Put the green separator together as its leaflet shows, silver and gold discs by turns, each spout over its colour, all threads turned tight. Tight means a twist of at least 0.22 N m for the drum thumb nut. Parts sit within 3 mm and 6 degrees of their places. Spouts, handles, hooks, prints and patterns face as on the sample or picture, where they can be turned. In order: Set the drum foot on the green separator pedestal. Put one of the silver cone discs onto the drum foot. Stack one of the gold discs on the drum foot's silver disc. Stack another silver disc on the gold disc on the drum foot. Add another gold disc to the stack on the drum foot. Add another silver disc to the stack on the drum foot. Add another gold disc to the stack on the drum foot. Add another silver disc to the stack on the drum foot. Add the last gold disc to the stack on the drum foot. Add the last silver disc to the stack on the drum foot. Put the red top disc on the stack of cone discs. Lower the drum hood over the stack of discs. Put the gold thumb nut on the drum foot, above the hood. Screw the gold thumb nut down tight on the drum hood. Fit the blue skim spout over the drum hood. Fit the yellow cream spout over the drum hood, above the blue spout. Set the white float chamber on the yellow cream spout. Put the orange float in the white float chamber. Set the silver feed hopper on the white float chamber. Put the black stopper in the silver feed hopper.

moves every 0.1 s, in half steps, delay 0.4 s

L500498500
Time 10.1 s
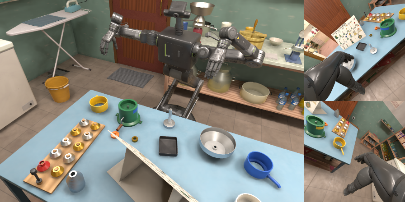C538 R428649581500600500445500416096t515488623i521606624m504606625r487607622l472604602e425642667 L586638497500600500555500584096t515512623i521394624m504394625r487393622l472396602e663633533

hold
Li501500500r500511501l500502501
R500498500 Li502500500m501500500r500542494l502524507
Lm502500500r502564467l506554496
Li502500500r503552448l507562468
Lr502525453l504539454
Lr501504475l502513462
Ll500499483
Lr500500498
L499500498r500500498l501500498
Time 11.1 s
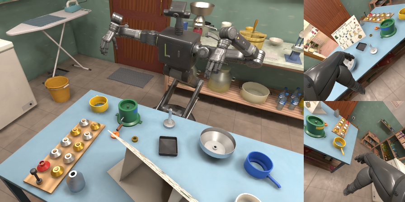C538 R428649581500600500445500416096t515488623i521606624m504606625r487607622l472604602e425642667 L586638497500600500555500584096t515512623i523395624m506394625r489456592l477449599e663633533

L502504492501500502500
L505510479502500506500
L506520467504500509500
L505530453505500511500
Re502500499 L499542441506502513500e487566477
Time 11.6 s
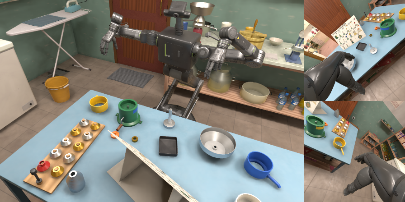C538 R428649581500600500445500416096t515488623i521606624m504606625r487607622l472604602e425642667 L586638497500600500555500584096t515512623i524395624m506394625r490460567l478461561e663633533

L489554433506504513500e475582466
L472564430506508513500e458590456
L453574430505512511500e447588454
L431578438504516507500e431582448
L410578445501520502500e420572446
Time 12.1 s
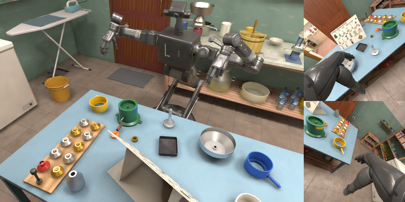C538 R428649581500600500445500416096t515488623i521606624m504606625r487607622l472604602e425642667 L587644488492600504555501584096t515512623i524395624m506394625r490460566l479461560e662644530

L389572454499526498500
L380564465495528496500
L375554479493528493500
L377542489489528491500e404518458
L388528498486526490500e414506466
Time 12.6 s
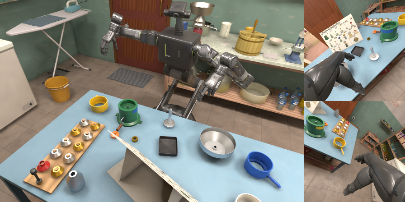C538 R428649581500600500445500417096t515488623i521606624m504606625r487607622l472604602e425642667 L573662471485598510564502577096t515512623i524395624m506394625r490460566l479461560e647665517

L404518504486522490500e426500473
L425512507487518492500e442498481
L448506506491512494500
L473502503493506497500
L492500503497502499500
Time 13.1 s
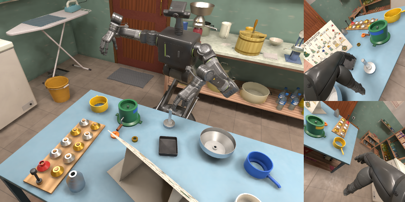C538 R428649581500600500445500416096t515488623i521606624m504606625r487607622l472604602e425642667 L543676465495600507581500558096t515512623i524395624m506394625r490460566l479461560e622672506

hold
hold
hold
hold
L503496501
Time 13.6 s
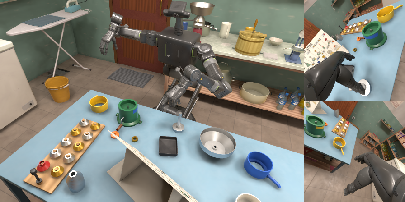C538 R428649581500600500445500416096t515488623i521606624m504606625r487607622l472604602e425642667 L531678466500600500587500550096t515512623i524395624m506394625r490460566l479461560e612671503

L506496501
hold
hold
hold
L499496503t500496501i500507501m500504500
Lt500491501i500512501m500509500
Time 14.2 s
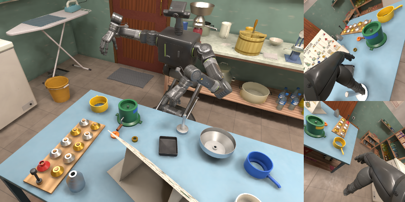C538 R428649581500600500445500416096t515488623i521606624m504606625r487607622l472604602e425642667 L531677466500600500586500550096t515512623i524395624m506394625r490460566l479461560e612671503

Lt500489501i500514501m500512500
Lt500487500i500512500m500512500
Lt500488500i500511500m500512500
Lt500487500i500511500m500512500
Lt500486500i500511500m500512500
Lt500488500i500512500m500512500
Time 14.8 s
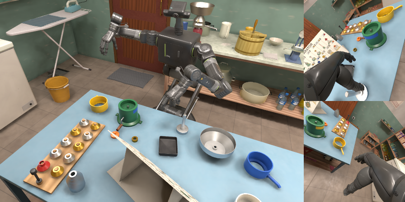C538 R428649581500600500445500416096t515488623i521606624m504606625r487607622l472604602e425642667 L531677466500600500586500550082t515502624i524408626m506404625r490460566l479461560e612671503

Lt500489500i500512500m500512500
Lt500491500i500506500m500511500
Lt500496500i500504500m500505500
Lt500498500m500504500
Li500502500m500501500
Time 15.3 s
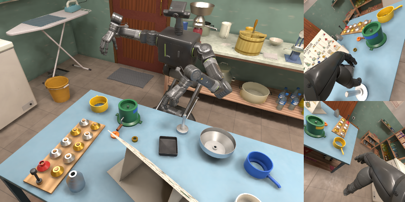C538 R428649581500600500445500416096t515488623i521606624m504606625r487607622l472604602e425642667 L531677466500600500586500550044t515483624i524426626m506422625r490460566l479461560e612671503

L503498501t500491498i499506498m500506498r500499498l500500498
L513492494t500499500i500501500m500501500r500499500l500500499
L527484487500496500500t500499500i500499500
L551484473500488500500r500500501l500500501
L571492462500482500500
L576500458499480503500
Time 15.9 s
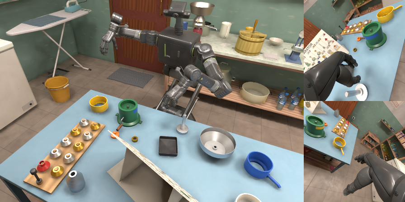C538 R428649581500600500445500416096t515488623i521606624m504606625r487607622l472604602e425642667 L531677466500600500586500550029t515476624i524433625m506432625r490460566l479461560e612671503

L567504464498484501500
L548508475500488500500
L527510487
L511508495
hold
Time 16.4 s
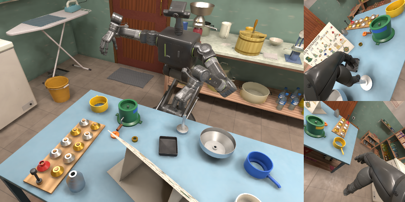C538 R428649581500600500445500416096t515488623i521606624m504606625r487607622l472604602e425642667 L543675459500600500581500559028t515475624i524432625m506432625r490460566l479461560e621669504

hold
hold
hold
hold
L499496503
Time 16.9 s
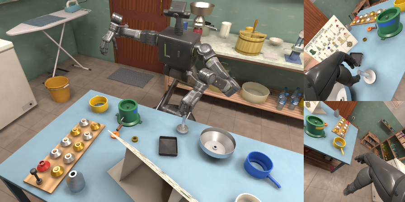C538 R428649581500600500445500416096t515488623i521606624m504606625r487607622l472604602e425642667 L550678455500600500578500563028t515475624i524432625m506432625r490460566l479461560e625670506

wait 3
L501516502
L501536502
L501546502
L501540502
L501532502
L501522502
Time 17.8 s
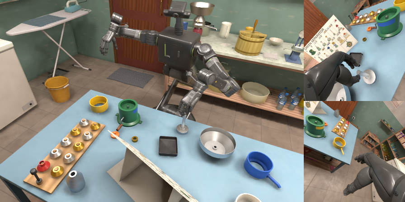C538 R428649581500600500445500416096t515488623i521606624m504606625r487607622l472604602e425642667 L550680455500600500578500563028t515475624i524432625m506432625r490460566l479461560e625670506

L501510502
hold
hold
hold
Lt500495500i500505500m500505500
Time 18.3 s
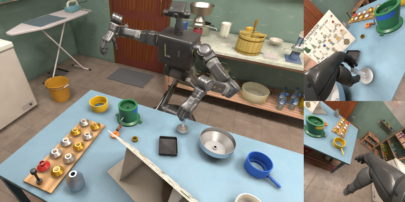C538 R428649581500600500445500416096t515488623i521606624m504606625r487607622l472604602e425642667 L550688455500600500578500563028t515475624i524432625m506432625r490460566l479461560e628674509

hold
Li500505500m500505500
Lt500496500i500505500m500505500
Lt500497500i500505500m500505500
Lt500497500i500505500m500505500
Lt500502500i500505500m500501500
Li500505500
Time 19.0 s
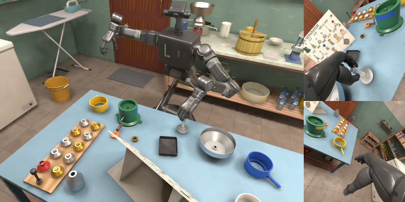C538 R428649581500600500445500416096t515488623i521606624m504606625r487607622l472604602e425642667 L550689455500600500578500563019t515470624i524437625m506437625r490460566l479461560e628674509

Li500506500
Lt500496499i500502499m500503499
Lt500491498i499503498m500505498r500500498l500500499
Lt500490498r500500497l501500497
Lt501491498i499504498m500505498
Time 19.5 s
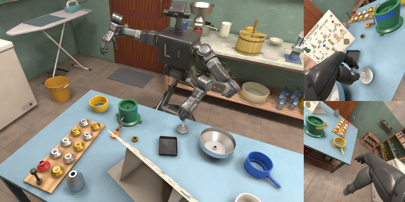C538 R428649581500600500445500416096t515488623i521606624m504606625r487607622l472604602e425642667 L550689455500600500578500563014t515470624i524443626m506440626r490460566l479461560e628674509

Lt501491498m500506498r500500497l501499497
Lr500500497l501499497
hold
Lm500506497r500500497l500500498
L501494502
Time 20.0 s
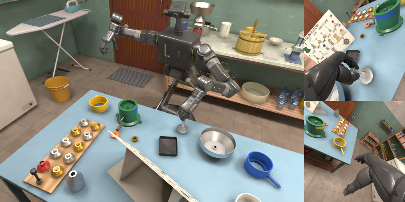C538 R428649581500600500445500416096t515488623i521606624m504606625r487607622l472604602e425642667 L550689455500600500578500563010t515468624i524445625m506441626r490460563l479461557e628674509

L497480507r500499497l500500498
L488464518500504500500
L464452543500512500500t500490497r500499498l500499498
L441452569500520500500t500488497i498504499m499507497
L424456588500526500500t501487495i498505498m499508496r499499499
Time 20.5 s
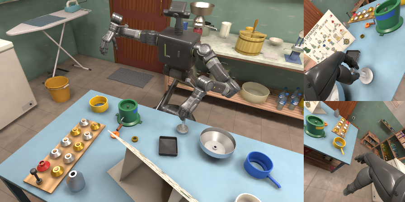C538 R428649581500600500445500416096t515488623i521606624m504606625r487607622l472604602e425642667 L550689455500600500578500563010t515468624i524445625m506441626r490460559l479460554e628674509

L422460591500528500500t501487496l500499499
L431466583500524500500t501486496i499506498m500509496
L442470568500520500500r500499499
L460478548500512500500
L475484531500506500500
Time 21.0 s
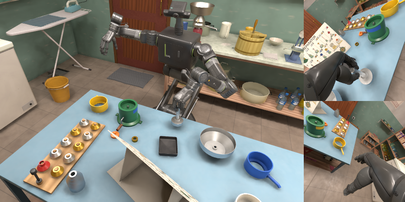C538 R428649581500600500445500416096t515488623i521606624m504606625r487607622l472604602e425642667 L539680467500600500585500553009t515467624i523445625m506441626r490459557l479459552e621673505

L491492516
L497496507501502502500
hold
hold
hold
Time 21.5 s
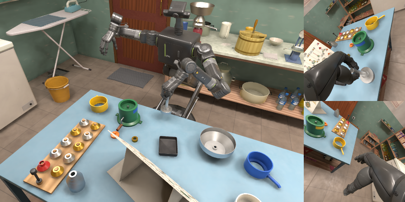C538 R428649581500600500445500416096t515488623i521606624m504606625r487607622l472604602e425642667 L526674483501600500592500540009t516467624i524446625m506441626r490458556l478458551e610672502

L503496501
Lt500487496m500510496
L504496499
hold
hold
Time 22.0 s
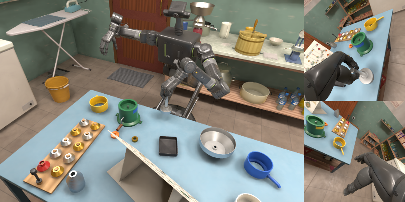C538 R428649581500600500445500416096t515488623i521606624m504606625r487607622l472604602e425642667 L525674483500600500592500539009t516467624i524446625m506441626r490458556l478458551e609672502

hold
hold
Li499504499m499510495 B501497505
B504490514
B508483525
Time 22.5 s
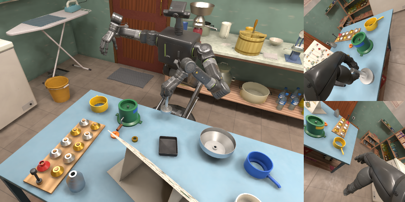C538 R428649581500600500445500416096t515488623i521606624m504606625r487607622l472604602e425642667 L526674483500600500592500539009t515467624i524446625m506441626r490458556l478458551e609672502

B511476535
B514469544
B517463553
Lt499486495r500499500 B520459560
B522454568
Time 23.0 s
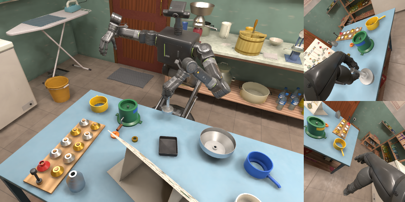C538 R427649577500600500448500415096t515488623i521606624m504606625r487607622l472604602e420642663 L528674483500600500590500543009t515467624i524446625m505442626r490458556l478458551e610672505

B524450574
B526447580
B528445583
B529444583
B529443585
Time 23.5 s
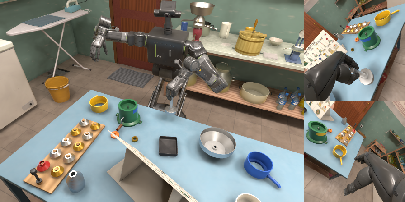C538 R416649555500600500465500406096t515488623i521606624m504606625r487607622l472604602e393642638 L533674482500600500580500559009t515467624i524446625m505441626r490457556l478458551e610672519

B529444584
B527445582
B526447578
B524451574
B523455568
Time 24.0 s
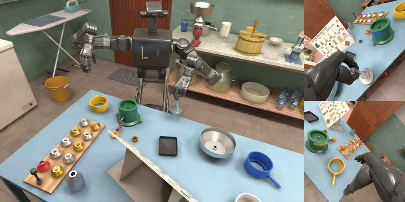C538 R409649518500600500495500400096t515488623i521606624m504606625r487607622l472604602e363642590 L543674482500600500559500580009t515467624i524446625m505441626r490457556l478458551e605672541

B520458562
B517463553
B514469545
L501494504499500498500 B511476535
B508483526
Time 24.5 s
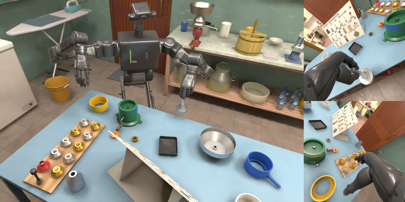C538 R413649483501600500522500403096t515488623i521606624m504606625r487607622l472604602e349642540 L551674485500600500535500594009t515467624i524446625m505441626r490457556l478458551e595672559

B505490516
hold
hold
L499496503
hold
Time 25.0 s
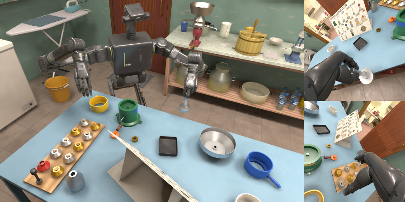C538 R419650464500600500537500407096t515488623i521606624m504606625r487607622l472604602e347642511 L555674488500600500520500598009t515467624i524446625m505441626r490457556l478458551e588672568

hold
hold
hold
hold
L491476501
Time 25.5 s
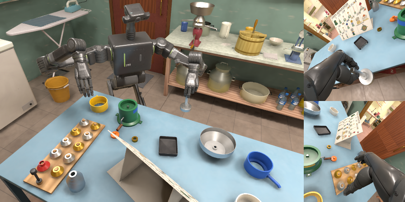C538 R420649463500600500538500407096t515488623i521606624m504606625r487607622l472604602e347642509 L556674489500600500519500598009t515467624i524446625m505441626r490457556l478458551e587672568

L476458500t499487496i499503499m500511495
L443442495
L412440492500498500500
L388444488500496500500e470452426
L377452489e465442427
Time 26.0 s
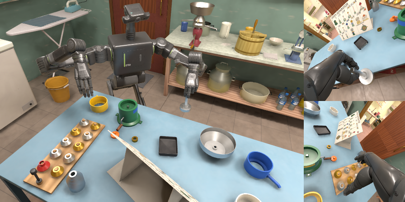C538 R420649463500600500538500407096t515488623i521606624m504606625r487607622l472604602e347642509 L555673488500600500519500598009t515467624i524446625m505441626r490457556l478458551e587671568

L374458489500496500500e464432433
L374464489e457428433
L376468487500496500500e448432434
L374472489500496500500e435442433
L373472487498496501500e427434438
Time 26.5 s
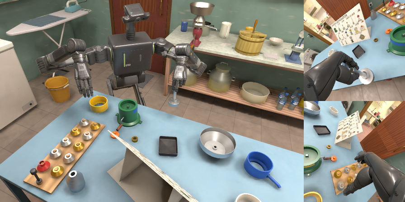C538 R420649463500600500538500407096t515488623i521606624m504606625r487607622l472604602e347642509 L533660485500600500517500598009t515467624i524446625m505441626r490457556l478458551e581661552

L372478490499496503500e426428448
L374482489e427414460
L377490489498498501500e417424462
L390502490498498501500e416454465
L411516493498498501500
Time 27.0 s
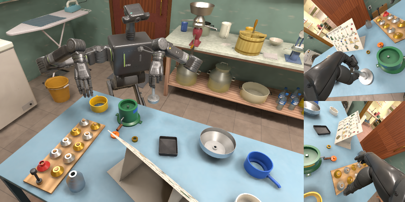C538 R420649463500600500538500407096t515488623i521606624m504606625r487607622l472604602e347642509 L501653481501600500514500599009t515467624i524446625m505441626r490457556l478458551e566644535

L445524496
L476522500
L497512502
hold
hold
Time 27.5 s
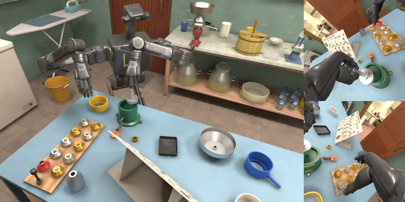C538 R419649463500600500538500407096t515488623i521606624m504606625r487607622l472604602e348642509 L471653478500600500512500599009t515467624i524446625m505441626r490457556l478458551e547630525

L499496503t499486496m500512494
hold
hold
hold
hold
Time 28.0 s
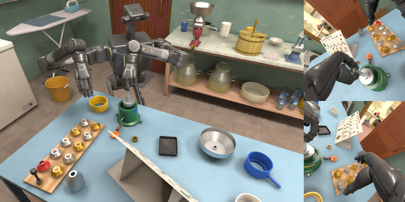C538 R420649463500600500538500407096t515488623i521606624m504606625r487607622l472604602e348642509 L468657478500600500512500599009t515467624i524446625m505441626r490457556l478458551e544632524

hold
hold
L497508502497500499500
L492520503494500499500
L493524504
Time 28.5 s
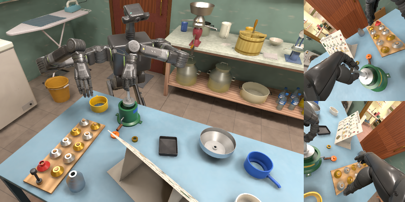C538 R420649463500600500538500407096t515488623i521606624m504606625r487607622l472604602e348642509 L468657478500600500512500599009t514467624i524446625m505441626r490457556l478458551e544632524

L498518504
L502516503
L502512503
L501506502
hold
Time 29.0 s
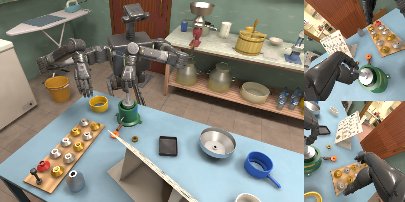C538 R420649463500600500538500407096t515488623i521606624m504606625r487607622l472604602e348642509 L467660478500600497512503599009t514467624i524446625m505441626r490457556l478458551e544634523

hold
hold
hold
L501500504
L501506504
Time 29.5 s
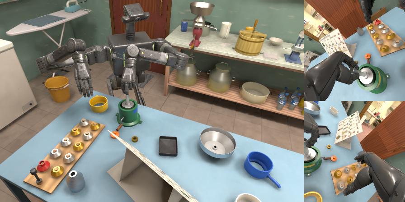C538 R420649463500600500538500407096t515488623i521606624m504606625r487607622l472604602e348642509 L467664478500600497512502599009t515467624i523446625m505442626r490457556l478458551e544636523

L502510503
L502510503
hold
hold
hold
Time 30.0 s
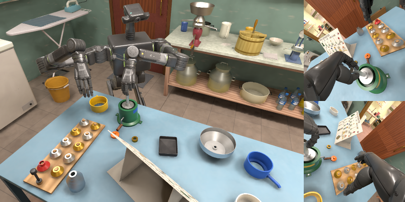C538 R420649463500600500538500407096t515488623i521606624m504606625r487607622l472604602e348642509 L467665478500600497512503599009t515467624i523446625m505442626r490457556l478458551e545637523

Rm500499500
Ri498500500m500485500r500492501l500499501
Ri496500500m500453485r500462496l502480507 Lt498486495
Ri495500500m501444465r502437471l505448498
Rm502457453r502445450l507437471
Ri498500500m502481463r502472451l505457452
Rr501495472
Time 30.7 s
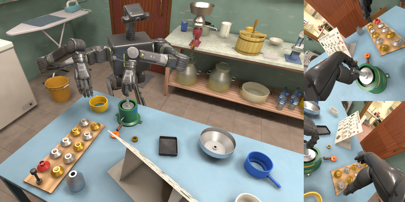C538 R420649463500600500538500407096t515488623i521606624m504603625r487605622l472604602e348642509 L467666478500600497512503599009t515467624i523446625m505442626r490457556l478458551e545638523

Rl500500481
Rr500501497
R497506502t500505501i499495501r500500498l501500498 Lt498493498i500502499m500506497
R488522501501502497500t500511501i499489501 Lt500501500i500501500m500501500
R476548500503506491500t500512501i500489501 Li500499500m500499500
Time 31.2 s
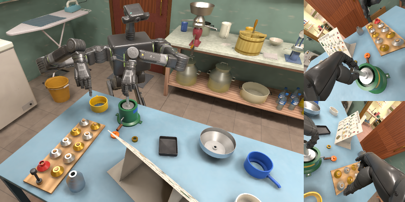C538 R420649463500600500538500407071t515488623i516605624m506544576r490540570l478538565e348642509 L467666478500600497512503599009t515467624i524446625m505441626r490457556l478458551e545638523

R467576498504510485500t500513500i500488500 Lt500502500i500498500m500499500
R460596498507514481500t500512501i501488501m500500499r500500499l500501499 L499488503t500502500i500497500m500498500
R457606497508516476500t500502500i500498500l500501500 L501466502t500503500i500497500m500498500
R456610496508518473500t500506500i500495500 L518446502t500508500i500488500m500491499r500502503l500501503
R456612496507518474500t500499500i500501500 L549440501t500505500m501493499r500501503
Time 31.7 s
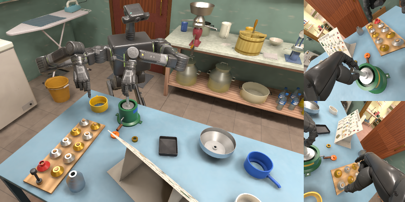C538 R417654463503600501536500407057t515497624i515595625m506543575r490540566l479539560e344643514 L467666478500600497512503599011t515468624i524445626m505440626r490457556l478458551e545637523

R462604497506516477500e486484558 L585458498500498500500r500502507l501502506e560484527
R470588499502512482500i500502500e493492536 L614488498501496502500e583506541
R479566497501508487500 L633512497r500500504l500500503e598524552
R487542499500506493500 L638524496503496501500r500500502l500500502
R494524499 L636530498502496499500r500500502l500500502
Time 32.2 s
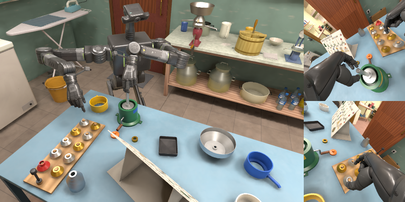C538 R407682461523597506523501403042t515508625i515586625m506543574r490540566l479540560e334639538 L471658478501600497512503599026t515475624i524435626m505433626r490458558l478459553e547634525

R498508501 L635528496502496499500
L635528496502496499500
L633528497503496501500r500501501
L627530499501496502500e555524571
L614526498500496500500
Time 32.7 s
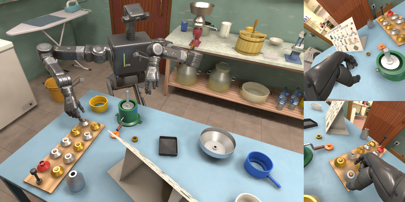C538 R402697461534594506516500401045t515505625i515588626m506543574r490540566l479540560e333638543 L502660477500600499509501600029t515475624i524431626m506431625r490459564l478461558e570639538

L589518500
L560514500
L534506501
hold
L504498502
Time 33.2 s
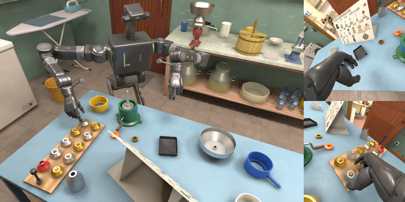C538 R402698461533594506516500401045t515505625i515588626m506543574r490540566l479540560e333638542 L534667476500600500505500600029t515475624i524431626m506431625r490460566l478461559e585646556

hold
hold
hold
hold
R504496502
R504494502
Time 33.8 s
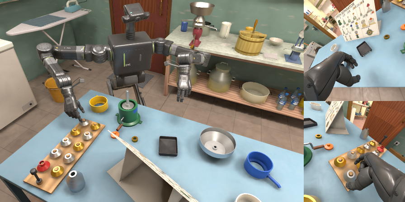C538 R402698461533594506516500401045t515505625i515588626m506543574r490540566l479540560e333638542 L543669475500600500505500600029t515475624i524431626m506431625r490460566l478461559e588648560

hold
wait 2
R501518502
R502536499499500498500
R502548499
R502542499
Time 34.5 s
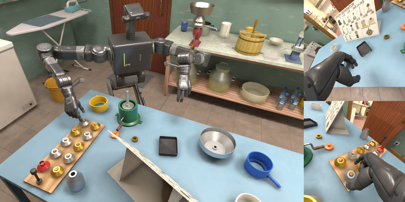C538 R403697461533594506516500401045t515505625i515588626m506543574r490540566l479540560e333638542 L543669475500600500505500600029t515475624i524431626m506431625r490460566l478461559e588648560

R501532502
R501522502
R501510502
hold
hold
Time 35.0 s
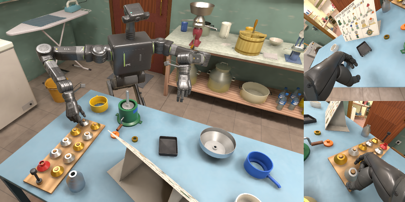C538 R403707460534594506517500401045t515505625i515588626m506543574r490540566l479540560e334638540 L543669475500600500505500600029t515475624i524431626m506431625r490460566l478461559e588648560

Ri500498500
Rt500506500i500492500
Rt500510500i500490500
R501498504i500495500
Rt500498500
Rt500499500i500497500m500500499r500500499l500500499
R501498502i500496500m500500498r500500498l500500498
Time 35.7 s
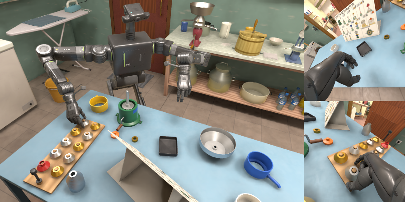C538 R403709460534594505517500401043t515506625i515585626m506543574r490540566l479540560e334639539 L543669475500600500505500600029t515475624i524431626m506431625r490460566l478461559e588648560

Rt500502500i500496500m500500497r500500497l500500497
Ri500496500m500500497
Rt500503499r500501498l501500498
hold
Rm500500499
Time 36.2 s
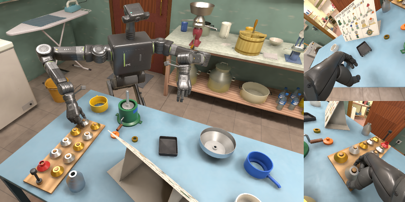C538 R403709460534594505516500401036t515510625i515580626m506543573r490540565l478540559e334638539 L543669475500600500505500600029t515475624i524431626m506431625r490460566l478461559e588648560

R501484502t500502500r500500499
R501462502
R507428503500496500500t500504500i501495499
R516398506500490500500e497502517
R536382510500482500500
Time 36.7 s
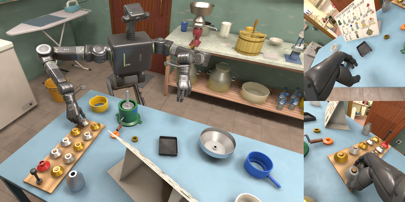C538 R403709460534594505517500401035t515511624i515579626m506543570r490541562l479540556e334638539 L543669475500600500505500600029t515475624i524431626m506431625r490460566l478461559e588648560

R559382516500474500500
R582392522500468500500
R599402525500466500500
R607414527500466500500
R611422529500464500500
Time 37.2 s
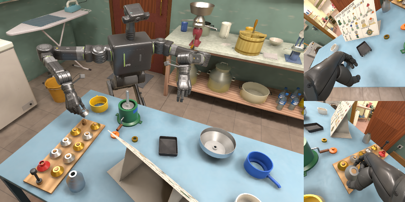C538 R407688461534594508525500403035t515510624i516578625m506543569r490541562l479540556e333638541 L543669475500600500505500600029t515475624i524431626m506431625r490460566l478461559e588648560

R617428530500464500500
R619434530502464499500e572510381
R623440533500466500500
R626446536500470500500
R614472534500476500500
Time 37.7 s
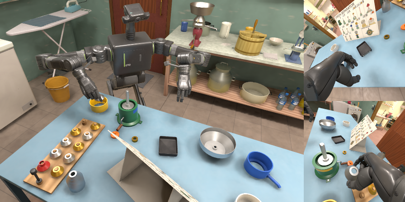C538 R432665468529594518553500415035t515510624i516578625m506543569r490541562l479540556e339643522 L543669475500600500505500600029t515475624i524431626m506431625r490460566l478461559e588648560

R593508527499480498500
R560534517499488498500
R526540509
R505526504
R497512502
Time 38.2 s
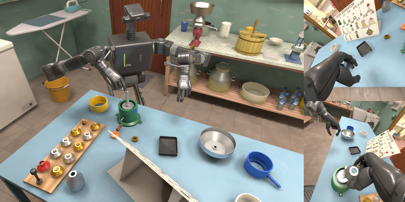C538 R462654476523594525573500431035t515510624i516578625m506543569r490541562l479540556e361644494 L543670475500600500505500600029t515475624i524431626m506431625r490460566l478461559e588648560

hold
hold
hold
hold
hold
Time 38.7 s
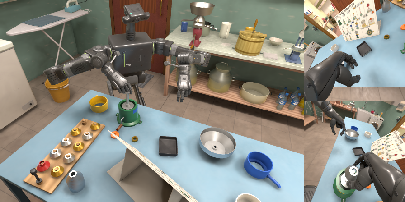C538 R467661477523594526575500434035t515510624i516578625m506543569r490541562l479540556e366647491 L543669475500600500505500600029t515475624i524431626m506431625r490460566l478461559e588648560

R498498501
hold
hold
R499498503
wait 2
R504506502496500498500
R507514503492498496500t501505500i499496500
R505520504494498494500
R502526503
R499544503
R499560503
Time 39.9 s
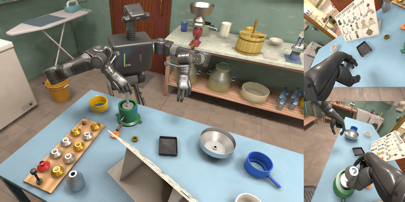C538 R467662477523594525575499434035t515510624i516578625m506543569r490541562l479540556e365647491 L543669475500600500505500600029t515475624i524431626m506431625r490460566l478461559e588648560

R499570503e487518513
R499570503
R499556503
R501540502
R500518500
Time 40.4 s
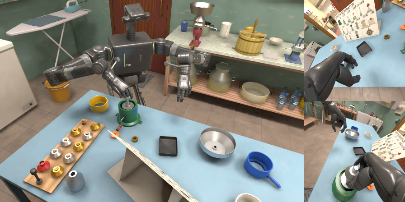C538 R468672477525594523576495435035t516511624i514578625m506543569r490541562l479540556e363651494 L543669475500600500505500600029t515475624i524431626m506431625r490460566l478461559e588648560

hold
hold
hold
Rt500502500i501498500
R501496502t499500500i500499500
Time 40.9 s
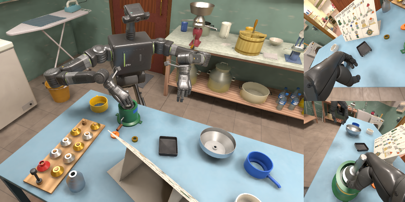C538 R468685477525594523576495435035t516511624i514578625m506543569r490541562l479540556e361655496 L543670475500600500505500600029t515475624i524431626m506431625r490460566l478461559e588648560

Rt500499500i500501500
R498492501t500498500i499502500
R496478498t501498500i500503500
R489460491t500497500i500504500
R472444473500502500500t500495500i501507500m500500502r500500502l500500502
R451442456500506500500t499498500m500500504
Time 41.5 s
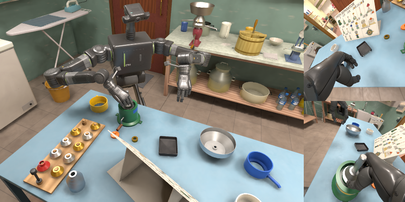C538 R468684477526594523576495435037t515510624i514579625m506543569r490541562l479540556e361655496 L543670475500600500505500600029t515475624i524431626m506431625r490460566l478461559e588648560

R423474451501516502500r500499503l500499502
R403518452501526502500m500500503r500500502l500500502
R393550459504534502500r500500502
R392560462504540502500l500500501
R398564463504540502500r500500501
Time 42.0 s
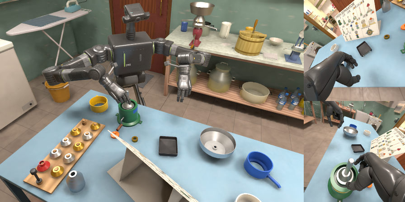C538 R463675472526594522574495433044t516505624i515586626m506543571r490541563l479540557e358652497 L543670475500600500505500600029t515475624i524431626m506431625r490460566l478461559e588648560

R400564463502540503500
R413556467501532502500
R427548474501524502500
R449536481501516502500
R472526490
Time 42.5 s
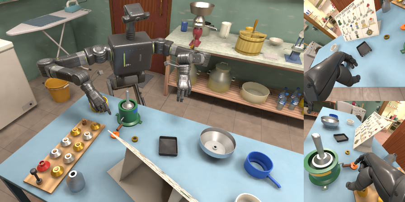C538 R437686460530594517552498415044t515506624i515587625m506543574r490540566l478539559e343648515 L543669475500600500505500600029t515475624i524431626m506431625r490460566l478461559e588648560

R491510497
R498502501500500500500
hold
hold
hold
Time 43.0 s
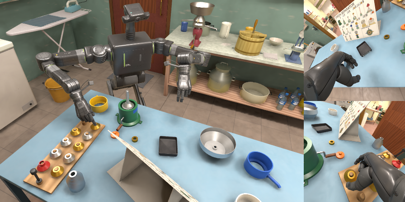C538 R421697454532594512535500406044t515506624i515587625m506543574r490540566l478539559e339644524 L543669475500600500505500600029t515475624i524431626m506431625r490460566l478461559e588648560

hold
hold
R504496502
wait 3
R504516502
R506534501
R504546502
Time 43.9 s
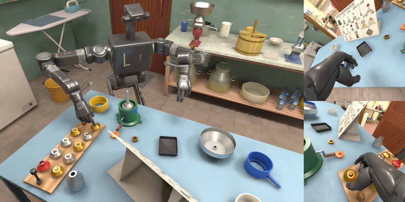C538 R421698453532594512535500406044t515506624i515587625m506543574r490540566l478539559e339644524 L543669475500600500505500600029t515475624i524431626m506431625r490460566l478461559e588648560

R501542502
R499532503
R499522503
R501510502
hold
hold
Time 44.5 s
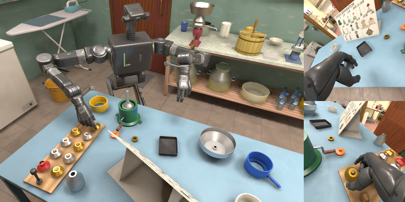C538 R421706453532594512535500406044t515506624i515587625m506543574r490540566l478539559e339646522 L543670475500600500505500600029t515475624i524431626m506431625r490460566l478461559e588648560

hold
Rt500505500i500495500
Rt500511500i500490500
Rt500504500i500497500m500500499r500500499
Ri500499500m500501500r500500501
Rt500501500i500497500r499500500
Rt500502500i500495500m500500498r500500498l501500499
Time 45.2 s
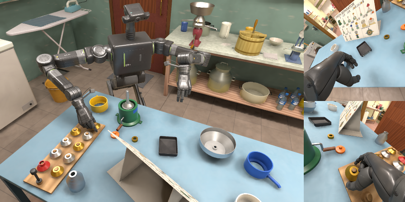C538 R421709453532594512535500406043t515507624i515587625m506543574r490540566l478539559e340647522 L543669475500600500505500600029t515475624i524431626m506431625r490460566l478461559e588648560

Rm500500497l501501498
Rt500503500i500496500r500500497l501500497
Rm500500498r500501498l500500498
Rm500500498r500501498
hold
R499494503l500501499
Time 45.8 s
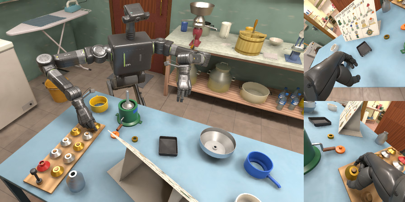C538 R421709453532594512535500406036t515512624i515581626m506544571r490540564l479540557e340647522 L543670475500600500505500600029t515475624i524431626m506431625r490460566l478461559e588648560

R499472503
R502444503
R511408505500498500500
R519384511500494500500
R539372522500490500500
R560378532500488500500
R577390539500486500500
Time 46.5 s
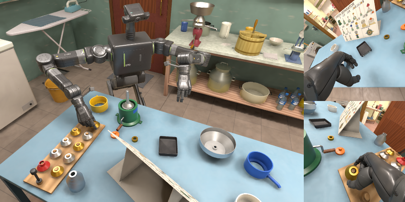C538 R421704453532594512535500406035t515512625i515580626m506544569r490541562l478540556e339645523 L543670475500600500505500600029t515475624i524431626m506431625r490460566l478461559e588648560

R587398547500486500500e541508432
R596406553500484500500e556498419
R603414556500484500500
R607428555500486500500
R607438555500488500500
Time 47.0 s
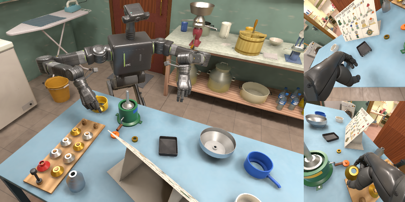C538 R432676459531594514542500409035t515512625i515580626m506544569r490541562l478540556e342646517 L543669475500600500505500600029t515475624i524431626m506431625r490460566l478461559e588648560

R592476551500490500500
R571512541500492500500
R540536524
R514534510
R499520503
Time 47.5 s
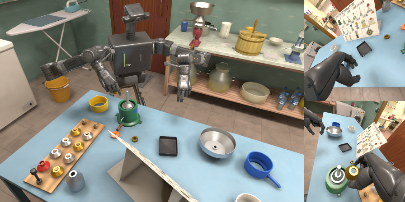C538 R458656472529594518553500415035t515512625i515580626m506544569r490541562l478540556e360645495 L543670475500600500505500600029t515475624i524431626m506431625r490460566l478461559e588648560

hold
hold
R501498502
hold
hold
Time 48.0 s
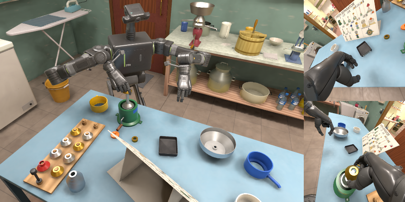C538 R468661478528594519556500417035t515512625i515580626m506544569r490541562l478540556e367647490 L543669475500600500505500600029t515475624i524431626m506431625r490460566l478461559e588648560

hold
R498498501
hold
hold
R499498503
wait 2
R499506503504500492500
R501516502508500487500
R500524500508500490500
R500530500
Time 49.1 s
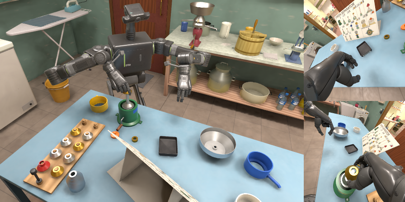C538 R468661477528594519556500417035t515512625i515580626m506544569r490541562l478540556e367647490 L543670475500600500505500600029t515475624i524431626m506431625r490460566l478461559e588648560

R499546503
R499560503
R499568503
R499566503e489516512
R499552503
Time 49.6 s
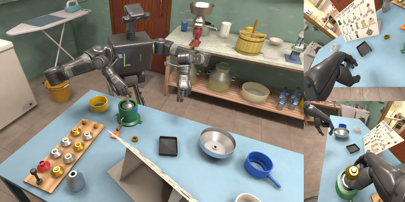C538 R468667477534591523556501417035t515512625i515580626m506544569r490541562l478540556e363650493 L543669475500600500505500600029t515475624i524431626m506431625r490460566l478461559e588648560

R501534502
R501516502
hold
hold
hold
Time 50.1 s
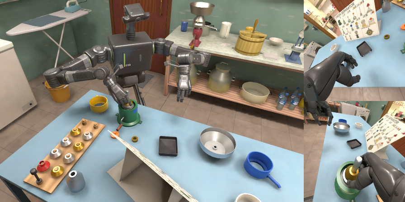C538 R468683478534591523556501417035t515512625i515580626m506544569r490541562l478540556e360655496 L543670475500600500505500600029t515475624i524431626m506431625r490460566l478461559e588648560

Rt500502500i500498500
R499496503t501500500i500499500
Rt500499500i500501500
R498492501t500498500i500502500
R496478498t500497500i500503500
R487460492t500496500i500505500m500500501
R467444479t500496500i500505500m500500503r500500502l500500502
R443442462500504500500m500500504r500499503
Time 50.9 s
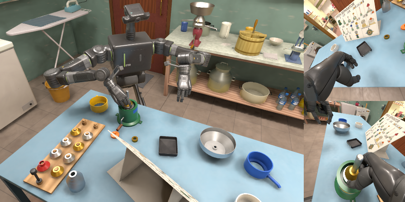C538 R468684478534591523556500417036t515511625i514581626m506544569r490541562l478540556e360656496 L543669475500600500505500600029t515475624i524431626m506431625r490460566l478461559e588648560

R421470444498508501500
R409508433499512503500m500500502r500500502l500500501
R405536427498516504500r500500502l500500501
R407546427498518504500
R410550428496520505500
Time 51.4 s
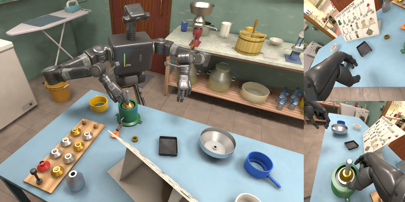C538 R462674473534591523555500417044t515507625i514587626m506544572r490541563l478540557e357652499 L543670475500600500505500600029t515475624i524431626m506431625r490460566l478461559e588648560

R410552428496520505500l501499501
R411550430498520504500
R410550431498520504500
R421544440498516504500
R434540448498512504500
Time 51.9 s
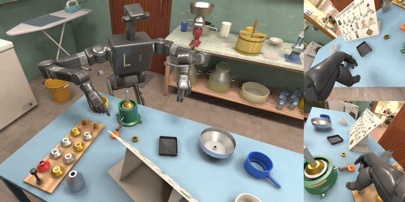C538 R438682454534592517543500410045t515506625i514587626m506544574r490540566l478540558e346649511 L543669475500600500505500600029t515475624i524431626m506431625r490460566l478461559e588648560

R458530466498508501500
R475522481498504501500
hold
R498500501
hold
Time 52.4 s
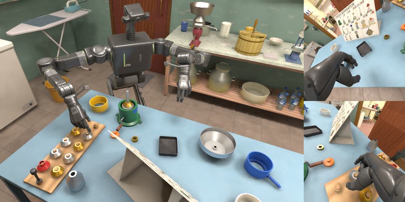C538 R417695437533594511529500404045t515506625i514587626m506544574r490540566l479539559e343649516 L543669475500600500505500600029t515475624i524431626m506431625r490460566l478461559e588648560

R501496502
hold
hold
hold
R504496502
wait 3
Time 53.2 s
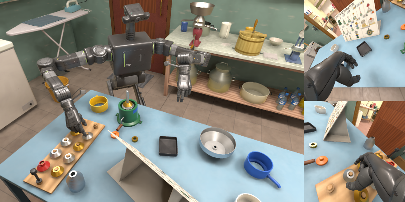C538 R414698435533594510528500404045t515506625i514587626m506544574r490540566l479539559e343649516 L543669475500600500505500600029t515475624i524431626m506431625r490460566l478461559e588648560

R504514502
R504534502
R504546502
R501542502
R501532502
R501520502
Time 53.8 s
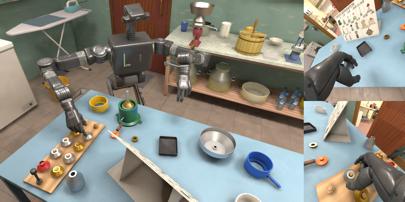C538 R414699434533594509528500404045t515506625i514587626m506544574r490540566l479539559e343650516 L543669475500600500505500600029t515475624i524431626m506431625r490460566l478461559e588648560

R502510503
hold
hold
R499496503
hold
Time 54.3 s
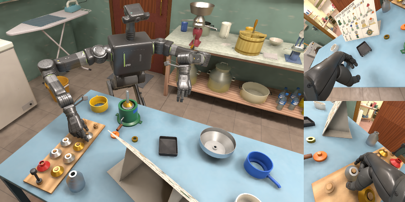C538 R415709434533594510528500404045t515506625i514587626m506544574r490540566l479539559e344652515 L543669475500600500505500600029t515475624i524431626m506431625r490460566l478461559e588648560

Rt500505500i500497500
Rt500510500i500491500
Rt500502500i501499500r500500499
Rt500502500i501498500m500500498r500500498l500500499
Ri500499500m500500501r499500500l500500501
Rt500503500i500495500m500500499r500500499l500500499
Rm500500498r500500498l500500498
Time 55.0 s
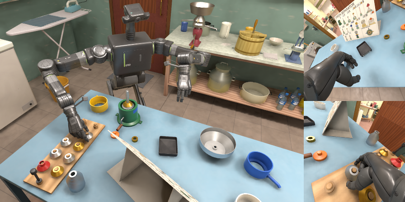C538 R415709434533594510528500404039t515510625i514584626m506544574r490540566l479539559e344652515 L543669475500600500505500600029t515475624i524431626m506431625r490460566l478461559e588648560

Rt500499500i500500499m500500501r500500501l500500501
Rt500503500i500497500m500500501r500500501l500500501
Rm500500499r500500499l501500500
Ri500497500m500500497l501500498
Rt500504500i500496500m500500497r500500497
Rm500500498r500501498l500501498
Rr500501498
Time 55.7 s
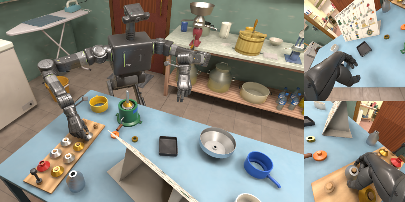C538 R415709434533594510528500404036t515511625i515581625m506544574r490540566l478539559e344652515 L543669475500600500505500600029t515475624i524431626m506431625r490460566l478461559e588648560

Rm500500499
R501494502
R501474502
R502446503
R510410508498494501500
R520384515498488501500
R540378531500482500500
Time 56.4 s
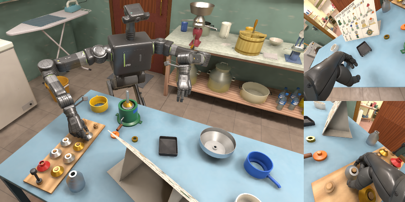C538 R415709434533594510528500404035t515512625i515580626m506544570r490541562l479540556e344652515 L543669475500600500505500600029t515475624i524431626m506431625r490460566l478461559e588648560

R559386547500478500500e511488481
R575398561500474500500e516490474
R585406568500470500500e523494465
R590420572502468499500
R594426574502468499500
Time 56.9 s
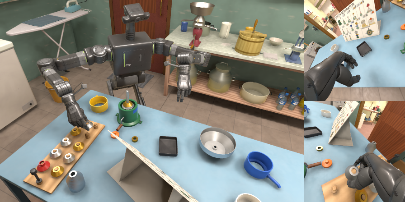C538 R419687437532594511534500406035t515512625i515580626m506544569r490541562l479540556e344649515 L543669475500600500505500600029t515475624i524431626m506431625r490460566l478461559e588648560

R596430578500470500500
R597436579500472500500
R601446581500474500500
R601456581500476500500
R587490572500480500500e556492455
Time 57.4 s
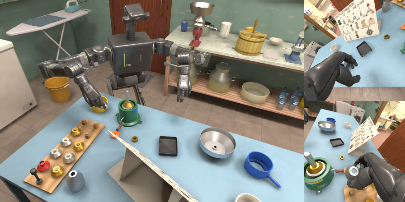C538 R439665454528594519557500418035t515512625i515580626m506544569r490541562l479540556e350648506 L543670475500600500505500600029t515475624i524431626m506431625r490460566l478461559e588648560

R565522553502486499500
R533538528
R511536512
R499520503
hold
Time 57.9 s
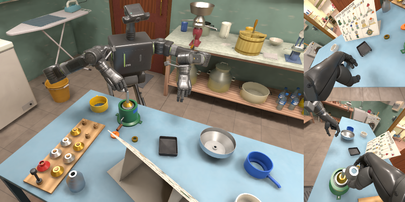C538 R464654474523594524574500432035t515512625i515580626m506544569r490541562l479540556e366646491 L543669475500600500505500600029t515475624i524431626m506431625r490460566l478461559e588648560

hold
hold
hold
R498500501
R496500501
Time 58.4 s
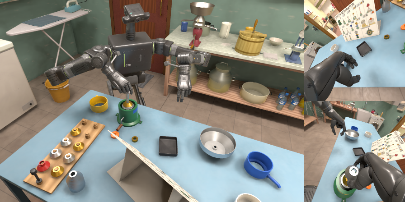C538 R468661478523594526575500434035t515512625i515580626m506544569r490541562l479540556e367648490 L543669475500600500505500600029t515475624i524431626m506431625r490460566l478461559e588648560

hold
hold
hold
R505504504498500501500
R508512504499500503500
R505520504
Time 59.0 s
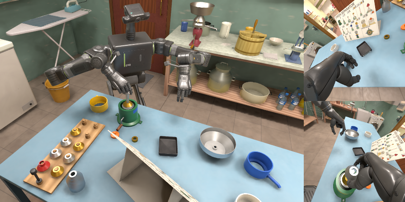C538 R467661477523594526575500434035t515512625i515580626m506544569r490541562l479540556e366648491 L543669475500600500505500600029t515475624i524431626m506431625r490460566l478461559e588648560

R502528503
R499544503
R499560503t501505499i501496499
R499568503t500502500i500500499m500500505r500500503l500500502
R499564503m500499504
R499540503i500501500m500499504r500500502
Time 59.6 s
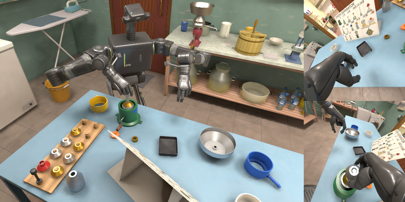C538 R468665478522594526575501434032t515514625i515578626m506544569r490541562l479540556e367650490 L543670475500600500505500600029t515475624i524431626m506431625r490460566l478461559e588648560

Rm500500503r500500502l500500501
Rm500501503l500499501
Rt500503499
Rr500499501
Rt500499499i500504500l501500501
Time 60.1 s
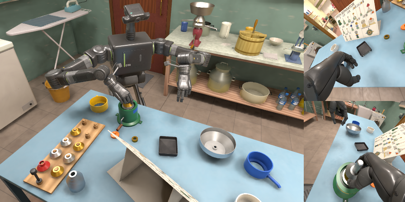C538 R468680478522594526575501434030t515515625i515578625m506543573r490541564l478540558e364655493 L543669475500600500505500600029t515475624i524431626m506431625r490460566l478461559e588648560

R501496502t500492500i500510501
Rt500490500i500512500
Rt500491500i500507500
R498492501t500496500i500501499m500500499
R496476498
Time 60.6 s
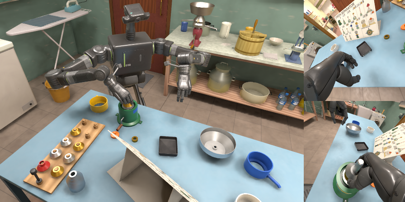C538 R468680478522594526575501434031t515515624i515579625m506544575r490540566l478539559e364655493 L543669475500600500505500600029t515475624i524431626m506431625r490460566l478461559e588648560

R488458489t500501500i500499500
R470442470500502500500
R446444452500506500500
R417472445500514500500
R395510448500522500500
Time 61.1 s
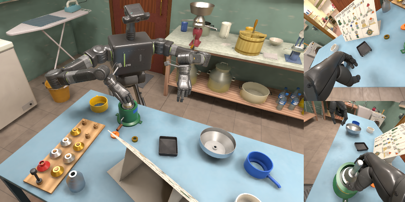C538 R468678477522594526575501434046t515505624i515588625m506544575r490540566l479539560e364655493 L543670475500600500505500600029t515475624i524431626m506431625r490460566l478461559e588648560

R387536454500530500500
R386544456500536500500
R390548458500540500500
R390548458500540500500
R392548457498540501500
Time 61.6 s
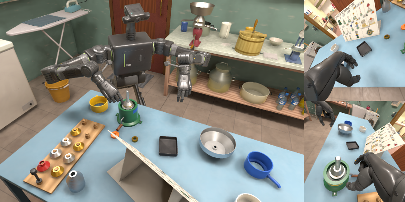C538 R452671466524594524569501428045t515506624i515588625m506544575r490540566l479539560e355651501 L543670475500600500505500600029t515475624i524431626m506431625r490460566l478461559e588648560

R390548456498540501500
R392548457500538500500
R394546458500534500500
R407544462498528501500
R427536470498520501500
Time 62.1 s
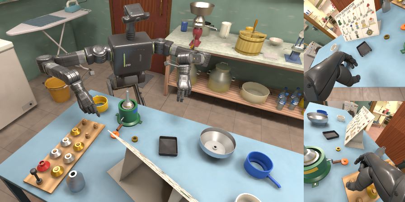C538 R424683454531594515541501409045t515506624i515588625m506544575r490540566l479539560e340645521 L543669475500600500505500600029t515475624i524431626m506431625r490460566l478461559e588648560

R451528480498512501500
R470518491500506500500
R489508498
R496500501498502501500
R501498502
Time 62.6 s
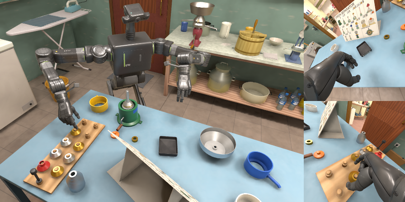C538 R399695443534594506516500401045t515506624i515588625m506544575r490540566l479539560e336640530 L543669475500600500505500600029t515475624i524431626m506431625r490460566l478461559e588648560

hold
hold
R503508501
R503526501
R503540501502500499500
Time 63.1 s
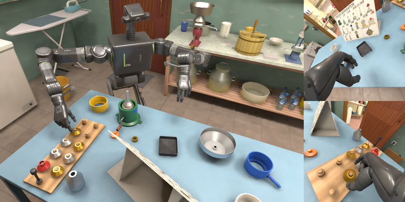C538 R395698442534594504512500401045t515506624i515588625m506544575r490540566l479539560e336639531 L543669475500600500505500600029t515475624i524431626m506431625r490460566l478461559e588648560

R503544501
R501536502
R501526502
R501514502
hold
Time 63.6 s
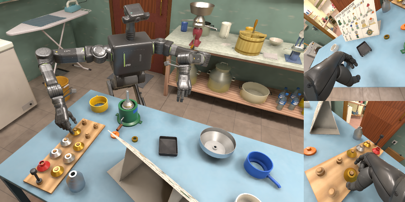C538 R395703441534594504512500401045t515506624i515588625m506544575r490540566l479539560e337640529 L543669475500600500505500600029t515475624i524431626m506431625r490460566l478461559e588648560

hold
hold
hold
hold
hold
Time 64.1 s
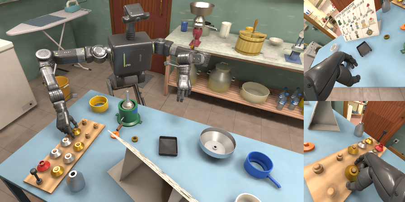C538 R396709441534594505512500401045t515506624i515588625m506544575r490540566l479539560e337642528 L543669475500600500505500600029t515475624i524431626m506431625r490460566l478461559e588648560

hold
Rt500504500i500496500
R502496503t500506500i500491500
Ri500494500
Rt500505500i500495500
Rt500500501i500499500
Rt500502500i500496500m500500498r500500498l500500499
Rm500500497r500500497l500500498
Rt500503500m500500497l500500497
Rt500504500i500496500m500500497r500500498
Rt501505500m500500497r500501498l500500498
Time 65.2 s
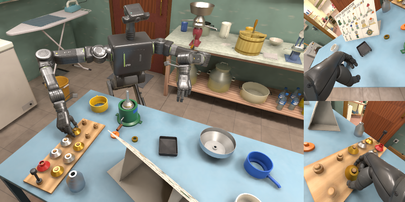C538 R396709441534594505512500401037t515510625i515581625m506544575r490540566l479539560e337642528 L543669475500600500505500600029t515475624i524431626m506431625r490460566l478461559e588648560

hold
hold
R499482503
R501462502
R512432507498498501500e495498513
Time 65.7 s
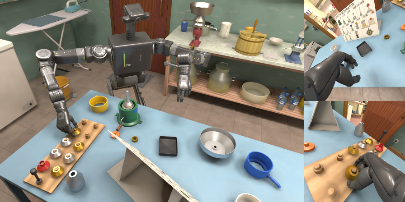C538 R396709441534594505512500401036t515511624i515580626m506544570r490540563l479540556e337642528 L543669475500600500505500600029t515475624i524431626m506431625r490460566l478461559e588648560

R530408516500494500500
R555400528500488500500
R577406539500484500500
R592416547500482500500
R596422549500482500500
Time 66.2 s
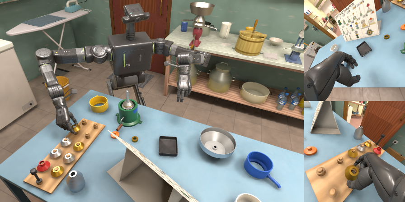C538 R397700442534594505513500401036t515511624i515580626m506544569r490541562l479540556e337641529 L543670475500600500505500600029t515475624i524431626m506431625r490460566l478461559e588648560

R600424551500480500500
R602428552500478500500
R605432552500476500500
R605434552502476499500e547516420
R606436554502478499500t499504500
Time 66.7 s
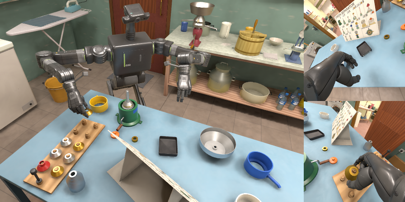C538 R417679452533594509527500404036t515511624i515580626m506544569r490541562l479540556e338642527 L543669475500600500505500600029t515475624i524431626m506431625r490460566l478461559e588649560

R606436557500480500500
R607444555500482500500
R610448556500482500500
R598476549500484500500
R577508539500490500500
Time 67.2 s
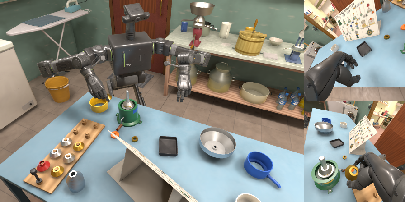C538 R444662465531594516545500411036t515511624i515580626m506544569r490541562l479540556e348647509 L543669475500600500505500600029t515475624i524431626m506431625r490460566l478461559e588648560

R547530526502494499500
R518534512
R501524504
R498510501499500498500
hold
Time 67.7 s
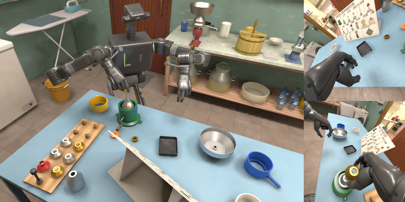C538 R467657477528594519556501417036t514511624i515580626m506544569r490541562l479540556e368647489 L543670475500600500505500600029t515475624i524431626m506431625r490460566l478461559e588648560

hold
R499498503
R499500503
R498506501501500502500
R500514500
R500520500501500502500
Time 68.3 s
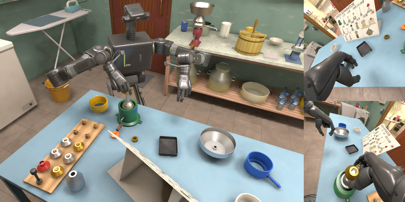C538 R468661478528594520556500417036t514511624i515580626m506544569r490541562l479540556e369650489 L543669475500600500505500600029t515475624i524431626m506431625r490460566l478461559e588648560

R499528503e492504506
R499542503
R499554503t502504500
R498562501
R498560501
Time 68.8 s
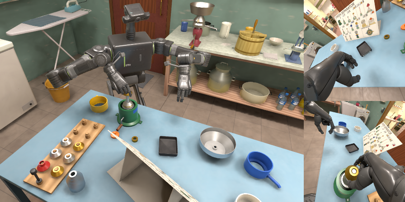C538 R468665477527594521556501417036t514511624i515580626m506544569r490541562l479540556e368651489 L543670475500600500505500600029t515475624i524431626m506431625r490460566l478461559e588648560

R499548503
R501530502
R499512503t499504500
R499502503
hold
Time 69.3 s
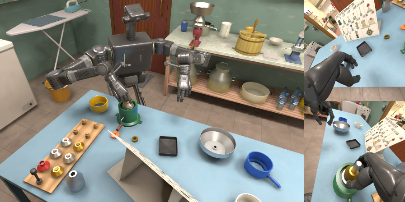C538 R468679477527594521557502418036t515511625i515580626m506544569r490541562l479540556e365655492 L543669475500600500505500600029t515475624i524431626m506431625r490460566l478461559e588648560

hold
Rt500503500i500497500
R501496502t500501500i500499500
Rt500499500i500501500
R500492500t500498500i500501500
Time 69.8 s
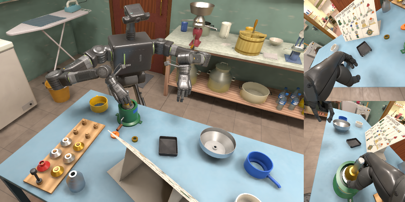C538 R468682477527594520556502417036t514511625i515580626m506544569r490541562l479540556e364657493 L543669475500600500505500600029t515475624i524431626m506431625r490460566l478461559e588648560

R494478499t500498500i500502500
R487460495t500497500i500503500
R465444480500502500500t500496500i500506500m500500502r500500502l500500502
R443440462500504500500m500500504
R418466447500508500500l500499502
R401498436500512500500t501500500m500500503r500500502l500500502
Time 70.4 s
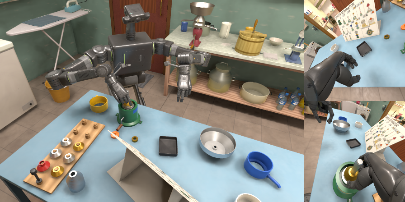C538 R467679477527594520556502417039t514509625i515582626m506544569r490541562l479540556e364656493 L543670475500600500505500600029t515475624i524431626m506431625r490460566l478461559e588649560

R395524431500516500500
R395534431500520500500
R399536433498522501500
R398538434498524501500
R399538433497524499500r500500501
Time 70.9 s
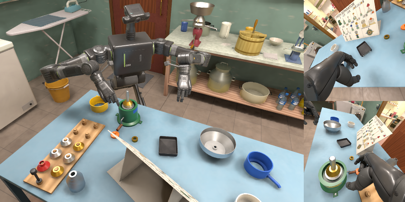C538 R449672465529594519551502414045t515506625i515587626m506544574r490541565l478539559e354651502 L543669475500600500505500600029t515475624i524431626m506431625r490460566l478461559e588649560

R398540434499526498500
R398540434498526501500
R399538433498524501500
R399538433498522501500
R403538435498520501500
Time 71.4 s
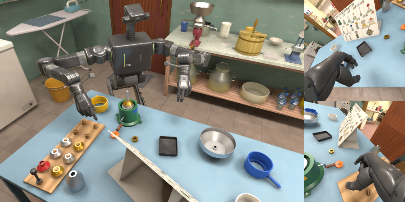C538 R424682447532594512533501406044t515506625i515587626m506544574r490541566l478540559e343648516 L543669475500600500505500600029t515475624i524431626m506431625r490460566l478461559e588649560

R413534443498516501500
R429530452498512501500
R450524469498508501500
R472516483
R487508495500502500500
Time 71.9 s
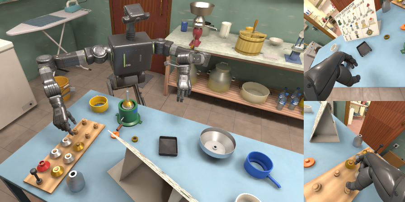C538 R398693429534594505514500401044t515506625i515587626m506544574r490541566l478540559e340646520 L543669475500600500505500600029t515475624i524431626m506431625r490460566l478461559e588649560

hold
hold
hold
hold
hold
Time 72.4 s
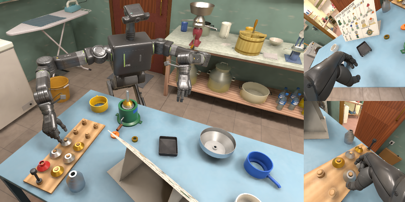C538 R388698423534594504510500400044t515506625i515587626m506544574r490541566l478540559e341648519 L543669475500600500505500600029t515475624i524431626m506431625r490460566l478461559e588649560

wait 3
R504514502
R506534501
R504546502
R501540502497500499500
R501532502
R502520503
R502508503
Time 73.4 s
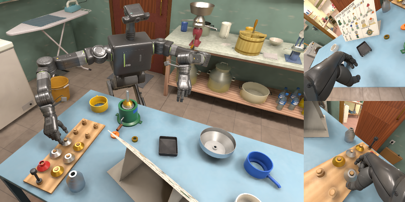C538 R389703423534594504509500400044t515506625i515587626m506544574r490541566l478540559e342649518 L543669475500600500505500600029t515475624i524431626m506431625r490460566l478461559e588649560

R501500502
hold
hold
hold
Rt500504500i501496500
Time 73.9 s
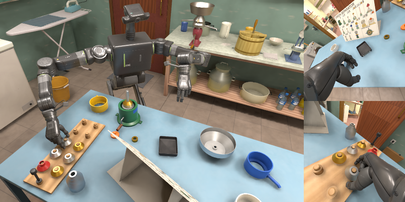C538 R389709423534594503509499400044t515506625i515587626m506544574r490541566l478540559e342650518 L543669475500600500505500600029t515475624i524431626m506431625r490460566l478461559e588649560

Rt500510500i501490500
Rt500502500i501498500r500500499
Rt500503500i500498500m500500498r500500497l501500498
Rt500503500i500497500m500500497
Rm500500497r500500497l500500498
Rm500500497l500500498
Rt500504500
Rr499500499
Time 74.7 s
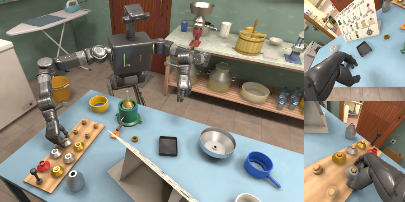C538 R389709422534594503509499400038t515511625i516583626m506544574r490541565l479540559e342650518 L543669475500600500505500600029t515475624i524431626m506431625r490460566l478461559e588649560

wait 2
R501472502
R507446507
R534422525500496500500
R567420549500490500500
R590420562500486500500
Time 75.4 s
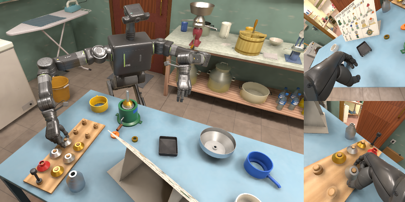C538 R389709423534594503509500400035t515512625i515581626m506544569r490540562l479540556e342650518 L543669475500600500505500600029t515475624i524431626m506431625r490460566l478461559e588649560

R600422570500484500500
R601426572502482499500
R603426573502478499500
R604428572500476500500e514506471
R606428571500476500500e522504458
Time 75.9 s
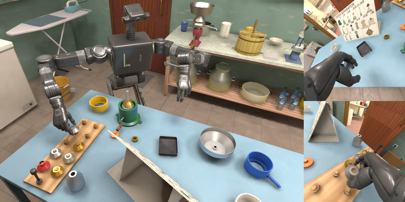C538 R403691432534594505516499401035t515512625i515581626m506544569r490540562l479540556e340646521 L543669475500600500505500600029t515475624i524431626m506431625r490460566l478461559e588649560

R606428571500476500500e530508451
R604432572502478499500
R605434574502478499500
R605436574500478500500
R609438576500480500500
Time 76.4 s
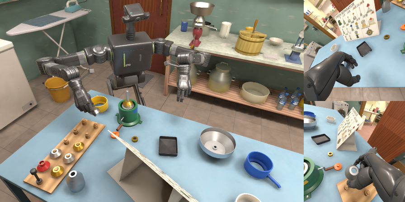C538 R428673450532594511534499406035t515512625i515581626m506544569r490540562l479540556e343647516 L543670475500600500505500600029t515475624i524431626m506431625r490460566l478461559e588648560

R606448575500482500500e583488422
R595476569500486500500e574488438
R575506553500490500500
R543526531502494499500
R516532513
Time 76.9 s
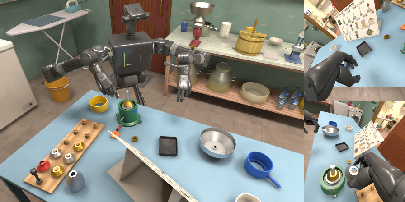C538 R455657468530594517551499414035t515512625i515581626m506544569r490540562l479540556e357649498 L543670475500600500505500600029t515475624i524431626m506431625r490460566l478461559e588648560

R499522503
hold
hold
hold
R501506502
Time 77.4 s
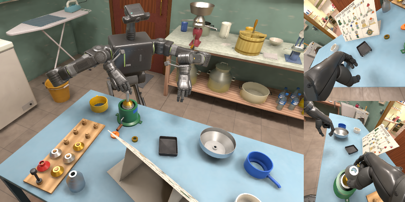C538 R468661478528594519556500417035t515512625i515581626m506544569r490540562l479540556e369649489 L543669475500600500505500600029t515475624i524431626m506431625r490460566l478461559e588648560

R499518503498500501500
R499532503
R499542503
R501558502
R499570503
R499562503
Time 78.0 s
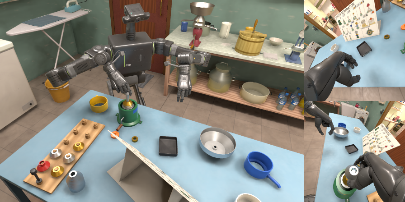C538 R468663477528594519556500417035t515512625i515581626m506544569r490540562l479540556e368650490 L543670475500600500505500600029t515475624i524431626m506431625r490460566l478461559e588648560

R498544501
R501520502
hold
hold
hold
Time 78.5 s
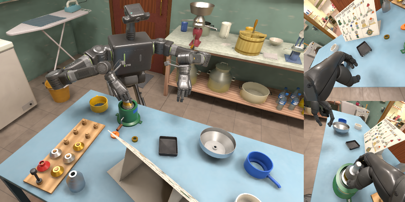C538 R468678478528594519556500417035t515512625i515581626m506544569r490540562l479540556e365656493 L543670475500600500505500600029t515475624i524431626m506431625r490460566l478461559e588648560

Rt500502500i500498500
R498496501t499500500i500500501
Rt500499500i500501500
R498492501t500498500i500502500
R494476499t500497500i500503499
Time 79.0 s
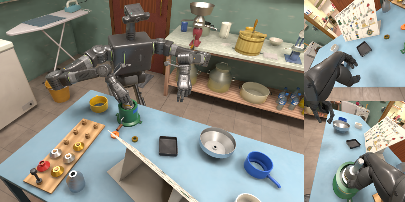C538 R468681478528594519556500417035t515512625i515581626m506544569r490540562l479540556e364657493 L543669475500600500505500600029t515475624i524431626m506431625r490460566l478461559e588648560

R486458493t500495500i500505500m500500501r500500501l500500501
R463444474500502500500m500500503r500500502l500500502
R441444455500504500500m500500504
R421472433500508500500r500500502l500500502
R412506417500510500500i500500499m500500502r500500502
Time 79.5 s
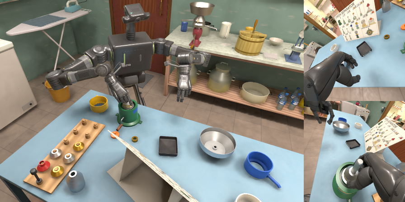C538 R468679477528594519556500417038t515511625i515583626m506544569r490540562l479540556e364657493 L543670475500600500505500600029t515475624i524431626m506431625r490460566l478461559e588648560

R412534410500514500500
R414544408500518500500l501500501
R415546410500520500500r500500501
R413546411500520500500
R416546412500520500500
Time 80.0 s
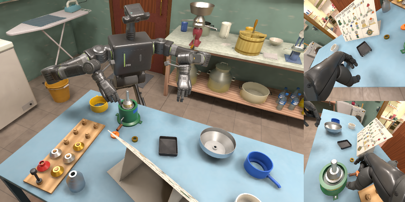C538 R452671464529594517552500415044t515506625i515587626m506544573r490540565l478540558e355652501 L543669475500600500505500600029t515475624i524431626m506431625r490460566l478461559e588648560

R416546412498520501500e492500510
R415548410498520501500e500502500
R417544413497518499500
R426542422499514498500
R440536437500510500500
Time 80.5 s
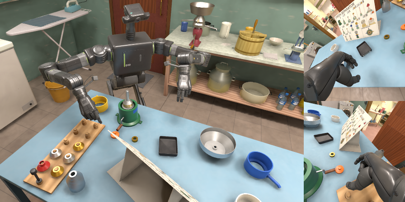C538 R431683440532594513538500407044t515506625i515587625m506544574r490540566l479539559e348652508 L543669475500600500505500600029t515475624i524431626m506431625r490460566l478461559e588648560

R458530456498508501500
R475520474
R489508491498502501500
R497500499
hold
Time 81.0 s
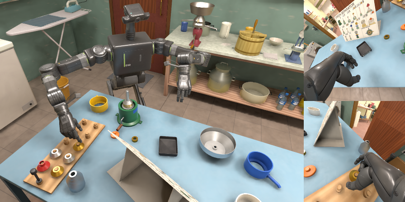C538 R411695419534594509525500403044t515506625i515587625m506544574r490540566l479539559e350655507 L543669475500600500505500600029t515475624i524431626m506431625r490460566l478461559e588648560

hold
hold
hold
hold
hold
hold
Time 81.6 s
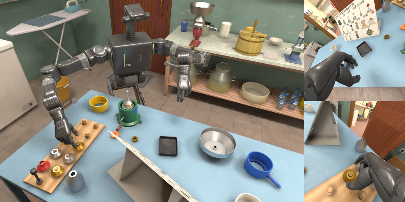C538 R407698415533594508523500403044t515506625i515587625m506544574r490540566l479539559e351656506 L543669475500600500505500600029t515475624i524431626m506431625r490460566l478461559e588648560

R502516503
R502534506
R502546506
R502540503
R502532503
R501522502
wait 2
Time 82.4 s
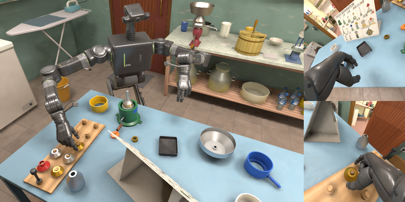C538 R407705416533594508523500403044t515506625i515587625m506544574r490540566l479539559e351657506 L543669475500600500505500600029t515475624i524431626m506431625r490460566l478461559e588648560

R502496503
hold
hold
Rt500503499i500494500
Rt500509499
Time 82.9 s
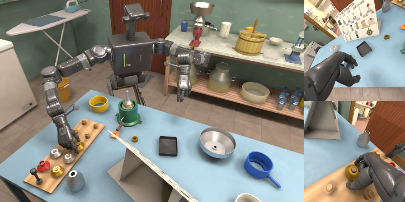C538 R407709416533594508523500403044t515506625i515587625m506544574r490540566l479539559e351658506 L543669475500600500505500600029t515475624i524431626m506431625r490460566l478461559e588648560

Rt500509500i500494501
Rt500504500i500494500
Rt501500500i500496500
Rt500501500i500495500m500500498r500500498l500500498
Rt500503500m500500497r500500497
Rt499505500m500500497l500500497
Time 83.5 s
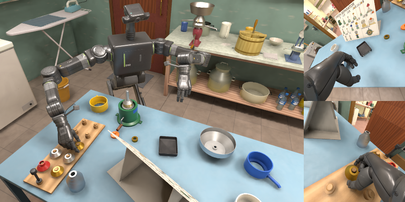C538 R408709416533594508523500403036t515512624i515583625m506544574r490540566l479539559e351658506 L543669475500600500505500600029t515475624i524431626m506431625r490460566l478461559e588648560

Rt500505500m500500497r500501498
hold
hold
R501474502
R504450507
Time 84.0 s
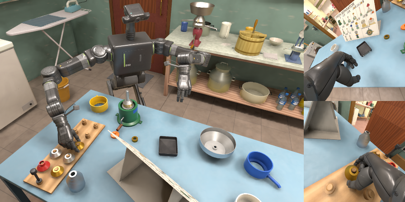C538 R408709416533594508523500403036t515511624i515581626m506544571r490540564l478540557e351658506 L543669475500600500505500600029t515475624i524431626m506431625r490460566l478461559e588648560

R524426525500496500500
R548420550500488500500
R569416569500482500500
R576422577500480500500
R579424582500476500500
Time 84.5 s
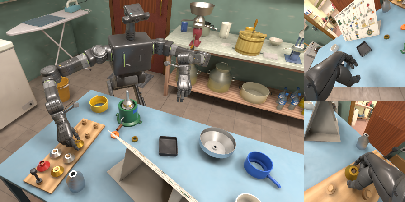C538 R408703416533594508523500403036t515512625i515581626m506544569r490541563l478540556e351657506 L543670475500600500505500600029t515475624i524431626m506431625r490460566l478461559e588648560

R579426582500474500500
R582426582502472499500
R582428582502470499500e519490475
R582428582500470500500
R583428584500470500500
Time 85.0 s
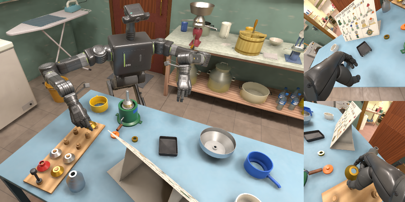C538 R425684434531594513539499408036t515512625i515581626m506544569r490541563l478540556e348653508 L543669475500600500505500600029t515475624i524431626m506431625r490460566l478461559e588648560

R583430584502472499500
R584432585502472499500
R585438587500474500500
R585448587500478500500
R572480574500484500500e547490463
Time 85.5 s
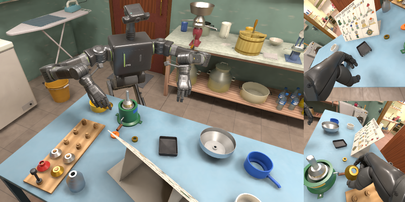C538 R446666455527594520561499420036t515512625i515581626m506544569r490541562l478540556e353651502 L543669475500600500505500600029t515475624i524431626m506431625r490460566l478461559e588648560

R552512556502488499500
R528530531
R509530513
R499520503500500500500
hold
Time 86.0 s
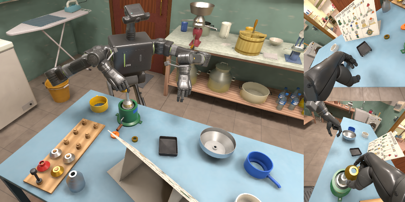C538 R466656475523594525574500433036t515512625i515581626m506544569r490541562l478540556e367648490 L543670475500600500505500600029t515475624i524431626m506431625r490460566l478461559e588648560

hold
hold
R501506502
R500516500
R500528500
R499538503
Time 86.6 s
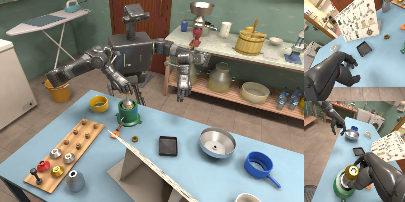C538 R468661477523594526576500435036t515512625i515581626m506544569r490541562l478540556e368650490 L543669475500600500505500600029t515475624i524431626m506431625r490460566l478461559e588648560

R499556503t499503500r500500499
R499566503
R499558503
R499540503500500500500
R501520502
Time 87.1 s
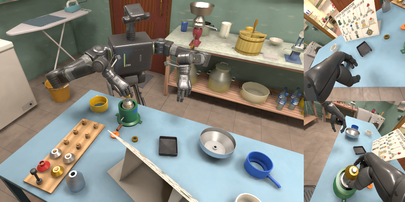C538 R468668477523594526576500435036t515512625i515581626m506544569r490541562l478540556e366653491 L543669475500600500505500600029t515475624i524431626m506431625r490460566l478461559e588648560

hold
hold
hold
R498496501t500502500i500498500
Rt500501500i500501500
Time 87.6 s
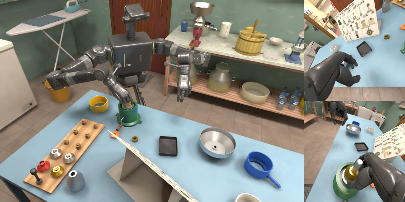C538 R468679477523594526576500435036t514511625i515581626m506544569r490541562l478539556e364657493 L543669475500600500505500600029t515475624i524431626m506431625r490460566l478461559e588648560

Rt500499500
R500492500t500498500i500502500
R496476498t500497500i500502500
R488456489t500495500i500505500m500500501r500500501l500500501
R468442466500502500500t501496500m500500503r500500502l500500502
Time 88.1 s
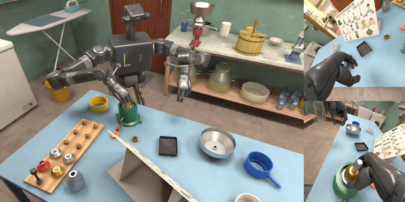C538 R468679477523594526576500435037t514511625i515582626m506544569r490541562l478539556e364657493 L543669475500600500505500600029t515475624i524431626m506431625r490460566l478461559e588648560

R447444439500506500500m500500504r500499503
R428472418500516500500r500500502
R417506406500524500500m500500502r500500502l501500501
R412530402500532500500l501500501e460494537
R413538400500536500500e466494532
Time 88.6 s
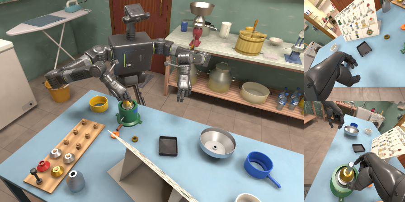C538 R464671472523594526575500434044t514506625i515587626m506544571r490541563l478539557e363655493 L543670475500600500505500600029t515475624i524431626m506431625r490460566l478461559e588648560

R414540401498540501500l500500501
R416540405498542501500
R416540405498544501500
R416540405498544501500
R418540403498544501500
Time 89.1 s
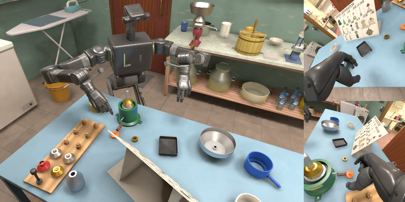C538 R443675447529594520556500417045t515506625i515587626m506544574r490541566l479539559e354652501 L543670475500600500505500600029t515475624i524431626m506431625r490460566l478461559e588649560

R418542403498542501500
R421542404498540501500
R421540404498536501500
R430538414498530501500
R439534428498522501500
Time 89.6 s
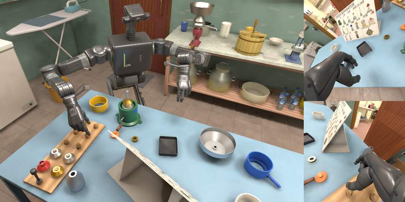C538 R421685422534594508522500402045t515506625i515587626m506544574r490541566l478539559e352654504 L543669475500600500505500600029t515475624i524431626m506431625r490460566l478461559e588649560

R458526449498514501500
R476516468500508500500
R492506488
R499500498498502501500
hold
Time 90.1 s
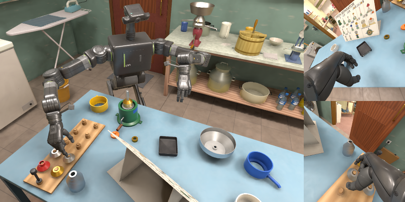C538 R403696400534594499496501400045t515506625i515587626m506544574r490541566l479539559e358658499 L543670475500600500505500600029t515475624i524431626m506431625r490460566l478461559e588649560

hold
hold
hold
hold
hold
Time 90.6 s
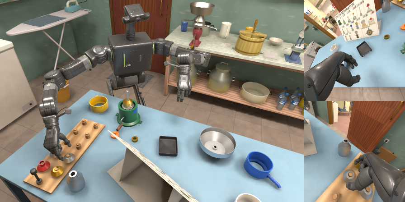C538 R401698397534594498494500400045t515506625i515587626m506544574r490541566l479539559e360659497 L543669475500600500505500600029t515475624i524431626m506431625r490460566l478461559e588649560

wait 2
R503516505
R506534506499500498500
R503546505
R502540503
R501532502
R502522503
R501508502
hold
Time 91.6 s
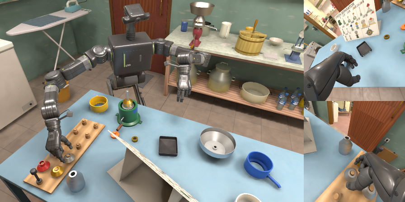C538 R401704397534594498494500400045t515506625i515587626m506544574r490541566l479539559e360661497 L543669475500600500505500600029t515475624i524431626m506431625r490460566l478461559e588649560

hold
hold
Rt500504500i500496500
Rt500510500i500491500
Rt500502500i500499500
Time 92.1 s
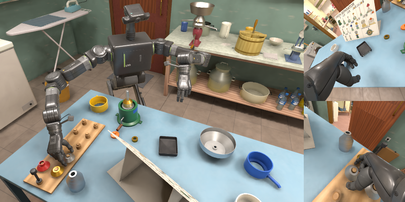C538 R401709397535594498494500400045t515506625i515587626m506544574r490541566l479539559e360663498 L543669475500600500505500600029t515475624i524431626m506431625r490460566l478461559e588649560

Rt500503500i500498500m500500498r500500498l500500498
Rt501503500i501497500m500500497r500500497
Rm500500497l501500497
Rm500500497r500500498
Rt500503500
Rr500500499
hold
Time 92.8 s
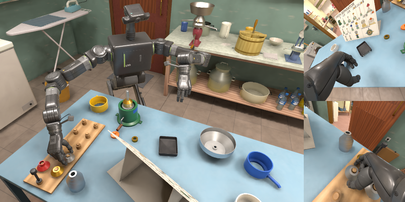C538 R401709397535594498494500400037t515511625i515582626m506544572r490541564l478539558e360663498 L543669475500600500505500600029t515475624i524431626m506431625r490460566l478461559e588649560

hold
R501474504
R506450508
R526428531500494500500
R549424559500486500500
R565424579500478500500
R572428589500474500500e474470522
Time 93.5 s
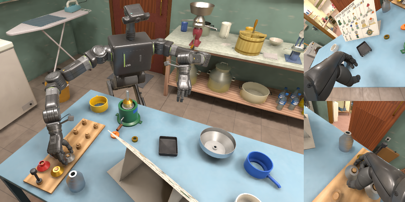C538 R401708397535594498494500400036t515512625i515582626m506544569r490541562l479539556e360662498 L543670475500600500505500600029t515475624i524431626m506431625r490460566l478461559e588649560

R577432593500470500500
R579432596502466499500
R580436593502464499500
R579436592502462499500
R581434595500462500500
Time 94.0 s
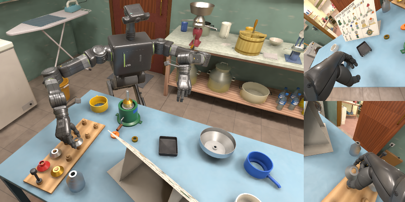C538 R413691411534594502506499400036t515512625i516582626m506544569r490541562l479539556e354656502 L543669475500600500505500600029t515475624i524431626m506431625r490460566l478461559e588648560

R581434595500462500500
R582436597502460499500
R582438597502460499500
R581442595502464499500
R581442595500466500500e541486460
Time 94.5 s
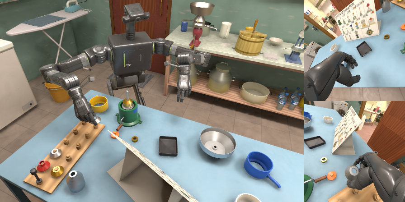C538 R432675435532594512536499407036t515512625i516582626m506544569r490541562l479539556e352652504 L543670475500600500505500600029t515475624i524431626m506431625r490460566l478461559e588648560

R583446598500470500500
R581458595501474502500
R570486583502478499500
R554514565502484499500
R529532539502492499500
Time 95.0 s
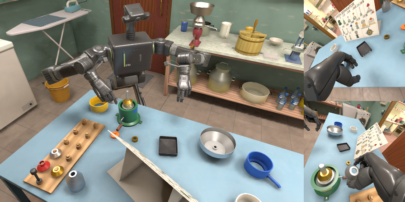C538 R453660459527594521564499423036t515512625i516582626m506544569r490541562l479539556e359650496 L543670475500600500505500600029t515475624i524431626m506431625r490460566l478461559e588648560

R510530515
R499518503
R498506501
hold
hold
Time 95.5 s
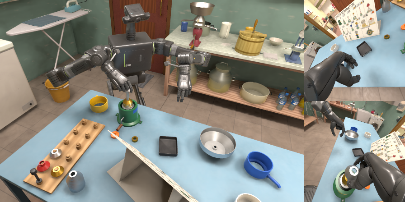C538 R468659477522594526576500435036t515512625i516582626m506544569r490541562l479539556e369650489 L543669475500600500505500600029t515475624i524431626m506431625r490460566l478461559e588648560

R501506502497500502500
R501516502494500506500
R501526502
R501532502497500502500
R499550503
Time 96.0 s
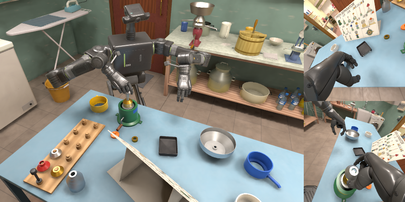C538 R468661477523594526576500434036t515512625i516582626m506544569r490541562l479539556e368651490 L543669475500600500505500600029t515475624i524431626m506431625r490460566l478461559e588648560

R499562503t501504499i499497499
R499556503
R501538502502500499500
R500518500
hold
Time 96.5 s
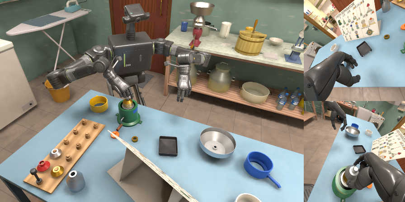C538 R468671477520595524576500434036t515512625i516581626m506544569r490541562l479539556e367654490 L543669475500600500505500600029t515475624i524431626m506431625r490460566l478461559e588648560

R499498503
hold
hold
hold
Rt500502500i501498500
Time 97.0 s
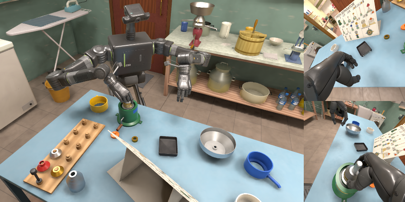C538 R468678477520595524576501435036t516512624i514581625m506544569r490541562l479539556e365657492 L543669475500600500505500600029t515475624i524431626m506431625r490460566l478461559e588648560

R501496502t500501500i500499500
Rt500499500i500501500
R500492500t500499500
R495476496t500498500i500502500
R487456487t500496500i500504500m500500501r500500501l500500501
R465442463500506500500t500495500i500505500m500500503r500500502l500500502e486472507
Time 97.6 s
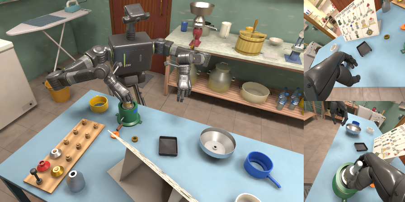C538 R468678477520595524576501435036t516512624i515582625m506544569r490541562l479539556e365657492 L543669475500600500505500600029t515475624i524431626m506431625r490460566l478461559e588648560

R445444436500514500500m500500504
R425472411500530500500r500500502l500500502
R417506399500544500500m500500502r500500502
R414526394499558498500t499500500
R417532395499566498500l500500501
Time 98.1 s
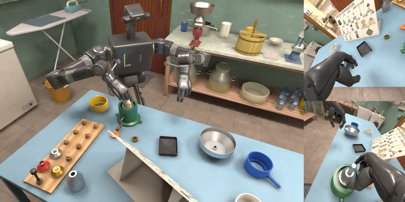C538 R465671474521595524575501434042t516508624i514586625m506544570r490540563l479539557e364654492 L543669475500600500505500600029t515475624i524431626m506431625r490460566l478461559e588648560

R417534395500574500500
R419536398498578501500
R419538398498582501500
R419538398498584501500
R421536397497584499500
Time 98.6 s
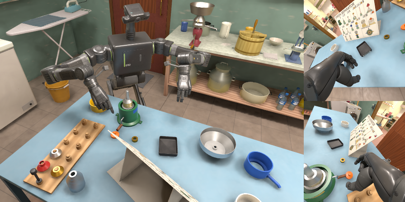C538 R445672448530594514543500410044t515506624i514587625m506544574r490540566l479539559e355652500 L543670475500600500505500600029t515475624i524431626m506431625r490460566l478461559e588648560

R422536396497584499500
R422538396498582501500e550512456
R425538396498578501500
R424536395498574501500
R425536396497568499500
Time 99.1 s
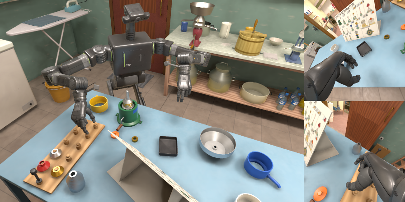C538 R424681421532594492475501403044t515506624i514587625m506544574r490540566l478539560e356654499 L543669475500600500505500600029t515475624i524431626m506431625r490460566l478461559e588648560

R431534404498556501500
R442532418497542502500
R461524442497528502500
R476516465497516502500
R492506484498508501500
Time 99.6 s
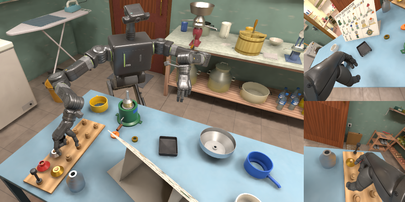C538 R404691393521594474421501439044t515506624i514587625m506544574r490540566l478539560e372658488 L543669475500600500505500600029t515475624i524431626m506431625r490460566l478461559e588648560

hold
hold
hold
hold
hold
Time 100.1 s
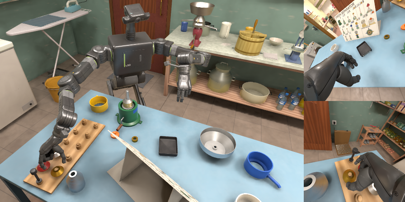C538 R393698379514594470409500459044t515506624i514587625m506544574r490540566l478539560e386657481 L543669475500600500505500600029t515475624i524431626m506431625r490460566l478461559e588648560

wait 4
R502514503
R505534504497500499500
R503544505
R502540503
R499530503
R501522502
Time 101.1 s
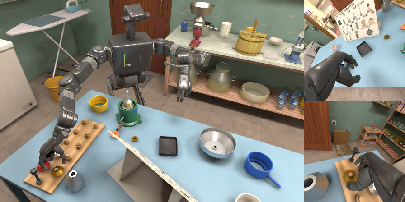C538 R394699379514594469409500459044t515506624i514587625m506544574r490540566l478539560e387658481 L543669475500600500505500600029t515475624i524431626m506431625r490460566l478461559e588648560

hold
R501502504
hold
hold
hold
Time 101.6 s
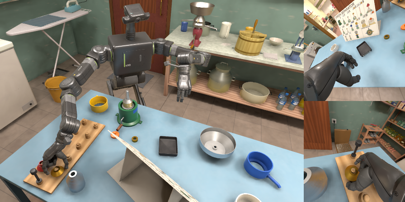C538 R394709379514594468409500459044t515506624i514587625m506544574r490540566l478539560e387662482 L543669475500600500505500600029t515475624i524431626m506431625r490460566l478461559e588648560

Rt500506500i500494500
hold
Ri500494500
Rt500504500i500494500
Rt500504500
Rt500499500i500499500
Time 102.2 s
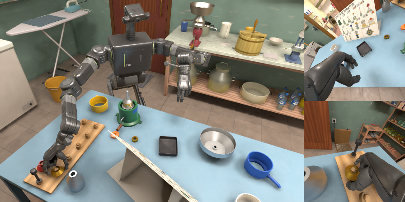C538 R394709379514594468409500459040t515509624i514584625m506544574r490540566l478539560e387662482 L543669475500600500505500600029t515475624i524431626m506431625r490460566l478461559e588648560

Rt500503500i501497500m500500499r500500499l501500499
Rm500500497r500500498l501500498
Ri501496500r500500497l500500497
Ri500495500m500500497
Rr500500498
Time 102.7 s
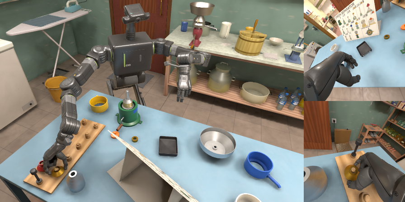C538 R394709379514594468409500459036t515511624i514581625m506544574r490540566l478539560e387662482 L543669475500600500505500600029t515475624i524431626m506431625r490460566l478461559e588648560

Rl500501499
Rt501504500m500500499
R502492503
R502472503
R504450507500498500500
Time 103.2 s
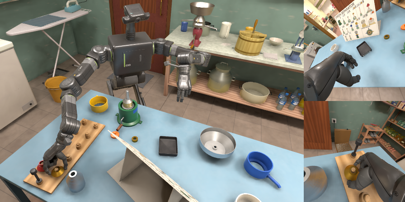C538 R394709379514594468409500459035t515512624i515580625m506544570r490540562l478539557e387662482 L543669475500600500505500600029t515475624i524431626m506431625r490460566l478461559e588648560

R524434532500490500500
R543432560500480500500
R560434585500468500500
R568436597500460500500
R571440602500452500500
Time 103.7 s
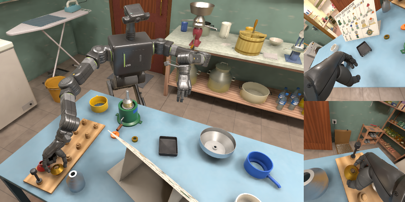C538 R395703380514594469409500458035t515512624i514580625m506544569r490540562l478540556e386660482 L543670475500600500505500600029t515475624i524431626m506431625r490460566l478461559e588648560

R575440604502446499500t499503500i501496500
R575442604503442501500
R577440603503440501500
R577440603502436499500
R578442602502436499500
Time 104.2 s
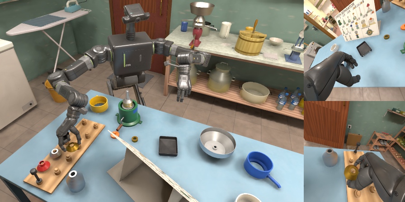C538 R411688402523594474427499431035t515512624i514580625m506544569r490540562l478540556e368657490 L543669475500600500505500600029t515475624i524431626m506431625r490460566l478461559e588648560

R578442602502434499500
R578442602502434499500
R578442602501434497500
R578444602499438498500
R579448603500440500500
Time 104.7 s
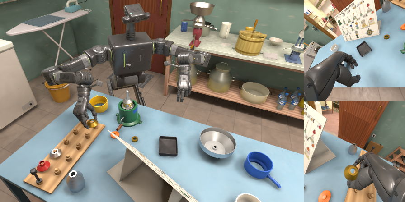C538 R430674428532594490471499404035t515512624i515580626m506544569r490540562l478540556e358652498 L543669475500600500505500600029t515475624i524431626m506431625r490460566l478461559e588648560

R583448605502442499500
R582452604502448499500t501504500
R581460605502454499500
R571484594500464500500
R560510578500472500500
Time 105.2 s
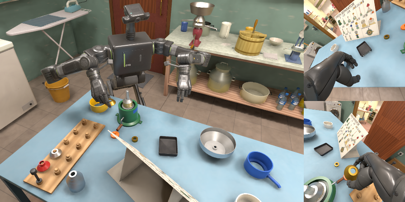C538 R450661454533594508525499403035t515511624i515580626m506544569r490540562l478540556e358649497 L543669475500600500505500600029t515475624i524431626m506431625r490460566l478461559e588648560

R536530546502484499500
R515534522502492499500
R501522504
hold
hold
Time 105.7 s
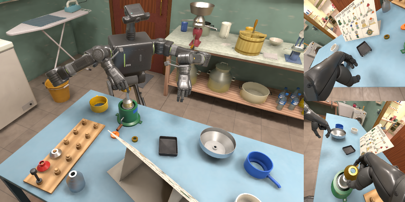C538 R467657477528594518555500416035t515512624i515580626m506544569r490540562l478540556e369648489 L543670475500600500505500600029t515475624i524431626m506431625r490460566l478461559e588648560

hold
R499506498
R498514497502500499500
R496524498
R498530501
R499546503
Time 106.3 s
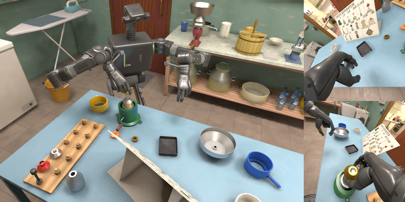C538 R468661478528594519556500417035t515512624i515580626m506544569r490540562l478540556e369651489 L543669475500600500505500600029t515475624i524431626m506431625r490460566l478461559e588648560

R501556502
R499552503
R499538503
R499518503
hold
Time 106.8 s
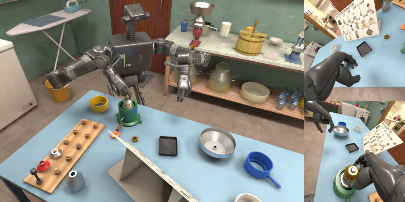C538 R467668477529594520557500417035t515512624i515580626m506544569r490540562l478540556e366654491 L543669475500600500505500600029t515475624i524431626m506431625r490460566l478461559e588648560

hold
R501496502t501503500i500497500
Rt500501500i500499500
Rt500499500i500501500
R498492501t500498500i500501500
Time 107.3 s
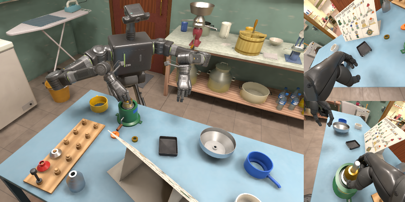C538 R467677477529594520556500417035t515512624i515580626m506544569r490540562l478540556e364657493 L543669475500600500505500600029t515475624i524431626m506431625r490460566l478461559e588648560

R494476499t500498500i500502500
R486458493t500497500i500503500
R464446476500504500500t500495500i500507500m500500502r500500502l500500501
R440442458500510500500t500496500m500500503l500500502e460468527
R418468439500522500500t500498500m500500504
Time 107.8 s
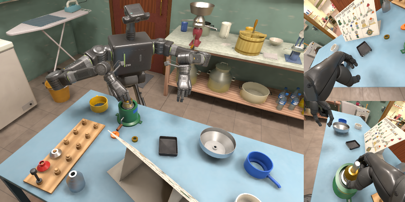C538 R467676477529594520556500417037t515511624i515581626m506544569r490540562l478540556e364657493 L543670475500600500505500600029t515475624i524431626m506431625r490460566l478461559e588648560

R405500427500534500500i500501500r500500502
R401528422500544500500m500500502l500500501
R403534421498552501500r500500502
R403538421498558501500
R404538422498562501500l501499501
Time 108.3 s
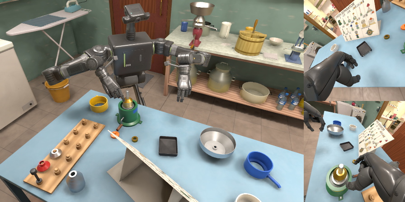C538 R457666468531594518550500414045t515506625i515588626m506544572r490540564l478540558e358651498 L543669475500600500505500600029t515475624i524431626m506431625r490460566l478461559e588648560

R405538424498564501500
R407538423499568503500
R407540423501568502500
R410540423500566500500
R407540423498566501500
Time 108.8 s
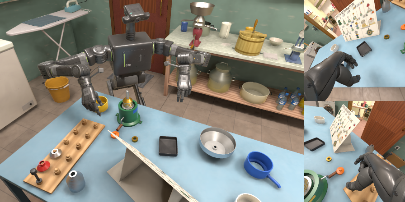C538 R432674447535594503507500400045t515506624i515588626m506544574r490540566l478540559e347650510 L543669475500600500505500600029t515475624i524431626m506431625r490460566l478461559e588648560

R409540422498564501500
R411538422498558501500
R412540424499552503500e526518470
R421536433499542503500e528514469
R435532443498532501500
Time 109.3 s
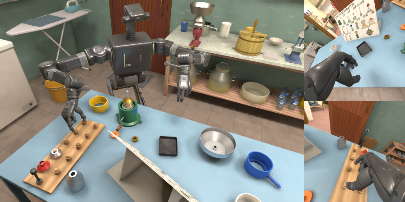C538 R407685426531594484451501413045t515506624i515588626m506544574r490540566l479539559e347652510 L543670475500600500505500600029t515475624i524431626m506431625r490460566l478461559e588648560

R456524460498520501500
R474516476500512500500
R492506491
R499500498
hold
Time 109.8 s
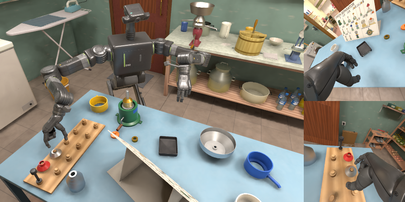C538 R385695408521594473420500440045t515506624i515588626m506544574r490540566l479539559e353656503 L543669475500600500505500600029t515475624i524431626m506431625r490460566l478461559e588648560

hold
hold
hold
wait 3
R502516503498500501500
R502534503
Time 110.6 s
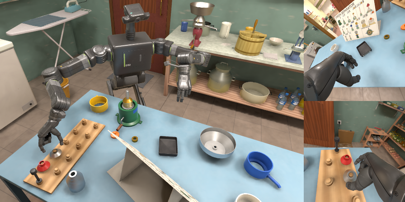C538 R382698404519594472417500444045t515506624i515588626m506544574r490540566l479539559e355657502 L543669475500600500505500600029t515475624i524431626m506431625r490460566l478461559e588648560

R502546503
R502540503
R502530503
R499520503
R501508502
R501502502
hold
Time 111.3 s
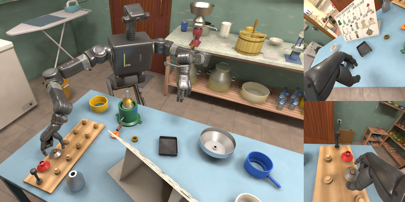C538 R382706404519594471417500444045t515506624i515588626m506544574r490540566l479539559e355659502 L543670475500600500505500600029t515475624i524431626m506431625r490460566l478461559e588648560

hold
hold
Rt500505500i500496500
Rt500510500i500490500
Rt500503500i500498500r500500499
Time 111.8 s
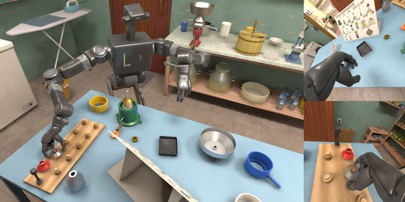C538 R382709404519594471417500444045t515506624i515588626m506544574r490540566l479539559e355660502 L543669475500600500505500600029t515475624i524431626m506431625r490460566l478461559e588648560

Rt500503500i500498500m500500498r500500498l500500498
Rt500503500i501498500m500500497r500500497
Rm500500497l500500498
Ri500497500m500500497r500501498l500501498
Rr500501498
hold
Rt500503500i500497500
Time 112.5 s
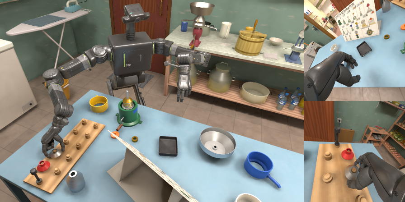C538 R382709404519594471417500444036t515512625i515583626m506544572r490540564l479539558e355660502 L543669475500600500505500600029t515475624i524431626m506431625r490460566l478461559e588648560

hold
R501492502
R501472502
R506446508500498500500
R533428531500488500500
R565424557500476500500
R586428574500464500500
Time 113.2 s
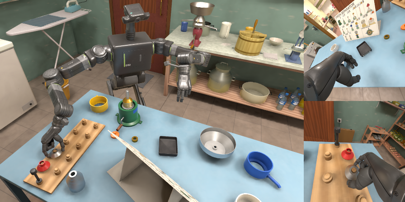C538 R382709404519594471417500444036t515512625i515582626m506544569r491541562l479540556e355660502 L543669475500600500505500600029t515475624i524431626m506431625r490460566l478461559e588648560

R594430582500456500500
R595432583500448500500
R598434584500444500500
R598434584500440500500
R600436584502438499500
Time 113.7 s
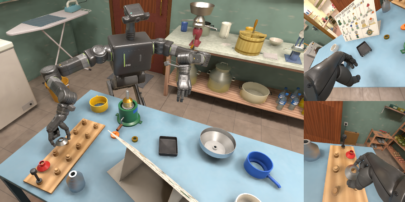C538 R393694414523594474426499433036t515512625i515582626m506544569r491541562l479540556e351655505 L543669475500600500505500600029t515475624i524431626m506431625r490460566l478461559e588648560

R600436584502434499500
R600436584502434499500
R599438583500436500500
R602438583500436500500e527494465
R603442585502438499500
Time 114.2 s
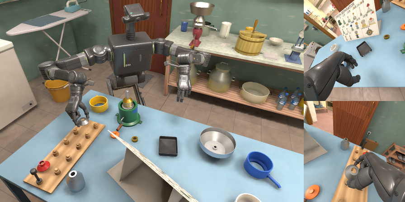C538 R417678435532594487465499406036t515512625i515582626m506544569r491541562l479540556e347651510 L543669475500600500505500600029t515475624i524431626m506431625r490460566l478461559e588648560

R604442586502442499500
R605448588502448499500
R604456586500454500500
R591484578500462500500
R570510561502472499500
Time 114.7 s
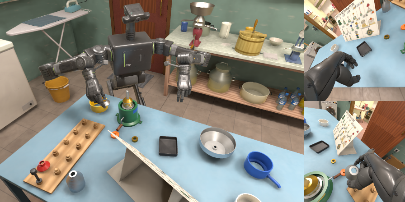C538 R442663456533594506520499402036t515512625i515582626m506544569r491541562l479540556e353649503 L543669475500600500505500600029t515475624i524431626m506431625r490460566l478461559e588648560

R539528536502484499500
R515532514
R501522504
hold
hold
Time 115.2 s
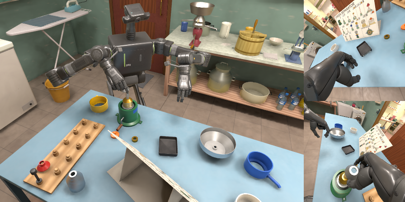C538 R466657476528594518554500416036t515512625i515582626m506544569r491541562l479540556e369650489 L543670475500600500505500600029t515475624i524431626m506431625r490460566l478461559e588648560

hold
R500506500
R501514497
R500522500502500499500
R500526500
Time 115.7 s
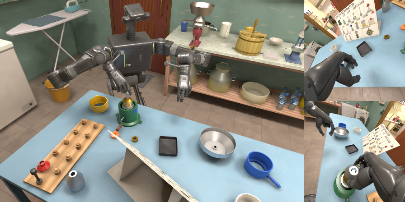C538 R468661478528594519557500418036t515512625i515582626m506544569r491541562l479540556e369652489 L543669475500600500505500600029t515475624i524431626m506431625r490460566l478461559e588648560

R498542501
R499552503t500504500i500497500
R499550503t500504499i500497499e485514513
R501532504i500496499
R499514503t499500500i500499500m500500503r500499502l500499502
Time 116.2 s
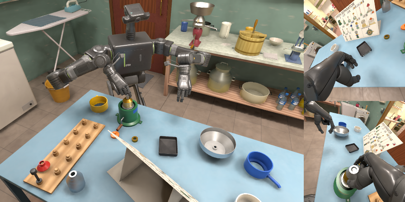C538 R468666477529594520556500417033t515513625i515580626m506544569r491541562l479540556e368654490 L543669475500600500505500600029t515475624i524431626m506431625r490460566l478461559e588648560

Rt500499500m500500506r499500502l500500502
R501500502m500499505l500500502
Rm500500504r500500502l500500502
R499498503m500500501r500500502
Rt500499500i500501500
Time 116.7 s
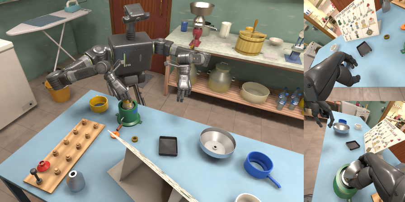C538 R468675477529594520556500417028t515517624i515577625m506544571r491541563l479540557e365657493 L543669475500600500505500600029t515475624i524431626m506431625r490460566l478461559e588648560

R499496503t500493501i500507500r500500501l501499501
Rt500490501i500511500m500500499
R501496502t500491500i500509500
R501496502
R497482499
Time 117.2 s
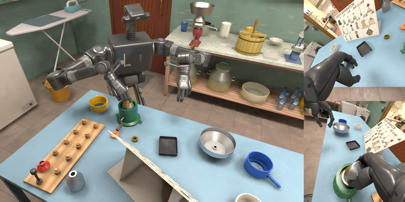C538 R468676477529594520556500417029t515516624i515578626m506543575r490541566l478540559e365657493 L543670475500600500505500600029t515475624i524431626m506431625r490460566l478461559e588648560

R489462495
R469444480500502500500
R444436460500506500500
R420450438500514500500
R407476420500522500500
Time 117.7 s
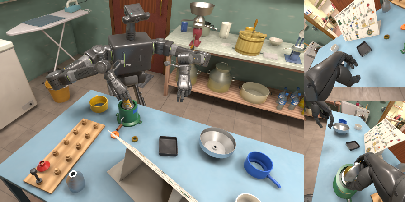C538 R467673477529594520556500417044t515506624i515588626m506543574r490541566l479539560e365657492 L543670475500600500505500600029t515475624i524431626m506431625r490460566l478461559e588648560

R404504411500530500500
R403518406498536501500
R407526408498540501500
R408530407498544501500
R410534409498548501500
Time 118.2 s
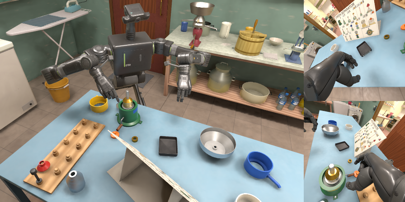C538 R450663463531594517547500412044t515506624i515588626m506543574r490541566l479539560e357651499 L543669475500600500505500600029t515475624i524431626m506431625r490460566l478461559e588648560

R408534410498550501500
R409536412500550500500
R411536411500550500500
R411538411498552501500
R413538411498550501500e513508484
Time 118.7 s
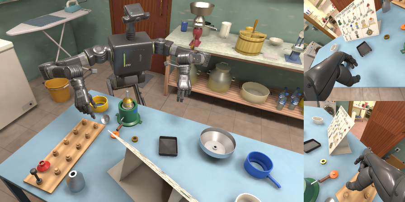C538 R427671438535594504511500401044t515506624i515588626m506543574r490541566l479539560e349651508 L543669475500600500505500600029t515475624i524431626m506431625r490460566l478461559e588648560

R413540411498548501500
R413538411498546501500
R413542411499544503500
R413542411499540503500
R421540416498534501500
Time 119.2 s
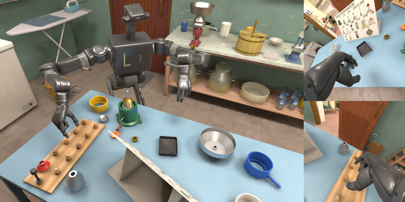C538 R403681414533594490468501405044t515506624i515588626m506543574r490541566l479539560e349652507 L543670475500600500505500600029t515475624i524431626m506431625r490460566l478461559e588648560

R431536426498526501500
R450528447498518501500
R470520467498510501500
R487510485498506501500
hold
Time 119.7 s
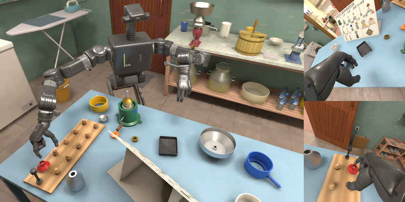C538 R381692392528594480438501421044t515506624i515588626m506543574r490541566l479539560e358657498 L543669475500600500505500600029t515475624i524431626m506431625r490460566l478461559e588648560

hold
hold
hold
hold
R508478512498494501500
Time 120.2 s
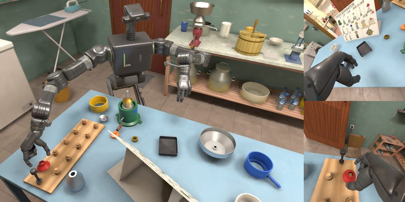C538 R375697385525594478433501426044t515506624i515588626m506543574r490541566l479539560e365658493 L543669475500600500505500600029t515475624i524431626m506431625r490460566l478461559e588648560

R517460525499488503500
R534454554502478503500
R553462585503466505500
R563474604504456507500
R569482610504448507500
R572490611504442507500
R574496614506438508500
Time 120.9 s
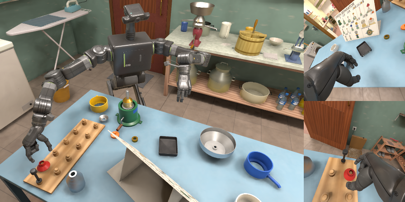C538 R378691390526594480439499421044t515506624i515588626m506543574r490541566l479539560e360657496 L543670475500600500505500600029t515475624i524431626m506431625r490460566l478461559e588648560

R573500615504436509500
R574502614502434511500
R573502612500434510500
R574506614500432510500
R572508613500436510500
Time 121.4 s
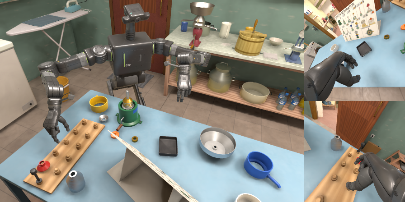C538 R395688417525597494479499402044t515506624i515588626m506543574r490541566l479539560e346651511 L543669475500600500505500600029t515475624i524431626m506431625r490460566l478461559e588648560

R573512615498438508500
R574516614497442507500
R572524611497448507500
R560532597496458505500
R548536578497468502500
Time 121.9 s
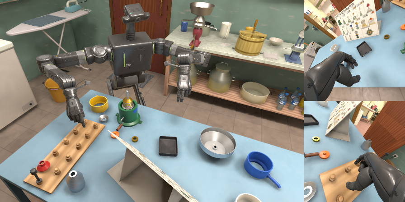C538 R413689446515599505535499406044t515506624i515588626m506543574r490541566l479539560e340646521 L543669475500600500505500600029t515475624i524431626m506431625r490460566l478461559e588648560

R530534548498480501500
R516530523500490500500
R506518508500496500500
hold
hold
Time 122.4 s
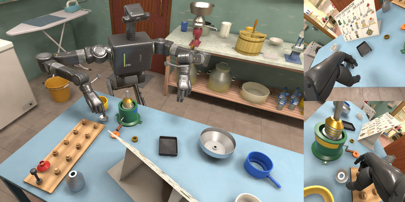C538 R428696471507600506569499428044t515506624i515588626m506543574r490541566l479539560e339644523 L543670475500600500505500600029t515475624i524431626m506431625r490460566l478461559e588648560

hold
hold
hold
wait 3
R497510502
R494524502
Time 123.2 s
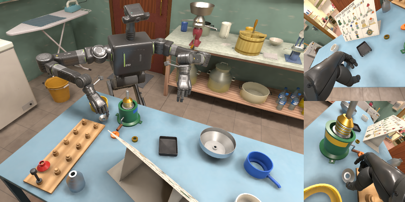C538 R430701473507600506573499431044t515506624i515588626m506543574r490541566l479539560e339645522 L543670475500600500505500600029t515475624i524431626m506431625r490460566l478461559e588648560

R494534502
R497534502
R499532503500502500500
R499526503
R501514502
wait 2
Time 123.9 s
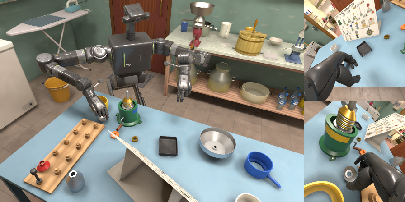C538 R429707473507600506573500431044t515506624i515588626m506543574r490541566l479539560e339646522 L543670475500600500505500600029t515475624i524431626m506431625r490460566l478461559e588648560

hold
Rt500506500i500495500
Ri500490500
Ri500490500
Rt500504500i500496500
Rt500501500
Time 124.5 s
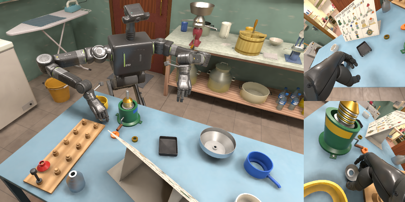C538 R429711473507600506572500431044t515506624i515588626m506543574r490541566l479539560e340647522 L543669475500600500505500600029t515475624i524431626m506431625r490460566l478461559e588648560

Rt500503500i500498500m500500498r500500498l500501498
Rt500503500i500496500m500500497r500500497l500500498
Rt500504500m500500497l500500497
Rm500500497r500500498l500500498
Rr500500498
Rl500501499
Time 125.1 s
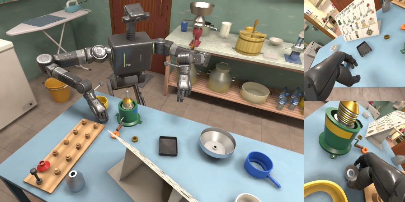C538 R429711473507600506572500431036t515511624i515580626m506543573r490541565l479539559e340647522 L543670475500600500505500600029t515475624i524431626m506431625r490460566l478461559e588648560

R499494503m500500499
R499478503
R501454502
R502420499509500499500
R504396495521502495500
R515384487542506491500
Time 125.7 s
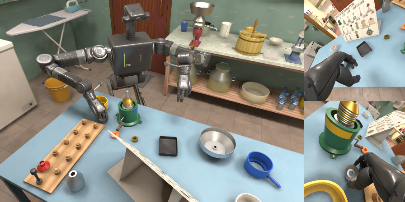C538 R429710473507600506572500431035t515511624i515580626m506543570r490540562l478540556e340647522 L543670475500600500505500600029t515475624i524431626m506431625r490460566l478461559e588648560

R528386481562508485500t500504500i500496500e542532426
R544396475573512480500t500504500i500496500
R548416475569516480500t500502500i500501500m500500505r500501503l500500502
R534454486543512488500
Rr500500502
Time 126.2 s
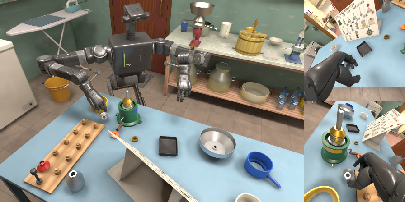C538 R431688472512596526570510430031t515514624i515577626m506543569r490540562l478540556e341647520 L543669475500600500505500600029t515475624i524431626m506431625r490460566l478461559e588648560

R501498504500500500500r500500502l500500501
Rr500499501
Rr500499501l500500501
R500498500r500499501
Rl501499501
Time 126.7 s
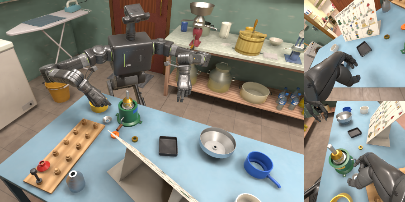C538 R439674469525578558567530432028t515517624i515577626m506543574r490541564l478540558e351652504 L543670475500600500505500600029t515475624i524431626m506431625r490460566l478461559e588648560

R499496503500500500500
hold
R499500503498500501500t500498500i500502500
R498514504489498502500t500492500i500507500
R497536507479494505500t500489500i500510500
R494564509459490511500
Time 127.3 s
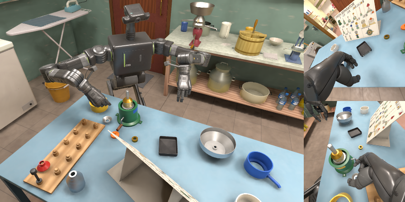C538 R439674469525578558567530432028t515517624i515577626m506543574r490540566l479539559e351652504 L543669475500600500505500600029t515475624i524431626m506431625r490460566l478461559e588648560

R492584513442486518500
R491590516436488519500
R494584516441490516500
R496562512458494509500
R497542507475496505500
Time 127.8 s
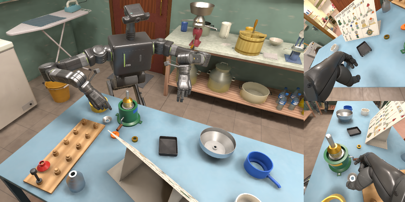C538 R437684469518589542569520430043t515507624i515587626m506543574r490540566l479539559e349652508 L543670475500600500505500600029t515475624i524431626m506431625r490460566l478461559e588648560

R498522504
hold
hold
hold
hold
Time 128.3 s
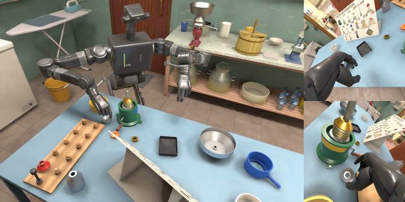C538 R436701470506600507573500431045t515506624i515587626m506543574r490540566l479539559e343650516 L543669475500600500505500600029t515475624i524431626m506431625r490460566l478461559e588648560

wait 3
R501498502
R501504502498500501500
R500516500
R500528500
R500534500500502500500
R500532500
R499528503
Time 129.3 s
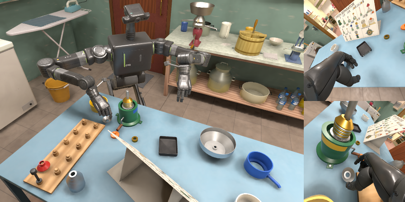C538 R435702470506600506572500431045t515506624i515587626m506543574r490540566l479539559e343651516 L543669475500600500505500600029t515475624i524431626m506431625r490460566l478461559e588649560

R499522503
R499512503
hold
hold
Rt500502500
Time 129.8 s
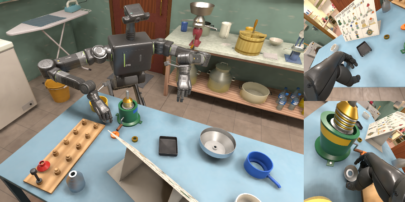C538 R435710470506600506572500431045t515506624i515587626m506543574r490540566l479539559e343652516 L543670475500600500505500600029t515475624i524431626m506431625r490460566l478461559e588649560

Rt500508500i500494500
Rt500506500
Rt500503500i500497500m500500499r500501499l500500499
Rm499500500r500501500l500500501
Rt500503500i500496500m500500501l500500501
Rm500500501l500500501
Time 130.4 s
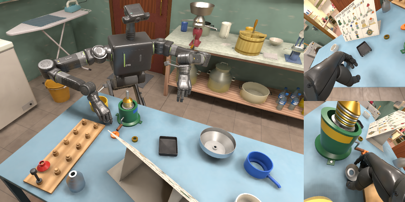C538 R435712470506600506572500431039t515510624i515585626m506543574r490540566l479539559e343653516 L543669475500600500505500600029t515475624i524431626m506431625r490460566l478461559e588649560

Rt500504500
Rt500501500i500498500
Rt500503500i500497500m500500498r500500498l500500498
Rt500504500i500496500m500500497r500500497l500500497
Rm500500497
Rm500500497r500500497l500501498
hold
Ri501496499m500500498
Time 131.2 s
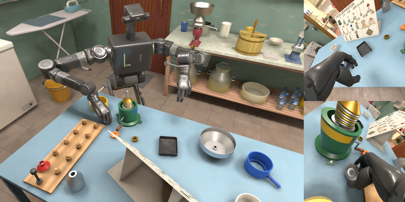C538 R435712470506600506572500431034t515512625i515580626m506543574r490541566l479539560e343653516 L543669475500600500505500600029t515475624i524431626m506431625r490460566l478461559e588649560

hold
R501494502
R501482502
R501472502t500504499i500497500l501500499
R501468502
R499468503
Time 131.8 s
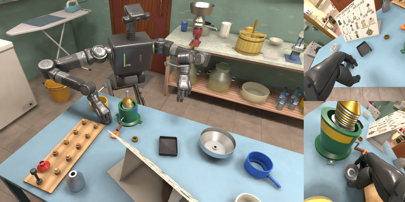C538 R435712470506600506572500431033t515513625i515579625m506544570r490541562l478540556e343653516 L543669475500600500505500600029t515475624i524431626m506431625r490460566l478461559e588649560

R499468503t500503500i500496500
R501468502
R501470502
R501478502i500498500
Rt500503500i500499500
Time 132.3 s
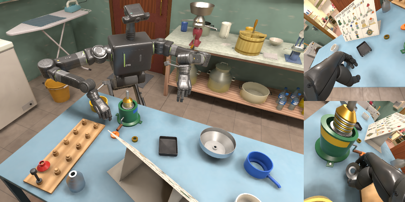C538 R435706470506600506572500431029t515516624i515577625m506543569r490541562l479540556e343651516 L543669475500600500505500600029t515475624i524431626m506431625r490460566l478461559e588649560

R501494502t500502500m500500501l500500501
Rr500500501
Rt500501500i500499500m500500502
Rr500500502l500499501
Rl500499501
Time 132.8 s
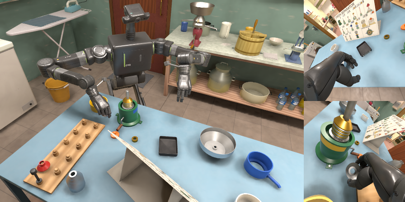C538 R435701470506600506572500430029t515516624i515576625m506543569r490541562l479540556e343650516 L543669475500600500505500600029t515475624i524431626m506431625r490460566l478461559e588649560

Rm500500501
Rl500500501
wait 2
R501506502
R501516502
R502526503
R501528504
R499528503t500502500
R499526503
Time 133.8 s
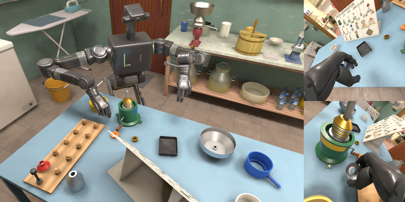C538 R435702470506600506572500431030t515515624i515577625m506543572r491541564l478539558e343650516 L543669475500600500505500600029t515475624i524431626m506431625r490460566l478461559e588648560

R501524502
R501522502
R501516502t500501500
hold
hold
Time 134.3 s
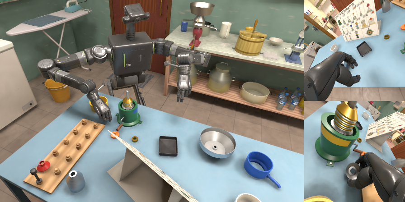C538 R435709470506600506572500431030t515515625i515577625m506543572r491541564l478539558e343652516 L543669475500600500505500600029t515475624i524431626m506431625r490460566l478461559e588649560

hold
Ri500499500
R498494501t500501500i500499500
Rt500499500i500501500
Rt500498500i500502500
R501496502t500497500i500503500
R501494502t500497500i500503500
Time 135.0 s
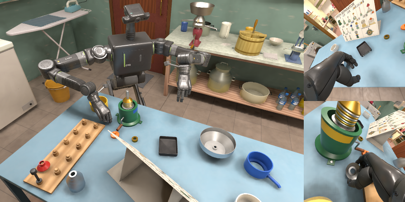C538 R435712470506600506572500431030t515515625i515577625m506543572r491541564l478539558e343653516 L543669475500600500505500600029t515475624i524431626m506431625r490460566l478461559e588649560

R501492502t500493500i500507500r500500501
Ri500507500m500500501l500500501
Rm500500502r500500502
hold
hold
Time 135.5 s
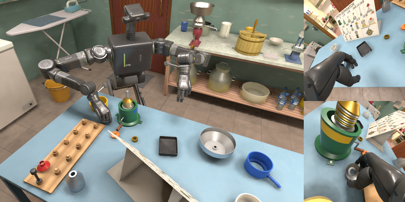C538 R435712470506600506572500431034t515513625i515580625m506543572r491541564l478539558e343653516 L543669475500600500505500600029t515475624i524431626m506431625r490460566l478461559e588649560

Rl501500501
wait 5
R503500501t500501500i500498500
Rt500507500i500495500
R503500501t500510500
Ri500495500
Rt500503500i500495500
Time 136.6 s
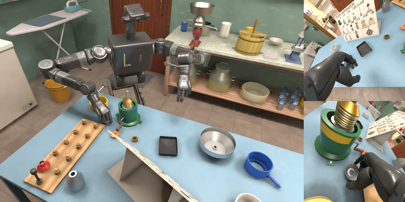C538 R435711470506600506572500431044t515506625i515586625m506543574r491541566l479539560e343653516 L543669475500600500505500600029t515475624i524431626m506431625r490460566l478461559e588649560

Rt500499500i500497500
Rt501500500i501496500m500500498r499500498l500500498
Rt501503500m500500497r499500497
Rl500500497
Rt500505500i500497500m500500497r500500498
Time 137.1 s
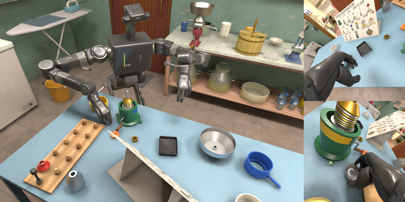C538 R436711470506600506572500431034t515514625i515582625m506543574r491541566l479539560e344653515 L543669475500600500505500600029t515475624i524431626m506431625r490460566l478461559e588649560

Rr500500498
R501490502l500501499
R501478502t500503499r500501499
R499466503
R499460503
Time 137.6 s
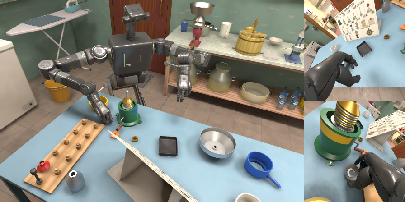C538 R436711470506600506572500431034t515513625i515581626m506544570r490540563l479539557e344653515 L543669475500600500505500600029t515475624i524431626m506431625r490460566l478461559e588649560

R501462502
R501466502
R499476503
R499486503
hold
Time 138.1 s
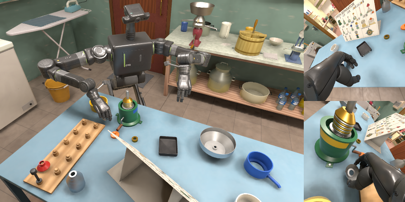C538 R435705470506600506572500431034t515513624i515581626m506543569r490541562l478540556e343652516 L543669475500600500505500600029t515475624i524431626m506431625r490460566l478461559e588649560

hold
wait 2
R501474497509500496500
R501448494522502490500
R503426491535504484500
R506420491544504480500
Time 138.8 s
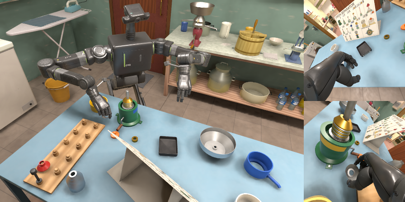C538 R435701470506600506572500431034t515513624i515581626m506543569r490541562l478540556e343651516 L543669475500600500505500600029t515475624i524431626m506431625r490460566l478461559e588649560

R511422488548506478500e519502470
R515430487548508478500
R520438484548510478500
R524444482549512476500
R527454479548514478500
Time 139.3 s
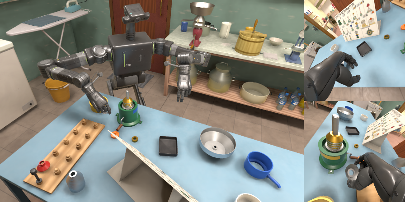C538 R436689469516595527571508430034t515513624i515581626m506543569r490541562l478540556e345651513 L543669475500600500505500600029t515475624i524431626m506431625r490460566l478461559e588648560

R533460478548514478500
R538468477548516478500
R539474476548518478500
R541480475546520479500
R544484475544522480500
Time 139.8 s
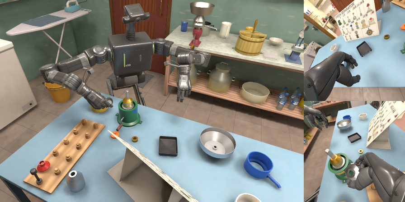C538 R442673465537571560568524430034t515513624i515581626m506543569r490541562l478540556e351653504 L543669475500600500505500600029t515475624i524431626m506431625r490460566l478461559e588649560

R548486475544524480500
R548490475543524478500
R550494474543526478500
R553496474544528480500
R556496472543530481500
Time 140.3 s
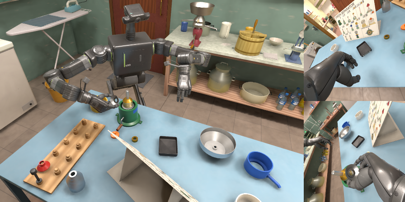C538 R453666459558533574563540433034t515513624i515581626m506543569r490541562l478540556e359659498 L543669475500600500505500600029t515475624i524431626m506431625r490460566l478461559e588649560

R560498471543530481500
R566500470540530480500
R570504467537530483500e529520485
R557506474527524489500
R539508483517516493500
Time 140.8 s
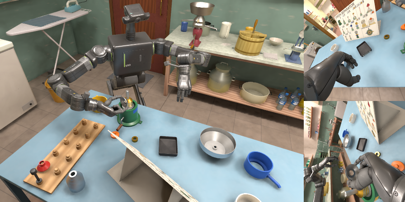C538 R467663451577494564556554437034t515513624i515581626m506543569r490541562l478540556e364665495 L543669475500600500505500600029t515475624i524431626m506431625r490460566l478461559e588649560

R518504495
hold
hold
hold
hold
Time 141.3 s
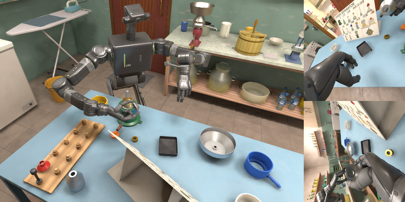C538 R481664443586469541551564442034t515513624i515581626m506543569r490541562l478540556e370670492 L543670475500600500505500600029t515475624i524431626m506431625r490460566l478461559e588649560

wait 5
Li500499500m500501500
Lt500507502i499490502m500507496
Lt500520502i497477502m499519480
Lt500531500i493469499m499522464
Lt500530497i493473496m500516458
Li494485496m501507472
Li497494498m501501486
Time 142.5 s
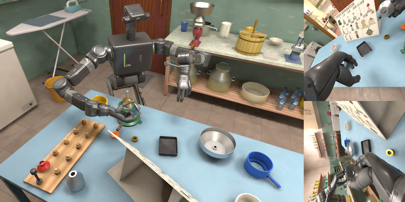C538 R482664443586468540550564442034t515513624i515581626m506543569r490541562l478540556e371670492 L543670475500600500505500600031t515476625i524429626m506433625r490460566l478461559e588649560

Lm501501494
Lm500500496
L494494499498500504500t500496501i500510502
L480484492493498514500t500490502i500511502
L462478482485496532500t500488501i500511501
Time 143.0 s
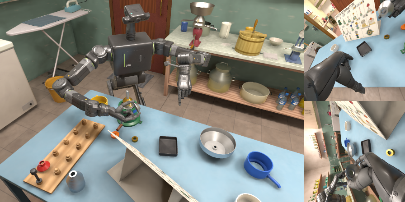C538 R482664443586468540550564442034t515513624i515581626m506543569r490541562l478540556e371670492 L543669475500600500505500600071t515511623i515395624m506456578r490460566l478461559e588649560

L446478474476496547500t500487500i500510500
L440480468468498560500t500491500i500504500
L440484468464502565500t500496500i500504500
L443488469461506567500t500498500i500502500e497578524
L442492472460510566500t500494500i500507500m500500498r500500499l501500499
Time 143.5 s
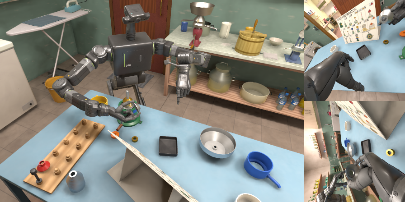C538 R482664443586468540550564442034t515513624i515581626m506543569r490541562l478540556e371670492 L539667473490599495503505600058t515503625i515406626m506456574r490460566l478461559e588650559

L443494473460514563500t500501500i500499500m501500500r499500500l500500501
L442494472459518561500t500495500i500505500r500500499l501500500
L444494470459520557500t500502500i500498500m500500501r500500501l500500501
L443496466460522551500e401620468
L445496465463522545500e358632454
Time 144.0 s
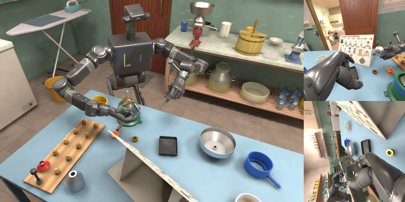C538 R482664443586468540550564442034t515513624i515581626m506543569r490541562l478540556e371670492 L522663464441574469495535594044t515494625i515413626m506456574r490460566l479461559e587667563

L440498465464524539500e339610444
L439500467467522534500e352568441
L449500474475518524500
L464502483483512514500
L484502494
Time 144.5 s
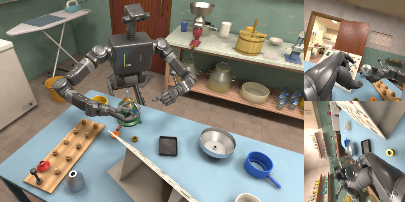C538 R482664443586468540550564442034t515513624i515581626m506543569r490541562l478540556e371670492 L507660455410527466489560579044t515494625i515413626m506456574r490460566l479461560e568694558

L496500501497500502500
hold
R501498502 L502496503500500500500
L499498503
hold
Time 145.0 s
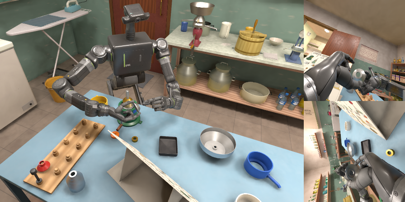C538 R482664442586468540550564442034t515513624i515581626m506543569r490541562l478540556e371670492 L495660449403504477487572568044t515494625i515413626m506456574r490460566l479461560e543703548

hold
hold
hold
hold
L491502497498500501500
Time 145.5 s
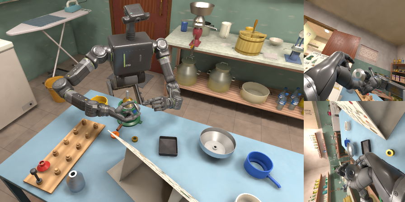C538 R482664442586468540550564442034t515513624i515581626m506543569r490541562l478540556e371670492 L495660449403504476486572568044t515494625i515413626m506456574r490460566l479461560e542704548

L482506491497498502500
L472508487496498505500
L472508487
L471508489498498504500
L473508489e483496490
L476506490e492492488
L482502491e497490488
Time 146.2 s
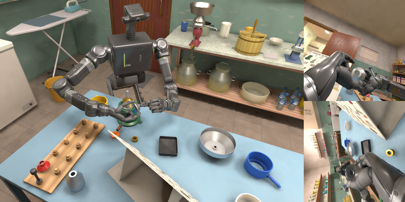C538 R482664442586468540550564442034t515513624i515581626m506543569r490541562l478540556e371670492 L491662447403501475484573567044t515494625i515413626m506456574r490460566l479461560e538704547

L488500496e496494491
hold
L501498502
hold
hold
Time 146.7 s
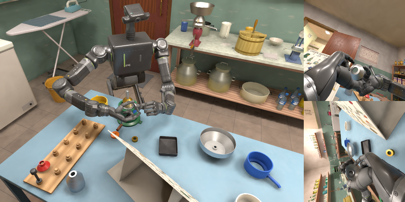C538 R482664442586468540550564442034t515513624i515581626m506543569r490541562l478540556e371670492 L485664444403500475483573566044t515494625i515413626m506456574r490460566l479461560e534703545

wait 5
L501498504t500496500i500503500
Lt500491500i500509500e506498498
L501500504t500498500i500502500r500500499
L501498504t500498500i500502500m500500498r500500498l500500498
Lt500499500m500500501r500500499l500501500
Lt500497500i500499500m500500501r500500501
Lt500497500r500500501l500500501
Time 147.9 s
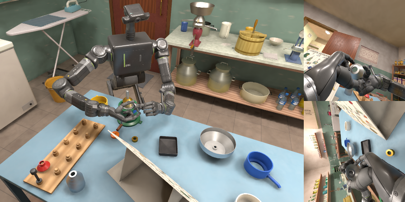C538 R482664442586468540550564442034t515513624i515581626m506543569r490541562l478540556e371670492 L485664443403500474483573566037t515489625i515418626m506456574r490460566l479461560e534703544

Lt500496500
Lt500500499
Rt500502500i500498500 Lt500498500i500503500m500500498r500500499l501500499
Rt499500500i500499500 Lm500500497r500500497l501500498
Rt500499500i500501500 Lt500497500m500500497l501500497
Rt500498500i500502500 Li500503500m500500497
Rt500497500i500503500 Lt500497500r500499498l500499498
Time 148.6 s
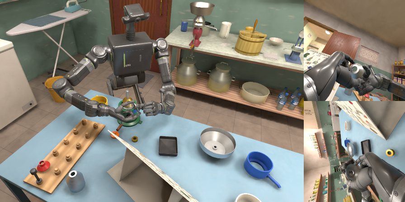C538 R482664442586468540550564442034t515513624i515581626m506543569r490541562l478540556e371670492 L484664444403500474483573566035t515486625i515416626m506456575r490460566l478461559e535703545

Rt500497500i500503500 Lm500500498
Rt500495500i500504500m500500502r500500502l500500501 Lt500497500
Rm500500503l500500502
Rm500500504r500499503
Ri500501500r500500502
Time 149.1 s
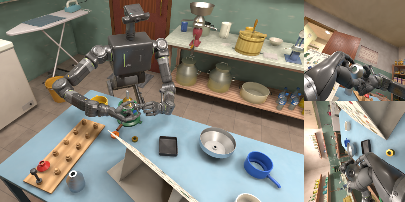C538 R482664442586468540550564442037t515511624i515583626m506543569r490541562l478540556e371670492 L484664444403500474483573566034t515486624i515418626m506456570r490460563l479461556e535703545

Rm500500502r500500502l500500501
Rr500500501
hold
Rl501499501
Rr500500501
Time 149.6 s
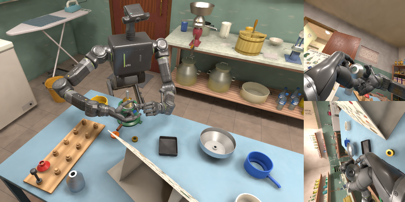C538 R482664442586468540550564442044t515506624i515587626m506543574r490541565l478540558e371670492 L484664444403500474483573566034t515486625i515418626m506456569r490459562l479460556e535703545

R498498501
R480502492
R458508478
R425514461492504503500
R402518448485506506500 L499494503
R382516440473508513500 L499480506507502496500
R378514437466512521500 L498464508512504489500
R376510439460516530500 L497454517519508485500
R382512442459520535500e465462519 L491458526523508480500
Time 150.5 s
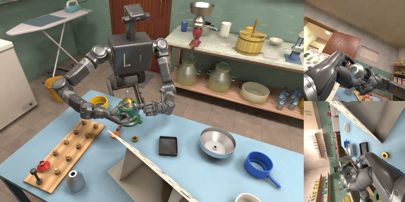C538 R474666438587469539550564441044t515506624i515587626m506543574r490541566l479539559e368671494 L484664444403500474483573566034t515486625i515418626m506456569r490459562l479460556e535703545

R388514448460522541500 L488468532523510477500
R393516452461526546500 L487476535522510475500e591416492
R398518453467528551500 L486482533521512474500
R401518453472530555500 L487486531521512471500
R404520454477532559500 L486488529519514468500
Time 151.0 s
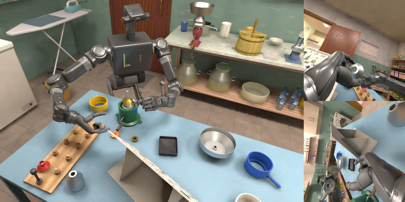C538 R444672422594498534530551419044t515506624i515587626m506543574r490541566l479539559e360665499 L483657446403513480493566575034t515486625i515418626m506456569r490459562l479460556e548696543

R405522456481536561500 L487490531516514467500
R404526454488538564500 L487490531514516467500
R403528450494540562500 L486492529513518465500
R400534445501542562500 L485492527510518464500
R399538443504542560500 L485494527509520463500e490430478
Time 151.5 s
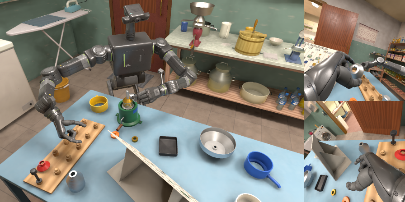C538 R417679408588547505490530405044t515506624i515587626m506543574r490541566l479539559e352656504 L479654454408538494515550585034t515486625i515418626m506456569r490459562l479460556e566674541

R405538448508538550500 L484494530506520462500
R419536456507530539500 L482492531503522462500
R443528469507520524500 L481494532500524461500
R466522482506512515500 L479496536500526461500
R486512493503506508500 L478498539498526461500
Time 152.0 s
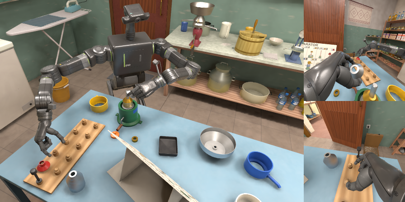C538 R390689393548585479448509415044t515506624i515587626m506543574r490541566l479539559e355653500 L476654462424564512540532586034t515486625i515418626m506456569r490459562l479460556e567656536

L478500539494526463500
L478508542493526464500
L478518542492524467500
L486524529494516477500e481480493
L495524513e493498497
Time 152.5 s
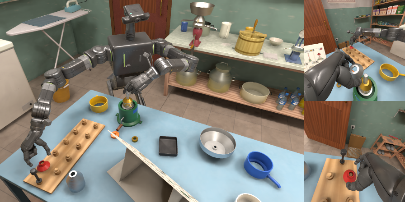C538 R375697385526594478434501425044t515506624i515587626m506543574r490541566l479539559e363654493 L472655470454585526565513575034t515486625i515418626m506456569r490459562l479460556e561642531

L501516504e499506498
Le499508498
L501498502
hold
hold
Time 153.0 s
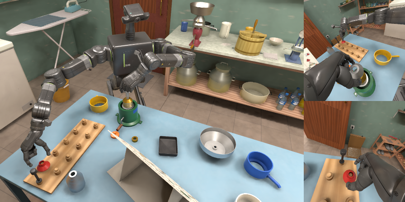C538 R375697385526594477434500425044t515506624i515587626m506543574r490541566l479539559e363654493 L468660477479594527578500563034t515486625i515418626m506456569r490459562l479460556e555635528

hold
hold
hold
hold
hold
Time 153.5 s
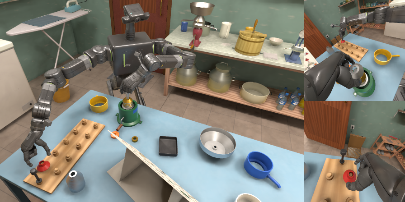C538 R375697385526594478434500425044t515506624i515587626m506543574r490541566l479539559e363654493 L468661477479594527578500563034t515486625i515418626m506456569r490459562l479460556e556636528

hold
L501506504497500502500
L501516504
L501524504497500502500
L502526503
L502542503
L502554503
L501552504e503524501
L499534503
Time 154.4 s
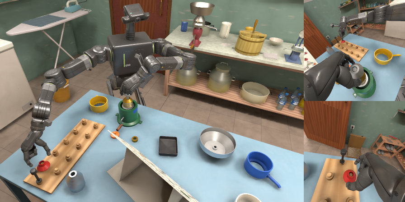C538 R375697385526594478434500425044t515506624i515587626m506543574r490541566l479539559e363654493 L468665478477594525578502563034t515486625i515418626m506456569r490459562l479460556e557638529

L499516503
hold
hold
hold
L502496503t500498500i500502500
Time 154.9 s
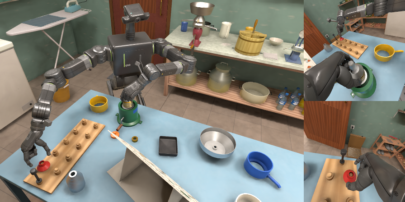C538 R375697385526594478434500425044t515506624i515587626m506543574r490541566l479539559e363654493 L468676478477594525578502563034t515486625i515418626m506456569r490459562l479460556e558644529

Lt499500500i500501500
Lt500501500i500499500
L501492502t500502500i500498500
L505476497t500503500i500497500
L512456489t500504500i500496500
L533440473499498498500t500506500m500500502r500500502l500500502
L558436461498492497500m500500504
L592452472494480494500t501503500e541468528
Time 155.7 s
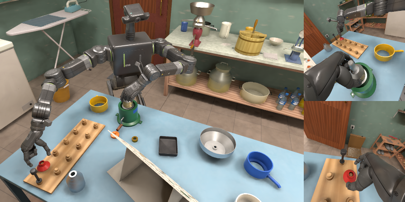C538 R375697385526594478434500425044t515506624i515587626m506543574r490541566l479539559e363654493 L468675478477594525578502563036t514488625i515416626m506456569r490459562l479460556e558644529

L619478494492466491500m500500503r500500502l500500501e575472553
L636498512488456486500l500500501e595478576
L633506519489450483500r500500502e584474581
L630514518489446481500l500501501
L629512516490446478500
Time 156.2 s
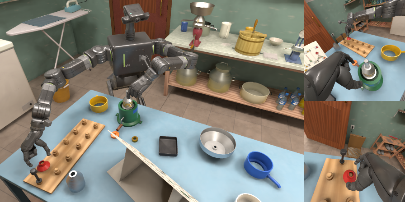C538 R375697385526594478434500425044t515506624i515587626m506543574r490541566l479539559e363654493 L482663471478595520572502570044t515494625i515413626m506456573r490459564l478460558e560638531

L631518515493448478500
L627514513497452481500l501500501
L618514510498458482500e529490550
L599510508498468487500
L569508506499482491500
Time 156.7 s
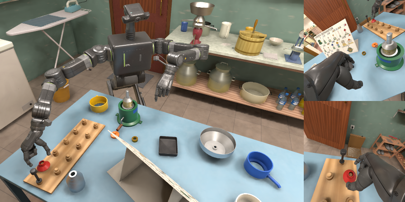C538 R375697385526594478434500425044t515506624i515587626m506543574r490541566l479539559e363654493 L516666474488599503534501594044t515494625i515413626m506456574r490459566l478461559e581632551

L544504504501490494500
L524502503
hold
hold
hold
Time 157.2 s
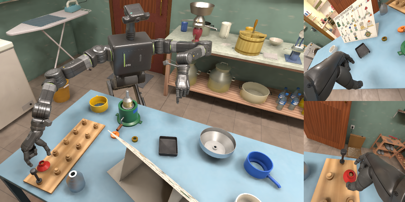C538 R375697385526594478434500425044t515506624i515587626m506543574r490541566l479539559e363654493 L541669475499600499506501600044t515494625i515413626m506456574r490459566l479461560e589631564

hold
L499498503
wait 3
R502516503
R502536503
R502550503
R501546502
R502536503
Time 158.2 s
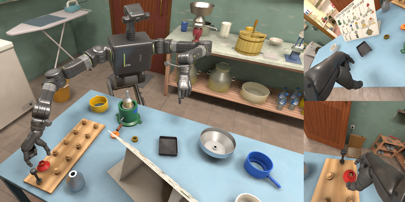C538 R375697385526594478434500425044t515506624i515587626m506543574r490541566l479539559e363654493 L543670475500600500505500600044t515494625i515413626m506456574r490459566l479461560e589631565

R501522502498502501500
R499510503
hold
hold
hold
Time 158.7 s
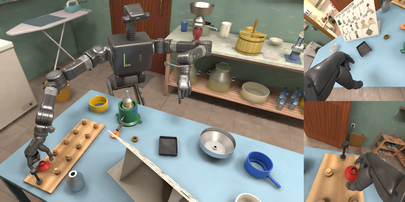C538 R375708385526594478434500425044t515506624i515587626m506543574r490541566l479539559e364658493 L543670475500600500505500600044t515494625i515413626m506456574r490459566l479461560e589631564

Rt500503501i500499500
Rt500506500i500493499
Rt500505500i500490500
Ri500496500
Rt500499500
Rt500504500i500497500m500500499r500500498l500500499
Rt500503500m500500497r500500497l500500498
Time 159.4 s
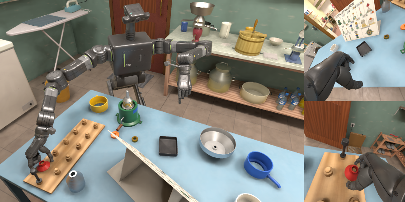C538 R375709385525594477433500426041t515508625i515585626m506543574r490541566l479539559e364658493 L543670475500600500505500600044t515494625i515413626m506456574r490459566l479461560e589631565

Rt500504500l500500497
Ri501496500m500500497r500500497
Rm500500498
hold
Rt501504500m500500499
R502484503
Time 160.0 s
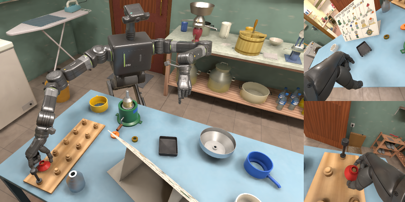C538 R375709385525594477433500426036t515510624i515581626m506543572r490540564l479539558e364658493 L543670475500600500505500600044t515494625i515413626m506456574r490459566l479461560e589631565

R502464503
R516442516500494500500
R541432542500486500500
R566432566500478500500
R578436580499470498500
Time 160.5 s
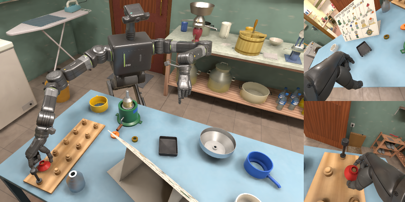C538 R375709385525594477433500426036t515510624i515580626m506543570r490540562l479539556e364658493 L543670475500600500505500600044t515494625i515413626m506456574r490459566l479461560e589631564

R585442587500464500500
R585446587502458499500
R590444587502454499500
R590446587502452499500
R591446588502450499500
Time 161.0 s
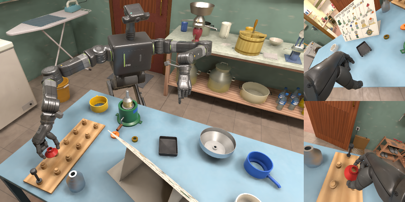C538 R386694396528594480444499417036t515511624i515580626m506543569r490540562l479539556e355653500 L543669475500600500505500600044t515494625i515413626m506456574r490459566l479461560e589631565

R591446588502446499500
R588446588502446499500
R588448588502446499500e498486501
R591448588502446499500
R594448589500444500500
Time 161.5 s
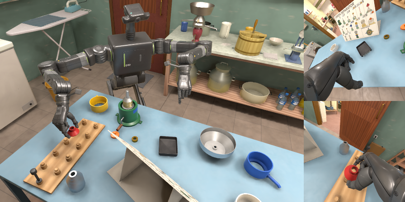C538 R408681418533594492479499402036t515511624i515580626m506543569r490540562l479539556e348649508 L543670475500600500505500600044t515494625i515413626m506456574r490459566l479461560e589631564

R593450587500446500500
R591450585502450499500
R594452589502452499500
R593454592502454499500e539490457
R590458591502458499500e545486455
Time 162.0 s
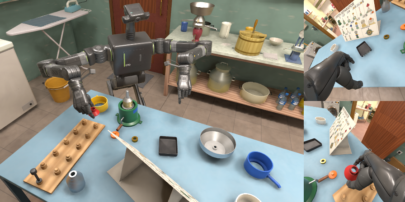C538 R430668441533594508525500403036t515511624i515580626m506543569r490540562l479539556e349646507 L543670475500600500505500600044t515494625i515413626m506456574r490459566l479461560e589631564

R592464590500462500500e554484451
R585482583500468500500
R568510568502476499500
R542528544502486499500
R519534521
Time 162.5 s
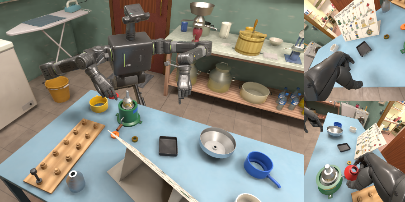C538 R453657463527594521562500421036t515511624i515580626m506543569r490540562l479539556e357644498 L543670475500600500505500600044t515494625i515413626m506456574r490459566l479461560e589631564

R504526507
hold
hold
hold
hold
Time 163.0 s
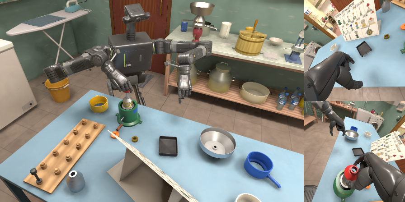C538 R468659477522594526575500434036t515511624i515580626m506543569r490540562l479539556e366645491 L543670475500600500505500600044t515494625i515413626m506456574r490459566l479461560e589631564

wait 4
R500500500
R502502499497500499500
R502506499
R501510502
R499514503
R499516503
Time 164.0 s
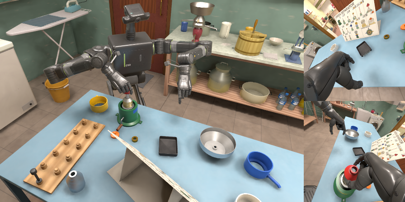C538 R468661477523594526575500434036t515511624i515580626m506543569r490540562l479539556e365646491 L543670475500600500505500600044t515494625i515413626m506456574r490459566l479461560e589631564

R499518503
R499524503
R501532502
R500536500
R499532503
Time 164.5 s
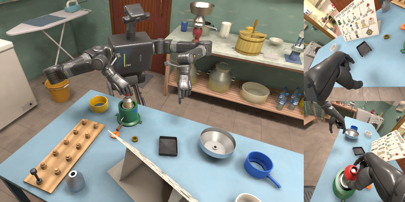C538 R468665477523594525575499434036t515511624i515580626m506543569r490540562l479539556e365647492 L543670475500600500505500600044t515494625i515413626m506456574r490459566l479461560e589631564

R499526503
hold
hold
hold
Rt501503500i499497500
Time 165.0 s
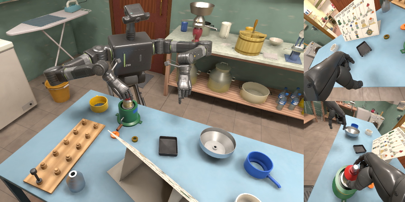C538 R468673477523594525575499434036t515511624i515580626m506543569r490540562l479539556e363650493 L543670475500600500505500600044t515494625i515413626m506456574r490459566l479461560e589631564

Rt501501500i500499500
Rt500499500i500501500
R498494501t500498500i501501500
R497482499t499498500i500502500
R494466494t499497500i500503500
R485456486t500496500i500506500m500500501r500500501l500500501
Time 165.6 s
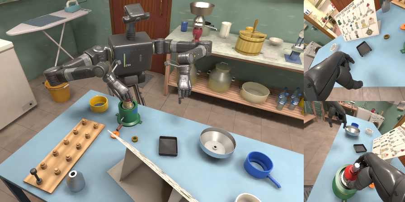C538 R468674477523594525575499434037t516510624i515581626m506543569r490540562l479539556e363651493 L543670475500600500505500600044t515494625i515413626m506456574r490459566l479461560e589631564

R480454477t500498500m500500503r500500502l500500502
R481462479m500500504
R485474486r500500502l500500502
R491488494m500500502r500500502
hold
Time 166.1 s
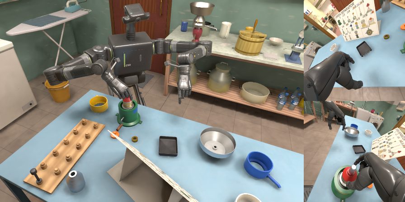C538 R466669475523594525575499434042t515507624i515584626m506543570r490540562l478539556e363649493 L543670475500600500505500600044t515494625i515413626m506456574r490459566l479461560e589631564

Rl501500501
hold
hold
hold
hold
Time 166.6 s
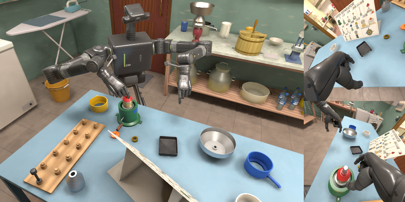C538 R463664472523594525575499434044t515506624i515587626m506543574r490540566l479539559e362648493 L543670475500600500505500600044t515494625i515413626m506456574r490459566l479461560e589631564

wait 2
Rt500499500i500501500m500500501
Rt500496500i502506500m499501512
Rt500489500i505512500m498515535
Rt500485499i506512500m499537547
Rt500486499i506512499m501558538
Ri504507498m502543518
Rm502528502
Rm501512499
Rm500508499
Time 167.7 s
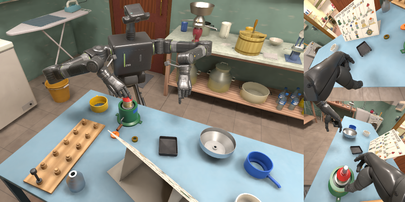C538 R463664472523594525575499434074t515494624i521601626m504565617r490540566l479539560e362648493 L543670475500600500505500600044t515494625i515413626m506456574r490459566l479461560e589631564

hold
R497498499t500507501i501500500m500497500
R486490490500502500500t500512501i500494500m500490500
R472482476500508500500t500515501i500491500m500487500
R448484458500516500500t500513500i500492499m500488500
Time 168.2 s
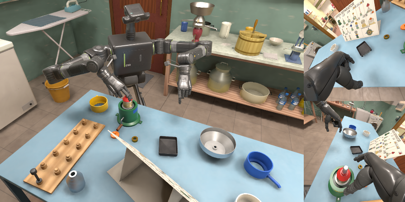C538 R463664472523594525575499434096t515488623i523602626m507606625r490540566l479539560e362648493 L543670475500600500505500600044t515494625i515413626m506456574r490459566l479461560e589631564

R428492443500524500500t500512500i500492499m500488500
R412502431500532500500t500513500i500490500m500488500e456494542
R409506429500534500500t500508500i500488500m500488500e460494541
R419506437500530500500t500505500i500488500m500489500e467494537
R434504448499522503500t500503500i500496500m500495500
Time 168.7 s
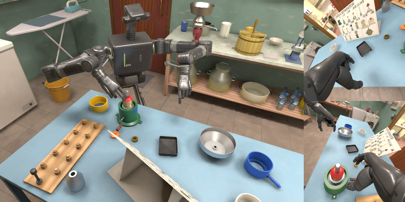C538 R456662465525594523570499429072t515505624i523592626m506592625r490540566l479539560e359647496 L543670475500600500505500600044t515494625i515413626m506456574r490459566l479461560e589631564

R454502464499512503500i500496500m500496500
R471500479498506501500t500499500i500499500m499500500
R487498492t500502500i500497500m500498500r500500499l500500499
R497498499500502500500t500501500i500499500m500499500r500500501l500499500
Rt500503500i500498500m500498500r500500499l500500499
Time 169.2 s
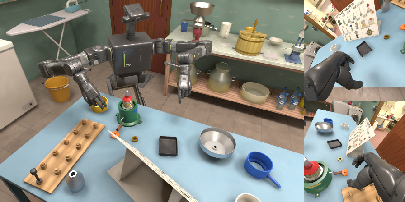C538 R436663449529594517551500414047t515516624i523578626m506577625r490540566l479539560e350646505 L543669475500600500505500600044t515494625i515413626m506456574r490459566l479461560e589631564

Rt500501500i501500500m500501500r500500501l500500501
Rm500501500
Rm500501500
hold
R502496503i499500500
hold
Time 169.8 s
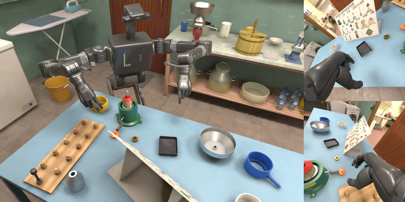C538 R433664447529594517549500413042t515518624i524575626m506575625r490540566l479539559e349646506 L543670475500600500505500600044t515494625i515413626m506456574r490459566l479461560e589631564

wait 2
B502502500
B508508500
B518518499
B527528499
B535536499
B541542499
R502498499 B545546498
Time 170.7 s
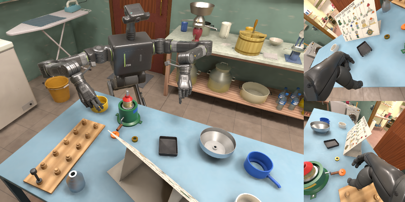C538 R435663446530594516549500413043t515518624i523576626m506576625r490540566l479539560e351646505 L545669475501600500505500600044t515494625i515413626m506456574r490459566l479461560e591631564

B547547498
B546547498
B543543498
B539540498
B532533499
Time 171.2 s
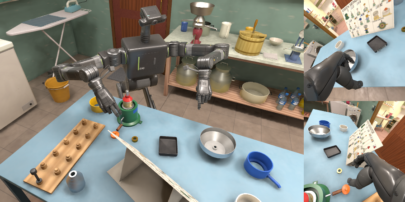C538 R462663435529594516549500413043t515518624i523576626m506576625r490540566l479539560e375646496 L571670463500600500506500600044t515494625i515413626m506456574r490459566l479461560e615631554

B524525499
B515515499
hold
hold
hold
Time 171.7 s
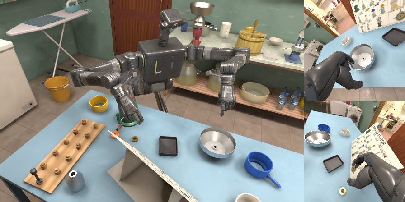C538 R488664424529594516548500412043t515518624i523576626m506576625r490540566l479539560e402646486 L598670451500600500506500600044t515494625i515413626m506456574r490459566l479461560e643631541

hold
hold
hold
hold
hold
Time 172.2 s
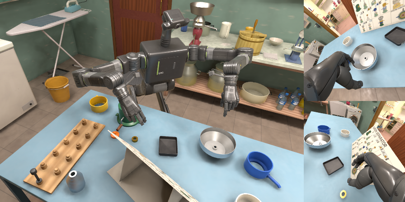C538 R489663423530594516548500412043t515518624i523576626m506576625r490540566l479539560e407646484 L599669451500600500507500600044t515494625i515413626m506456574r490459566l479461560e647631539

R499492503
R499474503498504501500
R497448499499508503500
R486412490498514504500
R473390477497518507500
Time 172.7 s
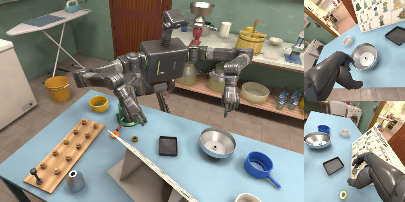C538 R490663423530594516548500412043t515518624i523576626m506576625r490540566l479539560e407646483 L600670450500600500507500600044t515494625i515413626m506456574r490459566l479461560e647631539

R446394459496524508500
R424416441497530509500
R406452426497534509500
R399478419496534512500
R395502416497536514500
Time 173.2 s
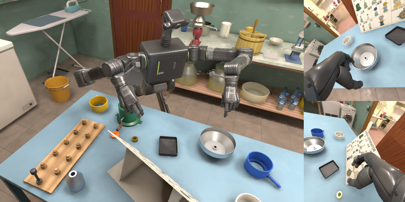C538 R486646419528595512538500408043t516518624i523576626m506576625r490540566l479539560e410643479 L600670450500600500507500600044t515494625i515413626m506456574r490459566l479461560e647631539

R395516416497538514500e509490492
R395530416497540514500e507490493
R399538419498540516500e514496488
R403548421500540514500
R406558421500538514500 L501498502
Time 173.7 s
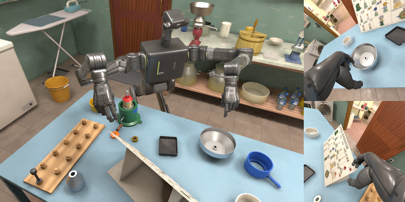C538 R461638399521598503509501400043t515518624i523576626m506576625r490540566l479539560e415638475 L600670450500600500507500600044t515494625i515413626m506456574r490459566l479461560e647631539

R412572427502536513500
R418586432502534513500
R432604442502532513500
R445614455501530512500
R465614470501524509500
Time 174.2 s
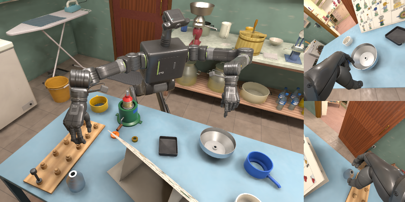C538 R436650378510599498476501403043t515518624i523576626m506576625r490540566l479539560e419637472 L600670450500600500507500600044t515494625i515413626m506456574r490459566l479461560e647631539

R480604485500518507500
R491576494499512506500
R497548499499508503500
R501520502
R502506503
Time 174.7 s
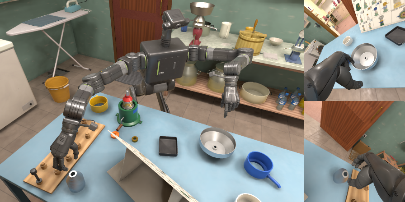C538 R421676366502600500452501412043t515518624i523576626m506576625r490540566l479539560e426643466 L600670450500600500507500600044t515494625i515413626m506456574r490459566l479461560e647631539

hold
hold
hold
hold
hold
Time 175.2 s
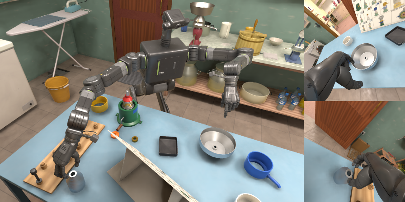C538 R420686365500600500448500415043t515518624i523576626m506576625r490540566l479539560e427647465 L600670450500600500507500600044t515494625i515413626m506456574r490459566l479461560e647631539

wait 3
R504508502
R504520502
R504526502
R502522503
R502518503
R502512503
R501504502
hold
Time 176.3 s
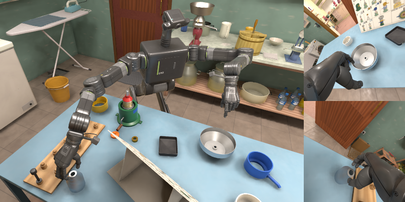C538 R421690365500600500448500414043t515518624i523576626m506576625r490540566l479539560e427649465 L600670450500600500507500600044t515494625i515413626m506456574r490459566l479461560e647631539

hold
hold
Rt500506500i500494500m500495500
Rt500511500i500488500m500489500
Rt500512500i500487500m500488500
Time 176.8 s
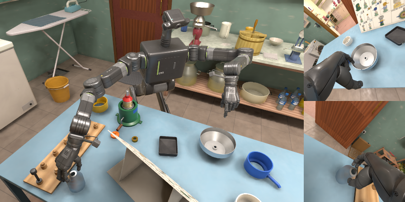C538 R421693365500600500448500414043t515518624i523576626m506576625r490540566l479539560e427650466 L600670450500600500507500600044t515494625i515413626m506456574r490459566l479461560e647631539

Rt500502500i500498500m500499500
Rt500504499i500499499m500500499r500500498l500500498
Rt500508497i500498498m500499498r500500497l501500497
hold
Rt500507498i499495499m500495499r500500497l501501497
Rr500500497
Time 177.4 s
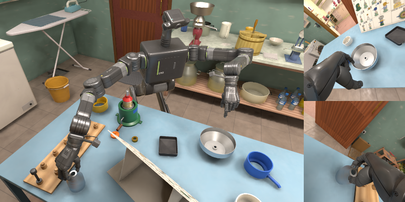C538 R421693365500600500448500414027t515525625i524567626m506568626r490540566l479539560e427650466 L600670450500600500507500600044t515494625i515413626m506456574r490459566l479461560e647631539

Rl500500498
Rr500500497l500500498
R501494504t501507499i500497499l500500498
R501478504
R501458502r500501497l500501498
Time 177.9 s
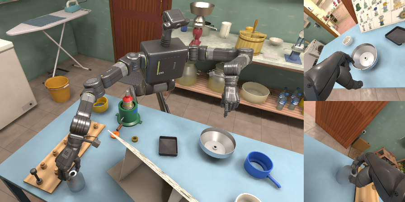C538 R421693365500600500448500414024t515527624i523565625m506567625r490540562l479540556e427650466 L600670450500600500507500600044t515494625i515413626m506456574r490459566l479461560e647631539

R501436502
R502430503
R502440503r499501499l500501499
R502458503501500502500
R502478503
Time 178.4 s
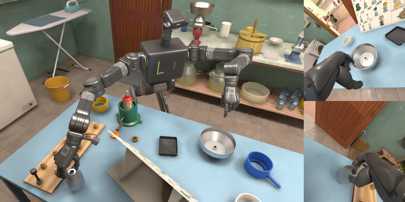C538 R421688365500600500448500414024t516527624i524565625m506567625r490541558l479540553e426649466 L600670450500600500507500600044t515494625i515413626m506456574r490459566l479461560e647631539

Rr500501499l500500499
hold
hold
R501492504 L502500503
R501482504e503486501 Le497496499
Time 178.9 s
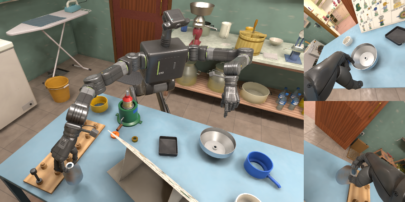C538 R421678365500600501448500414024t516527624i524565625m506567625r490542557l478542552e428644464 L600670450500600500507500600044t515494625i515413626m506456574r490459566l479461560e647631539

R501472504497500499500e506474501 Le496488501
R501462504e508462502 Le495480503
R501460504e516456502 Le492476503
R502462503e521456498 Le494478502
R504462499e521454498 Le492474503
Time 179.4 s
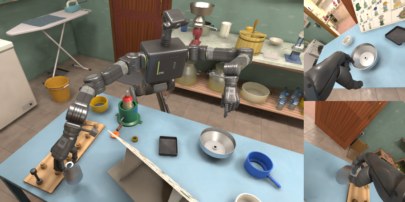C538 R421676365500600500448500415024t516527624i524565625m506567625r490542556l478541551e428643464 L600670450500600500507500600044t515494625i515413626m506456574r490459566l479461560e647631539

R502470503e518462498 L501502502e496478501
R501474502e515468497 L499498503e497484499
R502482503e511478495 L499494503e499488498
R501492502501500502500e512490497
hold
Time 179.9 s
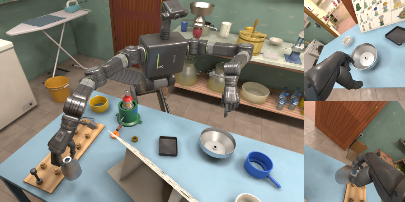C538 R421667365500600499448500414024t516527624i524565625m506567625r490542556l478541551e431632465 L600670450500600500507500600044t515494625i515413626m506456574r490459566l479461560e646625540

R502496503
hold
hold
hold
B500500497
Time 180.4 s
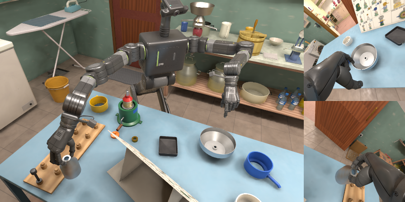C538 R421665365499600500448500414024t516527624i524565625m506567625r490542556l478541551e433627465 L600670450500600500507500600044t515494625i515413626m506456574r490459566l479461560e645622541

B500501490
B500502480
B501502470
B501503460
B501503452
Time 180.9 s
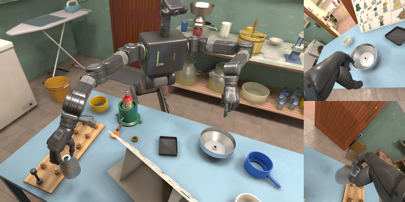C538 R420665366499600500448500415024t516527624i524565625m506567625r490542556l478541551e433628465 L600670449500600500507500600044t515494625i515413626m506456574r490459566l479461560e645622541

B501504444
B502505437
B502506429
R502494503 B502506424
B502505421
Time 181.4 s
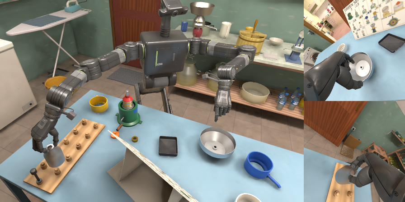C538 R396665381499600500437500422024t516527624i524565625m506567625r490542556l478541551e423628476 L585670440500600500520500598044t515494625i515413626m506456574r490459566l479461560e643622526

Rt499507498i499498500m500495498r500501500 B502506417
B502506414
B502506414
L504498502 B502506415
B502506417
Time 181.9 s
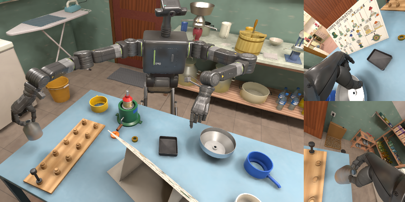C538 R354665419499600500419500442024t516527624i524565625m506567625r490542556l478541551e406628503 L552670427500600500545500589044t515494625i515413626m506456574r490459566l479461560e632622496

B502506419
B502506423
B501506428
B501505434
B501504441
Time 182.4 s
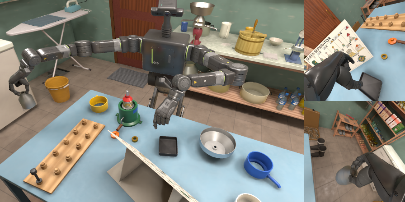C538 R321665476500600500405500469024t515527624i523565625m506567625r490543556l478541551e395628540 L512670423500600500570500571044t515494625i515413626m506456574r490459566l479461560e608622465

B501504449
B501503457
B501503465
B501502475
B500501485
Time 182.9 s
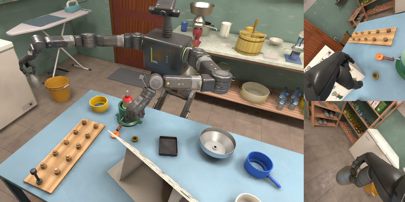C538 R307665527500600500400500493024t515527624i523565625m506567625r490543556l478541551e395628572 L480670429500600500585500552044t515494625i515413626m506456574r490459566l479461560e583622446

hold
hold
hold
hold
R523486492500496500500
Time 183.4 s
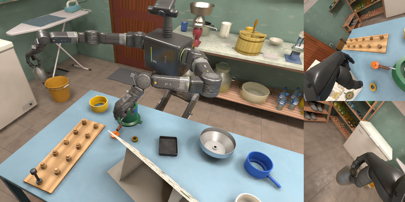C538 R306665547500600500400500502024t515527624i523565625m506567625r490543556l478541551e398628586 L468670434500600500590500544044t515494625i515413626m506456574r490459566l479461560e570622440

R545478481500494500500
R579470471500488500500
R601466461500482500500
R620462453500476500500
R622462449499474498500
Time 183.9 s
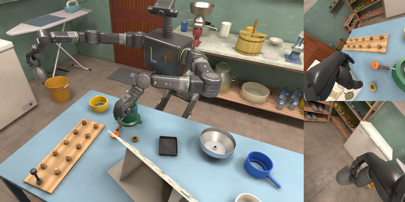C538 R308664546500600500400500501024t515527624i523565625m506567625r490543556l478541551e398628588 L468670434500600500590500544044t515494625i515413626m506456574r490459566l479461560e570622440

R624464448499470498500
R626466447501468497500
R627466448501466497500
R625466449501464497500
R624466448499462498500
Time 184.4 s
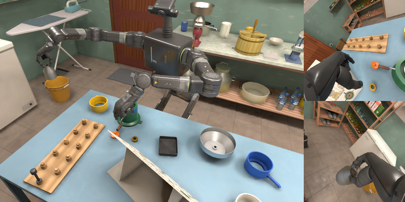C538 R334657535499600500401499483024t515527624i523565625m506567625r490543556l478541551e399628604 L468670434500600500590500544044t515494625i515413626m506456574r490459566l479461560e570622440

R626466447499462498500
R626466447500462500500
R624466448502460499500
R626468447501460497500e495482465
R626468447499460498500e496476459
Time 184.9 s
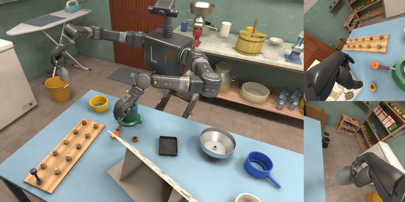C538 R364649522499600500411499455024t515527624i523565625m506567625r490543556l478541551e400627608 L468670434500600500590500544044t515494625i515413626m506456574r490459566l479461560e570622440

R624470448500460500500e496480452
R624470448500460500500e497482439
R624470448499462498500
R622472449499464498500t501507499
R623472450500464500500
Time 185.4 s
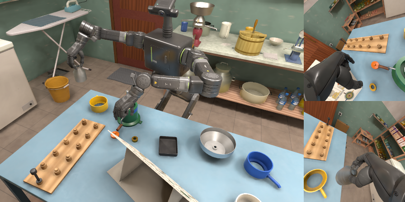C538 R395642509499600500431499427024t515527624i523565625m506567625r490543556l478541551e399624600 L468670434500600500590500544044t515494625i515413626m506456574r490459566l479461560e569622440

R623474450500464500500
R625476449500466500500
R624478448501470497500
R624482448499472498500
R621486450499474498500
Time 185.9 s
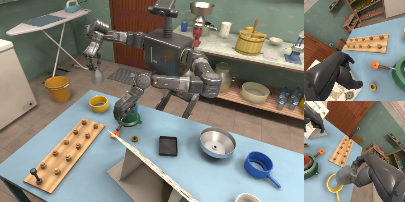C538 R426636496499600500459500409024t516527624i523565625m506567625r490543556l478541551e399619583 L468670434500600500590500544044t515494625i515413626m506456574r490459566l479461560e569622440

R608496456500480500500
R592506465500484500500
R562514477499490498500
R534518489499494498500e508504483
R511512498
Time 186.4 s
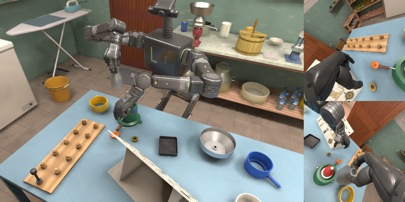C538 R457632482500600500483500401024t516527624i523565625m506567625r490543556l478541551e406613560 L469670433500600500590500544044t515494625i515413626m506456574r490459566l479461560e570622440

hold
hold
R499498503
Rt499507498
hold
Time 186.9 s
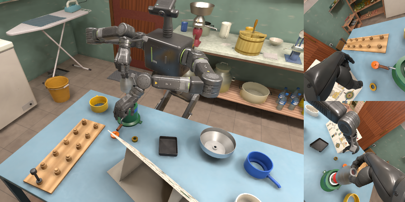C538 R468635478500600500489500401024t516527624i523565625m506567625r490543556l478541551e412611549 L469670433500600500590500544044t515494625i515413626m506456574r490459566l479461560e570622440

hold
R497498507
hold
hold
hold
R502518503496498501500
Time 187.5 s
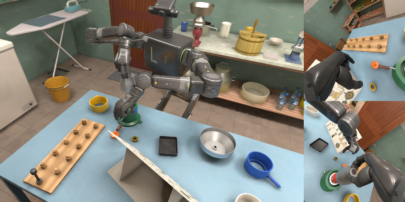C538 R468635478500600500489500401024t515527624i523565625m506567625r490543556l478541551e412612549 L469670433500600500590500544044t515494625i515413626m506456574r490459566l479461560e570622440

R503540505493498500500
R502566506494500499500
R499576503
R501584502
R501580502
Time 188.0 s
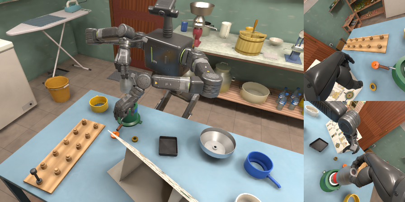C538 R468638478500600499490499401024t515527624i523565625m506567625r490543556l478541551e411612550 L469670433500600500590500544044t515494625i515413626m506456574r490459566l479461560e570622440

R502566503
R501552504
R499536503
R499522503
hold
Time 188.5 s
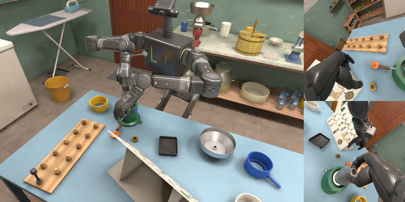C538 R468658478500600497490497401024t515527624i523565625m506567625r490543556l478541551e408624551 L469670433500600500590500544044t515494625i515413626m506456574r490459566l479461560e570622440

hold
R499498503
hold
hold
Lt500501500i500498500m500500501
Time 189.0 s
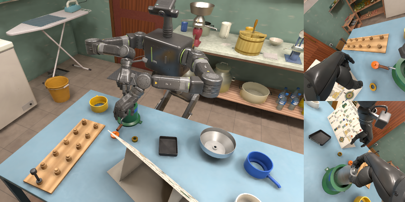C538 R468665478500600497490497401024t516528624i523565625m506567625r490543556l478541551e408629552 L469670433500600500590500544044t515494625i515413626m506456574r490459566l479461560e570622440

Lt500504500i502494500m499499512
Lt500511500i505488500m499486535
Lt500515499i506487500m499463547
Lt500514498i506488498m501442537
Li505493498m501457518
Li503496499m501472502
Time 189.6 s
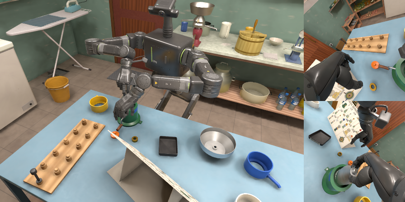C538 R468665478500600497490497401024t516528624i523565625m506567625r490543556l478541551e408629552 L469670433500600500590500544046t515495625i515411626m506457577r490459566l479461560e570622440

Lm501488500
hold
Lm500496500
Rt500505499i500499500m500496499 Lt500492502i500503501m500503500
R501496504t500502500m500499500 Lt500486501i500508501m500509499
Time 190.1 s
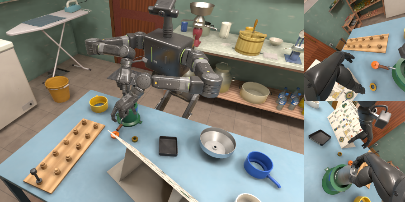C538 R468665478500600497490497401024t516528624i523565625m506567625r490543556l478541551e408629552 L469670433500600500590500544096t515512623i524394624m506401626r490459566l479461560e570622440

Rt500499500i500501500m500501500 L499496503t500484501i500511501m500511500
R499496506t500499500i500501500m500501500 Lt500488500i500512500m500512500
R498492504t500498500i500502500m500502500 Lt500489500i500511500m500512500
R499474503t500497500i500502500m500502500 Lt500488500i500511500m500512500
R496454505t500494500i500507500m500505500r500499501l500499501 Lt500493500i500512500m500512500
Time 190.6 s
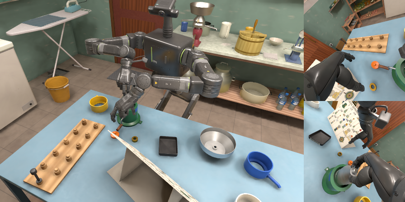C538 R468665478500600497490497401025t516527624i523566626m506568625r490543556l478541551e408629552 L469670433500600500590500544087t515502625i524400626m506400625r490459566l479461560e570622440

R475442524500504500500t500493500i500508500m500506500r500500503 Lt500495500i500510500m500506500
R448444545500510500500m500504500r500498506l500499504 Lt500497500i500505500m500505500
R421460565500516500500r500499503l501499503 Lt500499500i500501500m500501500
R403482578500520500500r500497504l501499506 Lt500498500i500501500m500503500r500500498l500500498
R396496582502524499500r500498504 Lt500501500m500501500r500501500l500501500
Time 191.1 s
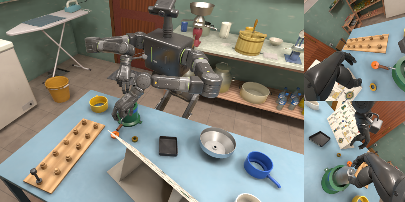C538 R468659479500600497489497401034t516523624i524571626m506572625r490543557l478541551e408626552 L469669433500600500590500544053t515486624i524418626m506418625r490459566l479461560e569622440

R396500585503528501500 Lt500497500i500503500m500502500r500500499l500500499
R397502584503528501500l500500502 Lt500499500i500501500r500500501l500500501
R397504584503530501500r500501502
R396504582503530501500
R398502581503530501500
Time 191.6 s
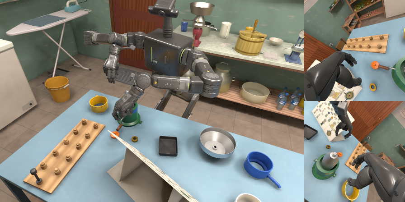C538 R446653496500600497473497404042t515519624i524576626m506575625r490540564l479539558e400624574 L468669434500600500590500544048t515485624i524422626m506422625r490460565l479461559e569622440

R396504582502526499500
R401504579502524499500
R409504573503520501500
R428502561501514502500
R447500543501510502500
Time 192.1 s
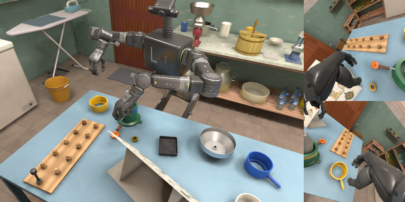C538 R419654517500600499450499414042t516518624i524576626m506575625r490540566l478539559e399628605 L468669434500600500590500544046t515483624i524423626m506423625r490460566l479461560e569622440

R467498527 L504500499
R486498512 L510514500500496500500
R498498504500500500500 L518532502500492500500
L528562503500484500500
L534584504500476500500
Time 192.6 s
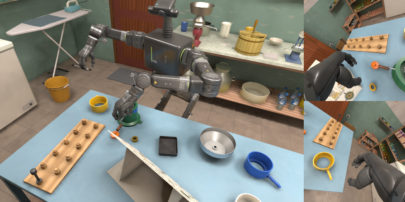C538 R400655532500600500438500421042t516518624i524576626m506575625r490540566l478539559e406630626 L468669434500600500590500544046t515483624i524423626m506423625r490460566l479461560e569622440

L538600506500468500500
L537602504500468500500e510542500
L531592503500472500500e506538501
L526576502500478500500e506532501
L517552503500486500500
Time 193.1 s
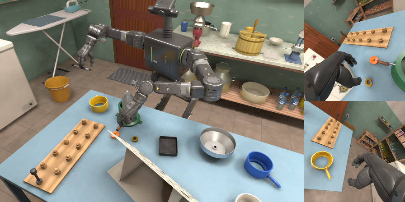C538 R398655533500600500438500422042t516518624i524576626m506575625r490540566l478539559e407630628 L474684434500600500583500556046t515483624i524423626m506423625r490460566l479461560e573628439

L511532502
L506516501498498501500
hold
hold
hold
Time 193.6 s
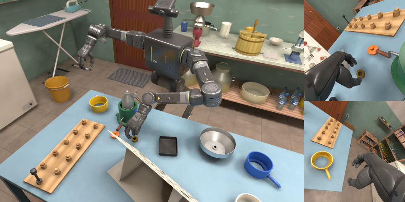C538 R398655533500600500438500422042t516518624i524576626m506575625r490540566l478539559e407630628 L480703435500600500571500571046t515483624i524423626m506423625r490460566l479461560e574637440

hold
hold
R504498499
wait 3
L504512499502500499500
L508526497
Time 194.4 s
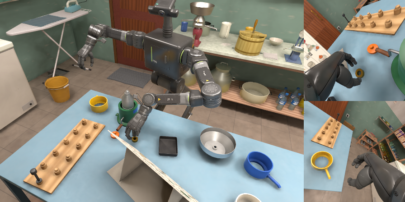C538 R399655533500600500438500422042t516518624i524576626m506575625r490540566l478539559e407630628 L480704435500600500570500571046t515483624i524423626m506423625r490460566l479461560e574638440

L508534497
L504530499
L501522502
L501516502
L502508499
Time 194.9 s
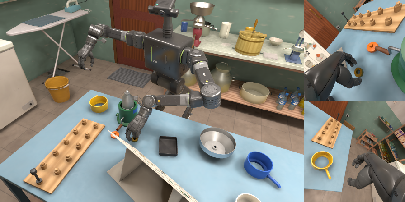C538 R399655533500600500438500422042t516518624i524576626m506575625r490540566l478539559e407630628 L481708435501600501570499571046t515483624i524423626m506423625r490460566l479461560e574639440

hold
hold
hold
Lt500495500i500506500m500506500
Lt500489500i500512500m500511500
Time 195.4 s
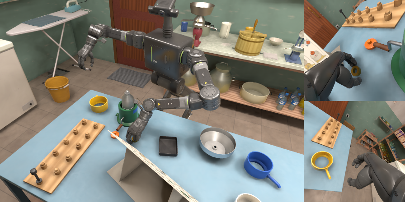C538 R399655533500600500438500422042t516518624i524576626m506575625r490540566l478539559e407630628 L481713434501600500570499571046t515483624i524423626m506423625r490460566l479461560e574642440

Lt500489500m500512500
Lt500496499i500502499m500502499r500500499l500500499
Lt500493498i499501499m500501498r500500497l500500497
Ll501500497
Lt500492498i499504499m500504499r500500497
Li500505499m500505499r500500497l501499498
Ll500500498
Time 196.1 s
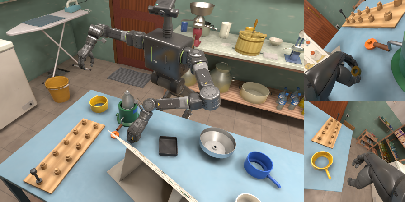C538 R399655533500600500438500422042t516518624i524576626m506575625r490540566l478539559e407630628 L481713434500600500570499571031t515477625i524432626m506431626r490460566l479461560e574642440

Lr500500497l500500498
Lr500500497l500500498
L501494502
L501474502500498500500r500499497l500499498
L501446502500496500500e501472497
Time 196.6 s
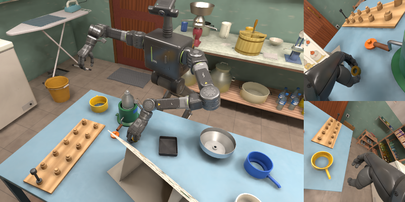C538 R399655533500600500438500422042t516518624i524576626m506575625r490540566l478539559e407630628 L481713434501600500570499571030t515475624i524432625m506430625r491460561l479460555e574642440

L499410503500492500500e502454496
L498384511500488500500r499499499l500499499e499444496
R503498501 L494368523500484500500e486440497
L491368537500482500500e473440499
L485372553500478500500t501492499r500499499l500499499e461440500
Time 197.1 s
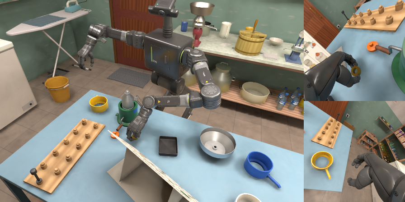C538 R399655533500600500438500422042t516518624i524576626m506575625r490540566l478539559e407630628 L481706435501600501569499572030t515476624i524432625m506430625r491459557l479460552e574640440

L483380567500476500500e445436504
L476390582500476500500
L473400593499478498500
L471414604501478497500
L470426609502480499500e400426538
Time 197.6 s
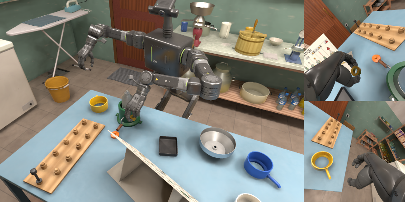C538 R399655533500600500438500422042t516518624i524576626m506575625r490540566l478539559e407630628 L478675443500600500557500582030t515476624i524432625m506430625r490458556l478458551e570626439

L470452605500484500500e410422546
L476480589500488500500e430422550
L487508559502492499500e453456534
L496518527501496502500
L502520506
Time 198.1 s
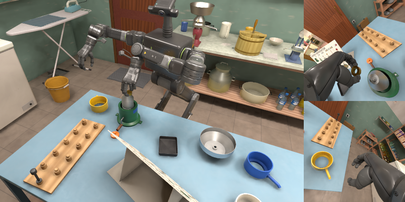C538 R399655533500600500438500422042t516518624i524576626m506575625r490540566l478539559e407630628 L471653468500600500540500592030t516475624i524432625m506430625r490457556l478458551e549610444

L502506499
hold
hold
hold
hold
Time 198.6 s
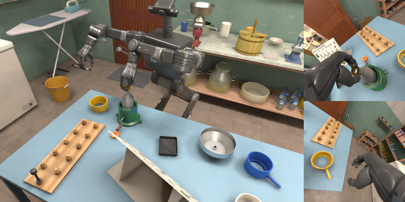C538 R399655533500600500438500422042t516518624i524576626m506575625r490540566l478539559e407629627 L468655478500600500536500593030t516475624i524432625m506430625r490457556l478458551e538600451

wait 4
L502508499501498497500
L501516497
L501520497501500497500
L502516499
L503514501
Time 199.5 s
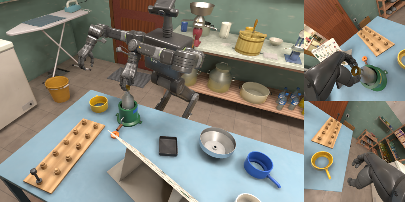C538 R399655533500600500438500422042t516518624i524576626m506575625r490540566l478539559e407629628 L468655478500600501536500593030t516475624i524432625m506430625r490457556l478458551e538600451

L503512501
hold
hold
hold
L502498499500524500500t501490498i499504499m500505499
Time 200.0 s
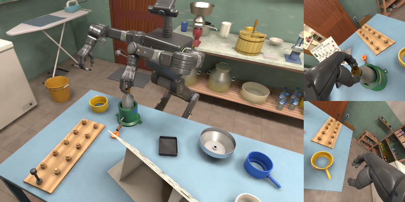C538 R399655533500600500438500422042t516518624i524576626m506575625r490540566l478539559e407629628 L467660478502600501535498594030t516476624i524432625m506430625r490457556l478458551e536603451

L503500501500552500500t501489498
L503500501501582502500t501488497i499505499e569518470
L503500501503602501500
L503498501502612499500
L503500501500614500500
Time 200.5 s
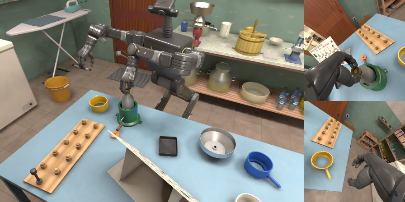C538 R399655533500600500438500422042t516518624i524576626m506575625r490540566l478539559e407629628 L467661478502600501540499592030t516476624i524432625m506431625r490457556l478458551e537604450

L503500501501608502500e564540481
L503498501501602502500
L503498501501596502500
L503500501501598502500
L502500499501600502500e471556496
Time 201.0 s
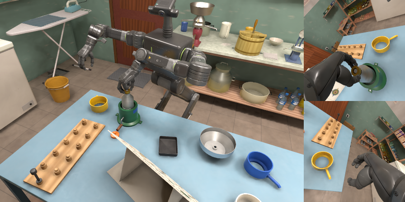C538 R399655533500600500438500422042t516518624i524576626m506575625r490540566l478539559e407630628 L468661478503600500595497531029t516475624i524432625m506431625r490457556l478458551e556612442

L502498499498604501500
L503498501498608501500t498489497
L503498501500612500500
L503500501500608500500
L503498501500588500500e425504522
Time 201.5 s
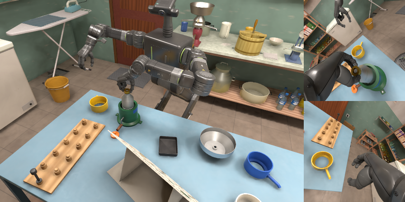C538 R399655533500600500438500422042t516518624i524576626m506575625r490540566l478539559e407629628 L468661478501600499585498448029t517475624i524432625m506431625r490457556l478458551e559623440

L503498501497560499500
L503498501497534499500
hold
hold
hold
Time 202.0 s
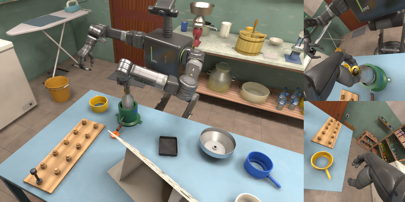C538 R399655533500600500438500422042t516518624i524576626m506575625r490540566l478539559e407630628 L468661478499600499513499401029t517475624i524432625m506431625r490457556l478458551e542630443

L503498501497496499500t499494499i500503499m500503499
L503498501499488498500t501500500i500501500m500501500
L503498501500458500500t500501500i500499500m500499500
L503500501500426500500t500501500i500498500m500498500e561494480
L504500499500400500500t500501500i500497500m500497500
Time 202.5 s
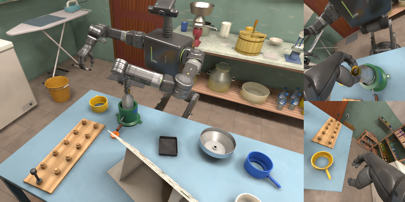C538 R399655533500600500438500422042t516518624i524576626m506575625r490540566l478539559e407630628 L468661478499600499499499400029t516475624i524432625m506431625r490457556l478458551e538630445

L506498501500388500500t501502500i500497500m500496500
L504498502501388502500t500505500i500494500m500494500r500500503l501502502e580458490
L501496502499396503500r500501504l500501503
L501496502501400502500t499503500r500502507l501502506
L501498502501404502500l500501503e517446508
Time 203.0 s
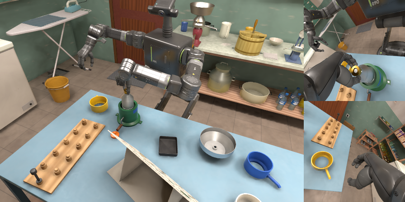C538 R399655533500600500438500422042t516518624i524576626m506575625r490540566l478539559e407630628 L468661478501600498543498410034t516478624i524430625m506429625r490457556l478458551e549629441

L503498501501404502500t499501500r500500504
L503498501500404500500r500500502l500501503e480436516
L501498502500402500500r500500502l501501503
L500498500500398500500
L500500500501390502500r500500502l500500502
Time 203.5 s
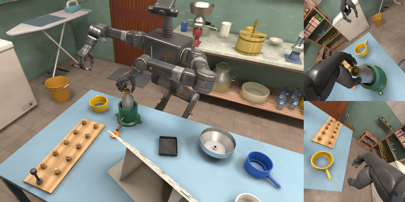C538 R399655533500600500438500422042t516518624i524576626m506575625r490540566l478539559e407630628 L468661478501600499598499479044t516482624i524424625m506423625r490459562l479460556e562617441

L501498497499382503500l500500501e401454543
L502498499498378501500
L502498499499378498500
L503500501501380497500e404470562
L503500501501390497500e426450569
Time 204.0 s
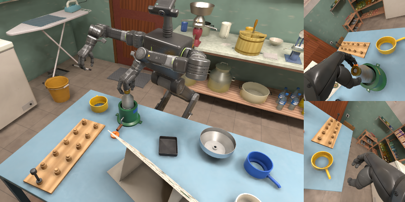C538 R399655533500600500438500422042t516518624i524576626m506575625r490540566l478539559e407630628 L468661478501600500579499561045t515483624i524424625m506423625r490459565l479461559e551604445

L503496501499404498500e443442572
L503496501498432501500e463456556
L503498501500468500500
hold
L504498499
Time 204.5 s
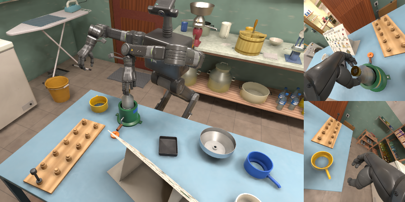C538 R399656533500600500438500422042t516518624i524576626m506575625r490540566l478539559e407630627 L467661478500600501489500599045t515483624i524424625m506423625r490459566l479461560e528594459

hold
Lt500497500i499503500m500503500
Lt500491500i499509500m500509500
Lt500497500i500503500m500503500
Lt500495500i500502500m500502500r500500499l500500499
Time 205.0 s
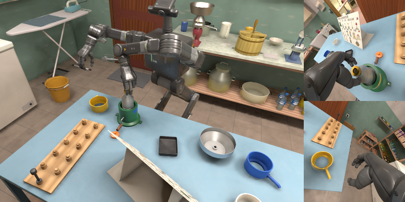C538 R399655533500600500438500422042t516518624i524576626m506575625r490540566l478539559e407630627 L468661478501600500459500591045t515483624i524424625m506423625r490459566l479461560e523589466

Lt500491498i500503499m500503498r500500497l501500497
Lt501488498i499506499m500506498
Lr500500497l501499497
Lr500500497l501500497
L503498498498506501500t500490498i500505499m500505499
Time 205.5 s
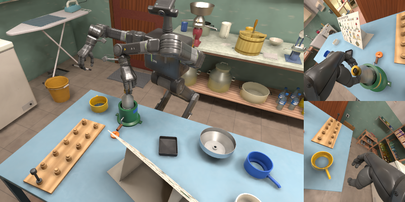C538 R399655533500600500438500422042t516518624i524576626m506575625r490540566l478539559e407630627 L468661478501600500460500591035t515478624i524429625m506428625r490459566l479461560e523589466

L503498498498526501500r500500497l500500498
L503498501500552500500r500500497l500500498
L502498499501582502500
L503498498501604502500r500499497l500499498e570496460
L503498498500614500500
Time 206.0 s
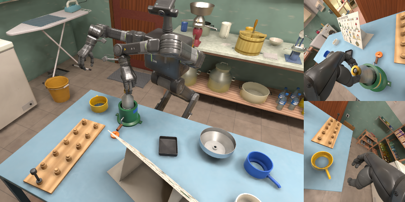C538 R399655533500600500438500422042t516518624i524576626m506575625r490540566l478539559e407630627 L468661478501600500461500592030t515475624i523431625m506430624r490459561l480461555e523589466

L503498501500616500500
L502500499500616500500r499499499l500499499e597534444
L502500499501614502500
L502498499501606502500e587540461
L502498499501600502500m500504499r500499499l500499500e573534472
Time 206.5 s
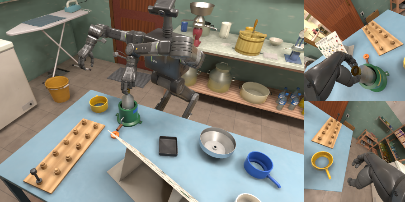C538 R399655533500600500438500422042t516518624i524576626m506575625r490540566l478539559e407630627 L468661478500600500531500595030t516475624i524432625m506431625r491459557l479460552e537589458

L502500499500592500500
L502498499501588502500
L500498500501584502500
L500498500501586502500e498590472
Re500494500 L500498500500590500500e477616472
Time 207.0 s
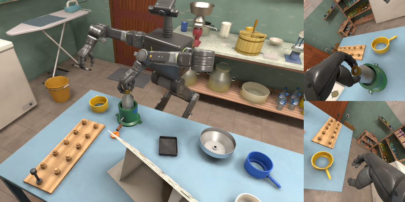C538 R399655533500600500438500422042t516518624i524576626m506575625r490540566l478539559e407630628 L468661478500600499595500530029t516475624i524431625m506431625r490458557l478459551e559597447

L502500499500598500500e454616483
L502498499500606500500
L503500501500612500500
L501500502500614500500
L501498502500602500500e409512523
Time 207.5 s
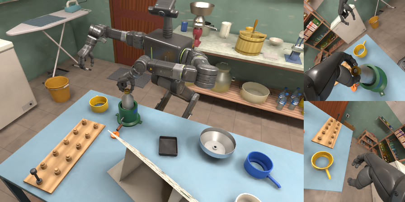C538 R399656533500600500438500422042t516518624i524576626m506575625r490540566l478539559e407630628 L468661478500600500590500456030t516475624i524432625m506431625r490457556l478458551e562616441

L501498502499578498500
L501498502499548498500e455486516
L504498502499524498500
hold
hold
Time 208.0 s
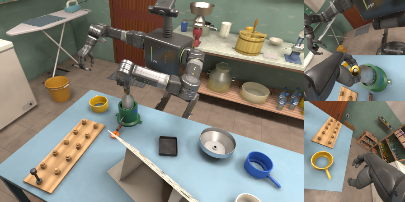C538 R399655533500600500438500422042t516518624i524576626m506575625r490540566l478539559e407629628 L468661478499600500520501402030t516475624i524431625m506431625r490457556l478458551e544629443

L501498502
Lt498491498i499503499m500503499
L503498501500498500500t499497500i500501500m500501500
L503498501500490500500t500501500i500499500m500499500
L503498501500462500500t500501500i500499500m500499500
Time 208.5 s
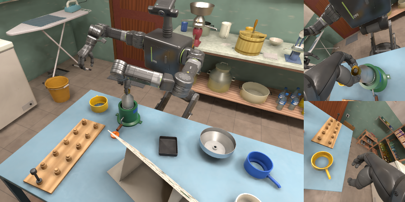C538 R399655533500600500438500422042t516518624i524576626m506575625r490540566l478539559e407629628 L468661478500600500498500400030t517475624i524431625m506431625r490457556l478458551e538627445

L503498501500428500500t500502500i500498500m500498500e566494480
L504498499500400500500t500502500i500497500m500497500
L504498499498388501500t500505500i500495500m500494500r500500501l500500501e590470483
L504498502498392501500i500495500r500501502l501502503e581454491
L504496502501398502500t499504500r500502506l500501503e563440501
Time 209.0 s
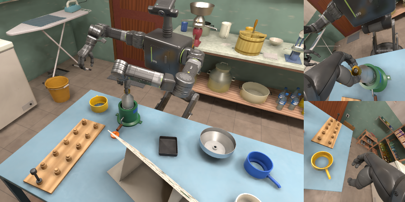C538 R399655533500600500438500422042t516518624i524576626m506575625r490540566l478539559e407629628 L467661478500600500508500400033t516477625i524430625m506430625r490457556l478458551e540627444

L501498502501404502500r500501504l501502505
L503498501501408502500l500501503
L503498501500410500500r500500502
L503498501500410500500r500500502l500500502e488438518
L500498500500408500500e466432525
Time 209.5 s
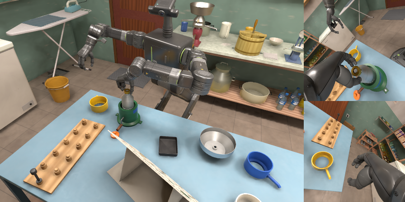C538 R399655533500600500438500422042t516518624i524576626m506575625r490540566l478539559e407629628 L468661478500600499583499444043t516482625i524424625m507424625r490459559l478460553e560618440

L500498500500404500500r500500502
L500498500500396500500r500500502l501500502
L502498499500386500500e407454541
L502498499500382500500r500500502
L503496501500380500500r500501501e394466557
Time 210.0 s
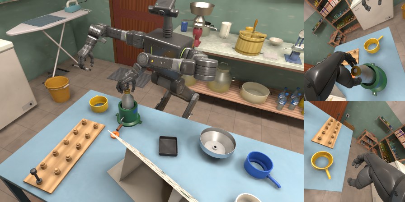C538 R399655533500600500438500422042t516518624i524576626m506575625r490540566l478539559e407629628 L468661478501600500598500519045t516483625i524424625m507423625r490459563l478461558e561604444

L503498501500378500500r500501501
L503498501499382498500e409490554
L503500501501396497500
L504498502499418498500e448484547
L504500502500452500500e471480536
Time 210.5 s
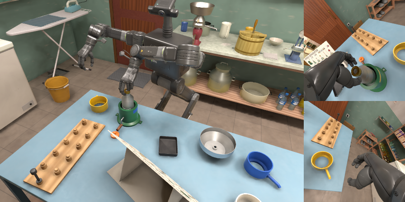C538 R399655533500600500438500422042t516518624i524576626m506575625r490540566l478539559e407629628 L467661478500600500540500592045t516483625i524424625m507423625r490459566l479461560e539593454

hold
hold
L504498499500500500500
L502498499
hold
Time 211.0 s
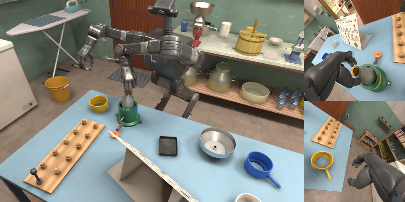C538 R399655533500600500438500422042t516518624i524576626m506575625r490540566l478539559e407629628 L467661478500600500463501593045t516483625i524424625m507423625r490460566l479461560e523589466

Lt499499500
Lt499493500i500505501m500506501
Lt500488500i500511501m500511501
Lt500498500i499500500m500501500
Lt501493499i499503499m500503499r500500499l500500499
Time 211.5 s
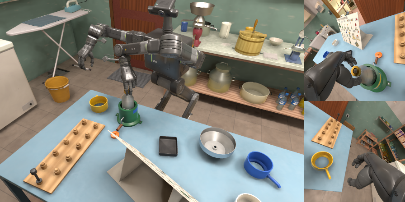C538 R399655533500600500438500422042t516518624i524576626m506575625r490540566l478539559e407629628 L467661478500600500461500592045t516483625i524424625m507423625r490460566l479461560e523589466

Lt501490497i499503498m500503497r500500497l500500497
Lt501488497i500506499m500506498
Lt501489497i500505499r500500497
Lr500500497l501499498
L504498499500514500500l501499498
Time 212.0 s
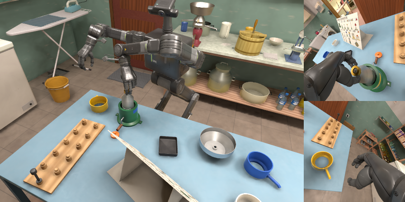C538 R399655533500600500438500422042t516518624i524576626m506575625r490540566l478539559e407629628 L467661478500600500461500592034t515477625i523428625m507428625r490460566l479461559e523589466

L503498498500538500500r500500497l501499498
L503498498501570502500t500489498r500500497l500500498
L503498498501594502500e562494463
L503498498500610500500r500499497l500500498
L502498499500614500500e587510451
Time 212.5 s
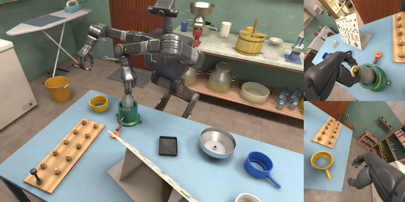C538 R399655533500600500438500422042t516518624i524576626m506575625r490540566l478539559e407629628 L468661478501600500467500595030t516475624i524431625m507430625r490460561l479460555e524589466

L502498499500618500500
L502498499501616502500r499499499l500499499
L502498499501612502500e594546453
L502498499501604502500e578536469
L500498500501598502500r500499499l500499499
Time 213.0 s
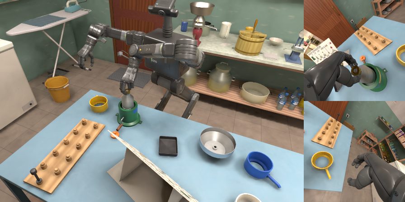C538 R399655533500600500438500422042t516518624i524576626m506575625r490540566l478539559e407629628 L468661478501600500550500587030t516476624i524431625m507431625r490459557l479460552e540590456

L500498500501590502500e543536481
L502498499501584502500
L500498500501584502500e508572476
L500498500500588500500e485608471
L500498500500594500500e467622476
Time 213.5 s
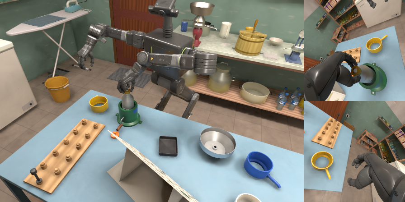C538 R399655533500600500438500422042t516518624i524576626m506575625r490540566l478539559e407629628 L468662478501600500599499513030t516475624i524431625m507431625r490458556l478458551e561599446

L502498499500602500500
L500498500500610500500
L501498502500614500500
L501498502500612500500
L502498503500590500500t498489497i499505499r500499500e424502523
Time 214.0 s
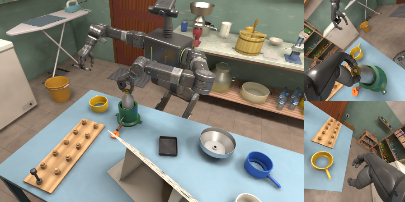C538 R399655533500600500438500422042t516518624i524576626m506575625r490540566l478539559e407629628 L468662478500600500580500440030t516475624i524431625m507431625r490458556l478458551e561619440

L502498503500564500500
L504496502499534498500
L504498502499514498500
hold
hold
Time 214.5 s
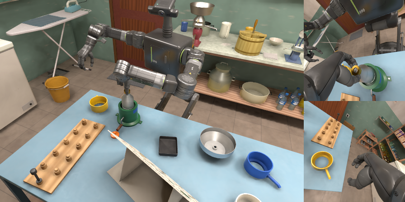C538 R399655532500600500438500422042t516518624i524576626m506575625r490540566l478539559e407629628 L467662478499600500506500400030t516475624i524430625m507431625r490457556l478458551e541628443

L503496501499498498500t499491498i500504499m500502499
L503498501500488500500t500497500i500501500m500501500e509492496
L503498501500458500500t500501500i500499500m500499500
L503498501498426501500t500501500i500498500m500499500
L503498501500400500500t501501500i500498500m500498500e586486478
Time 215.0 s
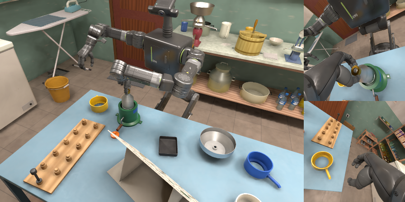C538 R399655533500600500438500422042t516518624i524576626m506575625r490540566l478539559e407629628 L468662478500600500496500400030t515475624i523430625m507431625r490457556l478458551e537628445

L506498501500388500500t501501500i500497500m500497500
L506496501500386500500t501505500i500495500m500495500r500500501l500500501e583458490
L502498503499392503500t500506500i500496500r500503503l501502503e567422503
L501498502499400503500t500504500m500497500r500502506l501503504e548388518
L503496501501410502500r500501504l500501503e528388527
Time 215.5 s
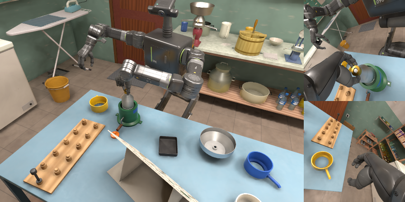C538 R399655533500600500438500422042t516518624i524576626m506575625r490540566l478539559e407629628 L467662478500600500549500413034t515478624i524428625m507429625r490457556l478458551e549626441

L503498501501416502500r500500503l500501502
L503498501501416502500r500500502l500500502
L502498499500416500500i500499500e471434532
L502498499500412500500r500500502l500500502
L500496500500404500500r500500502e434442542
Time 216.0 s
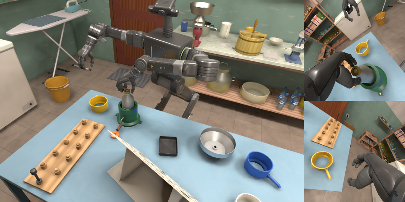C538 R399655533500600500438500422042t516518624i524576626m506575625r490540566l478539559e407628628 L468662478500600499598500481044t515483624i524424625m507424625r490459561l478460555e564606443

L500496500501392502500r500500502l500500502
L500498500500384500500r500500502e401450560
L503500501500380500500
L503498501500380500500l501500501e398474567
L503498501500382500500
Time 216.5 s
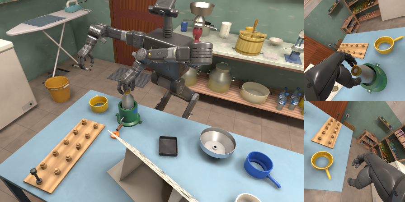C538 R399655533500600500438500422042t516518624i524576626m506575625r490540566l478539559e407629628 L468661478500600500583500555044t515483624i524423625m507424625r490459564l478460557e556590451

L503498501502394499500
L501500502502410499500
L503500501502444499500e462506526
L503498501499478498500
hold
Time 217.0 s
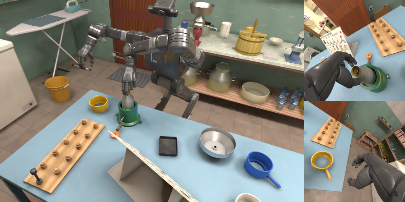C538 R399655533500600500438500422042t516518624i524576626m506575625r490540566l478539559e407629628 L468661478500600500497500600044t515483624i524423625m507424625r490459566l479460559e532582466

L504498502500500500500l500501500
hold
hold
hold
Lt500498500i500502500m500501500
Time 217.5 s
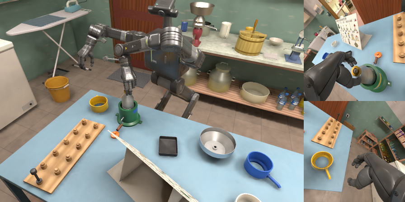C538 R399655533500600500438500422042t516518624i524576626m506575625r490540566l478539559e407629628 L468661478500600499464501593044t515483624i524423625m507424625r490459566l479460559e524583471

Lt500492500i500507500m500507500
Lt500489500i500511500m500511500
Lt500498500i500500501m499500500
Lt500495499i500501500m499501500r500500499l500499499
Lt501490498i499503499m499502499r500500497l501500497
L502498499500504500500t501489498m500505499l501499497
L502498499500522500500t501489498i499505499m500505499r500500497
L503498498501546502500t501489498i500506499m500505499r500500497l501500498
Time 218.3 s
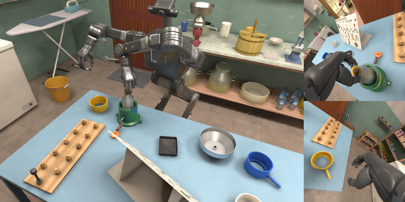C538 R399655533500600500438500422042t516518624i524576626m506575625r490540566l478539559e407629628 L468661478500600500464500593032t515477625i524430626m507430625r490459566l479461559e524583471

L503498498501578502500l500500498
L503498498500600500500t500489497r500500497l500500498e567496457
L502498499500612500500i499504499r500500497l500500498
L502498499500616500500l500499498e592518443
L502500499501614502500r500499497l500499498
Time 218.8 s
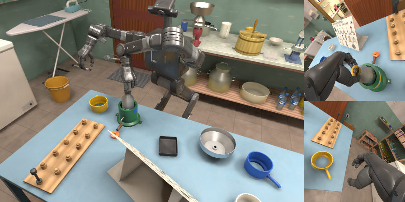C538 R399655533500600500438500422042t516518624i524576626m506575625r490540566l478539559e407629628 L468662478500600500478500598029t516475624i523430625m506431625r490459562l479460556e526583469

L502498499501614502500e596542445
L502498499501606502500e585538457
L502498499501596502500r499499499l500499499e568530471
L500498500501588502500
L500498500501584502500
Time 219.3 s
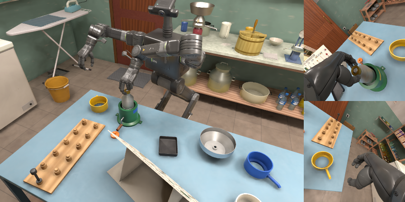C538 R399655533500600500438500422042t516518624i524576626m506575625r490540566l478539559e407629628 L468662478501600500566499575029t516475624i524431625m506431625r491459558l479460553e547586456

L500498500500582500500
L500498500500584500500e504594463
L500498500500588500500e484626462
L502498499501592502500e467626472
L502498499500602500500
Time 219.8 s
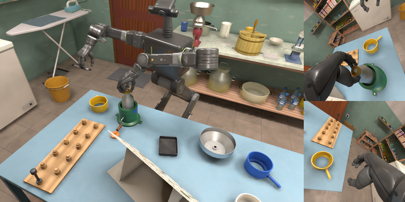C538 R399655533500600500438500422042t516518624i524576626m506575625r490540566l478539559e407629628 L468662478500600500600500502029t516475624i523431625m506431625r490458556l478458551e563596447

L501498502500610500500t498488498r500499499
L502498503500614500500
L502498503500610500500e406518522
L501498502500590500500
L502498503500564500500
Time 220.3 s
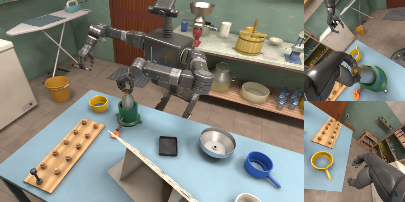C538 R399655532500600500438500422042t516518624i524576626m506575625r490540566l478539559e407629628 L468662477500600500572500431029t516475624i524431625m506431625r490458556l478458551e558621440

L504498502499536498500
hold
hold
L504498502497498499500t498491498i500504500
L502498503498490501500t499497500i500501500m500502500
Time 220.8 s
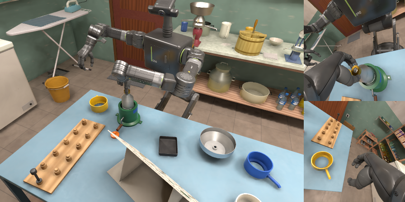C538 R399655533500600500438500422042t516518624i524576626m506575625r490540566l478539559e407629628 L467662478499600501500501400029t516474625i524430625m506431625r490457556l478458551e539627444

L503498501500458500500t500501500i500499500m500499500e539494486
L503498501500426500500i500498500
L504500499500400500500t501501500i500498500m500497500
L503498501500390500500t501501500i500497500m500497500e591474482
L504498502500392500500t501505500i500495500m500494500r500500501l500500501
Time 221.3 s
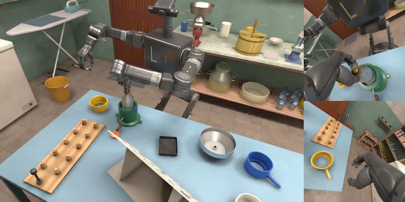C538 R399655533500600500438500422042t516518624i524576626m506575625r490540566l478539559e407629628 L468662478500600500496500400030t515475625i524431625m506431625r490457556l478458551e538627445

L504496502500398500500t500506499i500495500r500501504l500501504e569440499
L503498501499404503500i500497500r500503505l500501503
L502496499499408503500r500502506l501502505
L503498501501412502500m501499500r500501503l500500503
L501498502500412500500r500500502l500500503e489436519
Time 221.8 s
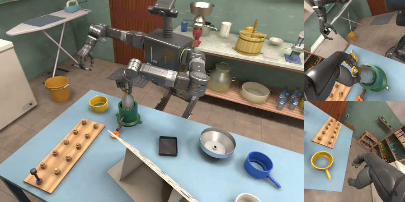C538 R399655533500600500438500422042t516518624i524576626m506575625r490540566l478539559e407629628 L468662478501600500570499428037t515479625i524427625m506427625r490457556l478458551e557621440

L501498502500412500500r500500502l500500502e474430525
L500496500500410500500
L502498499500400500500r500500502
L502498499500390500500r500500502l501500501e415452538
L502498499500384500500r500500502
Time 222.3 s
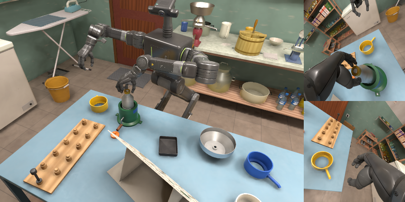C538 R399655533500600500438500422042t516518624i524576626m506575625r490540566l478539559e407629628 L468662478500600500600500500045t515483624i524424625m506423625r490460562l478460557e563606443

L503498501500384500500e398460557
L503500501500382500500l500501501
L503498501500384500500
L503498501499396498500e422498548
L503498501501416497500
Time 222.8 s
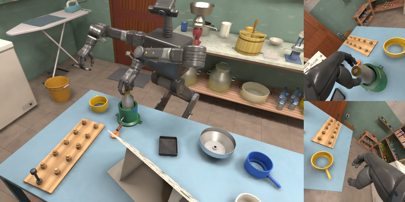C538 R399655533500600500438500422042t516518624i524576626m506575625r490540566l478539559e407629628 L468662478500600500564500577045t515483624i524424625m507423625r490460565l479460559e546593452

L503498501500452500500
L504500502500482500500
hold
L503498501
Li500501500m500501500
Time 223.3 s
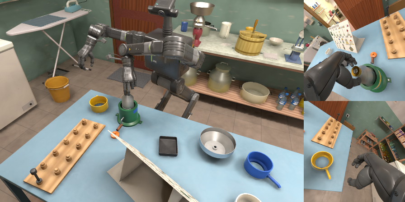C538 R399656533500600500438500422042t516518624i524576626m506575625r490540566l478539559e407629628 L467662478500600500478500598045t515483624i524424625m507423625r490460566l478461560e526590464

Lt500494500i500506500m500506500
Lt500489500i500512500m500512500
Lt500489500
Lt500496500i499502500m500502500l500500499
Lt500494499i499501499m499501498r500500498l501500498
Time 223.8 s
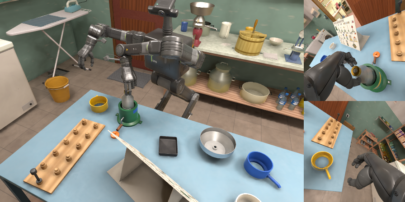C538 R399655533500600500438500422042t516518624i524576626m506575625r490540566l478539559e407629628 L468662478500600500470500595045t515483624i524424625m507424625r490460566l478461560e524590464

Lt501490497i499502498m499503497r500500497l501500497
L503498501500518500500
L504498499500546500500t501490498i499507499m500507499r500500497l501500497
L503498498501578502500t500490498m500507499r500500497
L503498498501604502500l501499498e575498457
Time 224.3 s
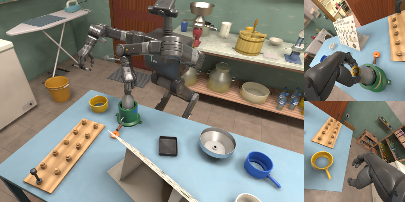C538 R399655533500600500438500422042t516518624i524576626m506575625r490540566l478539559e407629628 L467662478500600500470500595031t515476624i524431625m506430625r490460565l479461559e524590464

L503498501501620502500t499489498i500505499r500500497l500500498
L503498501500624500500
L503500501500622500500m500504499r500499497l500500498e605540444
L503498501500614500500e595538458
L503498501501606502500e582530471
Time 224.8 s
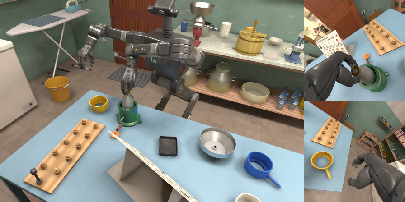C538 R399655533500600500438500422042t516518624i524576626m506575625r490540566l478539559e407629628 L468662478500600500528500596029t516476624i523432625m506432625r490460561l479461555e534590458

L502498499501596502500t498489497m500505498r500499498l500499499
L502498499501590502500
L502498499503586501500
L502498499503584501500r499499499l500499499e508576476
L502498499501584502500e486600476
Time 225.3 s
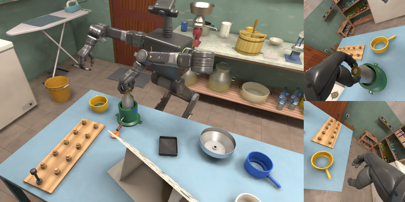C538 R399655533500600500438500422042t516518624i524576626m506575625r490540566l478539559e407629628 L468662478500600499596500528029t516476624i524432625m506431625r490459558l479460553e558598447

L502498499500586500500e468606481
L502498499500596500500
L502498499500606500500
L500498500500616500500
L500498500500616500500e404520522
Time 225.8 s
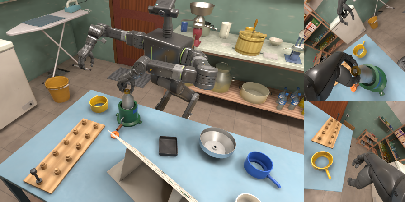C538 R399655533500600500438500422042t516518624i524576626m506575625r490540566l478539559e407629628 L468662478500600500590500456029t515476624i524432625m506431625r490458556l478459551e563614441

L500498500500598500500
L501498502500570500500
L501498502499538498500
hold
hold
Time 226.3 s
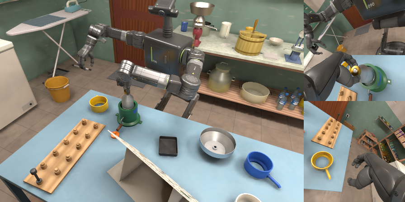C538 R399655533500600500438500422042t516518624i524576626m506575625r490540566l478539559e407629628 L468662478499600500519500402029t515476624i524432625m506431625r490458556l478459551e546628442

hold
L501498502499498498500t499495499i499503499m500503499
L501498502499490498500t500499500i500501500m500501500
L503498501500460500500t500501500i500499500m500499500e537494487
L503498501500426500500t500501500i500498500m500498500
L504498499499402498500t500502500i500497500m500497500
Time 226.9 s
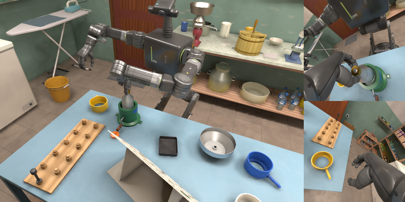C538 R399655533500600500438500422042t516518624i524576626m506575625r490540566l478539559e407629628 L468662478499600500496500400029t516476624i524432625m506431625r490458556l478459551e537629445

R504496499 L504498499499390498500t500502500i500497500m500496500e589476481
L503496501498390501500t500506500i500494500m500494500r500500503l500500502
L502498503499396503500t500504500r500501503l500501503e568444497
L502498503501402502500r500502507l501502506
L503496501501406502500t500501500r500501505
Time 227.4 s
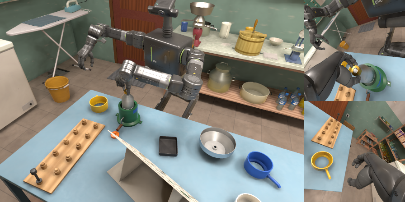C538 R399655533500600500438500422042t516518624i524576626m506575625r490540566l478539559e407629628 L468662478501600500547499412035t516478624i524429625m506429625r490458556l478459551e548628442

L503498501500410500500l500500503e508442512
L501498502500410500500r500500502l500500502e491434516
L501498502500410500500r500500502l500500502
L502496499500406500500r500500502
L502498499500394500500r500500502e427454528
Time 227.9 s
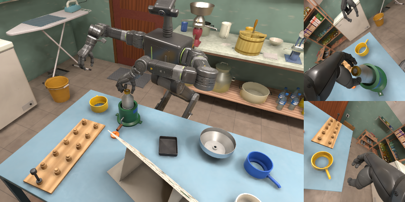C538 R399655533500600500438500422042t516518624i524576626m506575625r490540566l478539559e407629628 L468662478500600499598500480044t515483624i524424625m506423625r490460563l479461557e563615441

L502498499500386500500l501500501
L500498500498382501500e397454548
L500498500500384500500
L503498501500384500500e402478554
L504498499499392498500
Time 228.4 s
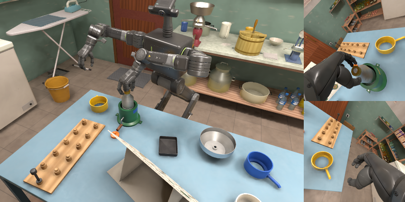C538 R399655533500600500438500422042t516518624i524576626m506575625r490540566l478539559e407629628 L468662478500600500580500560045t515483624i524424625m506423625r490460565l478461559e554602446

L503498501499404498500e431482551
L504500502502432499500e453480544
L504498502500466500500
hold
hold
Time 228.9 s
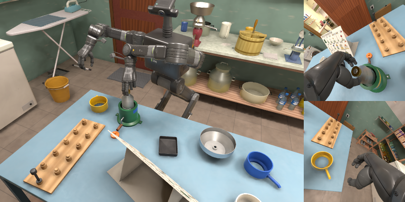C538 R399655533500600500438500422042t516518624i524576626m506575625r490540566l478539559e407629628 L468662478500600499496501600045t515483624i524424625m506423625r490460566l479461560e531595458

hold
L500498500t500497500i500503500m500503500
Lt500495500i500505500m500505500
Li500505500
Lt500496500i500505500m500505500
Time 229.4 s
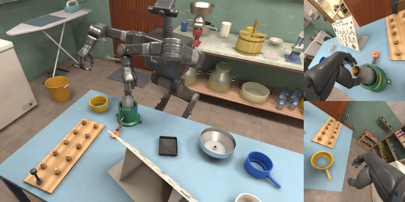C538 R399655533500600500438500422042t516518624i524576626m506575625r490540566l478539559e407629628 L468662478500600500474500596045t515483624i524424625m506423625r490460566l479461560e525592463

Lt499497500i500505500m500505500
Lt499497500i500505500m500505500
Lt500496500i500501500m500502500
Lt501493499i499504499m500503499
Lt502480494i498510497m500509496r500500497l500500498
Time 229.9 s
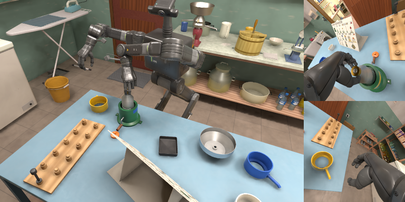C538 R399655533500600500438500422042t516518624i524576626m506575625r490540566l478539559e407629628 L467662478500600500474500597034t516478624i524430625m506429625r490460566l479461560e525592463

Lt503468488i497517494m499516493
L503498501500504500500t504466487i497518494m499517493r500500497l501500497
L504498499500526500500t504466487i497519494m499518493r500500497l501499497
L504498499500554500500i498519494
L504498499501586502500r500500497l500500498e560494467
L503498501503608501500t501466486r500500497l500500498
L503498501500620500500
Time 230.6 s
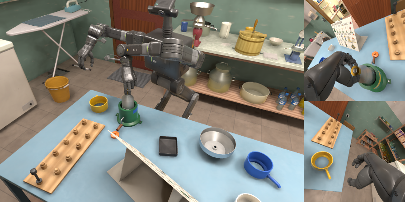C538 R399655533500600500438500422042t516518624i524576626m506575625r490540566l478539559e407629628 L467662478500600500476500597027t515474624i523432625m505432625r490460563l479461557e525592463

L502498499500622500500r500499497l500499498e603530445
L503498501501620502500
L503498501501616502500e595538462
L502498499501606502500t500466486m501516493r500499499l500499498
L502498499501592502500e554534480
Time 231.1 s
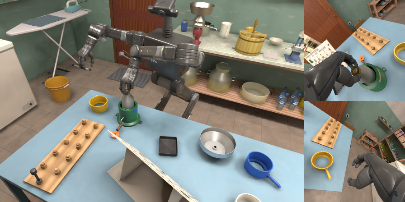C538 R399655533500600500438500422042t516518624i524576626m506575625r490540566l478539559e407629628 L468662478501600500556500583026t517474624i524433625m504433625r490460559l479460554e541593454

L502498499501586502500
L502498499501584502500r500499499
L500498500500584500500e499584477
L500498500500586500500e477610477
L502498499500596500500e452612486
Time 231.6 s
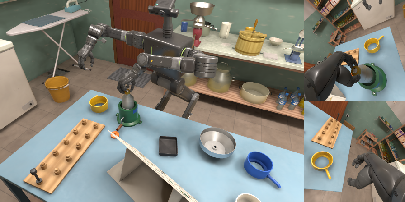C538 R399655533500600500438500422042t516518624i524576626m506575625r490540566l478539559e407629628 L468662478500600500600500505027t516474624i525433625m505433625r490458557l478458551e561602445

L502498499500604500500
L500498500501594502500
L501498502501578502500
L503498501500566500500
L503498501499562498500t496466486r499499500
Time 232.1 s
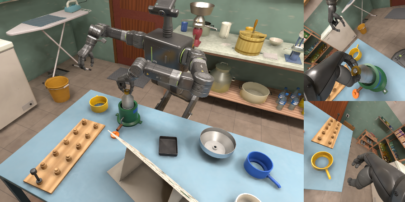C538 R399655532500600500438500422042t516518624i524576626m506575625r490540566l478539559e407629628 L468662478500600500575500434026t518474624i525433625m505433625r490458556l478458551e559623440

L504498502499556498500
L506498501500548500500e460496512
L506498501500530500500t491466486m501513494
hold
Lt488466486i497520493
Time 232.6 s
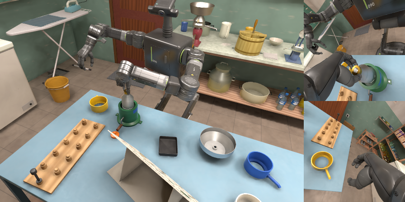C538 R398655533500600500438500422042t516518624i524576626m506575625r490540566l478539559e407629628 L467662478500600500523500403026t522474624i524432625m505435624r490457556l478458551e545630442

hold
hold
L508498502497500499500t495483495i499511497m501506497
L508498502497492499500t501500500i501500500m501500500
L507498500499460498500t500501500i501499500m500499500
L506498501500426500500t500501500i500498500m500498500
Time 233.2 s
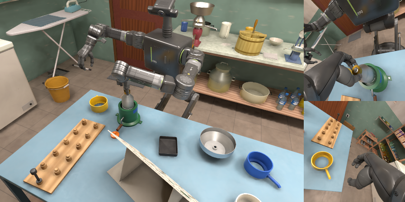C538 R399655532500600500438500422042t516518624i524576626m506575625r490540566l478539559e407629628 L467662478500600501507501400026t523474624i523432625m504435624r490457556l478458551e540630444

L507498500500398500500t500501500i500498500m500498500e588484480
L504498499500388500500t501502500i500497500m500498500
L503498501500390500500t497508500i500492500m500491500r500502503l500501503e575446493
L501498502501400502500t495506500i500494500m501491500r500501503
L501496502499404503500t494504500i500497500m502492500r500502506l501502506
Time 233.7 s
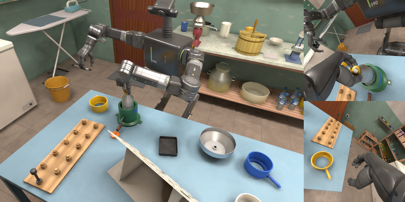C538 R399655533500600500438500422042t516518624i524576626m506575625r490540566l478539559e407629628 L467662478500600500540500408031t522477624i524430625m504433625r490457556l478458551e546630442

L503498501499406503500t495501500m502498500r500500504l501501504
L503498501500408500500t497500500l500500503e498442511
L503498501500406500500r500500502l500500502
L501496502500400500500r500500502e453442520
L500498500500396500500
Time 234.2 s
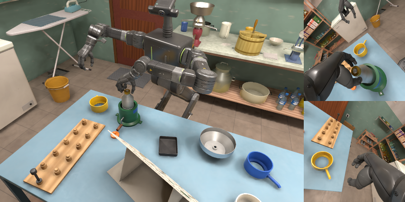C538 R399655533500600500438500422042t516518624i524576626m506575625r490540566l478539559e407629628 L468662478500600499597500475046t518483624i524423626m506422625r490459561l478460555e562619440

L500498500500388500500r500500502l501500501
L500498500500382500500l501500501e397456543
L502498499498380501500
L503498501499378498500r500501501
L504500502501378497500e407468563
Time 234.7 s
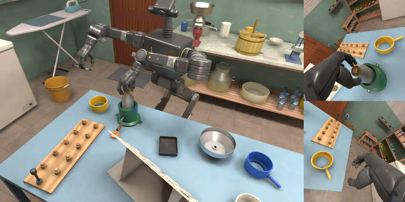C538 R399655533500600500438500422042t516518624i524576626m506575625r490540566l478539559e407629628 L468662478501600500583499556045t516483624i524424626m506423625r490459564l478460558e555605444

L504500502501378497500e419450576
L503498501499378498500e433438586
L503498501500386500500e443456577
L501494502498400501500e458498538
L503496501500428500500
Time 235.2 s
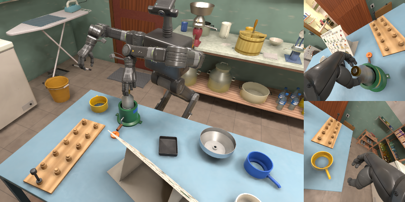C538 R399655533500600500438500422042t516518624i524576626m506575625r490540566l478539559e407629628 L467662478500600500493500600045t516483624i524424626m506423625r490460566l479460559e530597456

L504500499502462499500
L503500498
hold
hold
Lt499498500i500503500m500502500
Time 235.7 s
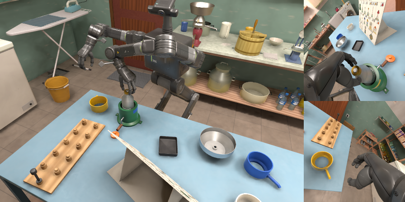C538 R399655533500600500438500422042t516518624i524576626m506575625r490540566l478539559e407629628 L467662478500600500421500561045t516483624i524424626m506423625r490460566l479460559e517591470

Lt499495500i500506500m500504500
Lm500504500
Lt500496500i500506500m500504500
Lt500496500i500506500m500504500
Li500506500m500504500
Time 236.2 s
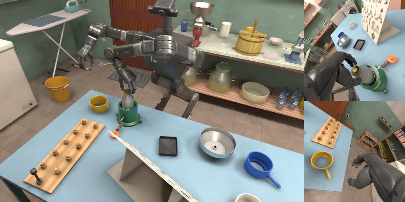C538 R399655533500600500438500422042t516518624i524576626m506575625r490540566l478539559e407629628 L468662478501600500420500560043t515482624i524425626m506424625r490460566l479460559e517592470

Lt500496500i500501499m500504500
Lt500501500i500500499m500504500
Lt501495499i499505499m500502499
Lt502482495i498513497m500508497r500500498l500500499
L503498501500502500500t502473492i498516496m499511496r500500497l500500497
L503498501500518500500t502475492l501500497
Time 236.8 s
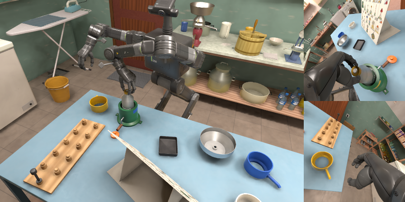C538 R399655533500600500438500422042t516518624i524576626m506575625r490540566l478539559e407629628 L468662478501600500420500560031t515477624i524432626m506430625r490460566l479460559e517592470

L503498501500536500500i498515496m500511496r500500497e511476509
L503498501501546502500t502474492i498516496m500511496r500500497l501499498
L503498501499544503500t501471490i497518494m500513495l500500498
L502498499498530501500t499468488i497520493m500514494r500500497l500500498
L502498499500514500500t497466486i497522492m500514494l500500498
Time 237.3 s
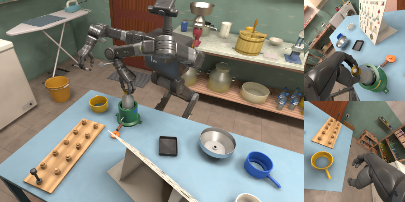C538 R399655533500600500438500422042t516518624i524576626m506575625r490540566l478539559e407629628 L468662478501600500425500566027t516475624i524433625m505432625r490460563l479460556e517592469

Lt495466487r500499497l500499498
Ll500499498
Lt494466487i497521493r500499498l500499498
L501498502500506500500t495462483i496523492m501515494r500499498
L501498502500518500500t495461482i496524491m501516493l500499499
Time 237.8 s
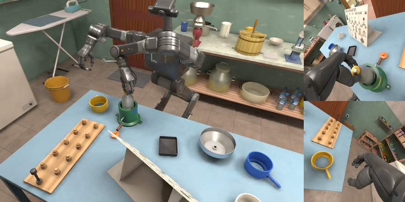C538 R399655533500600500438500422042t516518624i524576626m506575625r490540566l478539559e407629628 L468662478500600500444500583026t521474624i524433626m505434624r490460559l479460553e520588470

L503498501500528500500t495461482r500499499e512488499
L503498501500532500500t494461483r500498499
L504498502500526500500
Lt492462482m500518492
hold
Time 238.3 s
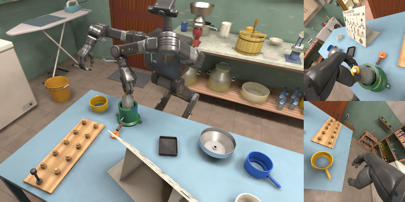C538 R399655533500600500438500422042t516518624i524576626m506575625r490540566l478539559e407629628 L467662478500600500449500586026t520473624i524433626m505433624r490458556l478458551e521588469

Lt490462482m501518492
hold
L506498501t493469488i497518494m501515494
Lt495488497i499507498m501506498
L506496501t500501500i500499500m499500500
Li500499500m500499500
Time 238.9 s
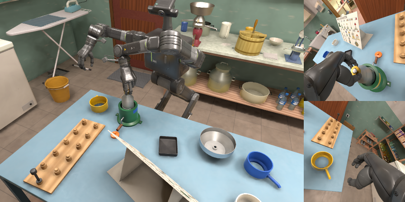C538 R399655533500600500438500422042t516518624i524576626m506575625r490540566l478539559e407629628 L467662478501600500461500592024t522473624i524434626m504433624r490457556l478458551e523586469

Lt499501500i500499500m500498500
Lt498501500i500498500m500497500
Lt497505500i499495500m500495500r500501501l500500501
Lt494511500i499490499m501490500r500502504l500502504
L502494499t493510499i499492499m502492500l500501503
L502476499500502500500t495505500i500496499m502497500r500502506l500501504
L502450496t497500500r500500504
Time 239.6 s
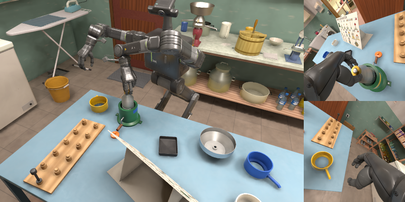C538 R399655533500600500438500422042t516518624i524576626m506575625r490540566l478539559e407629628 L468662478501600500462500592031t523476624i525430626m504430625r490457556l478458551e523586469

L510420479501506502500r500500504l501502504
L519400453501510502500r500500503
L537412419501514502500l501501503
L552440395503516501500r500500502e596488459
L565470379503518501500r500500501e609504451
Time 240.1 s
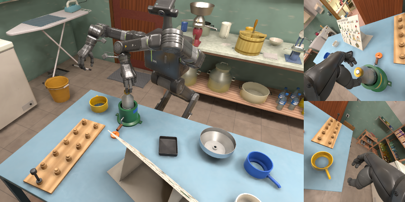C538 R399655533500600500438500422042t516518624i524576626m506575625r490540566l478539559e407629628 L468656477501600500463500593047t516485624i524423625m506423625r490459562l478460556e525584469

L574490380503520501500e611518449
L582504382503522501500e619530451
L589514389503522501500e619538458
L594522393503524501500e623548465
L596526399503524501500e623554475
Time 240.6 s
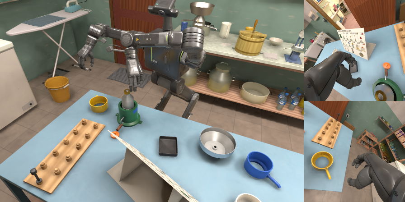C538 R399655532500600500438500422042t516518624i524576626m506575625r490540566l478539559e407629628 L479640454500600502476498597046t515484624i524423625m506423625r490459566l479461559e546580461

L601530403503526501500e623560485
L605532410503526501500e620564496
L609534414503526501500e615566507
L611538418503528501500
L613538424502528499500
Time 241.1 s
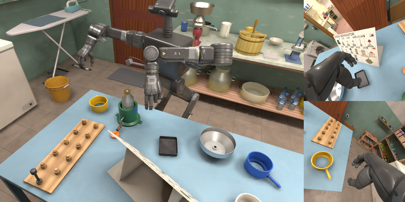C538 R399655533500600500438500422042t516518624i524576626m506575625r490540566l478539559e407629628 L501645426500600506496494600046t515484624i524423625m506423625r490459566l479461559e577590451

L614540430503528498500
L618540435503528498500
L620542438503528498500
L622544444502528499500
L621544450502528499500
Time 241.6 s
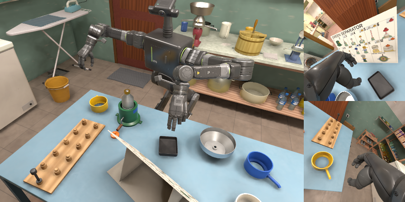C538 R399655532500600500438500422042t516518624i524576626m506575625r490540566l478539559e407629628 L529654406502600509520491598046t515484624i524423625m506423625r490459566l479461559e606608452

L624544455503526498500
L627544460503526498500
L627544467502524496500
L631546472502524496500
L628546479501524497500
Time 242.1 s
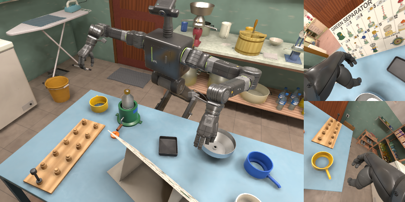C538 R399655532500600500438500422042t516518624i524576626m506575625r490540566l478539559e407629628 L560666391505599511543488590046t515484624i524423625m506423625r490459566l479461559e623624461

L631546484502522499500
L630546492501520497500
L627548499501518497500
L617548505501516497500
L600544509501514497500
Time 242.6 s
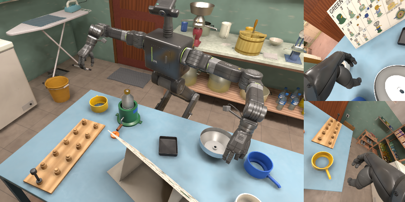C538 R399655532500600500438500422042t516518624i524576626m506575625r490540566l478539559e407629628 L593678383509599512560485579046t515484624i524423625m506423625r490459566l479461559e629632468

L569536509501510497500
L539526508
L515514504
hold
hold
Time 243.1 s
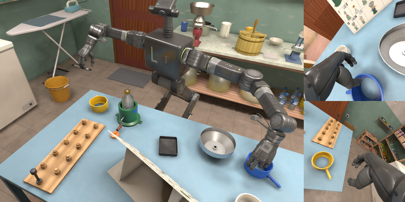C538 R399655532500600500438500422042t516518624i524576626m506575625r490540566l478539559e407629628 L623690384512599512570483569046t515484624i524423625m506423625r490459566l479461559e631633469

hold
hold
hold
L496498501
L493498500
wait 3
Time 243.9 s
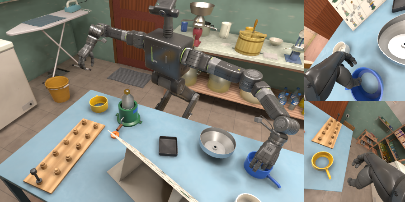C538 R399655532500600500438500422042t516518624i524576626m506575625r490540566l478539559e407629628 L627693385512599512571483569046t515484624i524423625m506423625r490459566l479461559e631633469

L496510493t500495500i500505500m500505500
L494522487t500489500i500510500m500510500
L494530487t500489500i500511500m500511500
L497530495t500496500i500501501m500501500
L497524499t501483496i499507499m500507498r500500498l500500499
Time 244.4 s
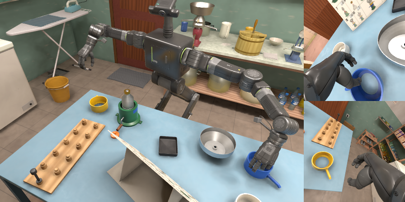C538 R399655532500600500438500422042t516518624i524576626m506575625r490540566l478539559e407629628 L626693384512599512571483569046t515484624i524423625m506423625r490459566l479461559e631633469

L498516501500500500500t500498500i500503500m500502500r500500501l500500501
L498508501t500493498i499505499m500505499r500501500l501500500
Lt501483494i499511497m500510497r500500498l500499498
Lt500499500i500501500m500501500r499500500l501500500
Lt501492498i500504499m500504499r500500498l500500498
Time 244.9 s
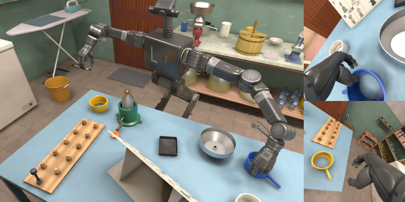C538 R399655532500600500438500422042t516518624i524576626m506575625r490540566l478539559e407629628 L625700383512599512571483569019t516468623i523434625m506434624r490459565l479461559e627632465

Lt499515504i501493502m500493503r500500502l500500502
Lt499510503i501500501m500501502l500500501
hold
Li500503500m500504500
Li500504500m500505500
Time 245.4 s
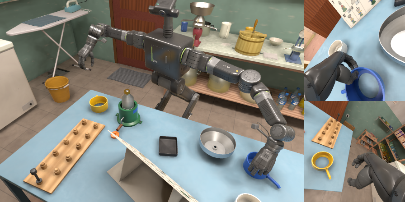C538 R399655532500600500438500422042t516518624i524576626m506575625r490540566l478539559e407629628 L625701383513598512571483568006t516460621i523440624m506440623r490460564l479461558e627632465

Li500504500m500505500
Li500504500m500505500
Li500504500m500506500
Li500504500m500506500
Li500504500
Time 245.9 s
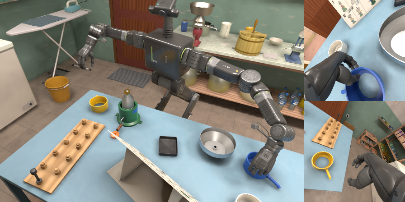C538 R399655532500600500438500422042t516518624i524576626m506575625r490540566l478539559e407629628 L625701383512598512571483569015t515471624i524441625m506442626r490460566l479461559e627632465

Li500504500
Lt500493499i499501499m500503498
Lt501485496i498505498m499506496r500500498l500500498
Lt502478493i498508496m499509494r500500497l501500497
Lt502481493i498508497m499510495
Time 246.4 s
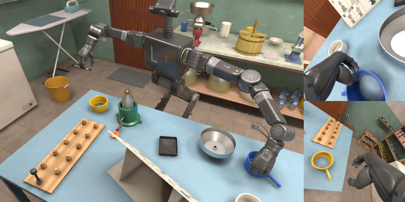C538 R399655532500600500438500422042t516518624i524576626m506575625r490540566l478539559e407629628 L625701383512598512571483569008t515471624i524447625m506449626r490460566l479461559e627632465

L498484501r500500497l501499497
L497460502m499510495r500500497
L486428507500498500500l500500498
L471398515500496500500r500500497l500500498
L449384525502494499500
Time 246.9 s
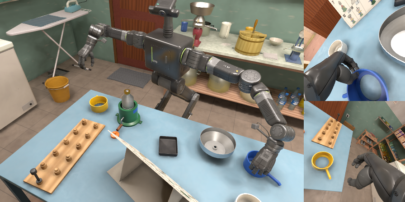C538 R399655532500600500438500422042t516518624i524576626m506575625r490540566l478539559e407629628 L625701383513598512571483568000t515464623i523450624m506451624r490460563l479461557e627632465

L428388536502492499500t501482493i498508496r500499497l500499498
L409404547502490499500
L395418552500488500500
L386430556502488499500t500482493r499499498l500499498
L383440559502488499500
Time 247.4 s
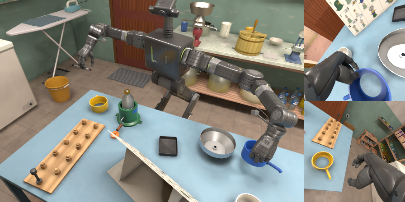C538 R399655533500600500438500422042t516518624i524576626m506575625r490540566l478539559e407629628 L618680386512599512569483571000t516465623i523450624m503453624r490460559l479460553e632634471

L379448560502488499500
L377454561501488502500t499482494r500498499
L377460561501488502500
L377462561503486501500
L376464562503486501500
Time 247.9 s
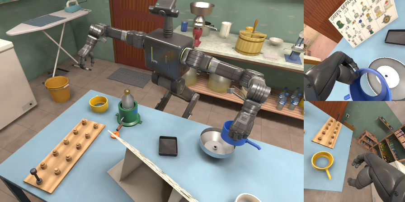C538 R399655532500600500438500422042t516518624i524576626m506575625r490540566l478539559e407629628 L592662400512598513561483577000t515465623i522450624m503453624r490458556l478459551e635636475

L376466562503486501500
L376470562501486502500
L376470562500484500500t498482493e436450444
L376474562500484500500e426438444
L374472563501486502500
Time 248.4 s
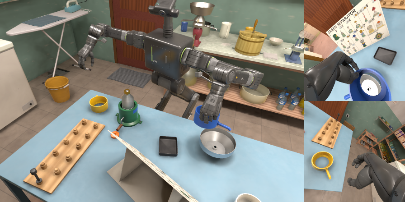C538 R399655533500600500438500422042t516518624i524576626m506575625r490540566l478539559e407629628 L561652415510598514552483584000t515465624i522450624m503453624r490457556l478458551e631631469

L374476563503486501500
L376476562503486501500
L377480564500486500500e379436461
L377480564500486500500t498482493i499509497m502509495e373436472
L375480565501488502500e366440484
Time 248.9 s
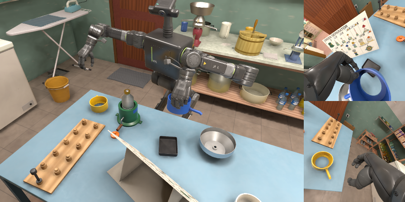C538 R399655533500600500438500422042t516518624i524576626m506575625r490540566l478539559e407629628 L529646431508599515541483590000t514465624i522450624m502453624r490457556l478458551e614618455

L375484565501490502500m501508496e364448495
L377486564501490502500t498481492i498506497m498504498e362456506
L378490563500490500500e360464517
L384498561500492500500m500507496e367476525
L396508553501494502500e388486527
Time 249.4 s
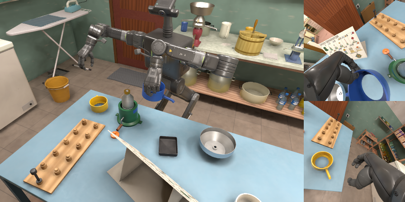C538 R399655533500600500438500422042t516518624i524576626m506575625r490540566l478539559e407629628 L497641447506598517531482594000t514466624i523452624m508453625r490457556l478458551e583602446

L423516540501494502500
L456522525t501481493
L483518511
L497508502
hold
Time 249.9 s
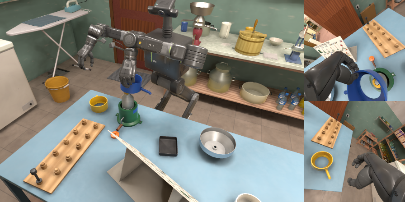C538 R398655533500600500438500422042t516518624i524576626m506575625r490540566l478539559e407629628 L468641462505598517524482595000t513465623i522452624m506452625r490457556l478458551e549594450

hold
hold
hold
hold
L507498500
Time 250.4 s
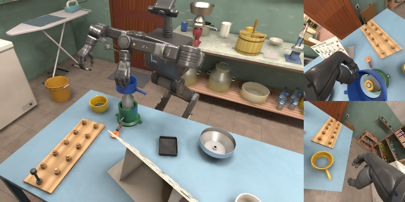C538 R399655532500600500438500422042t516518624i524576626m506575625r490540566l478539559e407629628 L464645464505598517522482596000t513465624i522452624m505452625r490457556l478458551e542595452

L510498500
hold
Lt502481493m500508496
L503496501
hold
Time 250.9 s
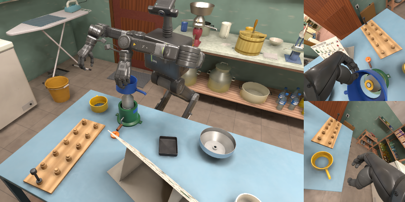C538 R399655533500600500438500422042t516518624i524576626m506575625r490540566l478539559e407629628 L464645464505598517523482596000t513465624i522452624m505452625r490457556l478458551e542595452

L502500499
L498518497500502493500m498507497
L493542493500504486500
L494566494501504487500
L498580497t502481493m499508496
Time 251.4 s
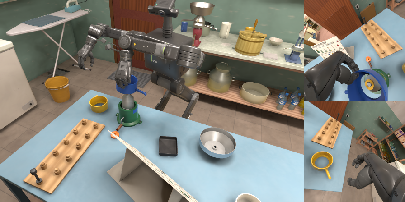C538 R399655533500600500438500422042t516518624i524576626m506575625r490540566l478539559e407629628 L464645464505598517523482596000t514465624i522452624m507452625r490457556l478458551e543595452

L502584499501500497500e486536490
L504576499e488528493
L504558502e491526494
L503538501e494522494
L503522501e498512497
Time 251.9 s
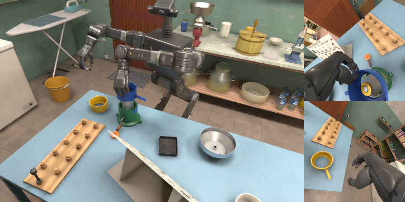C538 R399655533500600500438500422042t516518624i524576626m506575625r490540566l478539559e407629628 L463659463512598517523480595000t514465624i523451624m506452625r490457556l478458551e538601451

L503510501
L505506504
L503504505
L504506502
L503508501504500499500
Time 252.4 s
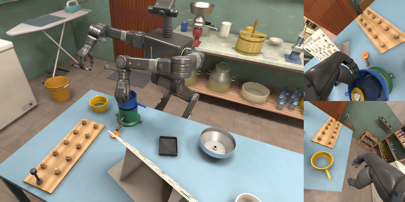C538 R399655533500600500438500422042t516518624i524576626m506575625r490540566l478539559e407629628 L463671463513598517523480595000t514466624i523451624m506452625r490457556l478458551e536606450

L501508497507500500500
L501510494509500499500
L502508496506500498500
hold
hold
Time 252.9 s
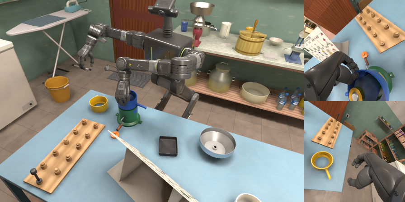C538 R399655533500600500438500422042t516518624i524576626m506575625r490540566l478539559e407629628 L463673463513597519523479595000t514465624i523451624m506452625r490457556l478458551e536608449

Lt503481493m499508495
L503500501
L503498498
L506496491
L508494490
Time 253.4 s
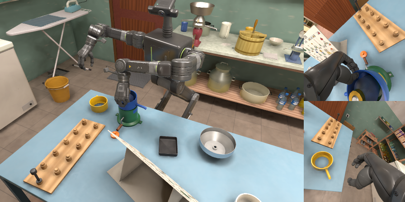C538 R399655533500600500438500422042t516518624i524576626m506575625r490540566l478539559e407629628 L463674463514597522523475594000t514465624i522452624m506452625r490457556l478458551e536609449

L507494496496500501500
L504496502493500500500
L502498506492500498500
L499498506492500498500
L501498504492500498500
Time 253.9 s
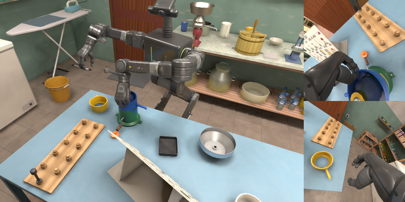C538 R399655533500600500438500422042t516518624i524576626m506575625r490540566l478539559e407629628 L464674461514597522523475594000t514465624i523451624m506452625r490457556l478458551e537609448

L502498503493500500500
L502498503493500500500
L502498503
hold
hold
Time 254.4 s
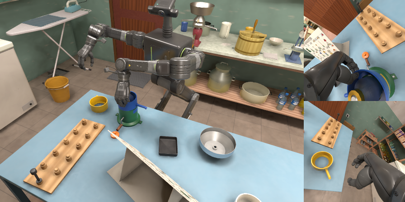C538 R399655533500600500438500422042t516518624i524576626m506575625r490540566l478539559e407629628 L463674462515598515522482596000t514465624i523451624m506452624r490457556l478458551e535608450

hold
L503496501
L504494502499500503500
L503492501499504503500
L501494502499508503500
L500498500
L500502500501504502500
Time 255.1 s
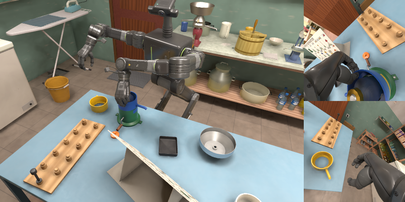C538 R399655532500600500438500422042t516518624i524576626m506575625r490540566l478539559e407629628 L464674463515598512523485596000t514465624i523451624m506452625r490457556l478458551e534607450

hold
L503500501t504481493
hold
hold
R506508484502502499500t499505500i500494500m500495500 Lt502490497i499504499m500504498
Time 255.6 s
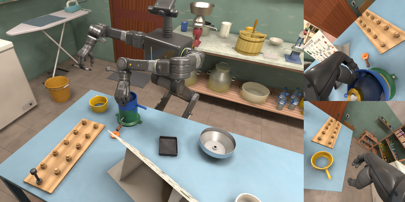C538 R399655533500600500438500422042t516518624i524576626m506575625r490540566l478539559e407629628 L463674463514598511527485595000t514465624i523451624m506452625r490457556l478458551e535608450

R509524463502504499500t499510500 L503496501t499500500i500501500m500501500
R512550436505508497500t500506500i500494500m500495500 Lt500501500i500499500m500499500
R514570421508510494500t500504500i500494500m500495500 L502494499t500501500i500498500m500498500
R517584411509514492500t500503500i500495500m500495500 L502478499t500501500i500497500m500497500
R518590408509516492500i500497499m500498499 L508458497t500502500i500497500m500497500
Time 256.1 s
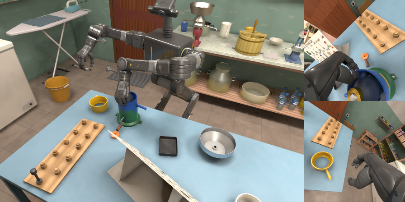C538 R399657531500600500437500422037t515521624i524573626m506573625r490540566l478539559e406629627 L463674463514598511527485595000t515465624i523451624m506452625r490457556l478458551e535608449

R516590409509516492500t500501500i500498500m500498500 L533444485498504501500t500509500i501489501m500487500r500502504l500501503e542470494
R517588414509516492500t500501500i500498500m500499500 L565444471498508504500t501507500i501488501m500487500e578468483
R517582421507514493500t501505499i500496500m500497500r500500498l501500499 L593454456496514505500t501503500i501490501m500489500r500502507l501502506e615480473
R515570437505510497500t500501500i500500499m500499500r499500500l501500501 L610468448496518508500t501498500i500495500r500500504l500501503e636498473
R510552457i500501500r500500501 L614478444494522509500t500497500r500500504e652512479
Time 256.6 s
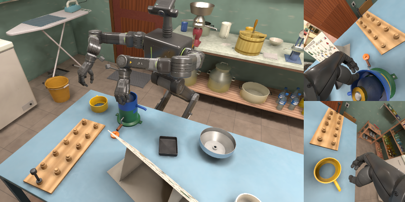C538 R402676510507599507430510430023t515528624i524566625m506567625r490540566l478539559e399633604 L464669462514598511527485595006t514469624i523448624m506448625r490457556l478458551e536606450

R506530477500502500500r500500501l500500501 L616480446494522509500i500499500r500500502l500500502e660524491
R502514492t500498500 L614484447496524508500r500500502e662538504
Rt500499500 L613482446496524508500r500500502e665546519
L614484444497522509500i500499500l500500502e657554536
R499498503 L611486447497520509500r500501501
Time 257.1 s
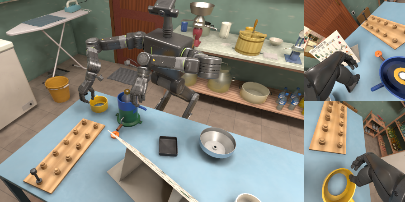C538 R406694494513599512424517437020t515530624i524565625m506565625r490540566l479539560e399641582 L488660450509599505542491590022t515472624i523436625m506435625r490459563l478460556e565602444

L598488453497516507500r500501501l501500501
L583488458498512504500l501500501
L556492472
L535494484498504501500
L515496494
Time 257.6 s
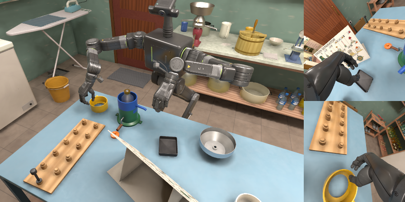C538 R406696493513598511424517437021t515528624i524565626m506565625r490540566l479539560e399642581 L516657436501600501559498581022t515472624i524435625m506435625r490459565l478461559e605615450

hold
R501498502
hold
hold
hold
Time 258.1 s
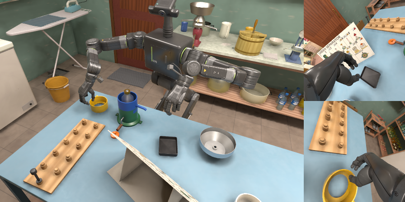C538 R406696493513599511424517437021t515528624i524565626m506565625r490540566l479539560e399642581 L527655430499600500563500578022t515472624i524435625m506435625r490460566l479461560e620623459

hold
R499498503 L498498504
R498498504
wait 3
R500512500
R499526498499502498500
R500534500
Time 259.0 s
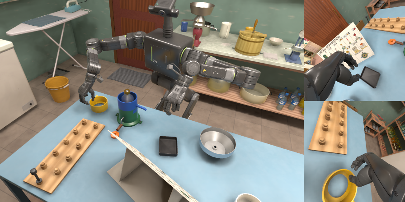C538 R405696493513599511424517437021t515528624i524565626m506565625r490540566l479539560e399642581 L526655431500600500562500578022t515472624i524435625m506435625r490460566l479461560e619623458

R501530502
R501524502
R501518502
hold
hold
hold
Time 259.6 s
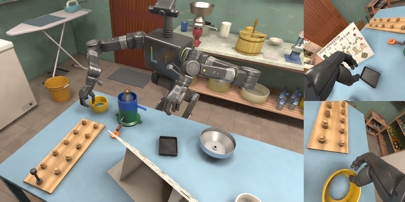C538 R405702493514598511424518438021t515528624i524565626m506565625r490540566l479539560e400645581 L526655431500600500563500578022t515472624i524435625m506435625r490460566l479461560e619623458

R499498503t500502500i500497500m500498500
Rt500504500i500494500m500495500
Rt500504500
Rt500504500i500494500m500495500
Rt500504500i500494500m500495500
Ri500494500m500495500
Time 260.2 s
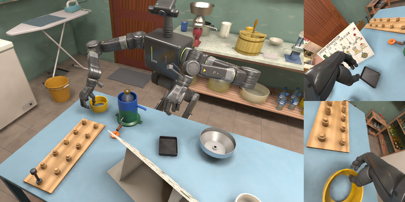C538 R405704493514598511424518438020t515529624i524564626m506564625r490540566l479539560e400646581 L526655431500600500562500578022t515472624i524435625m506435625r490460566l479461560e619623458

Rt500504500i500494499m500495500
Rt500504500i500495499m500495500
Rt500504500m500495500
Rt500501500i500499500m500499500
Rt500507497i499496498m500498498r500500499l500500499
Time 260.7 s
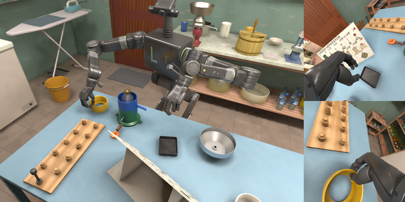C538 R405704493514598511424518437005t515535624i524555626m506556625r490540566l479539560e400646581 L526655431500600500562500578022t515472624i524435625m506435625r490460566l479461560e619623458

Rt501515494i498493497m499494496r500500497l500500497
R500496500500498500500t502521492i497490496m499491495l501500497
R500476500t502519492r500500497
R503448501500496500500i497490496r500500497l501501498
R506412498500490500500l501500498
R514386495500484500500r500500497l500500498
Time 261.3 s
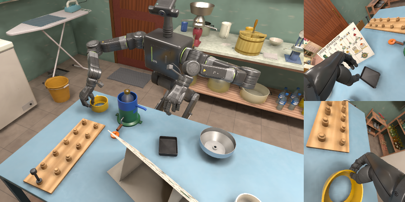C538 R405704493514598511424518438000t515538624i524551625m506552625r490540565l479539559e400646581 L526655431500600500562500578022t515472624i524435625m506435625r490460566l479461560e619623458

R527370489500478500500r500500497l500500498
R541372482500474500500
R557378474502470499500r500501497l500501498
R570386467502468499500
R581394462500466500500
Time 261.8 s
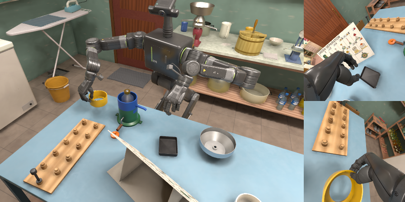C538 R406689492513598512428517432000t515539623i524551625m506552624r490540561l479540555e399640581 L526655431500600500562500578022t515472624i524435625m506435625r490460566l479461560e619623458

R587404461500464500500t503519493r499501499l500501498
R596412457500464500500
R600420454500466500500
R605428451502466499500t503519492r500501499
R608436449499468498500
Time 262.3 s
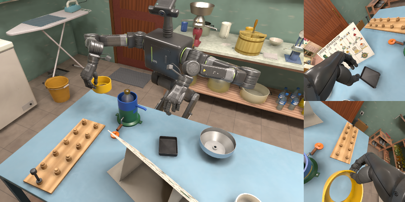C538 R421660485509598515448517416000t515539623i524551625m506552624r490541557l479541552e401627571 L526655430500600500562500578022t515472624i524435625m506435625r490460566l479461560e619623458

R612454448499470498500
R613474450500472500500
R590512461500478500500
R564546474500484500500
R528554488499490498500
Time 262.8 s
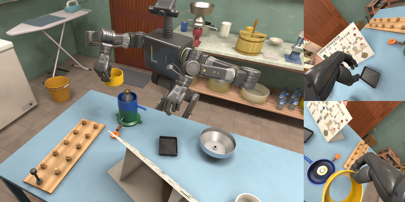C538 R447641473504598517476518405000t515539624i524551625m506552625r490542556l478541551e410616551 L526655430500600500562500578022t515472624i524435625m506435625r490460566l479461560e619623458

R511540498499494498500
R499520503
hold
hold
hold
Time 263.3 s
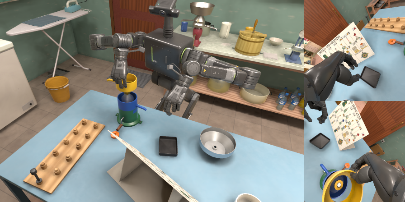C538 R467645463501598518493518402000t515539624i524551625m506552625r490542556l478541551e419617537 L526656430499600500562500578022t515472624i524435625m506435625r490460566l479461560e619622458

hold
hold
hold
R496496505
hold
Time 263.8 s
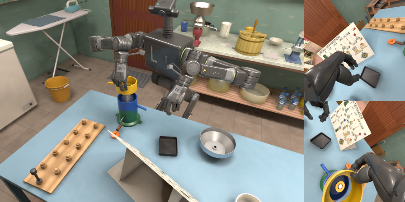C538 R467648463502598518494518402000t515539624i524551625m506552625r490542556l478541551e419618538 L526655430499600500563500578022t515472624i524435625m506435625r490460566l479461560e619622458

hold
hold
R501512502499504503500
R500528500498506504500
R501542502499506503500
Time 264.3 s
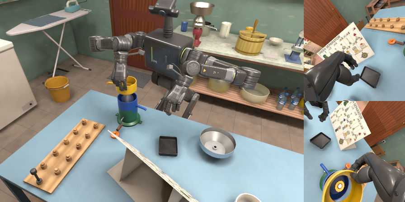C538 R466648464502598518494518402000t515539624i524551625m506552625r490542556l478541551e418618538 L526655430500600500562500578022t515472624i524435625m506435625r490460566l479461560e619622458

R499544503i497489495m500493496r500501500
R499536503
R499524503
R499514503 L499496503
R501510504
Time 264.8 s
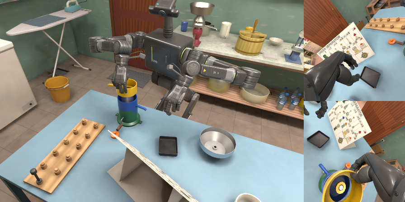C538 R467653463500599517491517402000t515539624i524551625m506552625r490542556l478541551e418621538 L526655430500600500562500578022t515472624i524435625m506435625r490460566l479461560e619622458

R499506506
R500504507
R499506506
R499506503504500499500
R499508498507500500500
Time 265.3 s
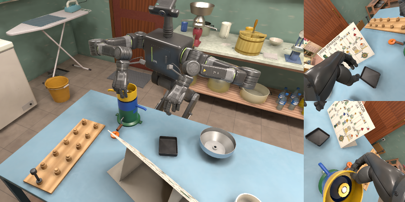C538 R467660463500599517490517402000t515539624i524551625m507552625r490543556l478541551e417624538 L526655430500600500562500578022t515472624i524435625m506435625r490460566l479461560e619622458

R501508497509500499500
R500506500
hold
hold
Rt504519492
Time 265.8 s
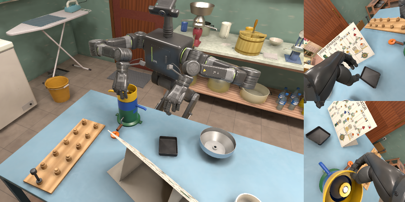C538 R466662463501598519490519402000t515539624i524551625m507552625r490543556l478541551e418625538 L526655430500600500562500578022t515472624i524435625m506435625r490460566l479461560e619622458

hold
Rt502510497i499495498m499496498 L508500494500498500500
R499496503t499500500i500500501m500500501 L524504479498496501500
Rt500499500i500501500m500501500 L546512457497490502500
Rt500499500i499501500m500502500 L567524435493484504500
R501486502t500498499i500504500m500503499 L583536420492476506500
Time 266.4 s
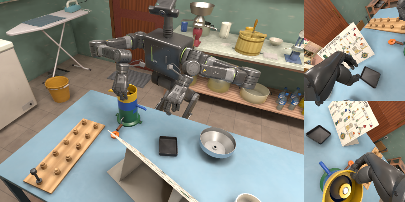C538 R467663463501598522490522403000t515539624i524551625m507552624r490543556l478541551e418625537 L526655430500600500562500578022t515472624i524435625m506435625r490460566l479461560e619622458

R499464503t500498500i500504499m500503500 L590544415489472505500
R478444515498502501500t500492500i501515499m500510501r500498503l500500502 L590544415487470506500
R444436535498506501500t500491500i501516499m500510500r500497504l500499503 L590546412485466506500e529526539
R410444553496512501500t500494500i500511499m500508500r500498507l501498506 L589546413485464506500e520522530
R389454565493516500500t500499500i500503500l500499503 L587546415483464504500e513516523
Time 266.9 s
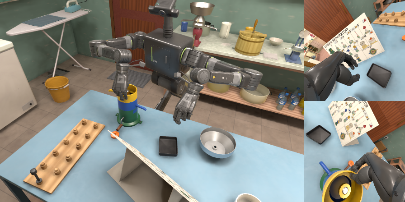C538 R467662463501598522490522403002t515535624i523551626m507554625r490543556l478541551e419625537 L539661417497600497553504584022t515472624i524435625m506435625r490460566l479461560e627629465

R384462568493520500500r500500504 L587544415483464504500e507510514
R384466568494522502500m499500500r500500502l500500502 L587546415482462502500e502504503
R384468568492524503500r500500502 L589550413482462502500
R384470568492524503500r500500502 L586550413484464501500
R383470569491526504500l500500502 L586548413486466500500
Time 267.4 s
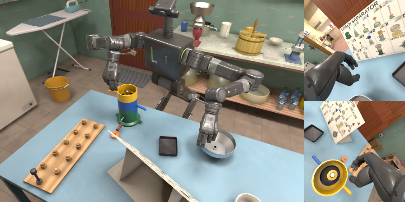C538 R451649472502598518483519403023t515527624i524566625m507565625r490540563l479540556e410620549 L562673394495599484527517595022t515472624i524435625m506435625r490460566l479461560e634635473

R383470569491526504500 L583548412484470498500
R383472569491526504500 L579546417486474497500
R384472568492524503500 L571544426489478498500
R386472567493522504500l501499501 L553534443492484498500
R384472568493520504500 L532526462
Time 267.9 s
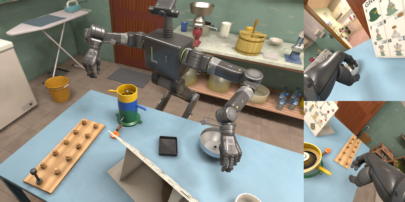C538 R422641488503599511463511408022t515528624i524565625m506565625r490540566l478540558e401620573 L585686372501596471496529596022t515472624i524435625m506435625r490460566l479461560e632634471

R388474566493518504500 L515514480497496499500
R401476560495514503500e504498548
R425482546497510502500e504492531
R451486531498506501500 L498496501
R471492517
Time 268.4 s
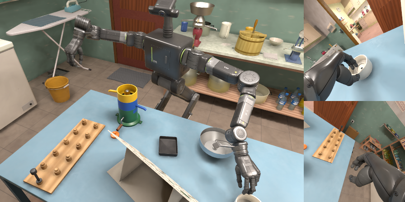C538 R393634505502600503445503417022t515528624i524565625m506565625r490540566l479539560e399622594 L602697355507593464482537591022t515472624i524435625m506435625r490460566l479461560e624632462

hold
hold
hold
hold
hold
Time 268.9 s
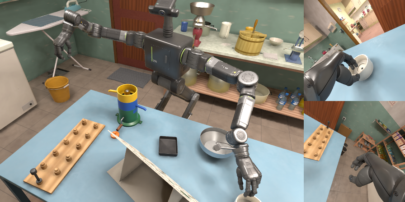C538 R375630515500600500438500422022t515528624i524565625m506565625r490540566l479539560e399621601 L602697354508593464481537591022t515472624i524435625m506435625r490460566l479461560e623632461

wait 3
L500512500498500501500
L500526500
L500532500
L500528500
L498522501
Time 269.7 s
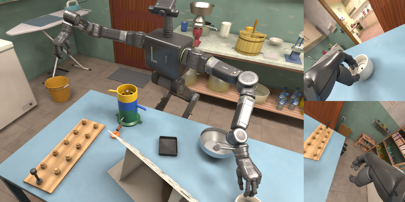C538 R375630515500600500438500421022t515528624i524565625m506565625r490540566l479539560e399621601 L602697354508593464481537591022t515472624i524435625m506435625r490460566l479461560e623632461

L499516503
L499506503
hold
hold
hold
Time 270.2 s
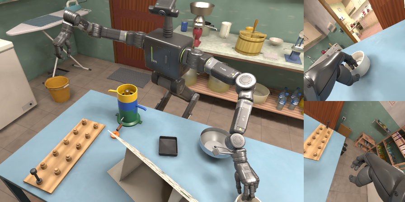C538 R375630515500600500438500421022t515528624i524565625m506565625r490540566l479539560e399621601 L602705353507593463481538591022t515472624i524435625m506435625r490460566l479461560e620633459

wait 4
L500496500t500496500i500504500m500504500
hold
L498496501t500496500i500504500m500504500
L499496503t500496500i500504500m500504500
Li500504500m500504500
Lt500496500i500504500m500504500
Lt500496500i500505500m500504500
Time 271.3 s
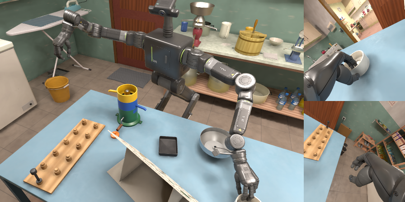C538 R375630515500600500438500421022t515528624i524565625m506565625r490540566l479539560e399621601 L602706353507593463481538591015t515468624i524438625m506439625r490460566l479461560e620634458

Lt500496500i500505500m500504500
Lt500496500i500505500m500505500
Lt500500499i500501500m501500500
Lt501492497i499504498m500503498r500500499l500500499
Lt502484494i498507497m499506496r500500497l500500497
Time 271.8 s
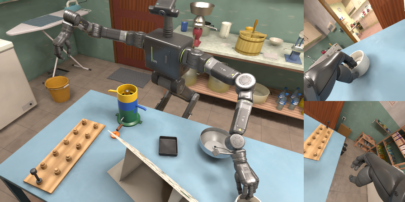C538 R375630515500600500438500421022t515528624i524565625m506565625r490540566l479539560e399621601 L602706353507593463481538591005t515463624i524444625m506444625r490460566l479461560e620633458

Lt502479492i498510496m499509495
Li498509496r500500497
L494486506i498510496m499510495r500500497l501499498
L486468515500504500500l501499498
L467450537500510500500r500500497l501499498
L443438562498516501500i497510496r500500497l500500498
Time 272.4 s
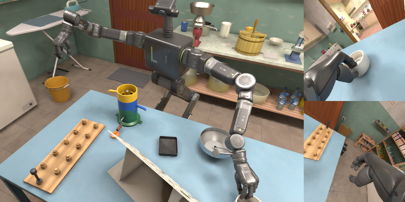C538 R375630515500600500438500421022t515528624i524565625m506565625r490540566l479539560e399621601 L602706353507593463481538591000t515461624i524446625m506446625r490460564l479461557e620634458

L423434583498524501500
L415434591500530500500r500499497l500500498
R499500503 L411436594500536500500
L410436595500538500500
L411438594500542500500r499499499l500499498
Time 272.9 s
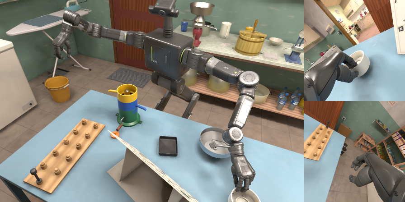C538 R375630514500600500438500421022t515528624i524565625m506565625r490540566l479539560e399621601 L596698360505593463486537592000t515461624i524446625m505446625r490460560l479460554e626633464

L410438595500544500500e524508539
L410440595500546500500e518510531
L408438593500548500500r500499499e515508522
L410440592501550502500
L408440593501550502500
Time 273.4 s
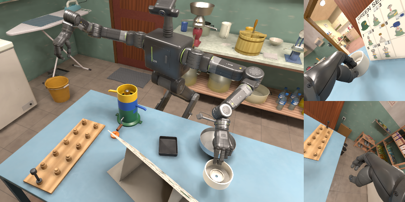C538 R375630515500600500438500421022t515528624i524565625m506565625r490540566l479539560e399621601 L574682383494593463514538592000t515461624i523446625m505446625r490459557l479459552e636634477

L410444595501550502500
L408442593500552500500
R500498500 L408442593500552500500
L407444592501552502500
L407446592501550502500
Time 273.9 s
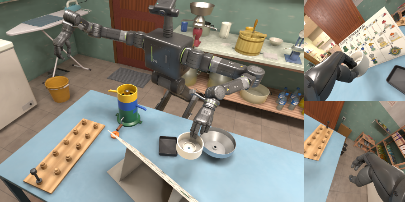C538 R375630515500600500438500421022t515528624i524565625m506565625r490540566l479539560e399621601 L551668406480593468549538578000t515461624i523446625m505446625r490458556l478459551e639635482

L406446593501550502500
L408448593501548502500
L408450593501546502500
L408452593501542502500
Re498500501 L407456594500540500500e419464429
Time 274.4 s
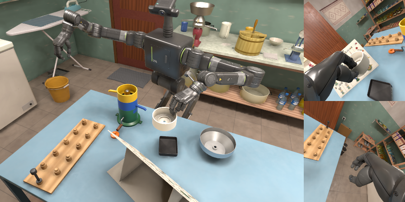C538 R375630515500600500438500421022t515528624i524565625m506565625r490540566l479539560e399621601 L527654430468593480578538550000t515461624i523446625m505446625r490458556l478459551e635632475

L404462597500538500500e408458432
L404468597501536502500e400456437
L412488591501530502500e399466447
L424512578499524503500e410480459
L447532557501518502500e436492473
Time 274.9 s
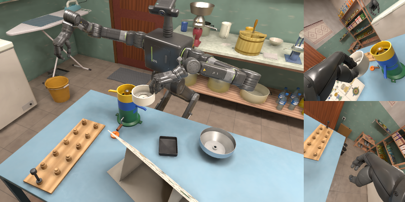C538 R375630515500600500438500422022t515528624i524565625m506565625r490540566l479539560e399621601 L504642454463593494591537516000t515461624i523446625m505446625r490458556l478459551e619626458

L474538532501512502500e466506485
L493526512
hold
L504500499
hold
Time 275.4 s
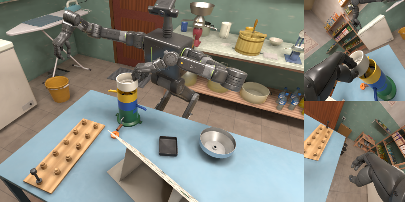C538 R374631515500600500438500421022t515528624i524565625m506565625r490540566l479539560e399622601 L482642475463593503593537493000t515461624i523446625m505446625r490458556l478459551e596618445

hold
hold
hold
L503498501t501482493r500499500
L504500499
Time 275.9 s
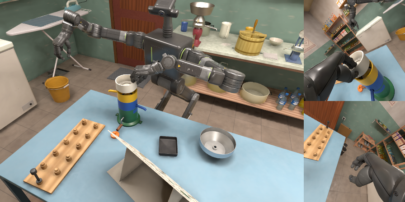C538 R375630515500600500438500421022t515528624i524565625m506565625r490540566l479539560e399622601 L481646476463593504592537491000t515461624i523446625m505446625r490458556l478459551e595620445

hold
hold
hold
L503502505499500498500
L504508507499500496500
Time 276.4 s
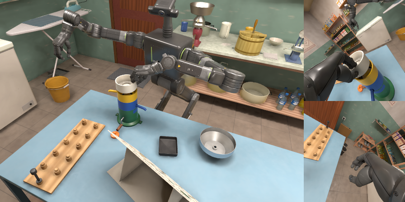C538 R375631515500600500438500421022t515528624i524565625m506565625r490540566l479539560e399622601 L482646476463593504592537491000t514461624i523446625m505446625r490457556l478459551e595620445

L504510507
L504508502
L501506502
L498504501
L498506501
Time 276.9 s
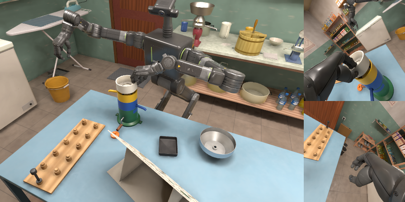C538 R375631515500600500438500421022t515528624i524565625m506565625r490540566l479539560e399622601 L482647477464593504593536491000t514461624i523446625m505446625r490457556l478459551e595620445

L503506501501500504500
L506510501500500507500
L508510502500500510500
hold
hold
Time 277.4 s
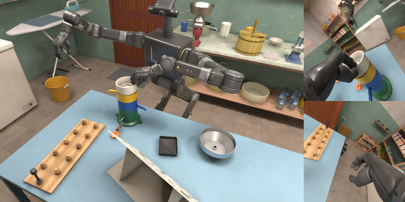C538 R375631515500600500438500421022t515528624i524565625m506565625r490540566l479539560e399622601 L482649477465594504593535491000t514461624i523446625m505446625r490457556l478459551e594620444

hold
Lt501487495i499508497m500507496
Lt500495499i500503499m500503499
L503496501t500501500i500499500m500499500
L503492501t500501500i499499500m500499500
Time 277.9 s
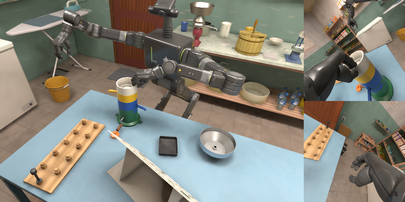C538 R375631515500600500438500421022t515528624i524565625m506565625r490540566l479539560e399622601 L482652477460592504591540491000t514461624i523446625m505446625r490457556l478459551e597623445

L503474501t500502500i499498500m500498500
L502450499t500502500i500498500m500498500
L493418490501504497500t500505500i500494500m500494500r500501501l500501501
L481402479500506493500t500510500i500490500m500490500r500500503l501503503
L455422451498510489500i500491500m501491500r500501504l500502505e440458490
L432464425498512487500t501506500m501494500r500503504
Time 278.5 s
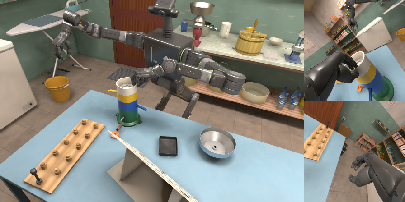C538 R375631515500600500438500421022t515528624i524565625m506565625r490540566l479539560e399622601 L482648477460592504591540491005t514464624i523444625m505444625r490457556l478459551e597622445

L420514410498512487500r500502506l500500503
L423550412497512485500l500499503
L431576419494514485500l500499503
L441592431494514485500r500500502l501500502e421532490
L453606445494514485500e429536495
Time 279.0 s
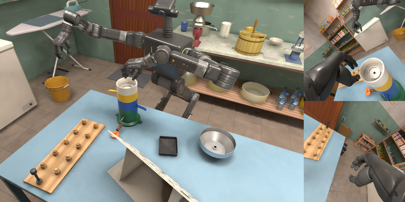C538 R375631515500600500438500422022t515528624i524565625m506565625r490540566l479539560e399622601 L472633465468595506593532484025t515473624i523433625m506433625r490459561l478461555e586614443

L463616455493514483500r500500501l501500501e431542498
L470624467492514484500l500500501e438550501
L479628476493514486500e449552503
L487628485494512487500e457552505
L492630488494512487500e460554508
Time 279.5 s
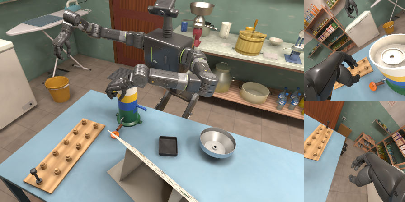C538 R375630515500600500438500421022t515528624i524565625m506565625r490540566l479539560e399621601 L456655447483598506594518472026t515474624i523433625m506433625r490460565l479461559e565622440

L496614493493510490500e465550509
L498598497496508493500e472544509
L500570500498504497500
L501544502499502498500
L503516501
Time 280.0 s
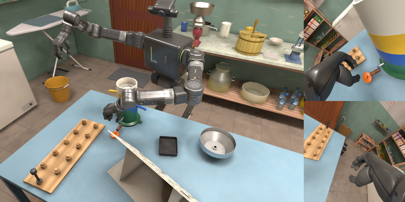C538 R374631515500600500438500421022t515528624i524565625m506565625r490540566l479539560e399622601 L452688442497600502592504460026t515474624i523433625m506433625r490460566l479461559e552635441

hold
L502498499
hold
L503498501
hold
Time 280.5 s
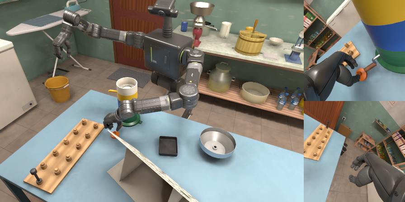C538 R375631515500600500438500421022t515528624i524565625m506565625r490540566l479539560e399622601 L452702442500600501590501457026t515474624i523433625m506433625r490460566l479461559e548642442

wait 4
L502510496497500499500
L504522495
L505528497
L503524498
L503520501
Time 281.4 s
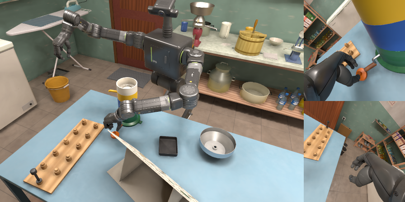C538 R375631515500600500438500421022t515528624i524565625m506565625r490540566l479539560e399622601 L452702442500600501590501457026t515474624i523433625m506433625r490460566l479461559e548642442

L503514501
L501506502
hold
hold
hold
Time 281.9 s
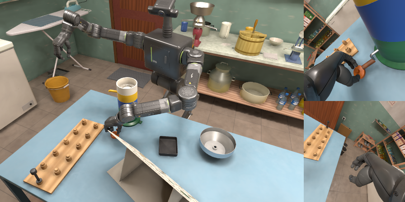C538 R375631515500600500438500421022t515528624i524565625m506565625r490540566l479539560e399622601 L452708441500600499590500457026t515474624i523433625m506433625r490460566l479461559e547646443

Lt500496500i501505500m500505500
hold
Lt500496500i500505500m500505500
Lt500496500i500506500m500505500
Li500506500m500505500
Lt500497500i500506500m500505500
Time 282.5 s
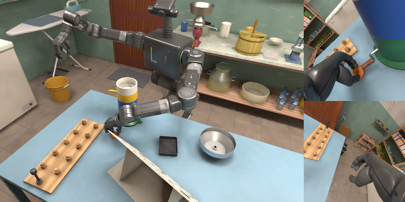C538 R375631515500600500438500421022t515528624i524565625m506565625r490540566l479539560e399622601 L452709441500600499590500457022t515472624i524435626m506435625r490460566l479461559e547646443

Lt500496500i500506500m500505500
Lt500501500i500506500m500501500
Lt500496499i499502499m500502499
Lt500494498i499502498m500502498r500500497l500500497
Li499500498
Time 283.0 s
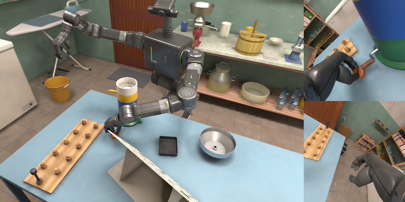C538 R375631515500600500438500421022t515528624i524565625m506565625r490540566l479539560e399622601 L452709441500600499590500457011t515468624i524443626m506442626r490460566l479461559e547646443

Lt501493499i499503499m500503499r500500497
Lt501494499r500499498l501499498
Lt501495499m500504499r500499498
hold
L503494501
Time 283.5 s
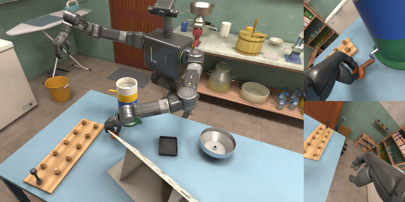C538 R374631515500600500438500421022t515528624i524565625m506565625r490540566l479539560e399622601 L452709441500600499590500457009t515467624i524444625m506443625r490460563l478461557e547646443

L503474501
L503444501
L503406501500502500500t500494499r500500499l500500499e504450492
L505378504500504500500e504436492
L507360507500504500500t500493498e506430494
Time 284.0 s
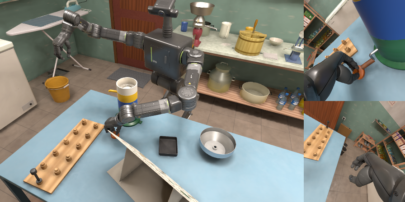C538 R374631515500600500438500421022t515528624i524565625m506565625r490540566l479539560e399622601 L452708441500600499590500457009t515467624i524445626m506443626r490459561l479460555e547646443

L509356513500506500500t501493498e503432498
L510356518500506500500e498432501
L511358524502508499500r499499499e496432505
L516364530502508499500e497436507
L519362538500508500500l500500499e501438509
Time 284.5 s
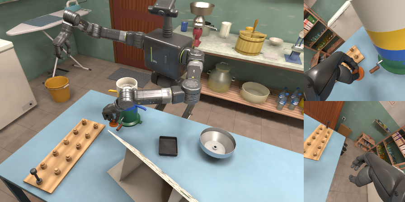C538 R375631515500600500438500421022t515528624i524565625m506565625r490540566l479539560e399621601 L452682442500600499589500455009t515467625i524445626m506443626r491459560l479460554e549634441

L522368548500506500500e502438511
L526370557500508500500e503434515
L530378566500508500500
L535384577500508500500
L542416590502506499500
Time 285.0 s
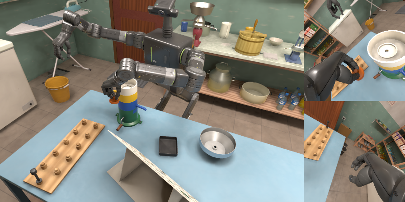C538 R374631515500600500438500421022t515528624i524565625m506565625r490540566l479539560e399621601 L455647449500600499586500450008t515467625i524445626m506443626r490458560l478459554e550617442

L546452597502506499500e526470507
L537526576502506499500e532504493
L524592546e531538482
L512622518502504499500e522554478
L506610506
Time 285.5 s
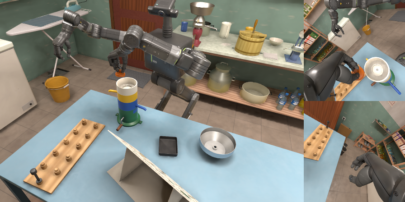C538 R375631515500600500438500421022t515528624i524565625m506565625r490540566l479539560e399622601 L464620469500600499583499444008t515467625i524445626m506443626r490458559l478460554e552603446

L504578502
L504550502
L503520501
L503506501
hold
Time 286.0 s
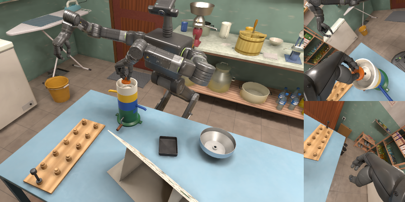C538 R374631514500600500438500421022t515528624i524565625m506565625r490540566l479539560e399621601 L468642478501600500581499442008t515467625i524445626m506443626r490458559l478460554e558609443

hold
hold
hold
hold
hold
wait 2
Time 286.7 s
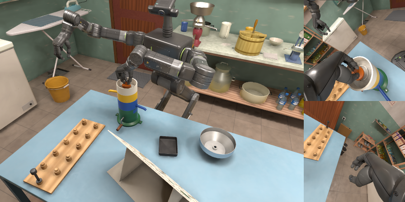C538 R375631515500600500438500421022t515528624i524565625m506565625r490540566l479539560e399621601 L468647478501600500581499442008t515467625i524445626m506443626r490458559l478460554e559613442

L503510505501500502500
L504522509
L504526507
L504520502
L503510501
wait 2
Lt500495499i500502500m500503499
L503498501t500498500i500501500m500501500
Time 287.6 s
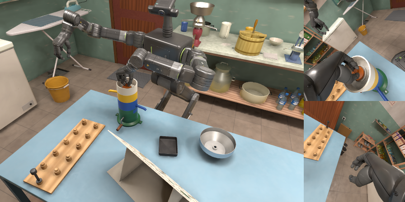C538 R375631515500600500438500421022t515528624i524565625m506565625r490540566l479539560e399621601 L468651479500600500581500442008t515467625i524445626m506443626r490458559l478460554e559615441

Lt500501500i500499500m500499500
L503494501t500501500m500499500
L503474501t500502500i500498500m500498500
L506448498t500502500i500497500m500497500e501474504
L525420490498496501500t500505500i500493500m500493500r500500501l500500501e519464507
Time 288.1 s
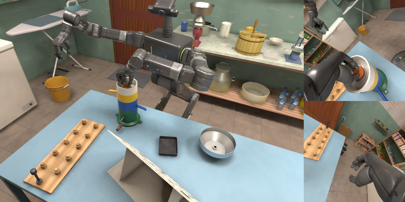C538 R375631515500600500438500421022t515528624i524565625m506565625r490540566l479539560e399621601 L468651479500600500581500442009t515468625i524445626m507443626r490458559l478460554e559616441

L549410479498494501500t500510499i500486499m500489499r500501503l500500502e545464506
L584438463501490502500i500487499m500489499r500502503l500500503e580488501
L611482449500488500500t500505500i500491500r500502503e611514500
L625518442500486500500r500501503e627532506
L625534442502486499500l500500502e634542516
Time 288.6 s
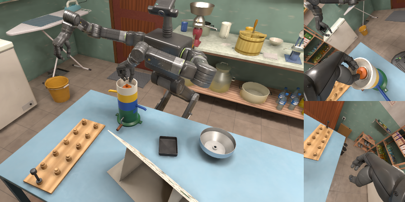C538 R374631515500600500438500421022t515528624i524565625m506565625r490540566l479539560e399621601 L470640478500600500582500443019t515472625i524440626m507437626r490458560l478460554e560611442

L623544443502484499500r500500502e633544529
L618546447500484500500
L618550447499482498500r500499501
L618554447499482498500l501501501
L617556445499480498500
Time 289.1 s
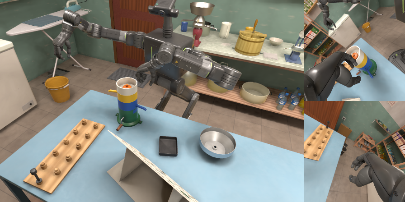C538 R375631515500600500438500421022t515528624i524565625m506565625r490540566l479539560e399621601 L498640465499600500588501452036t515479625i524428626m507428625r490460565l478460557e588615444

L617556448500480500500
L615556449502482499500
L614556447502482499500
L611556447499482498500e560518575
L614558447499480498500e552518573
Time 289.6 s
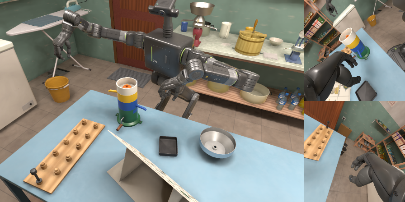C538 R375630515500600500438500421022t515528624i524565625m506565625r490540566l479539560e399621601 L528653451499600499595501468036t515479625i524428626m507428625r490460566l479460559e619626458

L614560447499482498500e542518566
L612560448500484500500
L611562447499486498500
L610562448499486498500
L600558452499488498500
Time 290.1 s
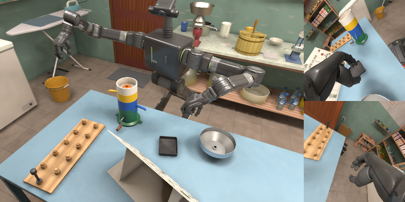C538 R375630515500600500438500421022t515528624i524565625m506565625r490540566l479539560e399622601 L557669437499600500599501484036t515479625i524428626m507428625r490460566l479461559e637632478

L584550460499492498500
L557536474499494498500
L535524484
L514512493
hold
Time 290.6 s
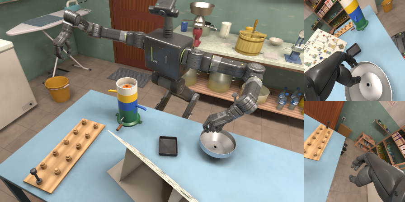C538 R375630515500600500438500421022t515528624i524565625m506565625r490540566l479539560e399622601 L584684424499600500600501495036t515479625i524428626m507428625r490460566l479461559e642634488

L498498501500500500500
hold
hold
hold
hold
L496498501
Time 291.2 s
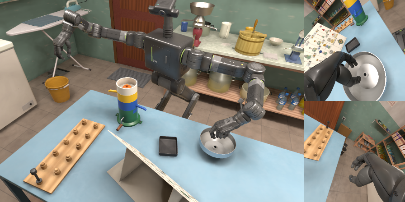C538 R375630515500600500438500421022t515528624i524565625m506565625r490540566l479539560e399621601 L591689421499600499600501497036t515479625i524428626m507428625r490460566l479461559e642633488

hold
L496498501
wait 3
L500520500
L501542497502500499500
L502562499e496508491
L500568500
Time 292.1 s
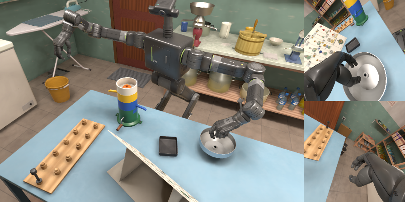C538 R375630515500600500438500421022t515528624i524565625m506565625r490540566l479539560e399621601 L591689421499600500600501498036t515479625i524428626m507428625r490460566l479461559e642633488

L500566500
L500558500
L498542501
L498528501
L498512501
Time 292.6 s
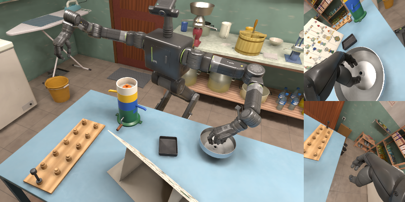C538 R375630515500600500438500421022t515528624i524565625m506565625r490540566l479539560e399622601 L591702421500600500600500497036t515479625i524428626m507428625r490460566l479461559e641634486

hold
hold
Lt500493500i500507500m500505501
Lt500488500i500512500m500511501
Lt500487500i500514500m500512500
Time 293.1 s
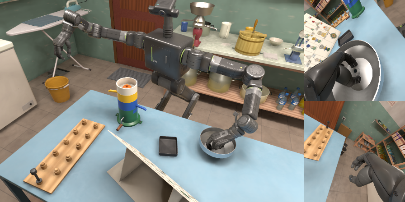C538 R375630515500600500438500421022t515528624i524565625m506565625r490540566l479539560e399622601 L591710421500600500600500498036t515479625i524428626m507428625r490460566l479461559e640634483

Lt500494499i500507499m500506499
Li499503499
Lt501487496i498506498m499506497r500500499l500500499
Lt502477492i498510496m499511495r500500497l500500497
Lt503472490i498514495m499513494l501500497
Lr500500497
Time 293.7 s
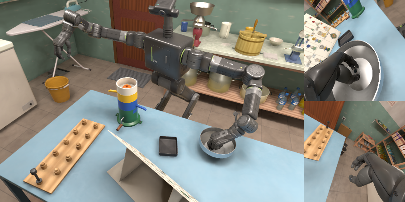C538 R375630515500600500438500421022t515528624i524565625m506565625r490540566l479539560e399622601 L591710421500600500600500498019t515472625i525439626m507437626r490460566l479461559e640634483

Lr500500497l501499498
Ll500500498
Lr500500497l500500498
Lr500499497l500500498
L498494501
L497474502i496513495r500499497l500499498
L492446503
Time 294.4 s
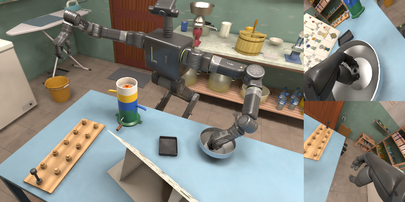C538 R375630515500600500438500421022t515528624i524565625m506565625r490540566l479539560e399622601 L591710421500600500600500497016t515469624i525440625m506437625r490460561l479460555e640634483

L472416512500502500500
L448394523500504500500t504474490m500513495r500499499l500499499
L425390532499506498500
L409398537500506500500e496504491
L397408541500508500500r499499499
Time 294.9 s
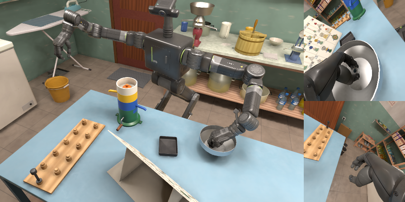C538 R375630515500600500438500421022t515528624i524565625m506565625r490540566l479539560e399622601 L590704421500600500600500497016t515469624i524440625m505437625r490459557l478459552e641634485

L393414541500508500500
L389422543500508500500
L388424544501508502500
L388428544501510502500
L386430546501510502500
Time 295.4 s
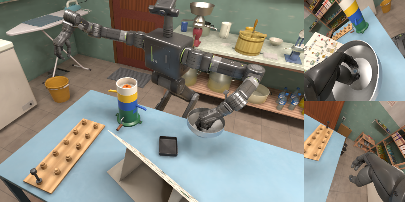C538 R375630515500600500438500421022t515528624i524565625m506565625r490540566l479539560e399621601 L569679430500600499600500492016t515469624i524439625m505437626r490458556l478458551e641634485

L384432547500510500500
L384432547500510500500
L384434547500510500500
L384436547501508502500
Re498500501 L383440548501508502500t502475490m500513494e399458436
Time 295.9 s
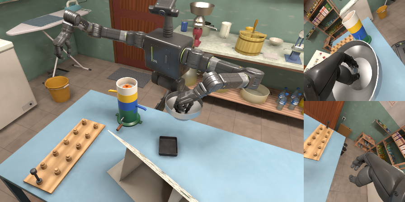C538 R375630515500600500438500421022t515528624i524565625m506565625r490540566l479539560e399621601 L540661441500600500599500484016t515469624i524439626m505437626r489457556l478458551e632630470

L384440550501510502500e393452445
L384442550498510501500e385448455
L379442550498508501500e376450463
L379448550498508501500e372450475
L378452551501508502500e373452487
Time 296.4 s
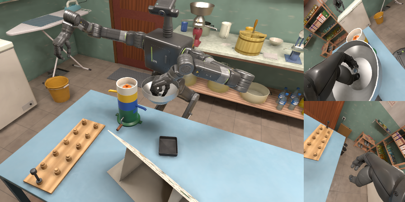C538 R375631515500600500438500421022t515528624i524565625m506565625r490540566l479539560e399621601 L510646452501600500597499475016t515469624i524439626m505437626r489457556l478458551e609623451

L378462551501506502500e371458498
L379474550499506503500e375466507
L395502544498506501500e393486510
L417528534e419500509
L453538520501502502500e458514502
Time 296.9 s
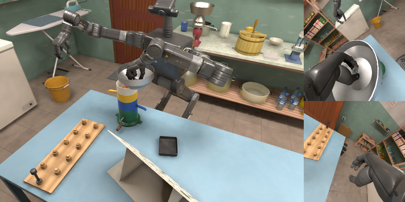C538 R375631515500600500438500421022t515528624i524565625m506565625r490540566l479539560e399621602 L479633465501600500595499468016t514469624i524439625m505437626r489457556l478458551e577610443

L484534508e486516497
L502520499
hold
hold
hold
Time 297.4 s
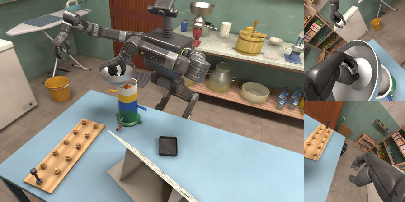C538 R374631515500600500438500422022t515528624i524565625m506565625r490540566l479539560e399621602 L457637474501600500594499465016t514469624i524439625m505437626r489457556l478458551e553606444

hold
hold
L506496501
L508496502
L510496500
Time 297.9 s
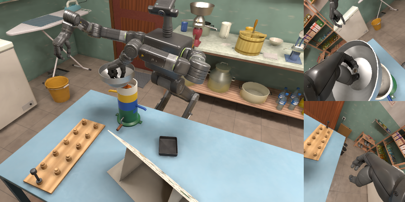C538 R374631515500600500438500421022t515528624i524565625m506565625r490540566l479539560e399621602 L457639473500600500594500465016t514469624i524439625m505437626r489457556l478458551e553608444

hold
hold
hold
L517498508498500501500
L532500515
L542502520498500504500
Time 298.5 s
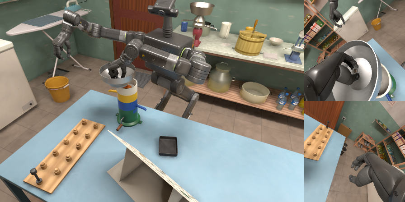C538 R375631515500600500438500421022t515528624i524565625m506565625r490540566l479539560e399621602 L458639473500600500594500465016t514469624i524439625m505437626r489457556l478458551e554608444

L544504519
L537510516499502503500
L528514513
L514516507501500502500
L507514503
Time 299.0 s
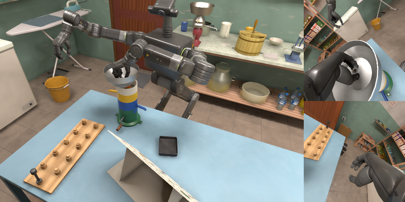C538 R375631515500600500438500421022t515528624i524565625m506565625r490540566l479539560e399621602 L464640476499600499594501465016t514469624i524439625m505437626r489457556l478458551e558608443

hold
hold
hold
L504494502
L505494504
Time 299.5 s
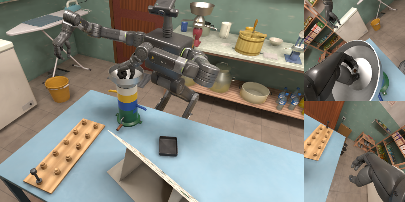C538 R374631515500600500438500421022t515528624i524565625m506565625r490540566l479539560e399621602 L468644478497600499593502465016t514469624i524440625m505437626r489457556l478458551e563611442

L504494502502500499500
L503498501503500498500e498496501
L502498499504500499500e498498501
L502498499504500499500
hold
hold
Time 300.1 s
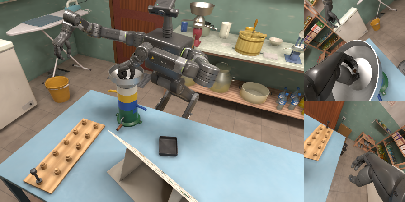C538 R375631515500600500438500421022t515528624i524565625m506565625r490540566l479539560e399621602 L468644479498600500594502465016t514469624i524440625m505437626r489457556l478458551e563611442

hold
hold
Lt503475491i497515494
hold
L503498501
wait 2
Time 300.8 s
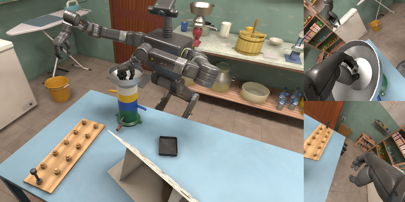C538 R375631515500600500438500421022t515528624i524565625m506565625r490540566l479539560e399621601 L468645479499600503594502465016t514469624i524440625m505438625r489457556l478458551e563611442

R503488501t500494500i500506500m500507500 Lt501487496i499507497m500507497
R503480501t500492500i500508500m500508500 Lt500499500i500500501m500501500
R503480501 Lt500501500i500499500m500499500
L503494501t500501500i500498500m500498500
L503480501t500502499i499498499m500498499
L503460501t500502500i500498500m500498500
L503440501t501508500i500491500m500492500r500500503l501502502
L503422498t501507500m501493500r500501504l500501503
L503404486500494500500t501505500r500502507l501502506e494454516
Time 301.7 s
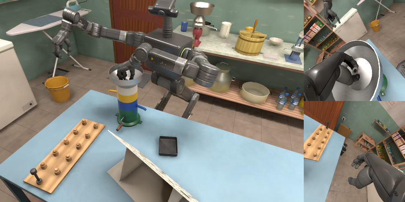C538 R374628515500600500438500421037t515521624i524573625m506573625r490540566l479539560e399620601 L468644479499600503594502465020t514472625i524438626m505436626r489457556l478458551e563611442

L503396469500482500500t500501500l500500504e501448519
L503408433499460498500r500500504l500500502e511448519
L504428398497440499500r500500502l500500502e517456518
R504498499 L505444376496424498500r500500502e520460518
L506452373496420498500e508462519
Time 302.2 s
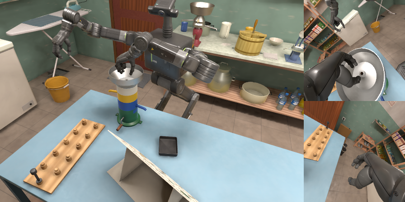C538 R374628515500600500438500421037t515521624i524573625m506573625r490540566l479539560e399620601 L468629478499600503594502466036t515479624i524429626m506428625r490459560l478460554e562604444

L504458384497432499500r500500502l501500501e495466518
L502464400497446499500e488474515
L502476428497464499500l501500501e488484511
L503484454497480499500l500501501
L503494479
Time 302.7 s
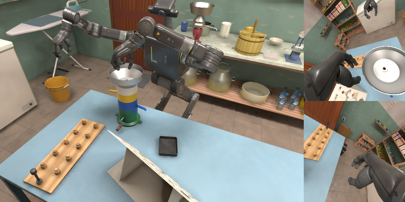C538 R375628515500600500438500421037t515521624i524573625m506573625r490540566l479539560e399620601 L469611453500600501599500516036t515479624i524428626m506428625r490459565l478460558e565593449

L503496493500498500500
hold
hold
hold
hold
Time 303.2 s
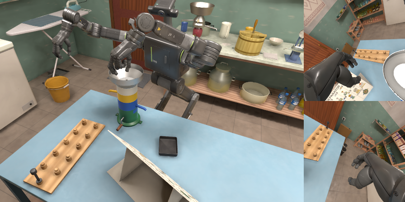C538 R374628515500600500438500421037t515521624i524573625m506573625r490540566l479539560e399620601 L469605436500600500590500544036t515479624i524428626m506428625r490459566l478461560e562589451

hold
R506496498
hold
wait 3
B499499504
B499497511
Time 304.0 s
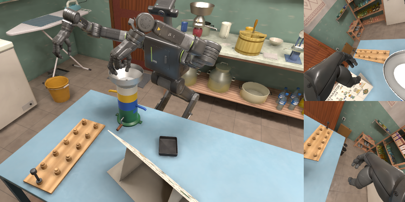C538 R375628515500600500438500421037t515521624i524573625m506573625r490540566l479539560e399620600 L468605436500600500590500544036t515479624i524428626m506428625r490459566l478461560e562589451

B498494520
B497491528
B495488536
B494486543
B494484550
B494482557
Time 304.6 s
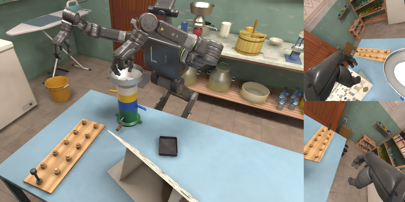C538 R376628510500600500441500419037t515521624i524573625m506573625r490540566l479539560e398620598 L473605435500600500588500547036t515479624i524428626m506428625r490459566l478461560e565589453

B493480563
B492479569
B492477574
B492476579
B491475581
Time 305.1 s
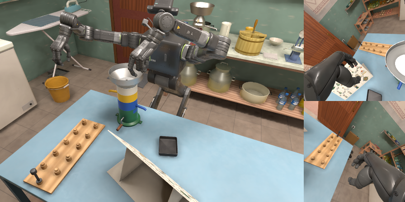C538 R383628492500600500456500410037t515521624i524573625m506573625r490540566l479539560e389620583 L491605435500600500579500562036t515479624i524428626m506428625r490459566l478461560e578589467

B491474584
B491473585
B491472587
B490472587
B490472588
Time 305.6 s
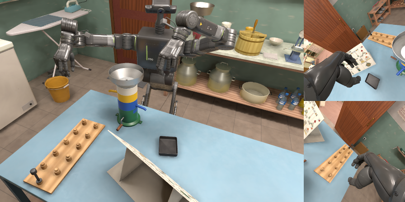C538 R400628465500600500482500402037t515521624i524573625m506573625r490540566l479539560e382620555 L520605440500600500559500581036t515479624i524428626m506428625r490459566l478461560e594589494

B491473586
B491474585
B491475581
B492475578
R501496504498502501500 B492476573
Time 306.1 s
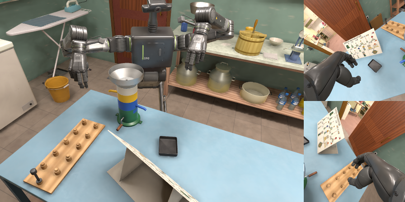C538 R427628442500600500513500401037t515521624i524573625m506573625r490540566l479539560e382620522 L549605455500600500531500595036t515479624i524428626m506428625r490459566l478461560e603589529

B492478569
B493481562
B494482557
B494485550
B495487542
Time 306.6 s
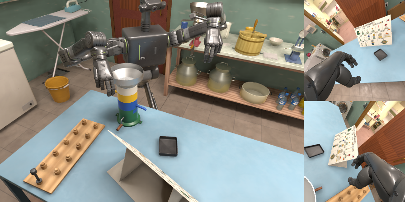C538 R457628429500600500540500408037t515521624i524573625m506573625r490540566l479539560e391620493 L570605475500600500503500600036t515479624i524428626m506428625r490459566l478461560e601589562

B496489535
B497491527
B497494519
B498497511
hold
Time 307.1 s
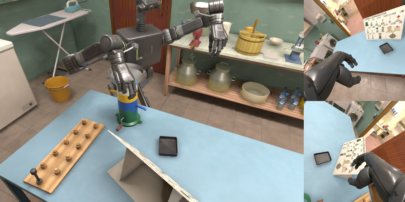C538 R478628425500600500556500417037t515521624i524573625m506573625r490540566l479539560e403620475 L581605492500600500485500599036t515479624i524428626m506428625r490459566l478461560e595589584

hold
hold
hold
hold
hold
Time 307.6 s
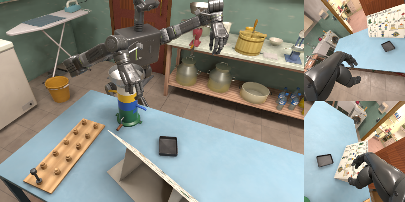C538 R483628425500600500560500420037t515521624i524573625m506573625r490540566l479539560e407620470 L583605497500600500480500598036t515479624i524428626m506428625r490459566l478461560e592589591

hold
hold
R480502492500504500500
R455510480501510497500
R424526462499520496500
R403538452501528494500
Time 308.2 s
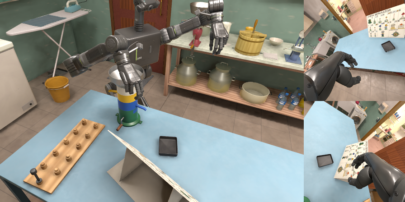C538 R483628425500600500560500420037t515521624i524573625m506573625r490540566l479539560e406620470 L583605496500600500480500598036t515479624i524428626m506428625r490459566l478461560e592589591

R389548442500536493500
R386550442500542493500
R387552444499546491500
R387552444499548491500
R387552444496552491500
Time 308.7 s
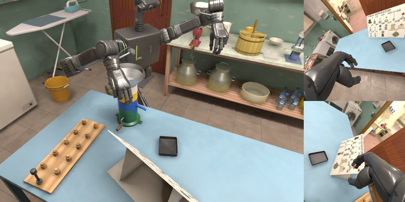C538 R470633418502600500550499413037t515521624i524573625m506573625r490540566l479539560e398624474 L583605496500600500480500598036t515479624i524428626m506428625r490459566l478461560e592589591

R387552444496554491500
R388554445494554492500
R388554445493554493500
R387554444493554493500
R388554445492554491500
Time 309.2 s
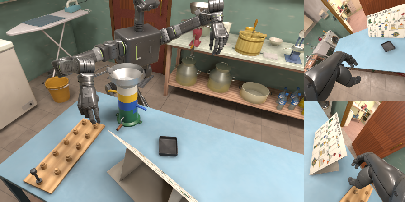C538 R441647402510599497511496401037t515521624i524573625m506573625r490540566l479539560e384629483 L583605496500600500480500598036t515479624i524428626m506428625r490459566l478461560e592589591

R390554444491550494500
R390554444491548494500
R391556443492544496500
R394556446492540498500e529508475
R404552451493534500500
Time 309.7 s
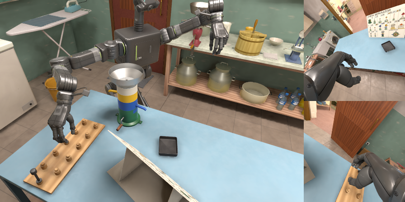C538 R413661387514598487464492407037t515521624i524573625m506573625r490540566l479539560e379631487 L583605496500600500480500598036t515479624i524428626m506428625r490459566l478461560e592589591

R419542458493526500500
R444534470496518498500
R467522484497510499500
R487508492
R497500499
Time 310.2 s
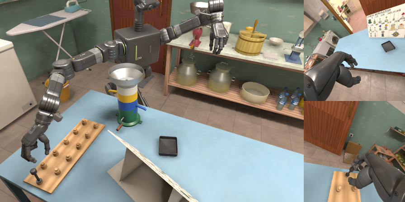C538 R385676373510596476433489427037t515521624i524573625m506573625r490540566l479539560e385633482 L583605496500600500480500598036t515479624i524428626m506428625r490459566l478461560e592589591

hold
hold
hold
hold
hold
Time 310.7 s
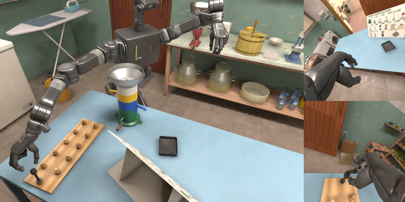C538 R376682368509596473427488433037t515521624i524573625m506573625r490540566l479539560e392636477 L583605496500600500480500598036t515479624i524428626m506428625r490459566l478461560e592589591

hold
R504496502
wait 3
R508506497
R516516492
R517526493
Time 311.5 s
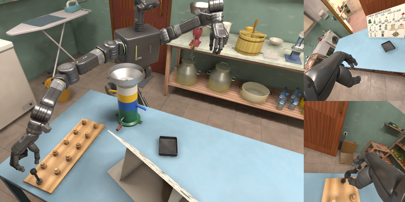C538 R377682368509596473427488433037t515521624i524573625m506573625r490540566l479539560e392636477 L583605496500600500480500598036t515479624i524428626m506428625r490459566l478461560e592589591

R509528499
R501522504
R501516504
hold
R501500502
hold
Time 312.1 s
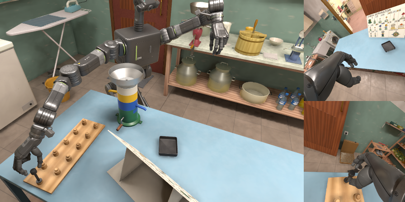C538 R379687366508596473427488433037t515521624i524573625m506573625r490540566l479539560e395638475 L583606496500600500480500598036t515479624i524428626m506428625r490459566l478461560e592589591

hold
hold
hold
hold
R499496506
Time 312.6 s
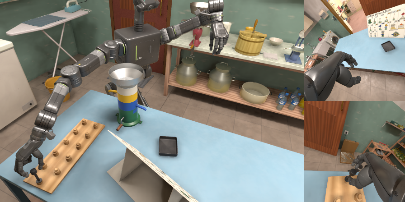C538 R379690366509596473427488433037t515521624i524573625m506573625r490540566l479539560e396639475 L583605496500600500480500598036t515479624i524428626m506428625r490459566l478461560e592589591

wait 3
Rt500503500i500498500m500498500
Rt500505500i500496500m500496500
Rt500505500
Rt500504500i500496500m500496500
Rt500504500i500496500m500496500
Ri500496500m500496500
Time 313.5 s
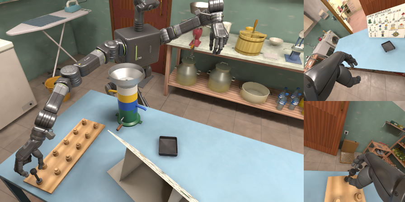C538 R379689366509596473427488433037t515521624i524573625m506573625r490540566l479539560e395639475 L583605496500600500480500598036t515479624i524428626m506428625r490459566l478461560e592589591

Rt500503500i500496500m500496500
Rt500504500i500496500m500496500
Ri500496500m500496500
Rt500501500i500496500m500499500
Rt500499500i500498500m500501500
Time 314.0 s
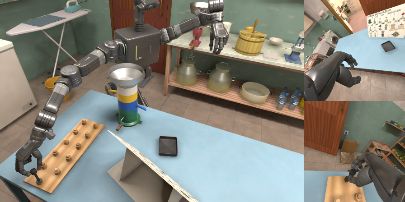C538 R379689366509596473427488433024t515528624i524567625m506566625r490540566l479539560e395639475 L583605496500600500480500598036t515479624i524428626m506428625r490459566l478461560e592589591

Rt500506498i499499499m500498499r500500499l500500499
Rt501512497i499497499m500495498r500500497l500500498
Rt501509498i499498499m500496499l501500497
Rt501508498i499496499m500496499r500500497
Rt501508498i499495499m500495499r500500497l501501497
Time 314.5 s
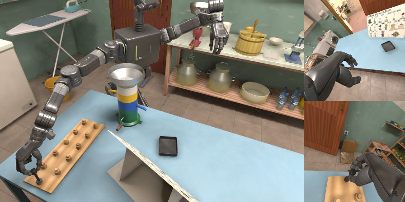C538 R379689366509596473427488433019t515529625i524562625m506564625r490540566l479539560e395639475 L583605496500600500480500598036t515479624i524428626m506428625r490459566l478461560e592589591

Rt501509498m500495498r500500497
Rr500500497l500500498
Rr500500497l500500498
hold
R499482503r500501497l500501498
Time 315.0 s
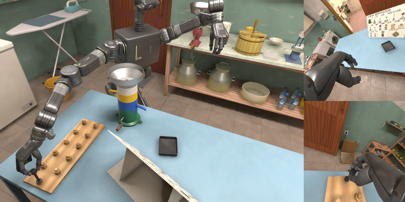C538 R379689366509596473427488433017t515531624i523563625m506563625r490540562l479539556e395639475 L583605496500600500480500598036t515479624i524428626m506428625r490459566l478461560e592589591

R499460503
R507430510499494498500
R517404525499486498500t500510497r499501499l500501499
R530388545500478500500
R544388562500472500500t500512497i499495498m500494498r499501499l500501499
R556396573500468500500t501513496i499494498r500501499
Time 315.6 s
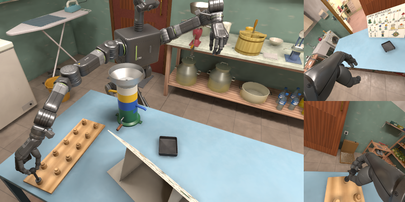C538 R379686366509596473427488433017t515531624i523562625m506563625r490541557l479540553e395638475 L583605496500600500480500598036t515479624i524428626m506428625r490459566l478461560e592589591

R561406580500464500500r500502499
R566412583500460500500m499493497
R567416585502458499500
R569418588502456499500
R570422590502454499500
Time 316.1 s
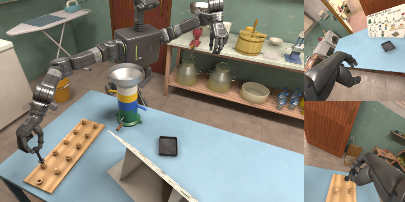C538 R388661377514596475441487421016t515531624i523562625m506563625r490542556l478541551e380631486 L583605497500600500480500598036t515479624i524428626m506428625r490459566l478461560e592589591

R572424592502452499500
R573426591502450499500
R573426591502450499500
R576428591502450499500
R577430593502448499500
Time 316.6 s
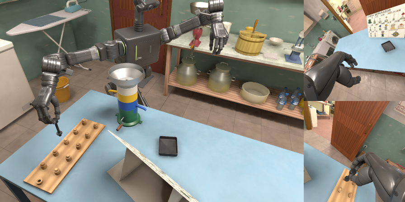C538 R404641398521596481473487405016t515531624i523562625m506563625r490543556l478542551e370629497 L583605496500600500480500598036t515479624i524428626m506428625r490459566l478461560e592589591

R580430593502448499500
R578432594502448499500
R578434594502450499500
R579436596502452499500
R582436597502454499500e540478459
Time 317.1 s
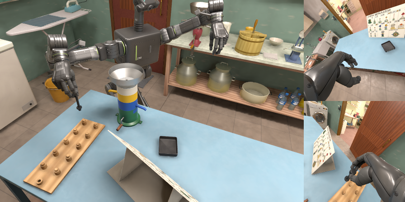C538 R422623421527596491514487402016t515531624i523562625m506563625r490543556l478542551e369629499 L582605497500600500480500598036t515479624i524428626m506428625r490459566l478461560e592589591

R582440597502456499500e544472461
R583442598502458499500e545468460
R583452601502462499500e546470461
R584458603502464499500e549464465
R579488596502468499500
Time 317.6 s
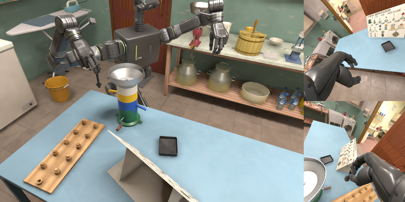C538 R441607445528596503552487416016t515531624i523562625m506563625r490543556l478542551e376626491 L582605497500600500480500598036t515479624i524428626m506428625r490459566l478461560e592589591

R569530584500472500500
R546570558502480499500
R521590531502490499500
R504582509
R499560503
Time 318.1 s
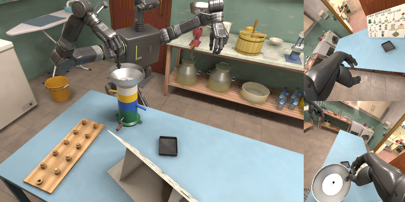C538 R462597470526596512577487437016t515531624i523562625m506563625r490543556l478542551e386618482 L583605496500600500480500598036t515479624i524428626m506428625r490459566l478461560e592589591

R501532502
hold
hold
R501498502
hold
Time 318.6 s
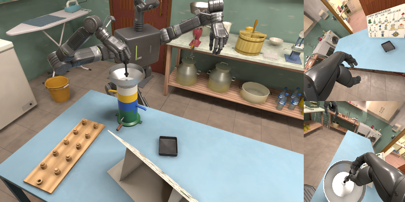C538 R468616478524596515582488444016t515531624i523562625m506563625r490543556l478542551e378625488 L582605496500600500480500598036t515479624i524428626m506428625r490459566l478461560e592589591

hold
hold
hold
hold
hold
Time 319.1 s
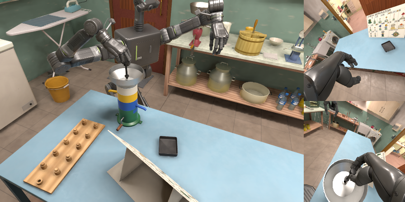C538 R468617478525596515582488444016t515531624i523562625m506563625r490543556l478542551e377626489 L583605497500600500480500598036t515479624i524428626m506428625r490459566l478461560e592589591

R504506502502500506500
R506516501502500511500
R506518501
R502514503
R501512504
R501510504
R501506502
Rt500512496
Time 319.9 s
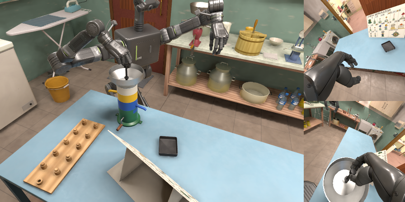C538 R468620478520597516582492444016t515531624i523562625m506563625r490543556l478542551e378626488 L583605496500600500480500598036t515479624i524428626m506428625r490459566l478461560e592589591

hold
hold
R499508503t501519494i499491497m500491497
R499514503t501522493i499490497m500490496
R499518503m500489496
R501520502t501521492i498489496
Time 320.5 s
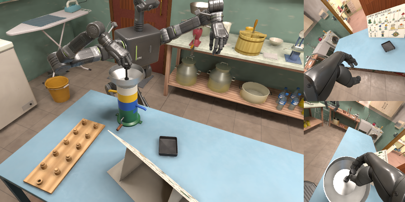C538 R468622478520597516582492444016t515531624i523562625m506563625r490543556l478542551e377626489 L583605497500600500480500598036t515479624i524428626m506428625r490459566l478461560e592589591

R501520502t501521492
R501522502
R503522501t503522492i498490497
hold
R504512499
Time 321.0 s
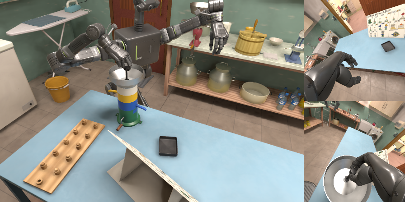C538 R468624478521597515582491444015t515532624i524562625m506563625r490543556l478542551e375627491 L582605497500600500480500598036t515479624i524428626m506428625r490459566l478461560e592589591

R504504499
R504498499
R503494501
hold
hold
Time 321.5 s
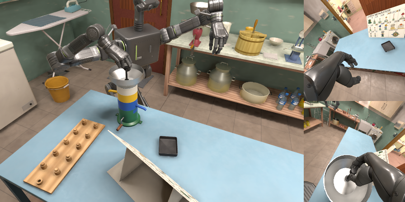C538 R468625478521597515582491444015t516532623i524562625m506563625r490543556l478542551e375627491 L582605497500600500480500598036t515479624i524428626m506428625r490459566l478461560e592589591

hold
hold
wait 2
R503498501
hold
hold
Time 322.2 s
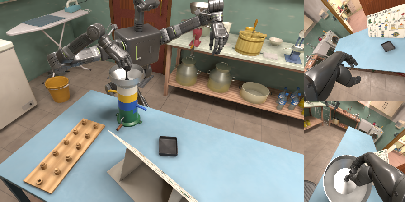C538 R468625478520597516582492444015t516532624i524562625m506563625r490543556l478542551e376627490 L582605496500600500480500598036t515479624i524428626m506428625r490459566l478461560e592589591

R502498503
hold
Rt501517494i499492497m500491496
R502496503t500506499i500497499m500497499
Rt500499500i500501500m500501500
Rt500499500m500501500
R501494502t500499500i499502500m500502500
R499476503t500498500i500503500m500502500
R506456506t500495500i500506500m500506500r500499501l500499501
R534444518t500488500i500511500m500511500r500500503l500499504
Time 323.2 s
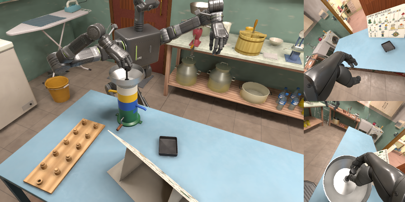C538 R469624478520597516582492444018t516531624i524563625m506564625r490543556l478542551e376627490 L582605496500600500480500598036t515479624i524428626m506428625r490459566l478461560e592589591

R566442533t500484500i500515500m500515500r500499505l500499503e576458441
R592448544t500483500i500516500m500515500r500497505l501499506
R601456550r500498505l501499504
R596470549r500500503l501499504
R580478543r500501503
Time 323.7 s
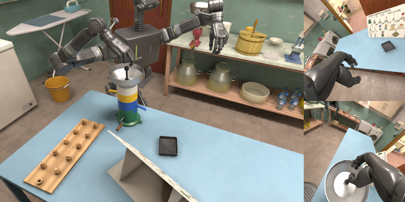C538 R472616480520597516582492444035t516522624i524572625m506573625r490543558l478540553e382625485 L582605497500600500480500598036t515479624i524428626m506428625r490459566l478461560e592589591

R555490531r500500502
R532498519l500500501
R514500510r500499501
hold
Rr500500501
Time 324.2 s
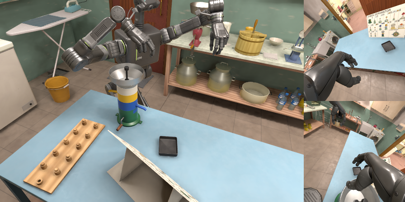C538 R495608490520597516582492444062t515508624i524585625m506585625r490541564l479539559e406612472 L583606496500600500480500598036t515479624i524428626m506428625r490459566l478461560e592589591

hold
hold
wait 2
R497500502
hold
hold
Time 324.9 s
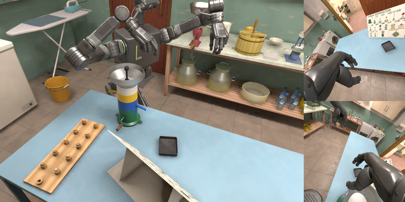C538 R498608492520597516582492444062t515508624i524585625m506585625r490540566l478539560e410610471 L583605496500600500480500598036t515479624i524428626m506428625r490459566l478461560e592589591

hold
hold
hold
hold
hold
hold
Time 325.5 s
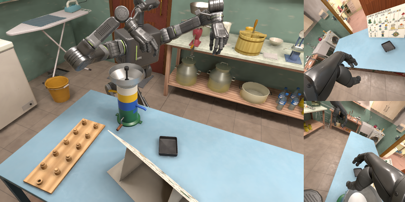C538 R498608492520597516582492444062t515508624i524585625m506585625r490541566l478539560e410611471 L583605496500600500480500598036t515479624i524428626m506428625r490459566l478461560e592589591

hold
hold
hold
hold
hold
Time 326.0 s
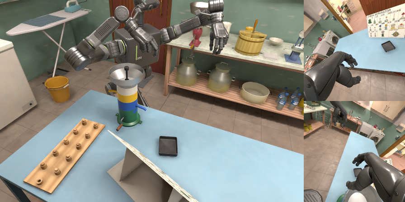C538 R498608492520597516582492444062t515508624i524585625m506585625r490541566l478539560e410611471 L583605496500600500480500598036t515479624i524428626m506428625r490459566l478461560e592589591

done
